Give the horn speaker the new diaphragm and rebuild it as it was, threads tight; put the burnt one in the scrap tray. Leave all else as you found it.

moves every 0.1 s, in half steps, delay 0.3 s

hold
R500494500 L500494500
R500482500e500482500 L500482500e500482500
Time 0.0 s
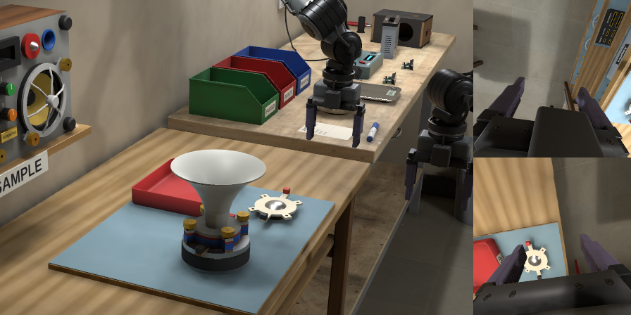C520 R561643666500600500593500463094e516549719 L602647595500600500407500538094e677588645

R500472500e500470500 L500472500e500468500
R498476499e500472500 L498474499e501470498
R500488500e500486500 L500488500e500486500
R502496501 Le500496500
hold
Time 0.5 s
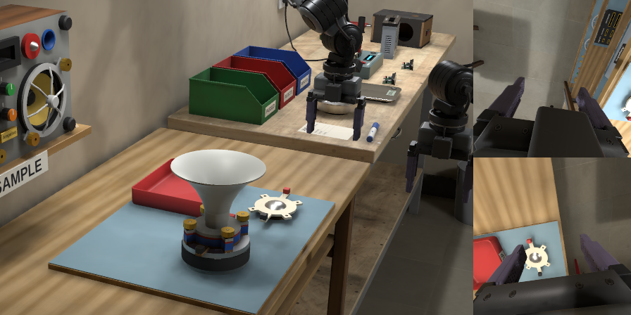C520 R560639666500600500593500463094e516545719 L602643595500600500407500538094e677584645

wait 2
R499500497
R498498490497504501500
R496498476493510501500e505508504
R492496464489514500500e509514509
R488494453487520501500e509516509
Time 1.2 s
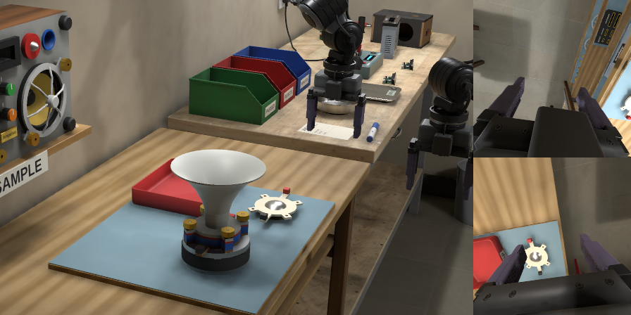C520 R561638666500600500593500462094e516543719 L602642595500600500407500538094e677583645

R482492443484526501500e511518509
R476490436482530501500e511520514
R465486436480534500500e514522517
R454484437478538501500e516522523
R442482443479542502500e517522525
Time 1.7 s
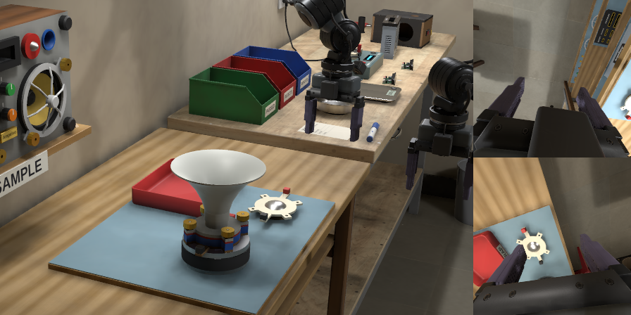C520 R558637655498599489585496448094e518547721 L602642595500600500407500538094e677582645

R430480451479546502500e520522529
R421480462479548502500e522520534
R411480477481550502500e522518534
R407480491485550504500e519516535
R406482504487548505500e520514533
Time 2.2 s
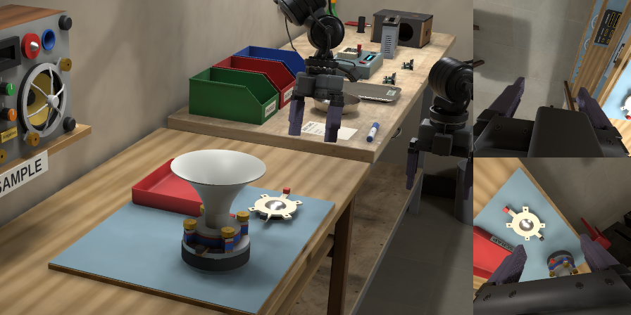C520 R544632638490596473560484421094e523553727 L602642595500600500407500538094e677583645

R410484514487544505500e521512536
R413486522489538504500e518508532
R424488527491534505500e516506527
R437490527493528506500e514504522
R454494523497520503500e510502516
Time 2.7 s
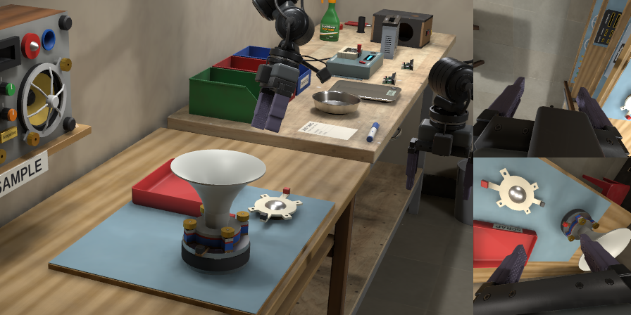C520 R518627637473590467519472406094e529558736 L602642595500600500407500538094e677583645

R471496515499514502500e505500509
R486498507499508502500e502500505
Re501502503
R502500501
hold
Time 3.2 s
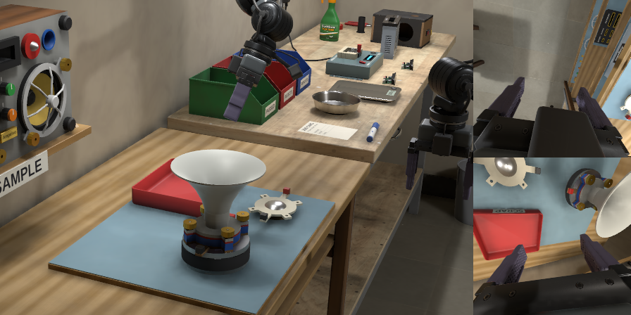C520 R502625643463588471497467406094e532559742 L602642595500600500407500538094e677582645

hold
R499498497488512503460
R497496497474528504460
R499498497462550496460e548526539
R497496497452566485500e590564530
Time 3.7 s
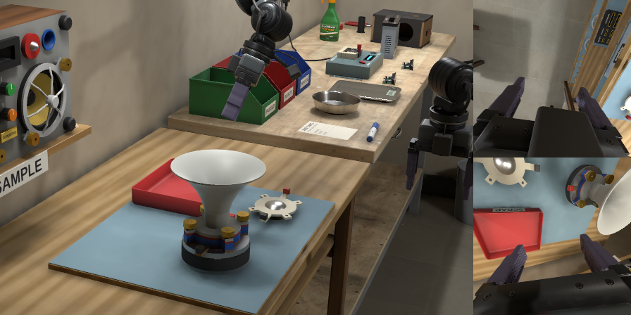C520 R502624643461587470495466406094e533559743 L602642595500600500407500538094e677583645

R498498499452572476500e608578514
R499500502455572473460
R498498499458574468460
R499500502458578461460
R502502501461582456467e606562427
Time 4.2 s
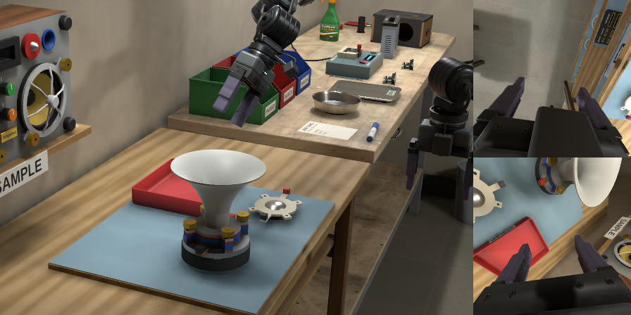C520 R502624643453580463450441436068e550571749 L602642596500600500407500538094e677583645

R502502501465586451500
R501502503472588450500e607544366
R506506505482590448500e579524365
R511506505492592446500
R508502506501590445500
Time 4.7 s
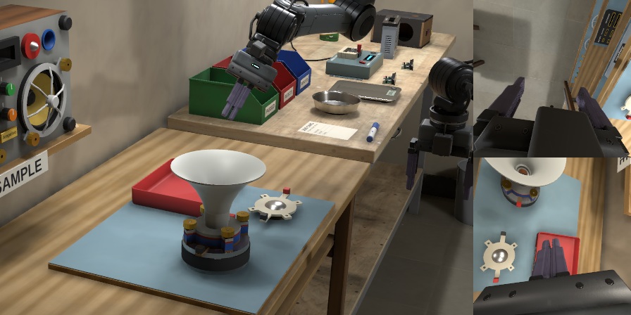C520 R501624644457584467410461516003e579588731 L602642596500600500407500538094e677582645

R505500509514574449500
R510502507526552452500 L500500500
R506500507524530467500
R500496504
hold
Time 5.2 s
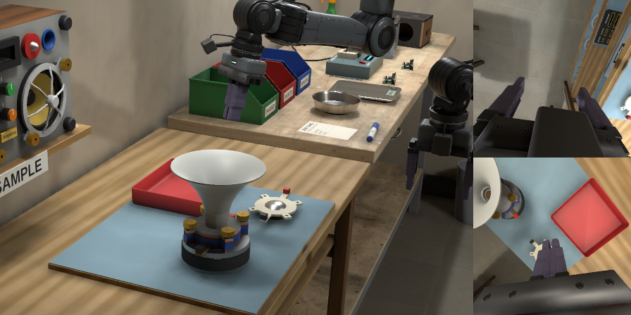C520 R504625645486598488446502584003e580590707 L602642596500600500407500538094e677583645

R501502503502500501500
R497500501
hold
hold
B500497504
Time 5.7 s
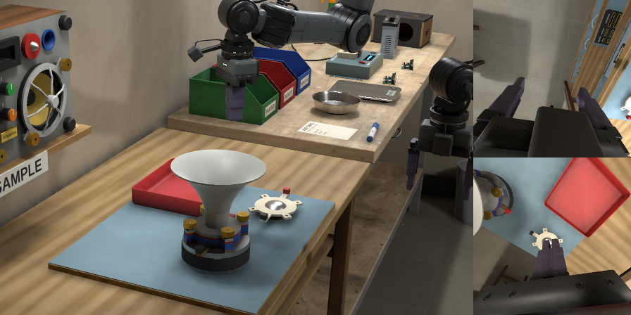C520 R505625646500600500458500591003e568587706 L602642595500600500407500538094e677583645

B499489515
B498477529
B498466543
B498458555
B498451563
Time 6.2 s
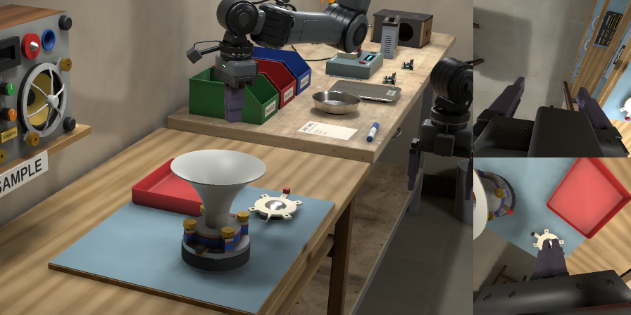C520 R504626642500600500455500589003e566587705 L603642595500600500406500535094e676583647

B498447568
B498446570
B498447570
B498450566
B498455558
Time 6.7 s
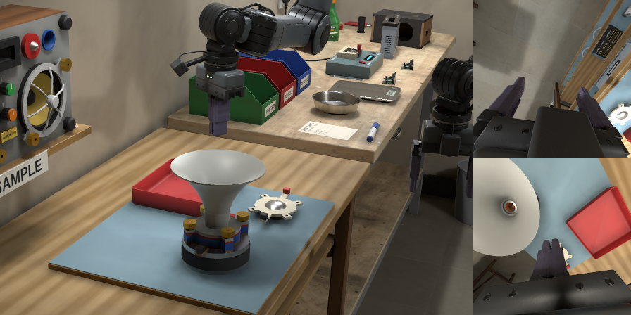C520 R497625619499600500436499577003e545587695 L603642596500600500401500512094e664583662

B498463547
B498473535
B499484522
hold
hold
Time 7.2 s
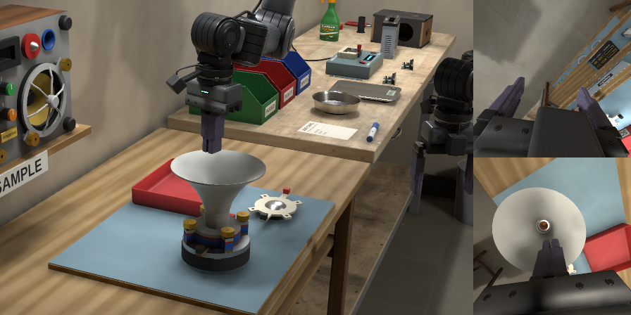C520 R495625594499600500420499560003e522587677 L604642596500600500401500489094e646583676

hold
hold
hold
hold
R500502500 L500502500
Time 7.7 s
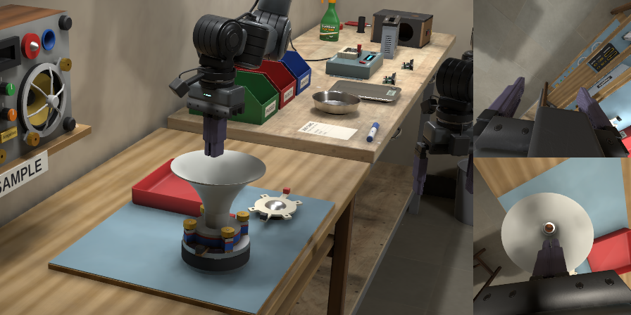C520 R496625593499600500419500558003e521587676 L605642596500600500401500487094e646583676

R500512500e500512500 L500512500e500512500
R500528500e500530500 L500528500e500530500
R500542500e500540500 L502542501e500540500
R500546500e502542501 L500546500e500540500
R500542500e502540501 L498542499e500540500
R500532500e497540501 L500532500e499540502
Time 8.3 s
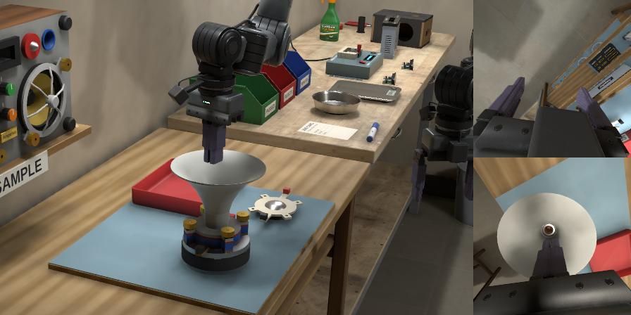C520 R496630593499600500419500558003e522590676 L605646597500600500401500487094e646586676

R500516500e496524500 L500516500e499524502
hold
hold
L500500500
hold
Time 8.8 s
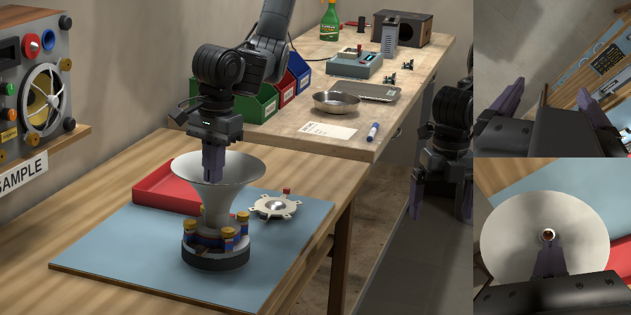C520 R496638593499600500419500558003e521600676 L605655597500600500401500487094e646596677

hold
R505512498
R511530496
R513544495e511502494
R511550496501500498500e513500491
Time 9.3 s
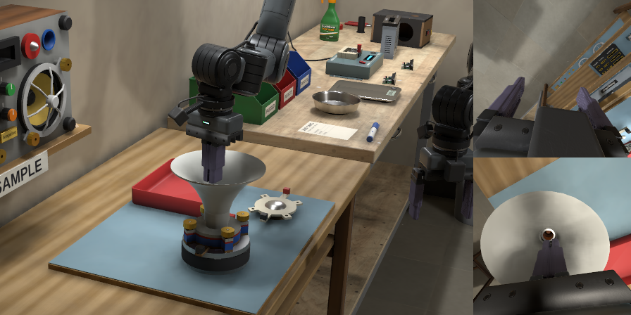C520 R496639593499600500419500558003e521600676 L605655596500600500401500487094e646596677

R505542498e515500491
R503530499e511500494
R500516500e502498495
R500506500e494496493
R498500499e491496491
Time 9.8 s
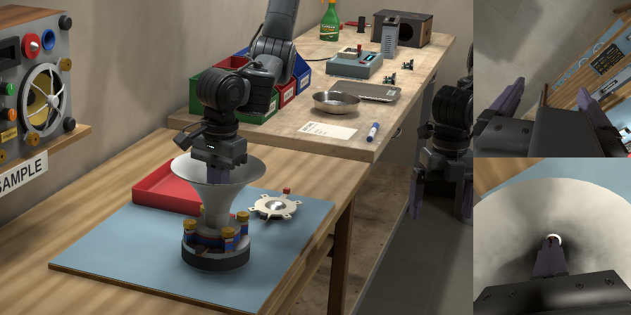C520 R498650592500600500419500558003e525600674 L605655596500600500401500487094e646596677

Re490496489
R500500500500500500528
R500504500
R500506500
hold
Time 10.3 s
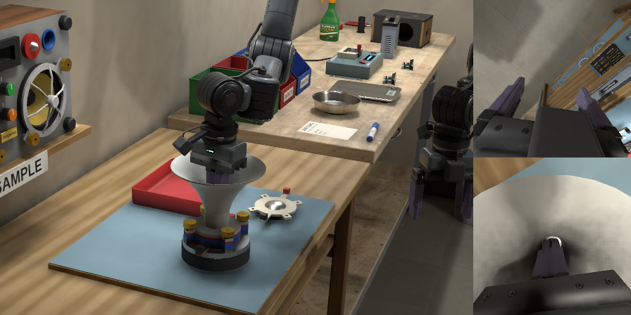C520 R498651592500600500419500558003e524600672 L605655596500600500401500487094e646596677

R502500501500482500500
R502500501500436500500
R500500500500396500500
R500500500500382500500
R500500500500382500500
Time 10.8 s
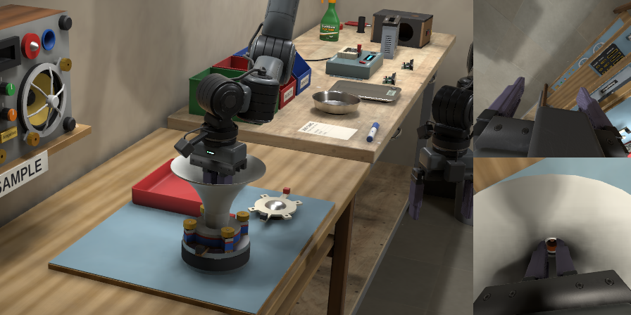C520 R498652592500600500408500540018e525600672 L605655596500600500401500487094e645596676

R500500500500384500500
R500500500500384500500
R500500500500384500500
R500500500500384500500
R498500499500384500500
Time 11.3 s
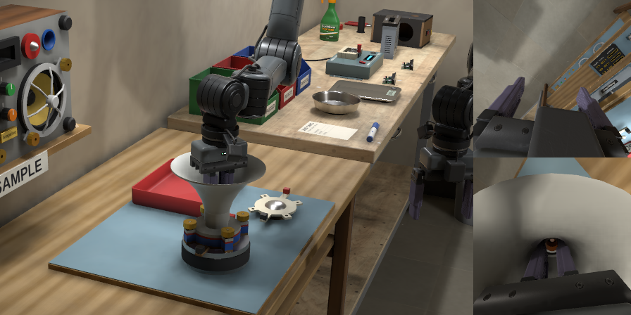C520 R498652592500600500418500443019e528601675 L605655596500600500401500487094e646596677

R498500499500386500500
R498500499500386500500
R499500497500386500500
R499500497500386500500
R499500497500384500500
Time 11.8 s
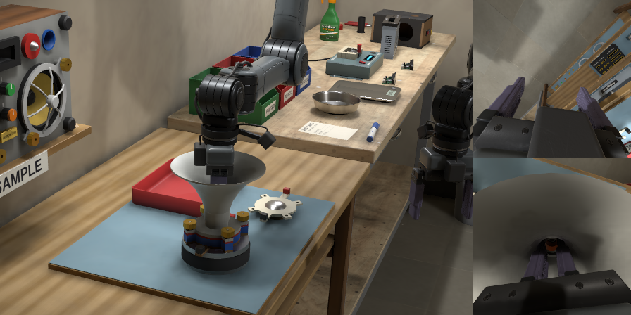C520 R498652592500600500516500401020e532602676 L605655597500600500401500487094e646596677

R499500497500384500500
R499500497499386502500
R499500497499386502500
R500500496499384502500
R500500496499384502500
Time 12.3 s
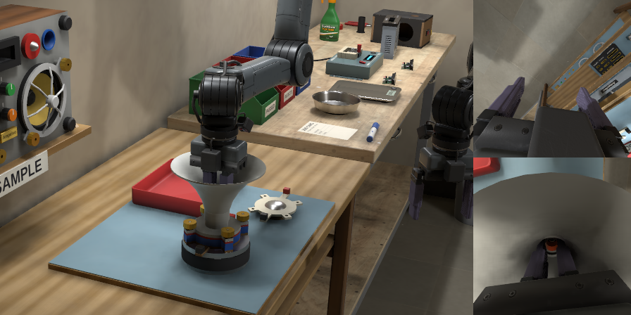C520 R498652592500600500596500472020e534601673 L605655597500600500401500487094e646596677

R502500496499386502500
R502500496500386500500
R502500496498384499500
R502500496497384501500e496494485
R502500496497386501500e497498497
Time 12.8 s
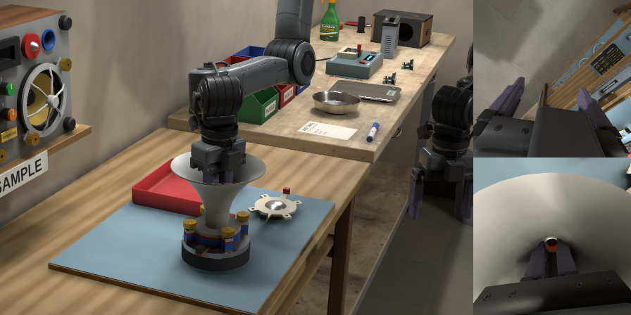C520 R498652592500600501567499574020e534600668 L605655597500600500401500487094e646596677

R502500496498386499500e499500502
R503500497498384499500e500502504
R503500499498384499500e501500503
R503500499498386499500e502500501
R503500499498386499500e502500501
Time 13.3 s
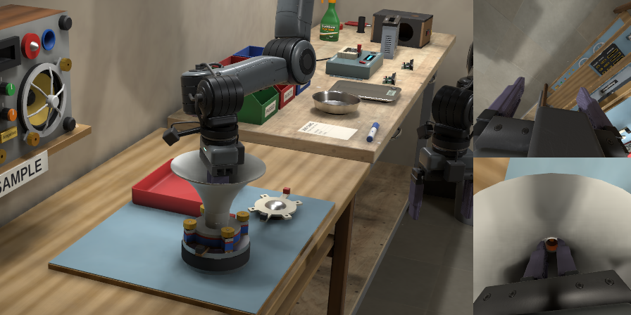C520 R498652592500600501462499593020e534598664 L605655597500600500401500487094e646596677

R503500499499404497490e503502503
R503500499499448497490
R503500499499486497490
hold
hold
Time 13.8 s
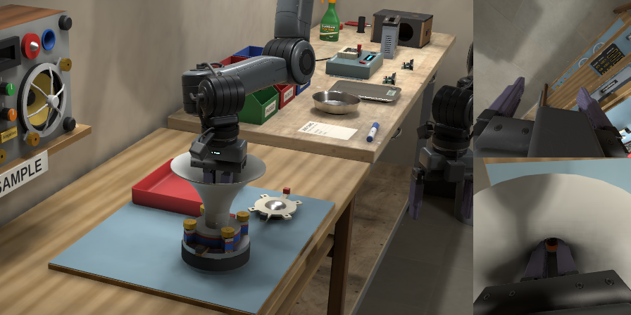C520 R498652592499600501401499517020e533598665 L605655596500600500401500487094e646596677

R503504499499502497497
hold
hold
hold
hold
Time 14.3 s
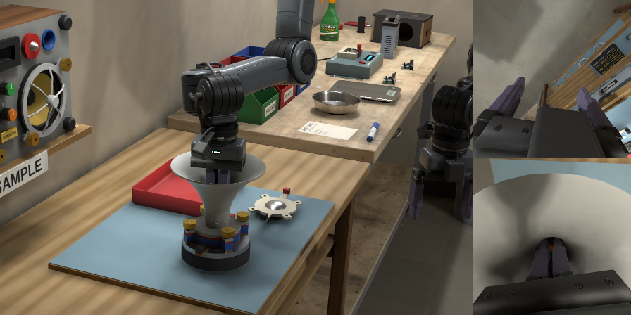C520 R498651592500600500401500517009e534598664 L605655597500600500401500487094e646596677

hold
hold
R500500500500550500500
R500500500500600500500
R500500500500614500500
R500498500500616500500
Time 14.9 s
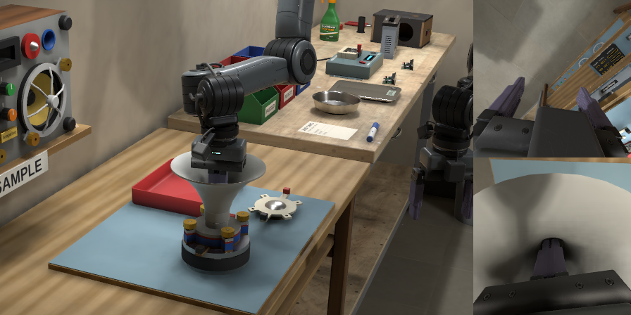C520 R498652592500600500403500523002e534598664 L605655596500600500401500487094e646596677

R500498500500616500500
R500500500500616500500
R500500500502614501500
R500500500502614501500
R500500500499616502500
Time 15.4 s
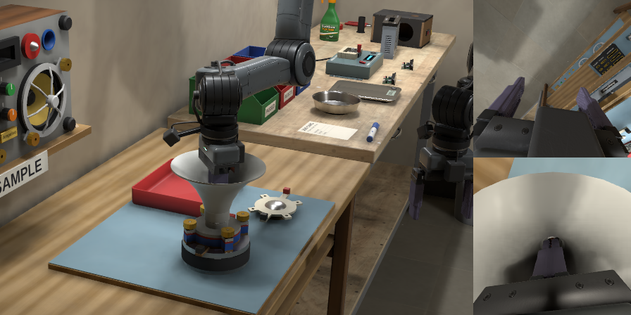C520 R498651592501600500477500597002e534600670 L605655596500600500401500487094e645596677

R500500500499616502500
R499500502500616500500
R498498499500616500500
R498500499500616500500
R500500500500616500500
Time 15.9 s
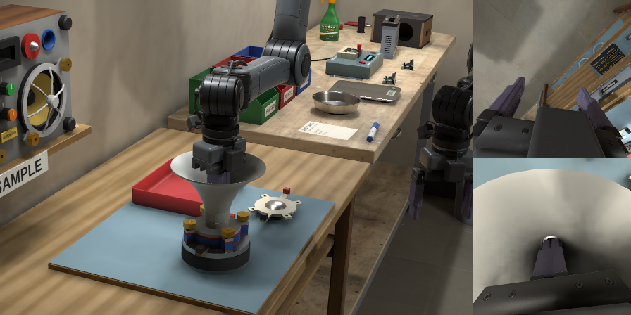C520 R498651592500600500577500563002e533602675 L605655597500600500401500487094e645596677

R500500500500616500500
R500498500500616500500
R500498500500614500500
R500500500500614500500
R500500500500616500500
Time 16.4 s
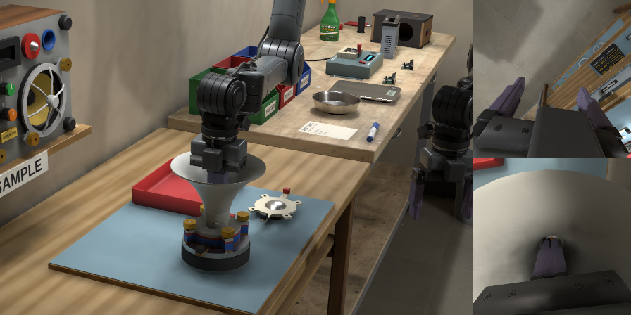C520 R498651592500600500590500457002e530601676 L605655596500600500401500487094e646596677

R500500500500616500500
R500498500500616500500
R500500500500616500500
R500500500500616500500
R500498500500616500500
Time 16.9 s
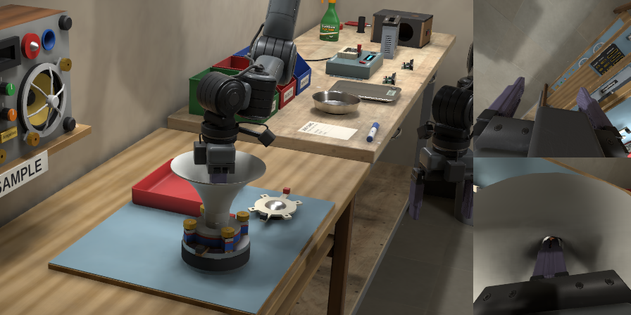C520 R498651592500600500501500400002e526600674 L605655596500600500401500487094e646596677

R500498500500616500500
R500500500500616500500e496498494
R500500500500614500500e504502502
R502500501500616500500e502500501
R498498499500616500500e498500499
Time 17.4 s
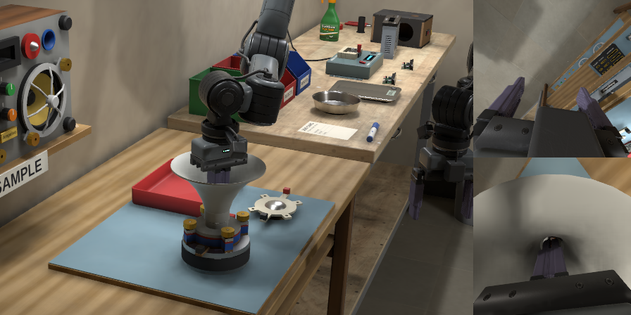C520 R498651592500600500410500456002e521598669 L605655596500600500401500487094e646596677

R498500499500608500500e498500499
R500500500500566500500
R500500500500522500500
hold
hold
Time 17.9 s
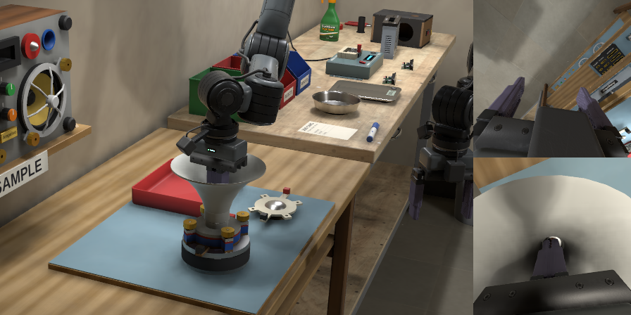C520 R498651592500600500416500555002e521598669 L605655596500600500401500487094e646596677

R500502500500500500529
R500506500
hold
R502500501500490500500
R500500500500450500500
R500500500500406500500
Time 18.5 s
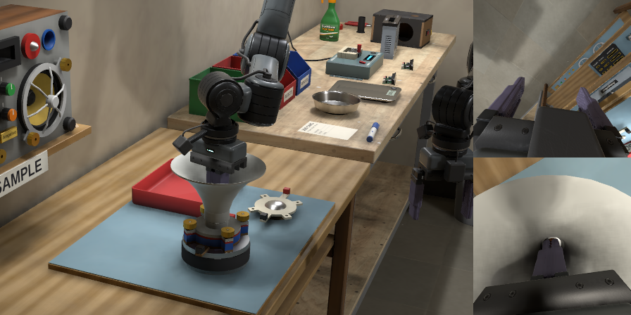C520 R498651592500600500419500559009e521598668 L605655596500600500401500487094e646596677

R500500500500388500500
R501500498500384500500
R501500498500384500500
R501500498500384500500
R501500498500384500500
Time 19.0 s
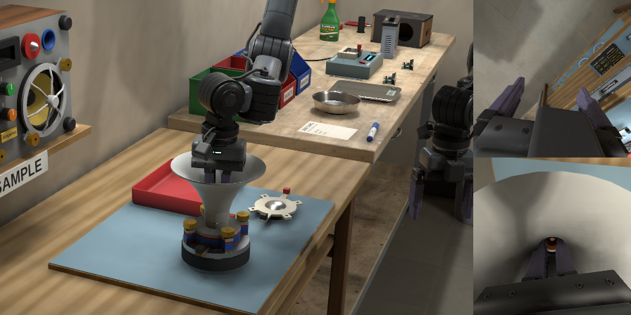C520 R498651592500600500400500491018e525600673 L605655597500600500401500487094e646596677

R501500498500386500500
R501500498500386500500
R501500498500384500500
R501500498500384500500
R501500498500386500500
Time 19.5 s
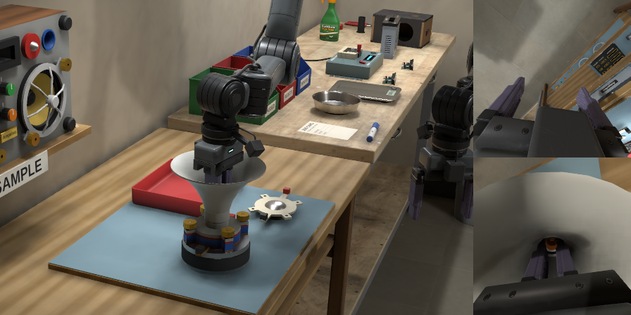C520 R498651592500600500455500411018e528601676 L605655597500600500401500487094e645596677

R501500498500386500500
R501500498500384500500
R501500498500384500500
R501500498500386500500
R501500498500386500500
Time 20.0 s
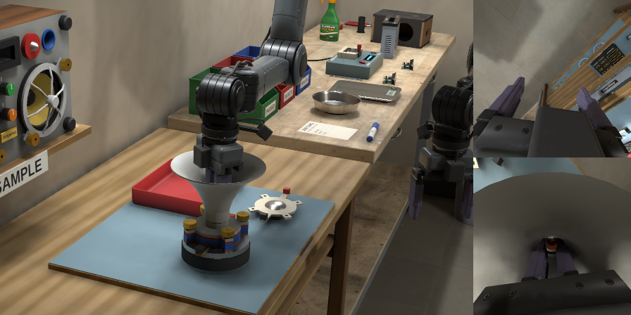C520 R498651592500600500561500421019e531602676 L605655597500600500401500487094e646596677

R501500498500384500500
R501500498500384500500
R501500498500386500500
R501500498500386500500e502492470
R501500498500384500500
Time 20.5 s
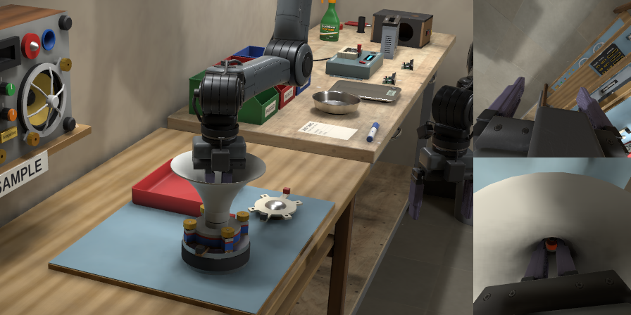C520 R498651592500600500595500532019e534601672 L605655597500600500401500487094e646596677

R501500498500384500500
R501500498500386500500
R501500498500386500500e499494484
R501500498500384500500e498498495
R501500498500384500500e499498497
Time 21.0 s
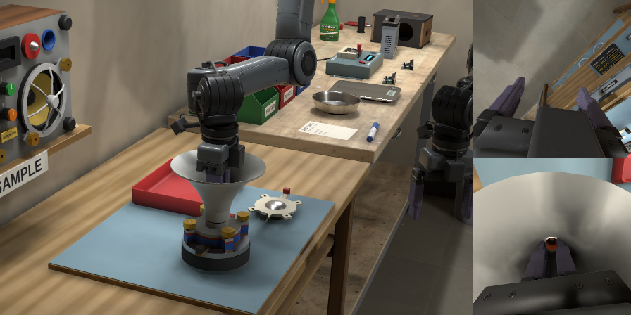C520 R498651592500600500524500597019e534599666 L605655597500600500401500487094e646596677

R501500498500386500500e500500500
R501500498500386500500e499500502
R501500498500392500491
R501500498500434500491e500498496
R501500498500480500491
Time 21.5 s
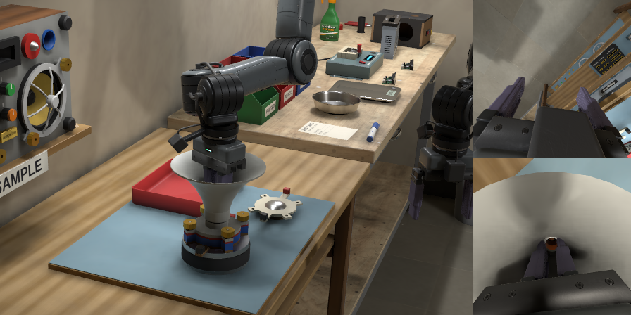C520 R498651592500600500423500564019e534598664 L605655597500600500401500487094e645596677

hold
R503502497500500500495
R500502500499500502497
hold
hold
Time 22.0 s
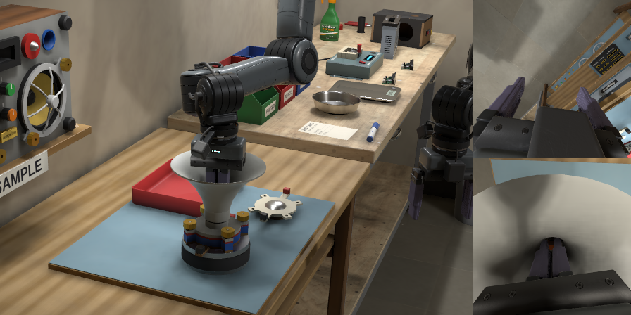C520 R498651592500600500401500517010e535598663 L605655596500600500401500487094e645596677

hold
hold
hold
hold
R500500500500550500500
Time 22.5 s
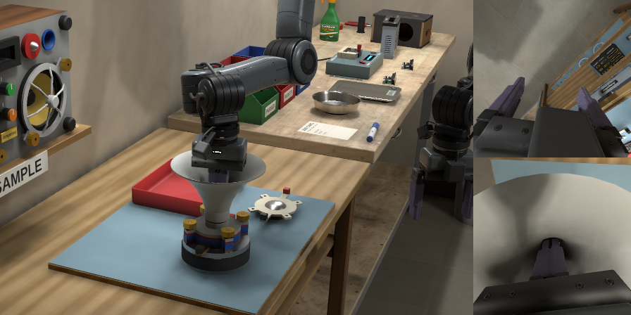C520 R498651592500600500401500517003e534598663 L605655596500600500401500487094e645596677

R500498500500600500500
R499500502500616500500
R500500500500616500500
R500500500500616500500
R500500500500616500500
R500500500500616500500
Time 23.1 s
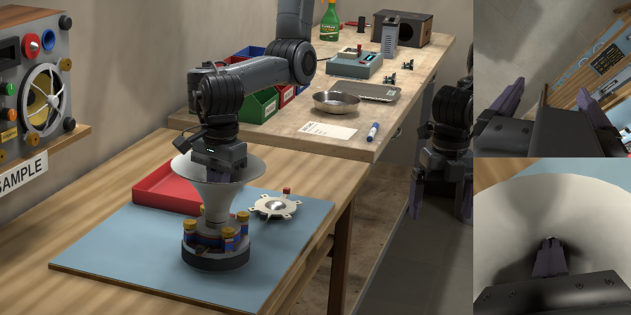C520 R498651592500600500428500570003e534600667 L605655596500600500401500487094e645596677

R500498500499616502500
R500500500499616502500
R500500500500616500500
R500500500500614500500
R500498500500614500500
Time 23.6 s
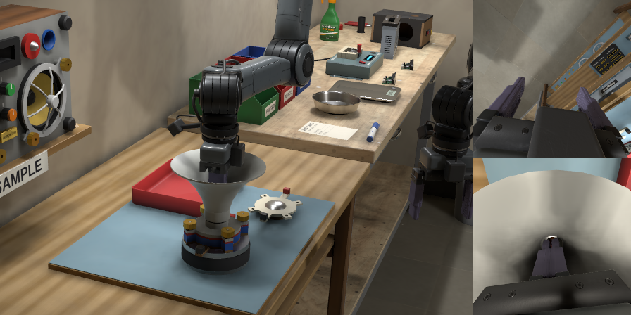C520 R498651592500600500543500590003e533601674 L605655596500600500401500487094e645596677

R500500500500616500500
R500500500500616500500
R500500500500616500500
R498500499500616500500
R500500500500616500500
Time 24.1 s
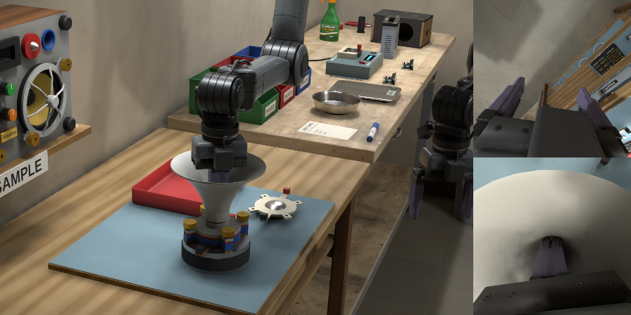C520 R498651592500600500599500512003e531602676 L605655596500600500401500487094e645596677

R500498500500616500500
R500498500500616500500
R500500500500616500500
R500500500500614500500
R500500500500614500500
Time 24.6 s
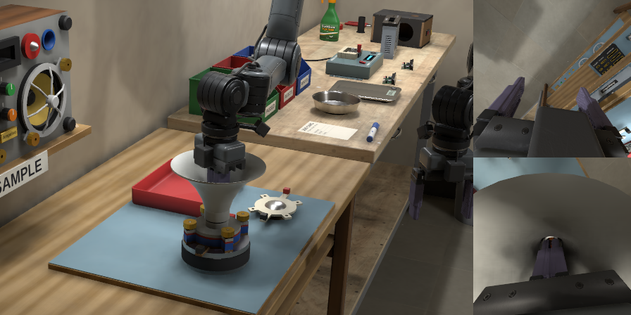C520 R498651592500600500554500416003e528601675 L605655596500600500401500487094e645596677

R500500500500616500500
R500498500500616500500
R500500500500616500500
R500500500501616498500e491494487
R500498500500616500500e501498498
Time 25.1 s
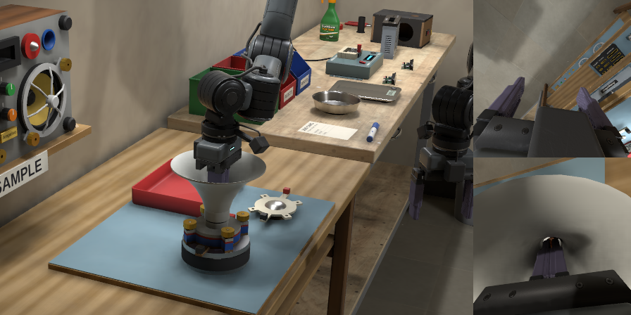C520 R498651592500600500448500415003e523599672 L605655596500600500401500487094e645596677

R497500501500616500500e501500503
R500500500500616500500e500500500
R500500500500608500500e497498497
R500500500500566500500
R500500500500522500500
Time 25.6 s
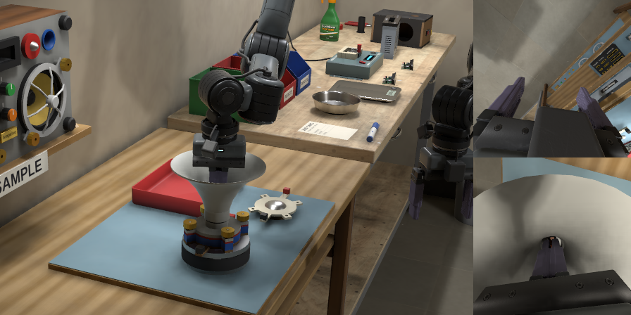C520 R498650592500600500401500510003e521598669 L605655596500600500401500487094e646595676

hold
hold
R500504500500500500528
R500506500
hold
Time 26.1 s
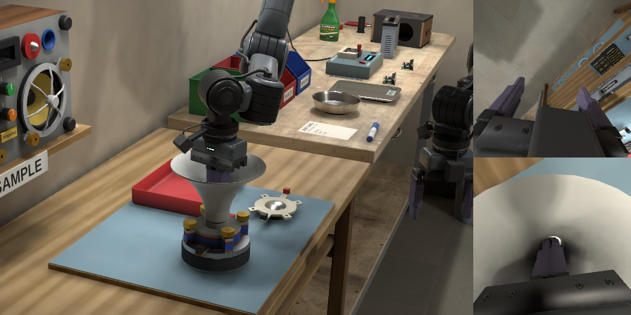C520 R498650592500600500419500559003e520598668 L605655596500600500401500487094e646595677

R500500500500490500500
R500500500500450500500
R500500500500406500500
R500500500500386500500
R500500500500384500500
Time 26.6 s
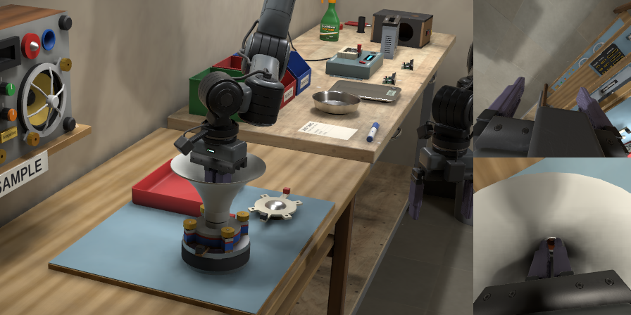C520 R498651592500600500414500552013e521598668 L605655596500600500401500487094e646595677

R500500500500384500500
R500500500500386500500
R500500500500386500500
R500500500500384500500
R500500500500386500500
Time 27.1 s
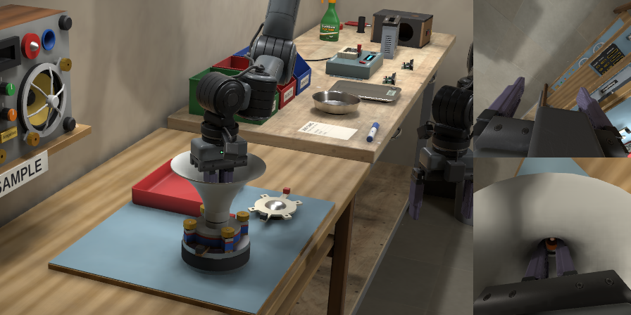C520 R498651592500600500415500448018e525600673 L605655596500600500401500487094e646595676

R498500499498386499500
R499500497498384499500
R499500497500384500500
R499500497500386500500
R499500497498386499500
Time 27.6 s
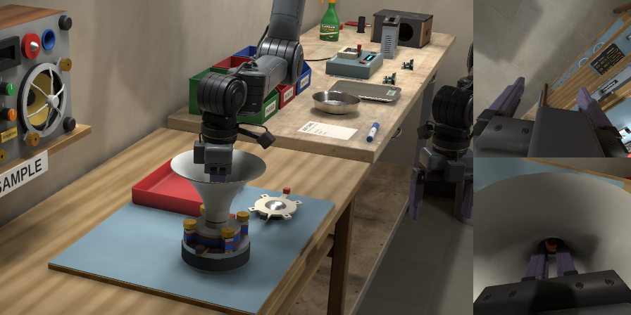C520 R498651592500600500509500400018e529601676 L605655597500600500401500487094e646595676

R499500497498384499500
R499500497500384500500
R499500497500386500500
R499500497498386499500
R501500498500384500500
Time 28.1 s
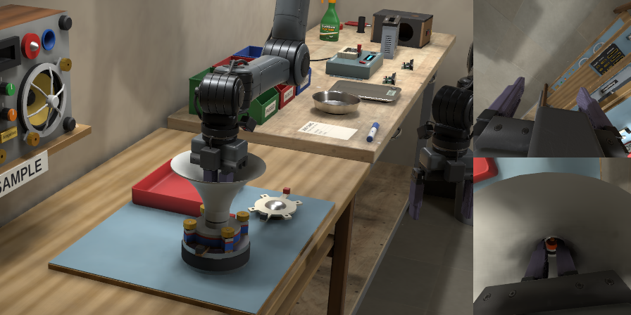C520 R498651592500600500594500466018e532601675 L605655597500600500401500487094e646595677

R501500498500386500500e506494472
R501500498500386500500
R501500498500384500500
R501500498500384500500
R501500498500386500500
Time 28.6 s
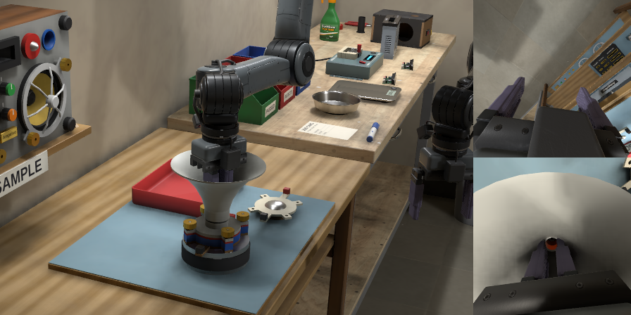C520 R498651592500600500572500569019e534601671 L605655596500600500401500487094e646596676

R501500498500386500500e500492480
R501498498500384500500e500496491
R501498498500384500500e501498498
R501500498500384500500e502500501
R501500498500384500500e502500501
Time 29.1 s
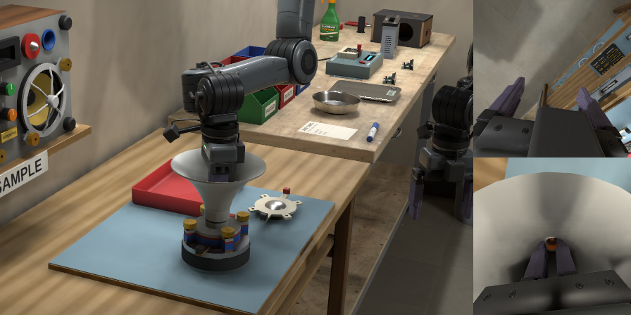C520 R498651592500600500469500595019e534598664 L605655596500600500401500487094e645596677

R502498501500392500500e503498497
R500492500500434500500
R500486500500478500500
hold
R500496500
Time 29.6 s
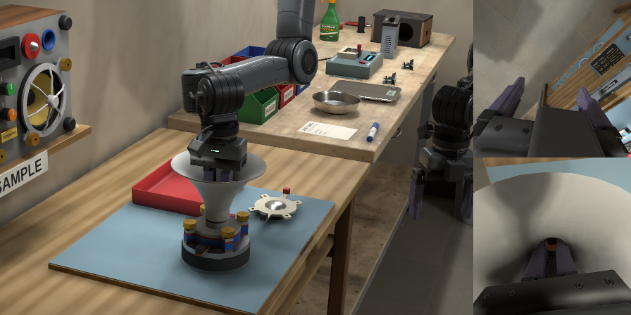C520 R498650592500600500402500518019e535598663 L605655596500600500401500487094e646596677

hold
hold
R498494499500516500500
R496490498500534500500
R487488501500560500500
R471486502500582500500
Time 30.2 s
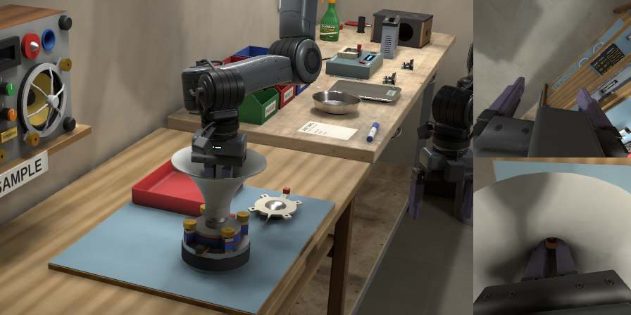C520 R498649592500600500402500519019e536598662 L605655596500600500401500487094e646596677

R443488505500594500500
R422492508500600500500
R408498509500602500500
R406504508500602500500
R411516508499600502500
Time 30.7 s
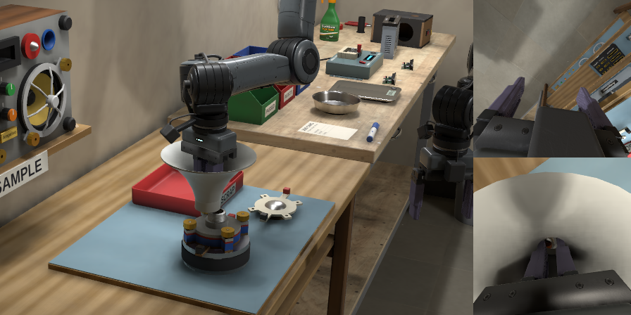C520 R489646593500600500438500578019e532598664 L605655596500600500401500487094e646596677

R418526507499600502500
R427538506500602500500
R429546505500602500500
R431550506502600501500
R431548506501600503500
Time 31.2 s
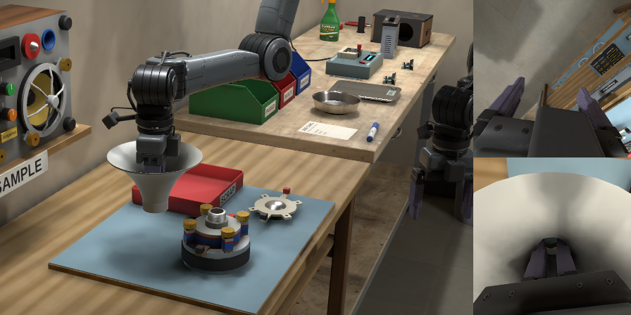C520 R464651595501600500532500595019e516596665 L605655597500600500401500487094e646596677

R434546505499600502500
R441546504499602502500
R457542502500602500500
R473536501500600500500
R489530500499596502500
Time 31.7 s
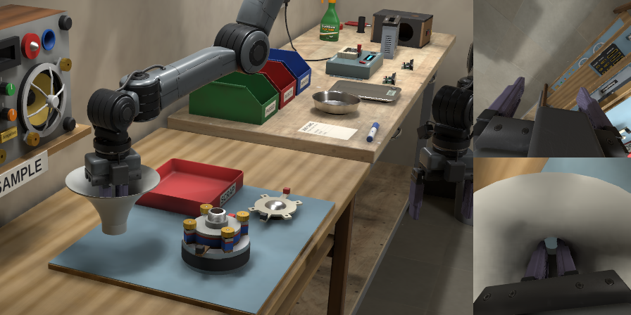C520 R447663596500600500594500535019e507591662 L605655597500600500401500487094e646596677

R498524499502588501500
R503518499502566501500
R499508497499542502491
R503504499500520500491e501492487
R504504500500506500491
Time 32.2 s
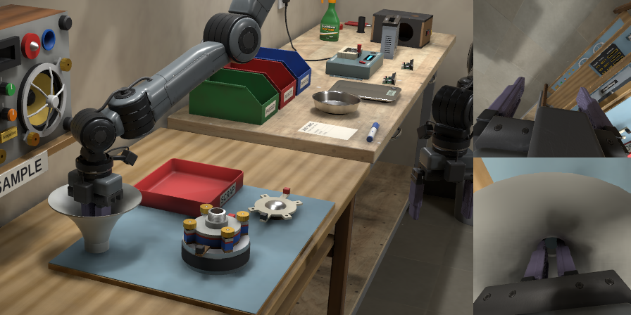C520 R440673597500600500580500439019e502582651 L605655597500600500401500487094e646596677

hold
hold
R504506502500498500495
R504506502500498500496
hold
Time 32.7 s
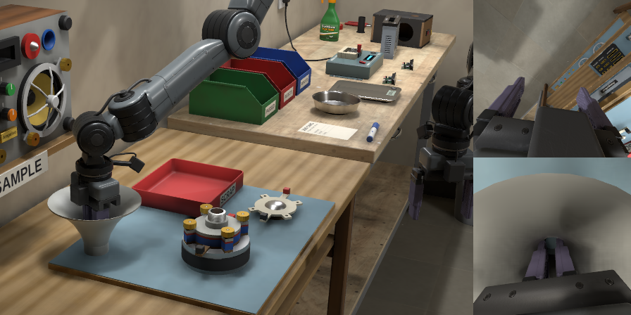C520 R440673597499600500570500428010e502581649 L605655596500600500401500487094e646596677

hold
hold
hold
hold
hold
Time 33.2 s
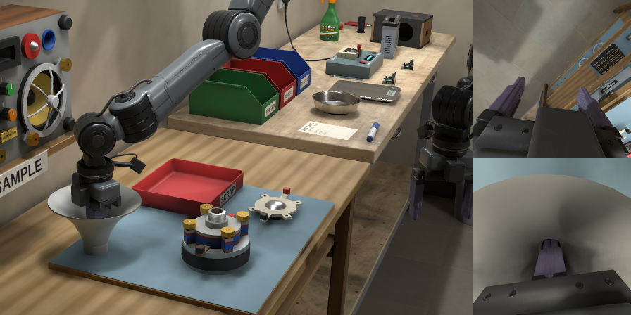C520 R440674597499600500570500428000e503582649 L605655596500600500401500487094e646596677

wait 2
R501490498501514498500
R501476498501534498500
R498458499500562500500
R502446501500584500500
R507436499500596500500
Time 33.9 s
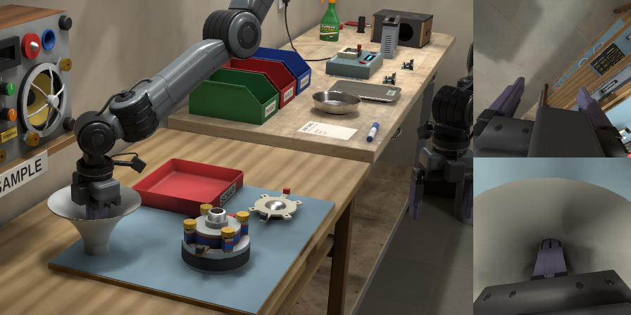C520 R440673597500600500564500423002e503581649 L605655597500600500401500487094e645596677

R516434494500604500500
R530436492500606500500
R546442490503604499500
R561458486503604499500e519502491
R567472482502604501500e522516510
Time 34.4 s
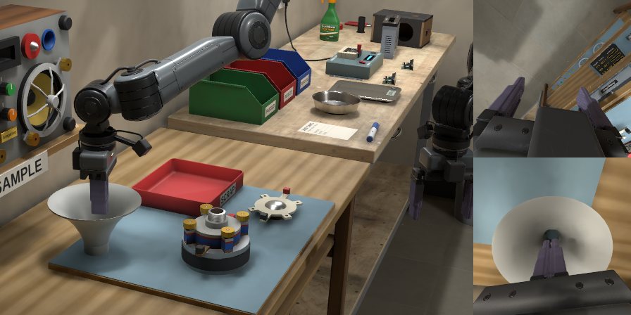C520 R443657596500600499483499401002e508581645 L605655596500600500401500487094e646596677

R573490485501600498500e520524518
R573502485501594498532e517528530
R574508483500594500500e517530534
R580512484500600500500e524528529
R581514482501602498500e528522520
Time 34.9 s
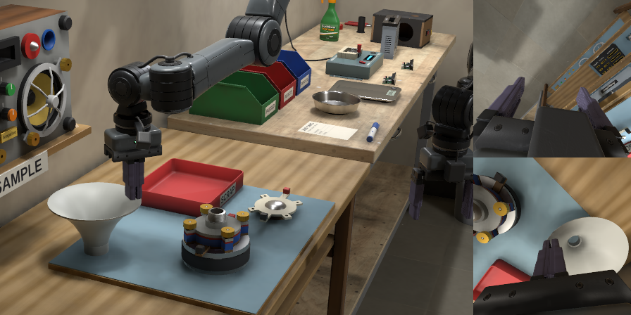C520 R461648592500600500409500459002e514583645 L605655596500600500401500487094e645595676

R574514481500598500500e532516512
R559512485500578500500e530512507
R541508492498552499500e520508505
R520504496500528500500e511504500
R505502498500510500500
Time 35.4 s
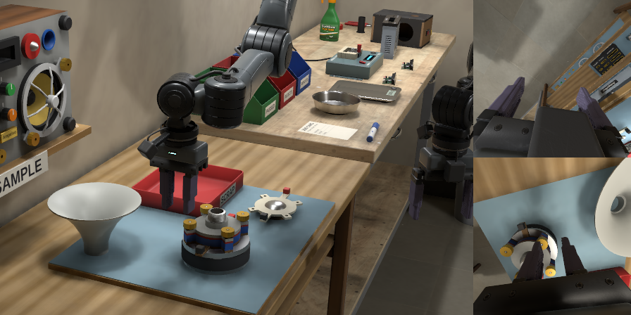C520 R482652587500600500412500547034e521590652 L605655596500600500401500487094e646595676

hold
hold
R499508502501500498500
R500516500
R500524500e523506504
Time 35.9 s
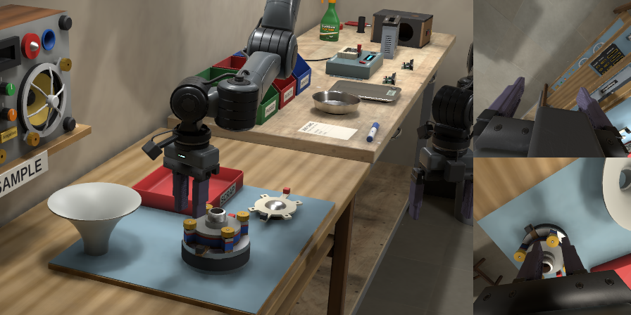C520 R486652586500600500422500563034e524591652 L605655596500600500401500487094e646596677

R500528500e523508508
R499524502e517506506
R501516498499500502477e514504504
R500508500
R500504500500500500500
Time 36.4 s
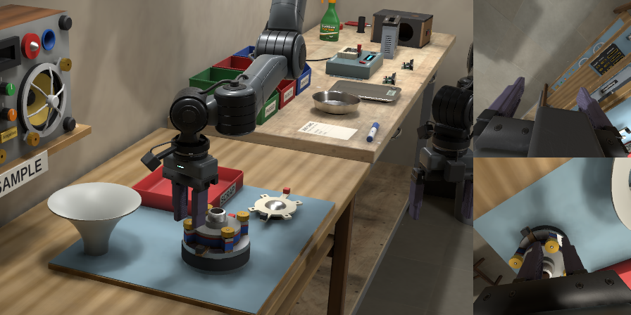C520 R486658587501600500422500563034e528592652 L605655597500600500401500487094e646596676

hold
hold
hold
R500500500500490500500
R500500500500450500500
R500500500498406499500
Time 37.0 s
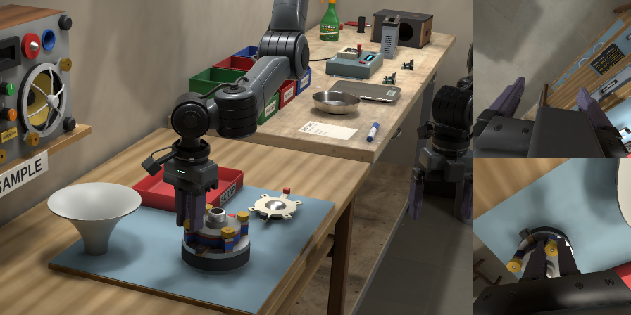C520 R486660587500600500423500563023e530592652 L605655597500600500401500487094e646595677

R500500500498386499500
R500500500500382500500
R500500500500384500500
R500500500500384500500
R500500500500384500500
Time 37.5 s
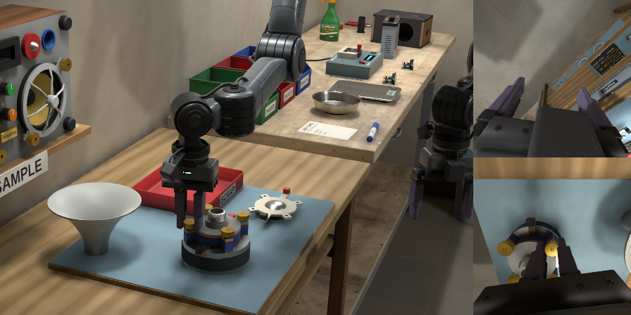C520 R486660586500600500400500508022e528595658 L605655597500600500401500487094e646595677

R498500499500384500500
R498500499500384500500
R498500499500384500500
R498500499500384500500
R498500499498384499500
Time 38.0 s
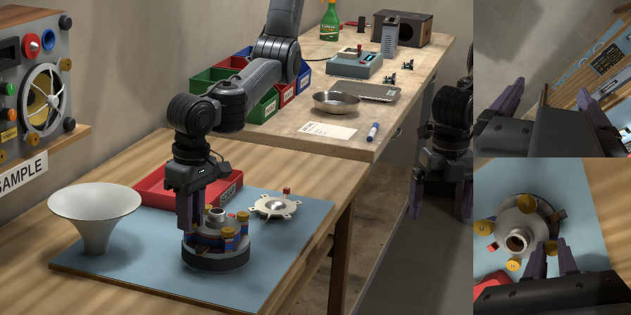C520 R486660587501600500449500414022e527598665 L605655597500600500401500487094e645595676

R498500499498384499500
R499500497497384501500
R499500497497384501500
R499500497500384500500
R499500497500384500500
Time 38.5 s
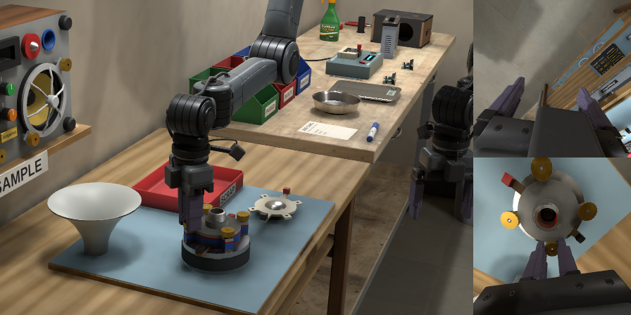C520 R486660587501600501556500417022e525598667 L605655597500600500401500487094e645595676

R499500497498384499500e475490487
R499500497498384499500
R499500497500384500500
R501500498500384500500
R501500498500384500500
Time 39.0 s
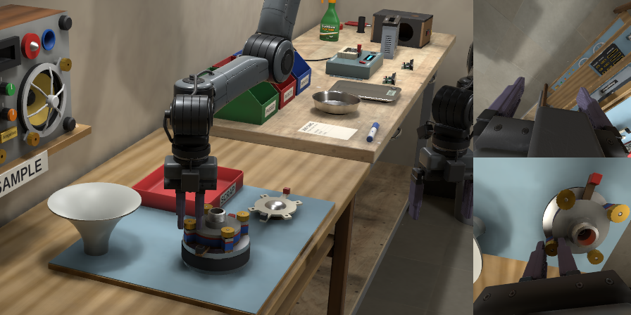C520 R486660587500600500599500515022e521597666 L605655597500600500401500487094e646595677

R501500498498384499500
R501500498498384499500e467484490
R501500498500384500500e485492495
R501500498500386500500e498498499
R501500498498384499500e498500499
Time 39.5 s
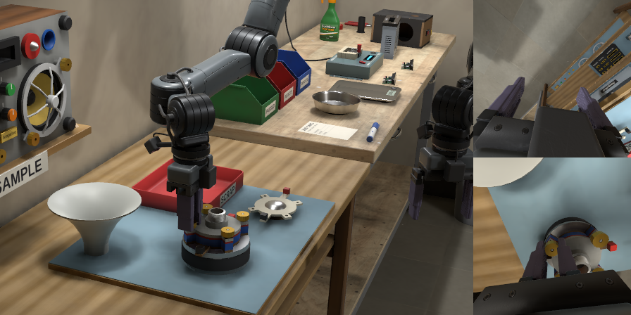C520 R485659587500600500518500598022e511592661 L605655596500600500401500487094e646596677

R501500498498384499500e500502500
R500500500498384499500e499500502
R500500500498392499512e499500502
R500500500500432500500
hold
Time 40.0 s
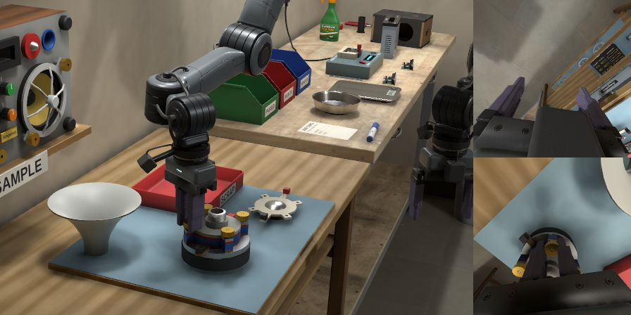C520 R485659587500600500427500568022e510592661 L605655596500600500401500487094e646596677

hold
R500500500
hold
hold
hold
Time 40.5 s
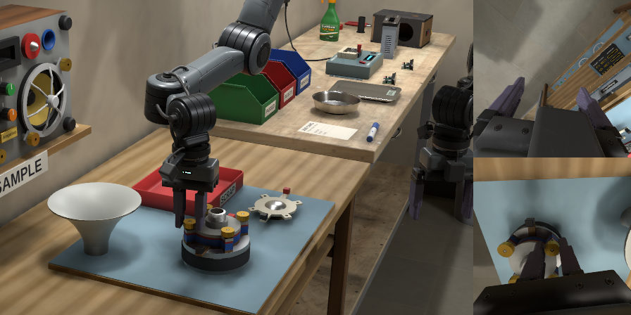C520 R486659587500600500403500523034e509592661 L605655596500600500401500487094e645596677

R500500500500550500500e525512507
R500500500500598500500
R504502502500614500500
R500500500500616500500
R500500500500616500500
R500500500500616500500
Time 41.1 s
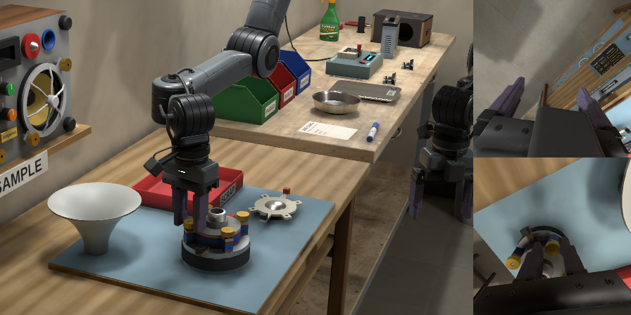C520 R486659586500600500433500574034e516595663 L605655596500600500401500487094e646596677

R500500500502614501500
R500500500501614503500
R500500500501616503500
R500500500500616500500
R498500499500616500500
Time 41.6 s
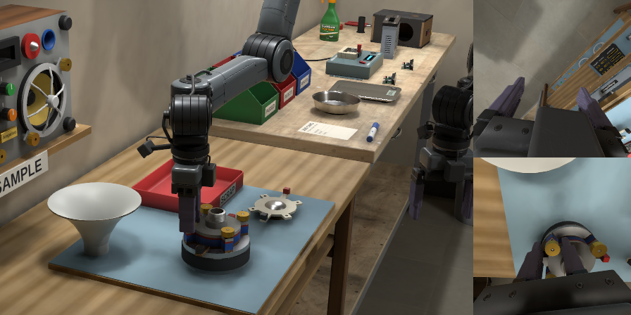C520 R486659586501600500527500596034e522597666 L605655596500600500401500487094e645596676

R500500500502614501500
R500500500502614501500
R500500500500616500500
R500500500500616500500
R500500500502616501500
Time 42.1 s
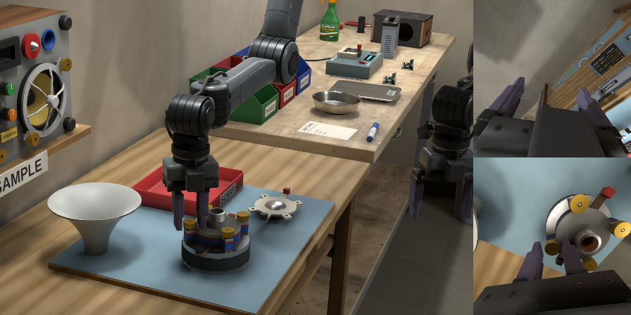C520 R486659586500600500598500518034e525598667 L605655596500600500401500487094e645596676

R498500499502616501500
R498500499500614500500
R500500500500614500500
R502500501502616501500e502488470
R500498500502616501500
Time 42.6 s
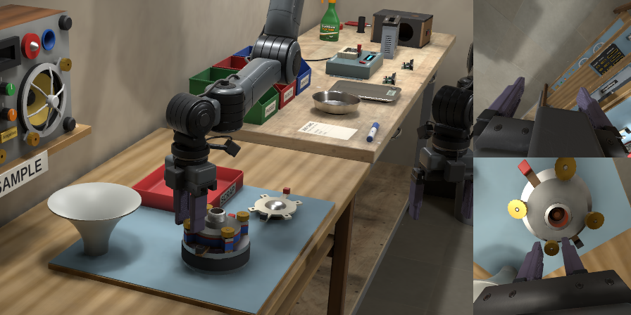C520 R485659586501600500558500419034e527598665 L605655596500600500401500487094e646596677

R498498499502616501500
R499502502502616501500
R500500500502616501500
R502500501502614501500e509488475
R500500500500614500500e503496493
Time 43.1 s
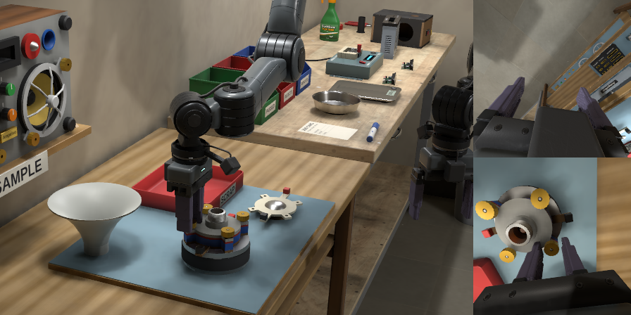C520 R485659586500600500442500418034e529594655 L605655596500600500401500487094e646596677

R501502503500614500500e500500500
R501500498502616501500e501500498
R500500500502616501500e498500499
R500500500500608500483e498502504
R500500500500566500500
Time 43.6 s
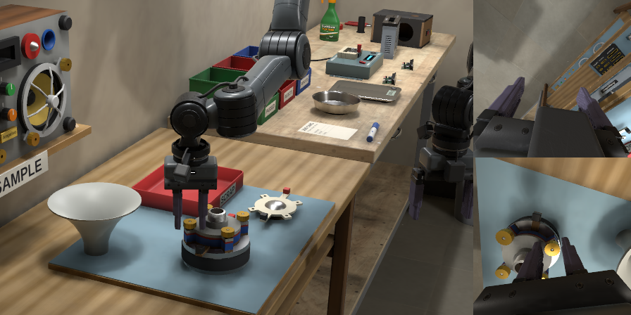C520 R486660587501600500400501505034e530592651 L605655597500600500401500487094e646596677

R500500500500522500500
hold
hold
hold
hold
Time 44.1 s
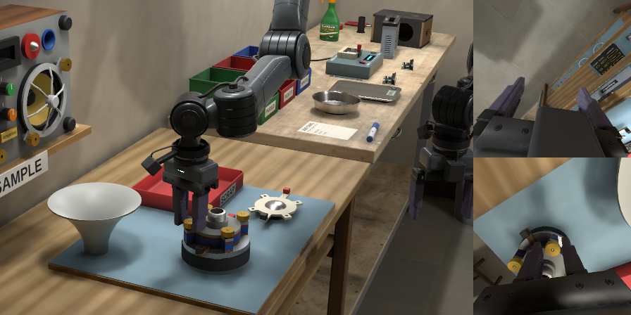C520 R486659586500600500422500563027e530592651 L605655596500600500401500487094e645596677

hold
hold
R500500500500500500490
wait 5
R500500500500450500500
R500500500500400500500e485520544
R500500500500384500500
R500500500500384500500
R500500500500384500500
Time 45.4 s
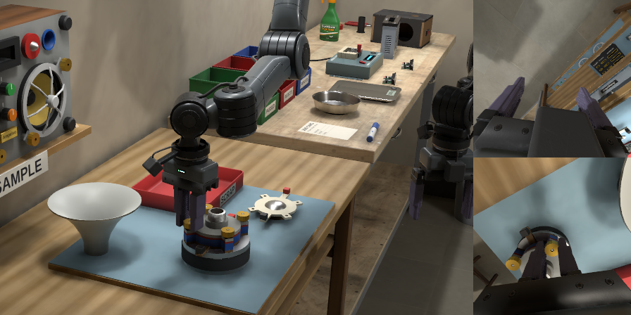C520 R486659586500600500414500550024e529593653 L605655596500600500401500487094e645596677

R500500500500382500500
R500500500500382500500
R498500499500384500500
R498500499498384499500
R498500499498384499500
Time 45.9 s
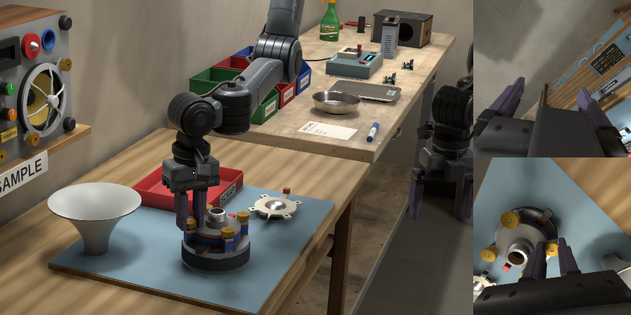C520 R486659586500600500417500444024e527597663 L605655597500600500401500487094e646595676

R498500499500384500500
R498500499500384500500
R498500499500382500500
R499500497498382499500
R499500497498384499500
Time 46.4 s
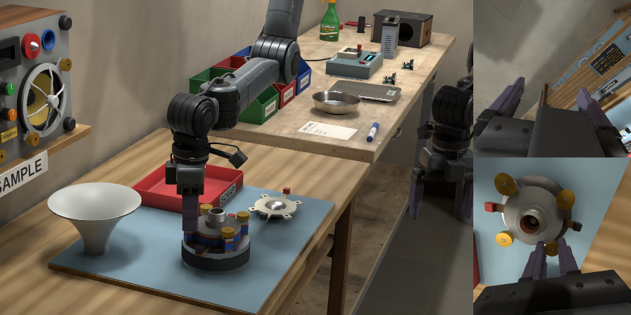C520 R486659587500600500514500401024e526598667 L605655597500600500401500487094e646595676

R499500497498384499500
R499500497498384499500
R499500497498384499500
R499500497498384499500
R499500497498382499500e471488482
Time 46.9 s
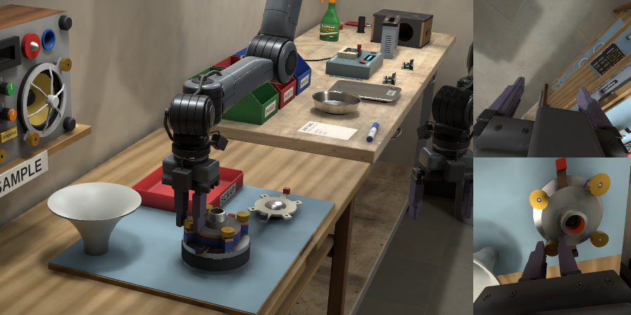C520 R486659587500600501595500470024e524598667 L605655597500600500401500487094e646595677

R502500496498384499500
R502500496498384499500
R502500496500382500500
R501500498500384500500e462482487
R501500498498384499500e476488494
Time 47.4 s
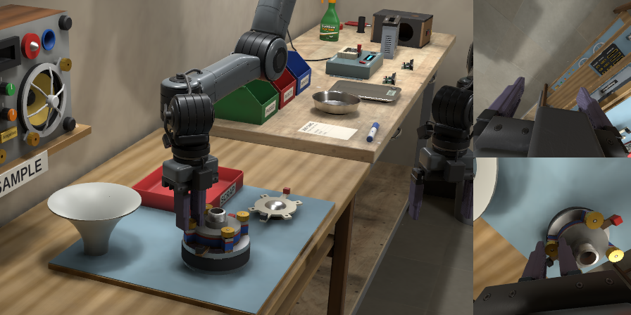C520 R485659587500600500569500573024e518596664 L605655596500600500401500487094e645596677

R501500498498384499500e492496499
R503500499498384499500e498498499
R503500499498384499500e502500501
R502500501498384499500e502500501
R502500501498392499510e502500501
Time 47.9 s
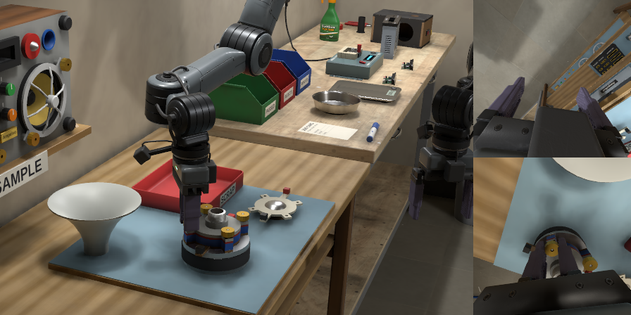C520 R485659587500600500454500589024e510592661 L605655596500600500401500487094e645596677

R500500500500432500500
Re503500499
hold
hold
R500500500500500500500
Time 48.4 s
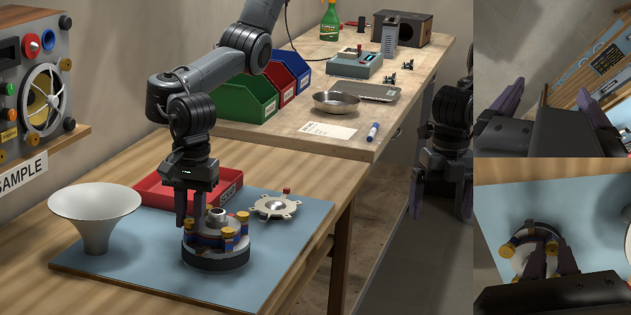C520 R486659586500600500403500523024e510592661 L605655596500600500401500487094e646596677

hold
hold
R500500500500550500500
R500500500500600500500
R502500501500614500500
R500500500500616500500
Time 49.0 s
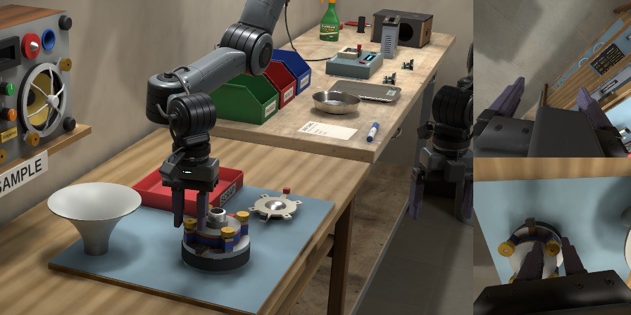C520 R486659586500600500404500528034e510592661 L605655596500600500401500487094e646596677

R498500499500616500500
R500500500500614500500
R500500500502616501500
R500500500502616501500
R500500500501614503500
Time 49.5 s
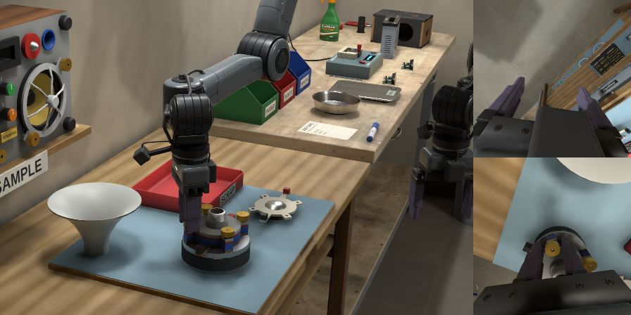C520 R486659586501600500494500600034e521597665 L605655596500600500401500487094e645596676

R500500500501614503500
R500500500500616500500
R500500500500616500500
R500500500502616501500
R498500499502614501500
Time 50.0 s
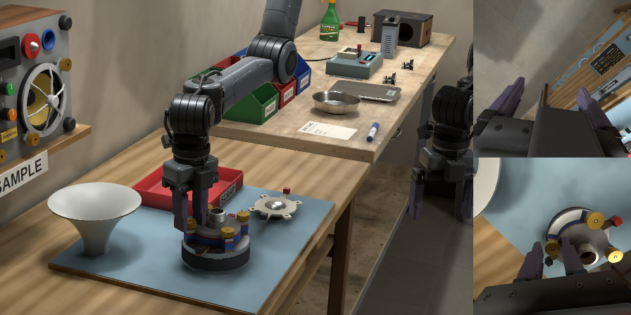C520 R486659586500600500581500559034e524598667 L605655596500600500401500487094e645596676

R498500499499614502500
R500500500499616502500
R500500500500616500500
R498498499500616500500
R500498500502616501500e502490472
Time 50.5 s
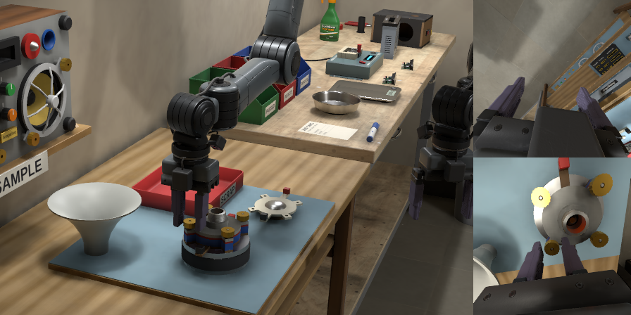C520 R486659587500600500582500443034e527598666 L605655597500600500401500487094e646596677

R500500500502614501500
R500500500500614500500
R499500502500616500500
R500502500500616500500
R499500497502614501500
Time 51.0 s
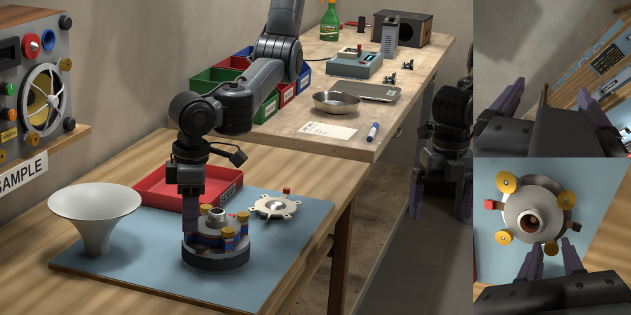C520 R486659586500600500484500401034e528596659 L605655596500600500401500487094e646596677

R500500500503614499500e504486476
R502500501500616500500e499498497
R501500503502616501500e500502500
R502500501500616500500e497500501
R499498497500616500500e500500500
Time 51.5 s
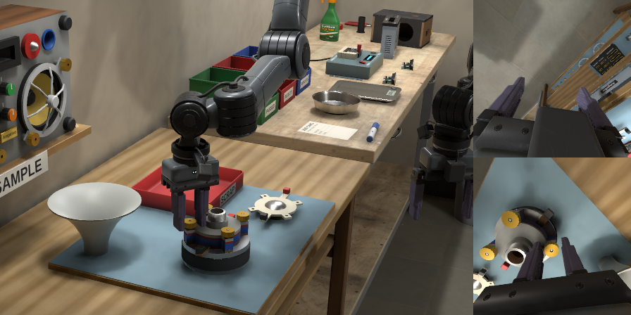C520 R485659586500600500408500461034e530592652 L605654596500600500401500487094e646595677

R500500500500608500483e500500500
R500500500500566500500
R500500500500522500500
hold
hold
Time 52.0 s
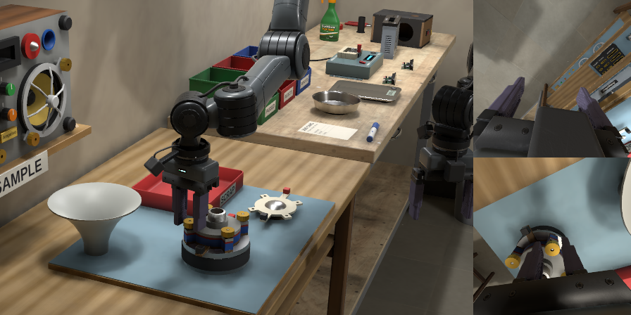C520 R486659587500600500420500560034e530592652 L605655596500600500401500487094e645596677

hold
R500500500500500500493
R500500500500500500504
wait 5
R500500500500450500500e489512524
R500500500500400500500
R500500500500384500500
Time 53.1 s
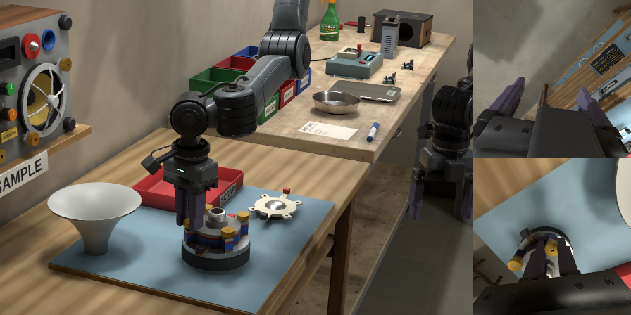C520 R486659587500600500422500563022e530592651 L605655596500600500401500487094e645596677

R500500500500382500500
R500500500500382500500
R500500500500382500500
R500500500500382500500
R498500499500382500500
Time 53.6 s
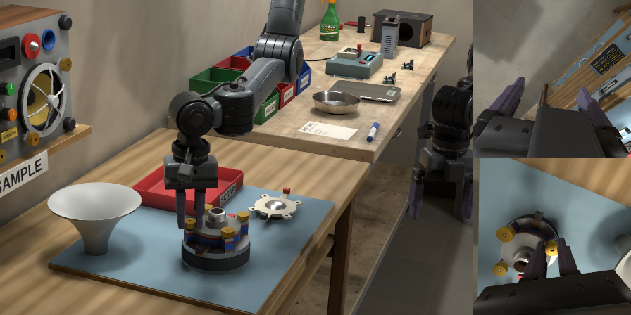C520 R486659586500600500403500475022e527596659 L605655597500600500401500487094e645596677

R498500499498382499500
R498500499498382499500
R498500499500384500500
R498500499499382502500
R498500499498382499500
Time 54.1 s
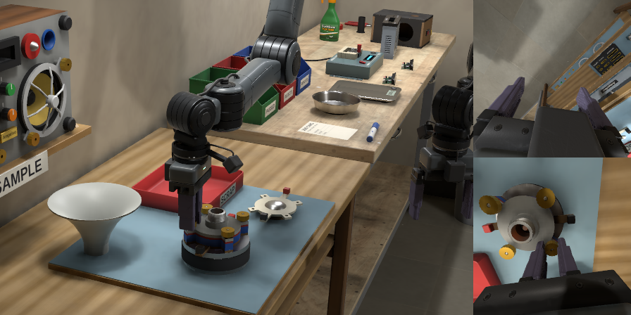C520 R486659587501600500492500400022e526598666 L605655597500600500401500487094e645596677

R498500499498384499500
R499500497499384502500
R499500497497382501500
R499500497498382499500
R499500497500382500500e477490487
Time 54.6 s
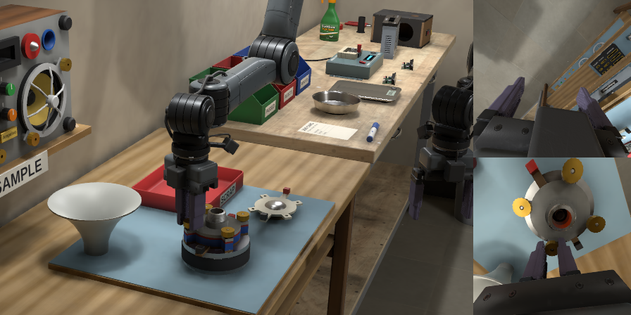C520 R486659587500600501586500449022e525599667 L605655597500600500401500487094e645596677

R499500497500382500500
R499500497498384499500
R501500498498384499500
R501500498498382499500
R501500498500382500500
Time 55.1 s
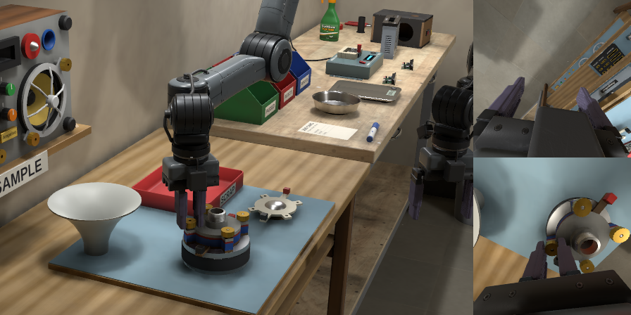C520 R486659587500600500583500555022e520596665 L605655597500600500401500487094e646596677

R501500498500382500500
R501500498498384499500e472488494
R501500498498384499500e494498499
R501500498498384499500e497500501
R501500498498384499500e501502503
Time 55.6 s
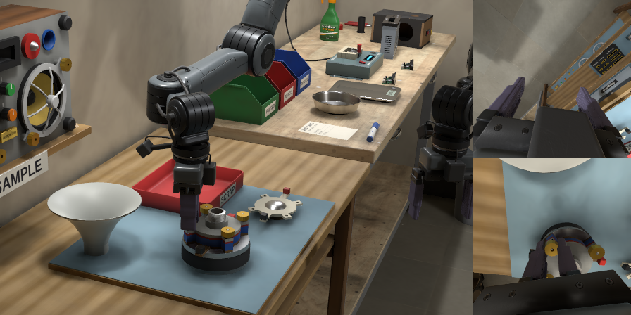C520 R485659587500600501497499600022e512592661 L605655596500600500401500487094e646596677

R500500500498382499500e501502503
R500500500498392499511e499500502
R500500500498434499500
R500500500498476499500
hold
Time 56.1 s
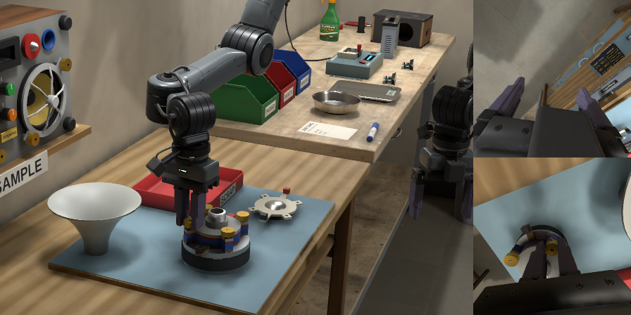C520 R486659587500600500409500541022e511592661 L605655596500600500401500487094e646596677

hold
hold
R501500498500552500500e526512505
R501500498500600500500
R504502502501614498500
R499500502502618501500
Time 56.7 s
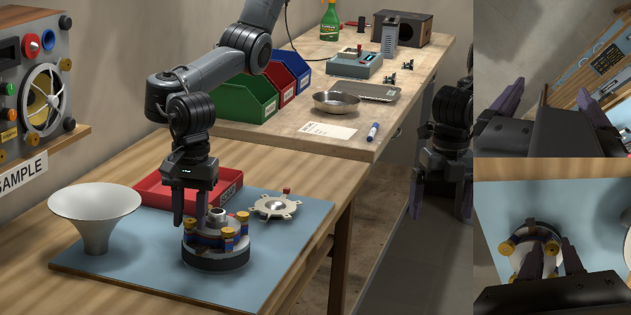C520 R486659587500600500403500522033e510592661 L605655596500600500401500487094e646595677

R497500501502618501500
R500500500500616500500
R500500500499614502500
R500500500502614501500
R500500500502614501500
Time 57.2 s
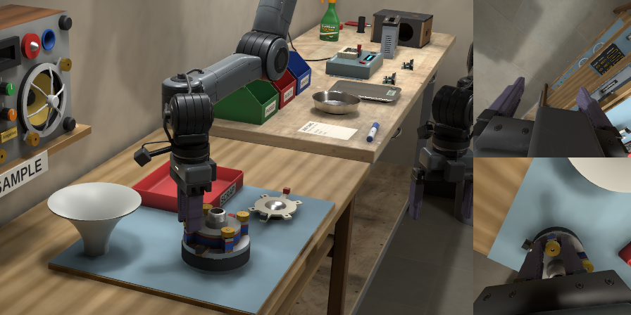C520 R486659586501600500483500599033e521597665 L605655596500600500401500487094e645596676

R500500500501616503500
R500500500500616500500
R500500500500614500500
R500500500500616500500
R500500500502616501500
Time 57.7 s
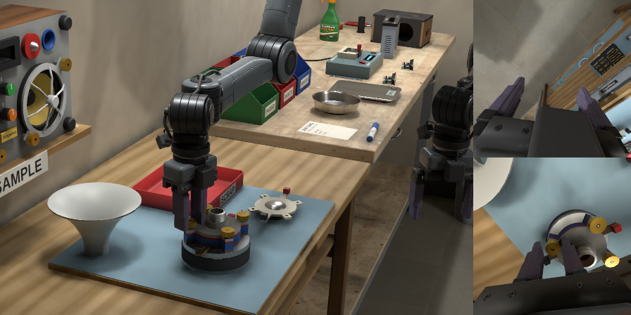C520 R486659586500600500574500567033e524598667 L605655596500600500401500487094e645596676

R500500500502616501500
R498500499500616500500
R500500500500614500500
R500500500502614501500
R498500499502616501500
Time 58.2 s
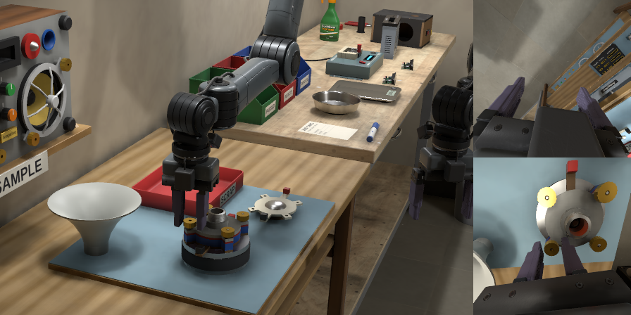C520 R486659586500600500593500462033e526598667 L605655596500600500401500487094e646596677

R498500499500616500500e503488469
R500500500500616500500
R502500501502614501500
R499500502502614501500
R500500500502616501500
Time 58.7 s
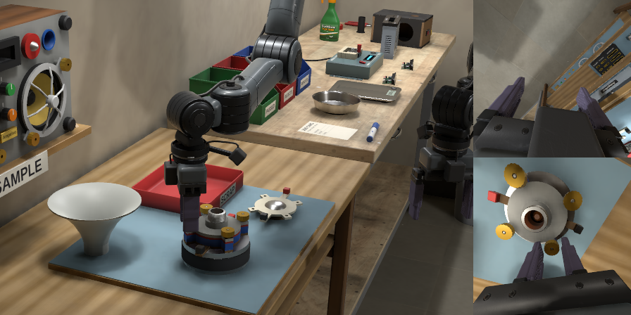C520 R485659586501600500495500400033e528596659 L605655596500600500401500487094e646596677

R503500499502616501500e506488476
R502500501500614500500e501498498
R498500504500614500500e500500500
R498500499500616500500e498498499
R499500497500616500500e497500501
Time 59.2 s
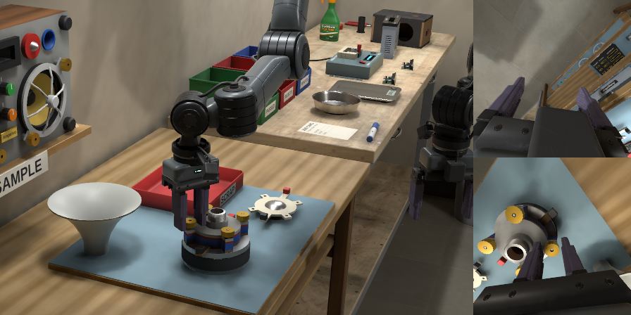C520 R486659586500600500413500451033e530592652 L605655596500600500401500487094e646596677

R500500500500608500484e500500500
R502500501500566500500
R501500498500522500500
hold
hold
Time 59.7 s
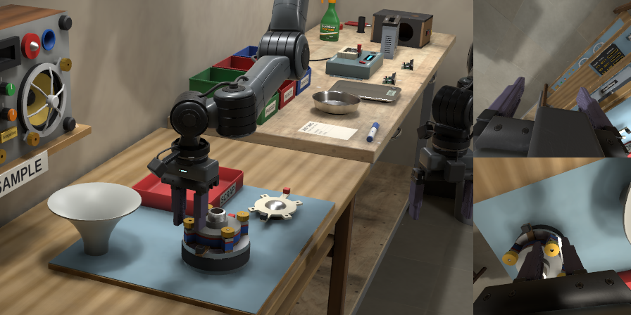C520 R485659587500600500416500555033e530592652 L605655597500600500401500487094e645596677

R502500501
hold
hold
R500500500500450500490
R500500500500400500500
R500498500500384500500
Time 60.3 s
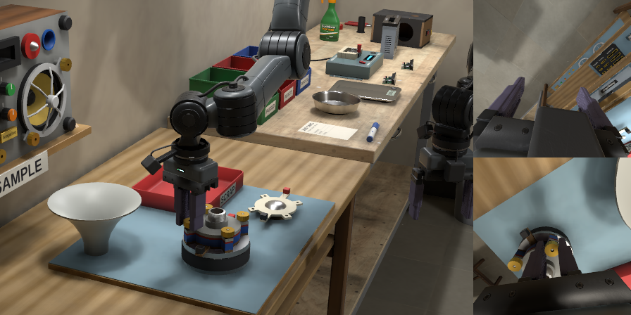C520 R485659586500600500422500563024e530592651 L605655596500600500401500487094e645596677

R500498500500384500500
R499498502500382500500
R499498502500382500500
R499498502500382500500
R497498501500382500500
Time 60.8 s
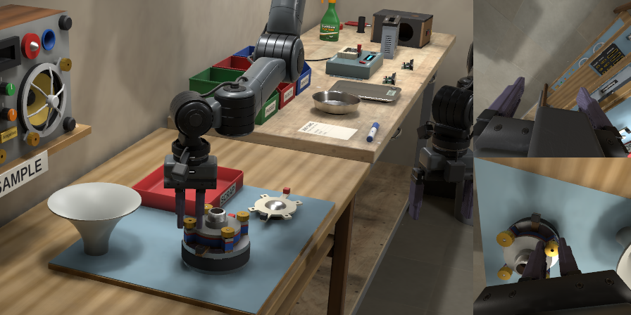C520 R486659586500600500401500487024e527595659 L605655597500600500401500487094e645596677

R498498499500382500500
R498496499500382500500
R498496499500382500500
R498496499498382499500
R496496498498384499500
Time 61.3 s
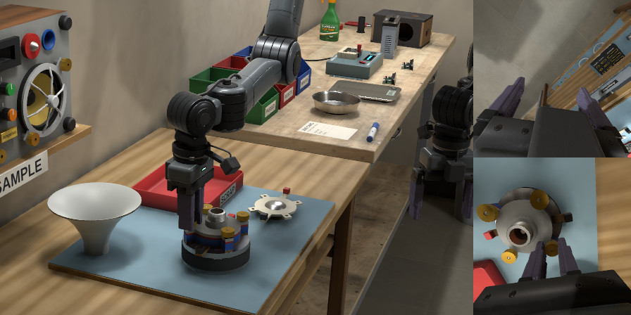C520 R486659587500600500481500402024e526598666 L605655597500600500401500487094e645596677

R496496498500384500500
R497496497497384501500
R499496497498384499500
R499496497498384499500e484492491
R499494497498384499500
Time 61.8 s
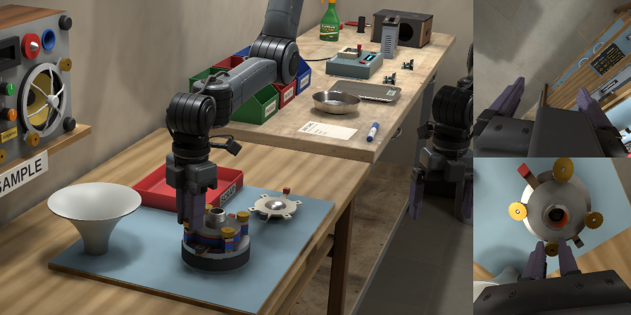C520 R486659587500600501573500432024e525599667 L605655597500600500401500487094e645596677

R499494497500386500500
R500494496500386500500
R500494496498384499500
R502494496498384499500
R502494496500384500500
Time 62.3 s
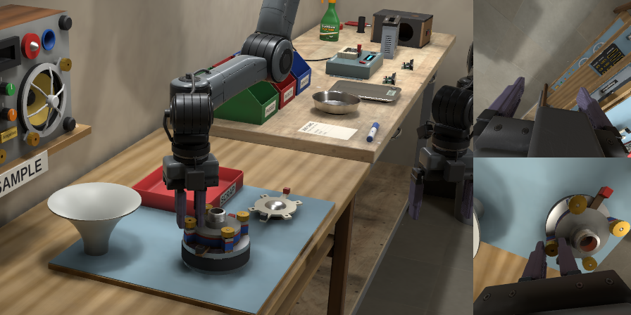C520 R486659587500600501593500536024e521597665 L605655597500600500401500487094e645595676

R501494498500384500500e470484484
R503496499498386499500e488494492
R502498501499386497500e497498497
R502500501500384500500e501500498
R501500498500384500500e502502501
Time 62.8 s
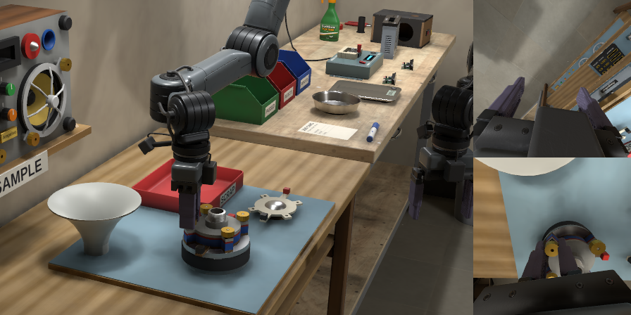C520 R485658586500600500496500600024e513593661 L605655596500600500401500487094e646596677

R500500500500384500500e503500499
R500500500500392500500e502500501
R500500500500434500500
R502500501500478500500
hold
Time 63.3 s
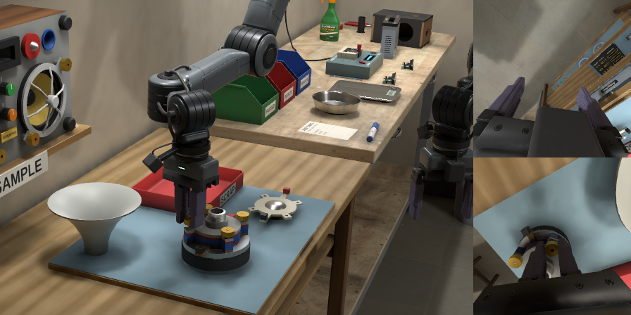C520 R486658586500600500409500541024e513593661 L605655596500600500401500487094e646596677

hold
R500496500500516500500
R500490500500534500500
R500482500500560500500
R501476503500584500500
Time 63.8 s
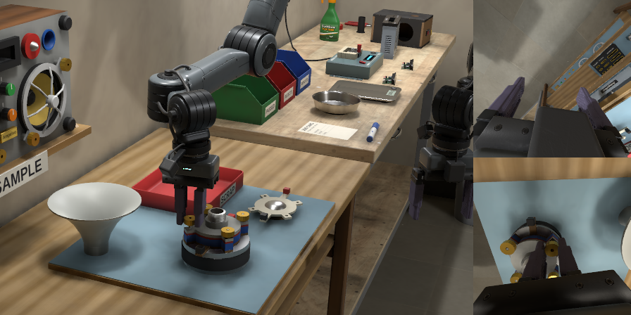C520 R486658586500600500403500523024e512592661 L605655596500600500401500487094e646595677

R505476513500596500500
R512480527500600500500
R522488554502602501500
R531494576502602501500e574532575
R540498591500602500500
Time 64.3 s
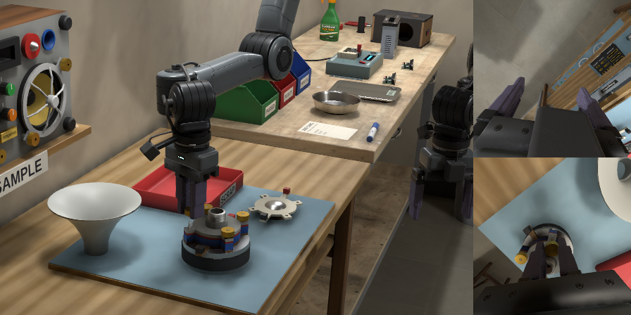C520 R486653587500600500436500576024e522596662 L605655596500600500401500487094e646595676

R542504596502602501500
R535516586502602501500
R530534573500602500500
R524560555501602498500
R518580539501602498500
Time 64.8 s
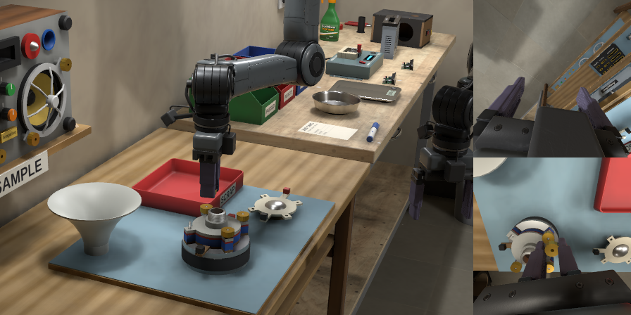C520 R495651609500600500529500596024e542603682 L605655597500600500401500487094e645596676

R512580527500602500500
R509572519500602500500
R505554509500598500500
R501536503502590501500
R500524500502568501500
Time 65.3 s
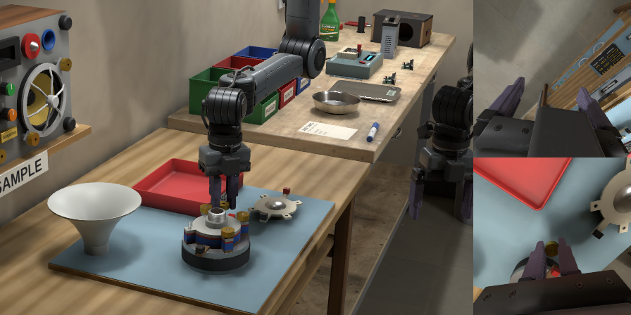C520 R502670624501600500598499518024e543603703 L605655597500600500401500487094e645596677

R500514500499544502510
R500506500499522502500
hold
hold
hold
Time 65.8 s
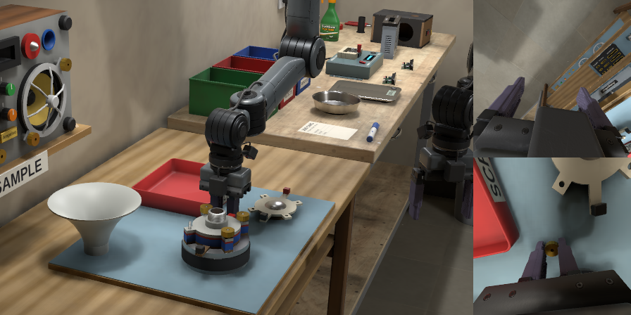C520 R502678624500600500590500456024e544603702 L605655596500600500401500487094e646596677

hold
hold
hold
R500496500500516500500
R500490500500534500500
R503482499500558500500
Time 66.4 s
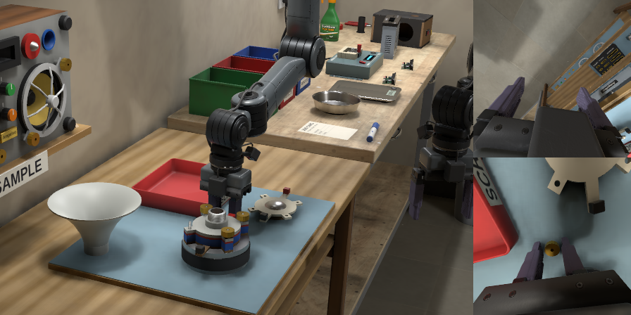C520 R502678624500600500589500454034e544603702 L605655596500600500401500487094e646596677

R500476500500582500500
R498470499500594500500
R499466497500600500500
R496462494500602500500
R496456489500602500500
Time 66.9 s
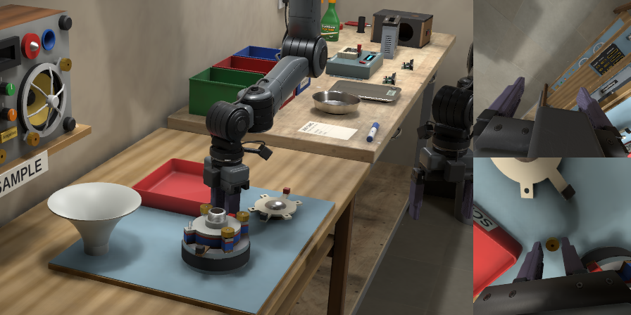C520 R502674624500600500553500415034e545603701 L605655596500600500401500487094e646596677

R492452488502600501500
R492450488503600499500
R492450488501602498500
R494452484500602500500
R490464478500602500500e437490480
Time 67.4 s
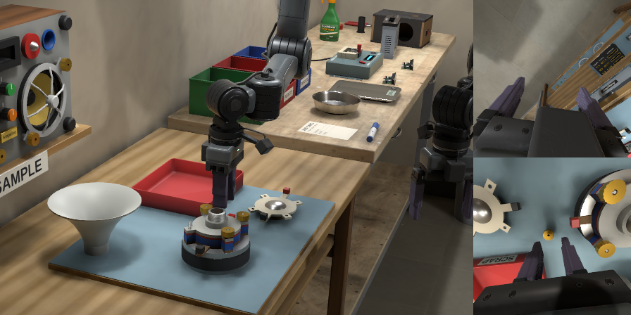C520 R501662622500600500459500409034e536604700 L605655596500600500401500487094e646596677

R485476471500602500500e463492470
R484488462501602498500e483496459
R481498454500600500500e498498451
R479502453500598500500e505498450
R480502458500590500500e505496450
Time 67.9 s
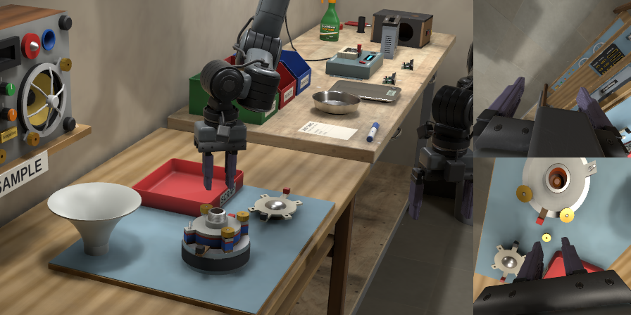C520 R498652616500600500401500484034e518601695 L605655597500600500401500487094e645596677

R485502469500568500500
R491502481500544500500
R496502489500522500500
hold
hold
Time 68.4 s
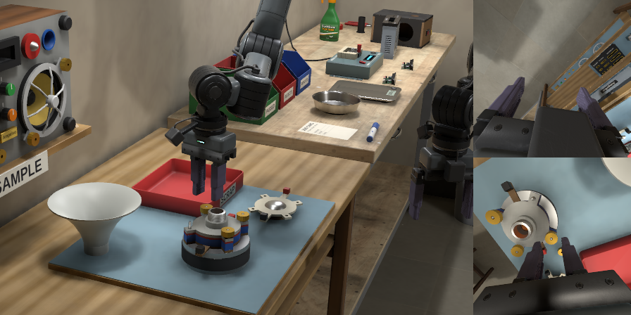C520 R493652605501600500422500562034e518600680 L605655596500600500401500487094e646595677

hold
R499506502
R499516502
R500524500
R501528498
R500526500
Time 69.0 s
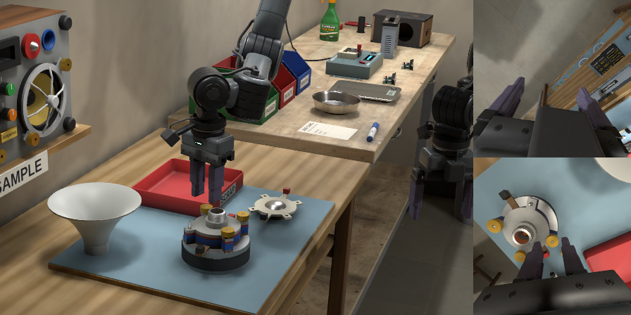C520 R493653604500600500423500564034e519600680 L605655596500600500401500487094e646595677

R500520500499500502478
R500510500
hold
hold
hold
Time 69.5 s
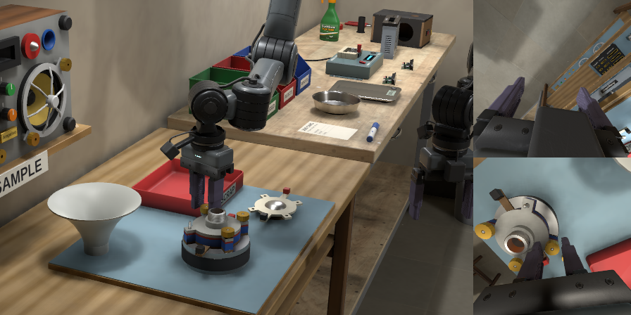C520 R493659604500600500423500564034e527601676 L605655596500600500401500487094e646595677

hold
R502500501500490500500
R500500500500448500500
R500500500500406500500
R500500500500388500500
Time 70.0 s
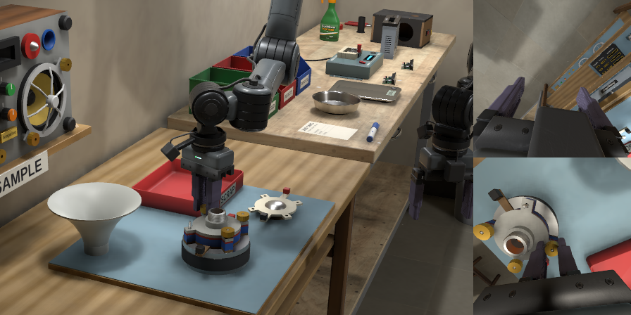C520 R493660604500600500423500564022e527601676 L605655596500600500401500487094e646595677

R500500500500382500500
R500500500500382500500
R499500502500384500500
R499500502500384500500
R497500501500384500500
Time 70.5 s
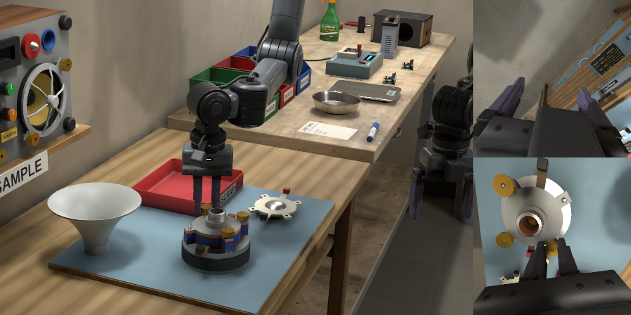C520 R493660604500600500401500487022e530602681 L605655597500600500401500487094e646595677

R498500499500384500500
R498500499500386500500
R498500499500386500500
R498500499500384500500
R496500498500384500500
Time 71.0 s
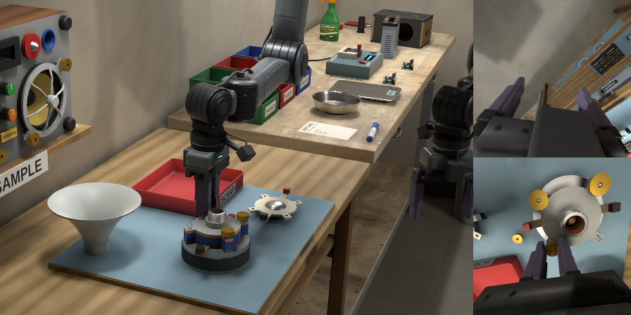C520 R493660604500600500469500405022e533603684 L605655597500600500401500487094e646595677

R497500497498384499500
R497500497498384499500
R499500497498384499500
R499500497498384499500
R499500497498384499500
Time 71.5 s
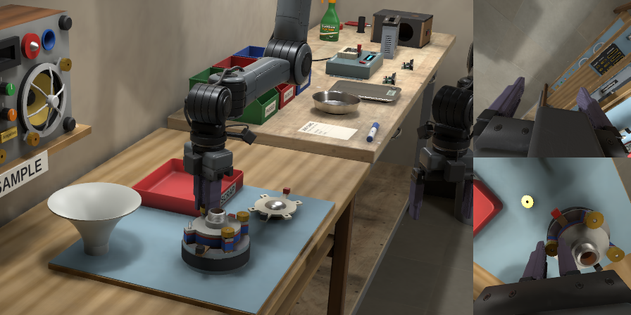C520 R493659604500600501572500431022e534603684 L605655597500600500401500487094e646595677

R500500496498386499500
R500500496500386500500e492496474
R502500496500384500500
R502500496500384500500
R502500496498384499500
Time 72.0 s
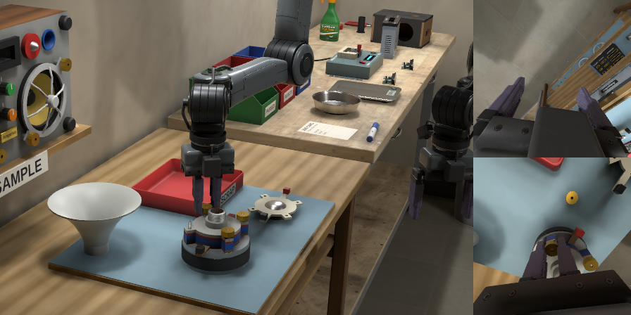C520 R493659605500600500594500535022e534603681 L605655597500600500401500487094e645595676

R501500498498384499500
R501500498500384500500e494496489
R503500499500384500500e499500502
R503500499500384500500e501500503
R503500499500384500500e502500501
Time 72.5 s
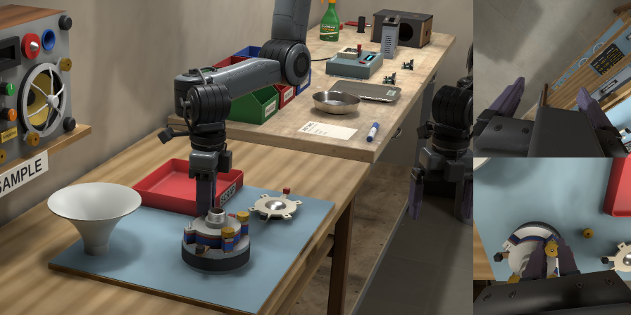C520 R492659604500600500509500600022e532601674 L605655596500600500401500487094e645596677

R503500499500384500500e502500501
R502500501500394500512e501500498
R502500501500434500500
hold
hold
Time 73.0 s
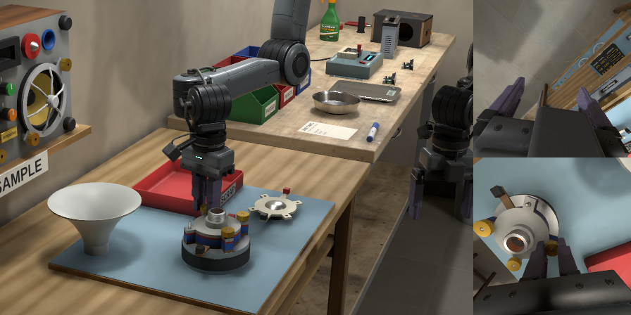C520 R493659604500600500414500551022e531601674 L605655596500600500401500487094e645596677

hold
R500500500
hold
R498500499500500500500
hold
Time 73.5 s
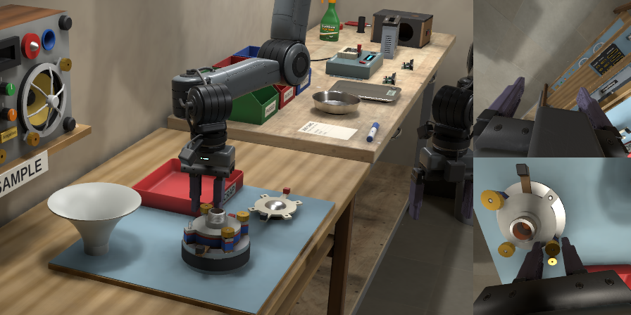C520 R493659604500600500403500524034e531601674 L605655596500600500401500487094e645596677

hold
R500500500500550500500
R500500500500600500500
R502500501500616500500
R500500500500616500500
R500500500500616500500
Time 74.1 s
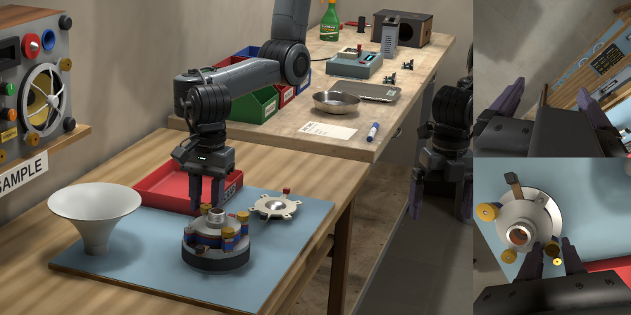C520 R493659604500600500413500549034e532601675 L605655596500600500401500487094e645596677

R500500500500616500500
R500500500500614500500
R500500500500614500500
R500500500501616503500
R500500500502616501500
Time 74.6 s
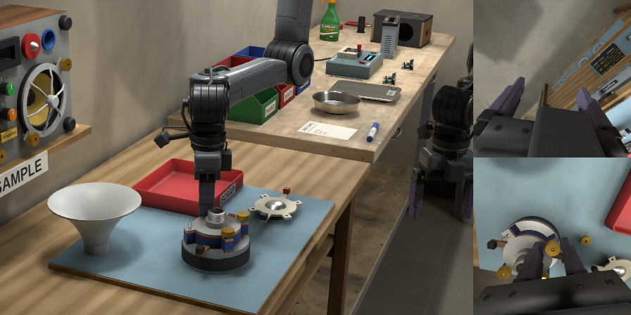C520 R493659604501600500506500600034e534603680 L605655596500600500401500487094e645596677

R499500502500614500500
R500500500500614500500
R500500500500616500500
R498500499500616500500
R498500499502616501500
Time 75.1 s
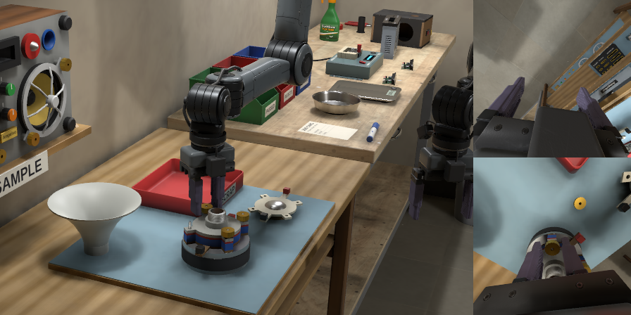C520 R493659604500600500596500528034e534603684 L605655596500600500401500487094e645596677

R500500500502616501500
R500498500500616500500
R500500500500616500500
R500500500500614500500
R500500500500614500500
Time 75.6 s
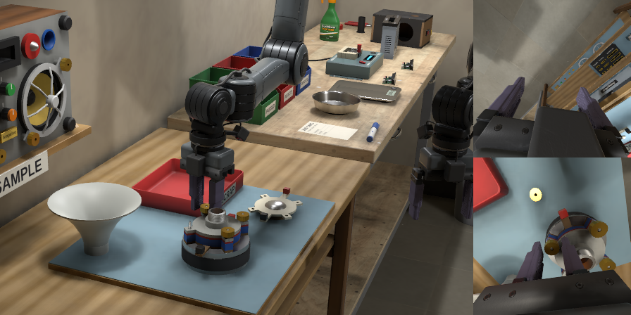C520 R493659604500600500566500425034e532603684 L605655596500600500401500487094e645596677

R502500501502616501500e481494478
R500500500502616501500
R498500499500616500500
R499500502500616500500
R500500500500614500500e492496490
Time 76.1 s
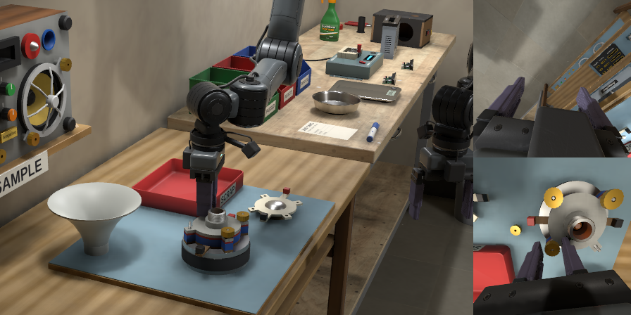C520 R493659604500600500472500404034e529602681 L605655597500600500401500487094e645596677

R500500500500614500500e498500499
R501500503502616501500e499500502
R500500500502618501500e497498501
R498500499500616500500e500500500
R500500500500608500483e502502501
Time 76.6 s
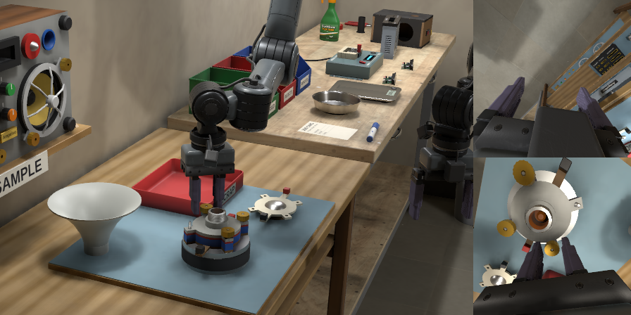C520 R493659604500600500401500483034e527601677 L605655596500600500401500487094e646596677

R500500500500566500500
R500500500500522500500
R500500500500504500500
hold
hold
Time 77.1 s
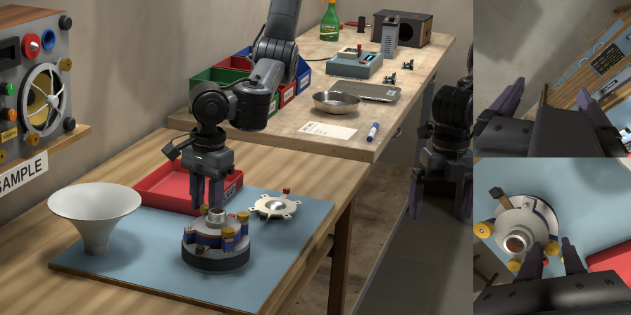C520 R493659604500600500423500564034e527601677 L605655596500600500401500487094e646595676

hold
hold
R500500500500450500490
R500500500500400500500
R500500500500384500500
R500500500500382500500
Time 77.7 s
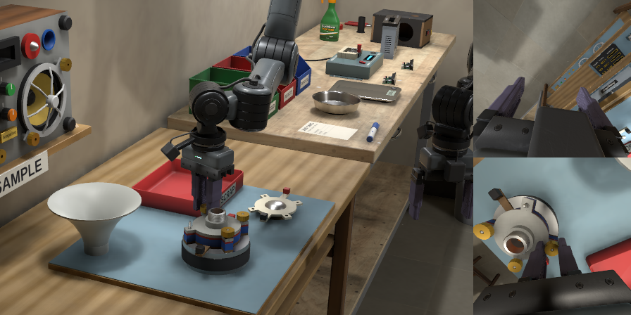C520 R493659604500600500420500560024e527601677 L605655596500600500401500487094e646595676

R500500500500384500500
R500500500500384500500
R500500500500384500500
R498500499500384500500
R498500499500384500500
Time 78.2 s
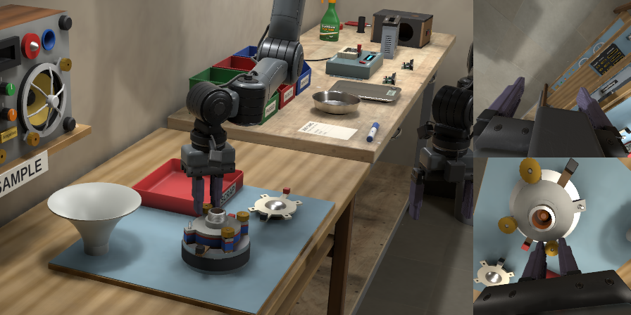C520 R493659604500600500411500455024e530602682 L605655597500600500401500487094e646595677

R498500499500384500500
R498500499500384500500
R498500499500384500500
R498500499500384500500
R499500497500384500500
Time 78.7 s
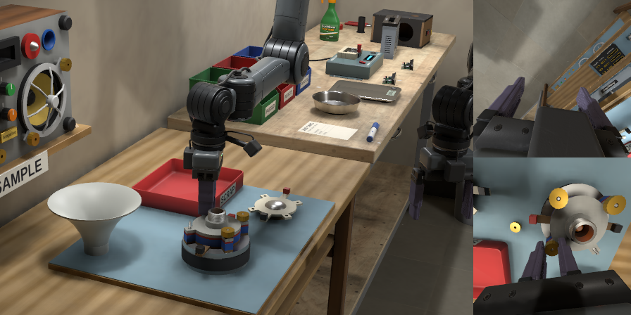C520 R493659604500600500514500401024e533603685 L605655597500600500401500487094e646595676

R499500497500386500500
R499500497500386500500
R499500497500384500500
R499500497500384500500
R499500497500384500500
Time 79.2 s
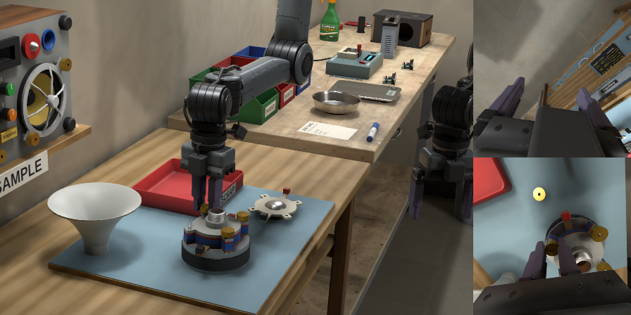C520 R493659604500600500595500469024e535603684 L605655597500600500401500487094e646595676

R499500497500384500500e493496473
R501500498500384500500
R501500498500384500500
R501500498500384500500
R501500498500384500500
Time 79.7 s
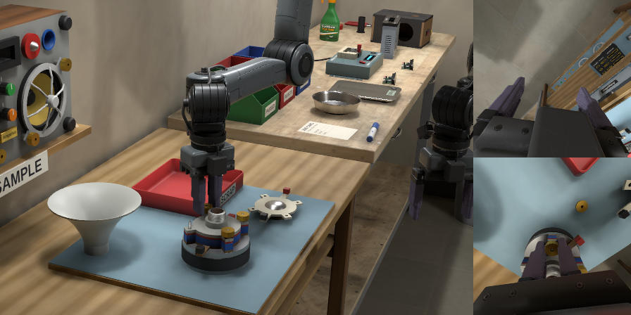C520 R493659604500600500577500564024e534603680 L605655596500600500401500487094e646595677

R501500498500384500500e495498491
R501500498500384500500e501500503
R501500498500386500500e501500503
R503500499500386500500e500500500
R503500499500384500500e500500500
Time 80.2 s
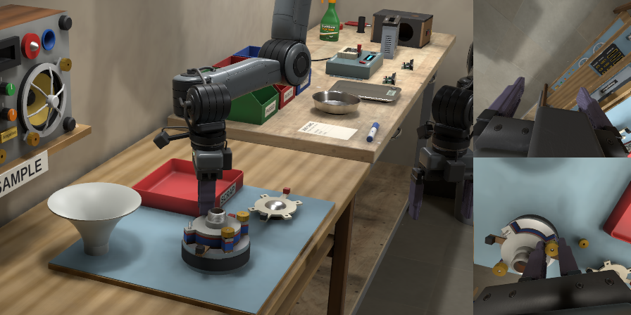C520 R493659604500600500475500597024e532601674 L605655597500600500401500487094e646596677

R500500500500392500510e500500500
R500500500500432500500
hold
hold
hold
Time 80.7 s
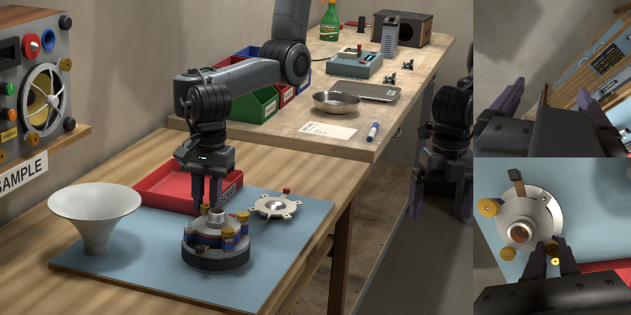C520 R493659604500600500403500525024e532601674 L605655596500600500401500487094e646596677

R500500500
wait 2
R500500500500550500500
R500500500500600500500
R502500501500614500500
R500500500500614500500
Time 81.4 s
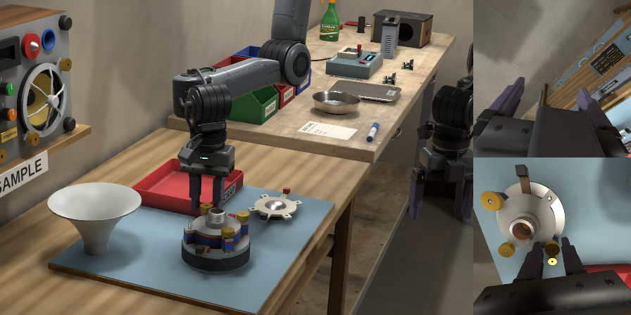C520 R493659604500600500404500530034e532601675 L605655596500600500401500487094e645596677

R500500500500616500500
R500500500499616502500
R500500500499616502500
R500500500500616500500
R500500500500614500500
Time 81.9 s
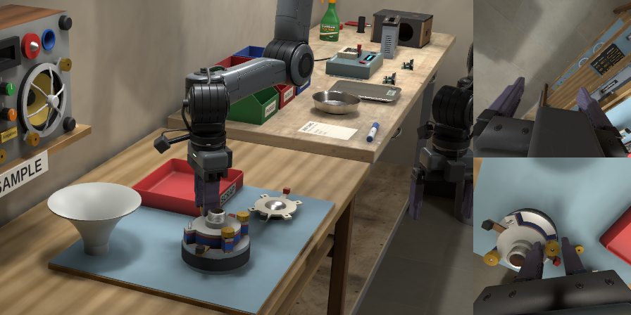C520 R493659604501600500473500596034e534603679 L605655596500600500401500487094e645596677

R500500500500614500500
R500500500500616500500
R500500500500616500500
R500500500502614501500
R498500499502616501500
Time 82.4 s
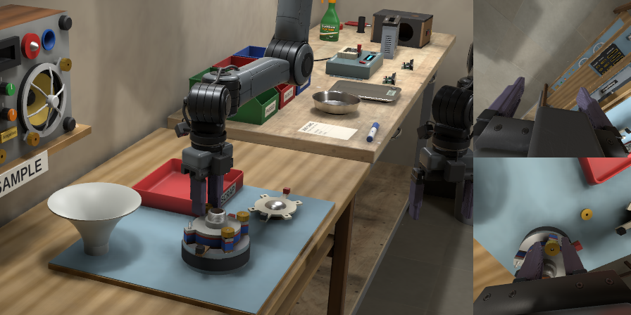C520 R493659604500600500582500557034e535603684 L605655597500600500401500487094e645596677

R498500499500616500500
R500500500500616500500
R500500500500616500500
R500500500500616500500
R500500500500614500500
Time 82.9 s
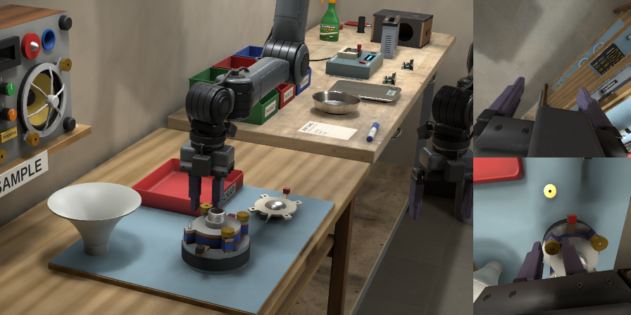C520 R493659604500600500592500461034e533603685 L605655596500600500401500487094e645596677

R500500500502614501500
R500500500502616501500
R500500500500616500500
R500500500500616500500
R500500500500616500500
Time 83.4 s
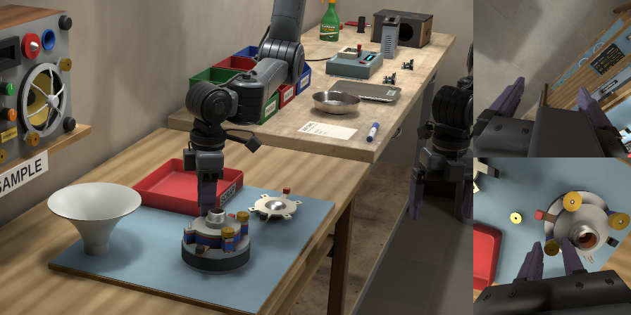C520 R493659604500600500505500400034e530603682 L605655596500600500401500487094e646596677

R498498499500616500500e490496484
R500500500500614500500e495498496
R499500502502614501500e499500502
R501500503502616501500e499498502
R500500500500616500500e500500500
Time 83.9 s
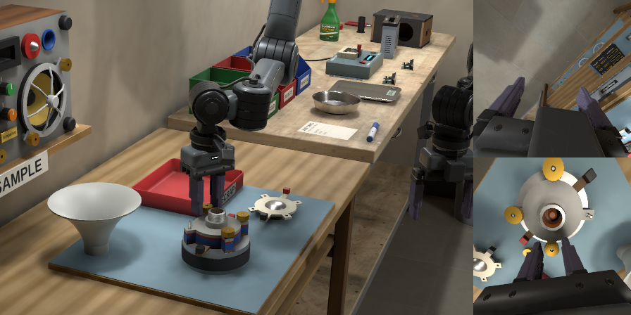C520 R493659604500600500412500452034e527601677 L605655596500600500401500487094e646596677

R501500498500608500483e501502498
R500500500500568500500
hold
hold
hold
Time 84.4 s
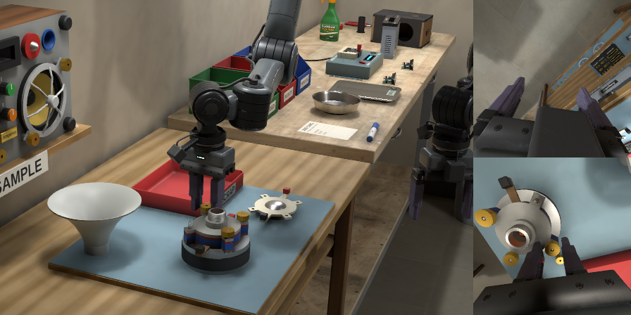C520 R493659604500600500421500561034e527601677 L605655596500600500401500487094e646595677

R500500500500500500500
hold
R500500500500500500493
R500500500500500500504
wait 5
R500500500500450500500
R500500500500400500500
R500500500500386500500
R500500500500384500500
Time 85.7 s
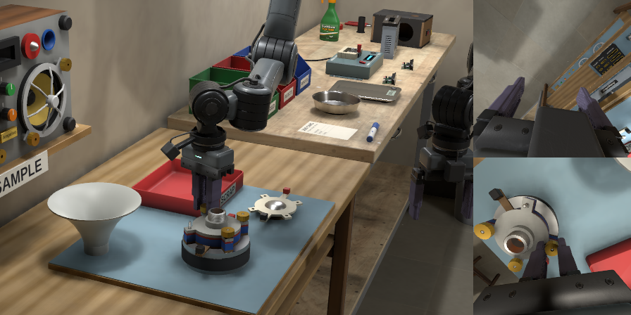C520 R493659604500600500420500560022e527601678 L605655596500600500401500487094e646595677

R500500500500382500500
R500500500500382500500
R500500500500384500500
R498500499500386500500
R498500499500386500500
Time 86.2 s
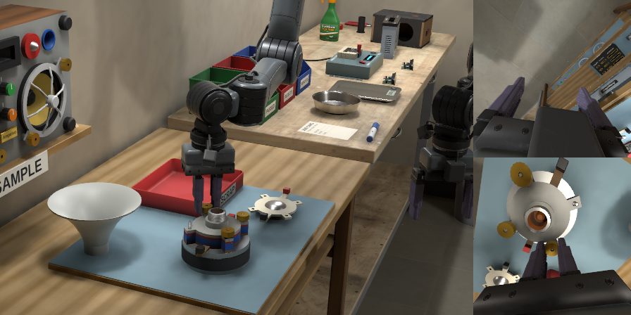C520 R493659604500600500406500465022e530602682 L605655597500600500401500487094e646595676

R498500499500384500500
R498500499500384500500
R498500499500384500500
R498500499500384500500
R499500497500384500500
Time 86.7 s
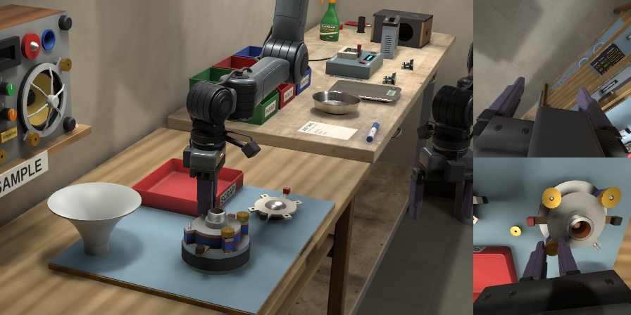C520 R493659604500600500491500400022e533603685 L605655597500600500401500487094e646595676

R499500497500386500500
R499500497500384500500
R499500497500384500500
R499500497500384500500
R499500497500384500500e495496473
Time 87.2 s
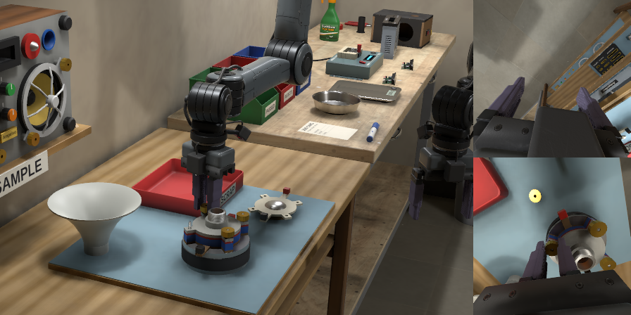C520 R493659604500600500591500459022e535603684 L605655597500600500401500487094e646595677

R499500497500386500500
R501500498500384500500
R501500498500384500500
R501500498500384500500
R501500498500384500500e491496481
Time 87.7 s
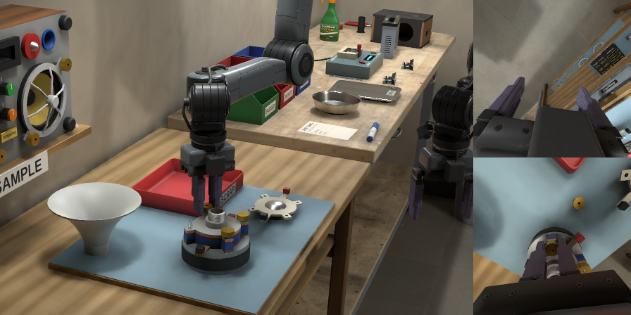C520 R493659604500600500584500555022e534602679 L605655596500600500401500487094e646596677

R501500498500384500500e497498492
R501500498500384500500e500500500
R501500498500384500500e499500502
R503500499500384500500e500500500
R502500501500384500500e501500498
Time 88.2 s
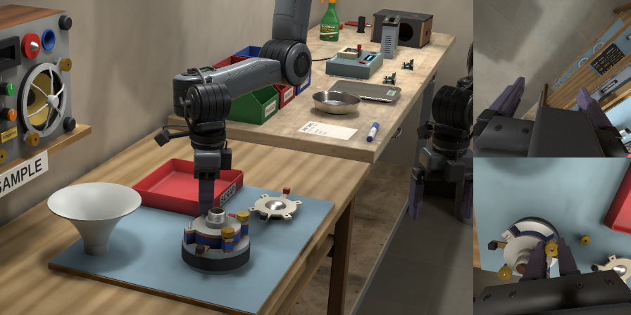C520 R493659604500600500486500599022e532601674 L605655596500600500401500487094e646596677

R500500500500392500512e501500498
R500500500500434500500
R500500500500478500500
hold
hold
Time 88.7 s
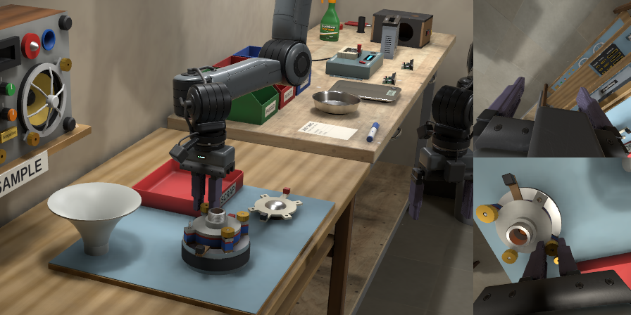C520 R493659604500600500406500533022e532601674 L605655596500600500401500487094e646596677

R500500500
hold
hold
R500500500500550500500
R500500500500600500500
R502502501500614500500
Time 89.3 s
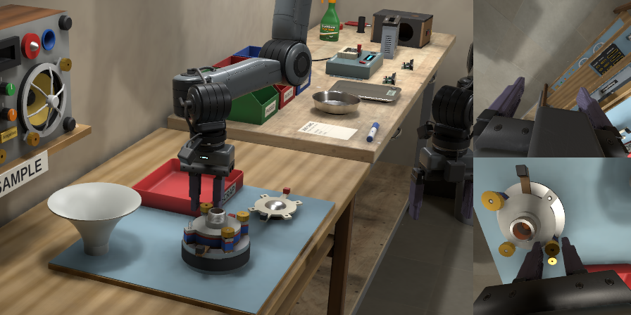C520 R493659604500600500403500524034e532601674 L605655596500600500401500487094e645596677

R500500500500616500500
R498498499500616500500
R500500500499616502500
R502502501499614502500
R500500500500614500500
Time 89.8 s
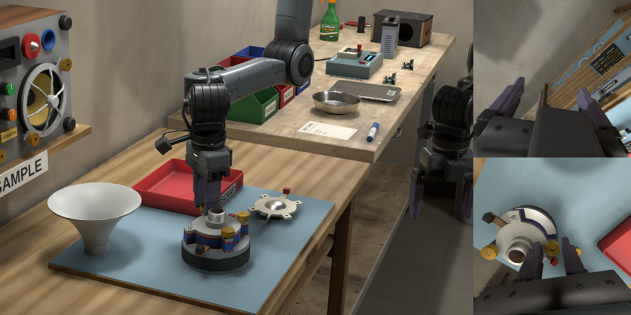C520 R493659604501600500473500596034e535603679 L605655596500600500401500487094e645596677

R500500500500616500500
R500500500500616500500
R500500500500616500500
R498500499500616500500
R500500500502616501500
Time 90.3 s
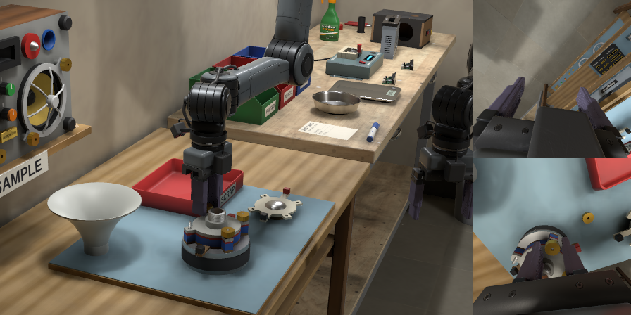C520 R493659604500600500567500574034e535603684 L605655596500600500401500487094e645596677

R500500500502614501500
R500500500500614500500
R500500500500616500500
R500500500500616500500
R498498499500616500500
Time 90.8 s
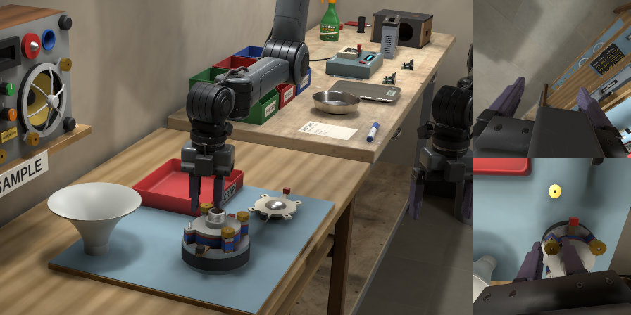C520 R493659604500600500596500472034e533603685 L605655596500600500401500487094e645596677

R500500500500616500500
R500500500500614500500
R500500500500614500500
R500500500500616500500
R500500500500616500500
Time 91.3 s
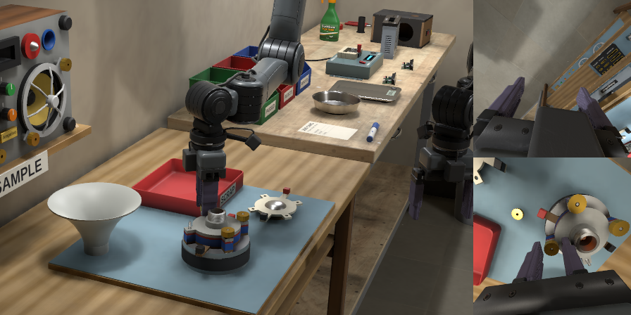C520 R493659604500600500516500401034e531603683 L605655596500600500401500487094e646596677

R500500500502616501500
R498500499502616501500e488494483
R500500500500614500500e498498495
R501500503500614500500e500500500
R499500502500616500500e499500502
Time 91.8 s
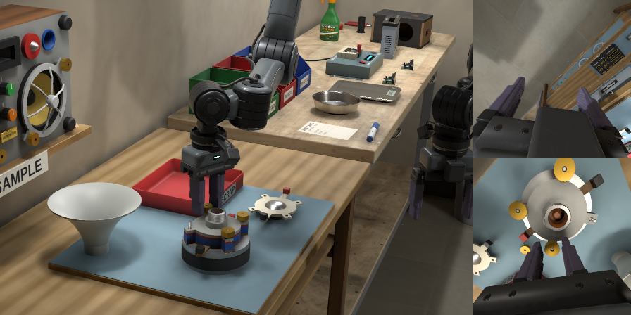C520 R493659604500600500412500452034e526601677 L605655596500600500401500487094e646596677

R498500499500616500500e499500502
R500500500500608500483e499502502
R502500501500568500500
R500500500
hold
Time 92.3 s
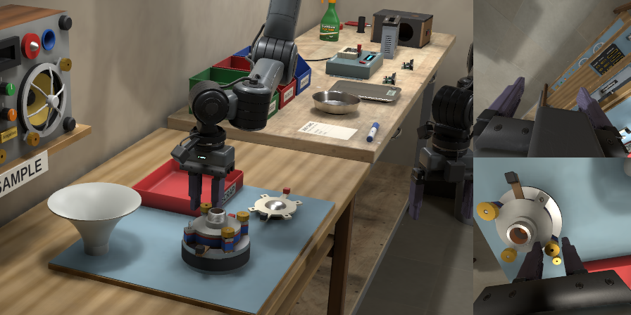C520 R493659604500600500412500548034e526601677 L605655596500600500401500487094e646596677

R500500500500500500500
hold
hold
hold
R500500500500500500490
R500500500500492500500
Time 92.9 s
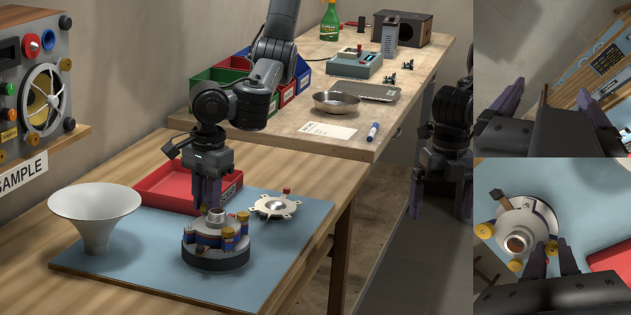C520 R493659604500600500423500564024e526601677 L605655596500600500401500487094e645596677

R500500500500450500500
R500500500500406500500
R500500500500388500500
R500498500500382500500
R500498500500382500500
R500498500500384500500
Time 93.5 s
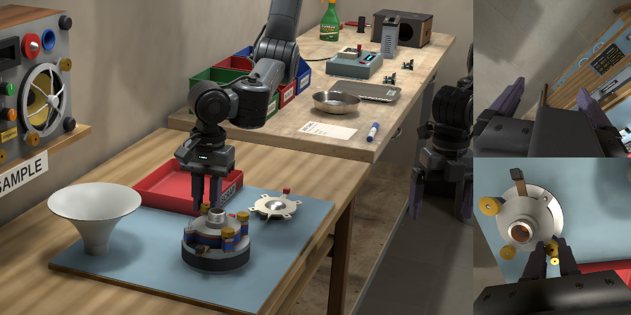C520 R493659604500600500400500510024e528602680 L605655597500600500401500487094e645596677

R500498500500384500500
R498498499500384500500
R498498499500386500500
R498498499500384500500
R498498499500384500500
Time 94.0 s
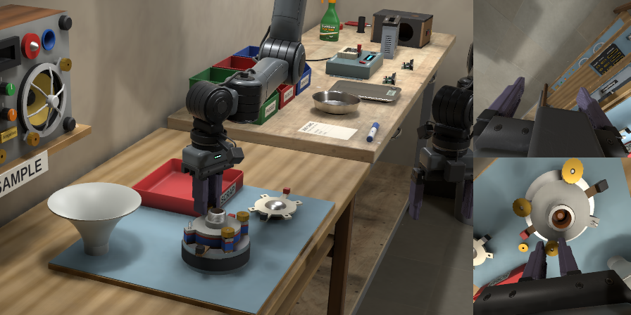C520 R493659604500600500449500414024e532603684 L605655597500600500401500487094e645596677

R498496499500384500500
R498496499500384500500
R499496497500384500500
R499496497500384500500
R499496497500386500500
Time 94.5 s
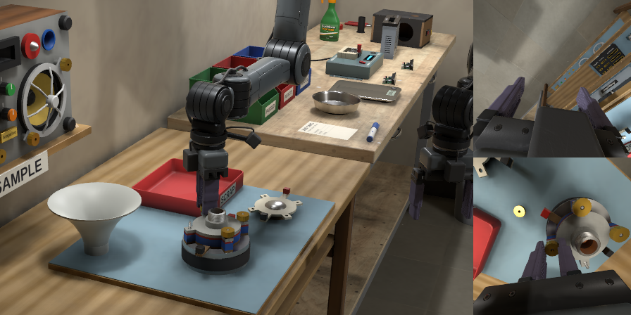C520 R493659604500600500555500417024e534603685 L605655597500600500401500487094e645596677

R499496497500386500500
R499496497500384500500
R499494497500384500500e499496473
R499494497500384500500
R501494498500384500500
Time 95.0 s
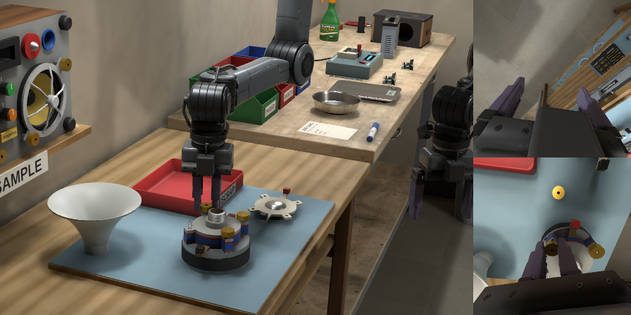C520 R493659604500600500600500502024e535603683 L605655597500600500401500487094e645596677

R501494498500384500500
R501494498500384500500
R501494498500384500500
R501496498500384500500e502496486
R502500501501386498500e503500499
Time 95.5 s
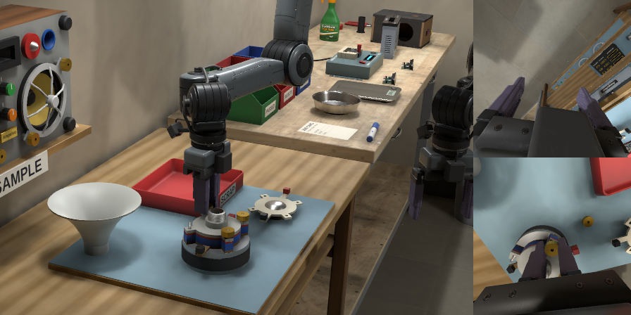C520 R493658604500600500531500595024e533602675 L605655597500600500401500487094e645596677

R502500501500384500500e504500502
R501500498500384500500e500500500
R500500500500384500500e502500501
R500498500500392500500e502500501
R500500500500434500500
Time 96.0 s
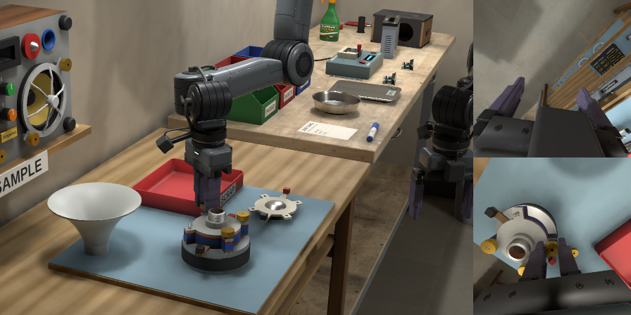C520 R493658604500600500436500577024e533601674 L605655596500600500401500487094e646596677

R500500500500478500500
R500500500500496500500
hold
R500500500
hold
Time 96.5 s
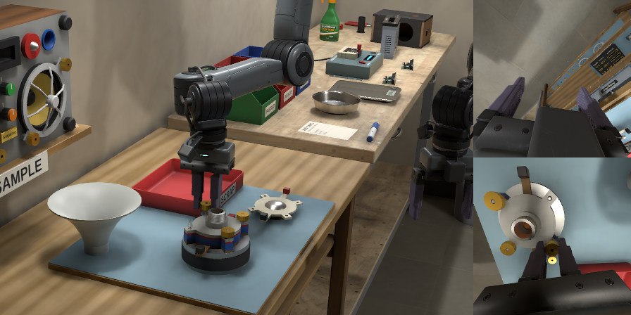C520 R493658604499600500403499524024e533601673 L605655596500600500401500487094e646596677

R500498500500510500500
R500494500500524500500
R500488500500548500500
R500484500500574500500
R499480502500592500500
R500478504500602500500
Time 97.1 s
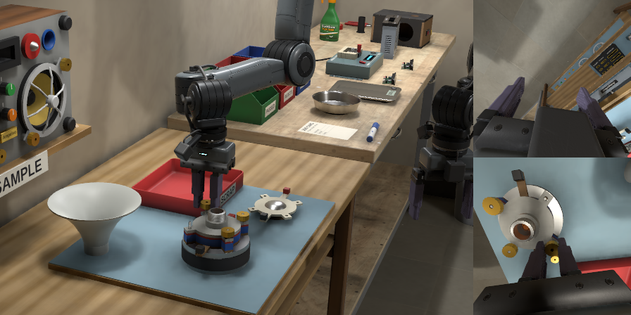C520 R493657604500600500407500537024e534601673 L605655596500600500401500487094e645596677

R498480514500606500500
R494486532500606500500
R489498548500606500500
R490514557502606501500
R489534554502606501500
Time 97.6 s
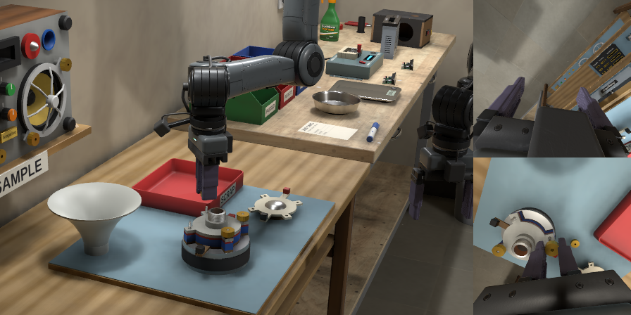C520 R492651606500600500475500597024e539602677 L605655596500600500401500487094e645596676

R492556542500604500500
R495568531500606500500
R496572524500606500500
R496564518499606502500
R497550512499606502500
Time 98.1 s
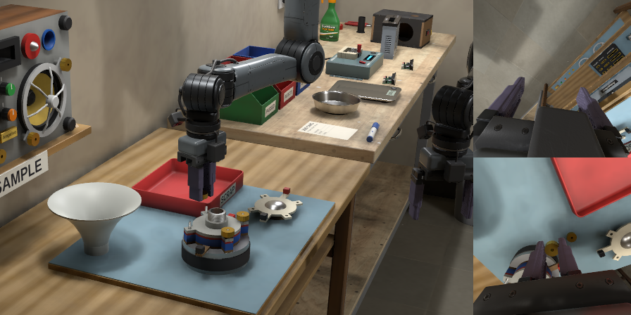C520 R490661620500600500570500572024e541604692 L605655597500600500401500487094e645596677

R498538505500604500500
R499530502500600500500
R500520500502582501500
R502514501502556501500
R500506500500532500510
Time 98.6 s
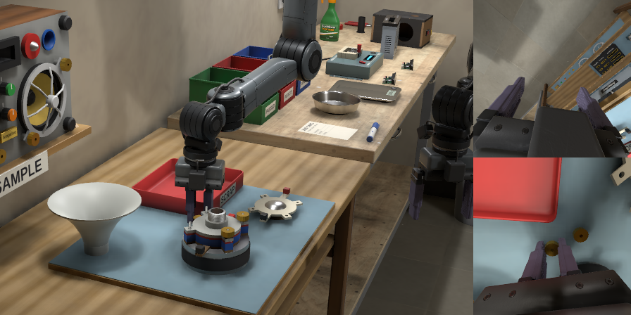C520 R489676623500600500595500469024e541604696 L605655596500600500401500487094e646596677

R500502500498514499500
hold
R500500500
hold
hold
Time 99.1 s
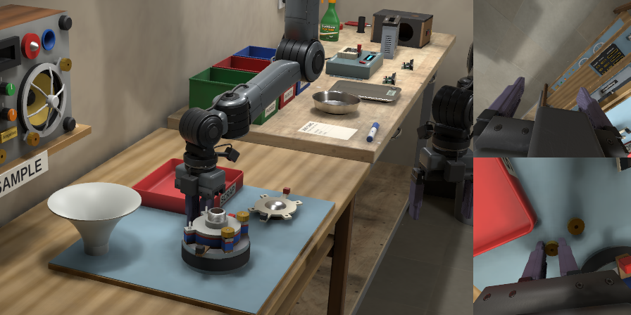C520 R489678624500600500582500442024e542604694 L605655596500600500401500487094e646596677

hold
hold
R500494500500514500500
R500486500502534501500
R501474498500560500500
R501464498500584500500
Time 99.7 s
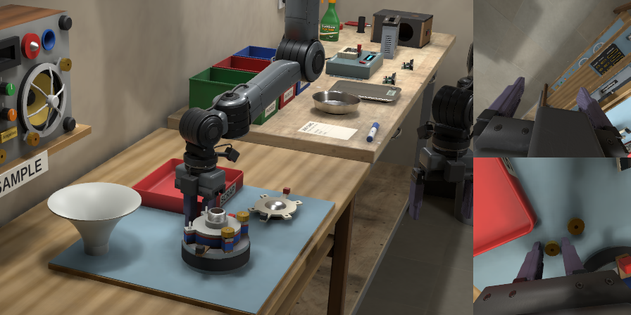C520 R489678624500600500581500441034e542604694 L605655596500600500401500487094e646596677

R504452495500598500500
R506444492500602500500
R508438486500604500500
R513434482501604498500e415494503
R517438477501604498500e402488497
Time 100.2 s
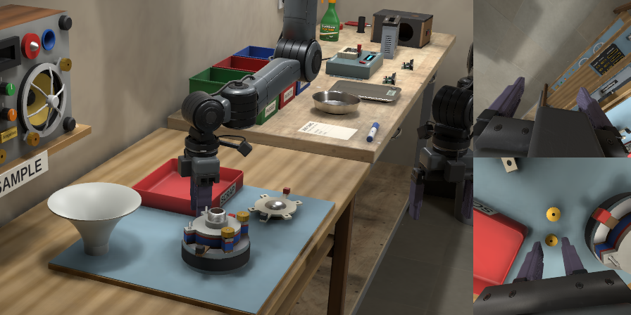C520 R490668623500600500521500402034e541604694 L605655596500600500401500487094e646596677

R522448471500604500500e410484490
R532470464501602498500e445488477
R538488456501600498500e480494467
R544496447501602498500e503498460
R545500444500604500500e514500454
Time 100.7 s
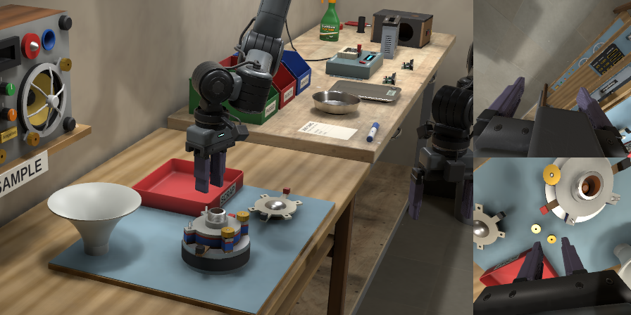C520 R496652615500600500422500437034e518601692 L605655597500600500401500487094e646596677

R545502444500602500500e519500454
R541502448500594500500e519498454
R531502461500572500500e517496464
R521502474500548500500e511498476
R509502489500524500500e506500487
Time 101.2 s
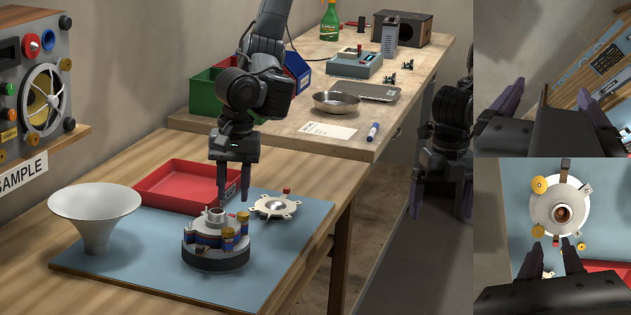C520 R508652600500600500404500527034e520601680 L605655596500600500401500487094e646596677

R503500497
hold
R500500500500500500500
hold
hold
R500506500
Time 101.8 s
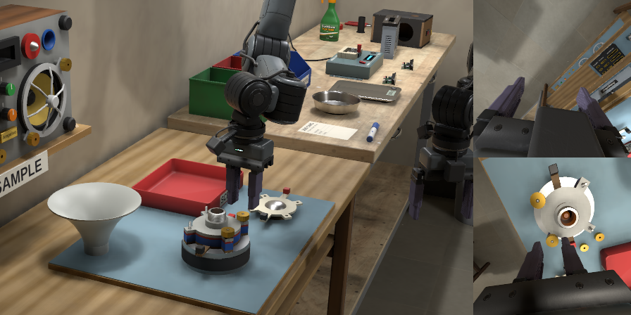C520 R510652597500600500412500548034e522600677 L605655596500600500401500487094e646596677

R500514500
R502524501
R500530500
R500526500
R500518500498500499478
R498510499
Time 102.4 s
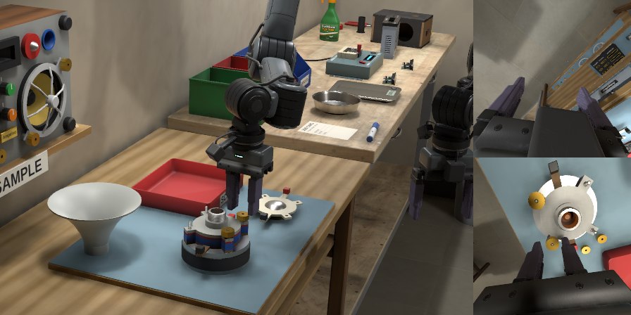C520 R511656597500600501412500548034e525601676 L605655596500600500401500487094e646596677

hold
hold
hold
hold
R500500500499496502500
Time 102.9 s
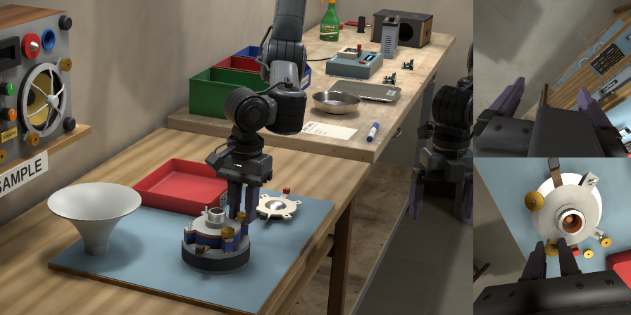C520 R510660597501600500412501548024e531601675 L605655596500600500401500487094e646596677

R500500500499456502500
R500500500500408500500
R500500500500388500500
R500500500500384500500
R500500500500382500500
R500500500499384502500
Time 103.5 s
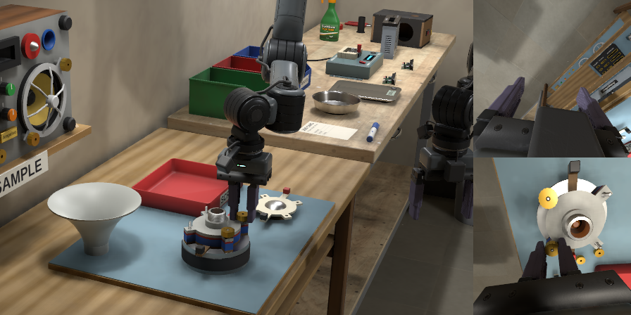C520 R511660597500600500400500504023e532602679 L605655597500600500401500487094e646595677

R498500499499386502500
R498500499500384500500
R498500499500384500500
R498500499500384500500
R498500499500384500500
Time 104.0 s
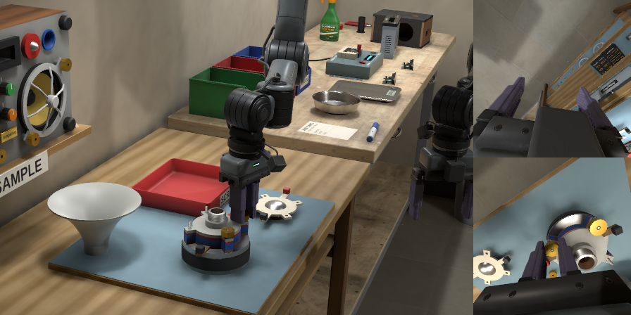C520 R511660597500600500443500418023e534603682 L605655597500600500401500487094e645596676

R499500497498384499500
R499500497498384499500
R499500497500384500500
R499500497498386499500
R500498496498386499500
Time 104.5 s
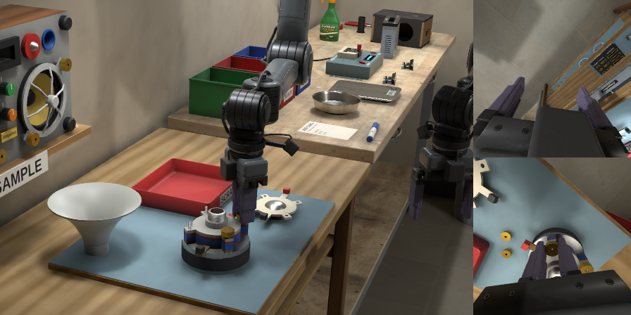C520 R511660597500600500560500420023e536603684 L605655597500600500401500487094e645596676

R500500496500384500500
R500500496500384500500
R500500496498384499500
R502500496498384499500
R502500496500384500500e496494470
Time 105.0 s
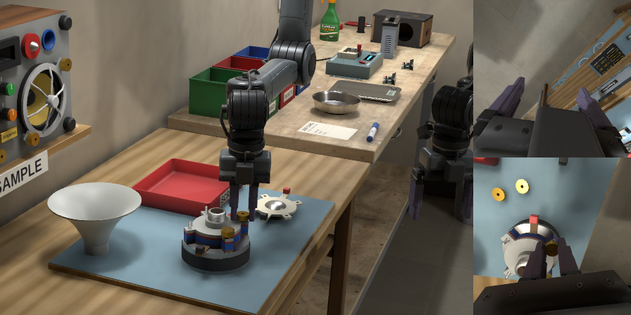C520 R510660597500600501598500519023e537603681 L605655597500600500401500487094e646596677

R502500496500384500500
R502500496500384500500
R502500496500384500500e495494482
R503500497500384500500e499498493
R503500499500384500500e499498497
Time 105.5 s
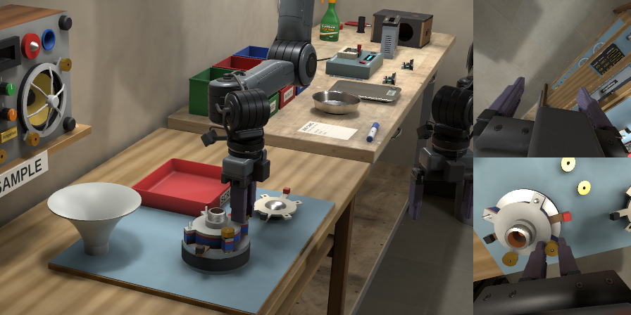C520 R510659597500600500526500597023e536602674 L605655596500600500401500487094e645596677

R503500499500384500500e500498500
R503500499500384500500e502498501
R503498499500384500500e503500499
R503498499500390500510e502500501
R502500501500430500500
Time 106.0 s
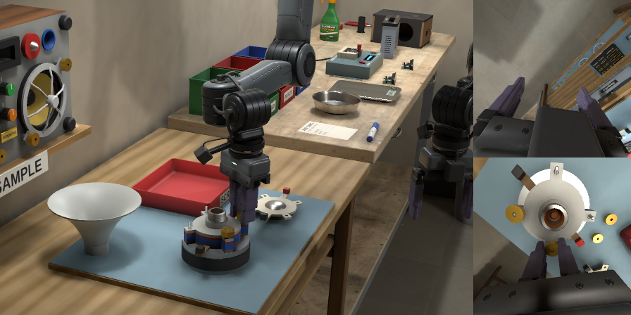C520 R510659597500600500432500573023e535601673 L605655596500600500401500487094e645596677

R500500500500476500500
hold
hold
hold
R500498500500550500500
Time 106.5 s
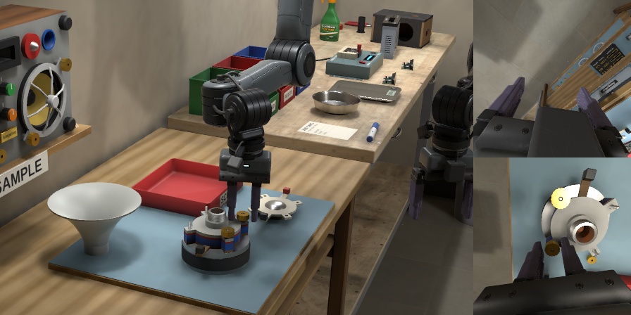C520 R511659597500600500400500505033e535601673 L605655596500600500401500487094e646596677

R500500500501600498500
R502502501501614498500
R501500498500616500500
R500498500499616502500
R499500502499616502500
R500500500500616500500
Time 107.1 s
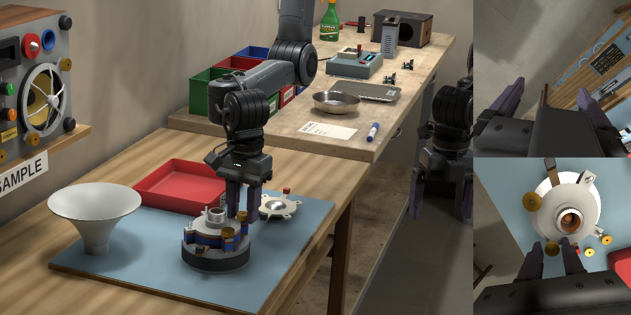C520 R511659597501600500428500569033e537602678 L605655596500600500401500487094e646596677

R500500500500614500500
R500500500500614500500
R500500500500616500500
R500500500500616500500
R500500500500616500500
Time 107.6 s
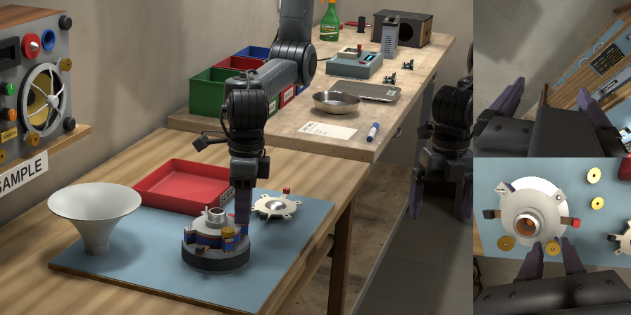C520 R511659597500600500520500598033e537603682 L605655596500600500401500487094e646596677

R500500500500616500500
R498500499500616500500
R498500499502616501500
R500500500500616500500
R500500500500614500500
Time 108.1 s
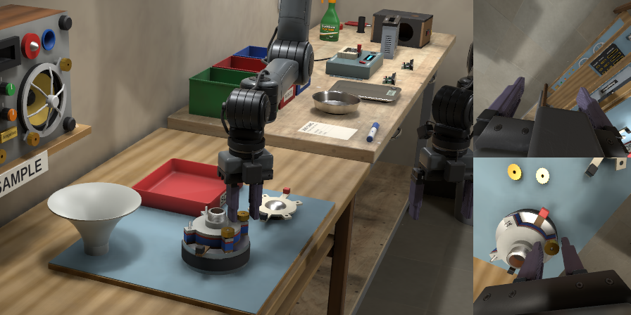C520 R511659597500600499599500513033e535603684 L605655596500600500401500487094e646596677

R500500500501614498500
R500500500500616500500
R500500500500616500500e487496476
R500500500500616500500
R501498498500616500500
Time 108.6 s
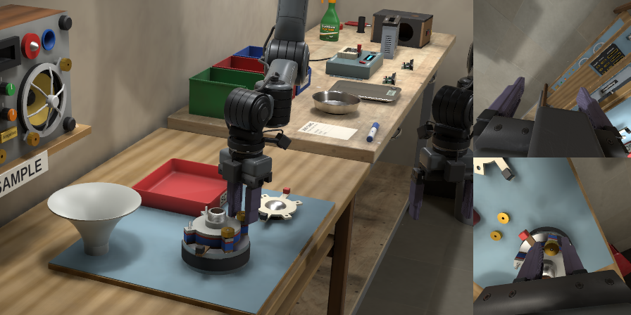C520 R510659597500600500555500416033e533603682 L605655596500600500401500487094e646596677

R500500500502616501500
R499500502503616499500e493494481
R498500499500614500500e500498496
R499500502500616500500e502500501
R502500501500616500500e500500500
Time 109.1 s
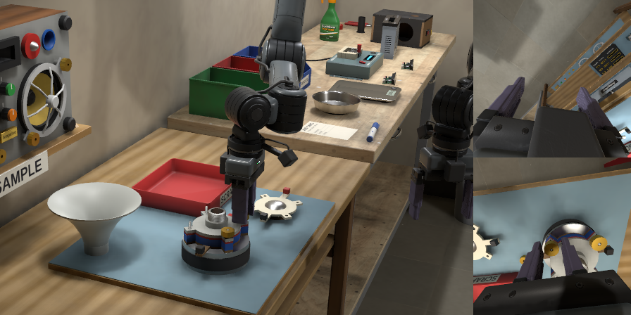C520 R511659597500600500458500409033e531602675 L605655596500600500401500487094e645596677

R500500500500616500500e500500500
R500500500500616500500e499502502
R500500500500608500483e500500500
R498500499500566500500
R500500500500522500500
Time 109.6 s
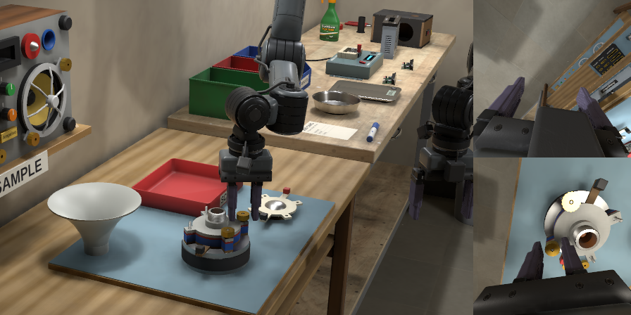C520 R511659597500600500400500498033e531601675 L605655596500600500401500487094e646596677

hold
hold
hold
R502500501500500500492
hold
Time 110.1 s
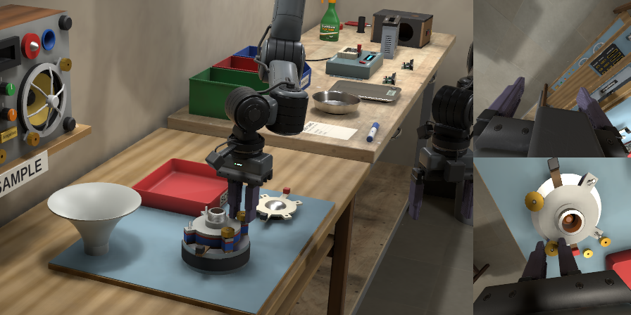C520 R510659597500600500413500549023e530601674 L605655596500600500401500487094e646596677

hold
R502500501500450500500
R502500501500400500500
R500500500500384500500
R500500500500384500504
R500500500500384500500
R500500500500382500500
R498500499500384500500
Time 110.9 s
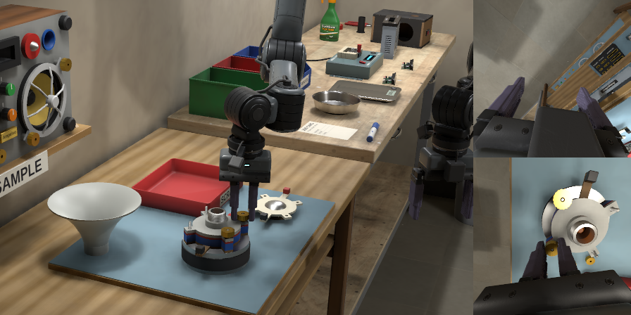C520 R511659597500600500400500491022e532602678 L605655597500600500401500487094e646596677

R498500499500384500500
R498500499500384500500
R498500499500384500500
R498500499500386500500
R499500497500384500500
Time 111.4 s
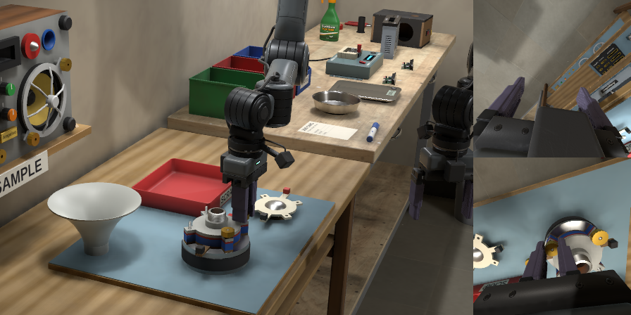C520 R511659597500600500477500403022e534603683 L605655597500600500401500487094e646596677

R497500497500384500500
R497500497500384500500
R499500497498384499500
R500500496498384499500
R500500496500384500500
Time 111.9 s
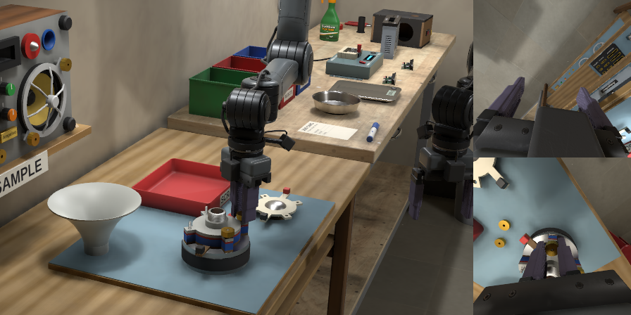C520 R511659597500600500577500437022e536603684 L605655597500600500401500487094e646596677

R500500496500384500500
R500500496498386499500e500496476
R502500496498384499500
R502500496500384500500
R502500496500384500500
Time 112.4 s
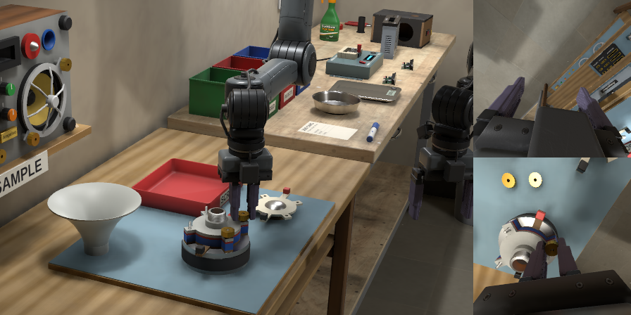C520 R510659597500600500591500542022e537603680 L605655597500600500401500487094e646596677

R502500496500384500500
R502500496500384500500
R503500497500384500500e498498490
R503500499500384500500e501500503
R503500499500384500500e502500501
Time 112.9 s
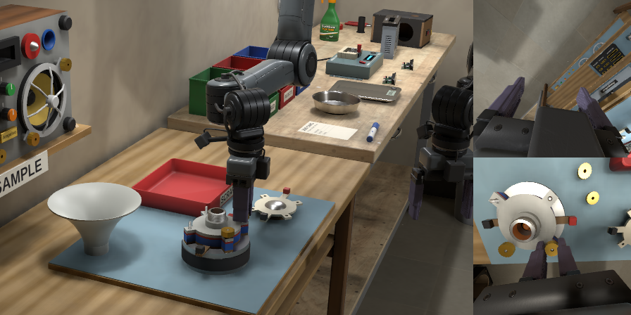C520 R510659597500600500512500599022e536602675 L605655596500600500401500487094e646595677

R503500499500384500500e503500499
R503500499500384500500e501500498
R503500499501392498512e501498498
R502500501501434498500
R500500500500478500500
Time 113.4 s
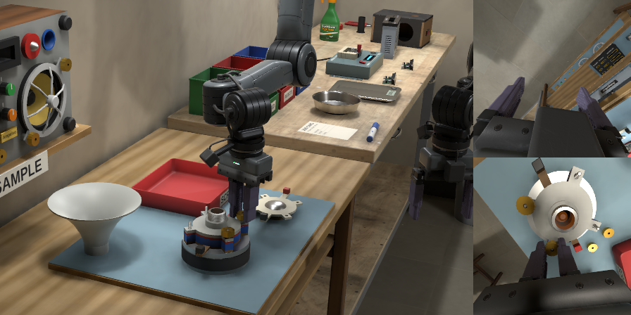C520 R510659597500600500416500554022e536601673 L605655596500600500401500487094e646596677

hold
hold
hold
hold
R500500500500550500500
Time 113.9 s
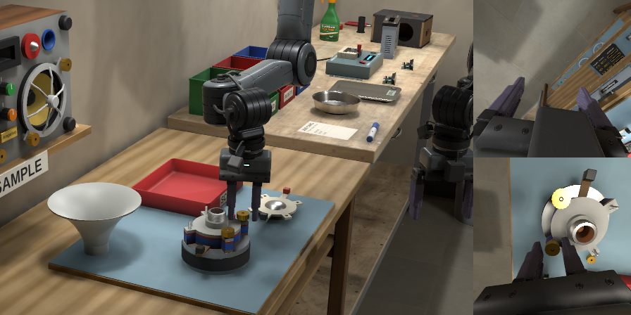C520 R510659597500600500400500505034e535601673 L605655596500600500401500487094e646595677

R500500500500600500500
R502502501500616500500
R502500501500616500500
R500500500500616500500
R500500500500616500500
R498500499499614502500
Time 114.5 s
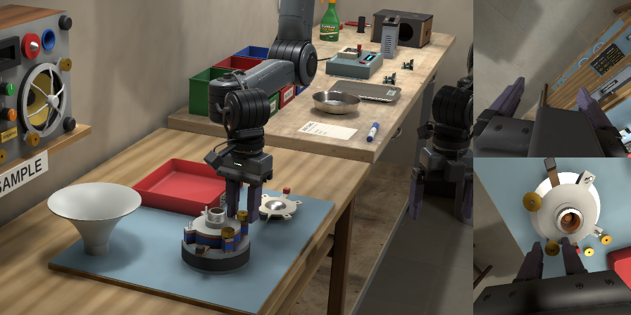C520 R511659597500600500428500570034e537602678 L605655596500600500401500487094e646595676

R500500500499614502500
R500500500500616500500
R500500500500616500500
R500500500500616500500
R500500500500616500500
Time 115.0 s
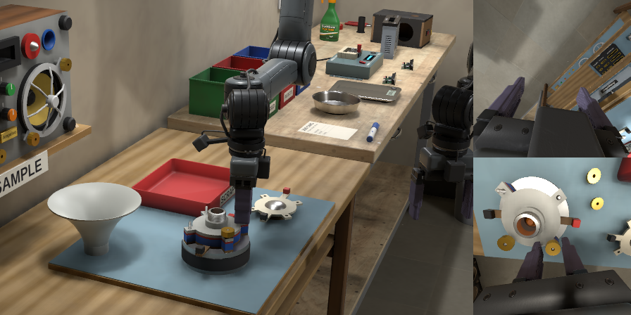C520 R511659597500600500531500595034e537603683 L605655596500600500401500487094e646595676

R500500500500614500500
R498500499500614500500
R498500499500616500500
R500500500500616500500
R500500500500616500500
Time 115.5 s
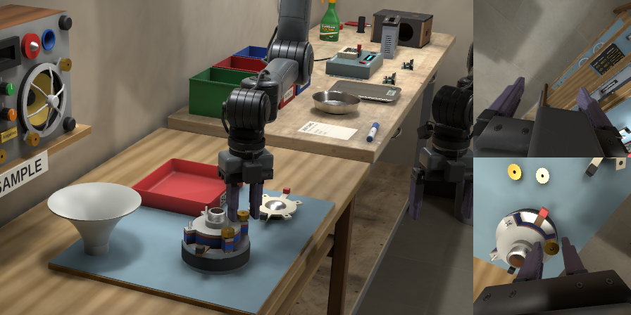C520 R511659597500600500597500524034e536603684 L605655596500600500401500487094e646595676

R500500500501616498500
R500500500501616498500
R500500500502614501500
R500498500502614501500
R500500500500616500500
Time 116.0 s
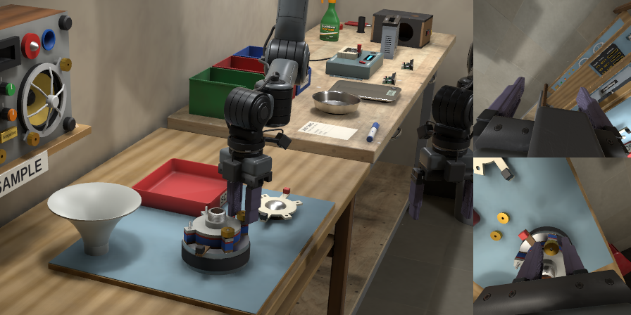C520 R511659597500600500563499422034e534603682 L605655596500600500401500487094e646595677

R500500500500616500500
R500500500500616500500
R500500500500616500500e492496483
R500500500500616500500e495500496
R499500502502616501500e497500501
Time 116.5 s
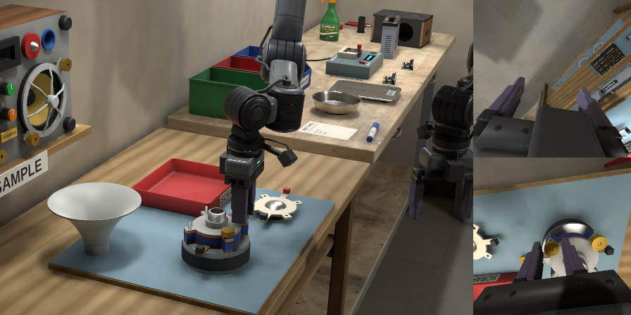C520 R511659597500600500448500415034e531601675 L605655596500600500401500487094e646595677

R499500502502616501500e497500501
R500500500500614500500e500500500
R500500500500608500483e502502501
R500500500500566500500
R500500500500522500500
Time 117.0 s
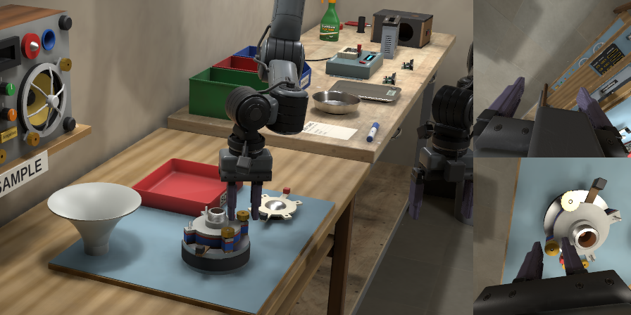C520 R510659597500600500400500510034e530601675 L605655596500600500401500487094e646595677

hold
hold
hold
hold
R500500500500500500490
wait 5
R501500498500450500500
R501500498500400500500
R500500500500386500500
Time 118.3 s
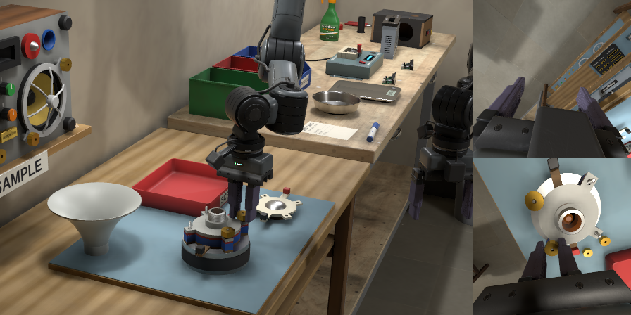C520 R510659597500600500413500549024e530601675 L605655596500600500401500487094e646595676

R500500500500384500500
R500500500500384500500
R500500500500384500500
R498500499500384500500
R498500499500384500500
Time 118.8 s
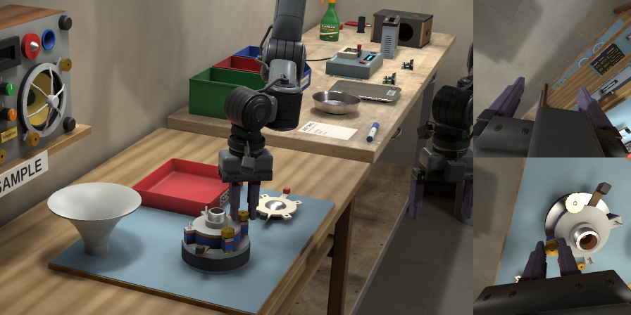C520 R511659597500600500409500458024e532602681 L605655597500600500401500487094e646595676

R499500497500384500500
R499500497500384500500
R499500497500386500500
R499500497500386500500
R499500497500384500500
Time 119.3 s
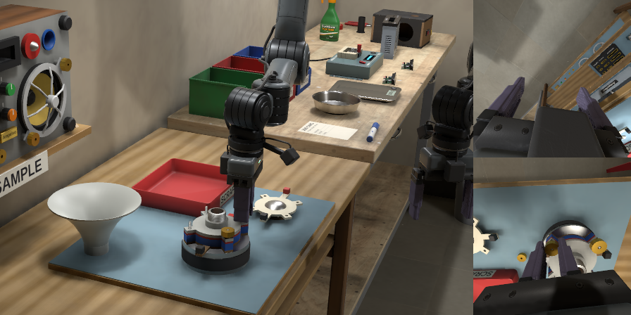C520 R511659597500600500488500401024e534603684 L605655597500600500401500487094e646595676

R499500497500384500500
R499500497500384500500
R499500497500384500500
R499500497500384500500
R500500496500384500500
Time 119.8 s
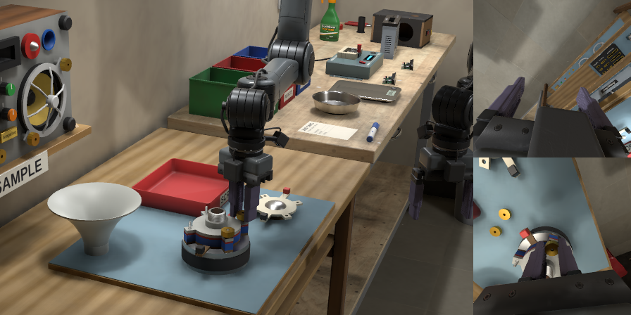C520 R511659597500600500584500446024e536603684 L605655597500600500401500487094e646595676

R500500496500384500500
R502500496500386500500
R502500496500384500500e496496470
R502500496500384500500
R502500496500384500500
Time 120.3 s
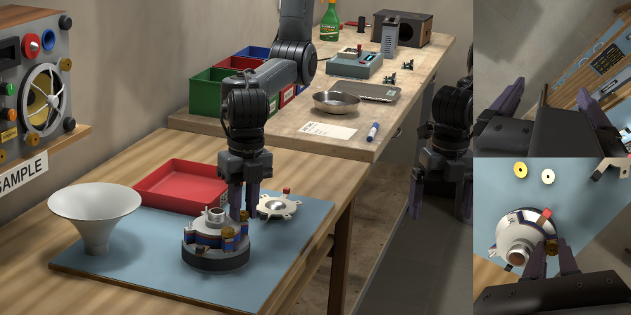C520 R510659597500600500585500552024e537603681 L605655597500600500401500487094e646595677

R501500498500384500500
R501500498500384500500e497498492
R501500498500384500500e498500504
R501500498500384500500e500500500
R501500498500384500500e500500500
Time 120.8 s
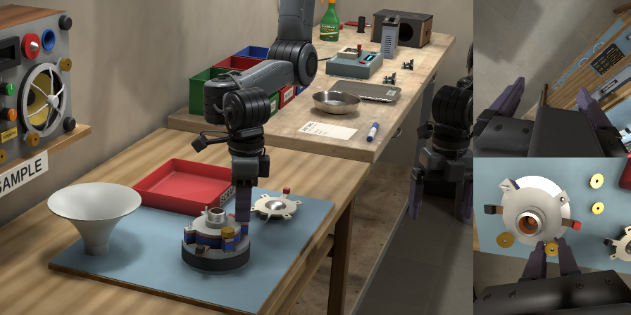C520 R510659597500600500490500599024e536601673 L605655596500600500401500487094e646596677

R501500498498384499500e500500500
R501500498500392500510e501500498
R501500498500434500500
hold
hold
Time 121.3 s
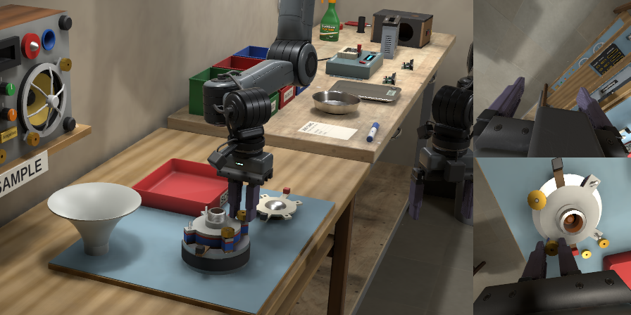C520 R510659597500600500403500524024e536601673 L605655596500600500401500487094e646596677

R500500500498500499500
R500500500
hold
hold
R500500500500550500500
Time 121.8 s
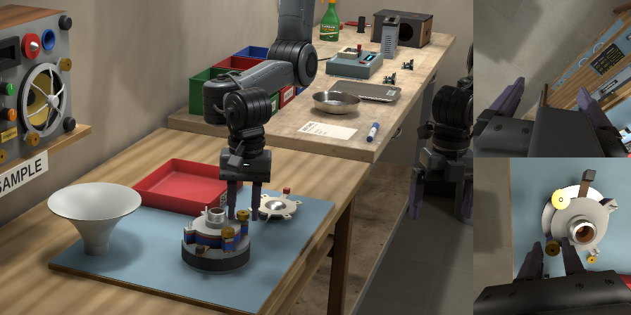C520 R510659597500600500400500505034e536601673 L605655596500600500401500487094e645596677

R500500500501600498500
R502500501501614498500
R500500500500616500500
R498500499501616503500
R499500502502616501500
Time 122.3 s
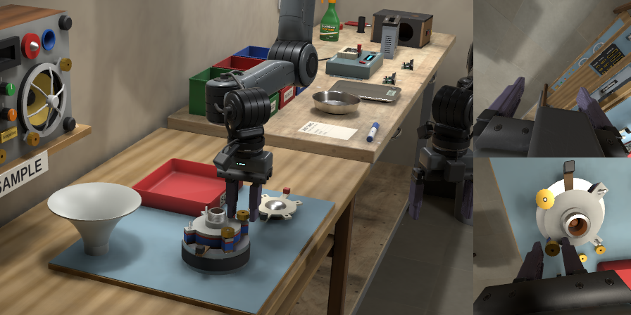C520 R510659597500600500409500542034e537602675 L605655596500600500401500487094e645596677

R500500500500616500500
R500500500500614500500
R498500499499614502500
R500500500499616502500
R500500500500616500500
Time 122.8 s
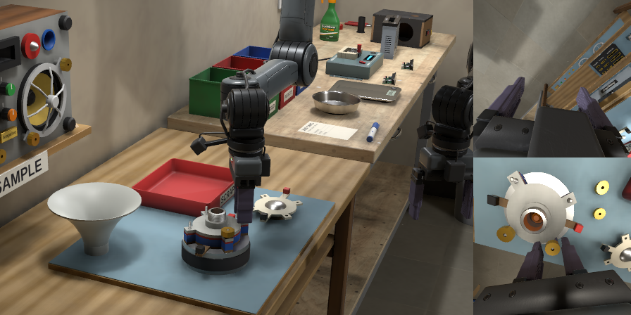C520 R511659597500600500499500600034e537603681 L605655596500600500401500487094e645596677

R500500500500616500500
R500500500500616500500
R499500502500614500500
R500500500500614500500
R500500500500616500500
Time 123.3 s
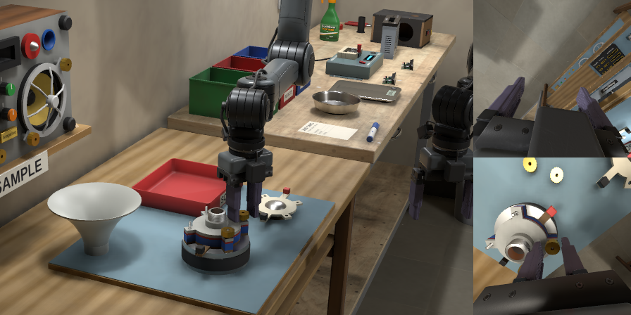C520 R511659597500600500590500544034e536603684 L605655596500600500401500487094e645596677

R500500500500616500500
R500500500501616498500
R500500500500616500500
R500500500500616500500
R500500500500614500500
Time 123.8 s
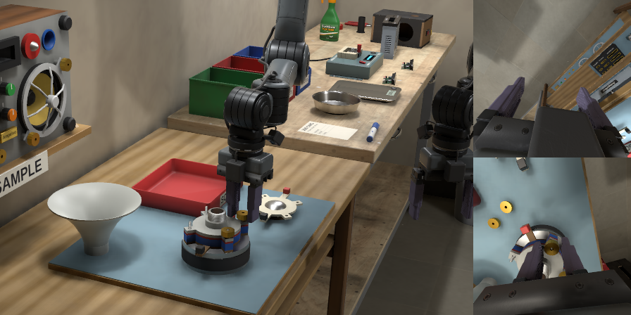C520 R511659597500600500579500439034e534603683 L605655596500600500401500487094e645596677

R501500498500614500500e487492470
R498500499500616500500
R500500500500616500500
R499500502503614499500e494496489
R500500500501616498500e499500502
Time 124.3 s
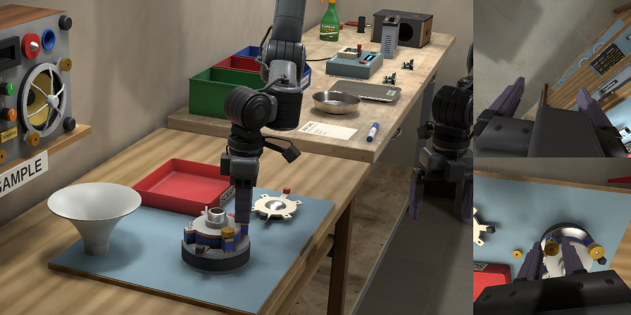C520 R511659597500600499468499405034e531602676 L605655596500600500401500487094e645596677

R499500502500616500500e501500503
R502500501500616500500e499500502
R500500500500616500500e499500502
R500500500500608500483e500500500
R500500500500566500500
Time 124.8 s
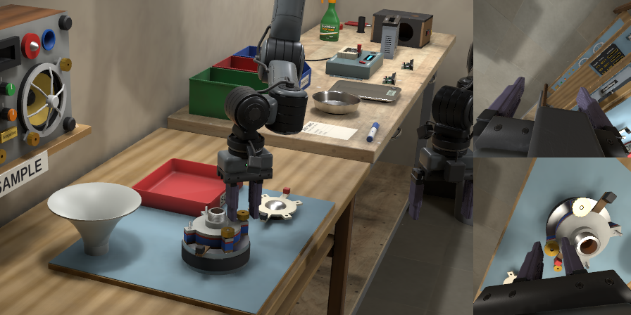C520 R511659597500600500403500476034e530601675 L605655597500600500401500487094e646596677

R501500498500522500500
hold
hold
R500500500500500500500
hold
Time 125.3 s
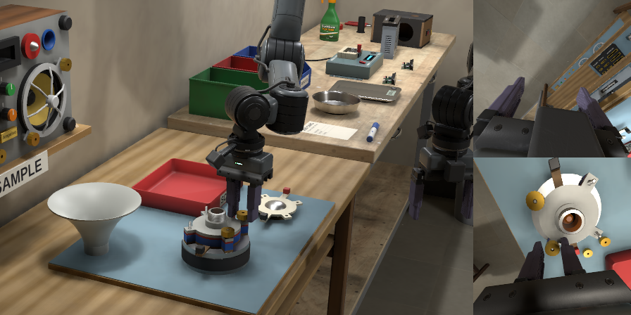C520 R510659597500600500412500548023e530601674 L605655596500600500401500487094e645596676

R500500500500500500493
R500500500500500500504
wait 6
R500500500500450500500
R500500500500400500500
R500500500500386500500
R500500500500384500500
R500498500500382500500
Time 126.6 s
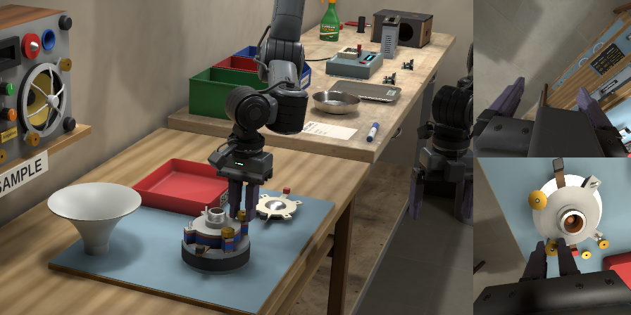C520 R510659597500600500406500534022e530601675 L605655596500600500401500487094e646595677

R500498500500382500500
R498498499500384500500
R498498499500386500500
R498498499500384500500
R498498499500384500500
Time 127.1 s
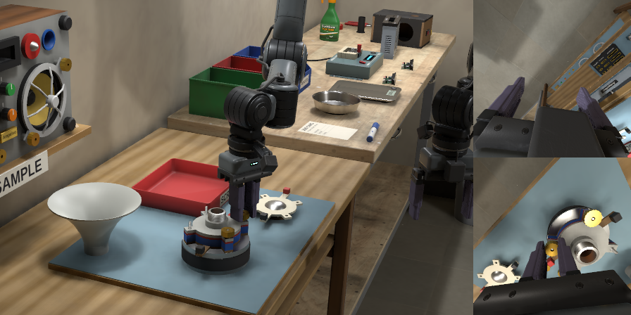C520 R511659597500600500437500423022e533603682 L605655597500600500401500487094e645596676

R498498499500384500500
R499498497500384500500
R499496497498384499500
R499496497498384499500
R499496497500386500500
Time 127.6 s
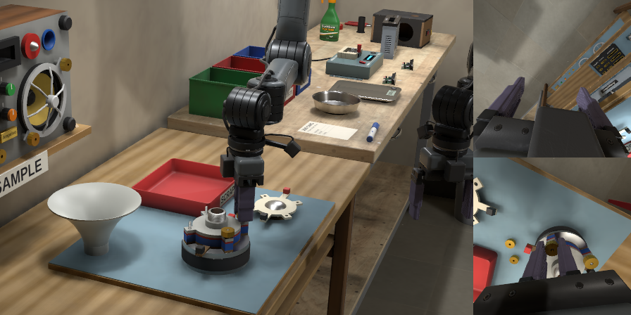C520 R511659597500600500542500409022e535603684 L605655597500600500401500487094e646596677

R500496496500386500500
R500496496498384499500
R500496496498384499500e505496478
R500496496500384500500
R502496496500384500500
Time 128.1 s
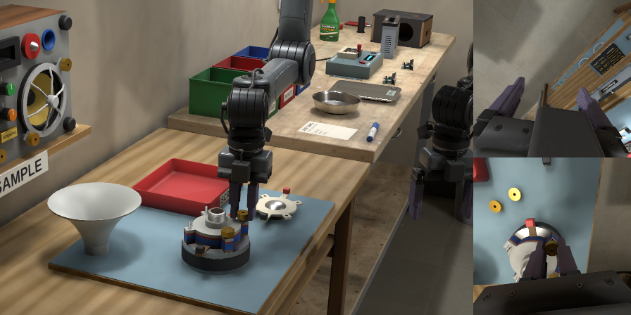C520 R511659597500600501599500487022e537603683 L605655597500600500401500487094e645596676

R502494496498384499500
R502494496498384499500
R502494496500384500500
R502494496500384500500
R503494497498384499500e506498487
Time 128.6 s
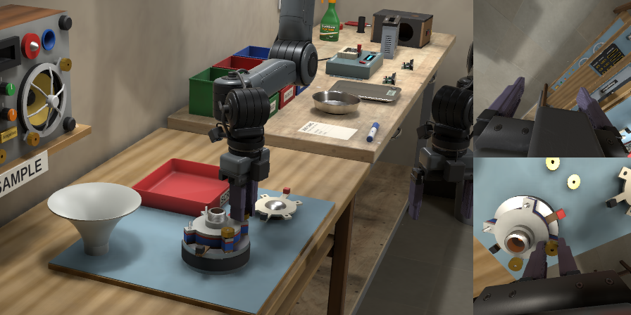C520 R510659597500600500545500589022e537602676 L605655597500600500401500487094e646595676

R503494499500384500500e509500500
R503498499500386500500e504502502
R501500498500384500500e503500499
R500500500501384498500e503500499
R500500500501392498500e502500501
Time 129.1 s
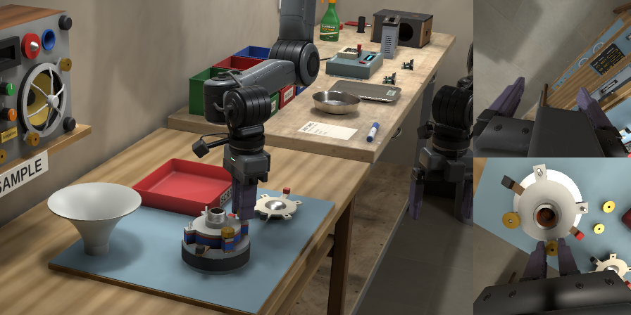C520 R510658597499600500439499579022e537601673 L605655597500600500401500487094e646595677

R500500500498434499500
R500500500498478499500
hold
hold
R500496500500516500500
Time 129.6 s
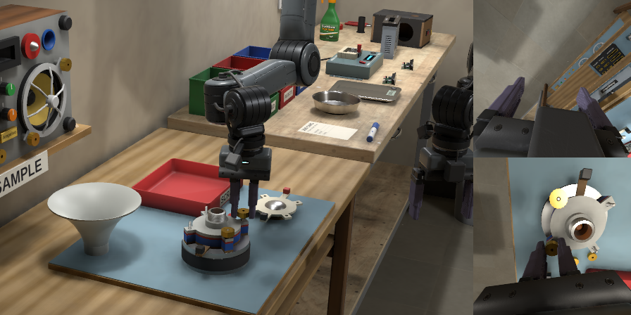C520 R511658597500600500400500507022e537601673 L605655596500600500401500487094e646595677

R500490500500538500500
R500484500502566501500
R501478503502590501500
R506476507500604500500
R511480514500610500500
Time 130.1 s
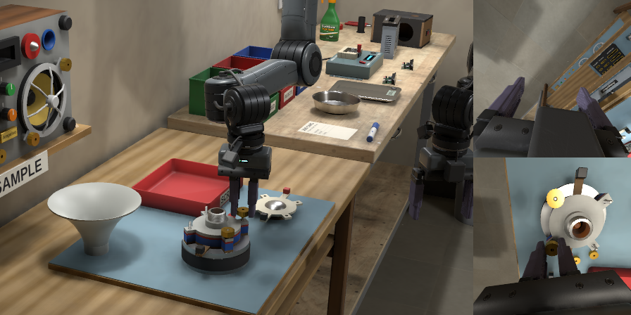C520 R510656597500600500403500526022e540601674 L605655596500600500401500487094e646595677

R524490529500612500500
R537500543502612501500
R541524549502612501500
R536548543500612500500
R526568534500612500500
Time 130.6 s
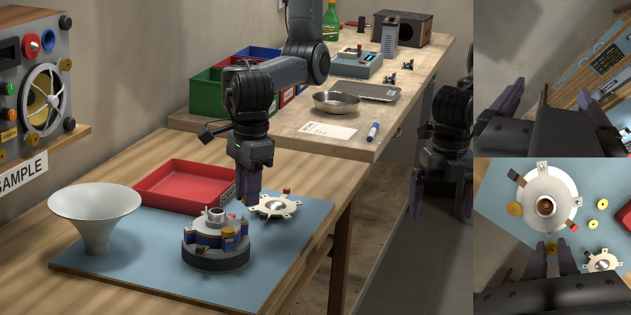C520 R515651602500600500473500596022e545603685 L605655596500600500401500487094e645595676

R522578525500612500500
R514574517500612500500
R510560511500612500500
R505544504500608500500
R501530503500598500500
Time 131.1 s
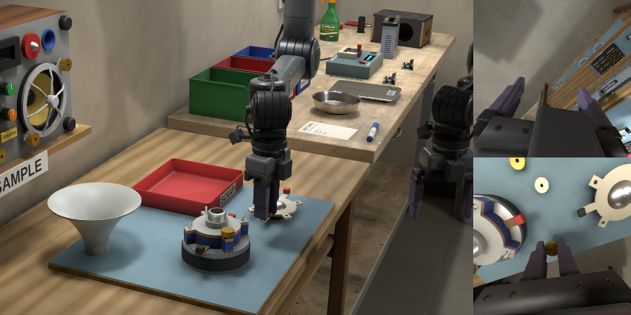C520 R523666611500600500564500576022e540604699 L605655597500600500401500487094e645595677

R500518500499574502500
R502512501499548502511
R500506500500524500500
hold
hold
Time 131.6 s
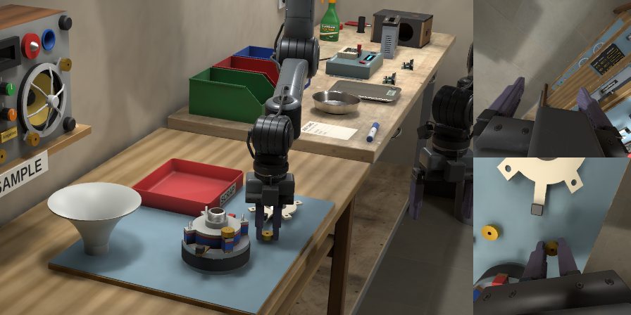C520 R524678613500600500599500489022e542604699 L605655596500600500401500487094e646595677

hold
hold
hold
hold
R498494499500516500500
R498486499500536500500
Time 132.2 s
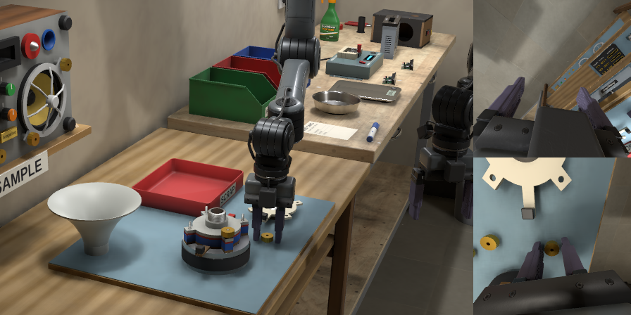C520 R524678613500600500598500482033e542604699 L605655596500600500401500487094e646596677

R501476498500562500500
R501466498500584500500
R498456495500598500500
R493448490500604500500
R491440487500604500500
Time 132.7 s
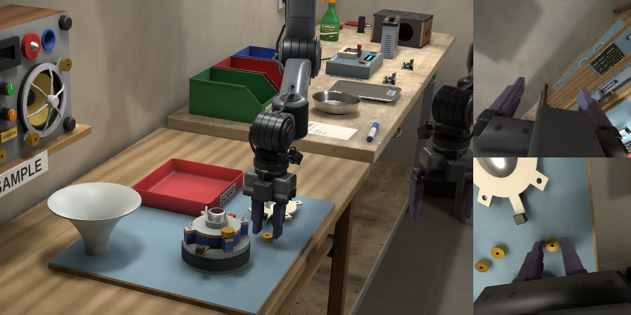C520 R524673613500600500580500441033e542604699 L605655596500600500401500487094e646595677

R490436484502604501500
R487438481503606499500
R484446473501606498500
R477464463500606500500
R471480454500606500500
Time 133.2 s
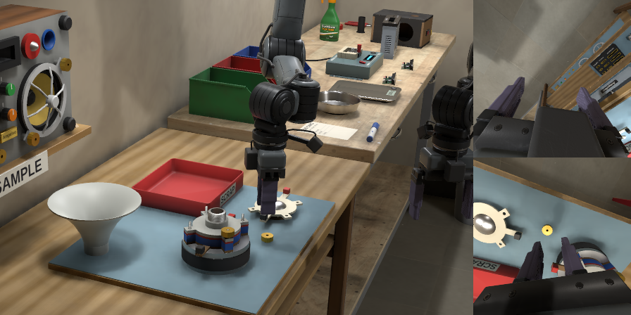C520 R522658609500600500503500400033e532604694 L605655597500600500401500487094e646595677

R468492446500606500500e498492437
R463500441500606500500e515492439
R464502440500604500500e519488434
R464502440500604500500e521484430
R465502442500602500500e521480430
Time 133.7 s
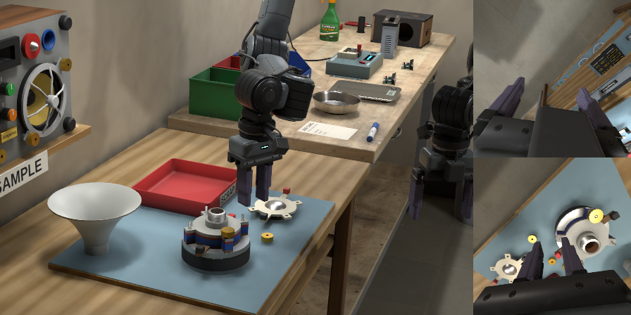C520 R514651597500600500416500446033e521601679 L605655596500600500401500487094e646596677

R469502448500594500500e520476432
R476502461500570500500e517480448
R485502476499544502500e511488470
R492500490499522502500e505494489
hold
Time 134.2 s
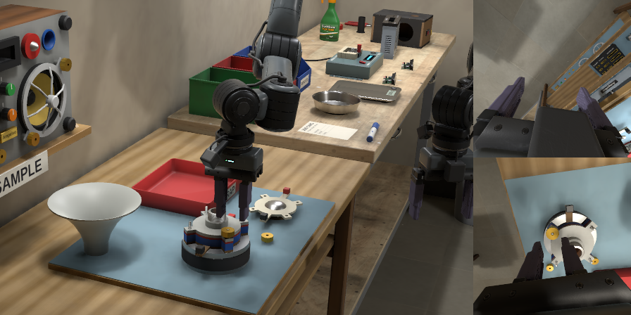C520 R504652581501600500409501541033e528595657 L605655596500600500401500487094e646596677

hold
hold
R500508500
R500516500
R503524499
R502530501
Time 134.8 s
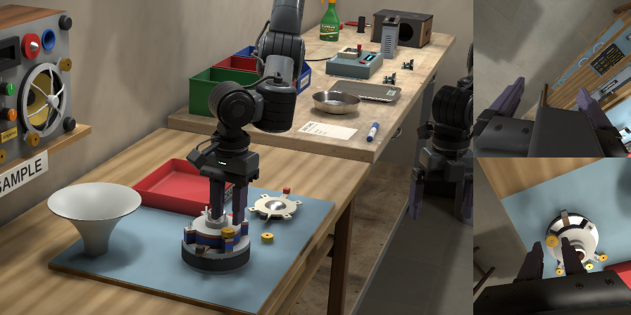C520 R503652579500600500413500550033e529594656 L605655596500600500401500487094e646596677

R502526501
R500518500500500500478
R498510499
hold
R500500500
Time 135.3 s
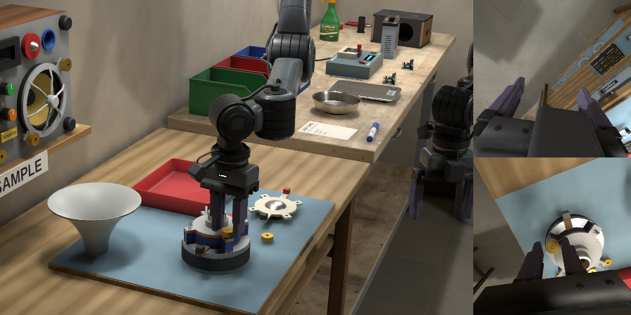C520 R504659579500600500413500550033e535594654 L605655596500600500401500487094e646596677

hold
hold
R500500500500492500500
R500498500500450500500
R500498500500406500500
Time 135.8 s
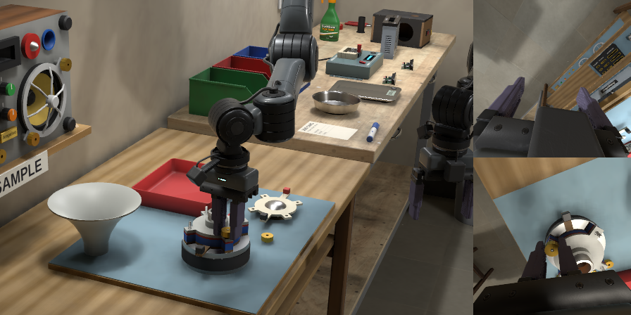C520 R503660579500600500413500550024e535594654 L605655596500600500401500487094e646596677

R500498500500388500500
R500498500500382500500
R500498500500382500500
R500498500500382500500
R500498500500384500500
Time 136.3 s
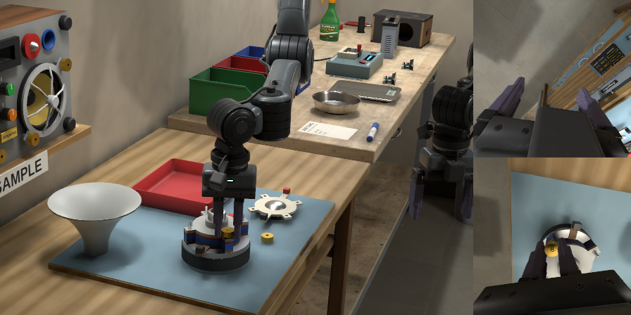C520 R503660579500600500400500493023e533596659 L605655597500600500401500487094e646596677

R498498499500384500500
R498498499500382500500
R498498499500382500500
R498498499500384500500
R499498497498384499500
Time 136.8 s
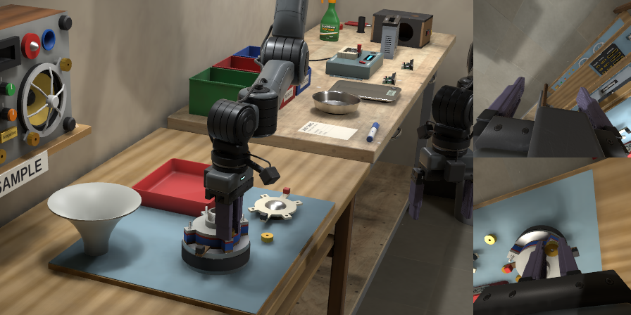C520 R504660579500600500463500407023e531598664 L605655597500600500401500487094e645595676

R499498497498382499500
R499498497498382499500
R499498497498384499500
R500498496498384499500e480492486
R500500496498384499500
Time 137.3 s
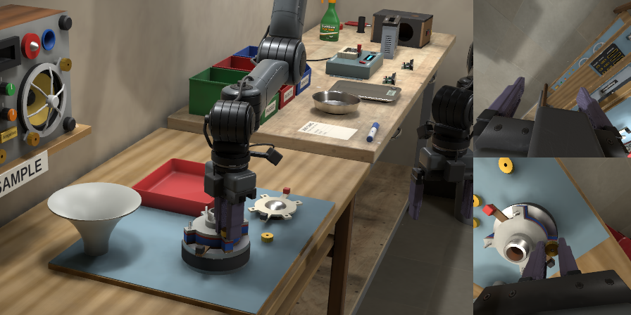C520 R504660580500600501576500435023e529598665 L605655597500600500401500487094e645596676

R500500496498382499500
R500500496498382499500
R502500496500384500500
R502498496500384500500
R502498496498382499500
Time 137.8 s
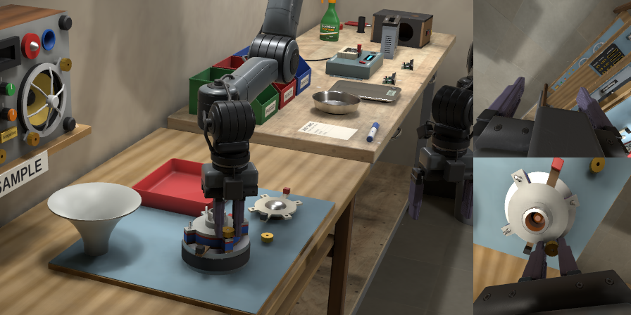C520 R503660580500600500595500530023e525596662 L605655597500600500401500487094e646595677

R502500496498382499500e465484484
R502500496500384500500e484492493
R503500499498384499500e496498498
R503498499498384499500e499500502
R503500499500384500500e500500500
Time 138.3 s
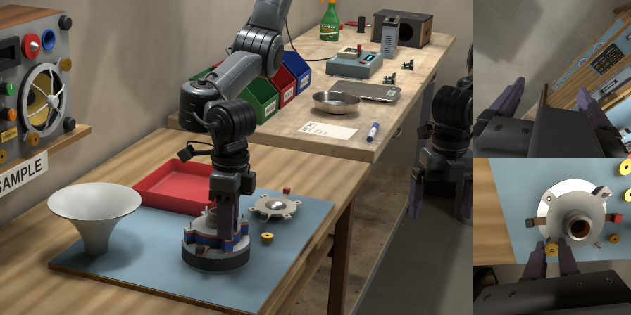C520 R503659579500600501503499600023e515592657 L605655597500600500401500487094e646596677

R503500499500384500500e502500501
R503500499500382500500e506502501
R502500501500392500510e503500499
R502500501500434500500
hold
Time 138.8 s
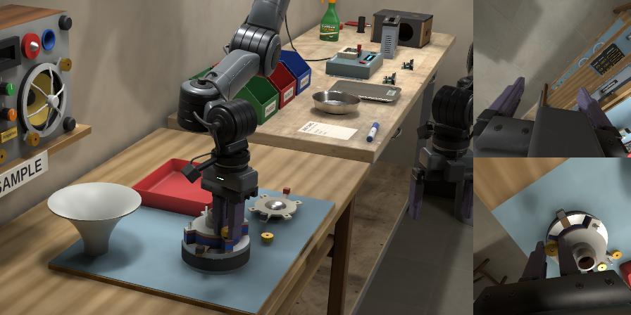C520 R503659579500600500411500546023e515592657 L605655596500600500401500487094e646596677

hold
R500500500501500498500
hold
hold
hold
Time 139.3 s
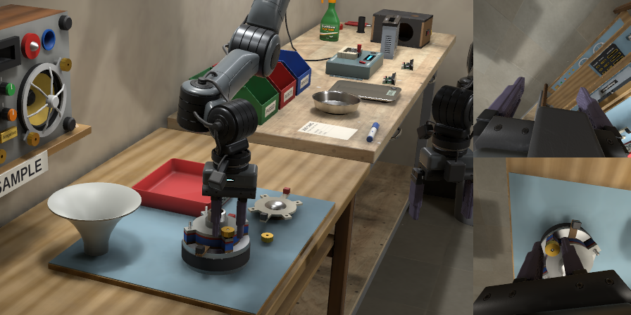C520 R504659579500600500400500507033e515591657 L605655596500600500401500487094e646596677

R500498500499550502500e525514512
R501498498499600502500
R504502502500616500500
R500500500500616500500
R497500501500616500500
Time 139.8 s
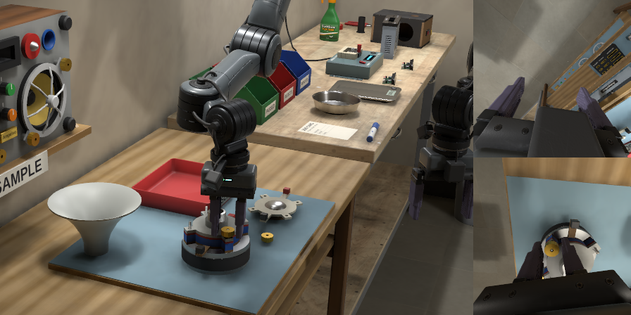C520 R503659579500600500406500533033e519594658 L605655596500600500401500487094e645596677

R499502502500616500500
R502500501500616500500
R500500500502614501500
R498500499501614503500
R498500499499616502500
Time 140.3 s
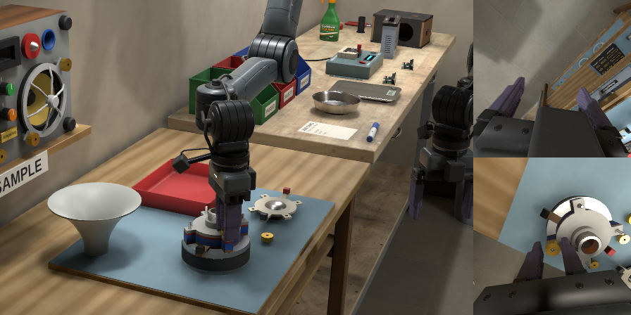C520 R503659579501600500478500598033e525597663 L605655596500600500401500487094e645596677

R502500501500616500500
R502500501500614500500
R499500497500614500500
R498500499500616500500
R500498500502616501500
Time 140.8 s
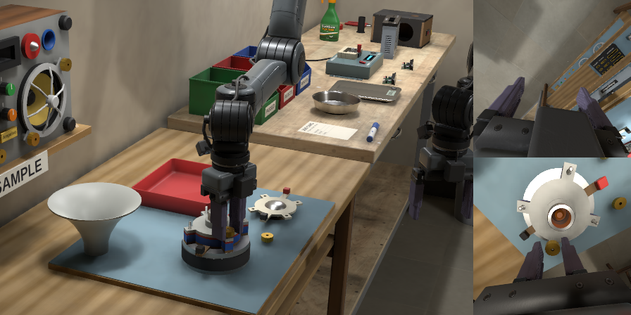C520 R503659579500600500578500562033e529599666 L605655597500600500401500487094e645596677

R500500500502614501500
R498500499500614500500
R500500500500616500500
R502500501502616501500e507490475
R500500500502616501500
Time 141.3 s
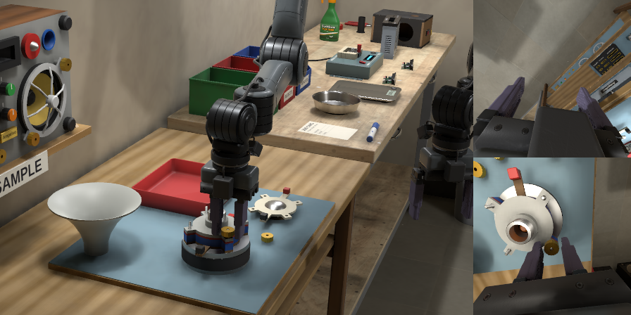C520 R503659579500600500585500447033e531598664 L605655596500600500401500487094e645596677

R498500499499616502500
R500500500499616502500
R502500501500614500500
R500500500500614500500
R500500500502616501500e513482471
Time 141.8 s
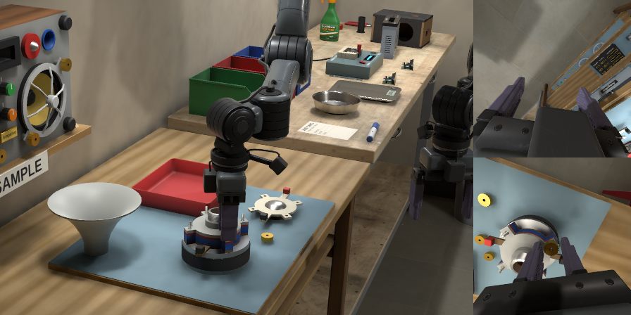C520 R503659579500600500499500400033e533596658 L605655596500600500401500487094e646596677

R500500500503616499500e503492488
R497500501500614500500e500498496
R499500502500614500500e500502500
R503500499500616500500e497502501
R498500499500608500484e498500499
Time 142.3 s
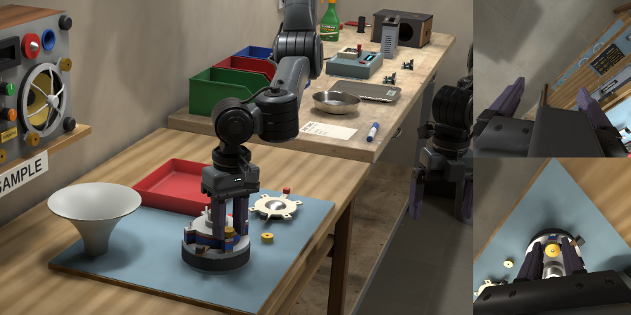C520 R503659579500600500405500467033e537592650 L605655596500600500401500487094e646596677

R498500499500566500500
R500500500500522500500
hold
hold
R502500501500500500500
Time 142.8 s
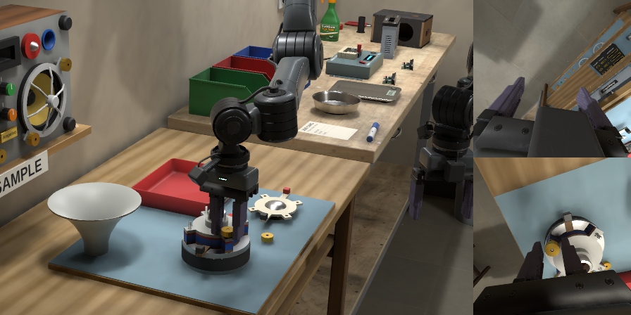C520 R503659579500600500412500548031e537592650 L605655596500600500401500487094e645596677

R502500501500500500491
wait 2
R500500500500450500500e486512522
R500500500500400500500
R500500500500384500500
R500500500500382500500
R500500500500382500504
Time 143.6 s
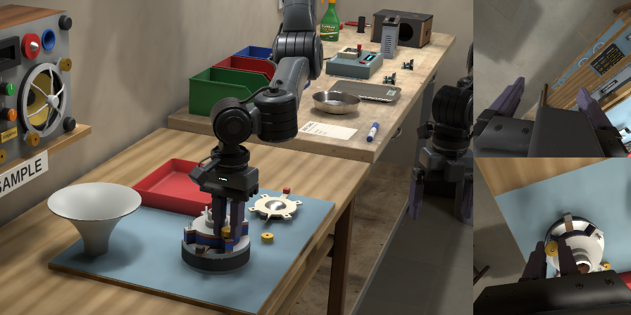C520 R503659579500600500407500536023e536593652 L605655596500600500401500487094e645596677

R500500500500384500500
R500500500500382500500
R498500499500382500500
R498500499500382500500
R498500499500382500500
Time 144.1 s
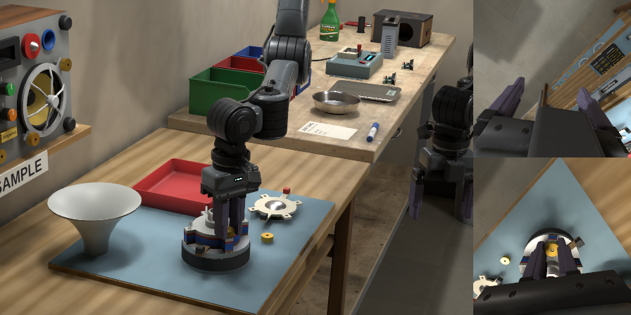C520 R504659579500600500426500432022e532597661 L605655597500600500401500487094e645596677

R498500499500382500500
R499500497498382499500
R497500497498384499500
R497500497498384499500
R497500497498382499500
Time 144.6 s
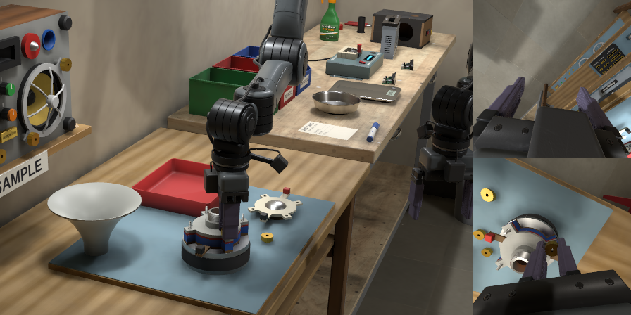C520 R504659580500600501530501404022e531599665 L605655597500600500401500487094e645596677

R500500496498382499500
R500500496498382499500
R500500496498382499500e480490486
R500500496498382499500
R502500496498382499500
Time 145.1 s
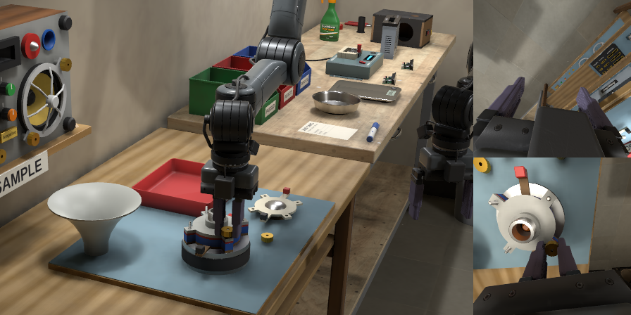C520 R503659580500600501599500485022e529598665 L605655597500600500401500487094e645596677

R502500496498384499500
R502500496498382499500
R502500496498382499500
R503500497498384499500
R503500497500382500500e475488487
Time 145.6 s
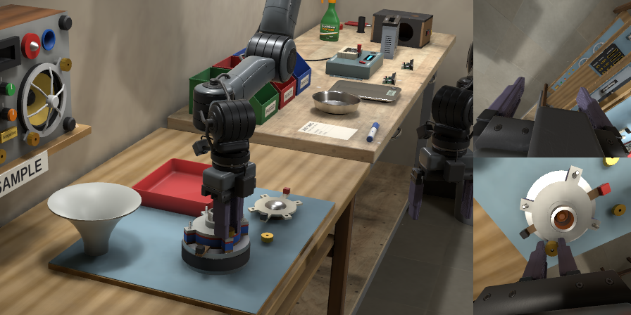C520 R503659580500600501557500582022e523595661 L605655597500600500401500487094e646595676

R503500499500382500500e491496496
R503500499498382499500e498500499
R503500499500382500500e500500500
R503500499500384500500e502500501
R502500501501392498512e500498500
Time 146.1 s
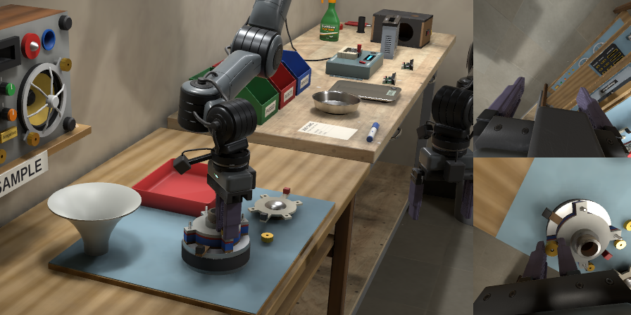C520 R503659579500600500441500580022e516592657 L605655596500600500401500487094e646596677

R502500501501434498500
R502500501500478500500
R500500500
hold
hold
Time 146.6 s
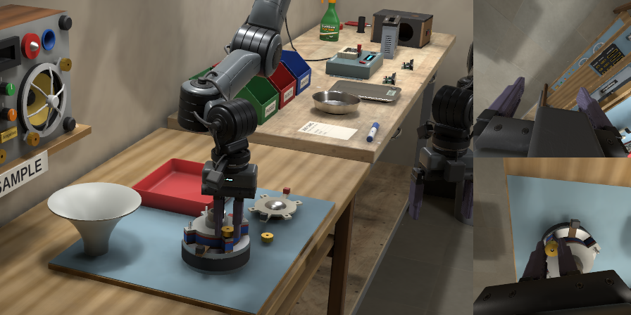C520 R503659579500600500400500508028e515591657 L605655596500600500401500487094e646595676

hold
hold
R500500500500550500500e525514509
R500500500500600500500
R504502502500614500500
R500498500500616500500
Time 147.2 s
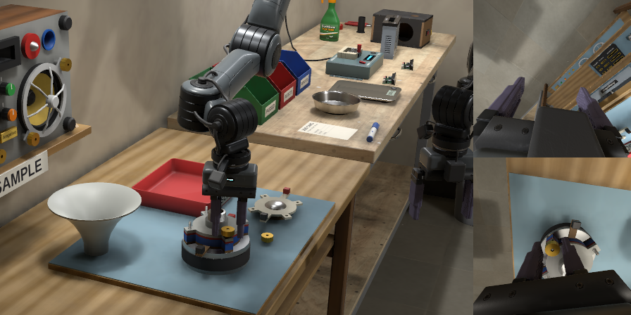C520 R503659579500600500403500523034e517592657 L605655596500600500401500487094e646596677

R498498499500616500500
R500500500499616502500
R500502500499614502500
R500502500500614500500
R500500500500616500500
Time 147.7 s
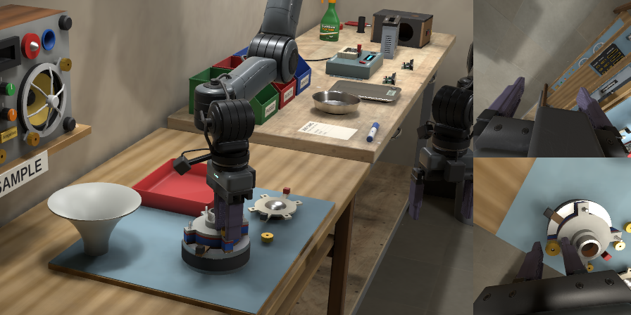C520 R503659579500600500467500595034e525596661 L605655596500600500401500487094e645596677

R500498500500616500500
R500500500502614501500
R500500500502614501500
R500500500499616502500
R500500500499616502500
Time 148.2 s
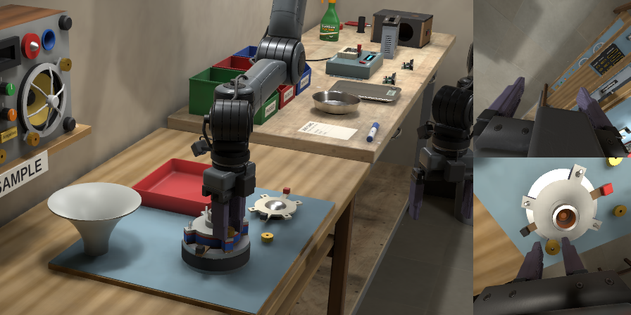C520 R503659579500600500571500570034e529598665 L605655596500600500401500487094e645596677

R500500500500616500500
R498500499500616500500
R500500500500614500500
R500500500500614500500
R500500500500616500500e508488473
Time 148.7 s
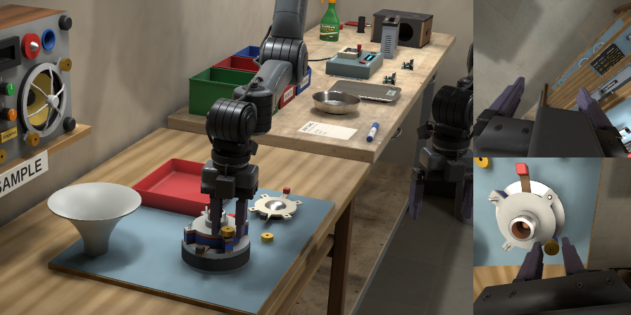C520 R503659579500600500594500466034e531599665 L605655596500600500401500487094e645596677

R500500500500616500500
R500500500502614501500
R500500500502614501500
R498498499500616500500
R500500500500616500500
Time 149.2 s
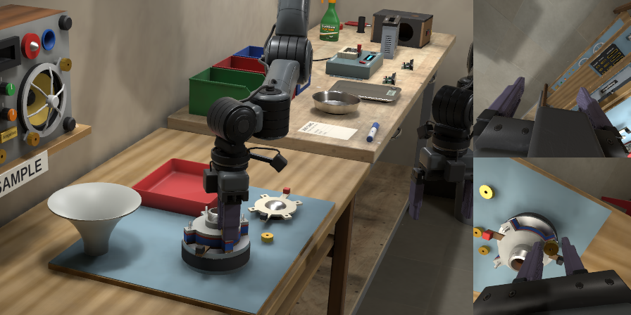C520 R503659579500600500511500401034e533596659 L605655596500600500401500487094e646595677

R500500500502616501500e510488478
R502500501502614501500e501498494
R498502504500616500500e499502502
R500500500500616500500e502500501
R500500500500616500500e500500500
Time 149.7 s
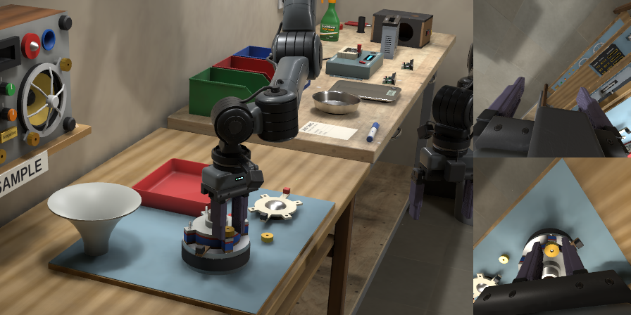C520 R503659579500600500415500447034e537592651 L605655596500600500401500487094e646595677

R500500500500608500483e501500498
R502500501500566500500
R501500498500522500500
hold
hold
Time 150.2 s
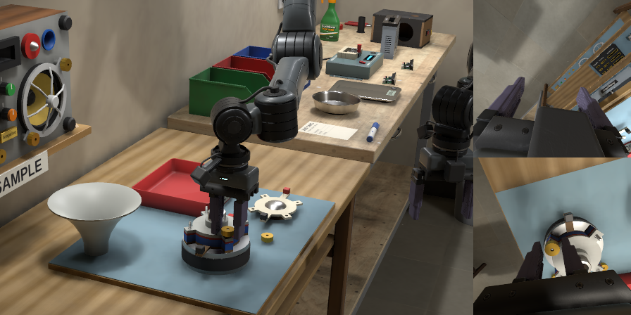C520 R503659579500600500411500546034e537592650 L605655596500600500401500487094e646596677

hold
hold
hold
R500498500500450500490
R500498500500400500500e477522540
R500498500500384500500
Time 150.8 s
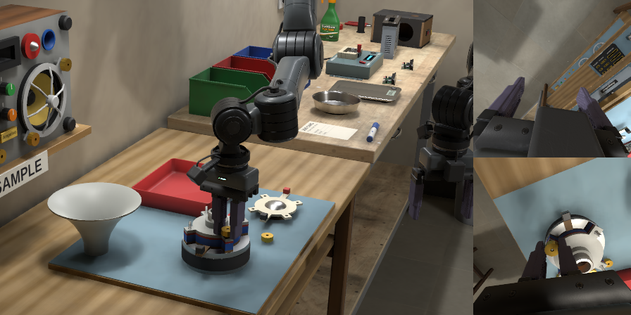C520 R503659579500600500413500550024e537591650 L605655597500600500401500487094e645596677

R500498500500382500500
R500498500500382500500
R500498500500384500500
R500498500500382500500
R498498499500382500500
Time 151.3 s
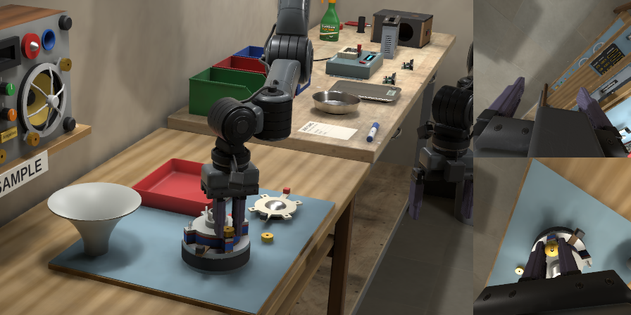C520 R503659579500600500408500460024e533595658 L605655597500600500401500487094e645596677

R498498499500384500500
R498498499500384500500
R499498497500382500500
R499498497500384500500
R499498497500384500500
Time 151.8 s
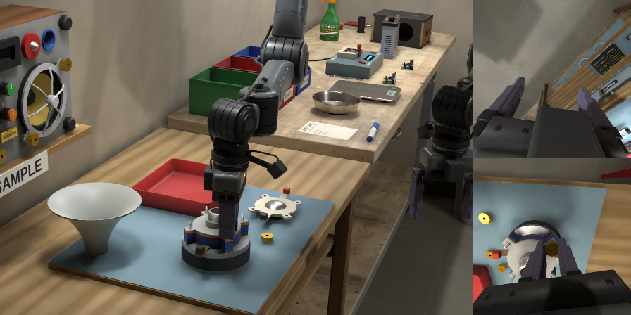C520 R504659579500600500508500400024e531598665 L605655597500600500401500487094e646596677

R499498497500382500500
R499498497500382500500
R499498497500384500500
R499498497500384500500
R500498496500384500500
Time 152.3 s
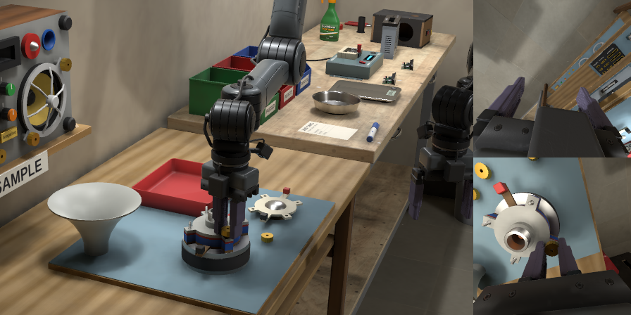C520 R503659580500600500593500464024e529598666 L605655597500600500401500487094e645596676

R500498496500384500500
R502498496498382499500e475488478
R502498496498382499500
R502498496500384500500
R502498496500384500500
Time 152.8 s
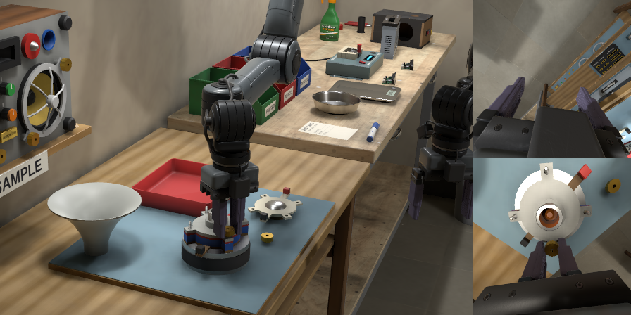C520 R503659580500600500580500560024e526597664 L605655597500600500401500487094e646596677

R502498496500384500500e467480481
R501498498500382500500e479488488
R501498498500384500500e492494494
R503498499500384500500e499498497
R503498499500384500500e501498498
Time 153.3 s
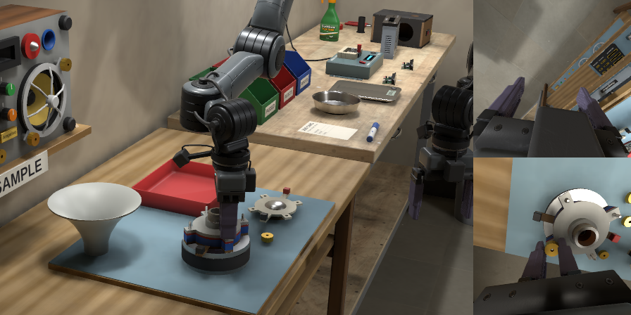C520 R503659579500600500470500595024e516592657 L605655597500600500401500487094e645596677

R503498499500384500500e504500500
R501498498500392500510e503500499
R500498500500434500500
R500498500500478500500
hold
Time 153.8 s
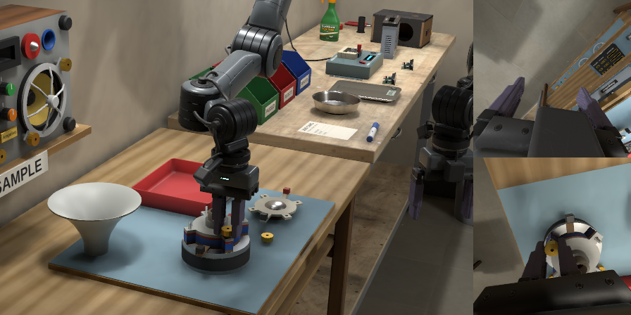C520 R503659579500600500401500517024e516592657 L605655597500600500401500487094e646595677

hold
hold
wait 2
R500502500500550500500
R500502500500598500500
R504502502500614500500e543522522
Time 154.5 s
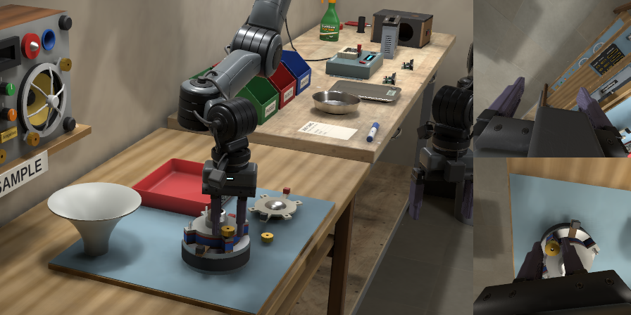C520 R503659579500600500400500507034e516592657 L605655596500600500401500487094e646596677

R500498500500616500500
R500500500500616500500
R498500499500616500500
R500500500500614500500
R502500501501614503500
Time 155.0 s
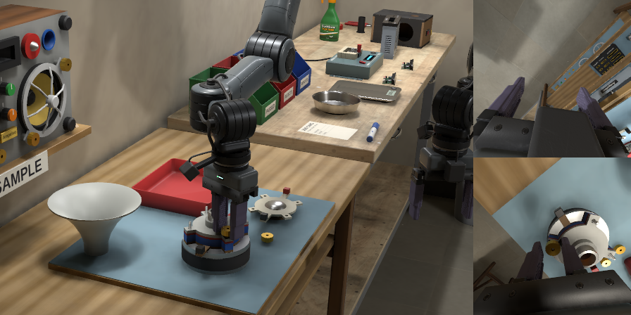C520 R503659579500600500447500585034e525596662 L605655596500600500401500487094e645596677

R500500500501616503500
R498500499500616500500
R500500500500614500500
R500500500500614500500
R500500500499616502500
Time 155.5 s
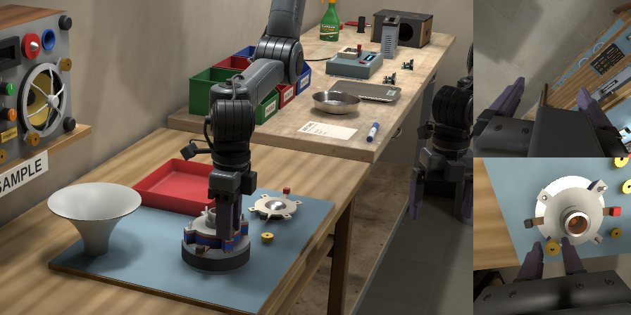C520 R503659579500600500544500590034e528598665 L605655596500600500401500487094e645596677

R500500500501616503500
R500500500500616500500
R499498497500616500500
R500500500500614500500
R500500500500614500500
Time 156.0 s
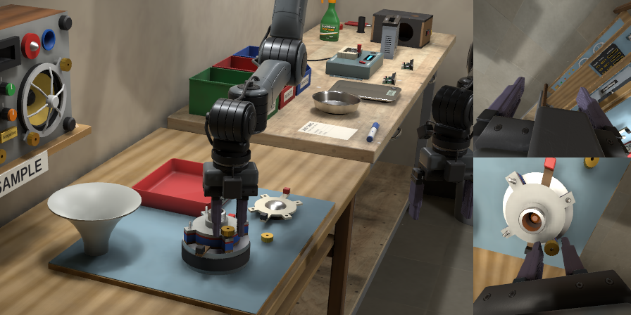C520 R504659579500600500599500489034e531599665 L605655597500600500401500487094e645596677

R500500500500616500500
R498498499500616500500e508486468
R500500500502616501500
R501500498502614501500
R500500500500614500500
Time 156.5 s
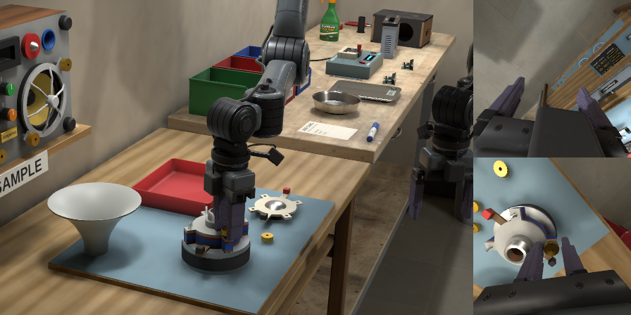C520 R503659579500600500543500410034e532597662 L605655597500600500401500487094e645596677

R499500502500616500500
R502500501502616501500e509488480
R500500500502614501500e500498496
R498502504500614500500e500500500
R500500500500616500500e499502502
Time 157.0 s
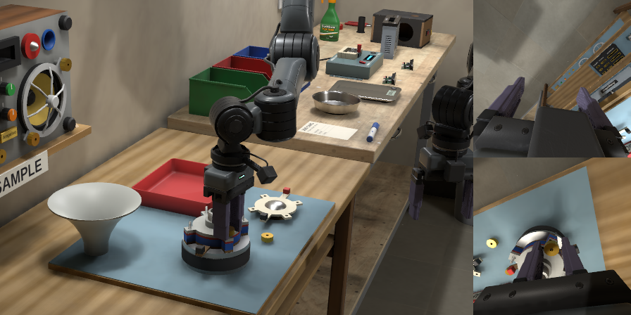C520 R503659579500600500437500422034e536592651 L605655597500600500401500487094e646596677

R501500498500616500500e500500500
R500500500500608500483e500500500
R500500500500568500500
hold
hold
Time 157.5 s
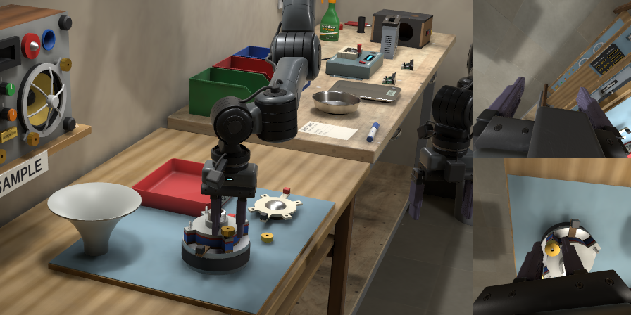C520 R503659579500600500402500522034e536592651 L605655596500600500401500487094e646596677

R500500500500500500500
Re495502506
R500500500500500500493
R500500500500500500504
hold
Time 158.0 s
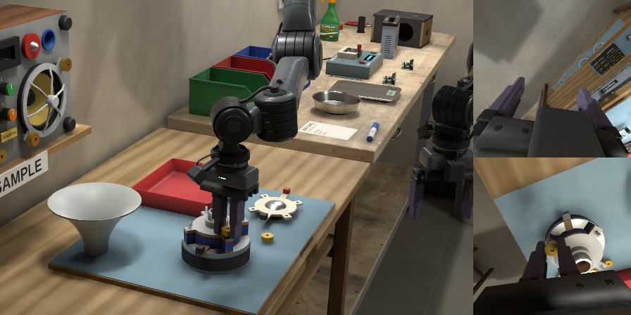C520 R503659579500600500413500550022e537592650 L605655596500600500401500487094e645596677

hold
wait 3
R500500500500450500500
R500498500500400500500
R500498500500384500500
R500498500500382500500
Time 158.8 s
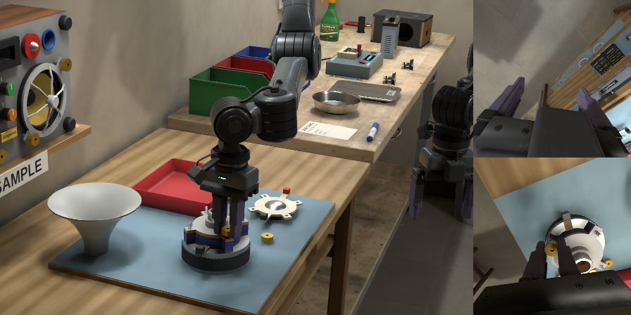C520 R503659579500600500411500546022e536592651 L605655596500600500401500487094e646596677

R500498500500382500500
R500498500500382500500
R498498499500382500500
R498498499500382500500
R498496499500382500500
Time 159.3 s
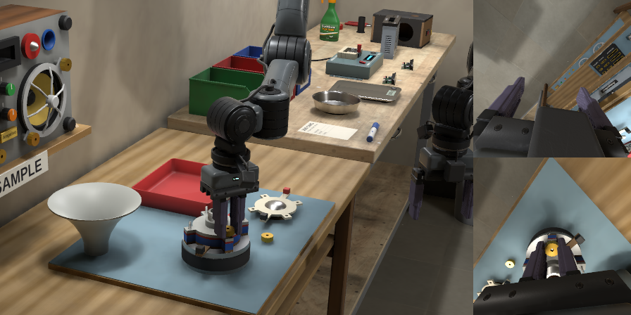C520 R504659579500600500427500432022e532597661 L605655597500600500401500487094e645596676

R498496499500384500500
R499496497500384500500
R499496497498384499500
R499496497498384499500
R499496497500384500500
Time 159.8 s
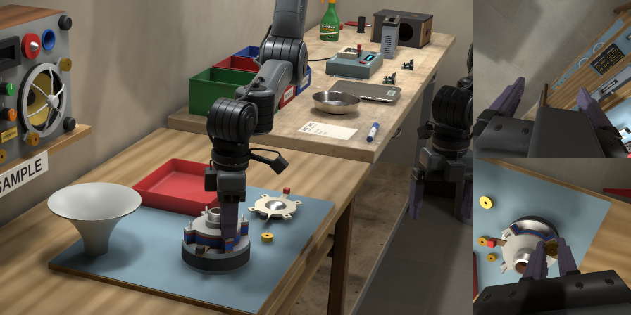C520 R504659579500600501530501405022e530598665 L605655597500600500401500487094e645596676

R499496497500384500500
R499496497498384499500
R499494497498384499500
R500494496500384500500
R500494496500386500500e480490480
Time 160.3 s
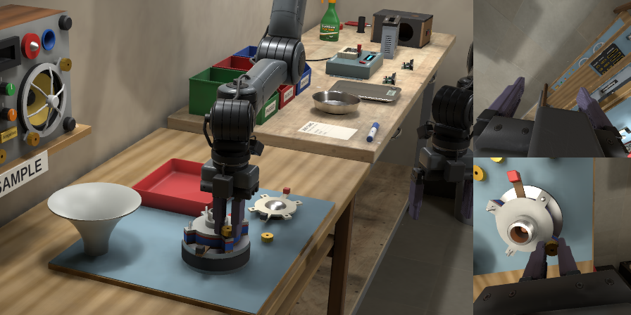C520 R503659580500600500597500475022e529598666 L605655597500600500401500487094e645596676

R502494496498386499500
R502494496498384499500
R502494496500384500500
R502494496500384500500
R501494498498384499500
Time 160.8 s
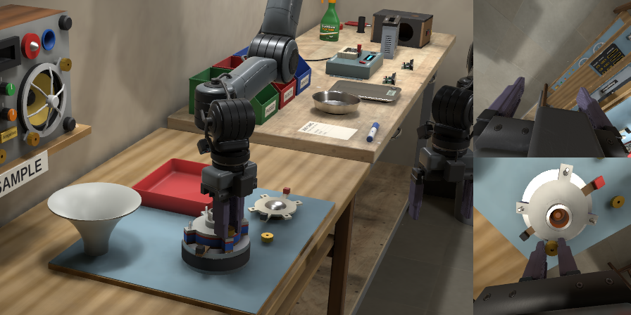C520 R503659580500600500565500576022e525596662 L605655597500600500401500487094e645596677

R501492498498384499500e486492492
R501494498500384500500e507500499
R502500501500386500500e504502502
R500500500498386499500e499502502
R500500500500384500500e502502501
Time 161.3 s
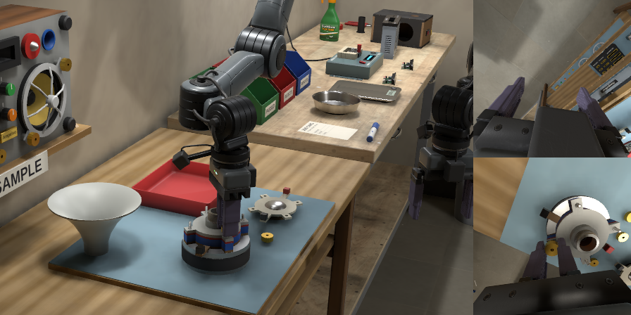C520 R503658579500600500459500591022e518592657 L605655597500600500401500487094e646595677

R500500500500392500500e502500501
R500500500500434500500
R500500500500478500500
hold
hold
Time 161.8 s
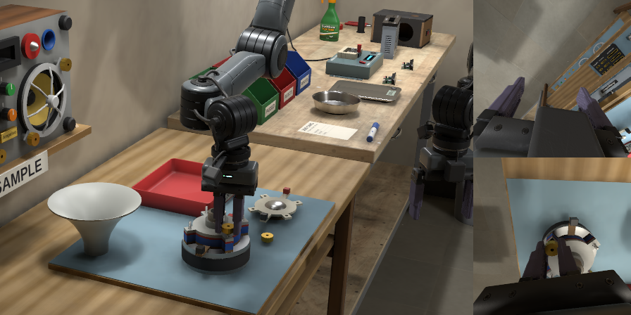C520 R503658579500600500400500509022e518592657 L605655597500600500401500487094e646595677

R500496500500516500500
R500490500500536500500
R500482500500560500500
R501476503500582500500
R505476513500596500500
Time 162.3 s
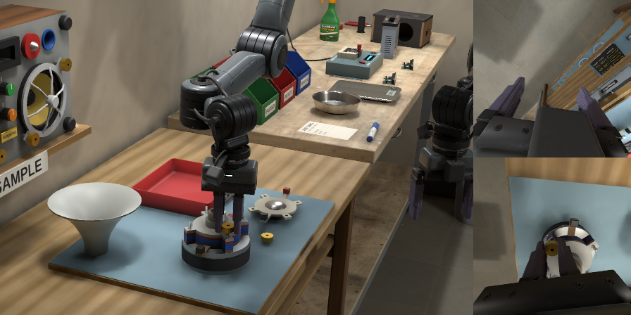C520 R503657579500600500401500516022e518592657 L605655596500600500401500487094e646595676

R507480532502602501500
R515488559502602501500
R521494584502602501500
R523500598502602501500e558530603
R524504601500602500500e549522610
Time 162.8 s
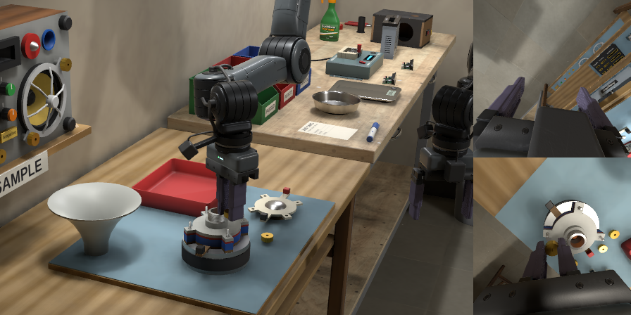C520 R505651586500600500456500590022e535599665 L605655596500600500401500487094e646595676

R524514592500602500500
R519530579502602501500
R515558559502602501500
R510580542500602500500
R506582529500602500500
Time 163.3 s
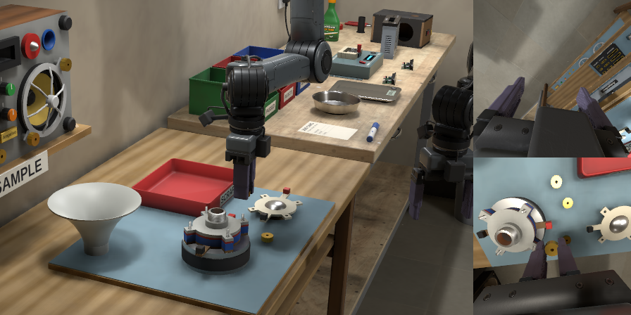C520 R511653610500600500543500590022e546603688 L605655597500600500401500487094e645595676

R505572518500602500500
R503556508500598500500
R500540504499590502500
R502524501499568502500
R500514500500544500511
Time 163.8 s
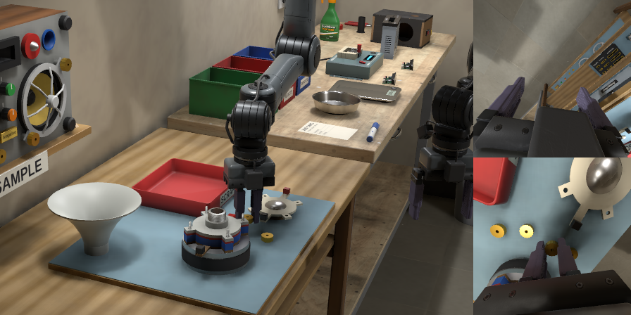C520 R514673620500600501599500514022e542603704 L605655597500600500401500487094e645595676

R501506498500522500500
hold
hold
hold
hold
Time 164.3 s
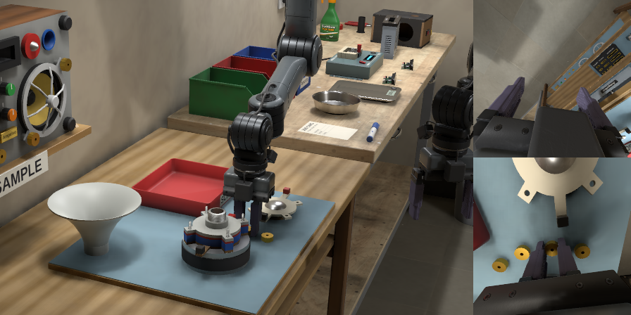C520 R514678620500600500595500468031e543603703 L605655596500600500401500487094e646595677

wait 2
R500492500500496500500
R500480500500490500497
R499464497500482500500
R497446492500476500500
R496430485500474500500
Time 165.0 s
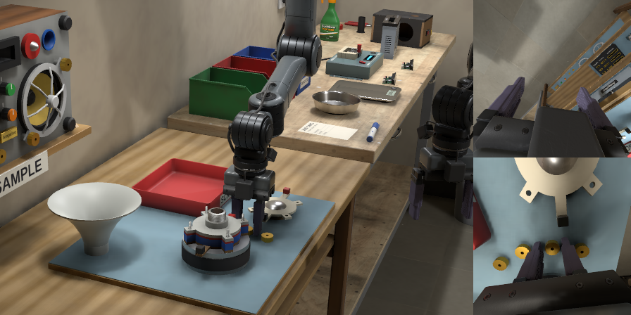C520 R514677620500600500595500470033e542603704 L605655596500600500401500487094e646595677

R495420478500472500500
R493424466501472498500
R488434453501472498500
R484458433500472500500
R483482417500472500500
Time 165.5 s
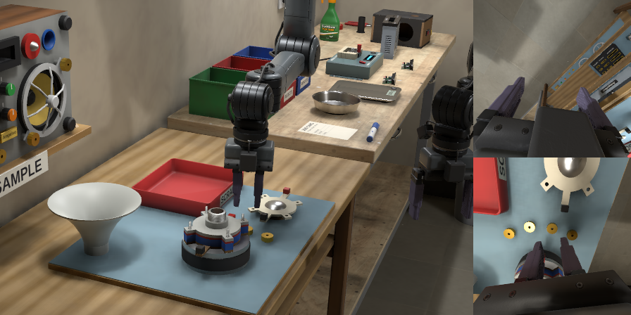C520 R513659616500600500600500494030e541603703 L605655597500600500401500487094e645595676

R482496408500472500500
R479502405500472500500
R480504409500472500500
R482504415500474500500
R487504437497482501500
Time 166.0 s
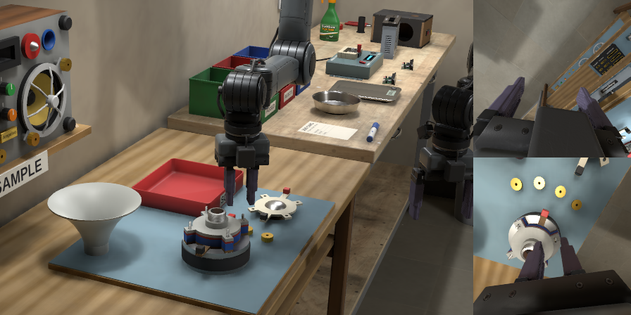C520 R508652592500600501597500524030e535602678 L605655596500600500401500487094e646596677

R491502461497488501500
R497502483
hold
hold
hold
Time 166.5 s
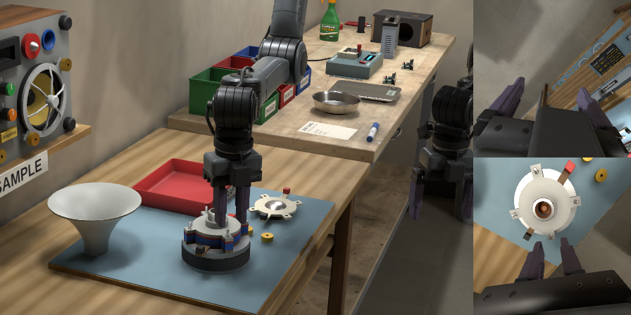C520 R504653577500600500592500539030e530598664 L605655596500600500401500487094e646595677

hold
R499510502
R499520502
R499530502
R499536502
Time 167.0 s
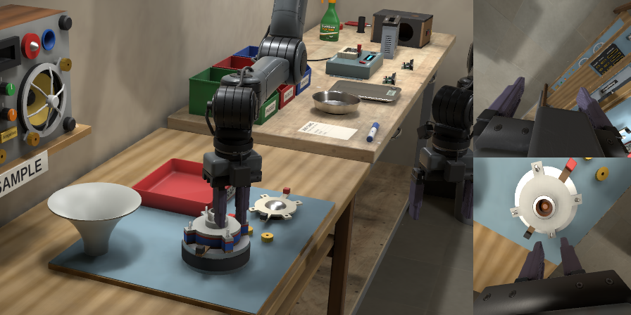C520 R504653577500600500592500539030e530598664 L605655596500600500401500487094e646595677

R499538502
R500536500
R500528500
R500520500
hold
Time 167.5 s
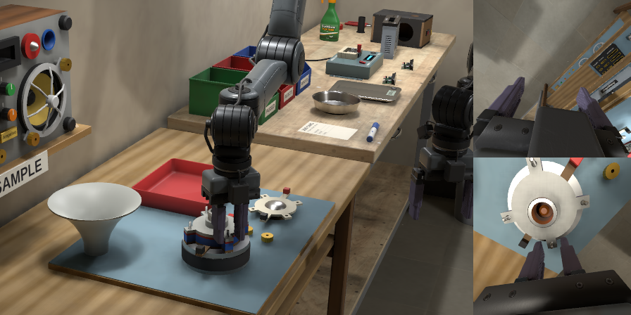C520 R504662578500600500592500539030e529598664 L605655597500600500401500487094e645595676

R500502500
R500500500500500500477
hold
hold
hold
hold
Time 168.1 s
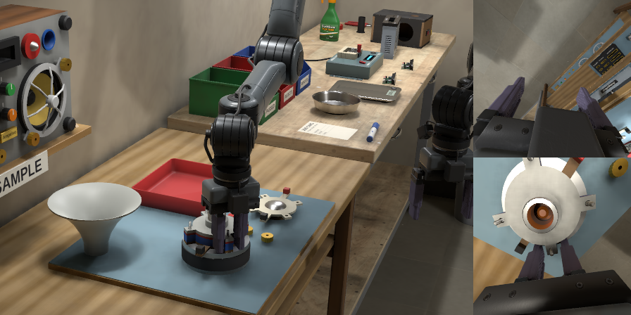C520 R504666578500600500592500539030e528598664 L605655596500600500401500487094e646595677

hold
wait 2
R500494500
R500486500
R500474500
R501464498
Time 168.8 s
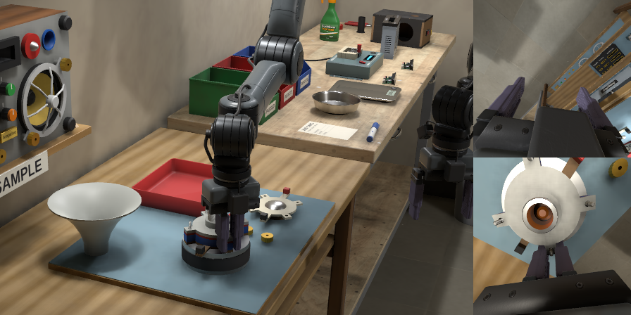C520 R504666578500600500592500539016e528598664 L605655596500600500401500487094e646595676

R500458500
R499456502
R494462508502496501500
R487468518502490501500
R473478540500480500500
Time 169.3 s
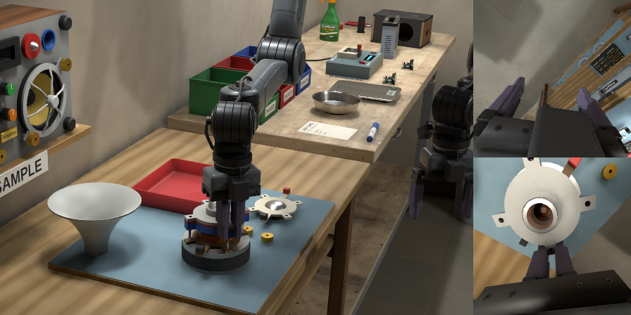C520 R504657578500600500592500539016e530598665 L605655596500600500401500487094e645595676

R459488561500470500500
R452496577503464499500
R448498580502462501500
R448504580502462501500
R448512580502460501500
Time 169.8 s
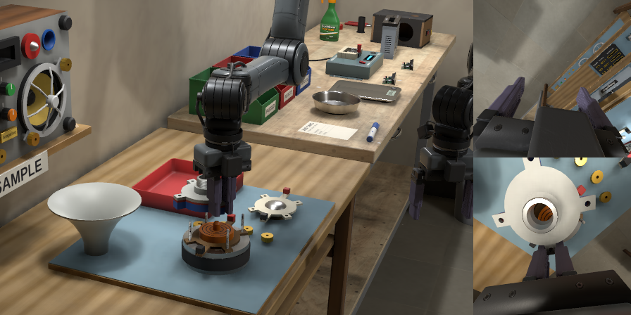C520 R498651586500600499585500552016e531600670 L605655596500600500401500487094e645595676

R452530573502460501500
R458548564502460501500
R463562558500460500500
R467568553499464502500
R474564543501472503500
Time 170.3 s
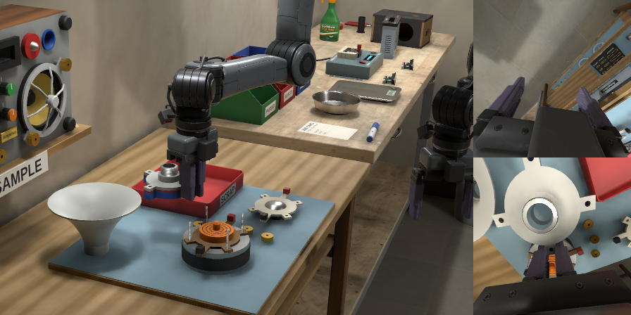C520 R484654608500600500559500580016e535603680 L605655597500600500401500487094e645595677

R480556528501480503500
R490544513500488500500
R496534505
R497522501
R497514501499500502514
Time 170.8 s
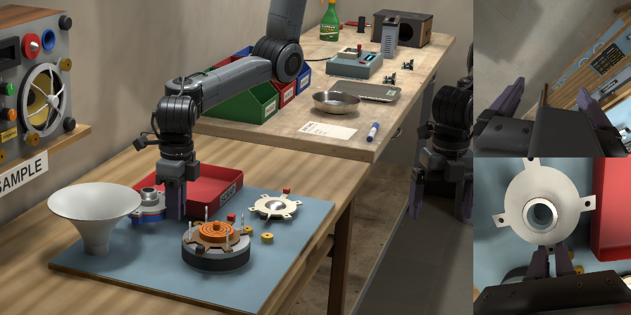C520 R476674622500600500531500595016e527603690 L605655597500600500401500487094e646595677

R501506498499500502500
hold
hold
hold
hold
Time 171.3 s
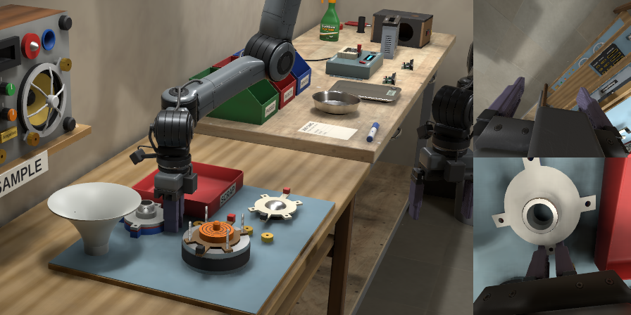C520 R476678622500600500530500595016e524603691 L605655597500600500401500487094e646595677

hold
hold
R500492500500512500500
R500480500500526500500
R500464500500544500500
R501450498500562500500
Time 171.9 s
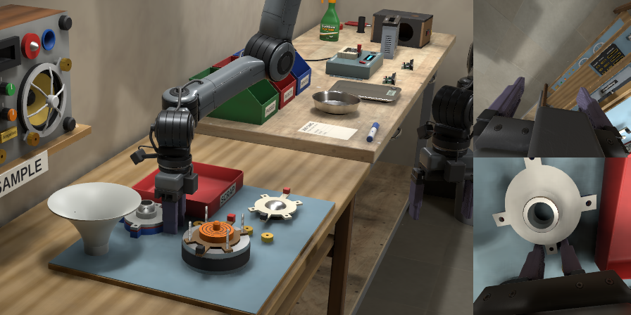C520 R476678622500600500531500595030e524603691 L605655596500600500401500487094e646595676

R505440494500572500500
R512438483502574501500
R525438463502576501500
R539442448500576500500
R551458431500576500500
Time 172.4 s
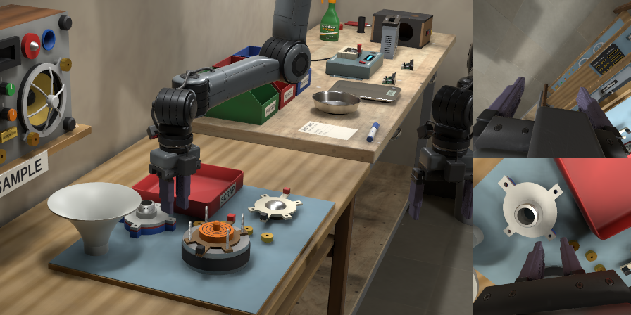C520 R477665621500600499576500565030e533604689 L605655597500600500401500487094e646595676

R558476421501576498500
R559492419501574498500
R557500423500568500500
R544502441500550500500
R528502462500532500500
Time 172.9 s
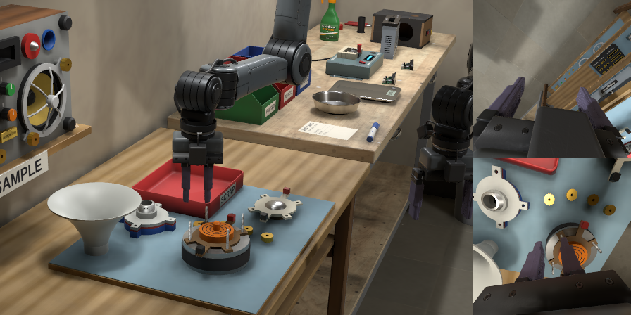C520 R490654603500600500600500497030e534603683 L605655596500600500401500487094e646595677

R512502483500516500500
hold
hold
R501508503
R501516503
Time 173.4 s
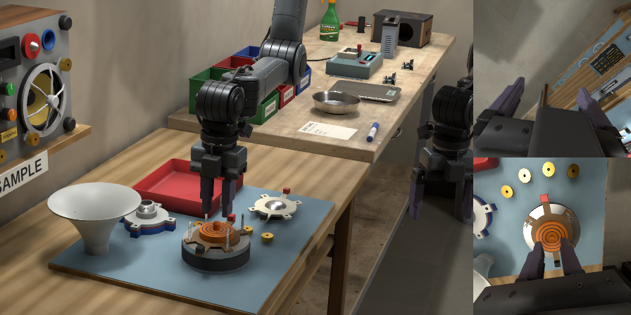C520 R498654592500600501593500463030e531601676 L605655596500600500401500487094e646595677

R501526503
R499530502
R499526502
R500520500
hold
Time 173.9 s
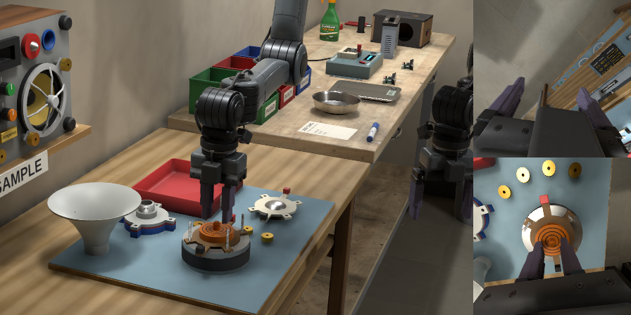C520 R498659592500600501593500464030e531602676 L605655596500600500401500487094e646595677

R500502500
R500500500500500500477
hold
hold
hold
hold
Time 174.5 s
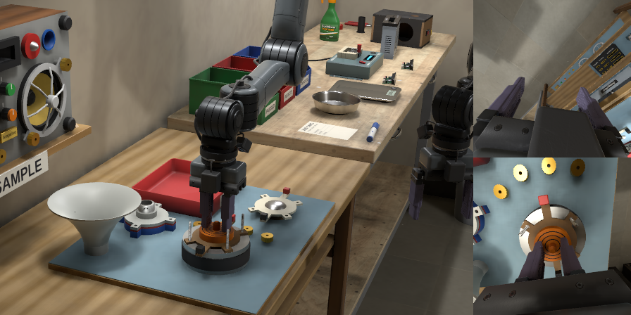C520 R498662592500600501593500464030e532602676 L605655596500600500401500487094e646595677

hold
hold
hold
R500492500
R500482500500498500500
R500468500500496500500
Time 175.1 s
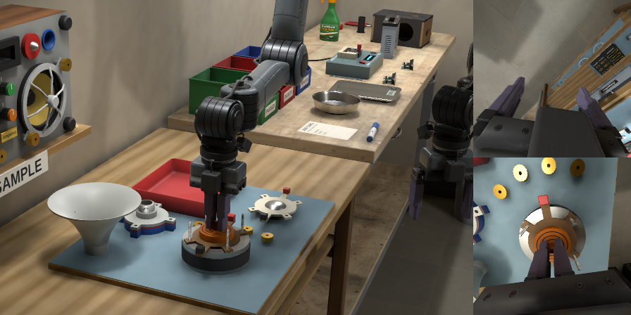C520 R498662592500600501593500464012e532602676 L605655596500600500401500487094e646595677

R499458502500496500500
R504456511500494500500
R513462524500494500500
R529476548500494500500
R542490572500494500500
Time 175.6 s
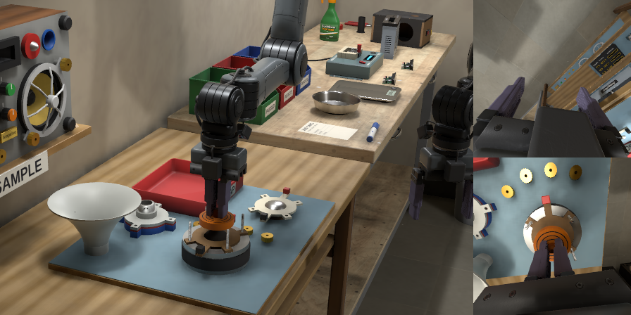C520 R498653593500600500594500467012e531602677 L605655596500600500401500487094e645595676

R548500588500494500500
R550508593501494498500
R551520591501494498500
R552530589500494500500
R550538589500494500500
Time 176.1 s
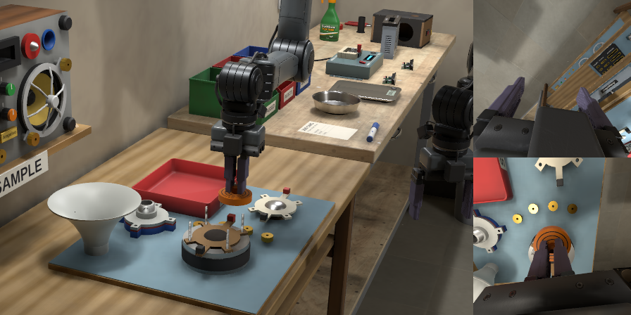C520 R510650613500600500596500472012e539604698 L605655597500600500401500487094e645595676

R548542588500494500500
R548540583500494500500
R542536576
R532528556501498498500
R521518536501496498500
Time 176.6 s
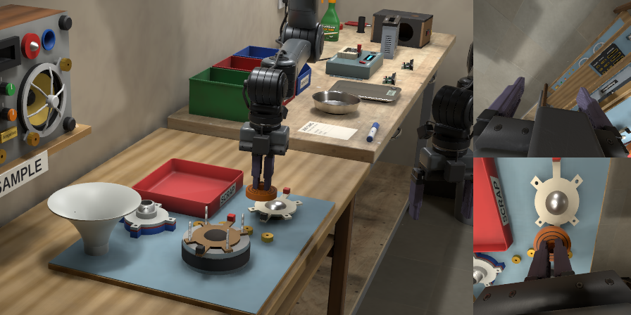C520 R524660638500600500598500478012e546598725 L605655596500600500401500487094e645595676

R510508516
hold
hold
R504506502
R505514502
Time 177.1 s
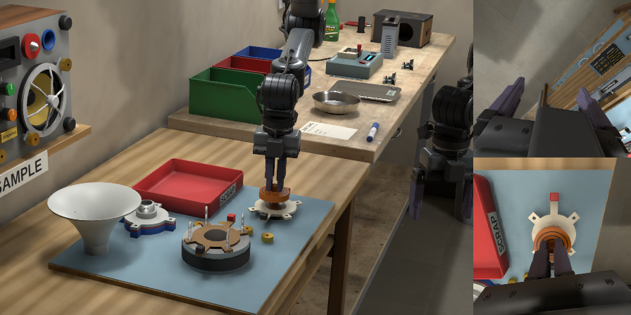C520 R529665647500600500598500480012e548594734 L605655597500600500401500487094e645595676

R505520502
R504520502
R502516501
R500510500500502500516
hold
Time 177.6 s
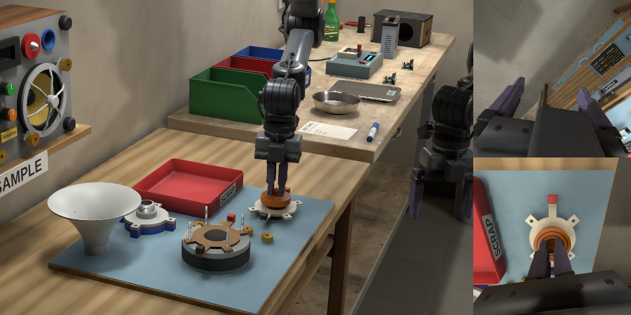C520 R530668647500600500598500480012e547594734 L605655596500600500401500487094e646595677

R500502500
hold
hold
hold
hold
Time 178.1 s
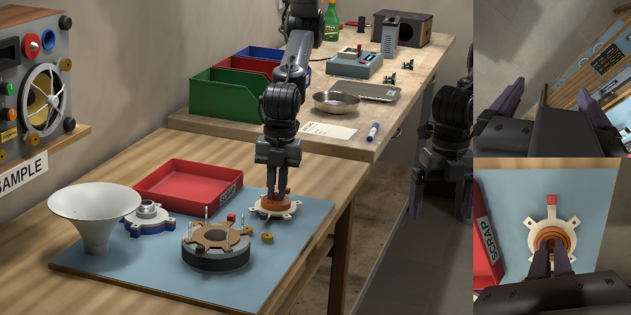C520 R530670647500600500598500479015e547594733 L605655596500600500401500487094e646595677

hold
R500492500
R499480497
R495470491500502500500
R488462479500506500500
R476462456500506500500
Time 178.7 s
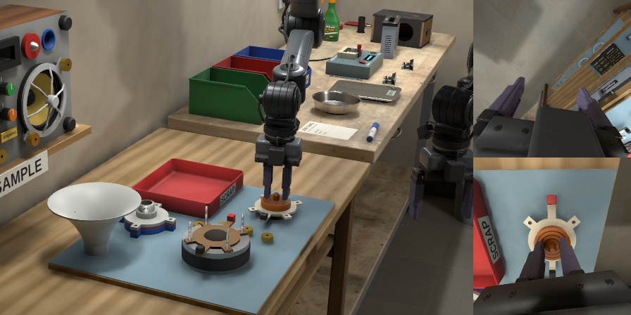C520 R530669647500600500598500479028e547594733 L605655596500600500401500487094e646595677

R466468434500504500500
R459474420502506501500
R455476416502506501500
R452476412500504500500
R452478412499504502500
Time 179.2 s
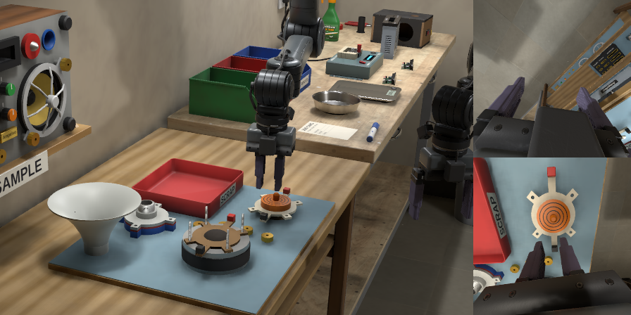C520 R523659633500600500597500474028e545599721 L605655596500600500401500487094e646595677

R452484412499506502500
R452490412500506500500
R455496411500506500500
R455500411500506500500
R453502410497506501500
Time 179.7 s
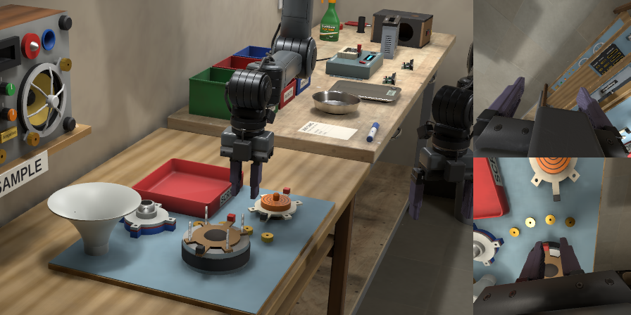C520 R509654609500600500595500469028e538604694 L605655597500600500401500487094e646596677

R451502410497504501500
R453502415500504500500
R459502422500506500500
R469500442
R482500463
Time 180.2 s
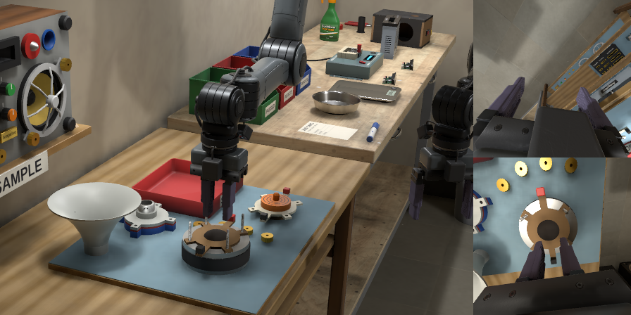C520 R496655584500600500594500465028e529599668 L605655596500600500401500487094e646596677

R492502483
hold
hold
hold
R500500500
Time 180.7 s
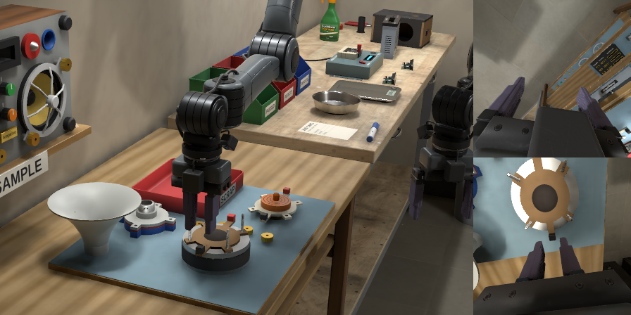C520 R491655574500600500593500463028e525595658 L605655596500600500401500487094e646595677

R500502500
R500512500500502500500
R500524500
R500536500
R500542500
R499536502
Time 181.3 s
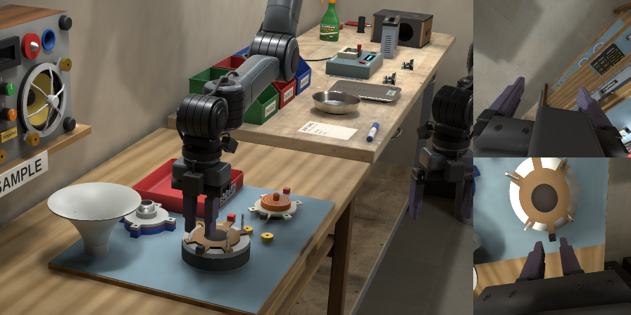C520 R491657574500600500593500462028e525595658 L605655596500600500401500487094e646595676

R499524502
R500512500
hold
hold
R500500500500500500478
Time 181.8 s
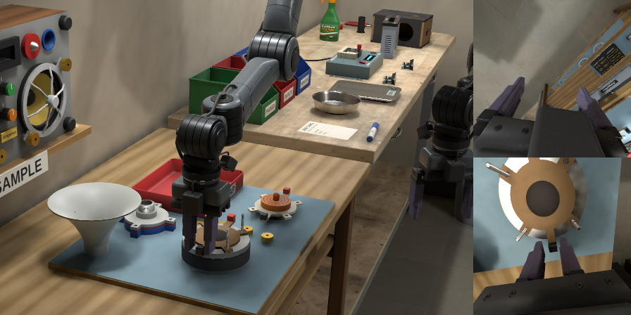C520 R491666575500600500593500462028e525594657 L605655596500600500401500487094e646595677

hold
hold
hold
hold
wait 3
R500494500
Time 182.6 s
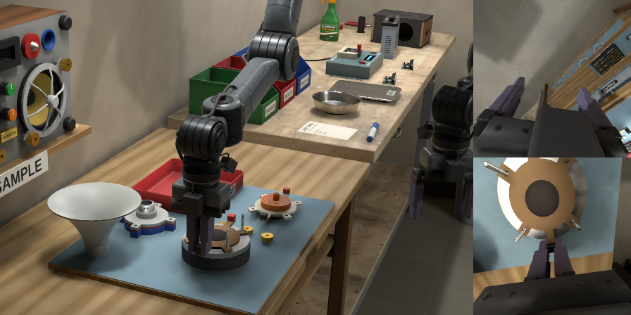C520 R491666575500600500593500462013e525594657 L605655596500600500401500487094e646595677

R500486500
R500476500
R500468500
R500462500
R499460502
R497462512500504500500
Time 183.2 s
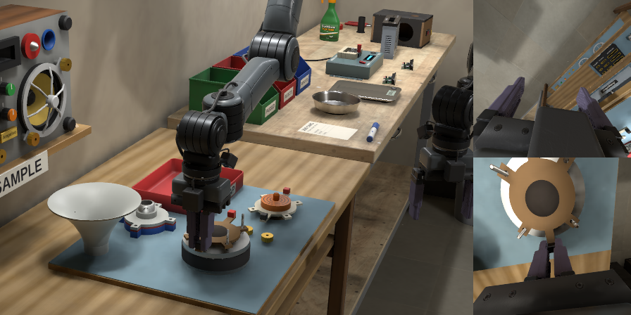C520 R491663575500600500593500462013e525594657 L605655596500600500401500487094e645595676

R492468527500508500500
R481482555500514500500
R475492579500520500500
R471498597502524501500
R468500604502526501500
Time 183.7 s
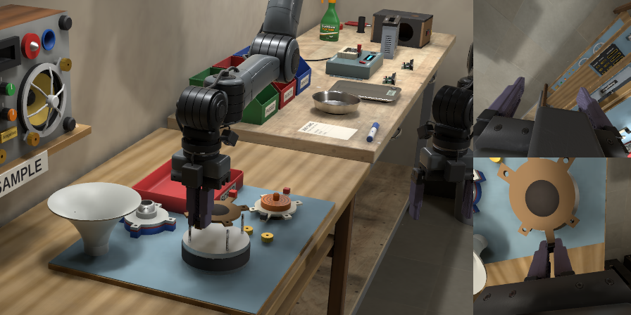C520 R490652577500600500591500459013e525596661 L605655596500600500401500487094e645595676

R465504605501528498500
R466508603501528498500
R468514604502528501500
R468518604502528501500
R469522602500526500500
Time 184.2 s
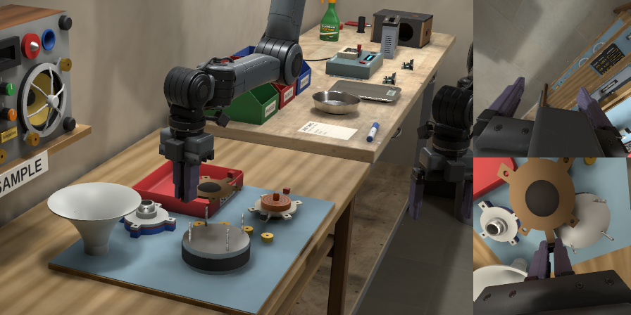C520 R482651604500600499579499439013e529602681 L605655596500600500401500487094e645595676

R467526601500526500500
R467526601502528501500
R467524601502528501500
R469524598502526501500
R472524591500524500500
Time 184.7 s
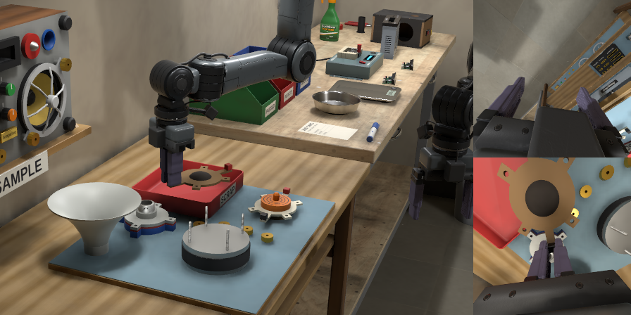C520 R473657633500600499561499421013e538604695 L605655596500600500401500487094e645595676

R480518568500518500500
R488510541502512501500
R494504519
hold
hold
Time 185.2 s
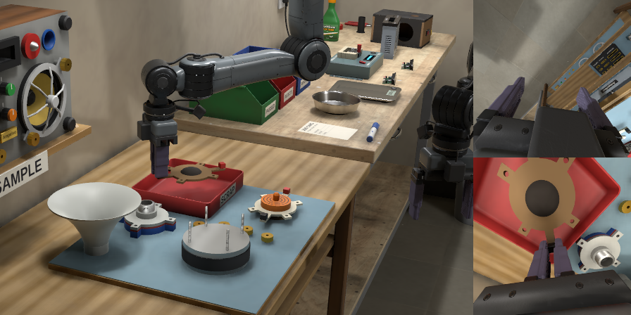C520 R465663659500600500540499408013e546603699 L605655597500600500401500487094e646595677

hold
R503510499
R504522502
R505534502
R503540499
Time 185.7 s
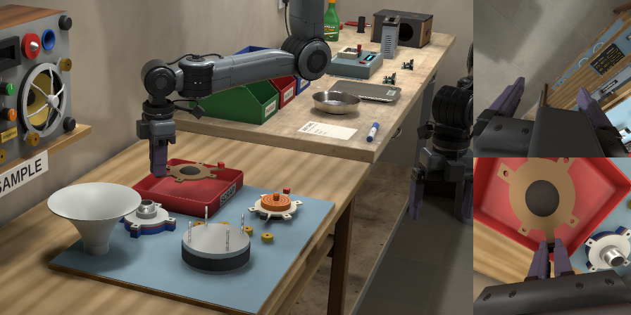C520 R464664660500600500539500408013e546603699 L605655596500600500401500487094e646595677

R503540499
R500532500
R499522502
R500512500500500500515
R500506500
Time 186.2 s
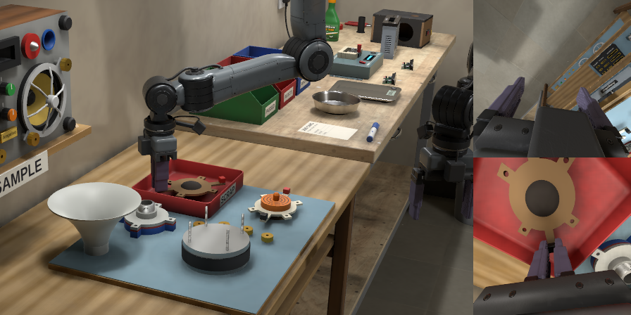C520 R465674660500600500539500408013e547603697 L605655596500600500401500487094e646595677

hold
hold
hold
hold
hold
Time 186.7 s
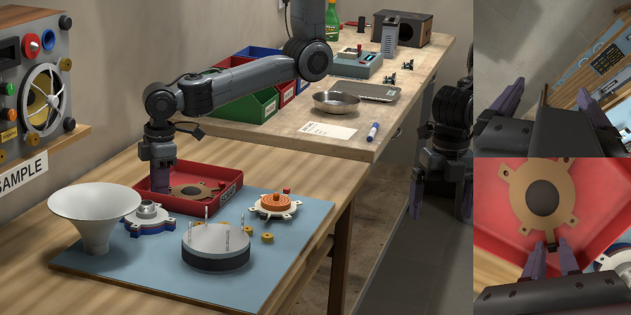C520 R465676661500600500539500408028e546604696 L605655596500600500401500487094e646595677

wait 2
Re501500487
hold
Re499500487
R499498502500498500500
R501488498500494500500
R502476501500490500500
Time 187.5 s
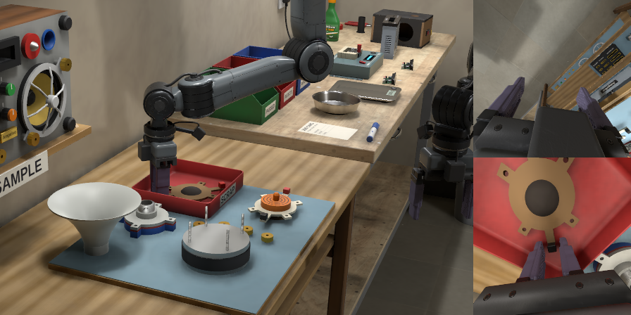C520 R465676661500600500539500408028e546603694 L605655596500600500401500487094e646595677

R505462498500482500500
R515452491500474500500
R539458478500470500500
R564472465500470500500
R587486454501470498500e519494546
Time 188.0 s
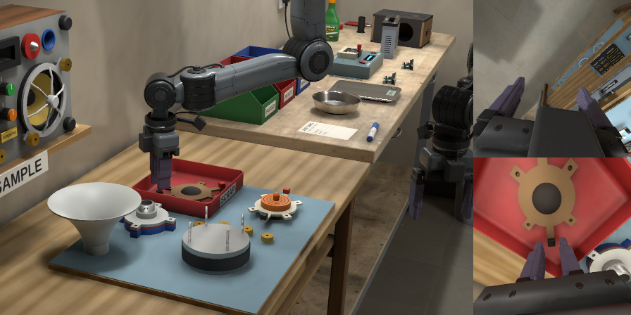C520 R466669660500600500549500413028e546603696 L605655596500600500401500487094e646595676

R599494446500468500500e509492548
R605498442500468500500
R605498442500470500500
R601500443499470497500
R598502444499470497500
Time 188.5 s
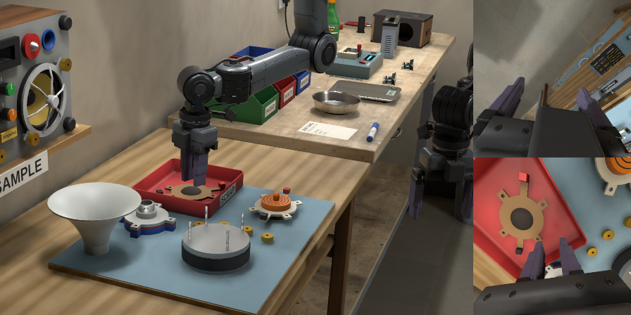C520 R488664648499600500573501431028e550602709 L605655596500600500401500487094e646595676

R595506446498470499500
R582510454500472500500
R561508466500480500500
R537504477498488499500
R517502488
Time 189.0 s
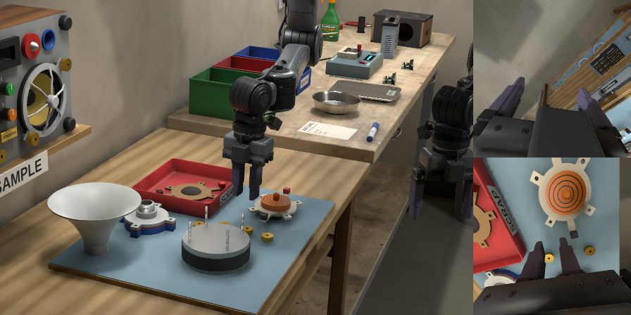C520 R515665633500600500589500455028e545601716 L605655596500600500401500487094e646595676

hold
R498500499
hold
R500502500
R500510500
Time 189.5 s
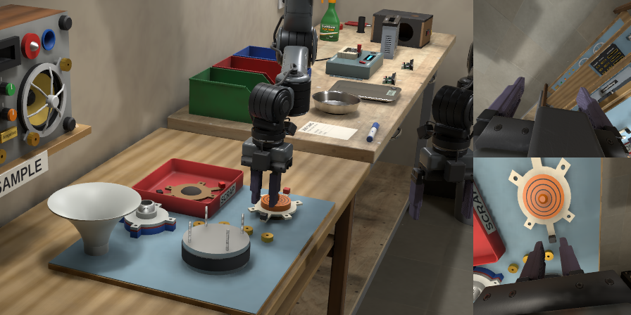C520 R522666629500600500593500462028e542601715 L605655596500600500401500487094e646595677

R500518500
R500526500
R500532500
R500528500
R500518500
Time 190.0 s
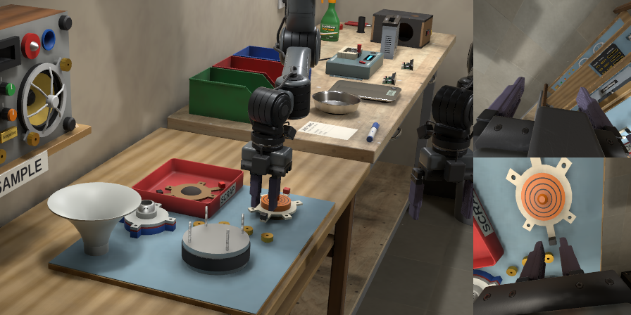C520 R522669629500600500593500462028e544601714 L605655596500600500401500487094e646595676

R500508500
hold
hold
R500500500500500500479
hold
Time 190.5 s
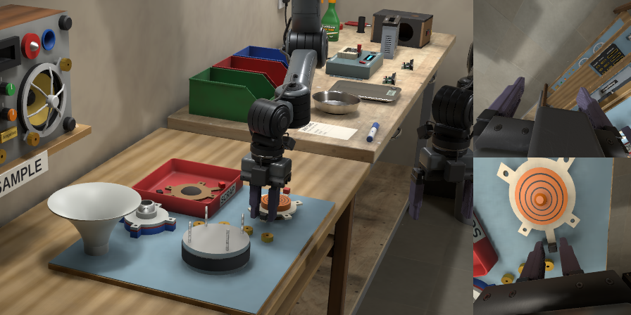C520 R522674629500600500593500462028e548601713 L605655596500600500401500487094e646595677

hold
hold
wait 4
R500496500
R500490500
R498484499
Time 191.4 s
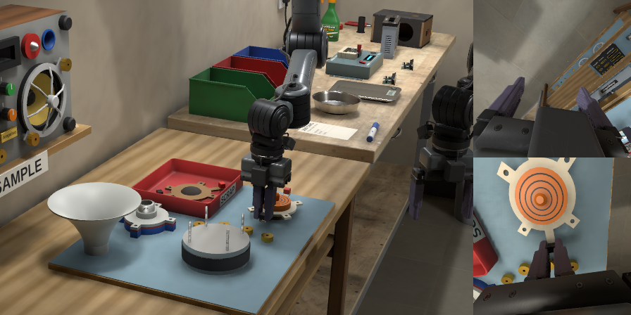C520 R522674629500600500593500462013e548601713 L605655596500600500401500487094e646595676

R497478497
R492470488
R487464476
R480460462
R474456451
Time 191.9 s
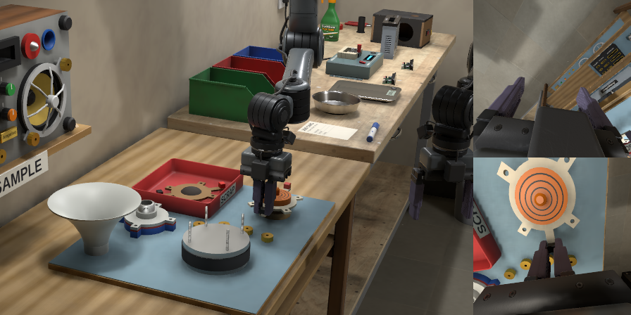C520 R522670629500600499592500462013e545601713 L605655597500600500401500487094e646595676

R468456444
R464458440
R463464437
R464472435
R462484434
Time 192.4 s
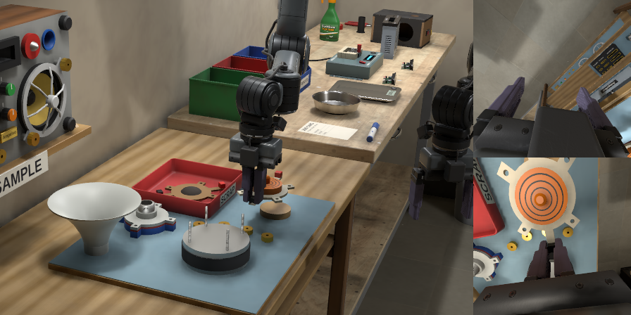C520 R514657614500600500593500462013e535603701 L605655596500600500401500487094e646595677

R461492432
R460498429
R460500429
R460502429
R460502429500498500500
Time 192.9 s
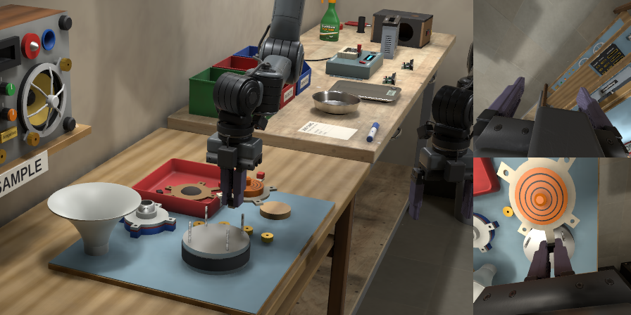C520 R504653598500600500593500462013e531603685 L605655596500600500401500487094e646595677

R463500437
R469500447
R479500464
R488500477
R494500489
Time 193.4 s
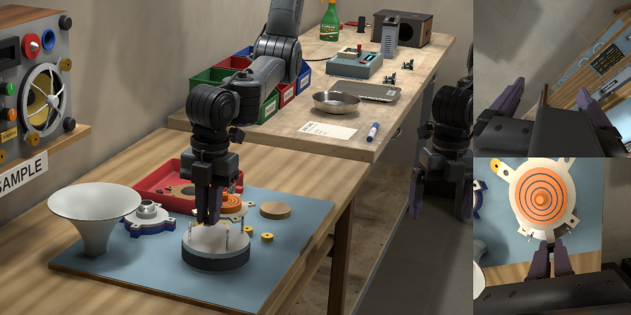C520 R493653579500600500593500463013e527597663 L605655596500600500401500487094e646595677

hold
hold
hold
R500504500
R500508500
R502512501500498500500
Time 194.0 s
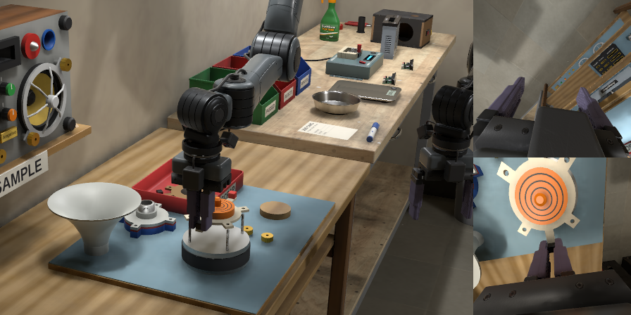C520 R491653574500600500593500463013e526594657 L605655596500600500401500487094e646595677

R502518501
R500524500
R500528500
R500532500
R500532500
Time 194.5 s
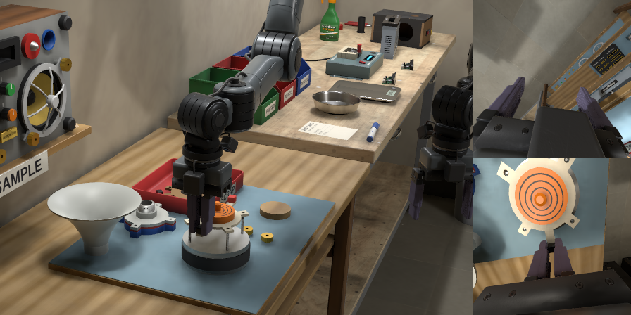C520 R491657574500600500593500463013e526594656 L605655596500600500401500487094e646595676

R500526500
R500518500
R502510501
hold
R500500500
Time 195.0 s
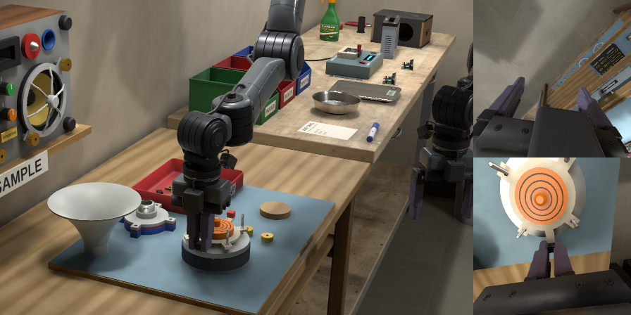C520 R491665574500600500593500463013e527593654 L605655596500600500401500487094e646595677

hold
R500500500500500500515
hold
hold
hold
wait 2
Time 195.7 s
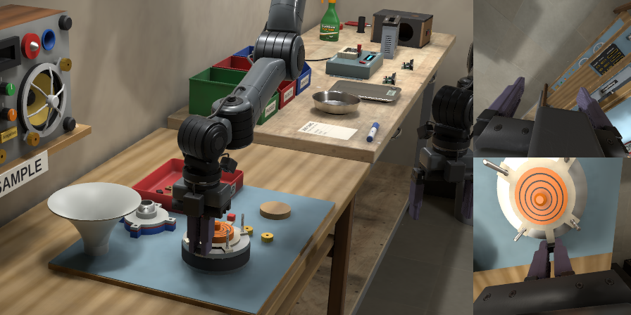C520 R491666574500600500593500463015e527593654 L605655596500600500401500487094e646595677

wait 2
R500490500500490500500
R498480499500478500500
R498466499500462500500
R498454504500448500503
R494454519500440500500
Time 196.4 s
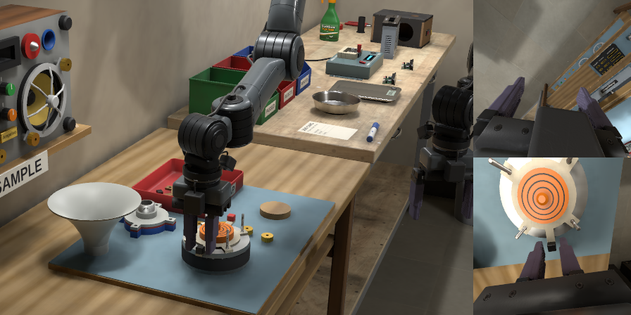C520 R491664574500600500595500469028e527593655 L605655596500600500401500487094e646595676

R487464538500436500500
R479480565500436500500
R474492587500436500500
R471498599500436500500
R468502600502436501500
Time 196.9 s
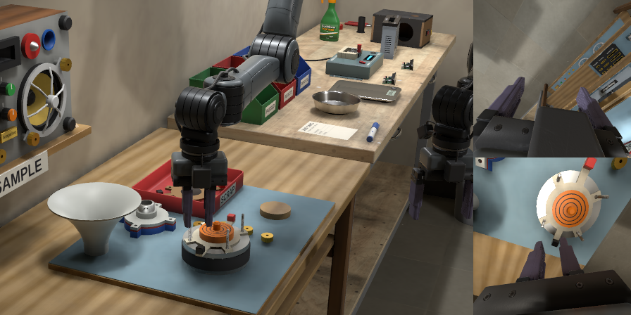C520 R489653580500600499598500522030e525596662 L605655596500600500401500487094e645595676

R469512598502436501500
R470524594501436498500
R474540582501438498500
R478550569500444500500
R485544548500458500500
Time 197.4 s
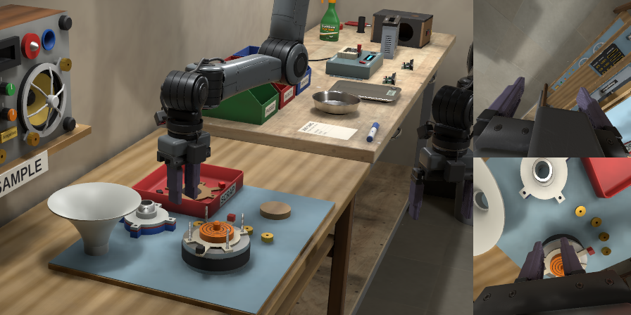C520 R481655607500600500566501575031e531602680 L605655596500600500401500487094e645595676

R490532531502472501500
R494514513500486500500
R498504504500496500500
hold
hold
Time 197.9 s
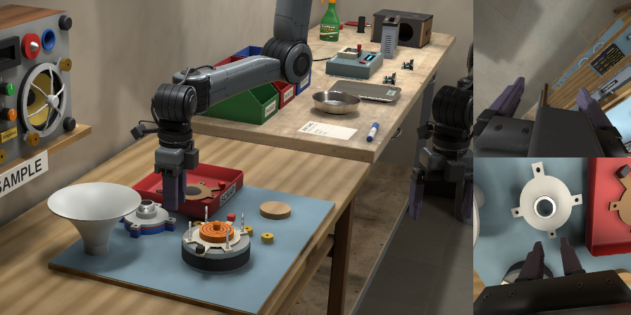C520 R476665622500600500530500595031e534603689 L605655596500600500401500487094e645595676

R500508500
R500520500
R500530500
R500536500
R500538500
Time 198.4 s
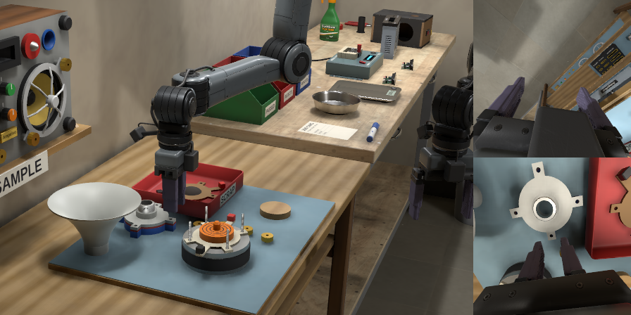C520 R476668622500600500530500595031e533603689 L605655596500600500401500487094e646595676

R500536500e493500506
R500528500
R502520501
R500510500
hold
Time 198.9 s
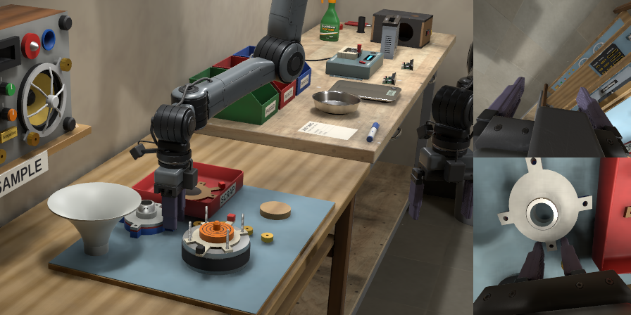C520 R476677622500600500530500595031e530603691 L605655596500600500401500487094e646595677

hold
R498498499500500500477
hold
R500500500
hold
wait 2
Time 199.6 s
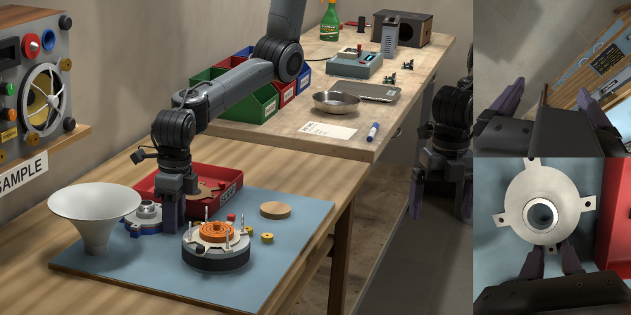C520 R476678622500600500530500595031e529603691 L605655596500600500401500487094e646595677

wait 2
R500494500
R500486500
R500474496499502502500
R502462495499504502500
R509448484500510500500
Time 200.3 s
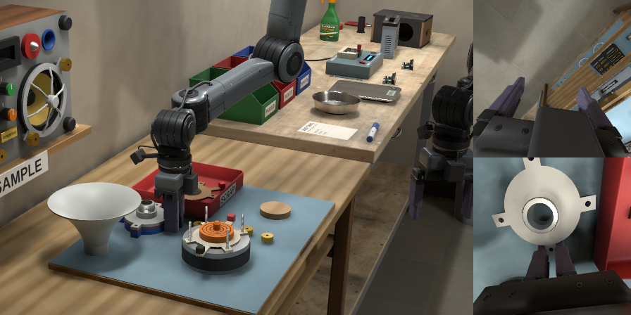C520 R476678622501600500530500595016e530603691 L605655596500600500401500487094e645595676

R517440473502518501500
R523434458502528501500
R531432450500534500500
R535444441500536500500
R541460435502538501500
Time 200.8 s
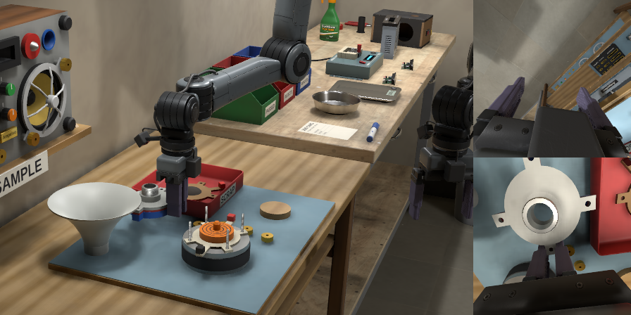C520 R478667619500600500538500593016e534604689 L605655597500600500401500487094e646595677

R543478429502538501500
R545494426499536502500
R547502425499536502500
R546502427500536500500
R544500428500536500500
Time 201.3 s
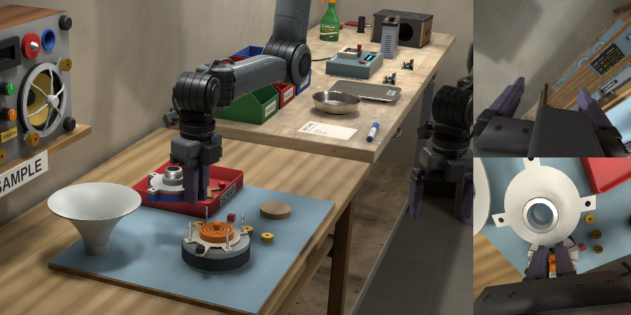C520 R489654602500600500568499573016e533603681 L605655596500600500401500487094e646595677

R541500433500534500500
R531500450500524500500
R520500470500514500500
R508500486500508500500
hold
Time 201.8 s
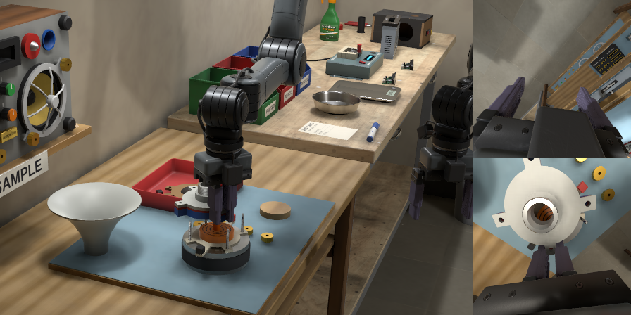C520 R501655582500600500589500545016e530599668 L605655596500600500401500487094e646595677

R498498499
hold
hold
R500500500502498501500
R499504502
R499508502
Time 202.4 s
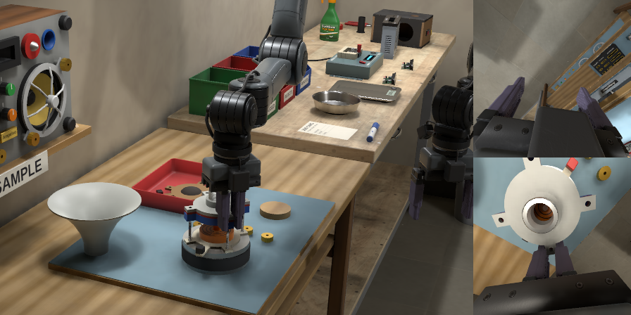C520 R504655578501600500592500539016e530598664 L605655597500600500401500487094e646595677

R501514503
R502520501
R500524500
R498526499
R498528499
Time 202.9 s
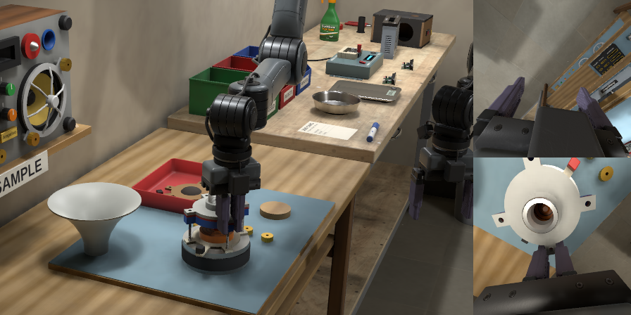C520 R504657578500600500592500539016e530598664 L605655596500600500401500487094e645595676

R500522500
R500514500
R500506500
hold
hold
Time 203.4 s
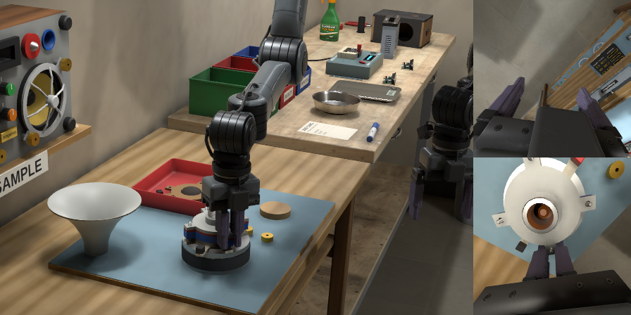C520 R504665578500600500592500539016e530598664 L605655597500600500401500487094e646595677

R500500500500500500518
hold
hold
hold
hold
hold
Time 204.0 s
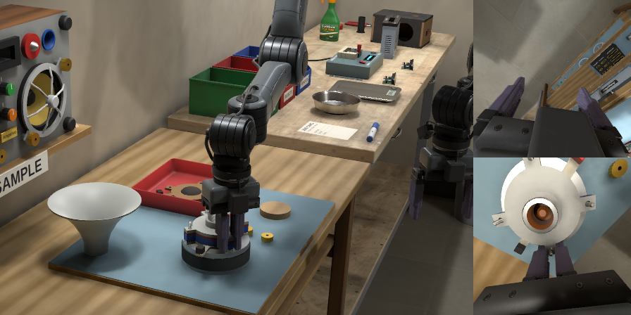C520 R504666578500600500592500539024e530598664 L605655596500600500401500487094e646595677

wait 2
R500492500500504500500
R500484500500508500500
R500472500500514500500
R500460500500520500500
R501454503500524500500
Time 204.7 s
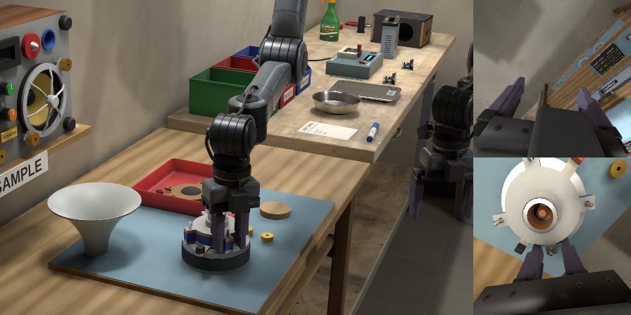C520 R504665578500600500592500538034e530598664 L605655596500600500401500487094e646595677

R503458512502524501500
R508468535502524501500
R513480559500524500500
R517492583500526500500
R522500598500526500500
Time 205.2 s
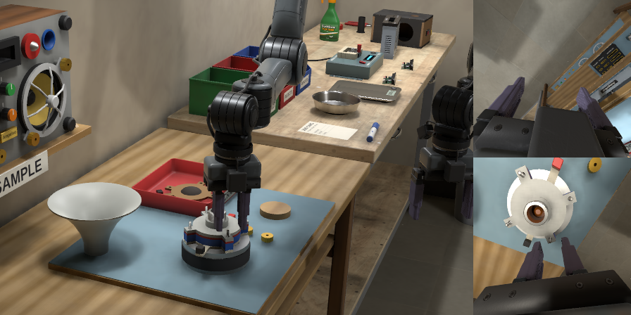C520 R505653580500600500598500518034e530599668 L605655596500600500401500487094e645595676

R523502600500524500500
R522506598501524498500
R519522583503526499500
R515544568502524501500
R511564549500524500500
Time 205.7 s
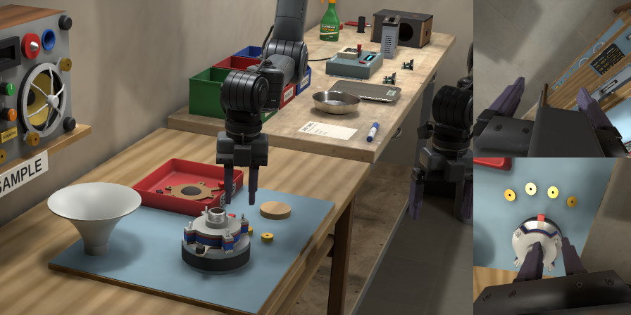C520 R510652602500600499600500496034e533604689 L605655597500600500401500487094e645595676

R507576532500522500500
R505564518500516500500
R502542510500510500500
R500520504
R501506503500502500500
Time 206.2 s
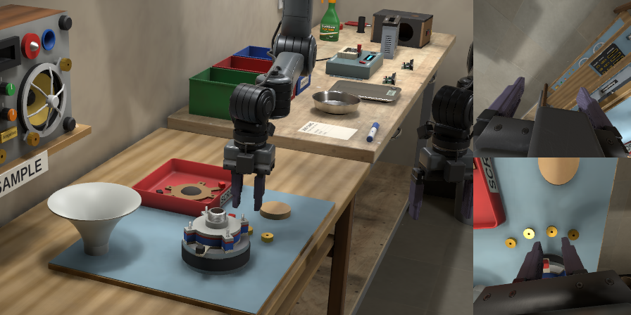C520 R513665619500600500596500473034e541603704 L605655597500600500401500487094e645595676

hold
hold
R499506497
R499514497
R500524500
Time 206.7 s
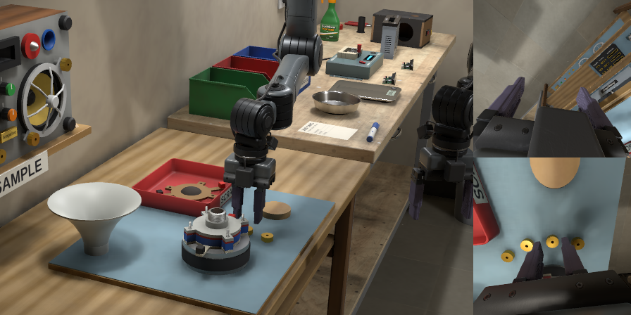C520 R514671620500600500595500468034e543603704 L605655596500600500401500487094e646595677

R499530502
R500524500
R501516498
R500510500
hold
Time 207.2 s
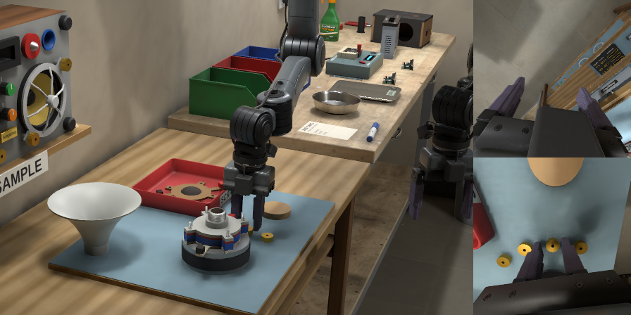C520 R513676620500600500595500468034e545603702 L605655596500600500401500487094e646595677

hold
R500500500500500500483
hold
hold
hold
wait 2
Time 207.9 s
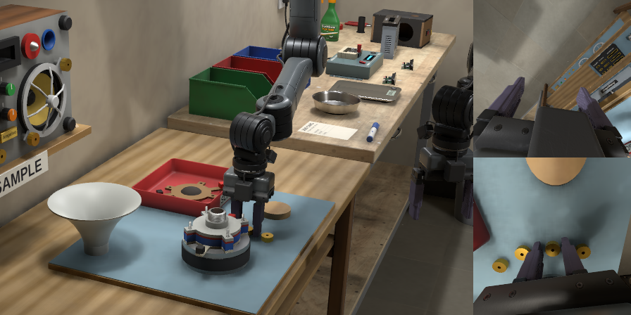C520 R514678620500600500595500468034e545603701 L605655596500600500401500487094e646595677

hold
R500500500500500500493
R500500500500500500504
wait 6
R500494500500484500500
R500486500500464500500
R498476499500440500500
R499468497500418500500
R499454493500404500500
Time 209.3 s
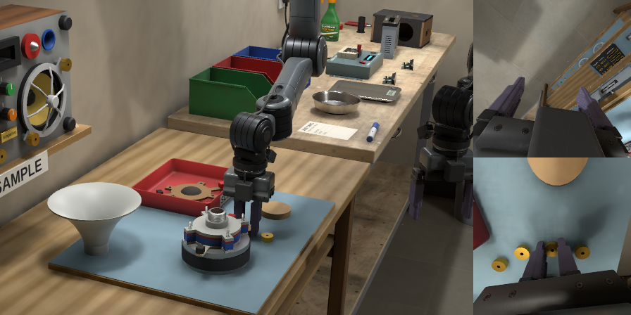C520 R514678620500600500597500477022e544603703 L605655596500600500401500487094e646595677

R497444488500400500500
R497436483500398500500
R497432479500398500500
R494436475501398498500e512502464
R491444467501398498500e513502453
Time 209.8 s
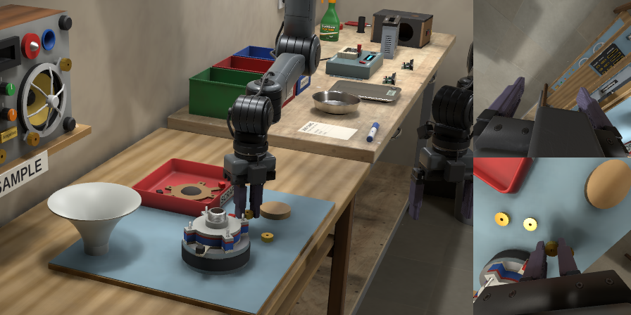C520 R513667619500600500587500549022e542603704 L605655597500600500401500487094e646595677

R489462456500398500500e506502439
R486482443499396502500
R482494433500396500500
R480500427500398500500
R483502426500398500500
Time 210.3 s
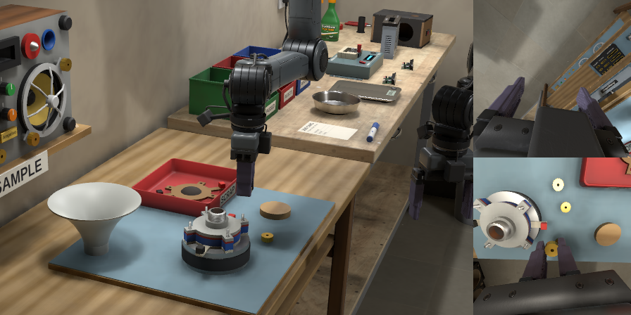C520 R511651608500600500496500600022e544604689 L605655597500600500401500487094e646596677

R482502428498398499500
R483502431498402499500
R485500436500410500500
R489500451500432500500
R492500470498458499500
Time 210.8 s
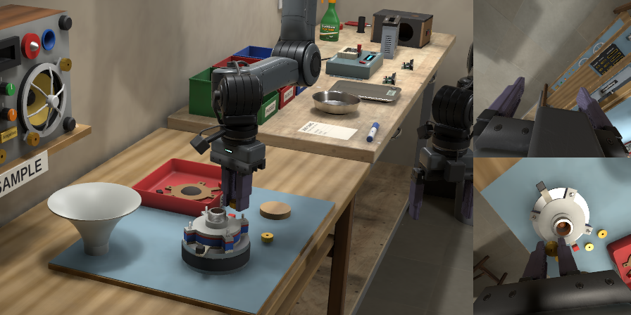C520 R506651591500600500419500559022e537601671 L605655596500600500401500487094e646596677

R497502488498480499500
hold
hold
hold
hold
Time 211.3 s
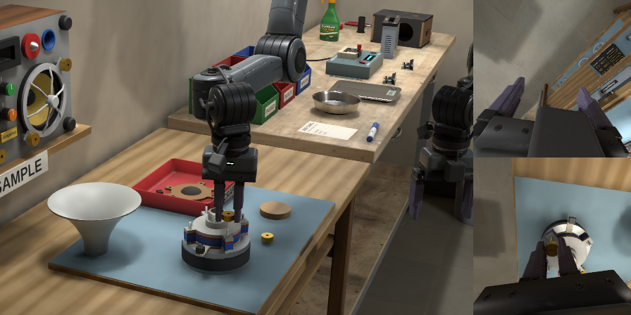C520 R503652579500600500400500507022e528596659 L605655597500600500401500487094e646596677

R500506500
R500512500
R498518499
R498522499
R500522500
R500520500
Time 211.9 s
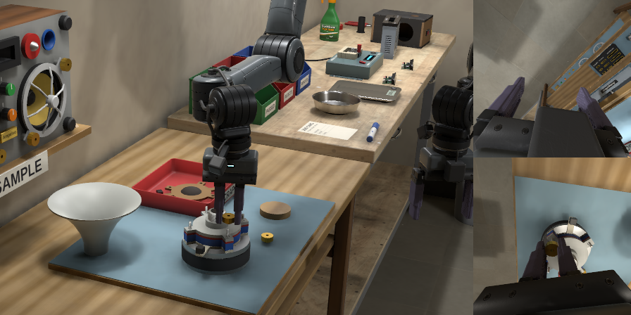C520 R503653579500600500400500507022e527596659 L605655596500600500401500487094e646596677

R500518500
R500512500
hold
hold
R500504500500548500500
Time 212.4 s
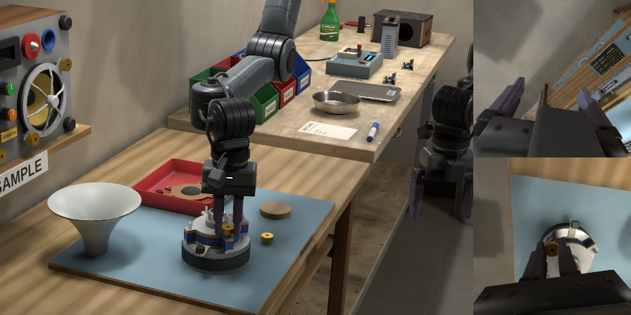C520 R503659579500600500400500507022e523595661 L605655597500600500401500487094e645596677

R498504499500598500500
R500504500500616500500
R501504498500618500500
R501504498500618500500
R501504498500618500500
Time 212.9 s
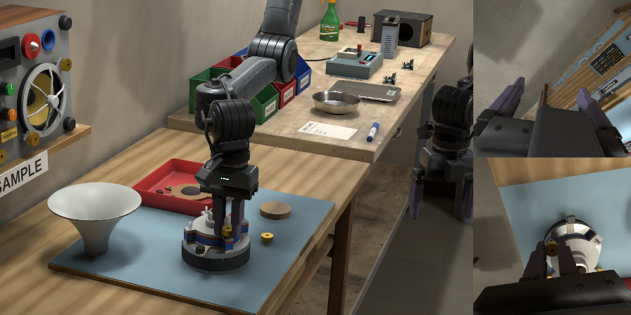C520 R503659579500600500415500552022e526597663 L605655597500600500401500487094e646596677

R501504498500618500500
R501502498500618500500
R502502496500618500500
R502504496500618500500
R502502496498618499500
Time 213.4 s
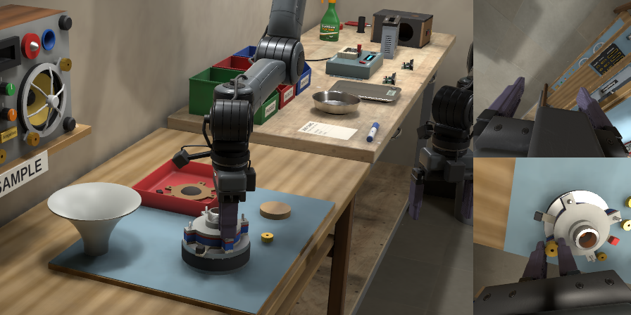C520 R503659579500600500510500599022e529599666 L605655597500600500401500487094e645596676

R502502496498618499500
R500502496500618500500
R500502496500618500500e509490475
R500504496497618501500
R500504496497618501500
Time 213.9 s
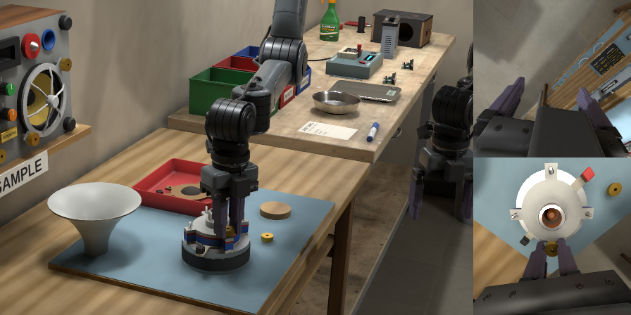C520 R503659580500600501594500534022e531598664 L605655597500600500401500487094e646596677

R498502495500618500500
R498502495500618500500
R498502495497618501500
R498502495497618501500
R497502497499618502500
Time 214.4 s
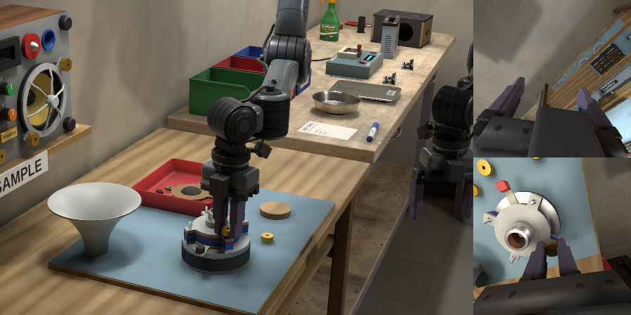C520 R504659580500600501579500438022e532596659 L605655597500600500401500487094e646595677

R497502497499618502500e516490479
R499502497499618502500e506498496
R498502499500618500500e504500500
R498502499500618500500e504500500
R498502499499618502500e504502502
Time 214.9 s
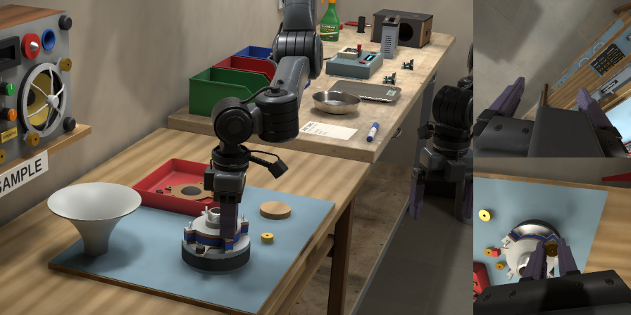C520 R504659579500600501468501405022e537592650 L605655596500600500401500487094e646596677

R498502499499618502500e504502502
R498502499500618500500e504500502
R500502500500618500500e504500500
R500502500500610500511e504500500
R500502500500568500500
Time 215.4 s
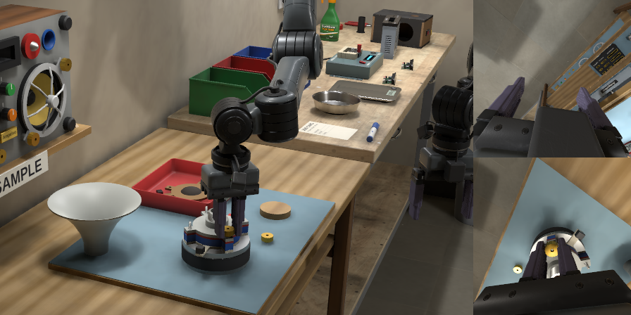C520 R503659579500600500403500477022e537592650 L605655596500600500401500487094e645596676

R500502500500524500500
hold
hold
hold
hold
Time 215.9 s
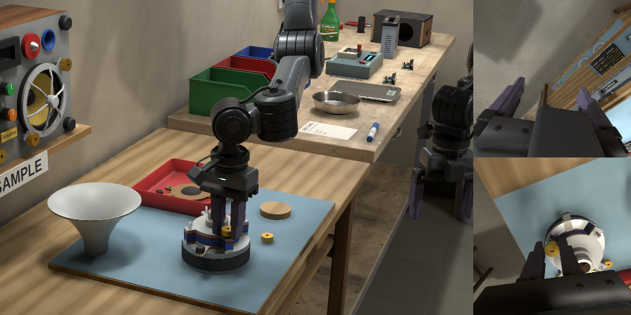C520 R503660579500600500413500550033e538591649 L605655596500600500401500487094e646595676

hold
R501500498500450500500e486514522
R501500498500400500500
R498502504500384500500
R499500502498384499500
R502500501498384499500
R502500501500384500500
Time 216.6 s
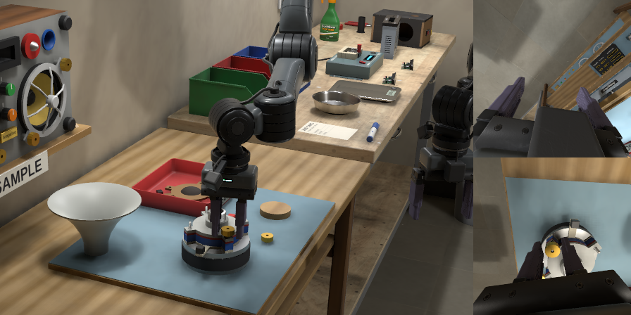C520 R503659579500600500400500492033e534594655 L605655597500600500401500487094e645596677

R500500500500384500500
R498500499498386499500
R500500500498386499500
R500500500500384500500
R500500500500384500500
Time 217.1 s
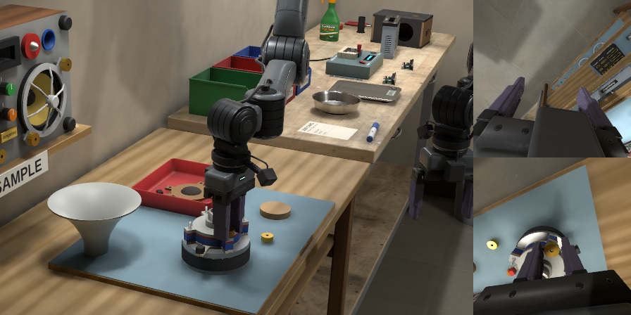C520 R503659579500600500454500411033e532597662 L605655596500600500401500487094e645595676

R500500500500384500500
R500500500500384500500
R500500500500386500500
R500500500501386498500
R500500500501384498500
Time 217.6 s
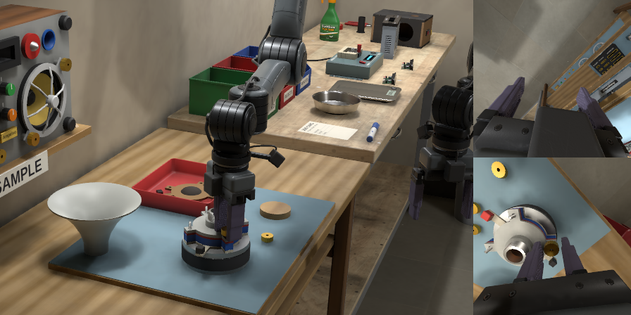C520 R503659579499600500569500428033e530598666 L605655597500600500401500487094e646595677

R501498498500384500500
R500500500500384500500
R500500500500384500500
R500500500500386500500e477488478
R501500498501386498500
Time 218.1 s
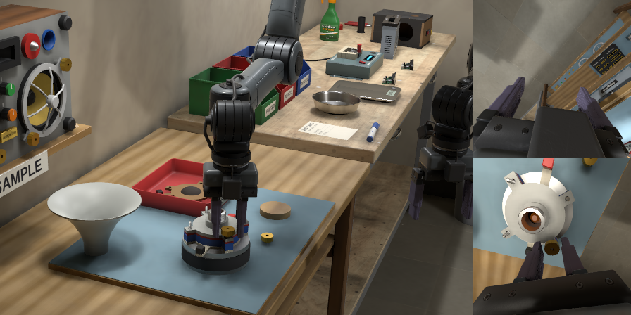C520 R503659579500600500595500531033e527598664 L605655596500600500401500487094e646595677

R500498500501384498500
R500498500500384500500
R500500500500384500500
R500500500501384498500e474484486
R500500500501386498500e495496496
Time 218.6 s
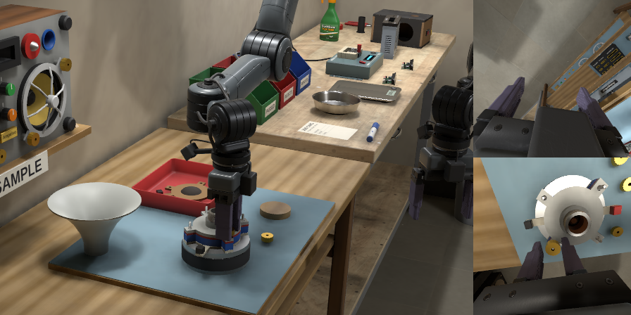C520 R503659579500600500525500597033e521595659 L605655596500600500401500487094e645596677

R502502501500386500500e500500500
R502500501500384500500e502500501
R500498500500384500500e502500501
R500500500500392500484e500500500
R499502502500432500500
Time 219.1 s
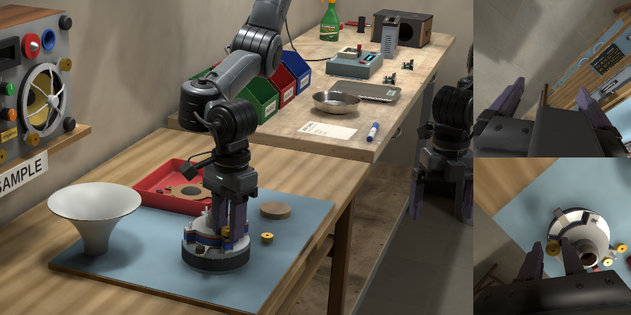C520 R503659579500600500424500565033e516592657 L605655597500600500401500487094e646596677

hold
hold
hold
hold
hold
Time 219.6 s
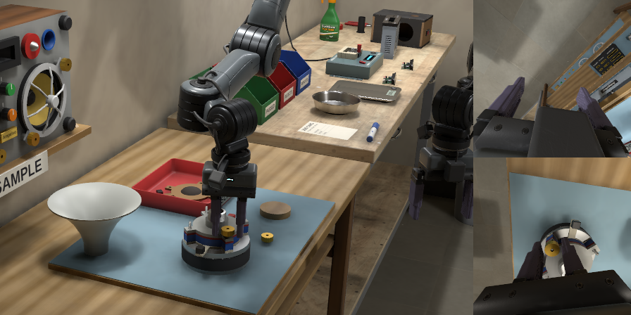C520 R503659579500600500400500507026e515591657 L605655596500600500401500487094e646595677

hold
R501500498500550500490e525512509
R501500498500600500500
R501500498500616500500
R501500498500616500500
R501500498500618500500
R501500498500618500500
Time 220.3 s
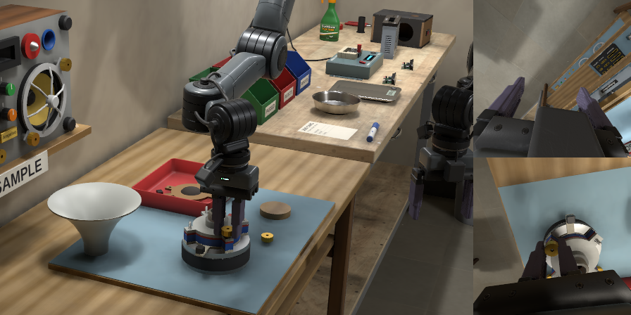C520 R503659579500600500415500553024e521595660 L605655597500600500401500487094e646596677

R501500498500618500500
R501500498500618500500
R502500496500618500500
R502500496500618500500
R502500496498618499500
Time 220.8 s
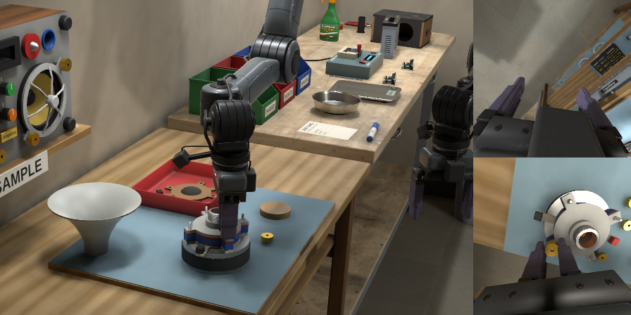C520 R503659579500600500510500599024e527598664 L605655597500600500401500487094e646596676

R502500496498618499500
R502500496500618500500
R500500496500618500500
R500500496498618499500
R500500496497618501500
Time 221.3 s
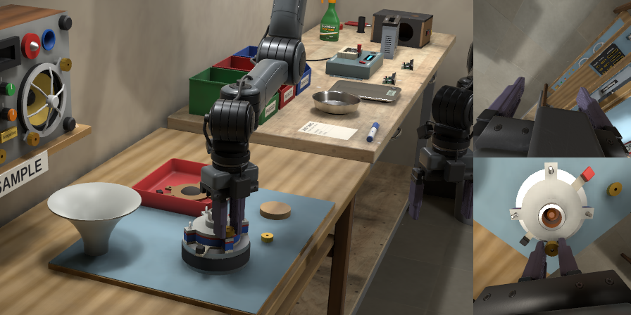C520 R503659580500600500594500534024e530598666 L605655597500600500401500487094e645596676

R500500496499618502500
R500500496500618500500
R500500496500618500500
R499500497499618502500e510488467
R499500497499618502500
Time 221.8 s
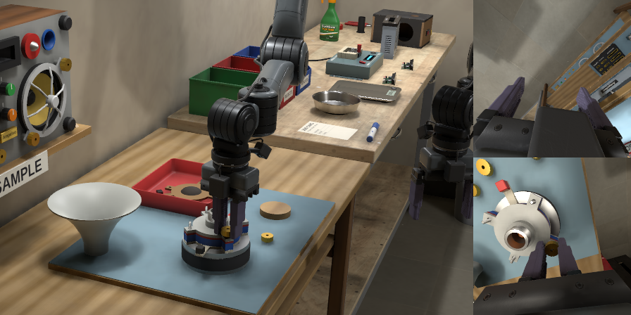C520 R504659580500600500571500430024e531598663 L605655597500600500401500487094e646596677

R499500497500618500500
R499500497500618500500
R499500497500618500500
R499500497500618500500e516488479
R498500499500618500500e506496496
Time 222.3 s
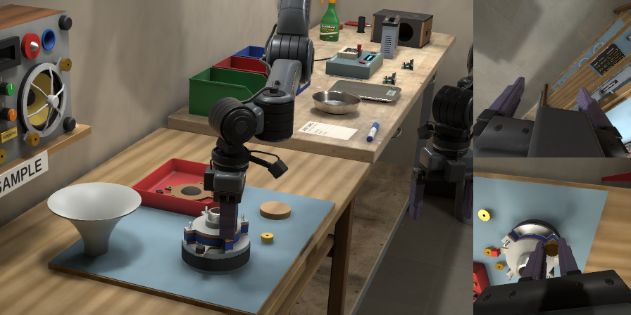C520 R504659579500600500468500405024e535593653 L605655596500600500401500487094e646596677

R498500499500618500500e503500499
R500500500500618500500e503500499
R500500500499616502500e503500499
R500500500500608500510e503500499
R500500500500566500500
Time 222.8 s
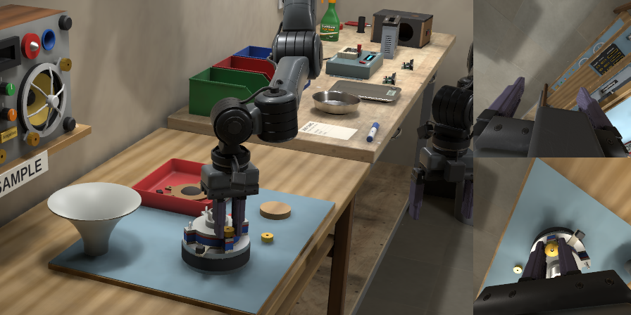C520 R503659579500600500403500478024e537592650 L605655596500600500401500487094e646595676

R500500500500522500500
hold
hold
hold
hold
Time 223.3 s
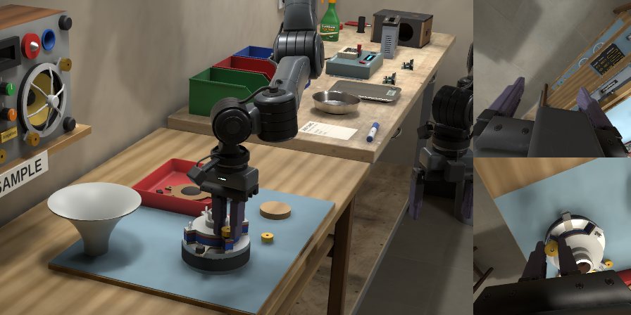C520 R503659579500600500413500550024e537591650 L605655596500600500401500487094e645596676

hold
R501500498499450502500e486512522
R501500498499402502500
R498502504500386500500
R499500502501384498500
R500500500500384500500
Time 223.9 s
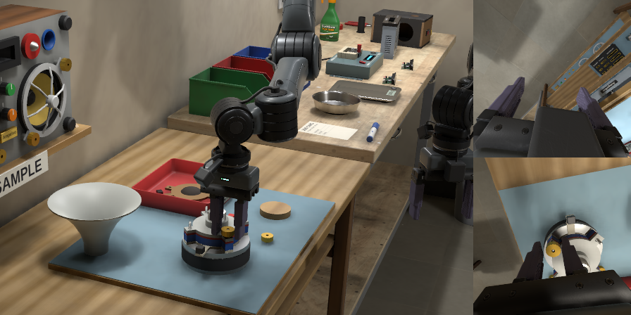C520 R503659579500600500403500525034e536592651 L605655596500600500401500487094e646596677

R500500500498384499500
R502500501500384500500
R500500500500384500500
R500500500498384499500
R500500500501386498500
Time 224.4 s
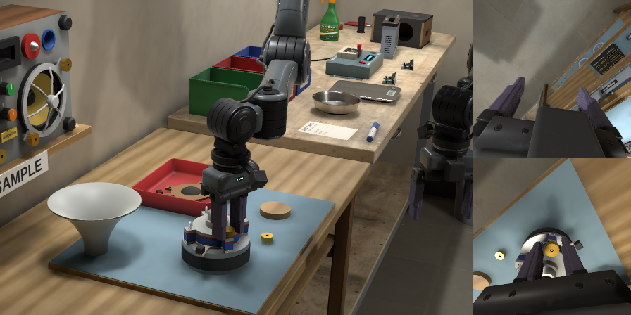C520 R503659579500600500435500424034e532597661 L605655596500600500401500487094e645596677

R500500500500386500500
R498500499500384500500
R500500500500384500500
R501500498501386498500
R500500500501384498500
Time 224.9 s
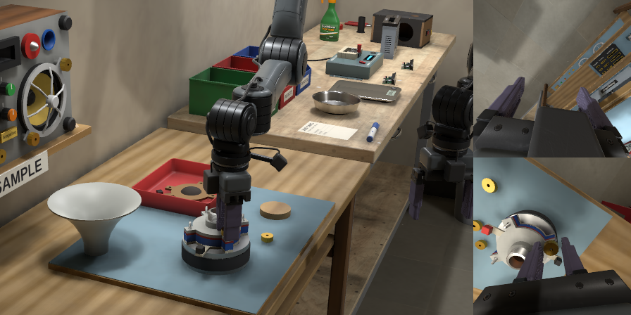C520 R503659579499600500551501414034e530598666 L605655596500600500401500487094e645596676

R500500500498384499500
R500500500500386500500
R500500500500384500500
R501500498500384500500e480490482
R500500500500386500500
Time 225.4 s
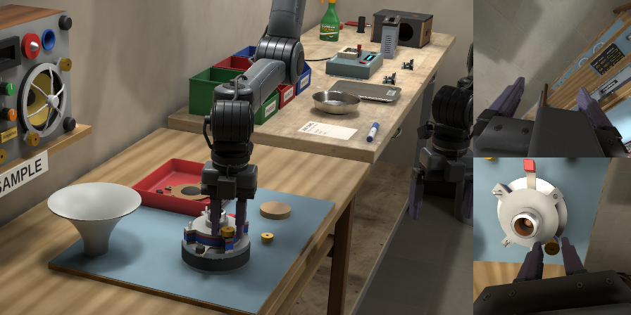C520 R503659579499600500600500508034e528598665 L605655597500600500401500487094e646596677

R500498500501386498500
R502500501501384498500
R501500498500384500500
R500500500500384500500
R499500502500384500500e472484485
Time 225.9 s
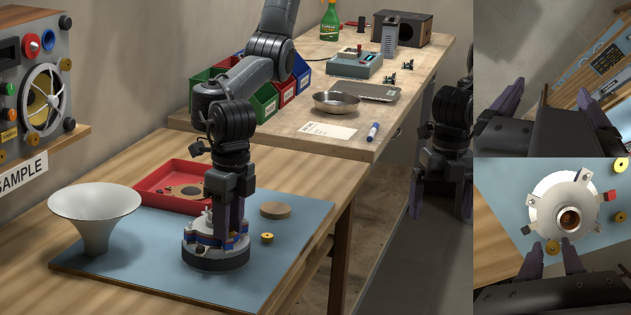C520 R504659579500600500536500593034e521595660 L605655596500600500401500487094e646596677

R500500500501386498500e490494493
R502502501501386498500e501498498
R500500500500384500500e500500500
R500500500500384500500e499500502
R500500500500392500483e504502502
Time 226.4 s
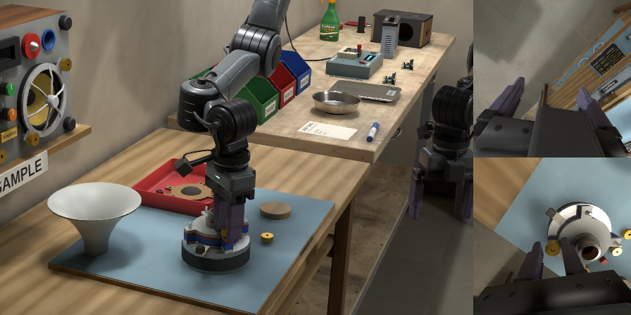C520 R503659579500600500440500580034e515592657 L605655597500600500401500487094e645596677

R500500500500434500500
R500500500500478500500
hold
R500500500
hold
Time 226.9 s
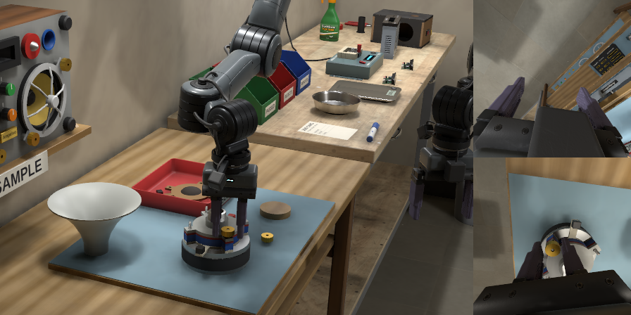C520 R503659579500600500400500507034e515591657 L605655596500600500401500487094e645596676

hold
R500500500500500500493
R500500500500500500504
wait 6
R500500500500550500500e523514513
R500500500500600500500
R500500500500616500500
R502500501500618500500
R503500499500618500500
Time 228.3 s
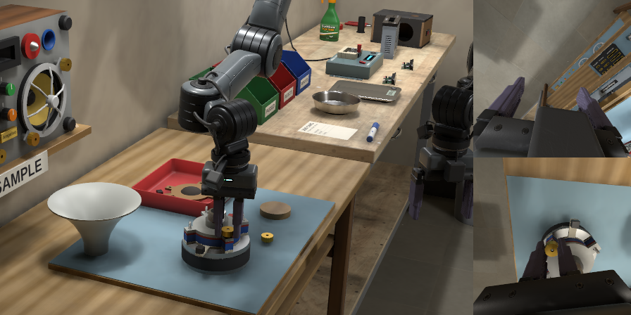C520 R503659579500600500402500522022e517592657 L605655597500600500401500487094e646596677

R503500499500618500500
R503500499500618500500
R503500499498618499500
R503500497498616499500
R502500496500616500500
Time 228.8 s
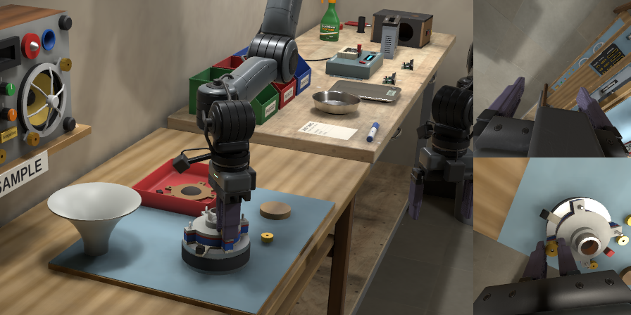C520 R503659579500600500477500597022e525597663 L605655597500600500401500487094e645596676

R502500496500618500500
R502500496498618499500
R502500496498618499500
R502500496498618499500
R500500496499618502500
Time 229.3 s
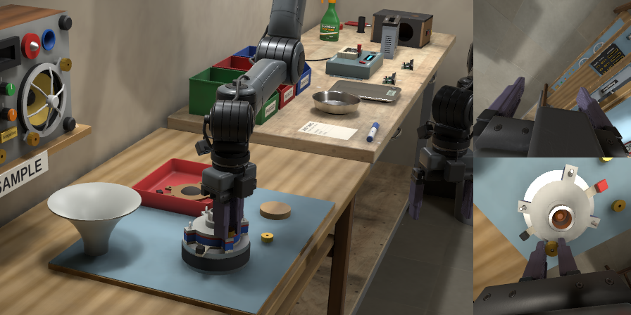C520 R503659580500600501577500563022e529598666 L605655597500600500401500487094e646596677

R500500496499618502500
R500500496497618501500
R498500495497618501500
R498500495500618500500e510488469
R498500495500618500500
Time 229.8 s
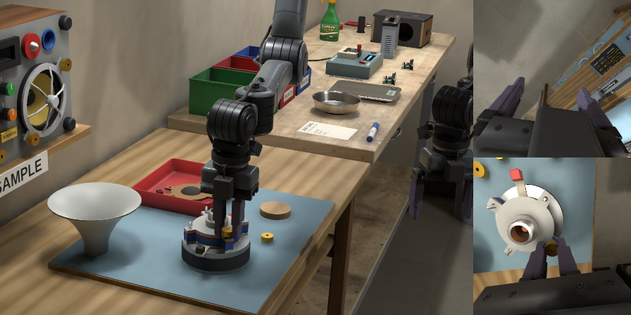C520 R504659580500600501591500458022e531598665 L605655597500600500401500487094e646596677

R497500497499618502500
R497500497499618502500
R497500497499618502500
R496500498499618502500
R498500499499618502500e518486475
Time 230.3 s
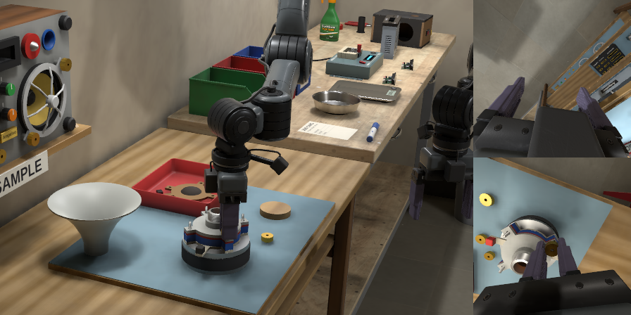C520 R504659579500600501501501400022e533595658 L605655597500600500401500487094e646596677

R498500499499618502500e510496492
R498500499499618502500e505500498
R500500500499616502500e502500501
R500500500499616502500e502500501
R500500500500608500511e503500499
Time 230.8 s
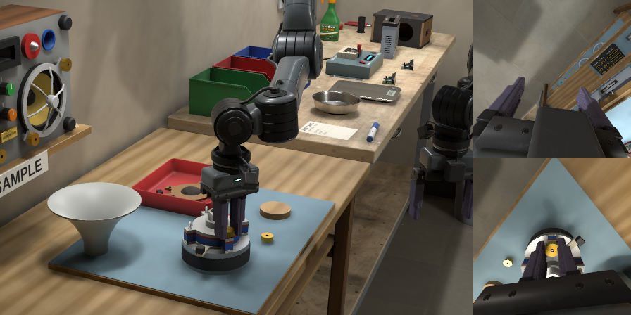C520 R504659579500600501410500456022e537591650 L605655596500600500401500487094e646596676

R500500500500568500500
hold
hold
hold
hold
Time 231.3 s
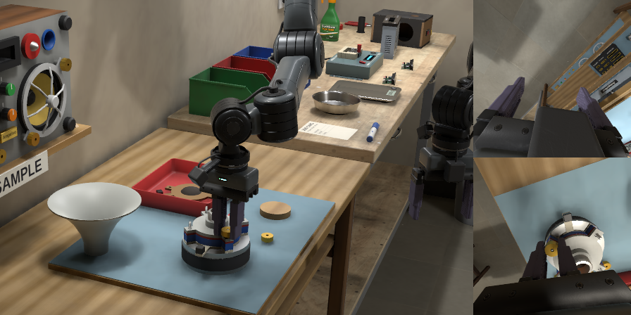C520 R503659579500600500413500549022e538591649 L605655596500600500401500487094e645596676

hold
hold
R500500500500452500500e485514524
R500500500500402500500
R498502504500384500500
R500500500500382500500
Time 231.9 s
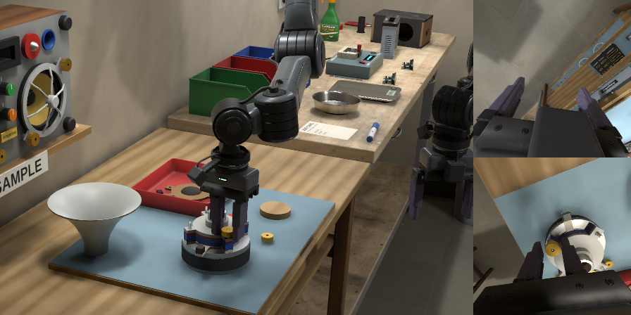C520 R504659579500600500411500545033e538591649 L605655596500600500401500487094e646596677

R500500500500384500500
R500500500498386499500
R500500500499384497500
R500500500500384500500
R500500500500386500500
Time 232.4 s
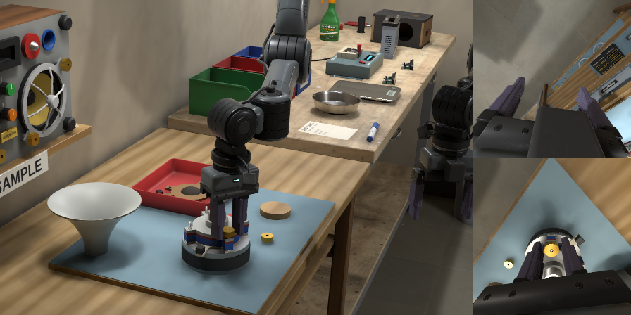C520 R503660579499600501420500440033e532596659 L605655596500600500401500487094e645596676

R500502500500386500500
R500500500498384499500
R500500500501384498500
R500500500501384498500
R499498497498386499500
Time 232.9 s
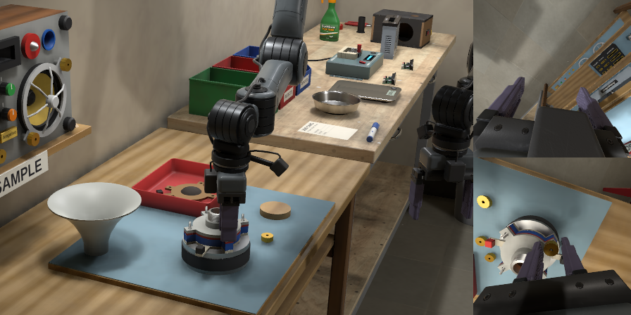C520 R503660579499600500519500402033e531598664 L605655596500600500401500487094e645596676

R500500500500386500500
R502500501500384500500
R501500498500384500500
R500500500500384500500
R500500500501384498500
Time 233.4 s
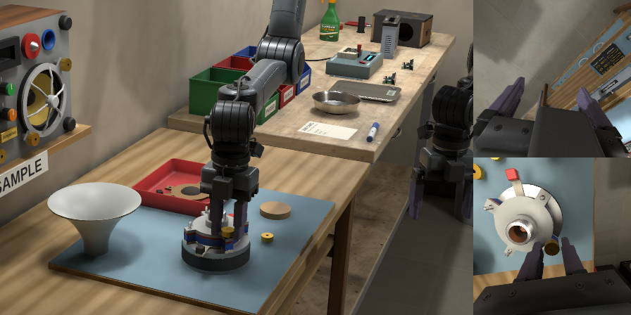C520 R503660579500600500597500475033e529598665 L605655597500600500401500487094e645596676

R500500500501384498500e475488478
R501500498500386500500
R500500500500386500500
R502500501500384500500
R500500500500384500500
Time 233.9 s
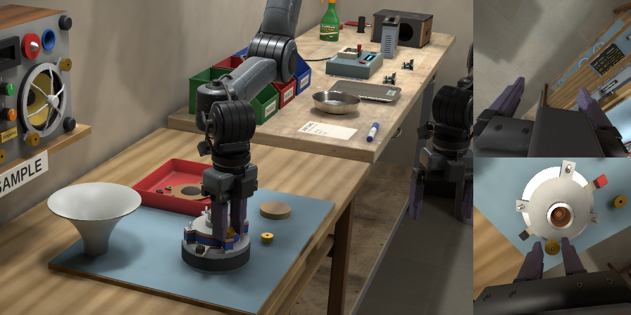C520 R503660579500600500564500577033e524596662 L605655596500600500401500487094e646596677

R499500502501386498500e474484486
R499498502501386498500e490492493
R502500501500384500500e499498497
R500502500500384500500e500500500
R500502500500384500500e502502501
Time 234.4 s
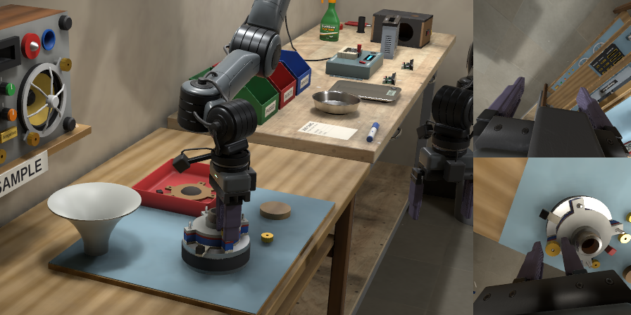C520 R503659579500600500459500591033e515592657 L605655596500600500401500487094e646596677

R500500500500392500478e500500500
R500500500500434500500
R500500500500478500500
hold
hold
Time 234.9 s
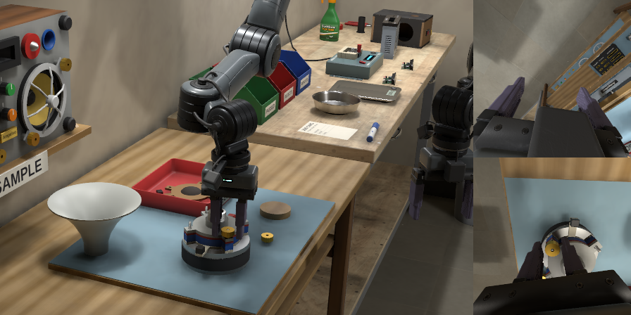C520 R503660579500600500401500511033e515591657 L605655596500600500401500487094e646596677

R500500500
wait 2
R500500500500548500500
R500500500500596500500e540522518
R501500498500612500500
R501500498500614500500
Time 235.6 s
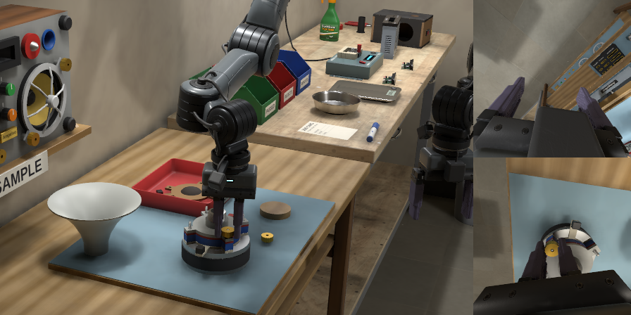C520 R503660579500600500402500522024e516592657 L605655596500600500401500487094e646596677

R503500499500614500500
R503500499500614500500
R503500499500616500500
R503500499500614500500
R502500496498614499500
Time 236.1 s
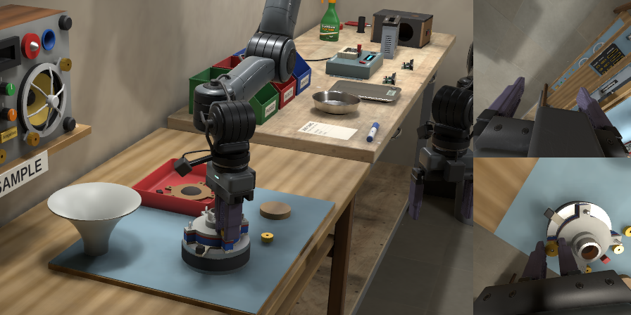C520 R503660579500600500463500593024e523596662 L605655597500600500401500487094e645596676

R502500496498614499500
R502500496498614499500
R502500496498614499500
R502500496498614499500
R502500496500614500500
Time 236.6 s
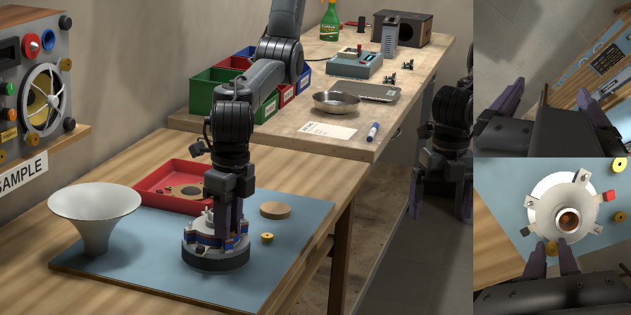C520 R503660580500600500566500575024e528598665 L605655597500600500401500487094e646596677

R500500496500614500500
R500500496499614502500
R500500496499614502500
R500500496499614502500
R500500496499614502500
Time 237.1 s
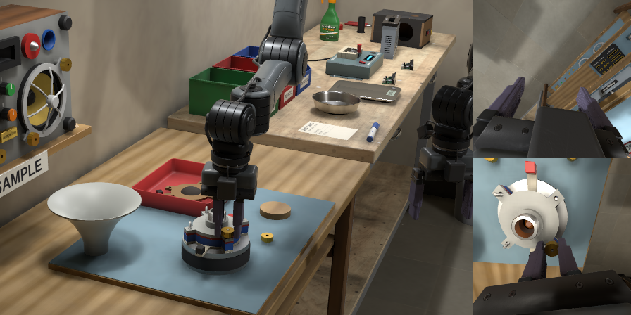C520 R503660580500600501594500466024e531598665 L605655597500600500401500487094e646596677

R498500495499614502500
R497500497499614502500e513486466
R497500497499614502500
R497500497500616500500
R499500497500614500500
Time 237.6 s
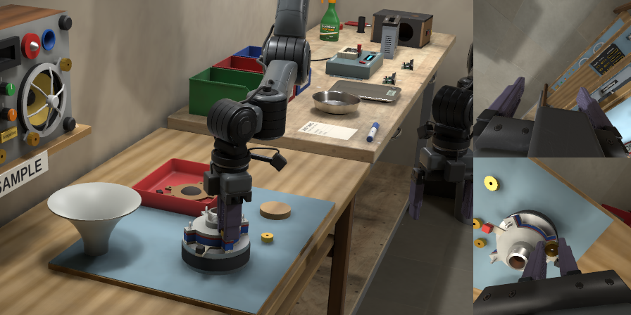C520 R504660579500600500524500403024e532597661 L605655597500600500401500487094e646596677

R499500497499614502500
R498500499500608500510e515488476
R498500499500566500500
R498500499499522502500
hold
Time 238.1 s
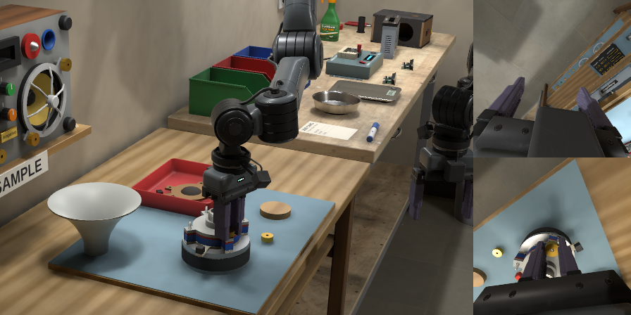C520 R504660579500600500419500441024e537591650 L605655596500600500401500487094e645596676

hold
hold
R500492500500488500500e484508515
R500482500500474500500e472514529
R497472507500454500500e460516535
R495466515501436498500e454520543
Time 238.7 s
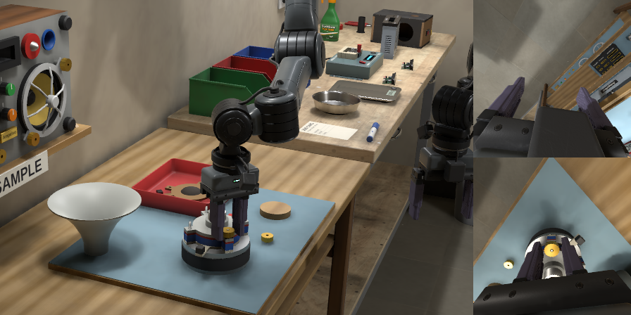C520 R503660579500600500414500448034e537592651 L605655596500600500401500487094e645596677

R487472538501426498500e453526564
R477484564500422500500e462528584
R471494588500420500500e473530598
R469498598501420498500
R467502601501422498500
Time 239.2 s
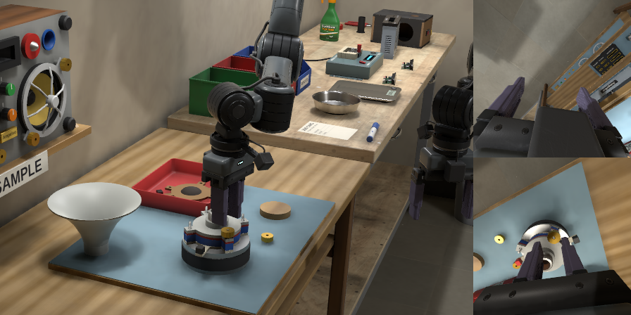C520 R502652583500600500448500415034e527596661 L605655596500600500401500487094e645595676

R468506600500422500500
R472522586500422500500
R477542571500422500500
R483564552500424500500
R488578536502430501500
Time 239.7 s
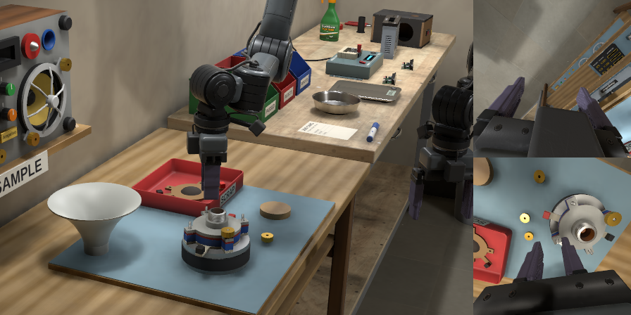C520 R493652610500600500522500402034e525603689 L605655596500600500401500487094e645596676

R494564519500448500500
R497542512500466500500
R499520506500484500500
R499506502499496502500
hold
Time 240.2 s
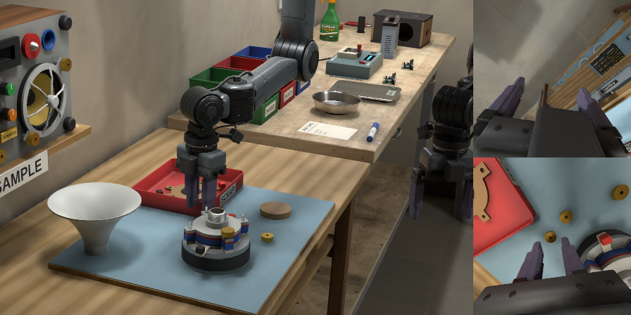C520 R489668623500600500577500437034e540604695 L605655596500600500401500487094e645596676

hold
R499506497
R498516499
R500524500
R502530501
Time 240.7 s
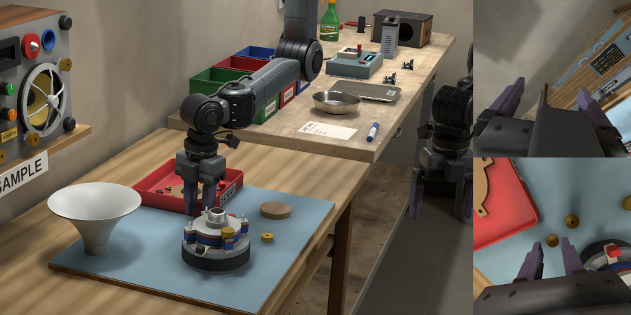C520 R489671624500600500582500443034e541604695 L605655596500600500401500487094e646596677

R500526500
R500518500
hold
hold
R500500500500500500483
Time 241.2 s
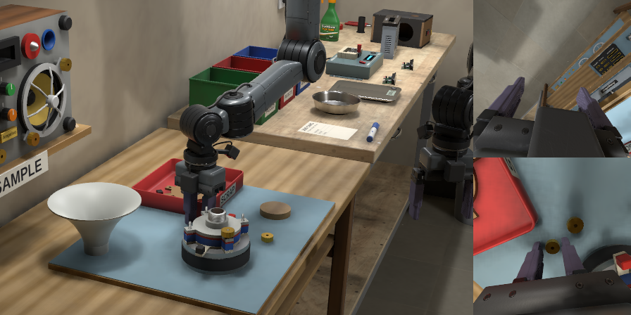C520 R489677624500600500582500442034e543604692 L605655596500600500401500487094e646596677

hold
hold
hold
hold
hold
hold
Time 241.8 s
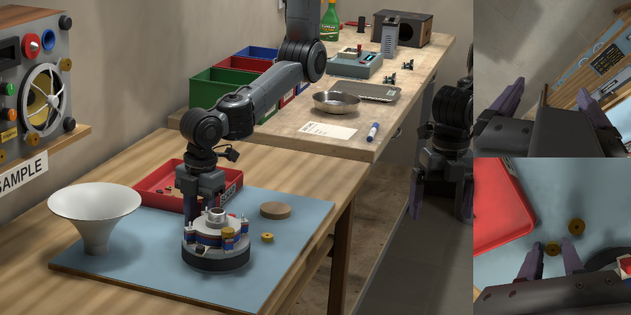C520 R489678624500600500582500442028e543604692 L605655596500600500401500487094e646596677

hold
R500496500500484500490
R500492500500464500500
R498484499500438500500
R498480499500414500500
R500476500500402500500
R501470498500396500500
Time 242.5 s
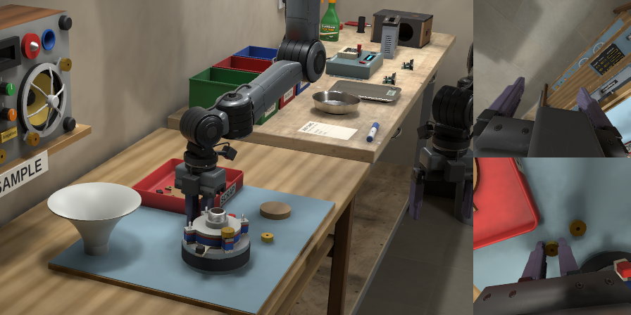C520 R489677624500600500589500454024e543604693 L605655596500600500401500487094e646596677

R501464492500394500500
R503458488501394498500
R502454486501394498500
R503452484500394500500
R503452484500394500500
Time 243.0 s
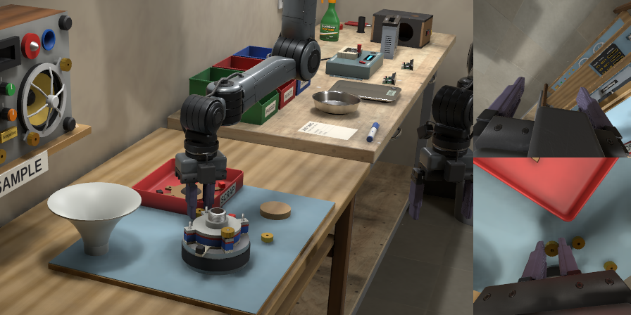C520 R489670623499600500589501545024e540604697 L605655597500600500401500487094e645596677

R505454485500394500500
R505456480500394500500e516496459
R506462476501394498500e512496455
R506476468501394498500e503494451
R507490459500394500500e491492452
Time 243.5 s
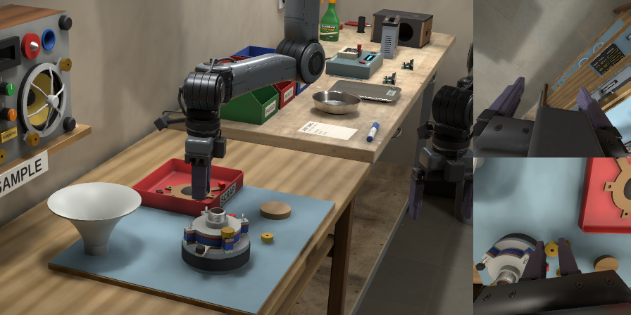C520 R490655618499600500497500600024e543604687 L605655596500600500401500487094e646596677

R509498456500398500500e485492456
R508502458500408500500e481492459
R507504466498430499500
R505502478498454499500
R504502491500478500500
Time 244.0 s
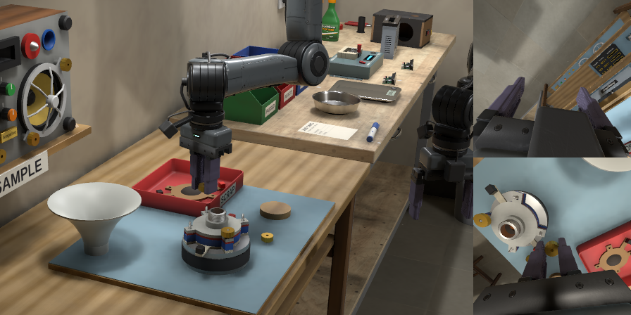C520 R492651609500600500419500559024e542602677 L605655596500600500401500487094e646595677

R501500498
hold
hold
R500506500500500500500
R500512500
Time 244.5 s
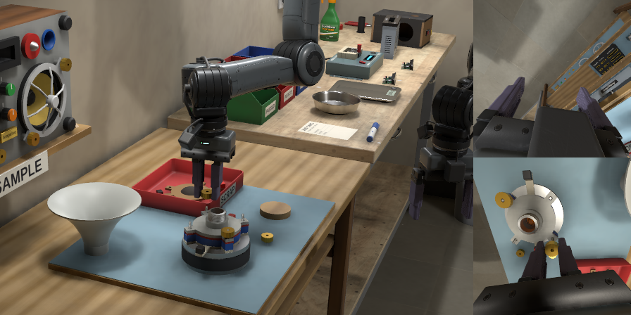C520 R493652604500600500403500524024e539601672 L605655596500600500401500487094e646595677

R498518499
R498522499
R500522500
R500520500
R502518501
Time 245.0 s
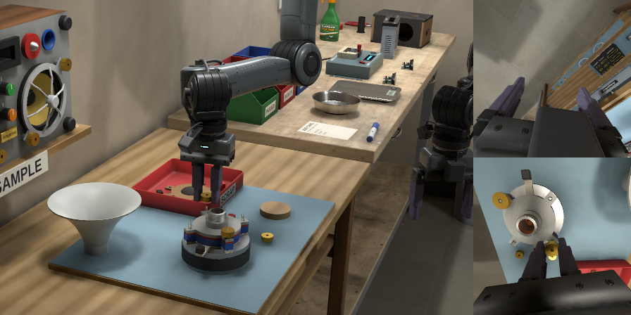C520 R493654604500600500403500524024e537601674 L605655596500600500401500487094e646595676

R499514502
hold
hold
hold
R500504500500550500500
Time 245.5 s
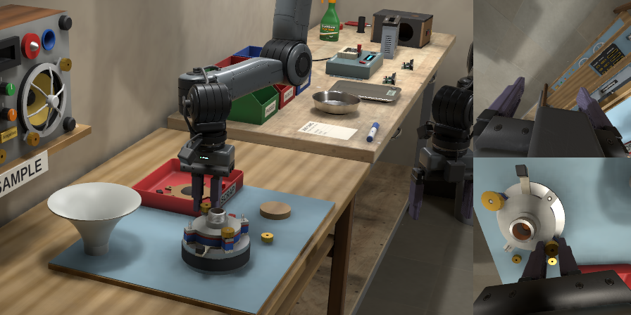C520 R493659604500600500403500524024e533602676 L605655596500600500401500487094e646595677

R500504500500600500500
R500504500500616500500
R500504500500618500500
R501504498500618500500
R501504498500618500500
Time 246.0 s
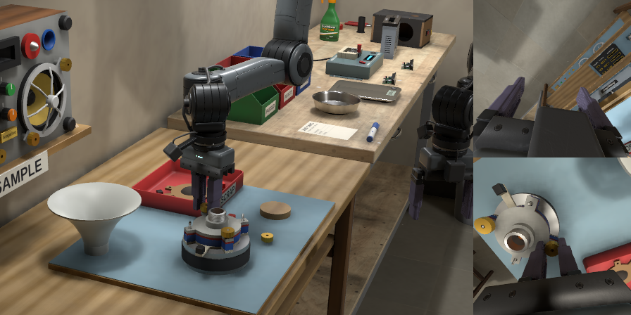C520 R493659604500600500425500566024e533602678 L605655596500600500401500487094e646595677

R501504498500618500500
R501504498500618500500
R501504498500618500500
R501504498500618500500
R500504496500618500500
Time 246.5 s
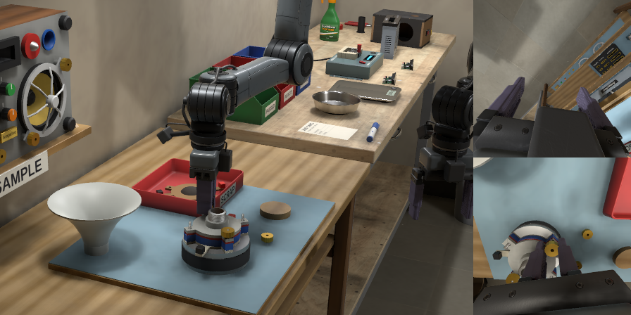C520 R493659604500600500527500596024e534603683 L605655597500600500401500487094e646595676

R500504496500618500500
R500504496500618500500
R500504496498618499500
R500504496497618501500
R500504496499618502500
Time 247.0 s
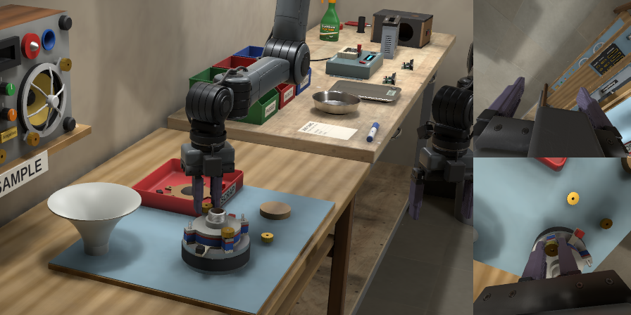C520 R493659604500600501599500517024e533603685 L605655597500600500401500487094e646595677

R499504497500618500500
R497504497498618499500
R497504497500618500500e487496475
R497504497500618500500
R497504497497618501500
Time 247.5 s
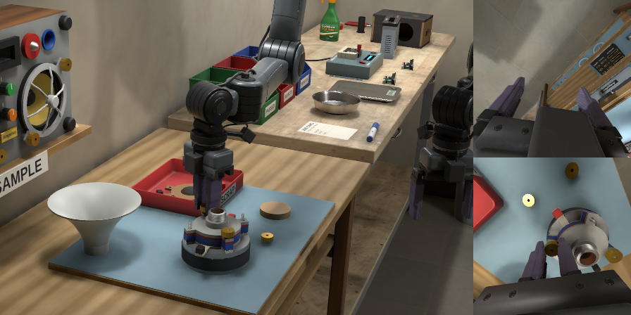C520 R493659604500600500549500413024e530603683 L605655597500600500401500487094e646595677

R499504497499618502500
R498502499500618500500e498496481
R498502499498618499500e506498492
R498502499500618500500e506500496
R498502499500618500500e504500500
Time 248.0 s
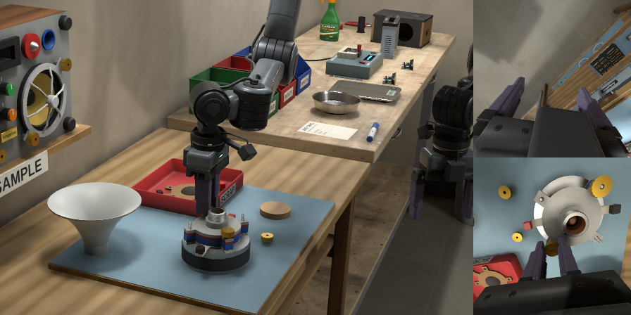C520 R493659604500600500443500418024e526601677 L605655596500600500401500487094e646596677

R498502499500618500500e504500500
R498502499500618500500e503500499
R500502500500618500500e503500499
R500504500500610500510e503500499
R500504500500568500500
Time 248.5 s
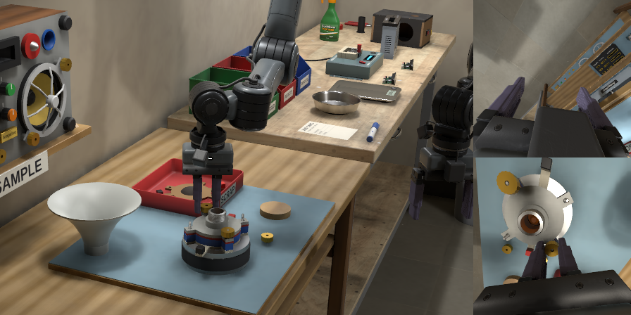C520 R493659604500600500400500505024e527601677 L605655596500600500401500487094e646596677

R500504500502524501500
hold
hold
hold
R501498498
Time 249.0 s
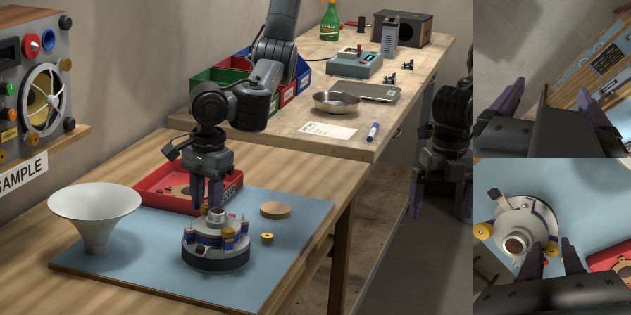C520 R493660604500600501423499564034e526601676 L605655596500600500401500487094e645596677

hold
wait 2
R500500500498450499500
R500500500498400499500
R501502503500386500500
R500500500500384500500
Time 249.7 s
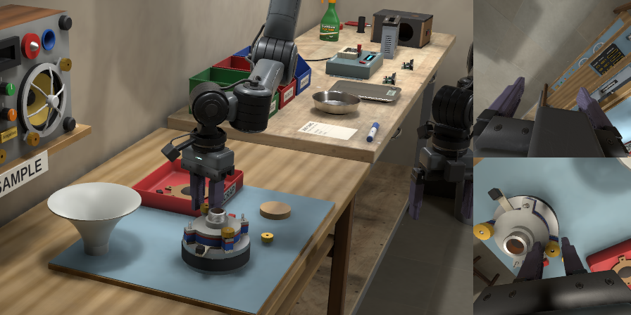C520 R493659604500600500420500559034e526601676 L605655596500600500401500487094e645596677

R498498499500384500500
R500500500500386500500
R502500501498386499500
R500500500498384499500
R500500500500384500500
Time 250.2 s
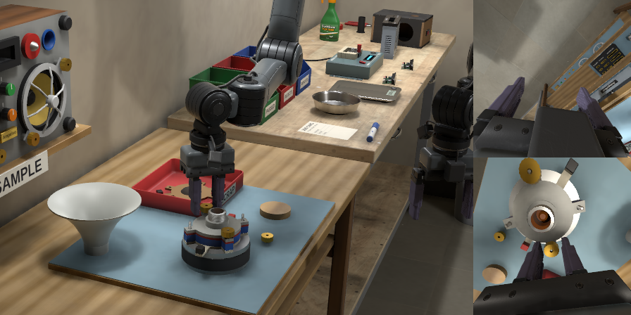C520 R493659604500600501411500454034e529603682 L605655596500600500401500487094e645596677

R500500500500384500500
R500500500500384500500
R500500500500386500500
R500500500500386500500
R501500498498384499500
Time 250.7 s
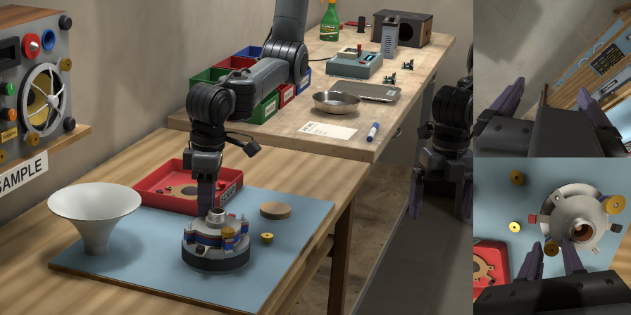C520 R493659604500600500502500400034e533603685 L605655596500600500401500487094e645596677

R500500500500384500500
R500498500500384500500
R500498500500384500500
R500500500500384500500
R500500500500386500500e495494473
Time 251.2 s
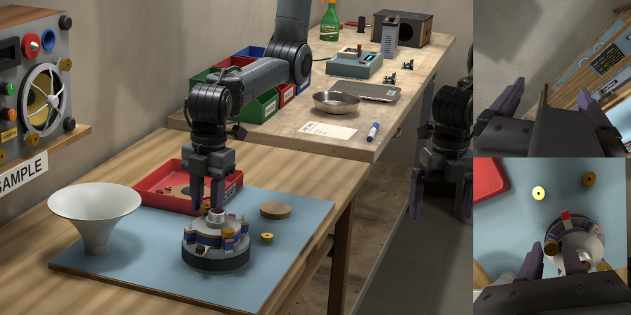C520 R493659604500600500595500469034e534603684 L605655596500600500401500487094e645596677

R500500500500386500500
R500500500500384500500
R500500500502384501500
R500500500502384501500
R500500500501384498500e495496482
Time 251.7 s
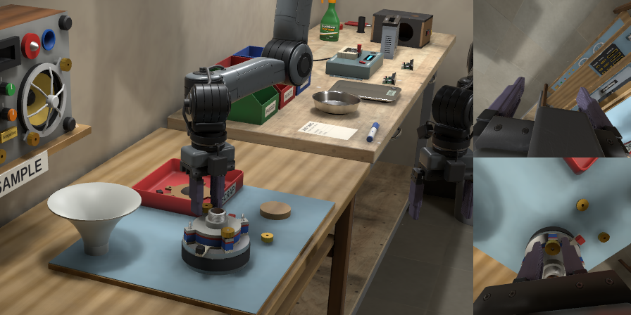C520 R493659604500600499569501572034e533602678 L605655596500600500401500487094e646596677

R500500500501384498500e501498492
R502500501500384500500e501500498
R500500500500384500500e502502501
R500498500500384500500e500500500
R500500500500384500500e500500500
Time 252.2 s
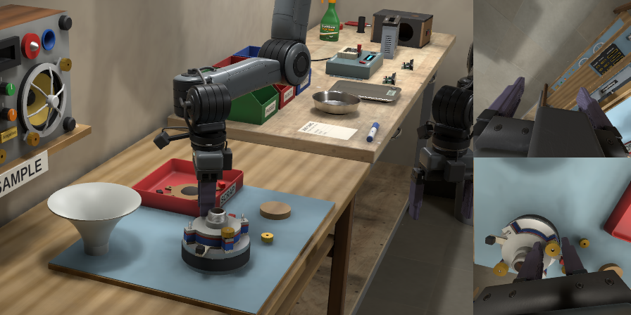C520 R493659604500600500465500594034e532601674 L605655596500600500401500487094e646595677

R500500500500392500483e498500499
R500500500500434500500
R500500500500478500500
R500500500
hold
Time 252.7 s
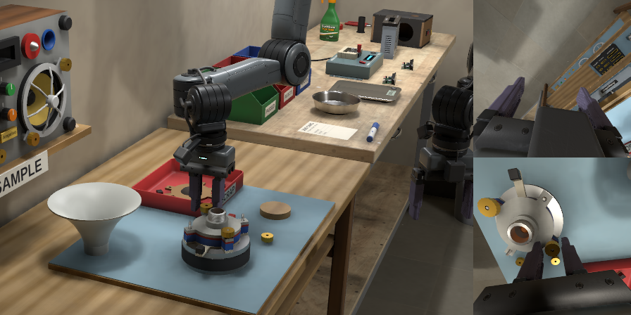C520 R493659604500600500403500525034e531601674 L605655596500600500401500487094e646595677

hold
R500500500500500500493
R500500500500500500504
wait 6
R500500500500550500500
R500500500500600500500
R500500500500614500500
R500500500500616500500
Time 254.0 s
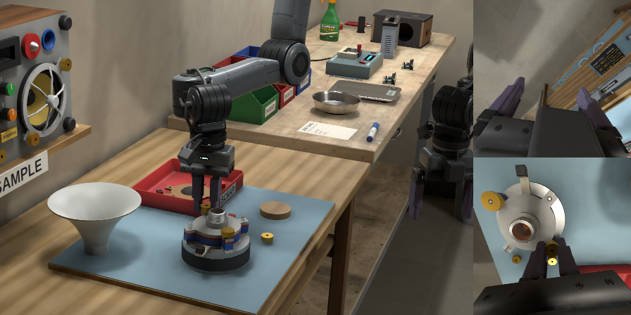C520 R493659604500600500404500529022e531601674 L605655596500600500401500487094e646595676

R501500498500618500500
R501500498500616500500
R501500498500616500500
R501500498500616500500
R501500498500616500500
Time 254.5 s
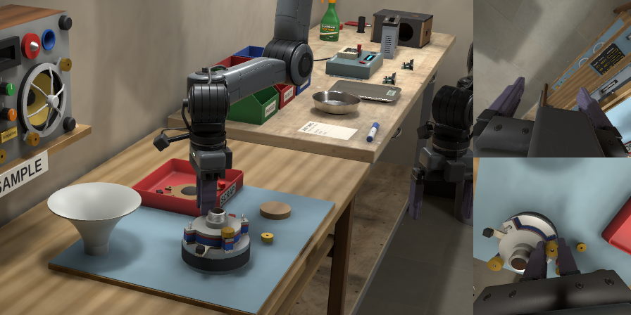C520 R493659604500600500495500600022e534603681 L605655597500600500401500487094e645595676

R502500496500616500500
R502500496500616500500
R502500496500616500500
R500500496500616500500
R500500496500614500500
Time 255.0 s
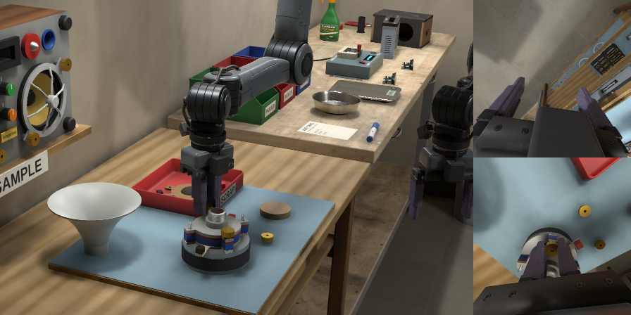C520 R493659604500600500582500557022e535603684 L605655597500600500401500487094e646595676

R500500496500614500500
R500500496500616500500
R500500496500616500500
R497500497500616500500
R497500497500616500500
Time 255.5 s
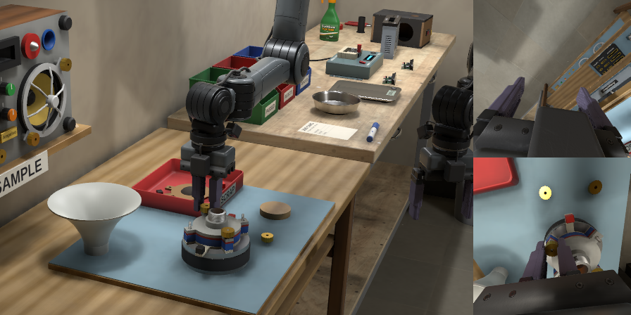C520 R493659604500600500581500442022e533603685 L605655597500600500401500487094e646595677

R497500497500616500500
R497500497500616500500
R497500497502616501500
R496500498502616501500
R498500499500616500500
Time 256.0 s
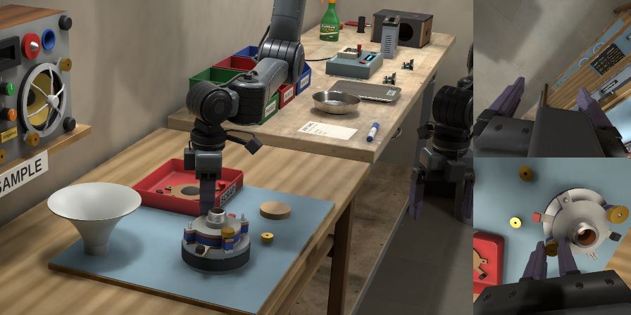C520 R493659604500600500483500402022e530602681 L605655596500600500401500487094e646595677

R498500499500616500500e493496486
R498500499500616500500e498500495
R498500499500616500500e499500497
R498500499500616500500e499500497
R500500500500616500500e500500500
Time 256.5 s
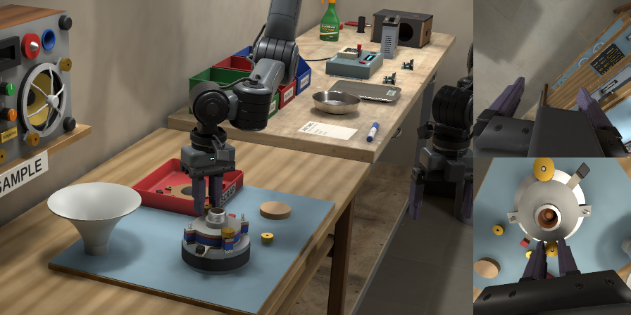C520 R493659604500600500407500462022e527601677 L605655596500600500401500487094e646595676

R500500500500608500511e500500500
R500500500500566500500
R500500500500522500500
hold
hold
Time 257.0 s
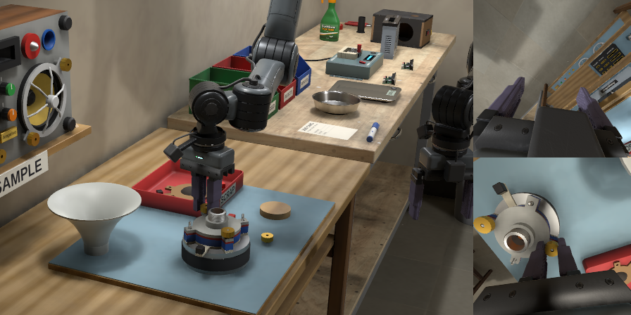C520 R493659604500600500422500563022e527601676 L605655596500600500401500487094e645596677

hold
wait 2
R500500500500450500500
R500500500500400500500
R501500503500386500500
R500500500500384500500
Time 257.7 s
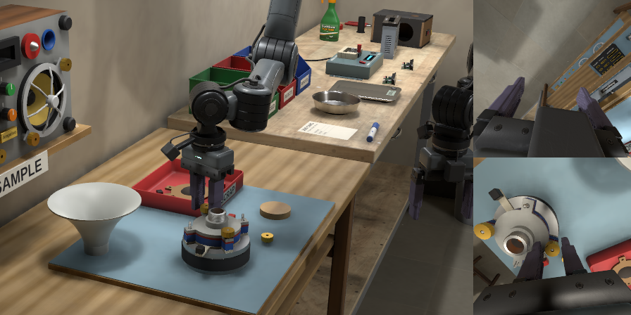C520 R493659604500600500423500564033e527601676 L605655596500600500401500487094e645596677

R500500500500384500500
R500500500500386500500
R500500500498386499500
R500500500498384499500
R500500500500384500500
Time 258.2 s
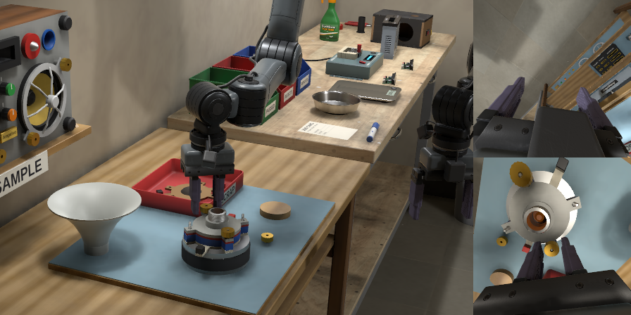C520 R493659604500600501411500454033e530603683 L605655596500600500401500487094e645596677

R500500500500384500500
R500500500500384500500
R500500500500386500500
R501500498500386500500
R501500498500384500500
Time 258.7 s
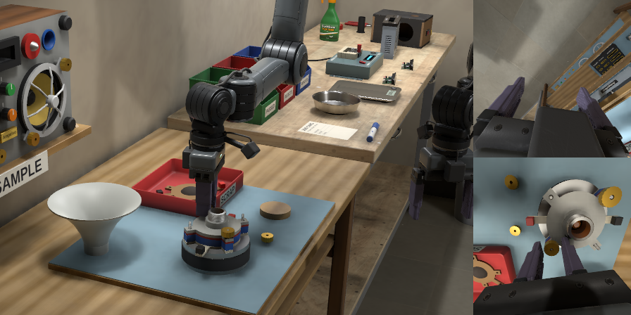C520 R493659604500600500502500400033e533603685 L605655596500600500401500487094e645596677

R500500500501384498500
R500500500501384498500
R500500500500384500500
R500500500500384500500e498496481
R500500500500386500500
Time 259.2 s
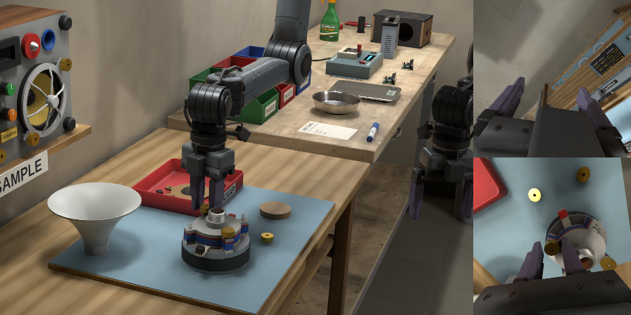C520 R493659604500600500586500449033e534603684 L605655596500600500401500487094e645596677

R500500500500386500500
R500500500501384498500
R500500500501384498500
R501498498500384500500
R500500500500384500500
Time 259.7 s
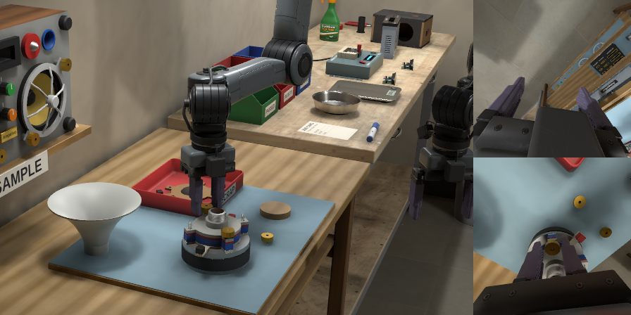C520 R493659604499600500584501555033e533603680 L605655596500600500401500487094e646596677

R500500500500384500500e496498489
R500500500500384500500e502500501
R502502501500384500500e501500503
R500500500500384500500e500500500
R499500502500384500500e500500500
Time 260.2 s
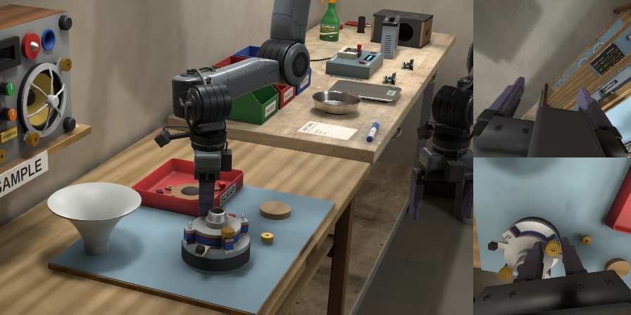C520 R493659604500600500486500599033e531601674 L605655596500600500401500487094e646596677

R500500500500392500484e501498498
R500500500500434500500
R500500500500478500500
hold
hold
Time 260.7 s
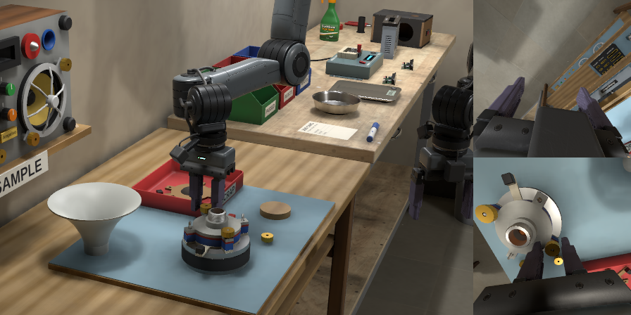C520 R493659604500600500406500533033e531601674 L605655596500600500401500487094e645596677

hold
hold
hold
R501500498500550500490
R501500498500600500500
R501500498500616500500
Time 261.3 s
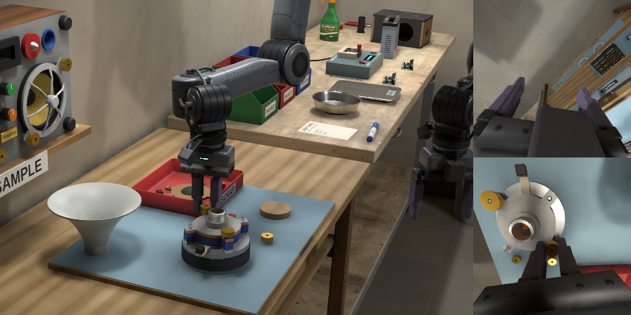C520 R493659604500600500403500524024e531601674 L605655596500600500401500487094e645596677

R501500498500618500500
R501500498500616500500
R501500498500616500500
R501500498500618500500
R501500498500618500500
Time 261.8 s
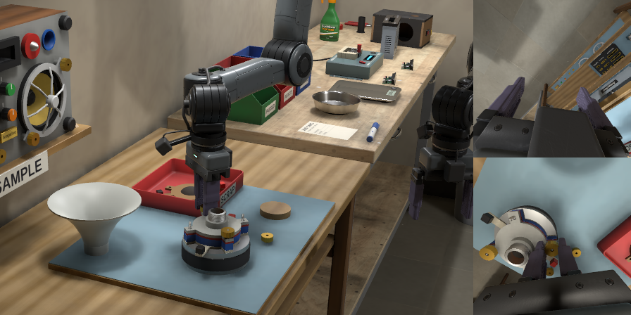C520 R493659604500600500472500596024e534603680 L605655597500600500401500487094e645596677

R501500498500618500500
R501500498500616500500
R501500498500616500500
R501500498500618500500
R499500497500618500500
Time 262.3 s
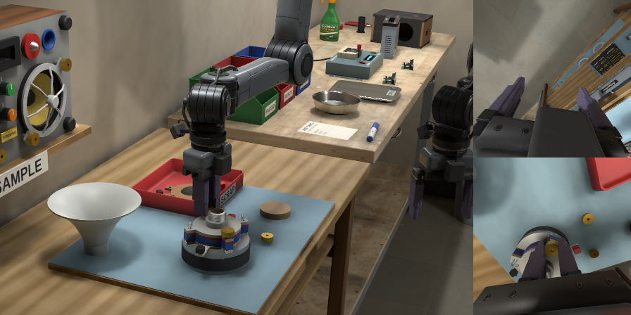C520 R493659604500600500567500575024e535603683 L605655597500600500401500487094e645596677

R499500497500618500500
R499500497500618500500
R499500497500616500500
R499500497500616500500
R499500497500618500500
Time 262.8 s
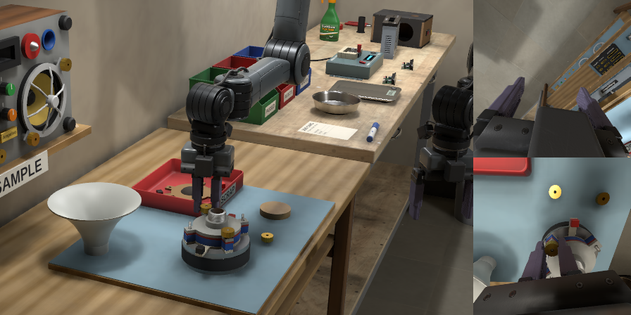C520 R493659604500600500596500472024e533603685 L605655597500600500401500487094e646596677

R499500497500618500500
R499500497500618500500
R499500497500618500500
R499500497500618500500
R498500499500616500500e484492468
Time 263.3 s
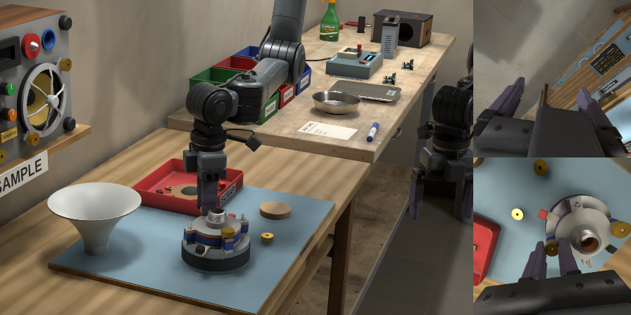C520 R493660604500600500517500401024e531603683 L605655597500600500401500487094e645596677

R498500499500616500500e486492474
R498500499500618500500e493496486
R498500499500618500500e500498496
R498500499500616500500e501498498
R498500499500616500500e500500500
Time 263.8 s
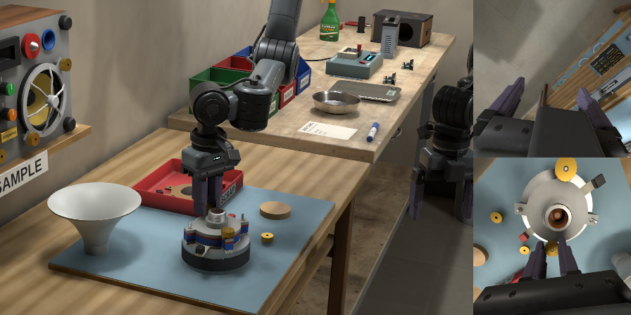C520 R493660604500600500418500442024e527602677 L605655596500600500401500487094e646596677

R500500500500616500500e500500500
R500500500500608500510e500500500
R500500500500568500500
hold
hold
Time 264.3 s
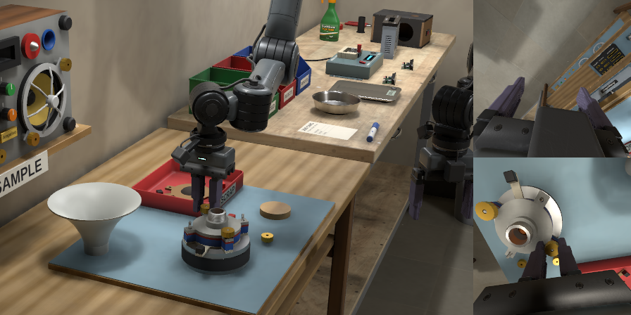C520 R493660604500600500412500548024e527601676 L605655596500600500401500487094e646596677

R500500500500500500500
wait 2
R500500500500450500500
R500500500500400500500
R500500500500384500500
R500500500500384500500
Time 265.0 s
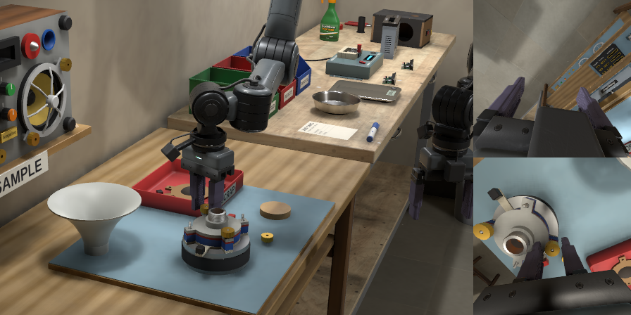C520 R493660604500600500420500560034e527601677 L605655596500600500401500487094e646596677

R500500500500386500500
R502500501500386500500
R500500500498384499500
R500500500498384499500
R500500500500384500500
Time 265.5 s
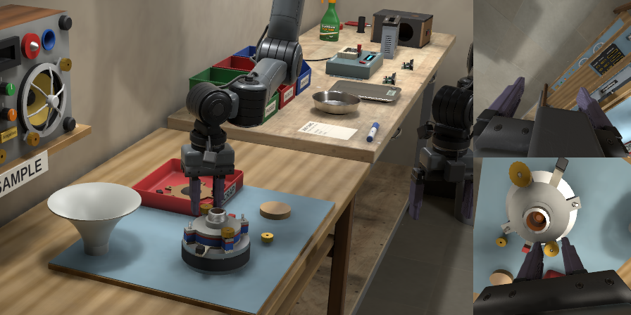C520 R493660604499600501411500455034e530603683 L605655596500600500401500487094e645596676

R500500500500384500500
R500500500500386500500
R500500500500386500500
R500500500500384500500
R501500498500384500500
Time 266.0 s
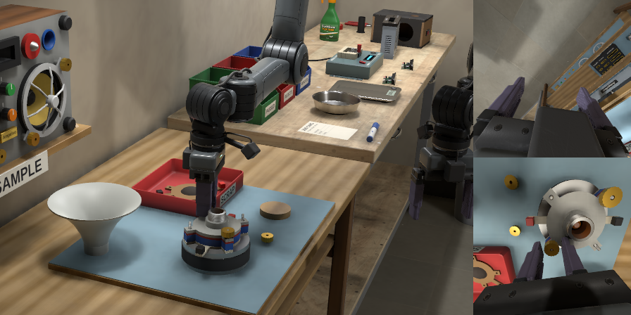C520 R493660604500600500502500400034e533603685 L605655596500600500401500487094e645596676

R501500498500384500500
R500500500500384500500
R500500500501386498500
R500500500501386498500
R500500500500384500500e495496478
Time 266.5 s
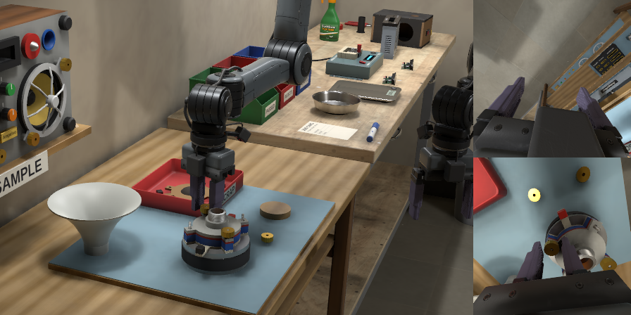C520 R493660604500600500586500449034e534603684 L605655596500600500401500487094e646596677

R500500500500384500500
R498498499500384500500
R500500500500384500500
R502500501500386500500
R500500500500386500500
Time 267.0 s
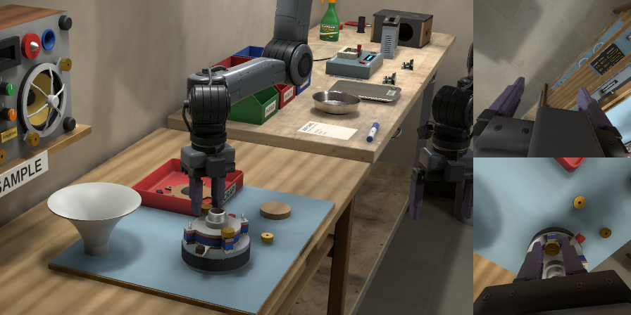C520 R493660604500600500577500564034e533602678 L605655596500600500401500487094e646596677

R500500500500384500500e496498489
R500500500500384500500e502500501
R502502501500384500500e504500502
R500500500500384500500e500500500
R500498500500384500500e500500500
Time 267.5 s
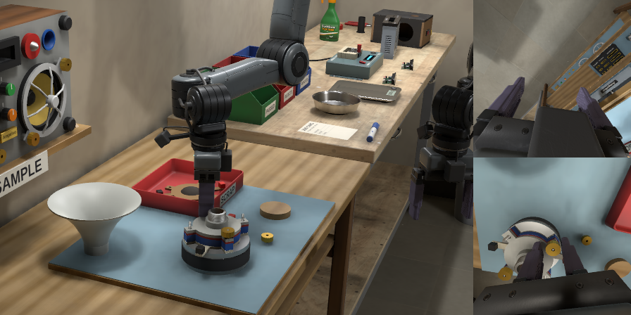C520 R493659604500600500476500597034e531601674 L605655596500600500401500487094e645596676

R500500500500392500478e498498499
R500502500500432500500
hold
hold
R500498500500500500500
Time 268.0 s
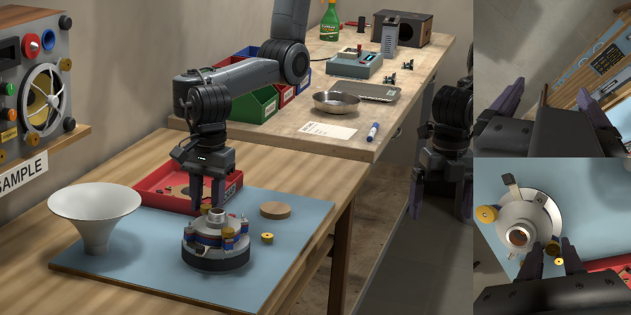C520 R493660604500600500406500534034e531601674 L605655596500600500401500487094e645595676

hold
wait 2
R500498500500550500500
R500498500500600500500
R500498500500616500500
R501498498500618500500
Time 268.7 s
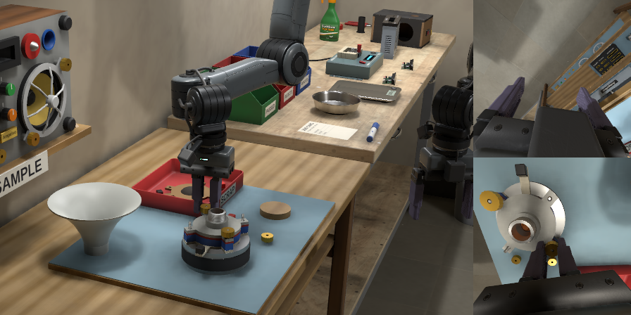C520 R493660604500600500403500524022e530601674 L605655596500600500401500487094e646595676

R501498498500618500500
R501498498500618500500
R501498498500618500500
R501498498500618500500
R501498498500618500500
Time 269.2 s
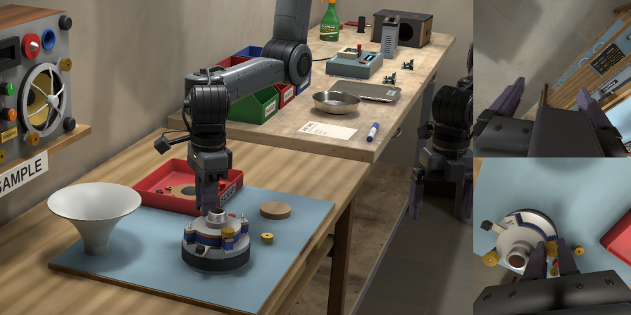C520 R493660604500600500472500596022e533602680 L605655597500600500401500487094e645595676

R501498498500616500500
R502498496500616500500
R502498496500618500500
R500498496500618500500
R500498496500616500500
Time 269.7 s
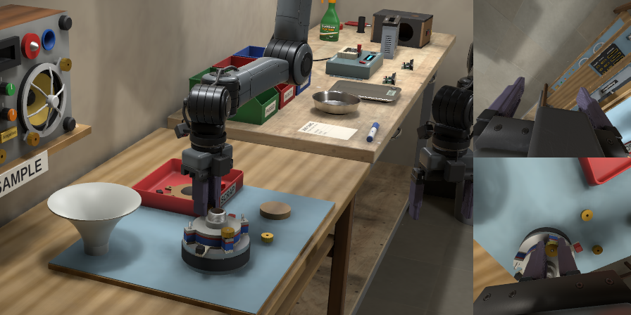C520 R493660604500600500581500558022e534603684 L605655597500600500401500487094e646595676

R500498496499616502500
R500498496499618502500
R499498497500618500500
R499498497500616500500
R499498497499616502500
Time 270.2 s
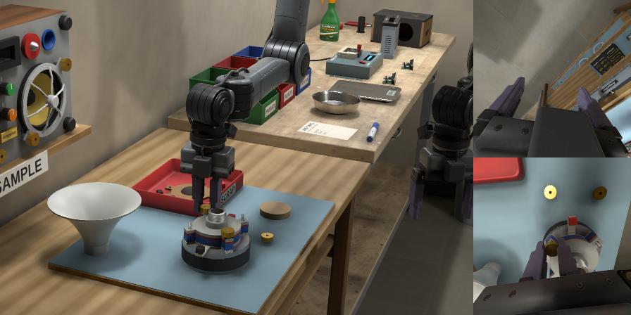C520 R493660604500600501588500452022e532603685 L605655597500600500401500487094e646595677

R499500497499618502500
R499500497500618500500
R499498497500618500500
R498500499500618500500e485494469
R498500499500618500500
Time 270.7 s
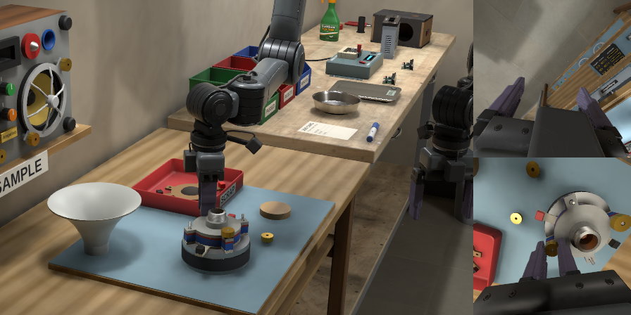C520 R493660604500600500506500400022e530603682 L605655597500600500401500487094e646595677

R498500499500620500500e493496486
R498500499500622500500e501500498
R498500499500622500500e502500501
R498500499500620500500e501500498
R500500500499618502500e500500500
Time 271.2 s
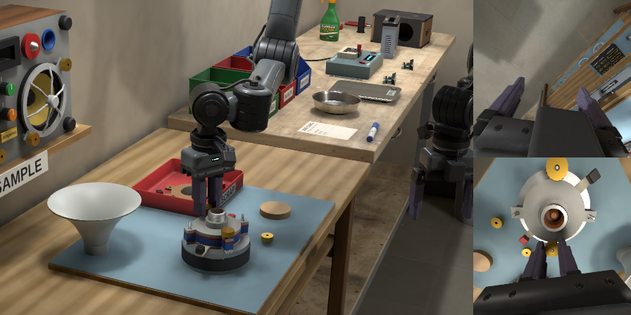C520 R493660604500600500413500450024e527601676 L605655596500600500401500487094e646596677

R500500500499610502510e500500500
R500500500500570500500
hold
hold
hold
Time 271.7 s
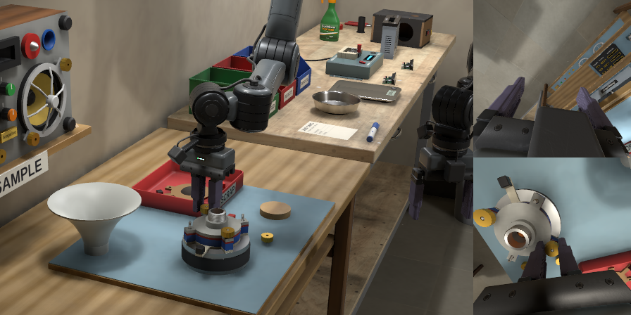C520 R493660604500600500420500560023e527601676 L605655597500600500401500487094e645596677

R500500500500500500500
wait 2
R500494500500484500500
R500488500500462500500
R500482500500434500500
R502476501500410500500
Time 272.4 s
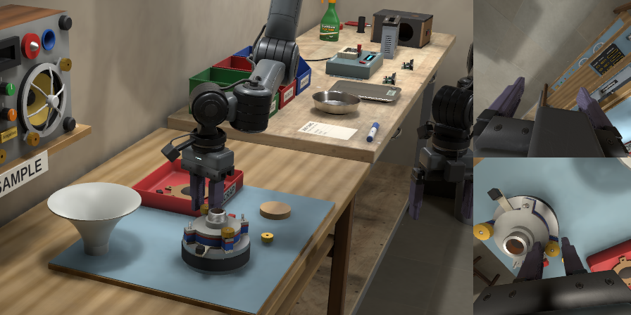C520 R493660604500600500422500563034e527601676 L605655596500600500401500487094e645596677

R505472502500398500500
R511476505500392500500e507504532
R527484508500390500500e519506535
R545490512501390498500
R556496517501390498500
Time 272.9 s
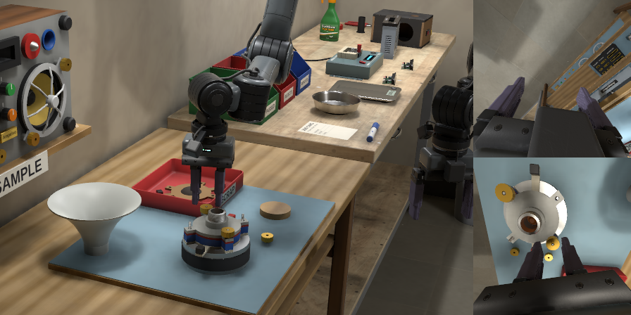C520 R494653604499600500401499490034e525602684 L605655596500600500401500487094e645596677

R561500517498390499500
R562502517498390499500
R562504517500390500500
R554514516500390500500
R543528513500390500500
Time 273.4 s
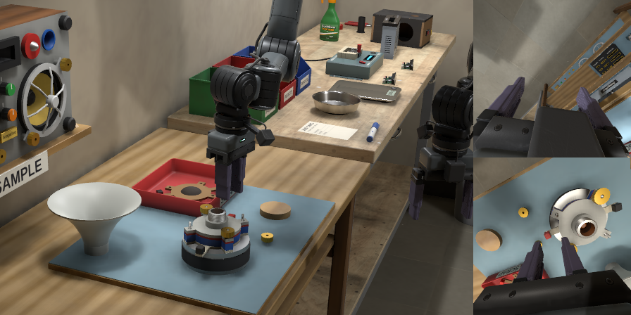C520 R506652608500600500452500412034e530603692 L605655596500600500401500487094e645595676

R533544509500390500500
R525554507501390498500
R519558506501394498500
R518554504500404500500
R514540504500428500500
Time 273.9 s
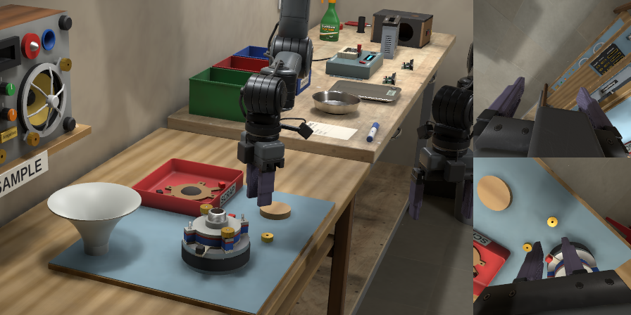C520 R520659612500600500563500422034e540604700 L605655596500600500401500487094e646595676

R507526503498454499500
R502512501498476499500
hold
R501500498
hold
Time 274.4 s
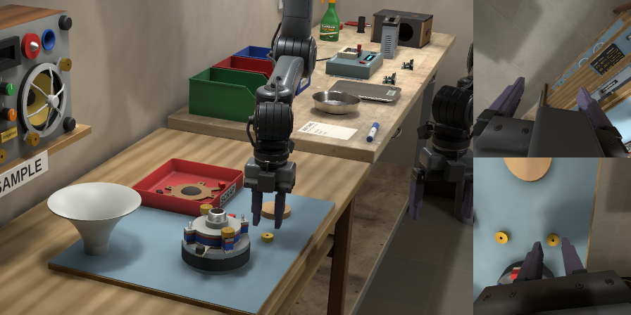C520 R524670613500600500598500479034e540604701 L605655596500600500401500487094e646595676

hold
hold
R500506500
R500514500
R500524500
R500530500
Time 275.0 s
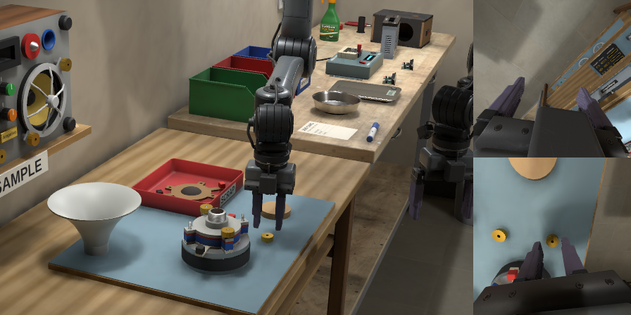C520 R524671613500600500598500482034e540604701 L605655596500600500401500487094e646596677

R499526502
R499518502
R500510500
hold
hold
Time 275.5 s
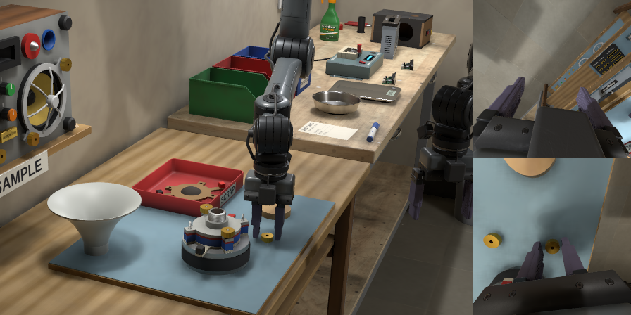C520 R524677613500600500598500482034e538604700 L605655596500600500401500487094e646596677

R500500500500500500483
hold
hold
hold
hold
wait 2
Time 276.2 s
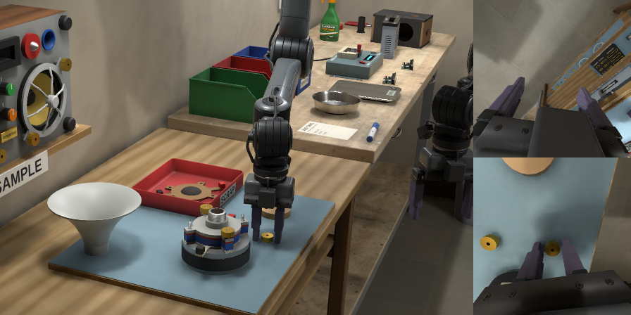C520 R524678613500600500598500482031e538604700 L605655596500600500401500487094e646596677

hold
R500496500500484500493
R500490500500462500504
R499482502500434500500
R500476500500410500500
R497468497500396500500
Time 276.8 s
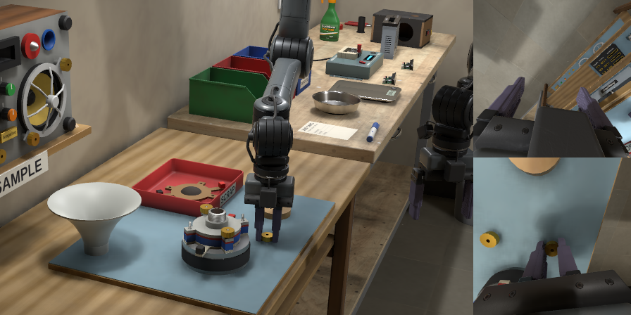C520 R524677613500600500600500496022e537604700 L605655596500600500401500487094e646596677

R494462493500390500500
R493454490500388500500
R492450488500388500500
R491446485500388500500
R490446484502390501500
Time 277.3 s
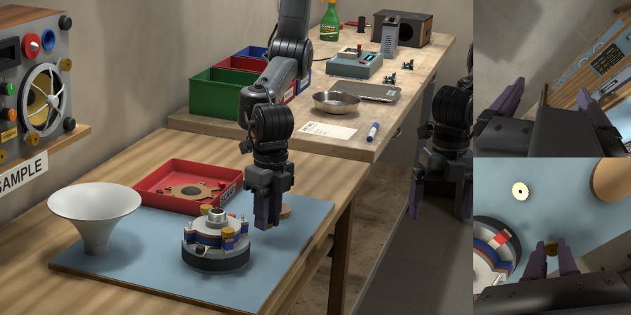C520 R523668612500600500558500582022e538604696 L605655597500600500401500487094e646596677

R487452485502396501500
R487458485500402500500
R485466480500402500500e526488452
R478478470502398501500e490496474
R470490464499396502500e466502482
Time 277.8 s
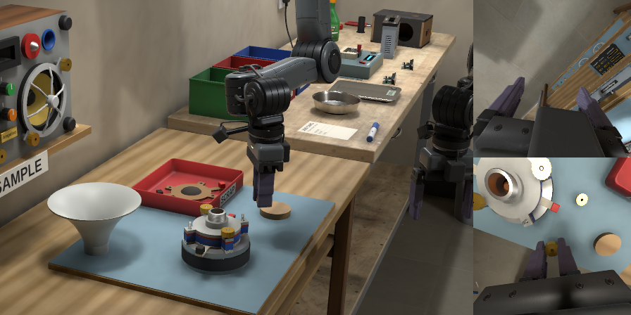C520 R519654608500600500460501592022e553601680 L605655596500600500401500487094e646596677

R466498463497396501500e460500473
R472502465500412500500e464496473
R481502474500438500500
R489502486500464500500
R495502496500486500500
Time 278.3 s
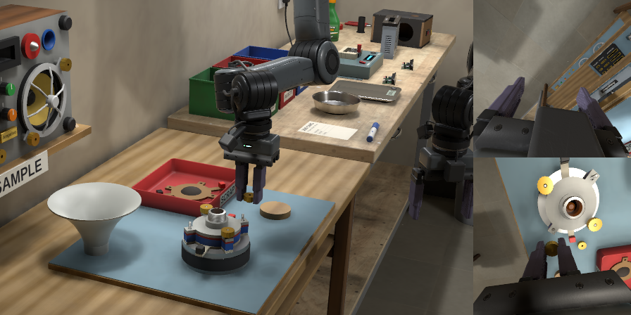C520 R513651599500600500404500528022e548601674 L605655597500600500401500487094e646596677

hold
hold
hold
R500506500
R500512500
R499518502
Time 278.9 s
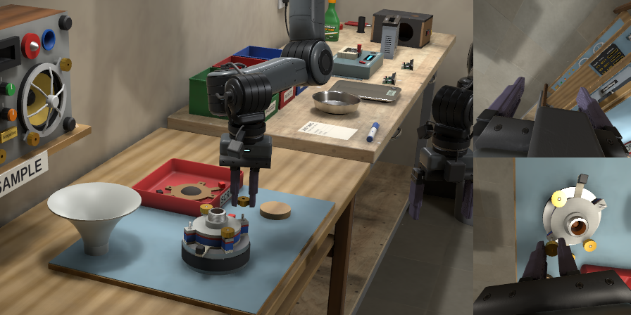C520 R510652597500600500400500505022e544600670 L605655596500600500401500487094e646596677

R500522500
R500522500
R498520499
R500516500
R500510500
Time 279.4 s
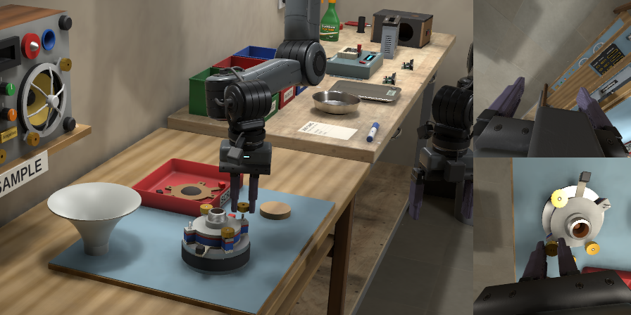C520 R510656597500600500400500506022e538601672 L605655596500600500401500487094e645596676

hold
R500504500
hold
hold
R500504500498550499500
R500504500500600500500
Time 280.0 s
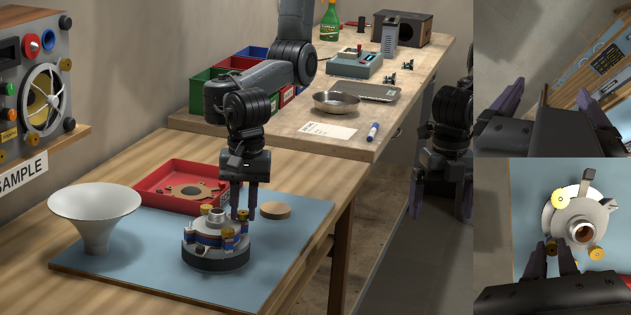C520 R510659597500600500400500506022e536601673 L605655596500600500401500487094e646595677

R500504500500614500500
R500504500500616500500
R501504498500618500500
R501504498500618500500
R501504498500618500500
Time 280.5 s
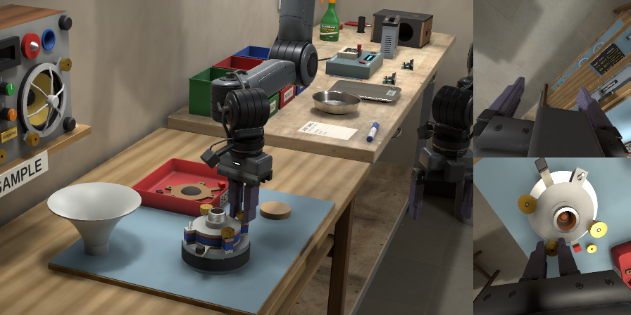C520 R510659597500600500427500569022e537602677 L605655597500600500401500487094e646595676

R501504498500618500500
R501504498500618500500
R501504498500618500500
R501504498500618500500
R501504498500618500500
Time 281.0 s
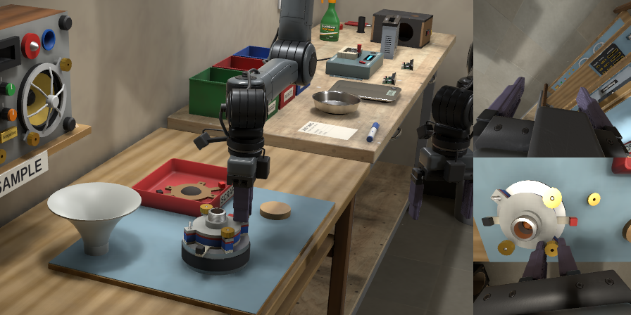C520 R510659597500600500541500591022e537603683 L605655597500600500401500487094e645596676

R499504497500618500500
R499504497500618500500
R500504496500618500500
R500504496500618500500
R499504497500618500500
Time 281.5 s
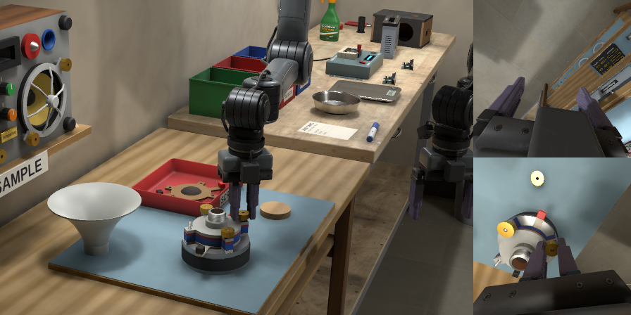C520 R510659597500600500599500514022e536603684 L605655597500600500401500487094e645596676

R499504497500618500500
R499504497500618500500
R499504497500618500500
R499504497500618500500
R499504497500618500500e491494467
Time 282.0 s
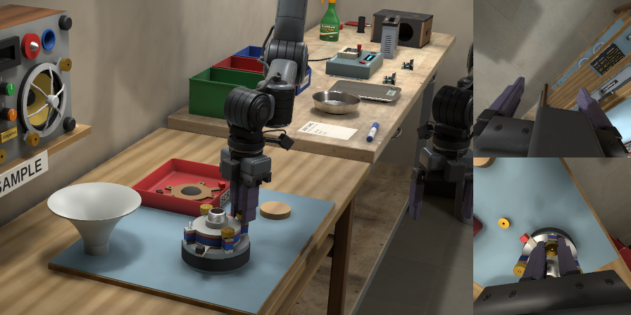C520 R511659597500600500546500411022e533603681 L605655597500600500401500487094e646596677

R498504499500618500500
R498504499500618500500e500494480
R498504499500618500500e507496494
R498504499500618500500e507500499
R498504499500618500500e503500497
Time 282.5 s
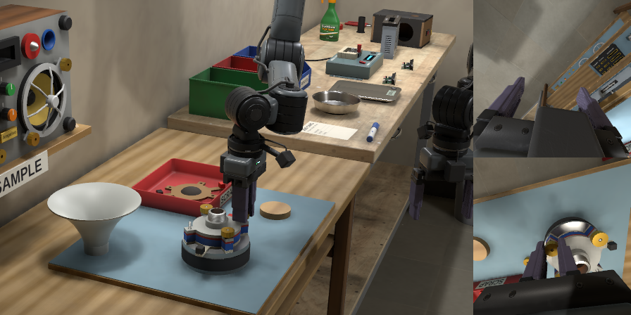C520 R511659597500600500449500414022e530602675 L605655596500600500401500487094e645596677

R498504499500618500500e503500497
R500504500500618500500e505500498
R500504500500610500512e506500501
R500504500500568500500
R500504500500524500500
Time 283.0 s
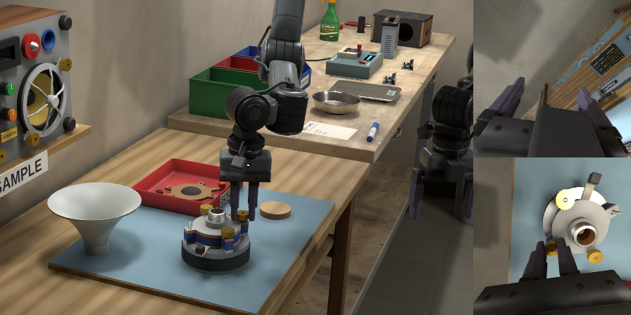C520 R510659597500600500402500520022e530601674 L605655596500600500401500487094e645596677

hold
hold
hold
hold
hold
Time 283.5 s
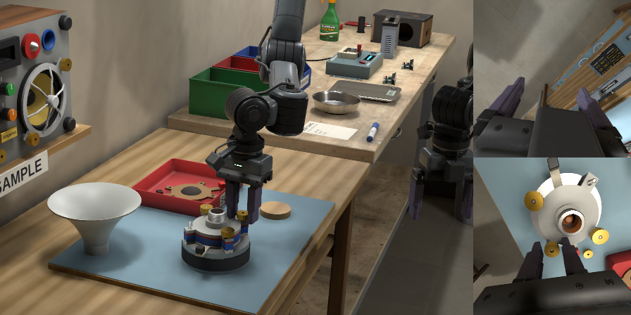C520 R510660597500600500412500548034e531601674 L605655596500600500401500487094e645596677

R500500500500450500500
R500500500500400500500
R499500502500386500500
R500498500500384500500
R501500498500384500500
R501500498500386500500
R500500500498386499500
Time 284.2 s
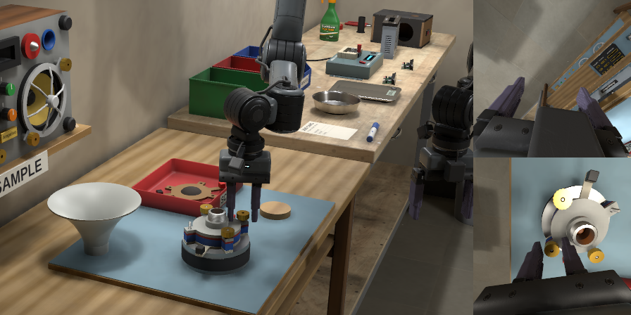C520 R510660597500600500400500490034e532602678 L605655597500600500401500487094e645596677

R499500502498384499500
R502500501500384500500
R500500500500384500500
R500500500500384500500
R500500500500386500500
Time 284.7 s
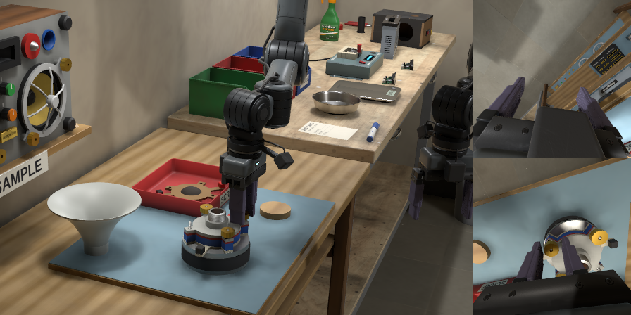C520 R510659597500600500466500406034e534603683 L605655596500600500401500487094e645596677

R500500500500386500500
R501498498500384500500
R501500498500384500500
R500500500500384500500
R500500500500384500500
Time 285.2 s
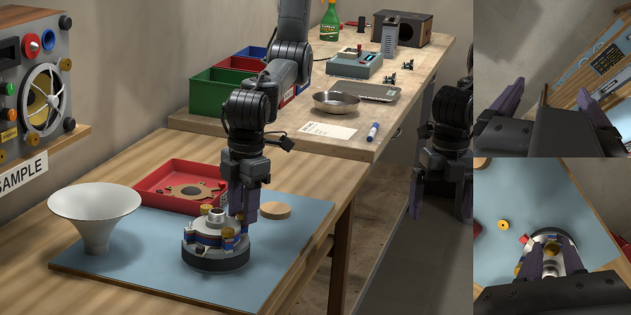C520 R510659597500600500570500428034e536603684 L605655596500600500401500487094e645596677

R500500500501384498500
R500500500501384498500e501494474
R500500500500384500500
R500498500500386500500
R502500501500386500500
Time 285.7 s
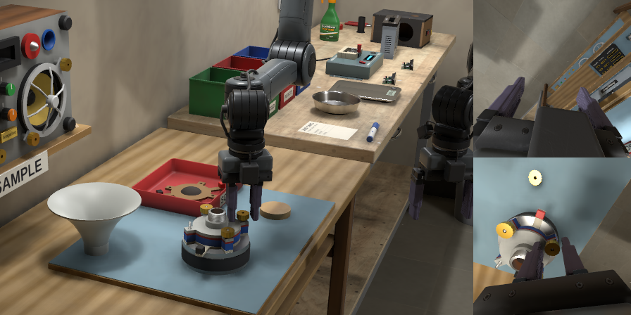C520 R510659597500600500595500532034e537603681 L605655597500600500401500487094e645596677

R501500498500384500500
R498500499500384500500
R500498500500384500500e500500489
R499500502500384500500e505502502
R502502501500384500500e502502501
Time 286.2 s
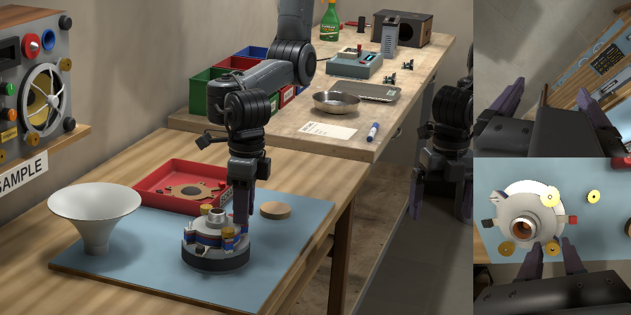C520 R511659597500600500513500599034e535601675 L605655596500600500401500487094e646595677

R500500500500384500500e500500500
R500498500500384500500e501500503
R500500500500392500483e500500500
R500500500500434500500
R500498500500478500500
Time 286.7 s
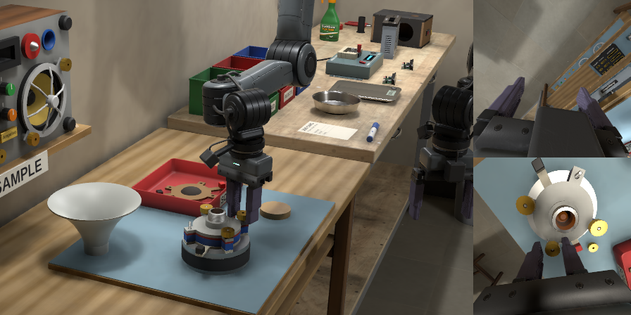C520 R510659597500600500416500554034e535601673 L605655596500600500401500487094e646596677

L500500500
hold
R500502500
hold
hold
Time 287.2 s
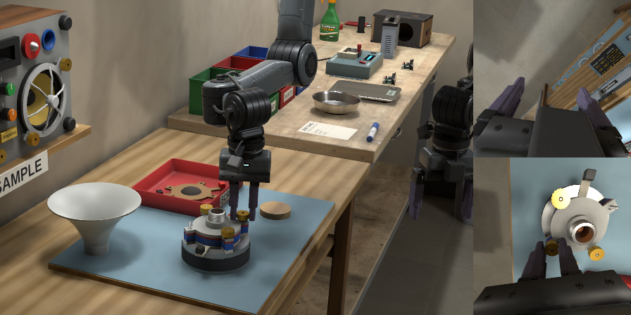C520 R510659597500600500400500505024e536601673 L605655596500600500401500487094e645596677

R500502500500550500490
R500502500500600500500
R500502500500616500500
R500502500500618500500
R500502500500616500500
R501502498500616500500
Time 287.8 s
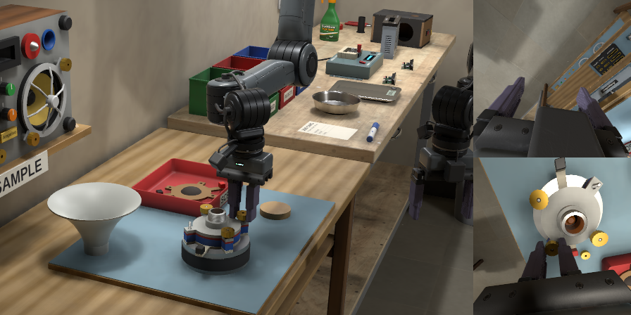C520 R510659597500600500414500551024e536602675 L605655597500600500401500487094e646596677

R501502498500618500500
R501502498500618500500
R501502498500616500500
R501502498500616500500
R501502498500618500500
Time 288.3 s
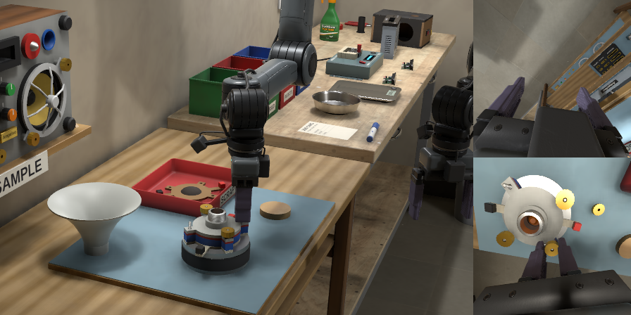C520 R510659597500600500520500598024e537603682 L605655597500600500401500487094e645596677

R501502498500618500500
R502502496500616500500
R500502496500616500500
R500502496500618500500
R499502497500618500500
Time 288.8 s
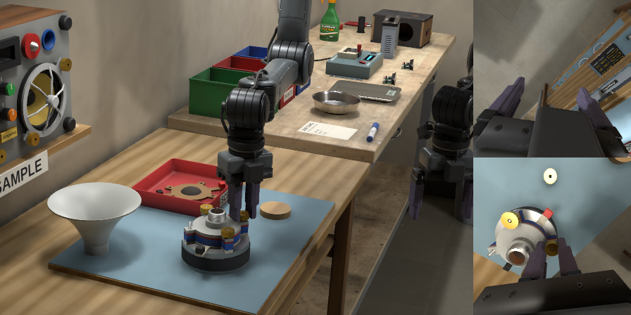C520 R510659597500600500594500535024e536603684 L605655597500600500401500487094e646596677

R499502497500618500500
R499502497500616500500
R499502497500616500500
R499502497500618500500
R499502497500618500500e489494471
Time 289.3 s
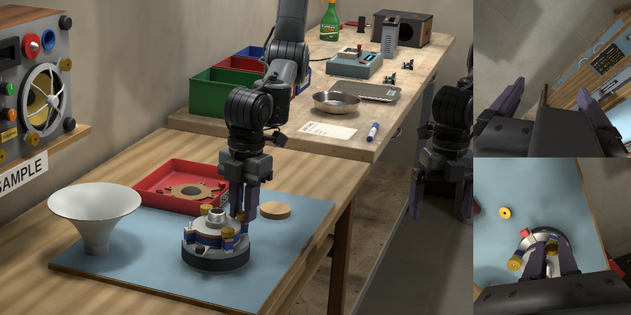C520 R511659597500600500572500431024e534603683 L605655597500600500401500487094e646596677

R499502497500618500500
R498502499500618500500
R498502499500616500500e496494480
R498502499500616500500e500496491
R498502499500618500500e502498496
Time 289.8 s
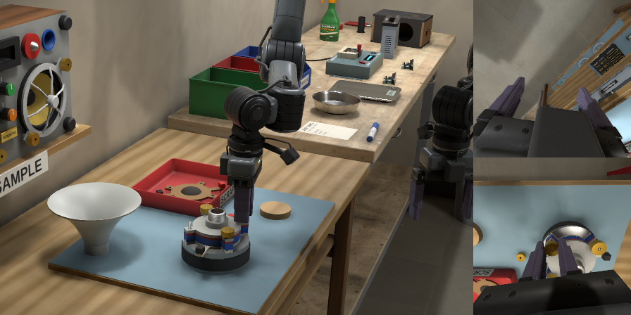C520 R511659597500600500469500405024e531602677 L605655596500600500401500487094e646596677

R498502499500618500500e502498501
R498502499500616500500e502498501
R500502500500616500500e501498498
R500502500500608500510e499498497
R500502500500566500500
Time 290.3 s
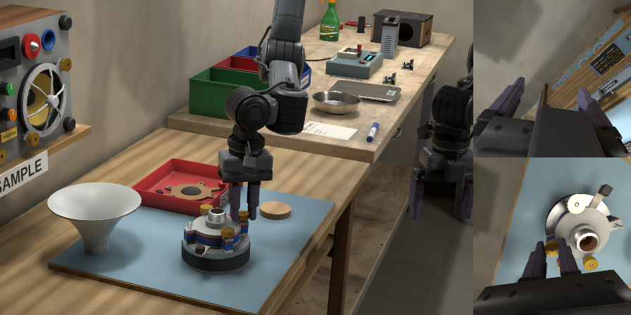C520 R511659597500600500401500487024e530601675 L605655597500600500401500487094e646596677

R500502500500522500500
hold
hold
hold
R500498500500500500500
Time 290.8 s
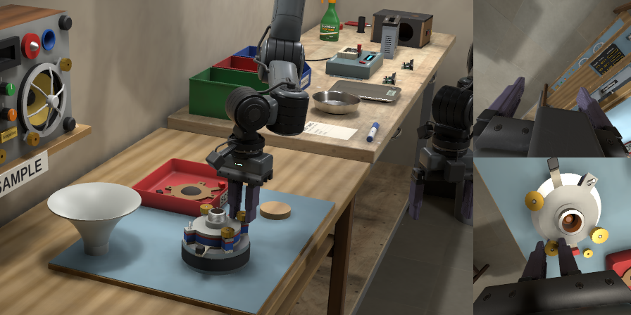C520 R510659597500600500413500549032e530601674 L605655596500600500401500487094e645596677

hold
R500500500
hold
hold
R500500500500450500500
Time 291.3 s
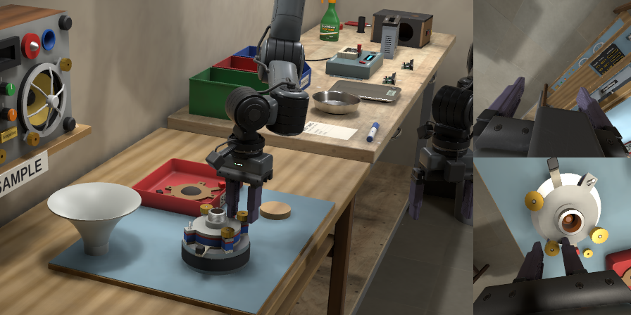C520 R510659597500600500413500549034e530601674 L605655596500600500401500487094e645596677

R500500500500400500500
R499502502500384500500
R498500499500384500500
R500500500500386500500
R500500500500386500500
R500500500500384500500
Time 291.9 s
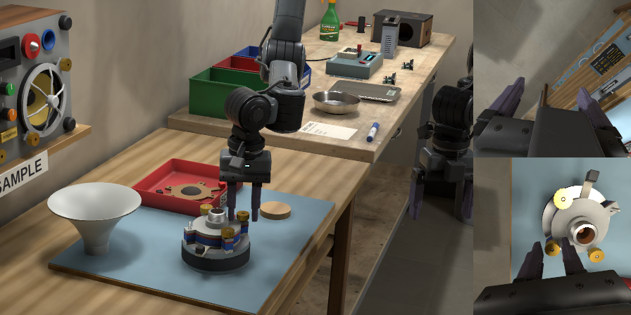C520 R510659597500600500401500490034e531602678 L605655597500600500401500487094e645596677

R500500500500384500500
R501500498498384499500
R500500500499384497500
R500500500500386500500
R500500500500386500500
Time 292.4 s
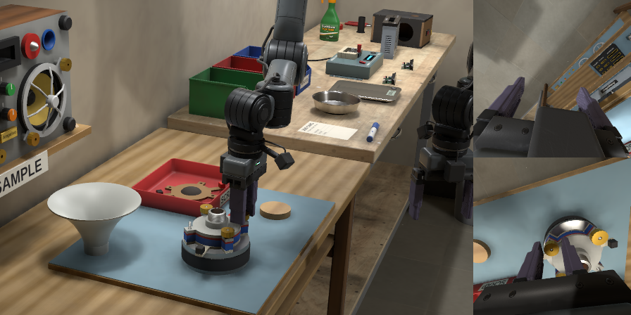C520 R510659597499600500466500406034e533603683 L605655596500600500401500487094e645596677

R500500500500384500500
R500500500500384500500
R500500500500384500500
R500500500500384500500
R500500500500386500500
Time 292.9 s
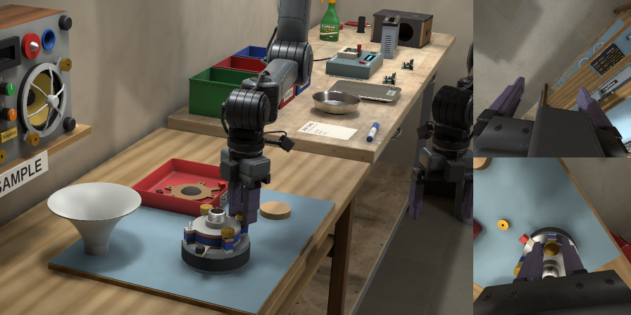C520 R510659597500600500570500428034e536603684 L605655596500600500401500487094e645596677

R500500500500386500500
R501500498500384500500e500496476
R503500499500384500500
R500498500500384500500
R499500502502384501500
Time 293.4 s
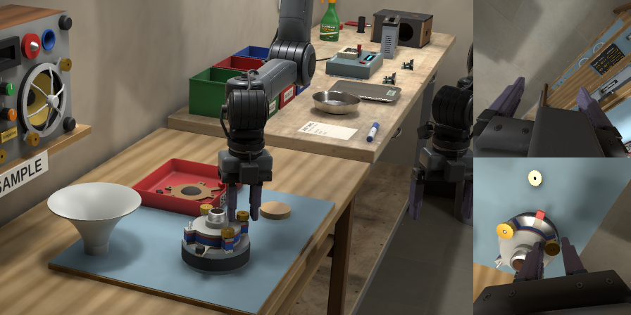C520 R510659597500600500595500531034e537603682 L605655597500600500401500487094e645596677

R500500500500384500500
R500500500501384498500
R500500500500384500500e499496488
R501500498500386500500e499500502
R502500501500384500500e499500502
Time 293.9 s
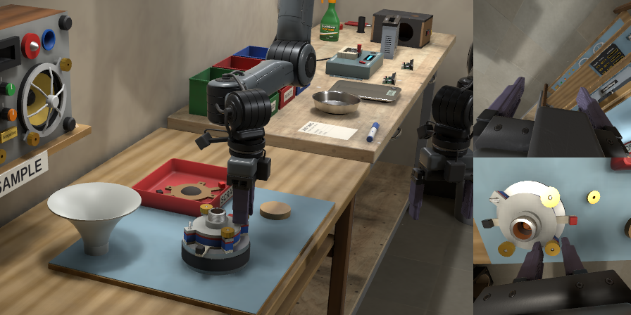C520 R510659597500600500501500600034e535601673 L605655596500600500401500487094e646596677

R500500500500384500500e499498497
R498500499500384500500e498500499
R500500500500392500483e500500500
R502500501500434500500
R500500500500478500500
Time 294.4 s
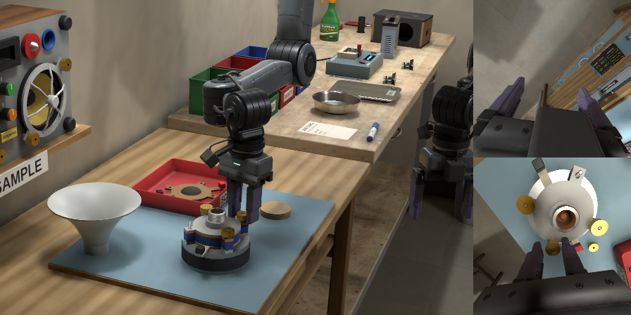C520 R511659597500600500416500555034e535601673 L605655596500600500401500487094e646595677

hold
R500500500500500500500
hold
R500500500
R500500500500500500493
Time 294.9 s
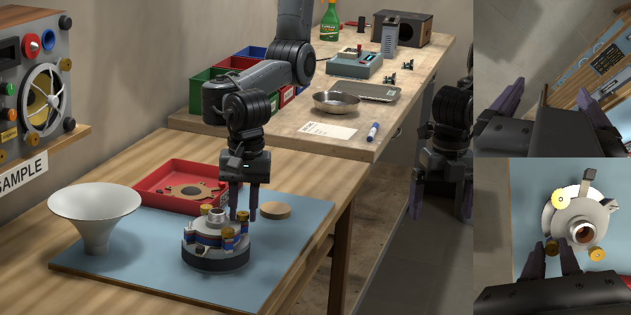C520 R510659597500600500400500506023e535601673 L605655596500600500401500487094e646595677

R500500500500500500504
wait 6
R500500500500550500500
R500500500500600500500
R500500500500614500500
R500500500500616500500
R500500500500618500500
R501500498500616500500
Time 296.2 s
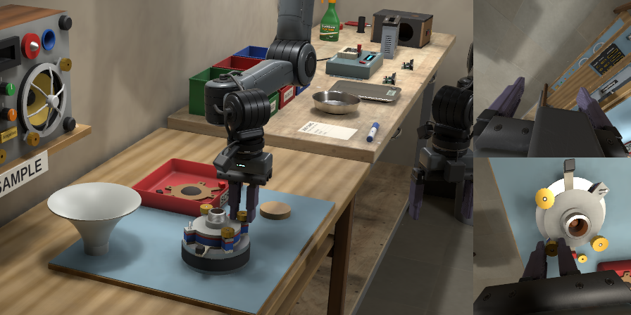C520 R510659597500600500414500551022e536602676 L605655597500600500401500487094e646595677

R501500498500616500500
R501500498500616500500
R501500498500616500500
R501500498500616500500
R501500498500616500500
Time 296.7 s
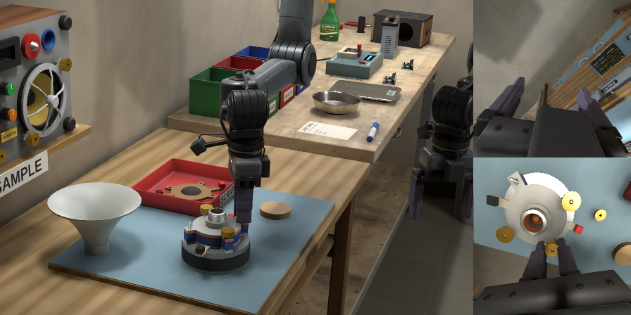C520 R510659597500600500499500600022e537603681 L605655597500600500401500487094e646595677

R502500496500614500500
R502500496500614500500
R500500496500616500500
R500500496500616500500
R499500497500616500500
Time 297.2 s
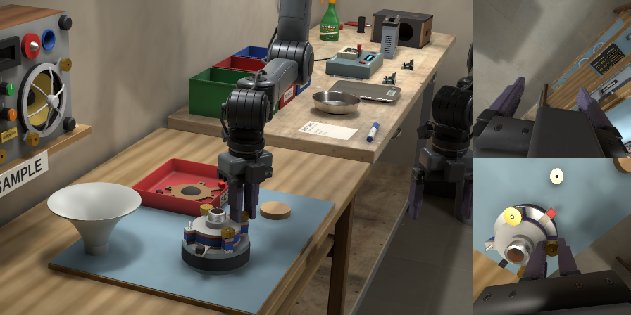C520 R510659597500600500589500545022e536603684 L605655597500600500401500487094e646595677

R499500497500616500500
R499500497500616500500
R499500497500616500500
R499500497500616500500
R499500497500616500500e488494473
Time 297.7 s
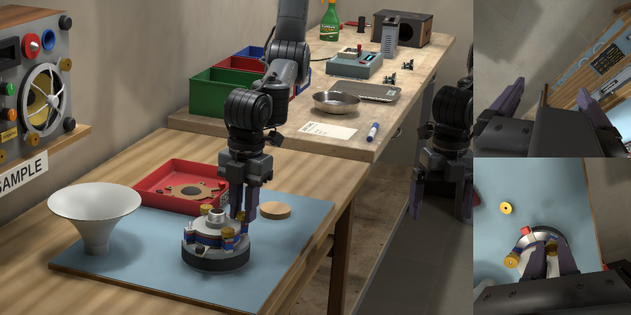C520 R511659597500600500579500439022e534603683 L605655597500600500401500487094e646595677

R499500497500614500500
R498500499500614500500
R498500499500616500500e495494478
R498500499500616500500e496496489
R498500499500616500500e499498497
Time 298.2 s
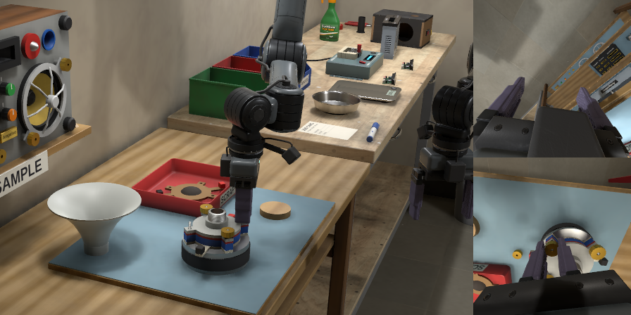C520 R511660597500600500479500402022e531602677 L605655596500600500401500487094e646596677

R498500499500616500500e499500502
R498500499500616500500e499500502
R500500500500616500500e498500499
R500500500500608500511e499498497
R500500500500568500500
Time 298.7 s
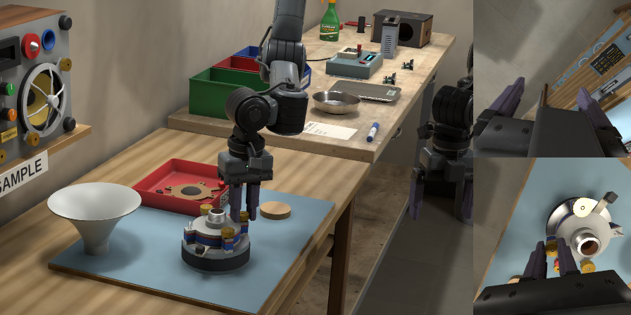C520 R511660597500600500403500476022e531601675 L605655597500600500401500487094e646596677

hold
hold
hold
hold
hold
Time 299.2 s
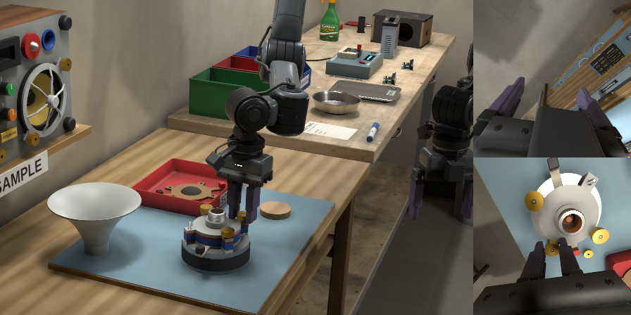C520 R510660597500600500413500549033e531601674 L605655596500600500401500487094e645596677

hold
R500500500500450500500
R500500500500400500500
R499500502500386500500
R500500500500386500500
R500500500500384500500
R502500501500384500500
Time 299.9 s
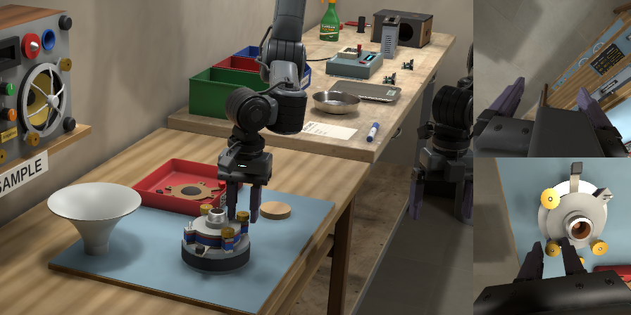C520 R510660597500600500400500501033e532602678 L605655597500600500401500487094e646596677

R500500500500384500500
R500500500500384500500
R500500500501386498500
R500500500501386498500
R500500500498384499500
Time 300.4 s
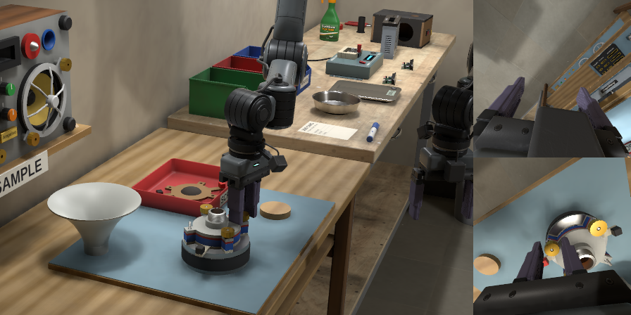C520 R510660597499600500456500410033e533603683 L605655597500600500401500487094e646596677

R500500500498384499500
R500500500500384500500
R501500498500384500500
R500500500500384500500
R500500500500386500500
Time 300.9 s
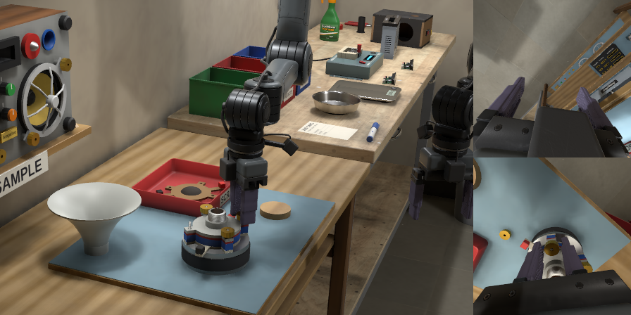C520 R510660597500600500552500415033e536603684 L605655597500600500401500487094e646596677

R500500500500386500500
R500500500500384500500
R500500500500384500500
R500500500500384500500e499494473
R500500500500384500500
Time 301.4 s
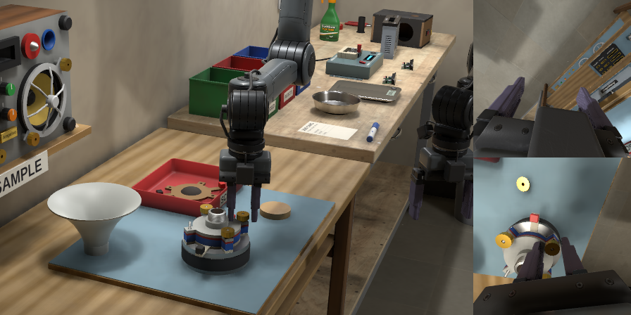C520 R510660597500600500598500521033e536603682 L605655596500600500401500487094e646596677

R501500498500384500500
R502500501502386501500
R500500500500386500500e497494479
R498500499501384498500e499498488
R500500500500384500500e502498496
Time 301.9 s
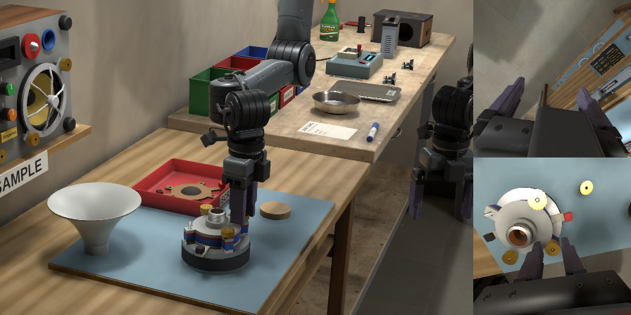C520 R510660597500600499534501594033e535602676 L605655596500600500401500487094e646596677

R502500501500384500500e501500498
R500500500500384500500e500500500
R500500500500384500500e500500500
R500500500500392500478e500500500
R500500500500434500500
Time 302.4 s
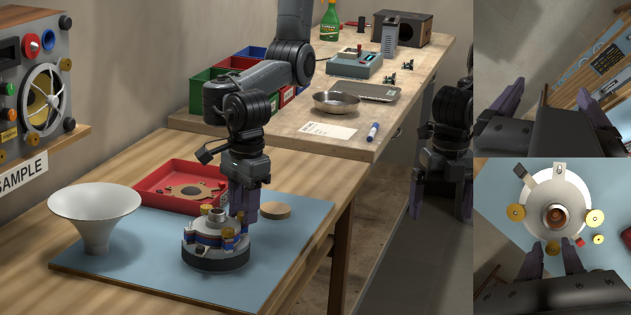C520 R510660597500600500423500563033e535601673 L605655597500600500401500487094e646596677

R500500500500478500500
hold
hold
hold
hold
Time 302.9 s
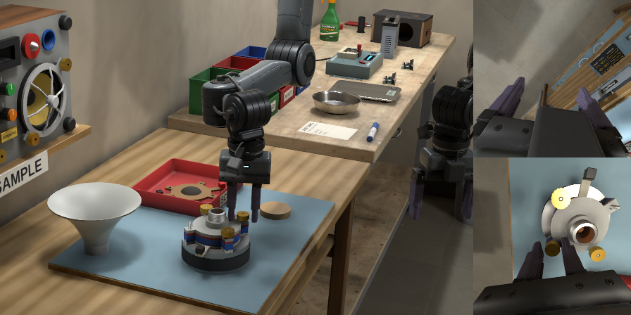C520 R511660597500600500400500505029e535601673 L605655596500600500401500487094e646596677

hold
R500500500500550500500
R500500500500600500500
R500500500500614500500
R500500500500616500500
R500500500500618500500
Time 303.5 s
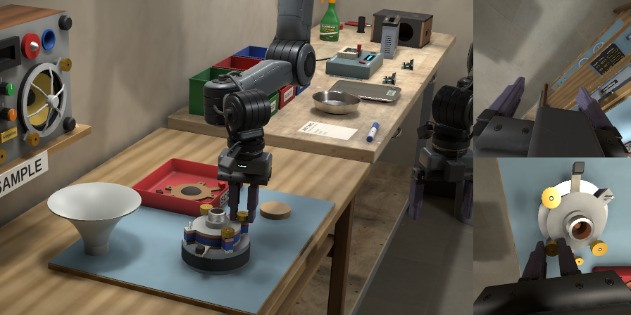C520 R510660597500600500409500542024e535602675 L605655597500600500401500487094e646595677

R501500498500616500500
R501500498500616500500
R501500498500614500500
R501500498500614500500
R501500498500616500500
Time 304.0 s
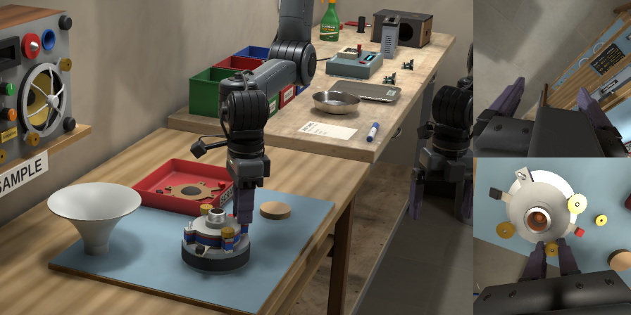C520 R510660597500600500487500599024e537603680 L605655597500600500401500487094e646596677

R501500498500616500500
R501500498500616500500
R501500498500616500500
R499500497500616500500
R499500497500616500500
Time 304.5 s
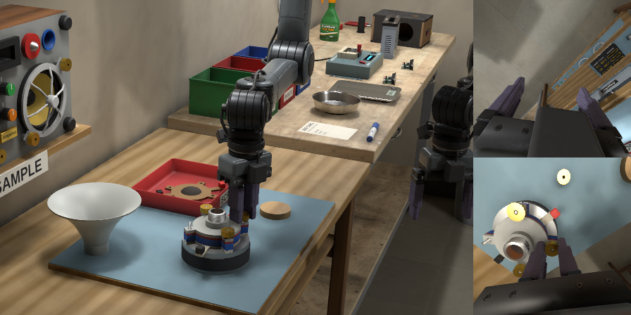C520 R510660597500600500584500555024e536603684 L605655597500600500401500487094e646596677

R499500497500616500500
R499500497500614500500
R499500497500614500500
R499500497500616500500
R499500497500616500500
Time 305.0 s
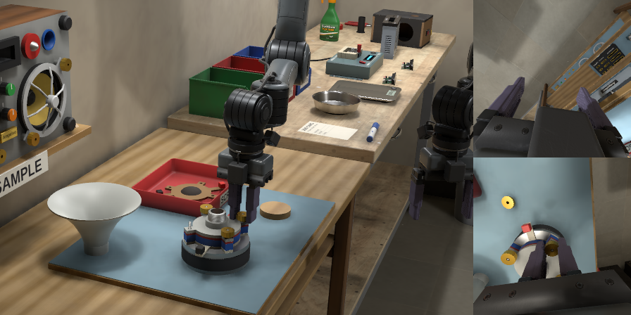C520 R511660597500600500585500448024e534603684 L605655597500600500401500487094e646596677

R499500497500616500500
R499500497500616500500
R498500499500616500500e493492466
R498500499500616500500e495494473
R498500499500616500500e499498488
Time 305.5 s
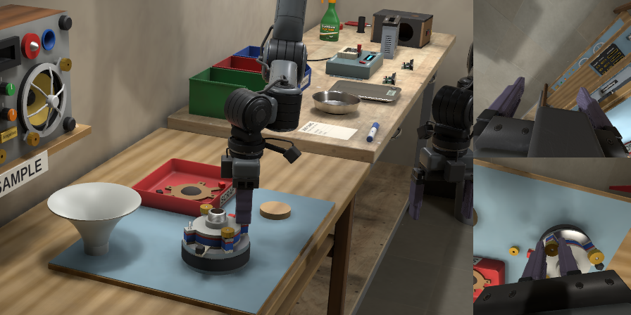C520 R511660597500600500490500400024e532602679 L605655597500600500401500487094e646596677

R498500499500616500500e502500496
R498500499500616500500e500500500
R498500499500618500500e500500500
R500500500500618500500e500500500
R500500500499608502511e499500497
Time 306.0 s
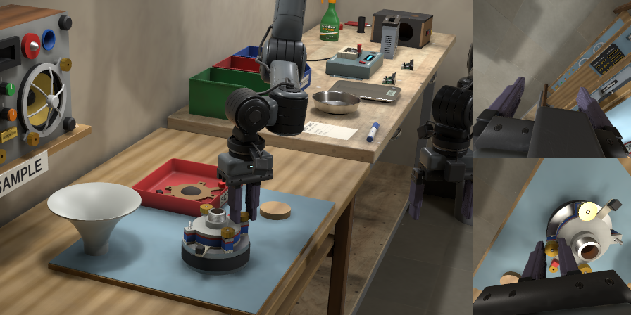C520 R511660597500600500406500465024e531601674 L605655597500600500401500487094e646595677

R500500500500568500500
R500500500500526500500
hold
hold
hold
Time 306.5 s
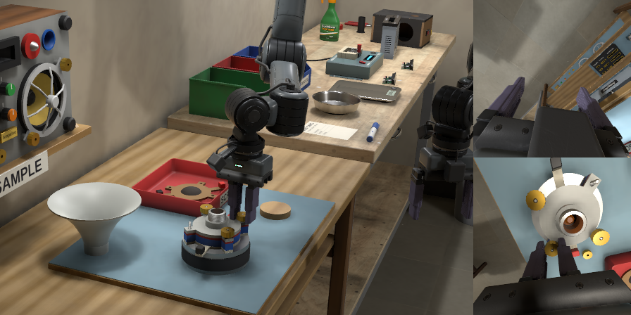C520 R510660597500600500412500547022e531601674 L605655596500600500401500487094e645596677

hold
hold
R500494500500484500500
R500488500500462500500
R498480499500436500500
R499474502500412500500
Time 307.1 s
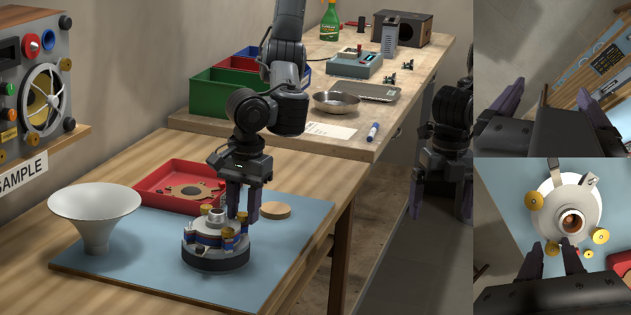C520 R511660597500600500412500547033e531601674 L605655596500600500401500487094e646596677

R499472508500398500500
R496476518501394498500
R488484536501392498500
R483492552500392500500
R482498564500392500500
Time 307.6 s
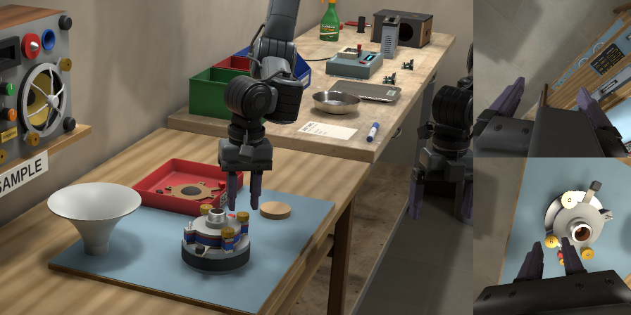C520 R510653598500600500404500473033e526602679 L605655596500600500401500487094e645596677

R479502565500392500500
R480512559500392500500
R483524552500392500500
R489540539500392500500
R491556529500392500500
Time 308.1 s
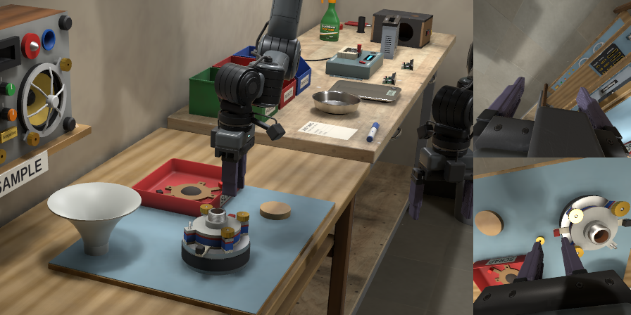C520 R505652613500600500476500403033e530604696 L605655597500600500401500487094e645596677

R495562522500396500500
R494558517500402500500
R496544514500426500500
R496528509500454500500
R498514504500478500500
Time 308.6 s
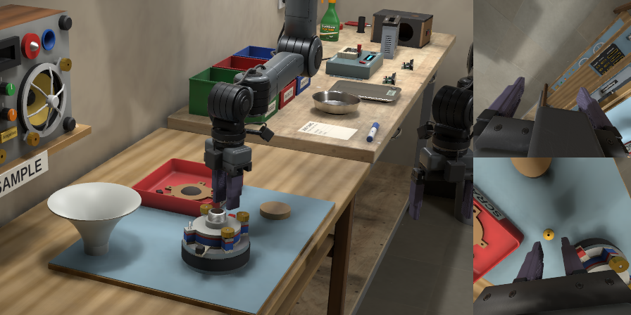C520 R502666623500600500570500429033e542603703 L605655596500600500401500487094e646596677

hold
hold
hold
R500506500
R500516500
R500524500
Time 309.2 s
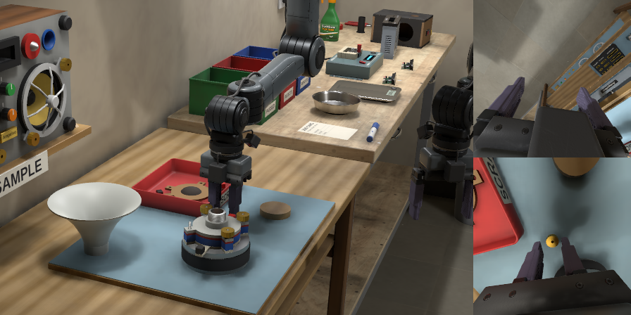C520 R502671624500600500589500454033e544603704 L605655596500600500401500487094e646596677

R500528500
R500524500
R500518500
R500510500
hold
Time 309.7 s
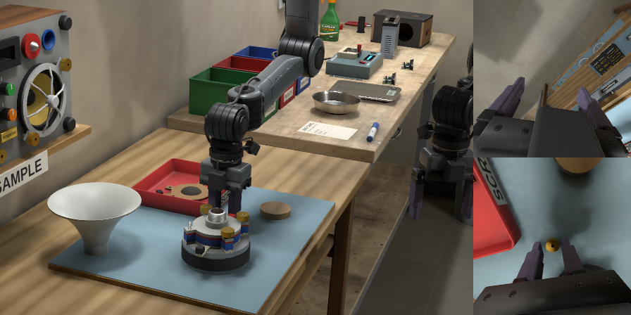C520 R502677624500600500588500453033e543603703 L605655596500600500401500487094e646596677

hold
R500500500500500500483
hold
hold
hold
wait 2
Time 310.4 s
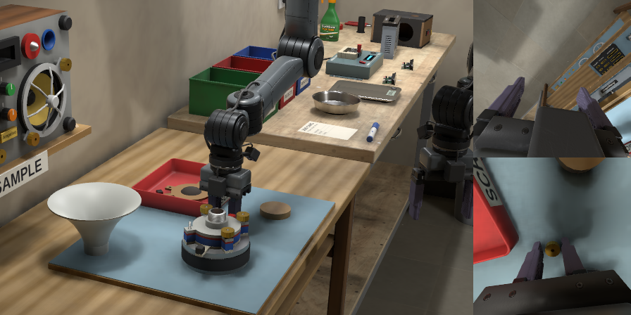C520 R502678624500600500588500453027e543603703 L605655596500600500401500487094e646596677

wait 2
R500494500500484500490
R500488500500464500500
R498478499500440500500
R499468497500418500500
R497456492500404500500
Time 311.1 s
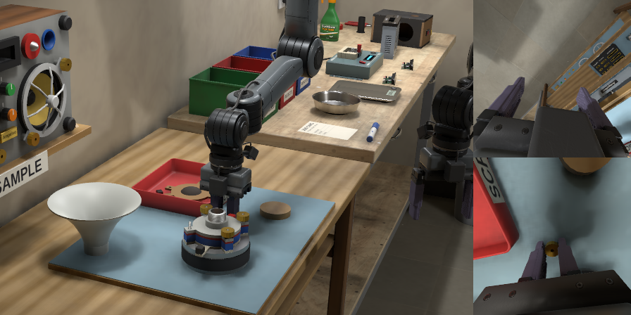C520 R502677624500600500594500466024e542603703 L605655596500600500401500487094e646596677

R494446489500400500500
R494438484500398500500
R492434479500398500500
R492436474501398498500e530498424
R489442471500396500500e525494415
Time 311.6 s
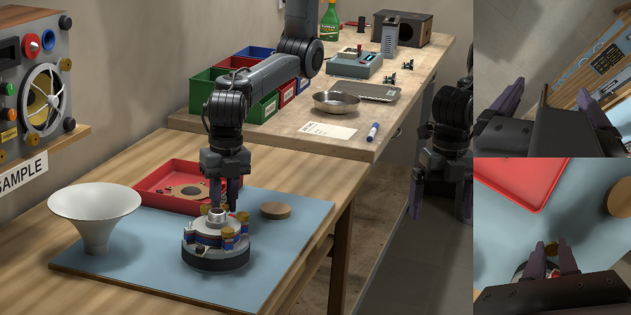C520 R501664622500600500585501553024e544604699 L605655597500600500401500487094e646596677

R483460459500396500500e503492420
R477478450502398501500e478492427
R473490439502398501500e460490429
R473500433500396500500e447486434
R472502432498396499500e438484443
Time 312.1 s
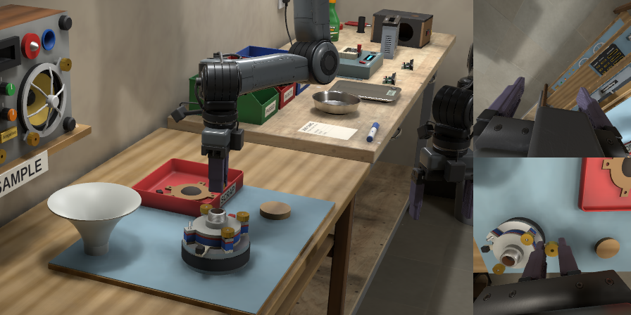C520 R497651614500600500512500599024e548602682 L605655597500600500401500487094e646596677

R471502434498398499500e433482454
R472502435500402500500e430480461
R474502440498410499500e433480468
R480500456498432499500
R488500473497458501500
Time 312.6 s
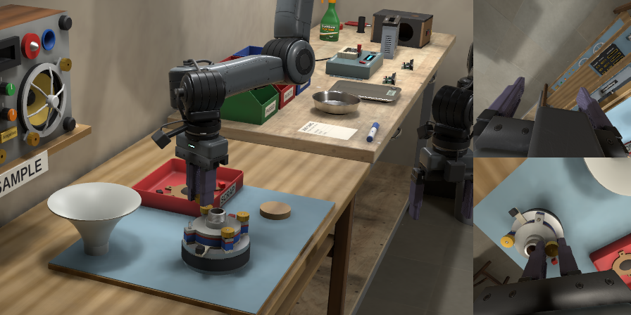C520 R489651593500600501418499557024e529597663 L605655597500600500401500487094e646595677

R497500488500480500500
R499500497500494500500
hold
hold
R500506500
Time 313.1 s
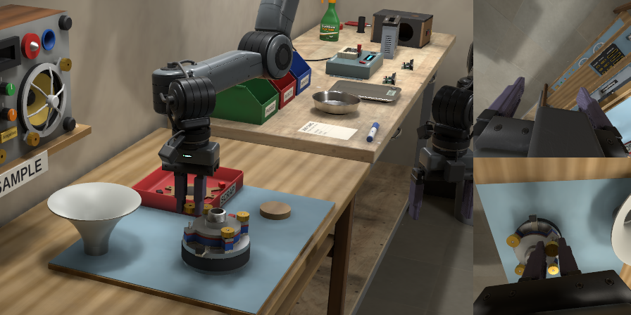C520 R486651586500600500403500523024e520594659 L605655597500600500401500487094e646595677

R501514498
R501520498
R500522500
R498522499
R500520500
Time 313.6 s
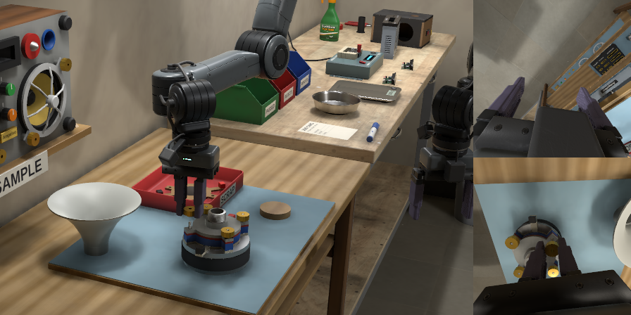C520 R486654586500600500403500523024e518594660 L605655596500600500401500487094e646595677

R500514500
R500512500
hold
hold
R500504500500550500500
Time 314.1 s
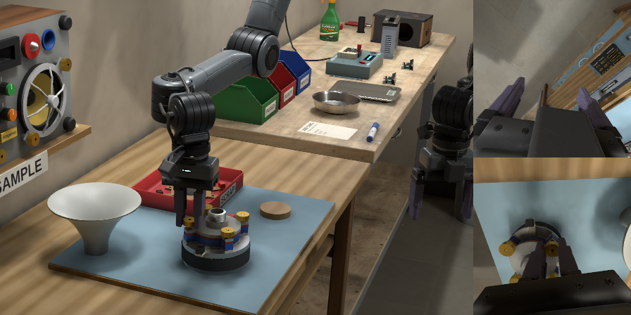C520 R486659586500600500403500523024e514593662 L605655597500600500401500487094e646595677

R500504500500600500500
R500504500500616500500
R500504500500616500500
R500504500500618500500
R502504501500618500500
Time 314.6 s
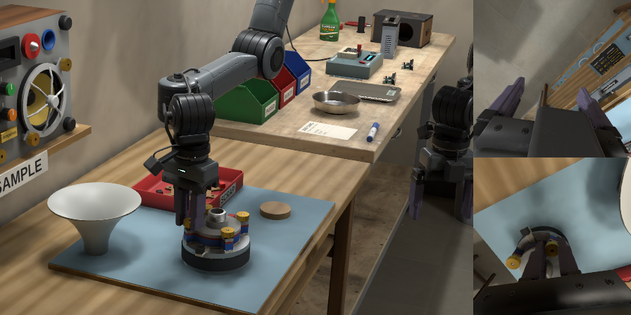C520 R485659586500600500432500574024e518596664 L605655597500600500401500487094e646595677

R503504499498618499500
R501504498498618499500
R501504498500618500500
R501504498500618500500
R502504496498618499500
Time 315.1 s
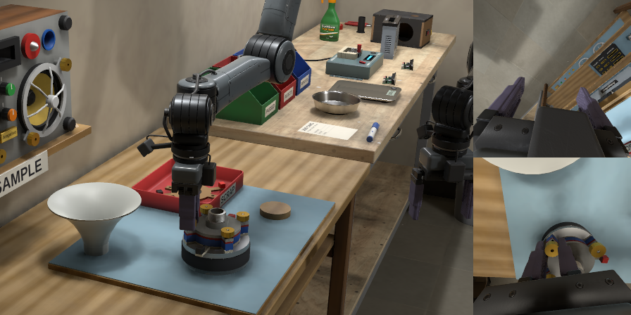C520 R485659587500600500526500597024e523598667 L605655597500600500401500487094e646595677

R502504496498618499500
R500504496500618500500
R500504496500618500500
R500504496497618501500
R500504496497618501500
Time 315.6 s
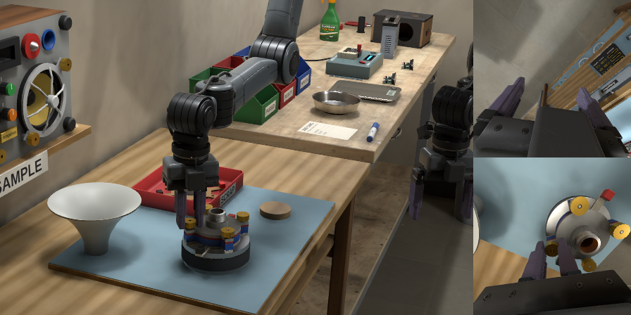C520 R486659587500600501600500508024e526598667 L605655597500600500401500487094e646595677

R497504497500618500500e507490470
R497504497500618500500
R497504497499618502500
R497504497499618502500
R496504498499618502500
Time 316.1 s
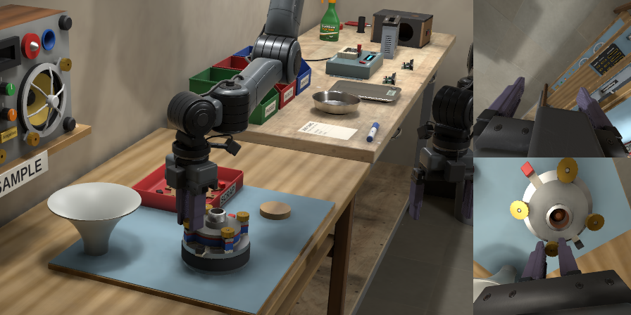C520 R486659587500600501550500413024e527596662 L605655596500600500401500487094e646595677

R496504498499618502500
R498504499499618502500e519482463
R498504499499618502500e514492480
R497504501500618500500e508498493
R497504501500618500500e504500500
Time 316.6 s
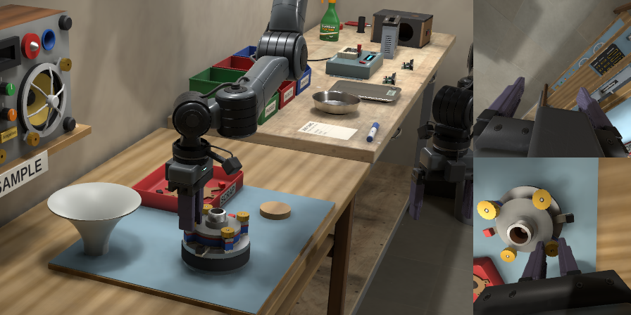C520 R486659586500600500444500417024e529592652 L605655596500600500401500487094e646595677

R499504502499618502500e503502503
R499504502499618502500e504502500
R499504502500618500500e504500502
R499504502500610500510e504498500
R501504503500568500500
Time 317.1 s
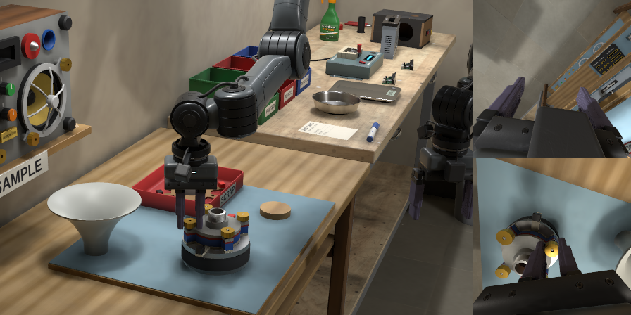C520 R486659586500600500400500504024e530592651 L605655596500600500401500487094e646596677

R501504503500524500500
hold
hold
hold
hold
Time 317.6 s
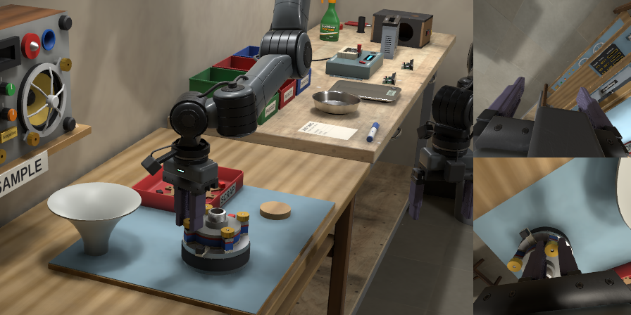C520 R485660586500600500422500563034e531591650 L605655596500600500401500487094e646595677

hold
hold
R501500498500450500500
R501500498500400500500e481522542
R499500502500386500500
R499500502500384500500
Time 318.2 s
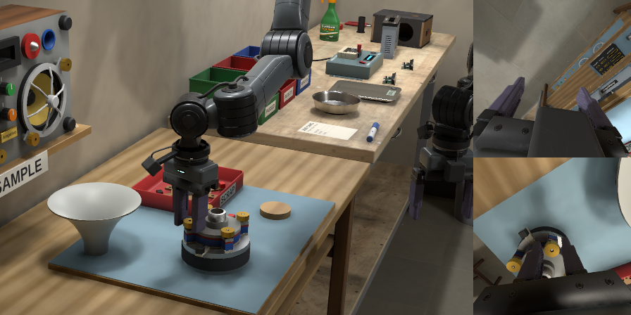C520 R486660586500600500419500558034e531591650 L605655596500600500401500487094e646595677

R498498499498384499500
R500500500498386499500
R502500501500386500500
R500500500500384500500
R498500499498384499500
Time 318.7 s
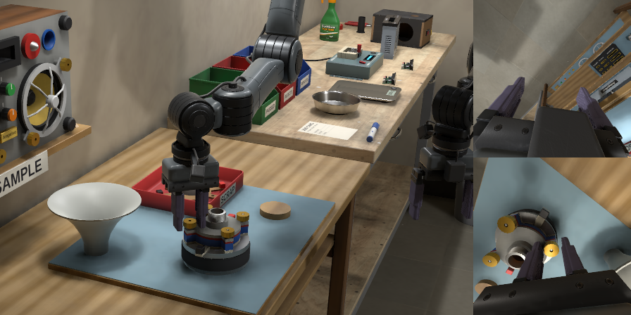C520 R485659586500600500412500453034e527596661 L605655596500600500401500487094e645596677

R500500500500386500500
R502500501500384500500
R500500500501384498500
R500500500501386498500
R498498499498386499500
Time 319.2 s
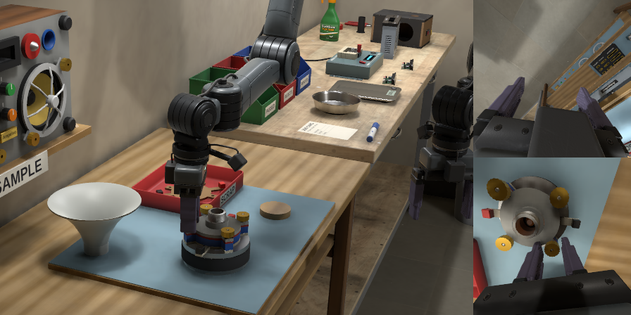C520 R486659586499600500503500400034e526598667 L605655597500600500401500487094e645596677

R500500500498384499500
R502500501500384500500
R501500498500384500500
R501500498500384500500
R500500500500384500500
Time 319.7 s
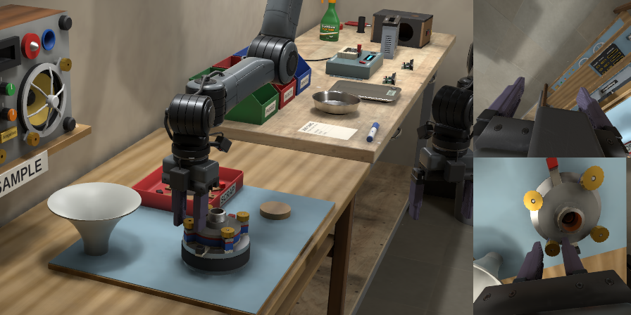C520 R486659587500600500592500460034e525599668 L605655597500600500401500487094e646596677

R500498500500386500500e473488483
R500500500500386500500
R498500499500384500500
R500500500501384498500
R500498500501386498500
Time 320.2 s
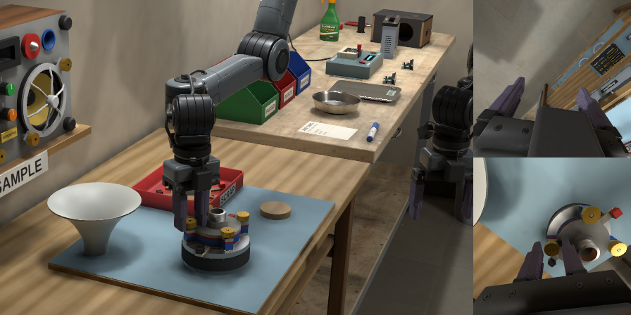C520 R486659586499600500576501565034e520597665 L605655597500600500401500487094e646596677

R500498500500386500500e475486491
R502500501500384500500e495496498
R504502502501384498500e501498498
R500500500500384500500e501500498
R498500499500384500500e502502501
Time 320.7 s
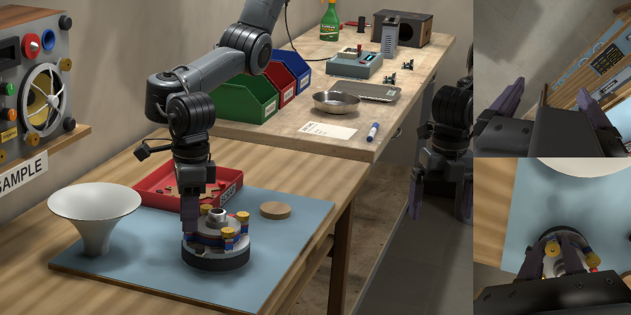C520 R486659586500600500464500593034e510592661 L605655597500600500401500487094e646596677

R500500500500392500483e500500500
R503500499500434500500
R500500500500478500500
hold
hold
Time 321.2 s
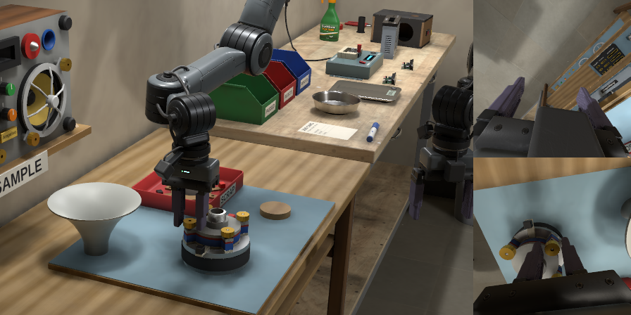C520 R486659586500600500404500527034e510592661 L605655597500600500401500487094e646596677

hold
R500500500500500500493
R500500500500500500504
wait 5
R501500498498550499500e527514508
R501500498500600500500
R500500500500616500500
R500500500500618500500
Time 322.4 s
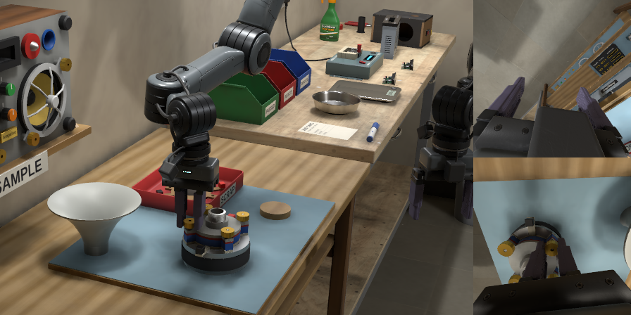C520 R486659586500600500407500537022e512593661 L605655597500600500401500487094e646596677

R500500500500618500500
R500500500500618500500
R500500500500618500500
R500500500500616500500
R500500500500616500500
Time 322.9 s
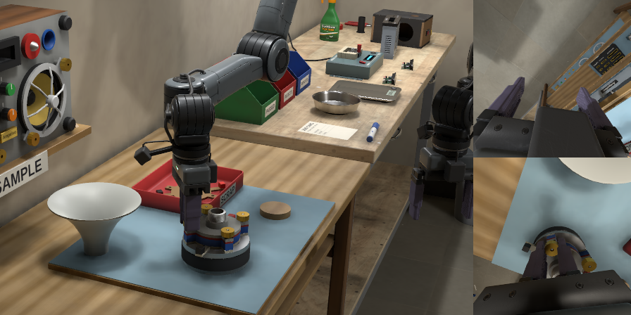C520 R486659586500600500482500598022e519596665 L605655597500600500401500487094e646596677

R500500500500616500500
R500500500500616500500
R500500500500616500500
R500500500500616500500
R500500500500616500500
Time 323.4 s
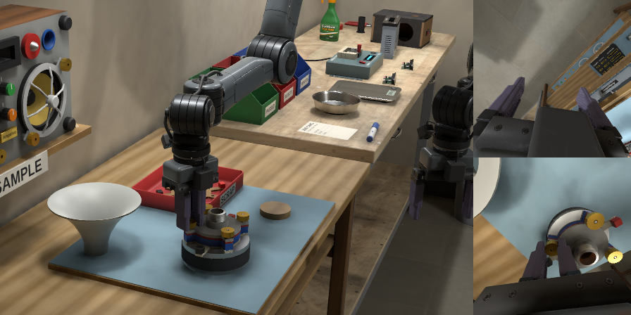C520 R486659586500600500581500559022e524598667 L605655596500600500401500487094e646596677

R500500500500616500500
R500500500500616500500
R500500500500616500500
R500500500500616500500
R500500500500614500500
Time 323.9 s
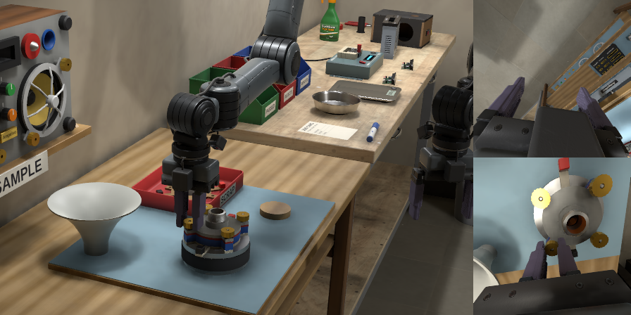C520 R486659586500600500582500443022e526598666 L605655596500600500401500487094e646596677

R500500500500614500500e504486467
R500500500500616500500
R500500500500616500500
R500500500500616500500
R500500500500616500500
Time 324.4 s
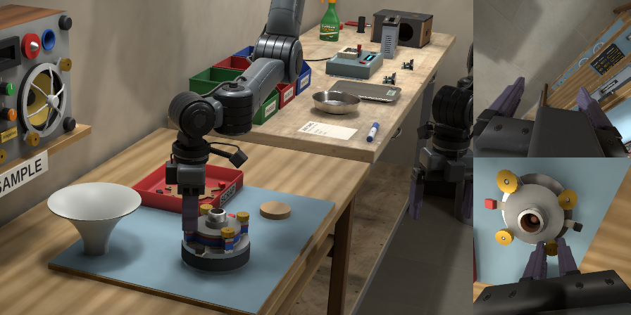C520 R486659586500600500495500400022e527596661 L605655596500600500401500487094e646596677

R500500500500616500500e508488477
R500500500500616500500e502498495
R500500500500614500500e500500500
R500500500500614500500e501500498
R500500500500616500500e501500498
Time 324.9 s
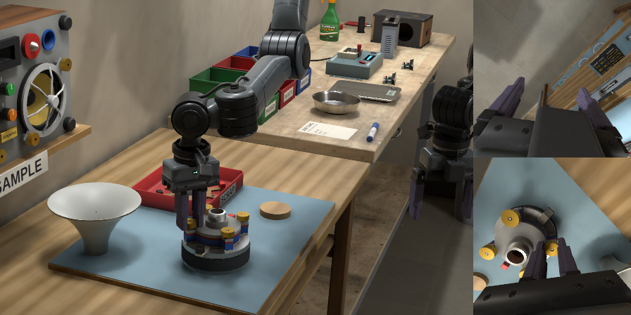C520 R486659586500600500404500472022e530592651 L605655596500600500401500487094e646596677

R500500500500608500511e500502504
R500500500500568500500
hold
hold
hold
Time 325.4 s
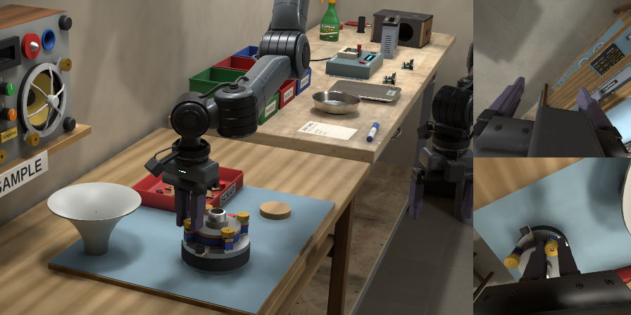C520 R486659586500600500420500560022e530592652 L605655597500600500401500487094e646595677

hold
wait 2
R498500499500450500500e491514525
R498500499500400500500
R501500503500386500500
R500500500498384499500
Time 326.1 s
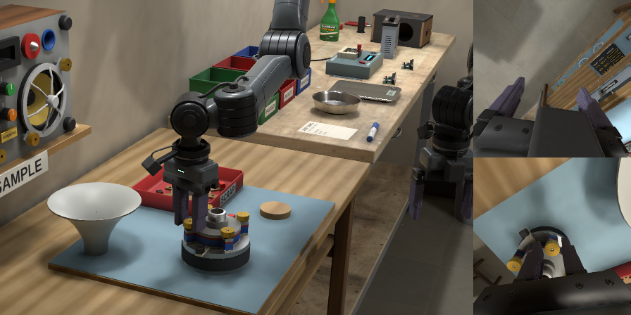C520 R486659586500600500422500563033e530591651 L605655596500600500401500487094e646595677

R500500500498384499500
R500500500498384499500
R500500500500384500500
R500500500500386500500
R500498500498386499500
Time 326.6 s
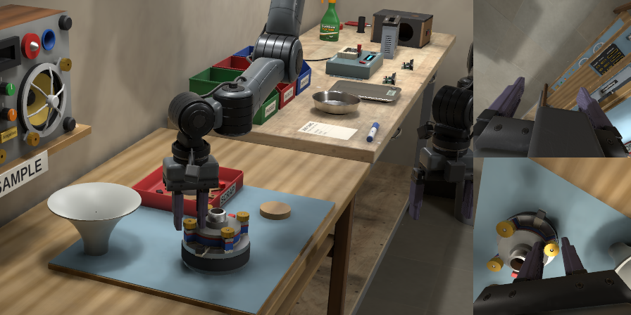C520 R486659586500600500407500464033e527596661 L605655596500600500401500487094e646595677

R500500500498384499500
R500500500500384500500
R500500500500386500500
R500500500500386500500
R500500500500384500500
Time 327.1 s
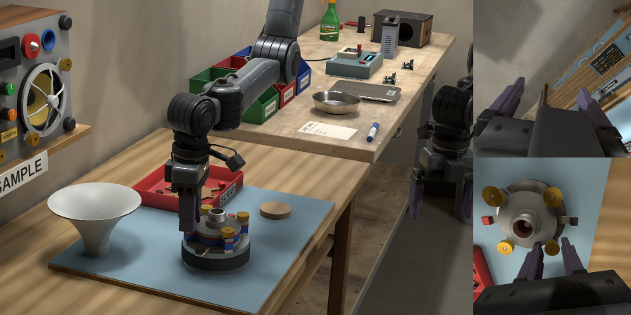C520 R486659586500600500504500400033e526598667 L605655597500600500401500487094e646595677

R500500500501384498500
R501500498501384498500
R501500498500384500500
R500500500500386500500
R500500500500386500500
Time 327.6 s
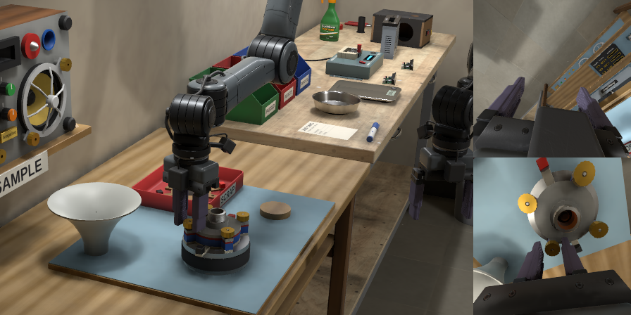C520 R486659587500600500587500450033e524598668 L605655597500600500401500487094e646595677

R500500500500384500500e473488483
R500500500501384498500
R498498499501386498500
R501500498498386499500
R500500500500384500500
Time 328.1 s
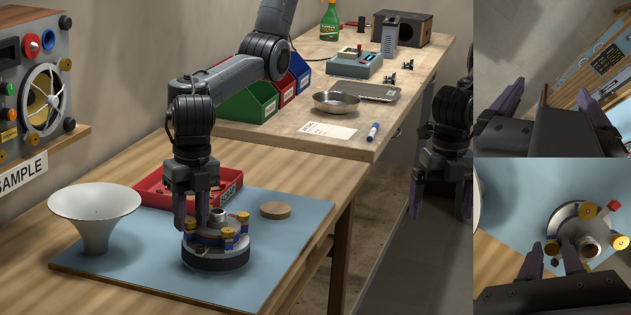C520 R486660586499600500583501556033e519596665 L605655597500600500401500487094e646596677

R499500502501384498500e475488491
R500500500501386498500e495496496
R504502502500384500500e502500501
R500500500500384500500e504502502
R500500500500384500500e502500501
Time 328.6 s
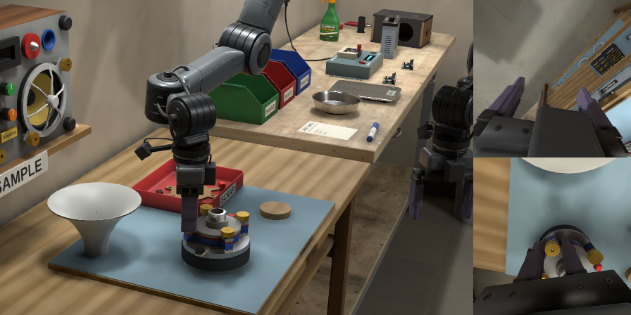C520 R485659586500600500485500599033e510592661 L605655596500600500401500487094e646596677

R501500498500392500484e500500500
R500500500500434500500
R500500500500478500500
hold
hold
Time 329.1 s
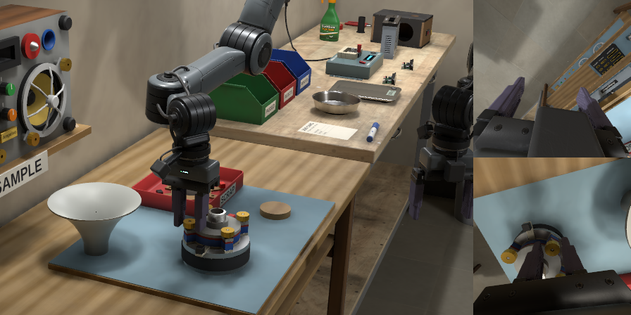C520 R486659586500600500405500532033e510592661 L605655596500600500401500487094e646595677

hold
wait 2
R500500500498550499490e525514507
R500500500498600499500
R500500500500616500500
R500500500501616498500
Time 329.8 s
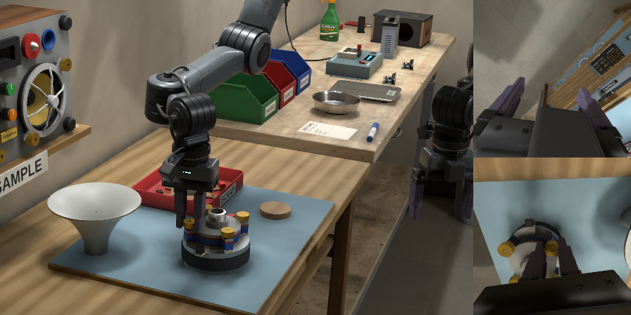C520 R486659586500600500403500523024e509591661 L605655596500600500401500487094e646595677

R500500500500616500500
R500500500500618500500
R500500500500618500500
R500500500500618500500
R501500498500618500500
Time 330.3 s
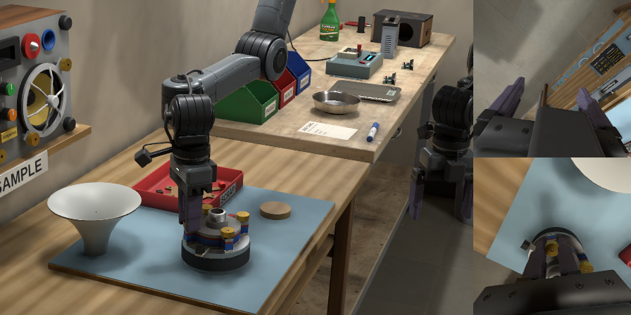C520 R485659586500600500470500596024e519596665 L605655597500600500401500487094e645596677

R501500498500618500500
R501500498500616500500
R501500498500616500500
R501500498500616500500
R501500498500618500500
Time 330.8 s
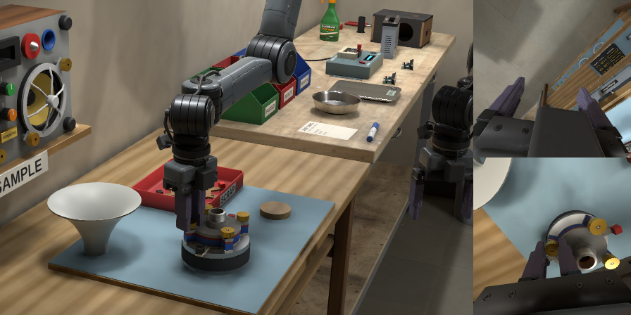C520 R486659587500600500574500567024e524598667 L605655597500600500401500487094e645596677

R499500497500618500500
R499500497500616500500
R499500497500616500500
R498500499500618500500e506490476
R498500499499618502500
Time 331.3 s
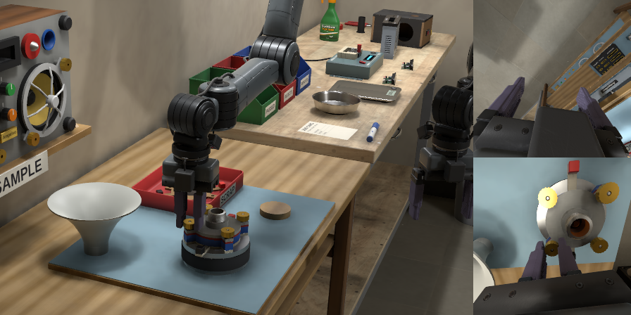C520 R486659587500600501588500453024e526598666 L605655597500600500401500487094e646596677

R498500499499616502500
R498500499500616500500
R498500499500616500500
R498500499500616500500
R498500499500618500500
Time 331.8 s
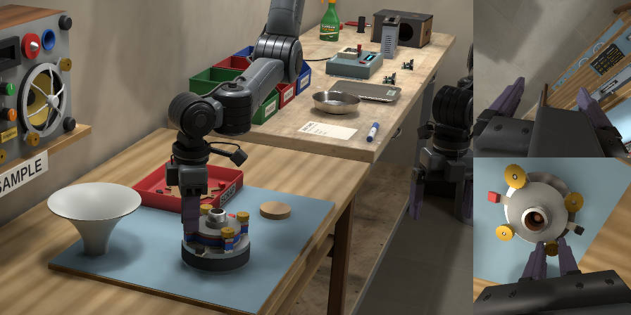C520 R486660586500600500496500400024e528595659 L605655596500600500401500487094e646595677

R500500500500618500500e511488472
R500500500500616500500e504496491
R500500500500616500500e501498498
R500500500500616500500e501498498
R500500500500616500500e500500500
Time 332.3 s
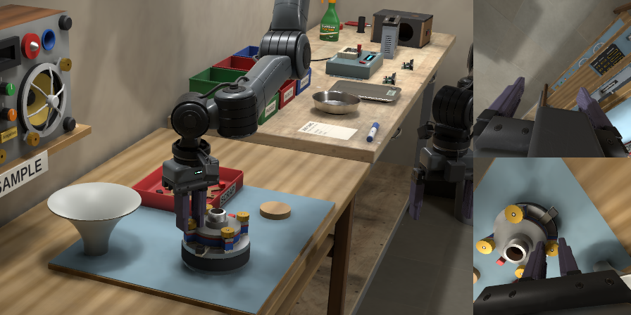C520 R486660586500600500413500451024e530592651 L605655596500600500401500487094e646596677

R500500500500608500510e498502504
R500500500500566500500
R500500500500524500500
hold
hold
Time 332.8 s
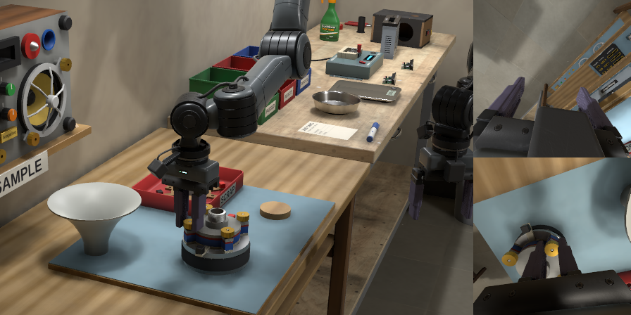C520 R486660586500600500416500555024e530592651 L605655597500600500401500487094e646596677

hold
hold
hold
R500500500500450500500e488514525
R500500500500400500500
R498502504500384500500
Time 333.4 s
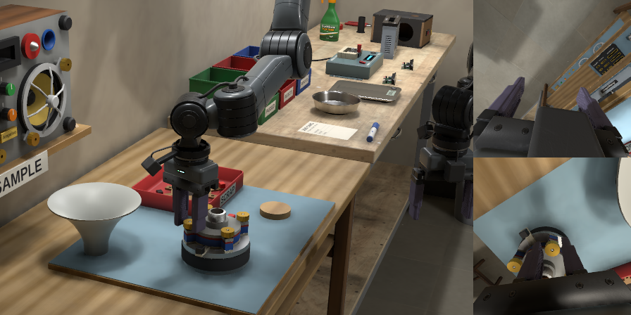C520 R486660586500600500423500563034e531591651 L605655596500600500401500487094e646596677

R500500500498384499500
R500498500498384499500
R500500500500384500500
R500500500500384500500
R500500500498386499500
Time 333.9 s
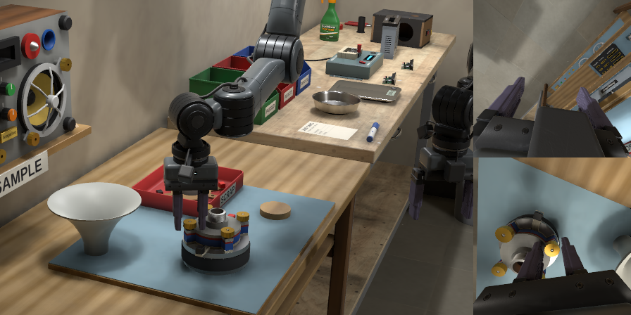C520 R486660586500600500403500475034e527596659 L605655596500600500401500487094e645596677

R500500500498386499500
R500500500500384500500
R501500498500384500500
R500500500500386500500
R500500500500386500500
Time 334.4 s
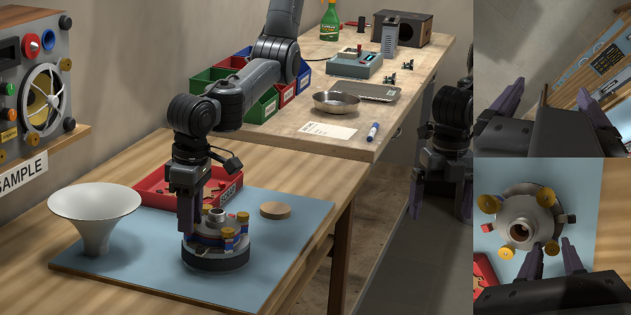C520 R486660586500600500493500400034e526598667 L605655597500600500401500487094e645596677

R500500500501384498500
R500500500501384498500
R500500500498384499500
R500500500498384499500
R500500500500386500500e478490486
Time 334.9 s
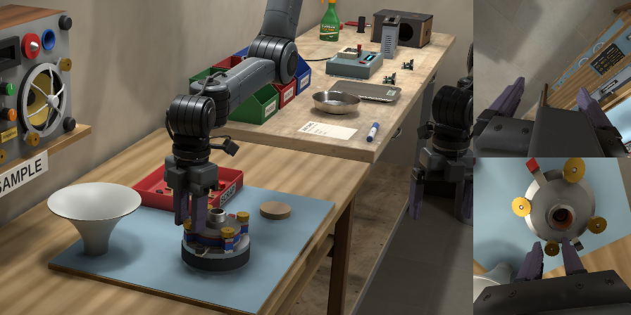C520 R486660586500600500587501450034e524598668 L605655596500600500401500487094e645596677

R501500498500386500500
R499498497500384500500
R500500500500384500500
R500500500501384498500
R500500500501386498500
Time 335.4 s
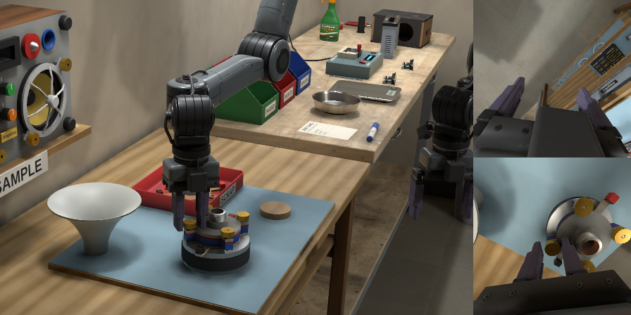C520 R486660586500600500589501546034e520597666 L605655596500600500401500487094e646596677

R500498500500386500500e462480487
R499500502500384500500e476488494
R500500500500384500500e493496497
R503500499500384500500e500500500
R500500500500384500500e500500500
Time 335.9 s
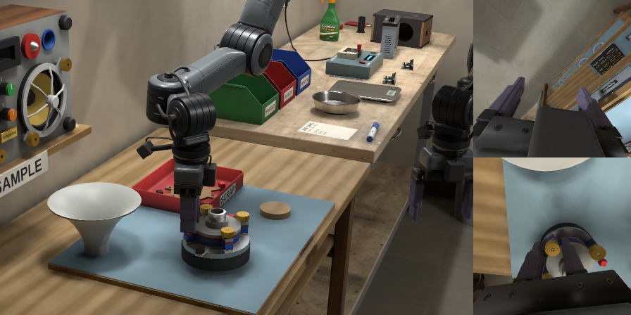C520 R485659586500600500496500600034e510592662 L605655596500600500401500487094e646596677

R500502500500384500500e500500500
R500500500500392500478e500500500
R500500500500434500500
hold
R500500500500498500500
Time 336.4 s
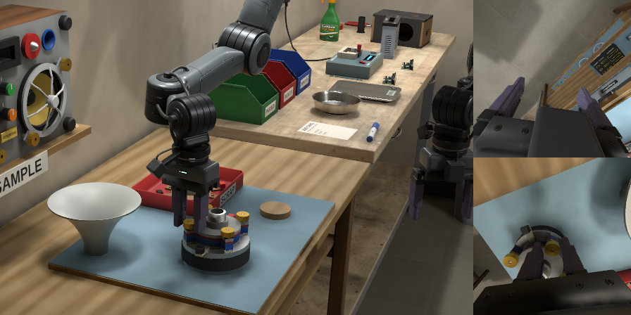C520 R486660586500600500409500541034e509592661 L605655597500600500401500487094e646596677

hold
R500500500
hold
hold
R500500500500550500500e526512505
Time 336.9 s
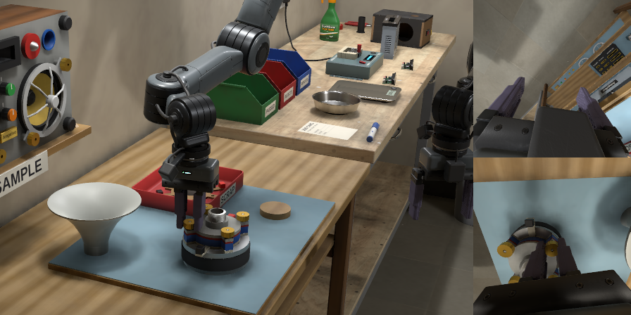C520 R486660586500600500403500523022e509591661 L605655596500600500401500487094e646596677

R500500500500600500500
R500500500500616500500
R500500500500616500500
R500500500500618500500
R500500500500618500500
R500500500500618500500
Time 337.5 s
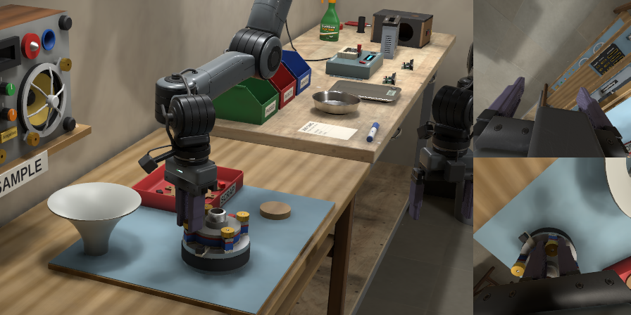C520 R485660586500600500441500581022e515595663 L605655597500600500401500487094e646596677

R501500498500618500500
R501500498498616499500
R501500498498616499500
R501500498500616500500
R501500498500616500500
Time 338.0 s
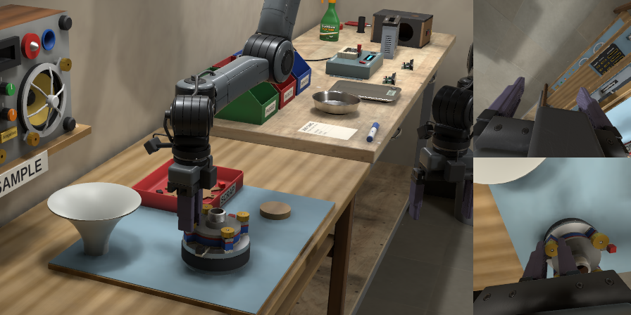C520 R485660587500600500557500582022e523598667 L605655597500600500401500487094e646596677

R501500498500616500500
R501500498500616500500
R499500497500618500500
R499500497500618500500
R499500497500616500500
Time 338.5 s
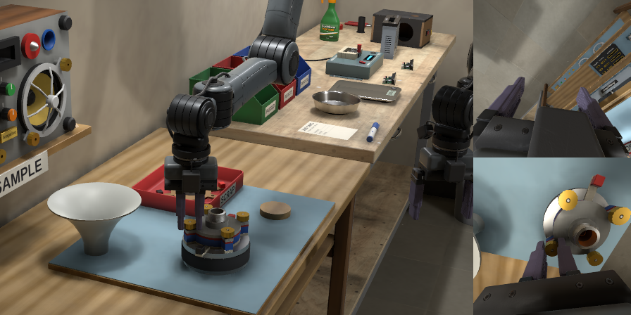C520 R486660587500600500599500485022e526599667 L605655597500600500401500487094e646596677

R499500497500616500500
R498500499500616500500
R498500499500616500500e505488469
R498500499500618500500
R498500499500616500500
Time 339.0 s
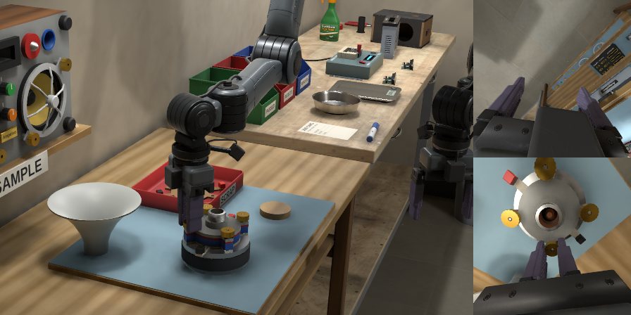C520 R486660586500600500539500408022e527598664 L605655597500600500401500487094e646596677

R498500499500616500500
R498500499500618500500
R500500500500618500500e512484468
R500500500500618500500e506492487
R500500500500618500500e501496494
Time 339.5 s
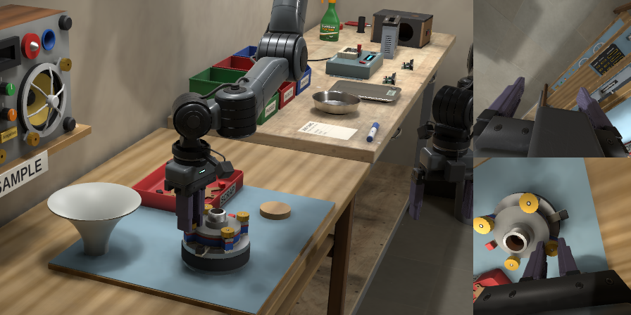C520 R486660586500600500434500425022e529594655 L605655596500600500401500487094e646596677

R500500500500618500500e499498497
R500500500500620500500e499500497
R499500502500612500510e498500499
R500500500500570500500
R500500500500524500500e499498502
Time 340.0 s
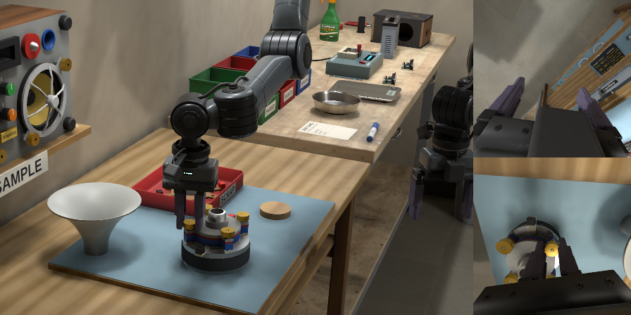C520 R486660586500600500403500525024e531592651 L605655596500600500401500487094e646596677

hold
hold
hold
hold
hold
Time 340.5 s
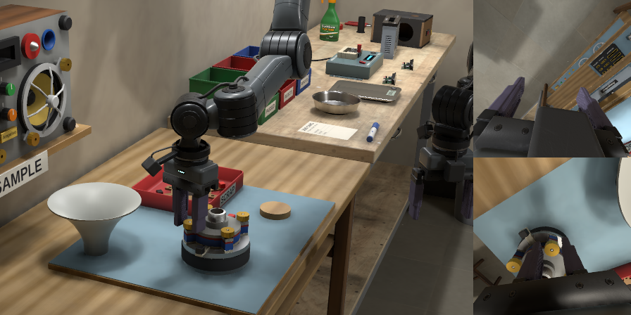C520 R486660586500600500422500563034e531592651 L605655597500600500401500487094e646595677

R500494500500486500500
R500488500500466500500
R497480501500440500500
R496472500500416500472
R486468502500402500500
R473468507500398500500
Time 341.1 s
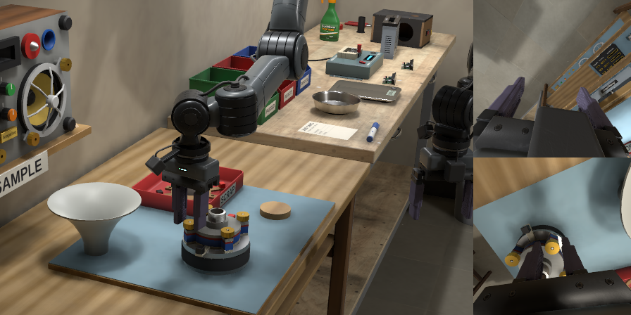C520 R486658586500600500412500547034e529592653 L605655596500600500401500487094e646595677

R455472512500398500500
R439476514499396497500
R432484515499396497500
R427492515500398500500
R428498518499396502500
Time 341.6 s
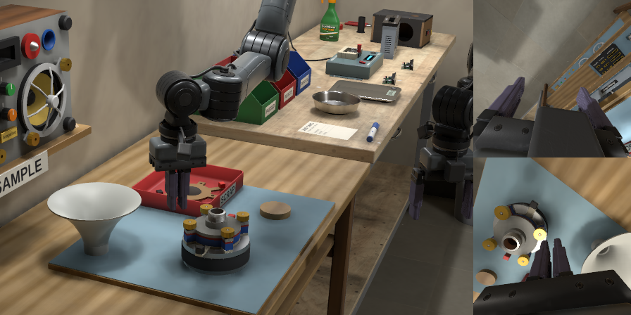C520 R476649589500600500416500446002e519595663 L605655597500600500401500487094e646595677

R426502517498396499500
R426502517500396500500
R426500517499398502500
R430502519500400500500
R436502515500408500500
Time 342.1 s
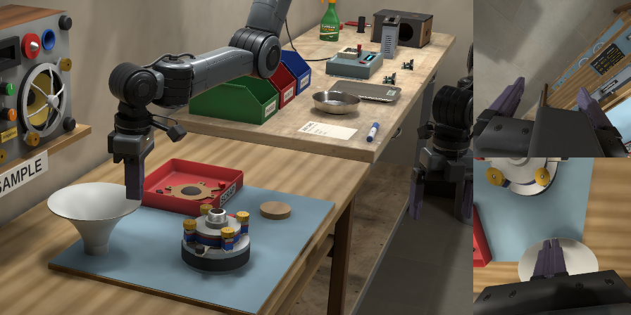C520 R455648593500600500501500400002e513593663 L605655596500600500401500487094e646595677

R452500509500432500500
R471500506500456500500
R485502504500478500500
hold
hold
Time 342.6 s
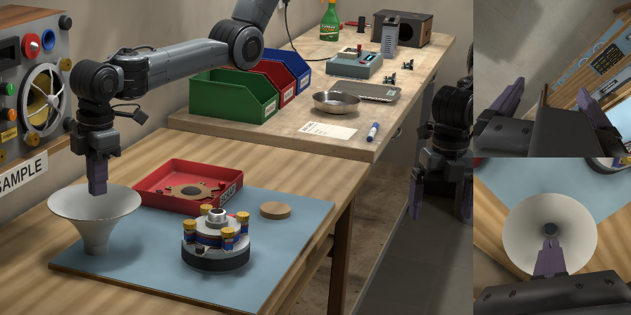C520 R441649597500600500566500424002e505589661 L605655596500600500401500487094e646595677

hold
hold
R502520501
R502542501
R502564501
R500576500
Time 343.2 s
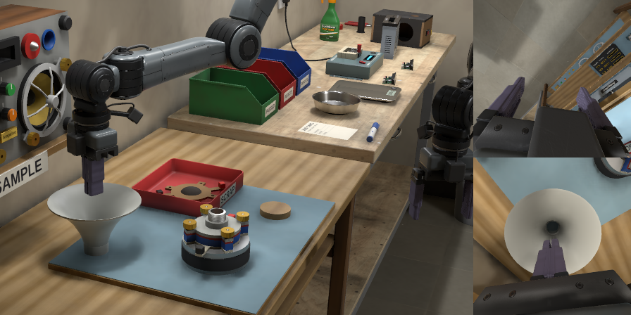C520 R439649597500600500570500428002e503589661 L605655596500600500401500487094e646595677

R500572500
R500560500
R500544500
R500528500497500501529
R501516498
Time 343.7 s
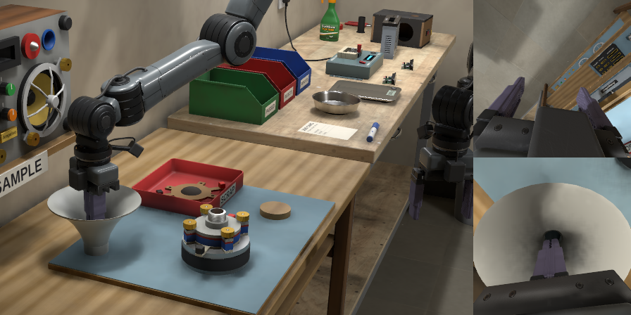C520 R440668597500600501570500428002e501586659 L605655597500600500401500487094e646595677

R500508500500500500500
R498502499
R498500499
hold
hold
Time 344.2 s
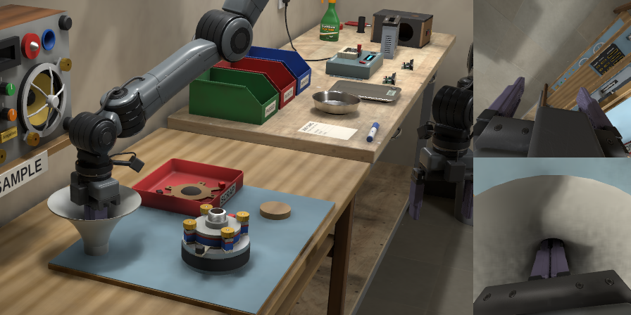C520 R440674597500600500570500428010e499584657 L605655596500600500401500487094e646595677

hold
hold
R500496500500484500500
R500492500500464500500
R499482502500440500500
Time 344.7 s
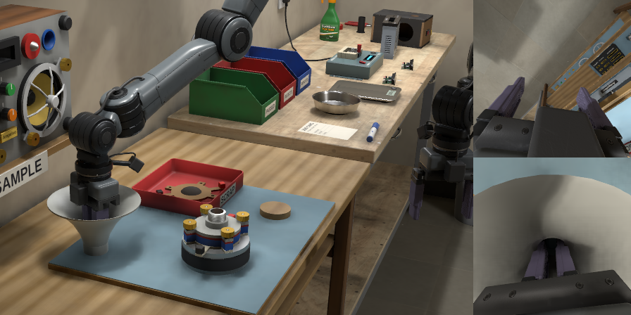C520 R440674597500600500570500428018e498584657 L605655596500600500401500487094e646595677

R501472498500418500500
R510468498500404500500
R521464498500400500500
R537460497500398500500e498508519
R551456495501398498500
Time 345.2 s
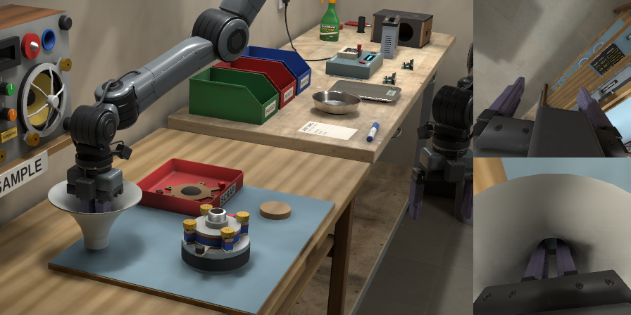C520 R441668597500600500599500485019e496585661 L605655596500600500401500487094e646595677

R558452493501398498500
R562450493499398497500
R562450493499398497500e535512481
R561452491500398500500e561516466
R566458490500398500500e584520461
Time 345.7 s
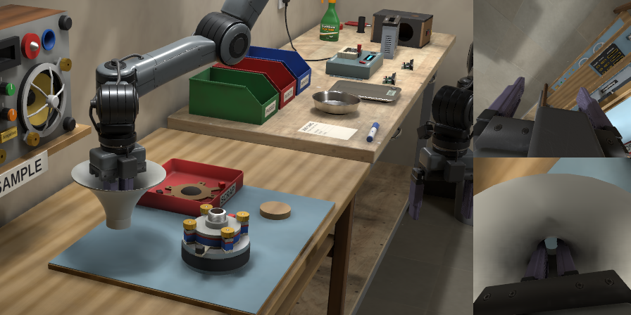C520 R455656596500600500567500574019e499588664 L605655597500600500401500487094e646595676

R570466492501398498500e595516464
R574478492503398499500e590516477
R577490491503398499500e578516494
R578498492500398500500e567516508
R578500494500398500500e559516516
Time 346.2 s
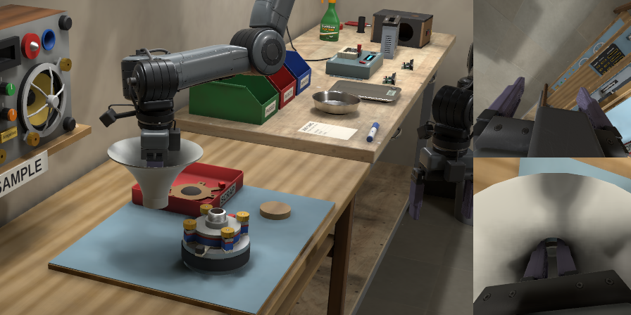C520 R471646594500600499484500599020e516592657 L605655596500600500401500487094e646595677

R574502492500402500500e550516521
R570502492501410498500e540512523
R551500495501430498500e530506511
R532500497500456500500
R514498498500478500500
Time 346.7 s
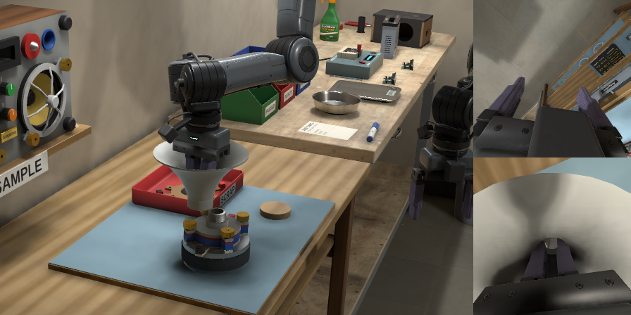C520 R494646592500600500406500535020e536597661 L605655597500600500401500487094e646596677

hold
hold
R500500500
hold
R500502500
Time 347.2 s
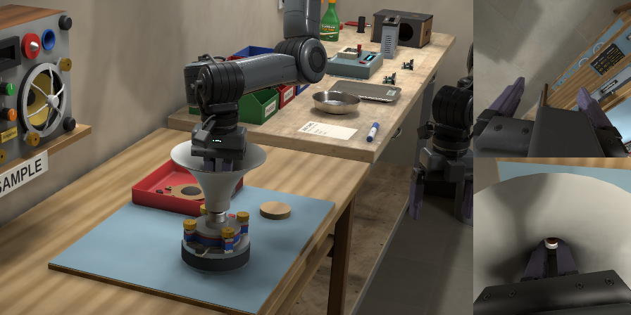C520 R498646592500600500401500515020e539597661 L605655596500600500401500487094e646596677

R498506499
R498510499
R498514499
R500516500
R500514500
R500512500
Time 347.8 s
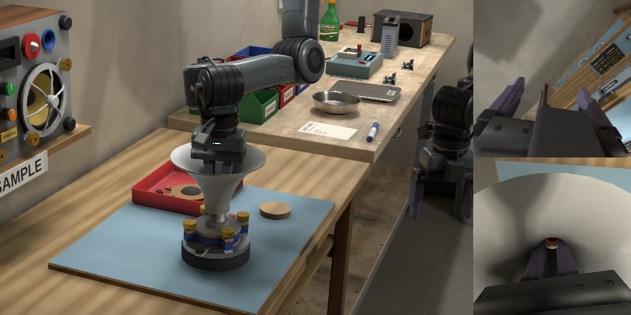C520 R498647592500600500401500515020e537597661 L605655597500600500401500487094e646596677

R500508500
R500504500
hold
hold
R500504500498508499500
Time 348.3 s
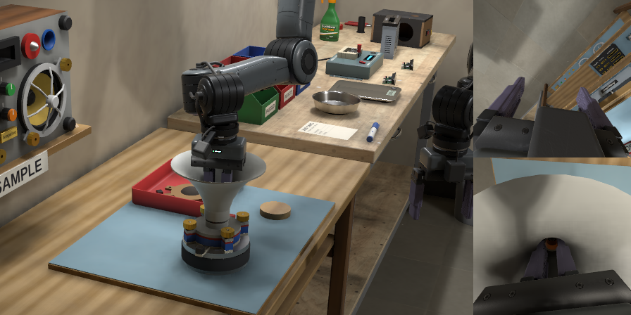C520 R498651592500600500401500515020e534598663 L605655597500600500401500487094e646596677

R500504500500550500500
R498504499500594500500
R500504500500614500500
R500504500500618500500
R500504500500616500500
R501504498500616500500
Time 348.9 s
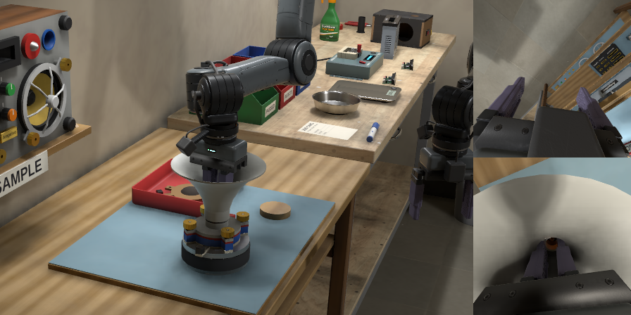C520 R498651592500600500419500559020e534599666 L605655597500600500401500487094e646596677

R501504498500618500500
R501504498500618500500
R501504498500618500500
R501504498500618500500
R499504497500616500500
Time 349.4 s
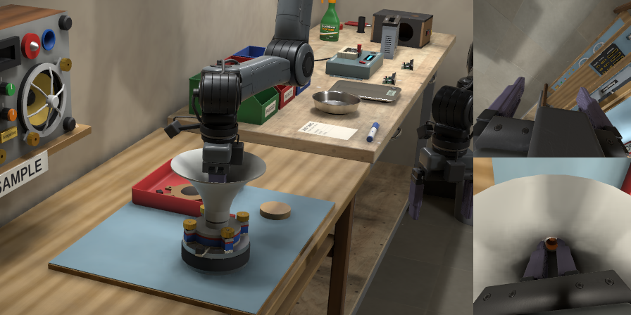C520 R498651592500600500519500598020e534601672 L605655597500600500401500487094e646596677

R499504497500616500500
R500504496500618500500
R500504496500618500500
R499504497500616500500
R499504497500618500500
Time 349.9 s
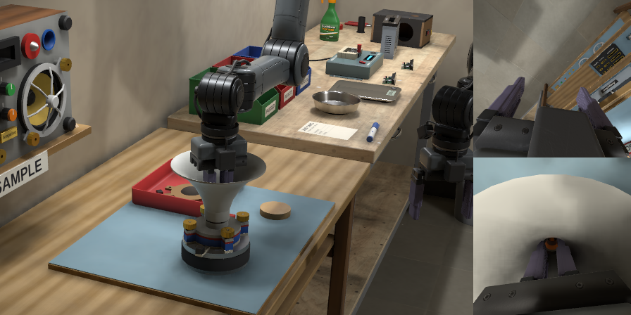C520 R498651592500600500599500515020e531602676 L605655597500600500401500487094e646596677

R499504497500618500500
R497504497500618500500
R497504497500616500500
R497504497500616500500
R497504497500618500500
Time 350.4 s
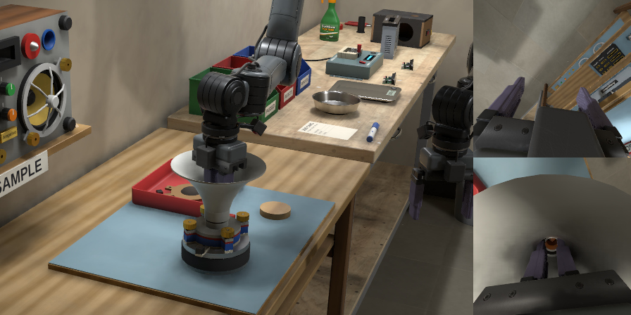C520 R498651592500600500565500424020e528601676 L605655597500600500401500487094e646596677

R498504499500618500500
R498504499500618500500
R498504499500618500500
R498504499500616500500
R498504499500616500500e500496489
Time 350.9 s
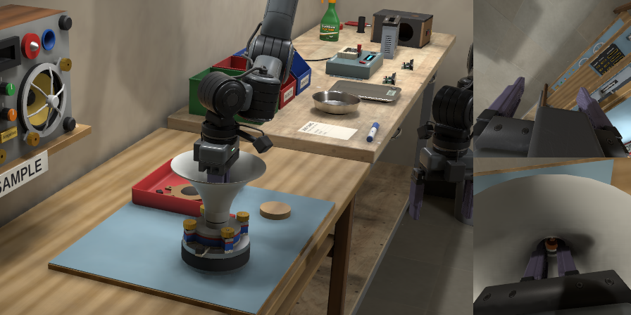C520 R498651592500600500450500413020e523599671 L605655596500600500401500487094e646596677

R498504499500618500500e509502500
R498504499500618500500e508502501
R500504500500618500500e504502500
R500504500500610500490
R500504500500566500490e503500497
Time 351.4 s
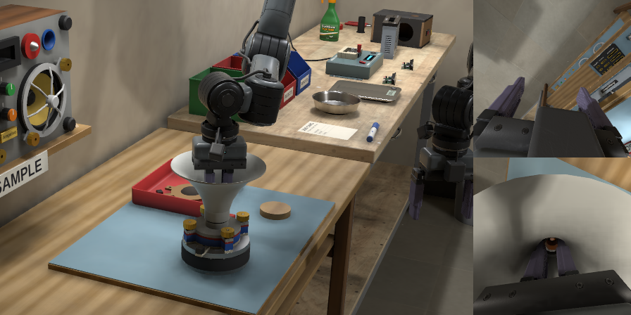C520 R498651592500600500400500496020e521598669 L605655597500600500401500487094e646595677

R500504500500522500490
R500506500500504500493
hold
hold
R500502500500500500497
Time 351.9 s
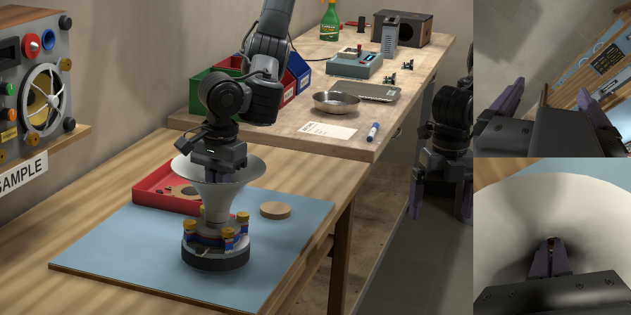C520 R498651592500600500417500556010e521598669 L605655597500600500401500487094e646596677

R500500500500500500503
R500500500
hold
hold
hold
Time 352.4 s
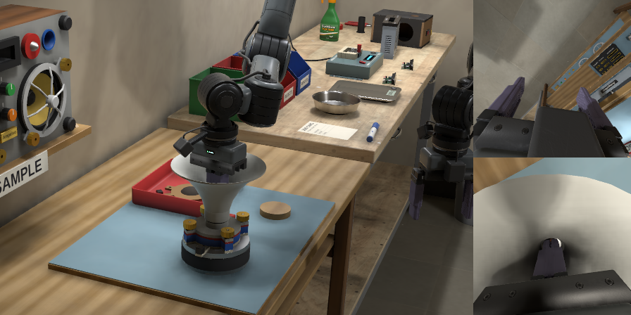C520 R498652592500600500417500557001e522598668 L605655596500600500401500487094e646596677

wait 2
R500500500500450500500
R500500500500400500500
R500500500498386499500
R500498500498386499500
R500500500500384500500
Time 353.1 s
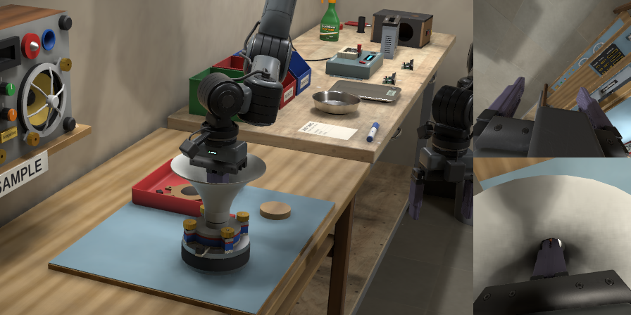C520 R498652591500600501405500532002e522598669 L605655596500600500401500487094e646596677

R500500500500384500500
R500498500498384499500
R500498500498384499500
R500500500500384500500
R500500500500384500500
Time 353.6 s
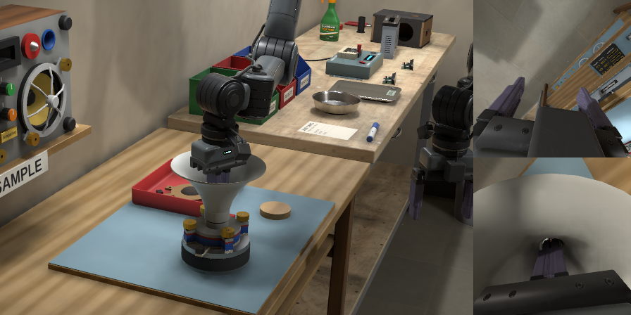C520 R498651591500600500429500429002e526601674 L605655596500600500401500487094e646596677

R500500500500386500500
R500500500500386500500
R500500500500384500500
R500498500500384500500
R500498500500384500500
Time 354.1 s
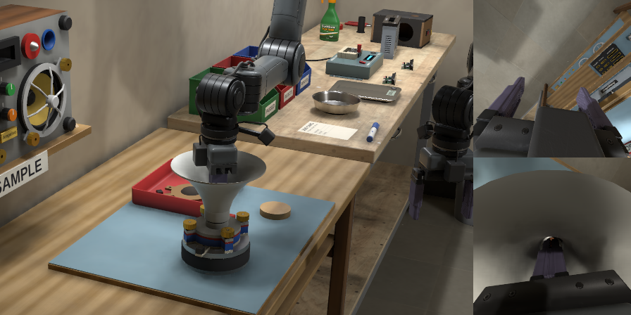C520 R498651592500600500543500410002e531601676 L605655597500600500401500487094e646596677

R500500500500384500500
R500500500500384500500
R500500500500384500500
R500500500501384498500
R500500500501384498500
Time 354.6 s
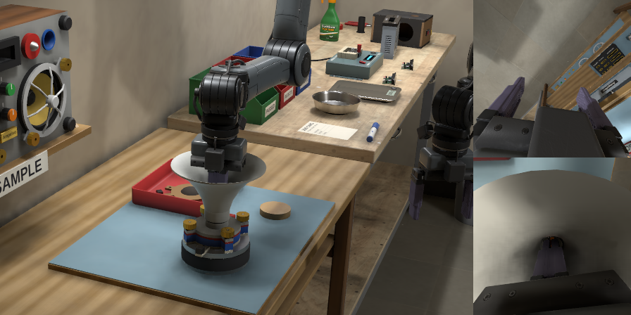C520 R498651592500600500599500489002e533601675 L605655596500600500401500487094e646596677

R501498498500386500500
R500498500500386500500
R500498500500384500500e501490468
R500500500500384500500
R501500498500384500500e501492478
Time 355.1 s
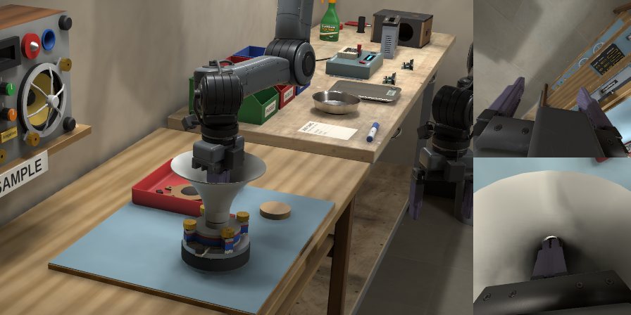C520 R498651592500600500543500590002e534600668 L605655597500600500401500487094e646596677

R500500500500384500500e501498494
R499500502500384500500e502500501
R500498500500384500500e501498498
R501498498500384500500e502500501
R501500498500392500500
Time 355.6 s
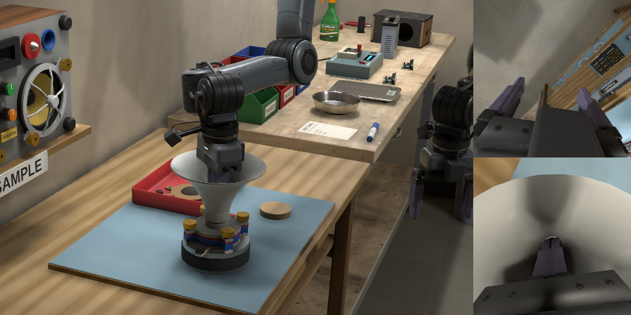C520 R498651592500600500446500584002e534598664 L605655596500600500401500487094e646596677

R501500503500434500500
R500498500500478500500e501500503
hold
hold
R500502500500502500529
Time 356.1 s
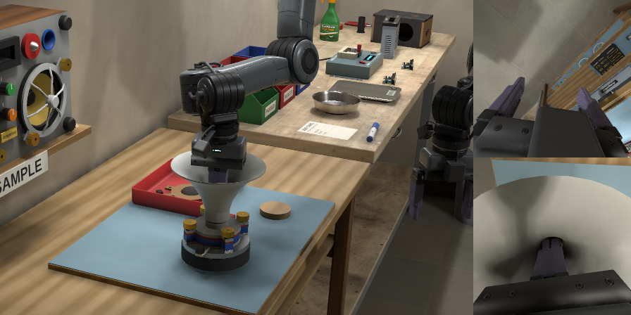C520 R498650591500600500401500515002e535598662 L605655596500600500401500487094e646596677

R500506500
hold
R500500500498508499500
R501500498498550499500
R501500498500594500500
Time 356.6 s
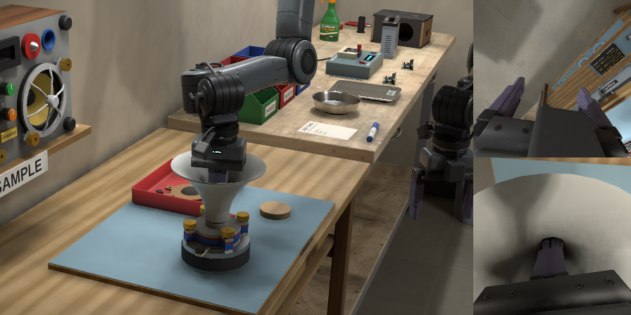C520 R498651592500600500401500515002e534598664 L605655597500600500401500487094e646596677

R501500498500612500500
R501500498500616500500
R501500498500616500500
R501500498500614500500
R501500498500614500500
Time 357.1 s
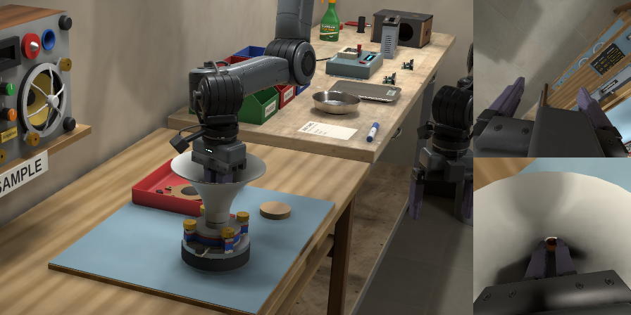C520 R498651592500600500435500576017e534600668 L605655597500600500401500487094e646596677

R501500498500616500500
R501500498500616500500
R501500498500614500500
R499500497500614500500
R499500497500614500500
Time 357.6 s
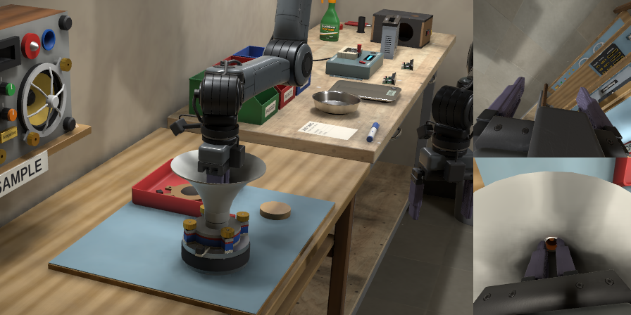C520 R498651592500600500551500586018e533601674 L605655597500600500401500487094e646596677

R499500497500614500500
R499500497500616500500
R499500497500616500500
R499500497500614500500
R499500497500614500500
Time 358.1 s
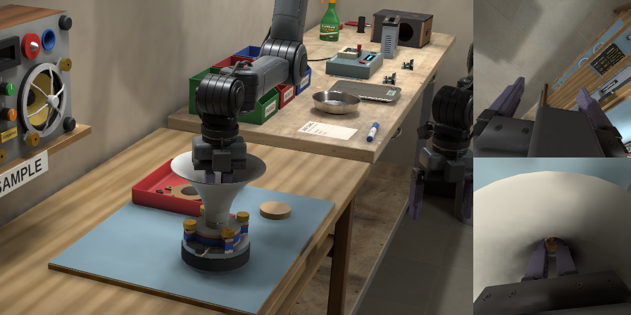C520 R498651592500600500600500503018e531602676 L605655597500600500401500487094e646596677

R499500497500616500500
R499500497500614500500
R499500497500614500500
R499500497500616500500
R499500497500616500500
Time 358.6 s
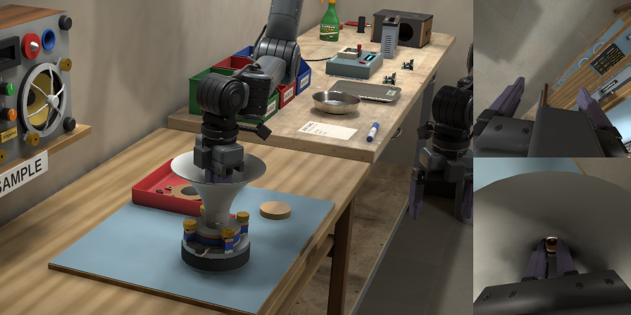C520 R498652592500600500546500411019e528601675 L605655597500600500401500487094e646596677

R499500497500614500500
R499500497500614500500
R499500497500614500500
R499500497500614500500e493496490
R499500497500616500500e502500501
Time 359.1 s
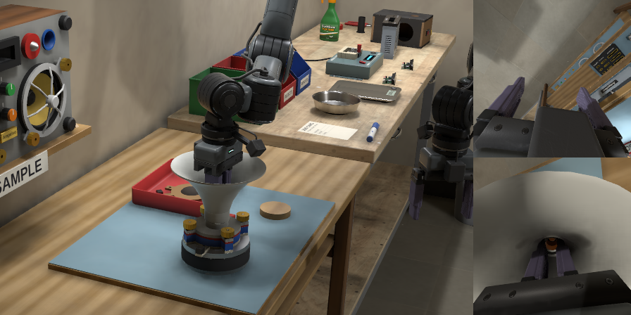C520 R498652592500600500440500420019e524599671 L605655597500600500401500487094e646596677

R498500499500616500500e502500501
R498500499500616500500e501498498
R499500497500606500491e499498497
R501500498500566500491
R501500498500522500491
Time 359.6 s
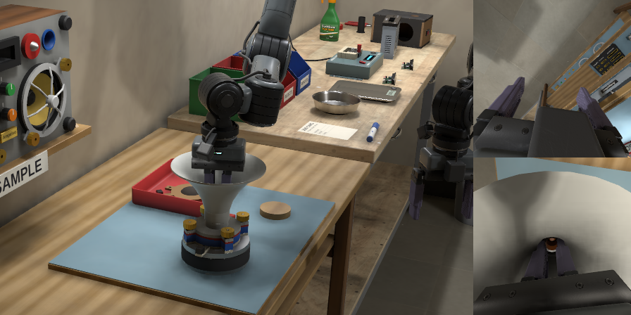C520 R498652592500600500402500519019e522598669 L605655597500600500401500487094e646596677

hold
R498502499500500500497
hold
hold
hold
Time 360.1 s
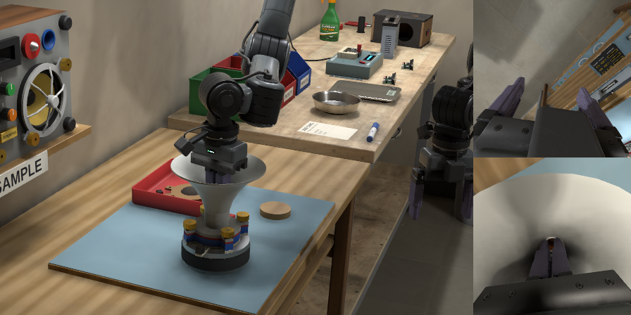C520 R498651592500600500418500557009e521598668 L605655596500600500401500487094e646596677

hold
R500500500
hold
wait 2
R500500500500450500500
R500500500500400500500
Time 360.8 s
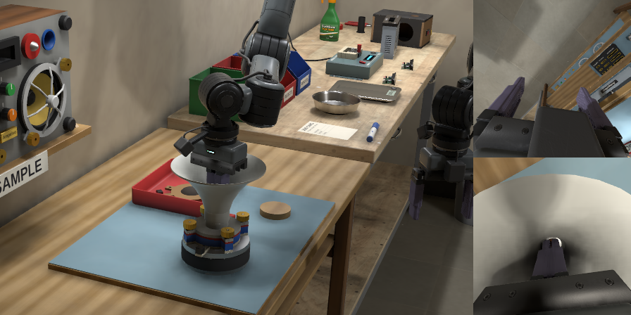C520 R498652592500600500418500557003e521598668 L605655596500600500401500487094e646596677

R502500501500384500500
R500500500500384500500
R500500500500384500500
R500500500499384497500
R500500500498384499500
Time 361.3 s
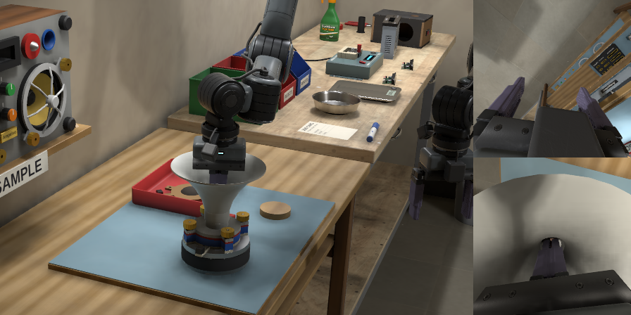C520 R498651591499600500401500489003e524599671 L605655597500600500401500487094e646596677

R500498500500384500500
R500500500500384500500
R500500500500384500500
R500500500500386500500
R500500500500386500500
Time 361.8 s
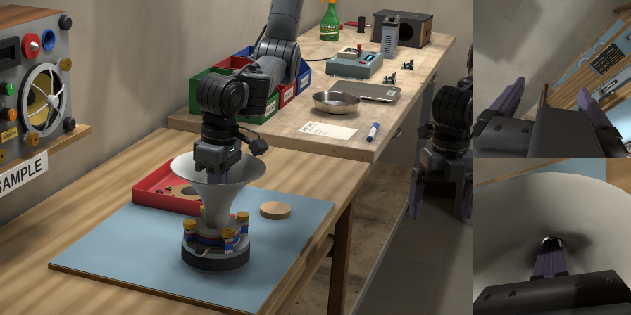C520 R498651592500600500468500405003e528601675 L605655597500600500401500487094e646596677

R501498498500384500500
R500498500500384500500
R500500500500384500500
R500500500500384500500
R500500500501386498500
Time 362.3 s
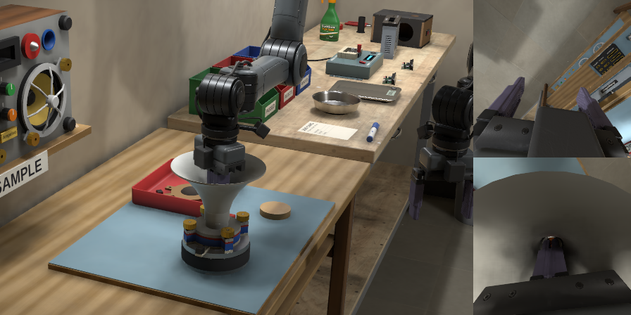C520 R498651591500600500578500438003e532602676 L605655596500600500401500487094e646596677

R500500500501386498500
R500500500500384500500
R500500500500384500500
R501498498500384500500e503492473
R501498498500384500500
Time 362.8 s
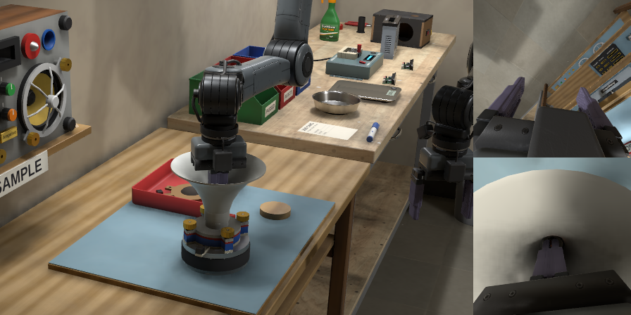C520 R498651592500600500594500533003e534601673 L605655596500600500401500487094e646596677

R500500500500384500500
R501500503500384500500
R500500500500384500500
R501500498500384500500e499494487
R500500500500386500500e501500503
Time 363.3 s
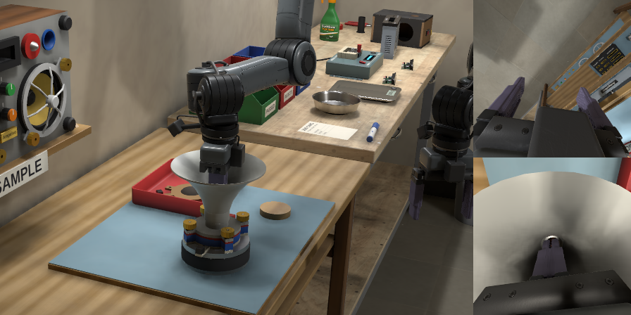C520 R498651592500600500511500599003e534599667 L605655596500600500401500487094e646596677

R501500503500384500500e503500503
R500500500500384500500e501500498
R498498499500392500500e502498496
R500498500500434500500
R500500500500478500500
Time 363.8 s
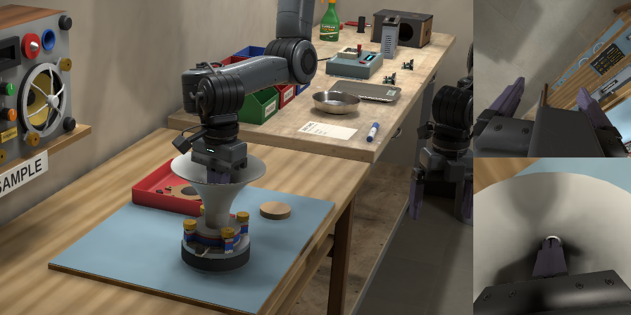C520 R498651592500600500415500553003e534598664 L605655597500600500401500487094e646596677

hold
R500500500500500500500
R501500498500500500528
R500502500
R500504500
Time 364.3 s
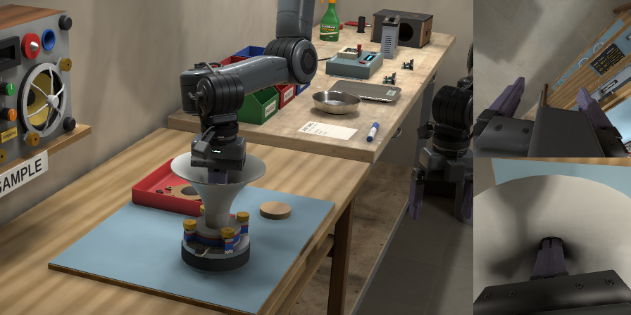C520 R498651592500600500401500515003e534598663 L605655596500600500401500487094e646596677

hold
R500502500500508500500
R500502500500548500500
R500502500500590500500
R500502500500608500500
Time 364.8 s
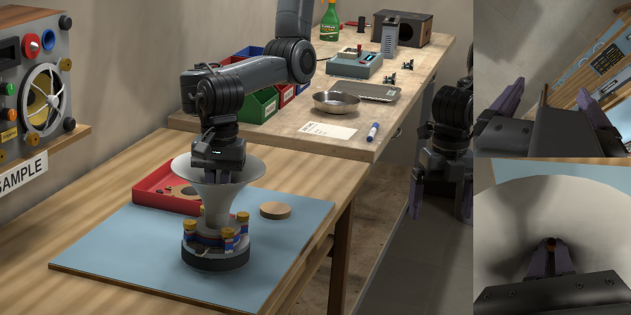C520 R498651592500600500401500517017e534598664 L605655597500600500401500487094e646596677

R500502500500610500500
R501502498500610500500
R501502498500610500500
R501502498498612499500
R501502498498610499500
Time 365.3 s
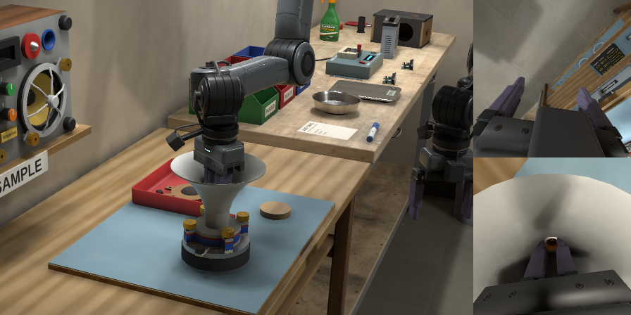C520 R498651592500600500459500591019e534600670 L605655597500600500401500487094e646596677

R501502498500610500500
R501502498500610500500
R501502498500610500500
R501502498500610500500
R501502498500610500500
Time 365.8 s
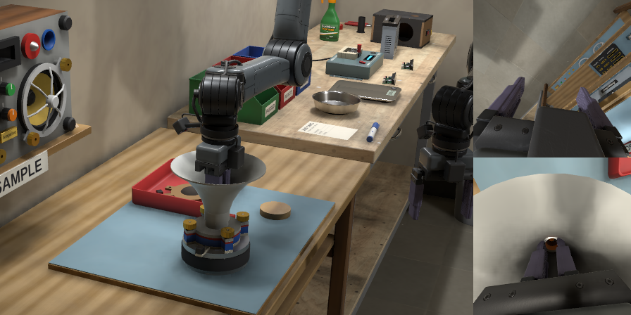C520 R498651592500600500560500580019e533601674 L605655597500600500401500487094e646596677

R501502498500610500500
R499502497500610500500
R499502497500610500500
R499502497500610500500
R499502497500610500500
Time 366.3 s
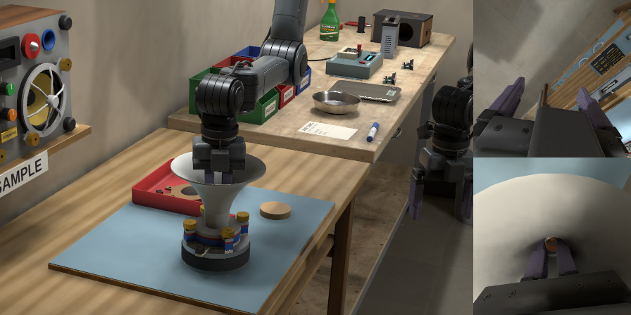C520 R498651592500600500600500497020e531602676 L605655597500600500401500487094e646596677

R499502497500610500500
R499502497500610500500
R499502497500610500500
R499502497500610500500
R499502497500610500500
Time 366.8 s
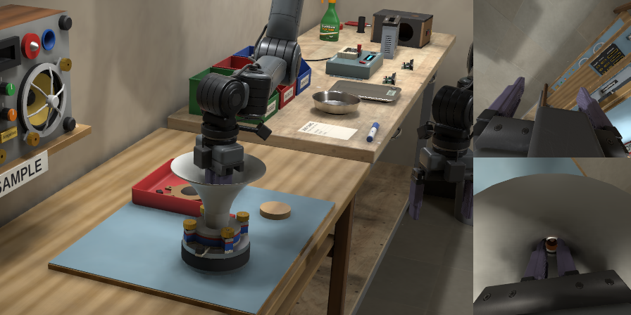C520 R498652592500600500536500407020e527601675 L605655597500600500401500487094e646596677

R498502499500610500500
R498502499500612500500
R498502499500604500500
R498502499500564500500
hold
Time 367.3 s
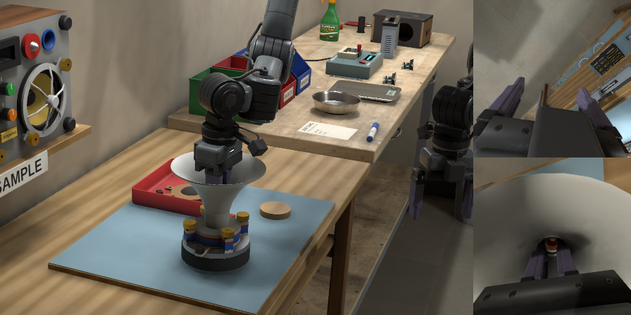C520 R498652592500600500435500424020e523599670 L605655596500600500401500487094e646596677

hold
R498502499500508500490
R498502499500506500490
R498502499500504500490
hold
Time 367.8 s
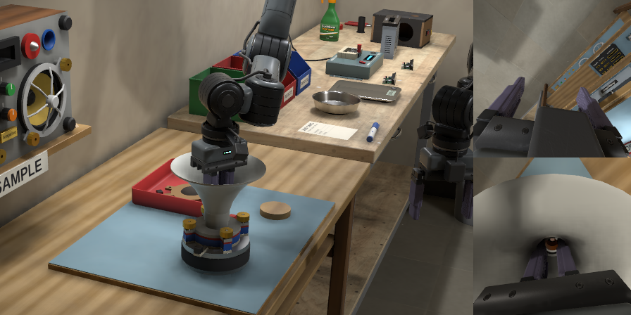C520 R498652592500600500418500443021e522598669 L605655597500600500401500487094e646596677

R500506500500502500495
R500504500500502500500
R500504500
hold
hold
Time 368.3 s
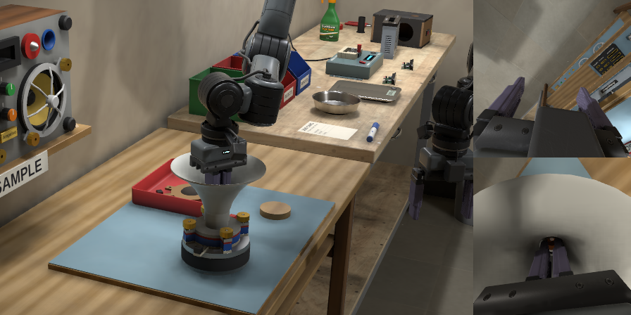C520 R498651592500600500417500445010e522598669 L605655597500600500401500487094e646596677

R500490500500494500500
R500478500500484500500
R498456499497470501500
R498436499494458504500
R497424497484450510500
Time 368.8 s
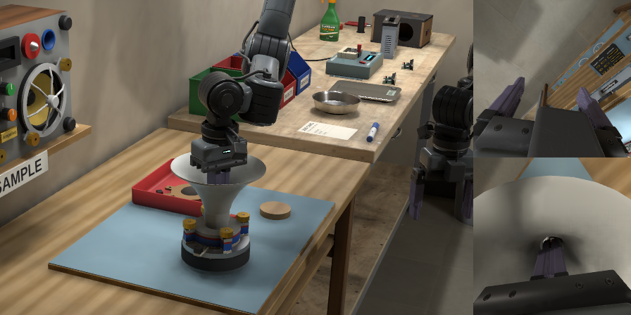C520 R498650591500600500420500441002e520598669 L605655596500600500401500487094e646596677

R498418495470446517500
R505428509469444519500
R511442529477444521540
R521462556489446519540
R532482580499448517540
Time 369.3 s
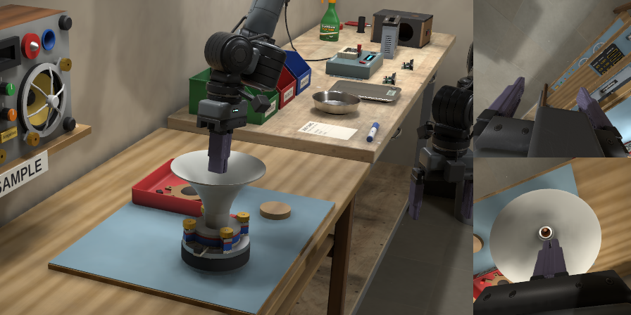C520 R498629592492598480457478412002e513599681 L605655596500600500401500487094e645596677

R535494593504448515540
R536500591507450514540
R529502572506462511540
R520500548504474506540
R511500525501486503540
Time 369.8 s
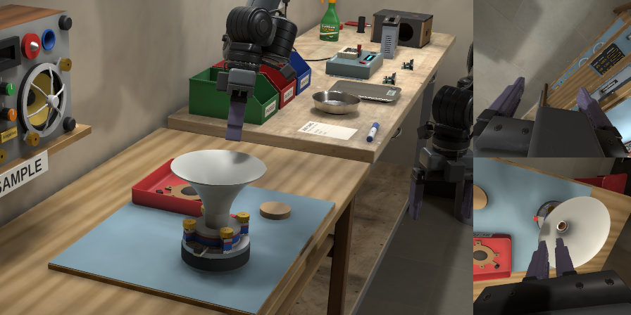C520 R505624610489595472505472404023e511599702 L605655597500600500401500487094e645596677

R503502508502496501540
R500502500502500501540
R498500499500500500532
hold
hold
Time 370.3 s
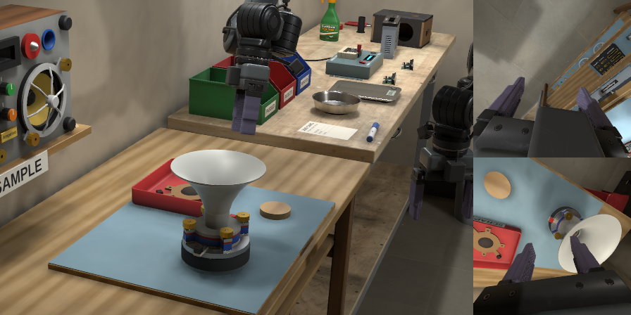C520 R509624620489596473523476406076e511597715 L605655596500600500401500487094e646596677

hold
hold
hold
hold
hold
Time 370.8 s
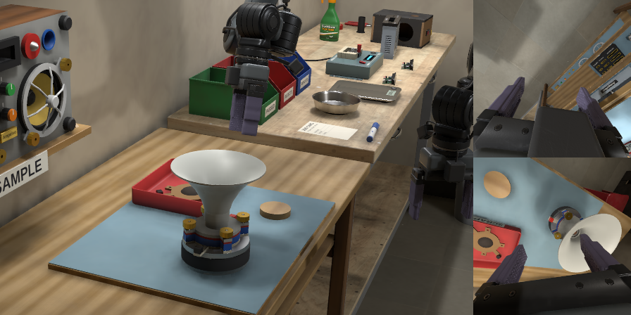C520 R509624620489596473523475406094e511597715 L605655596500600500401500487094e646596677

hold
hold
hold
hold
hold
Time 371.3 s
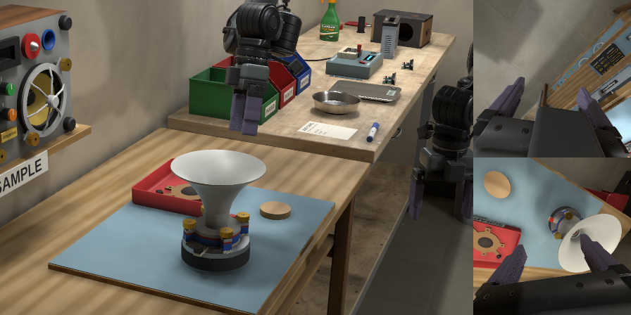C520 R509624620489596473523475406094e511597715 L605655596500600500401500487094e646596677

done
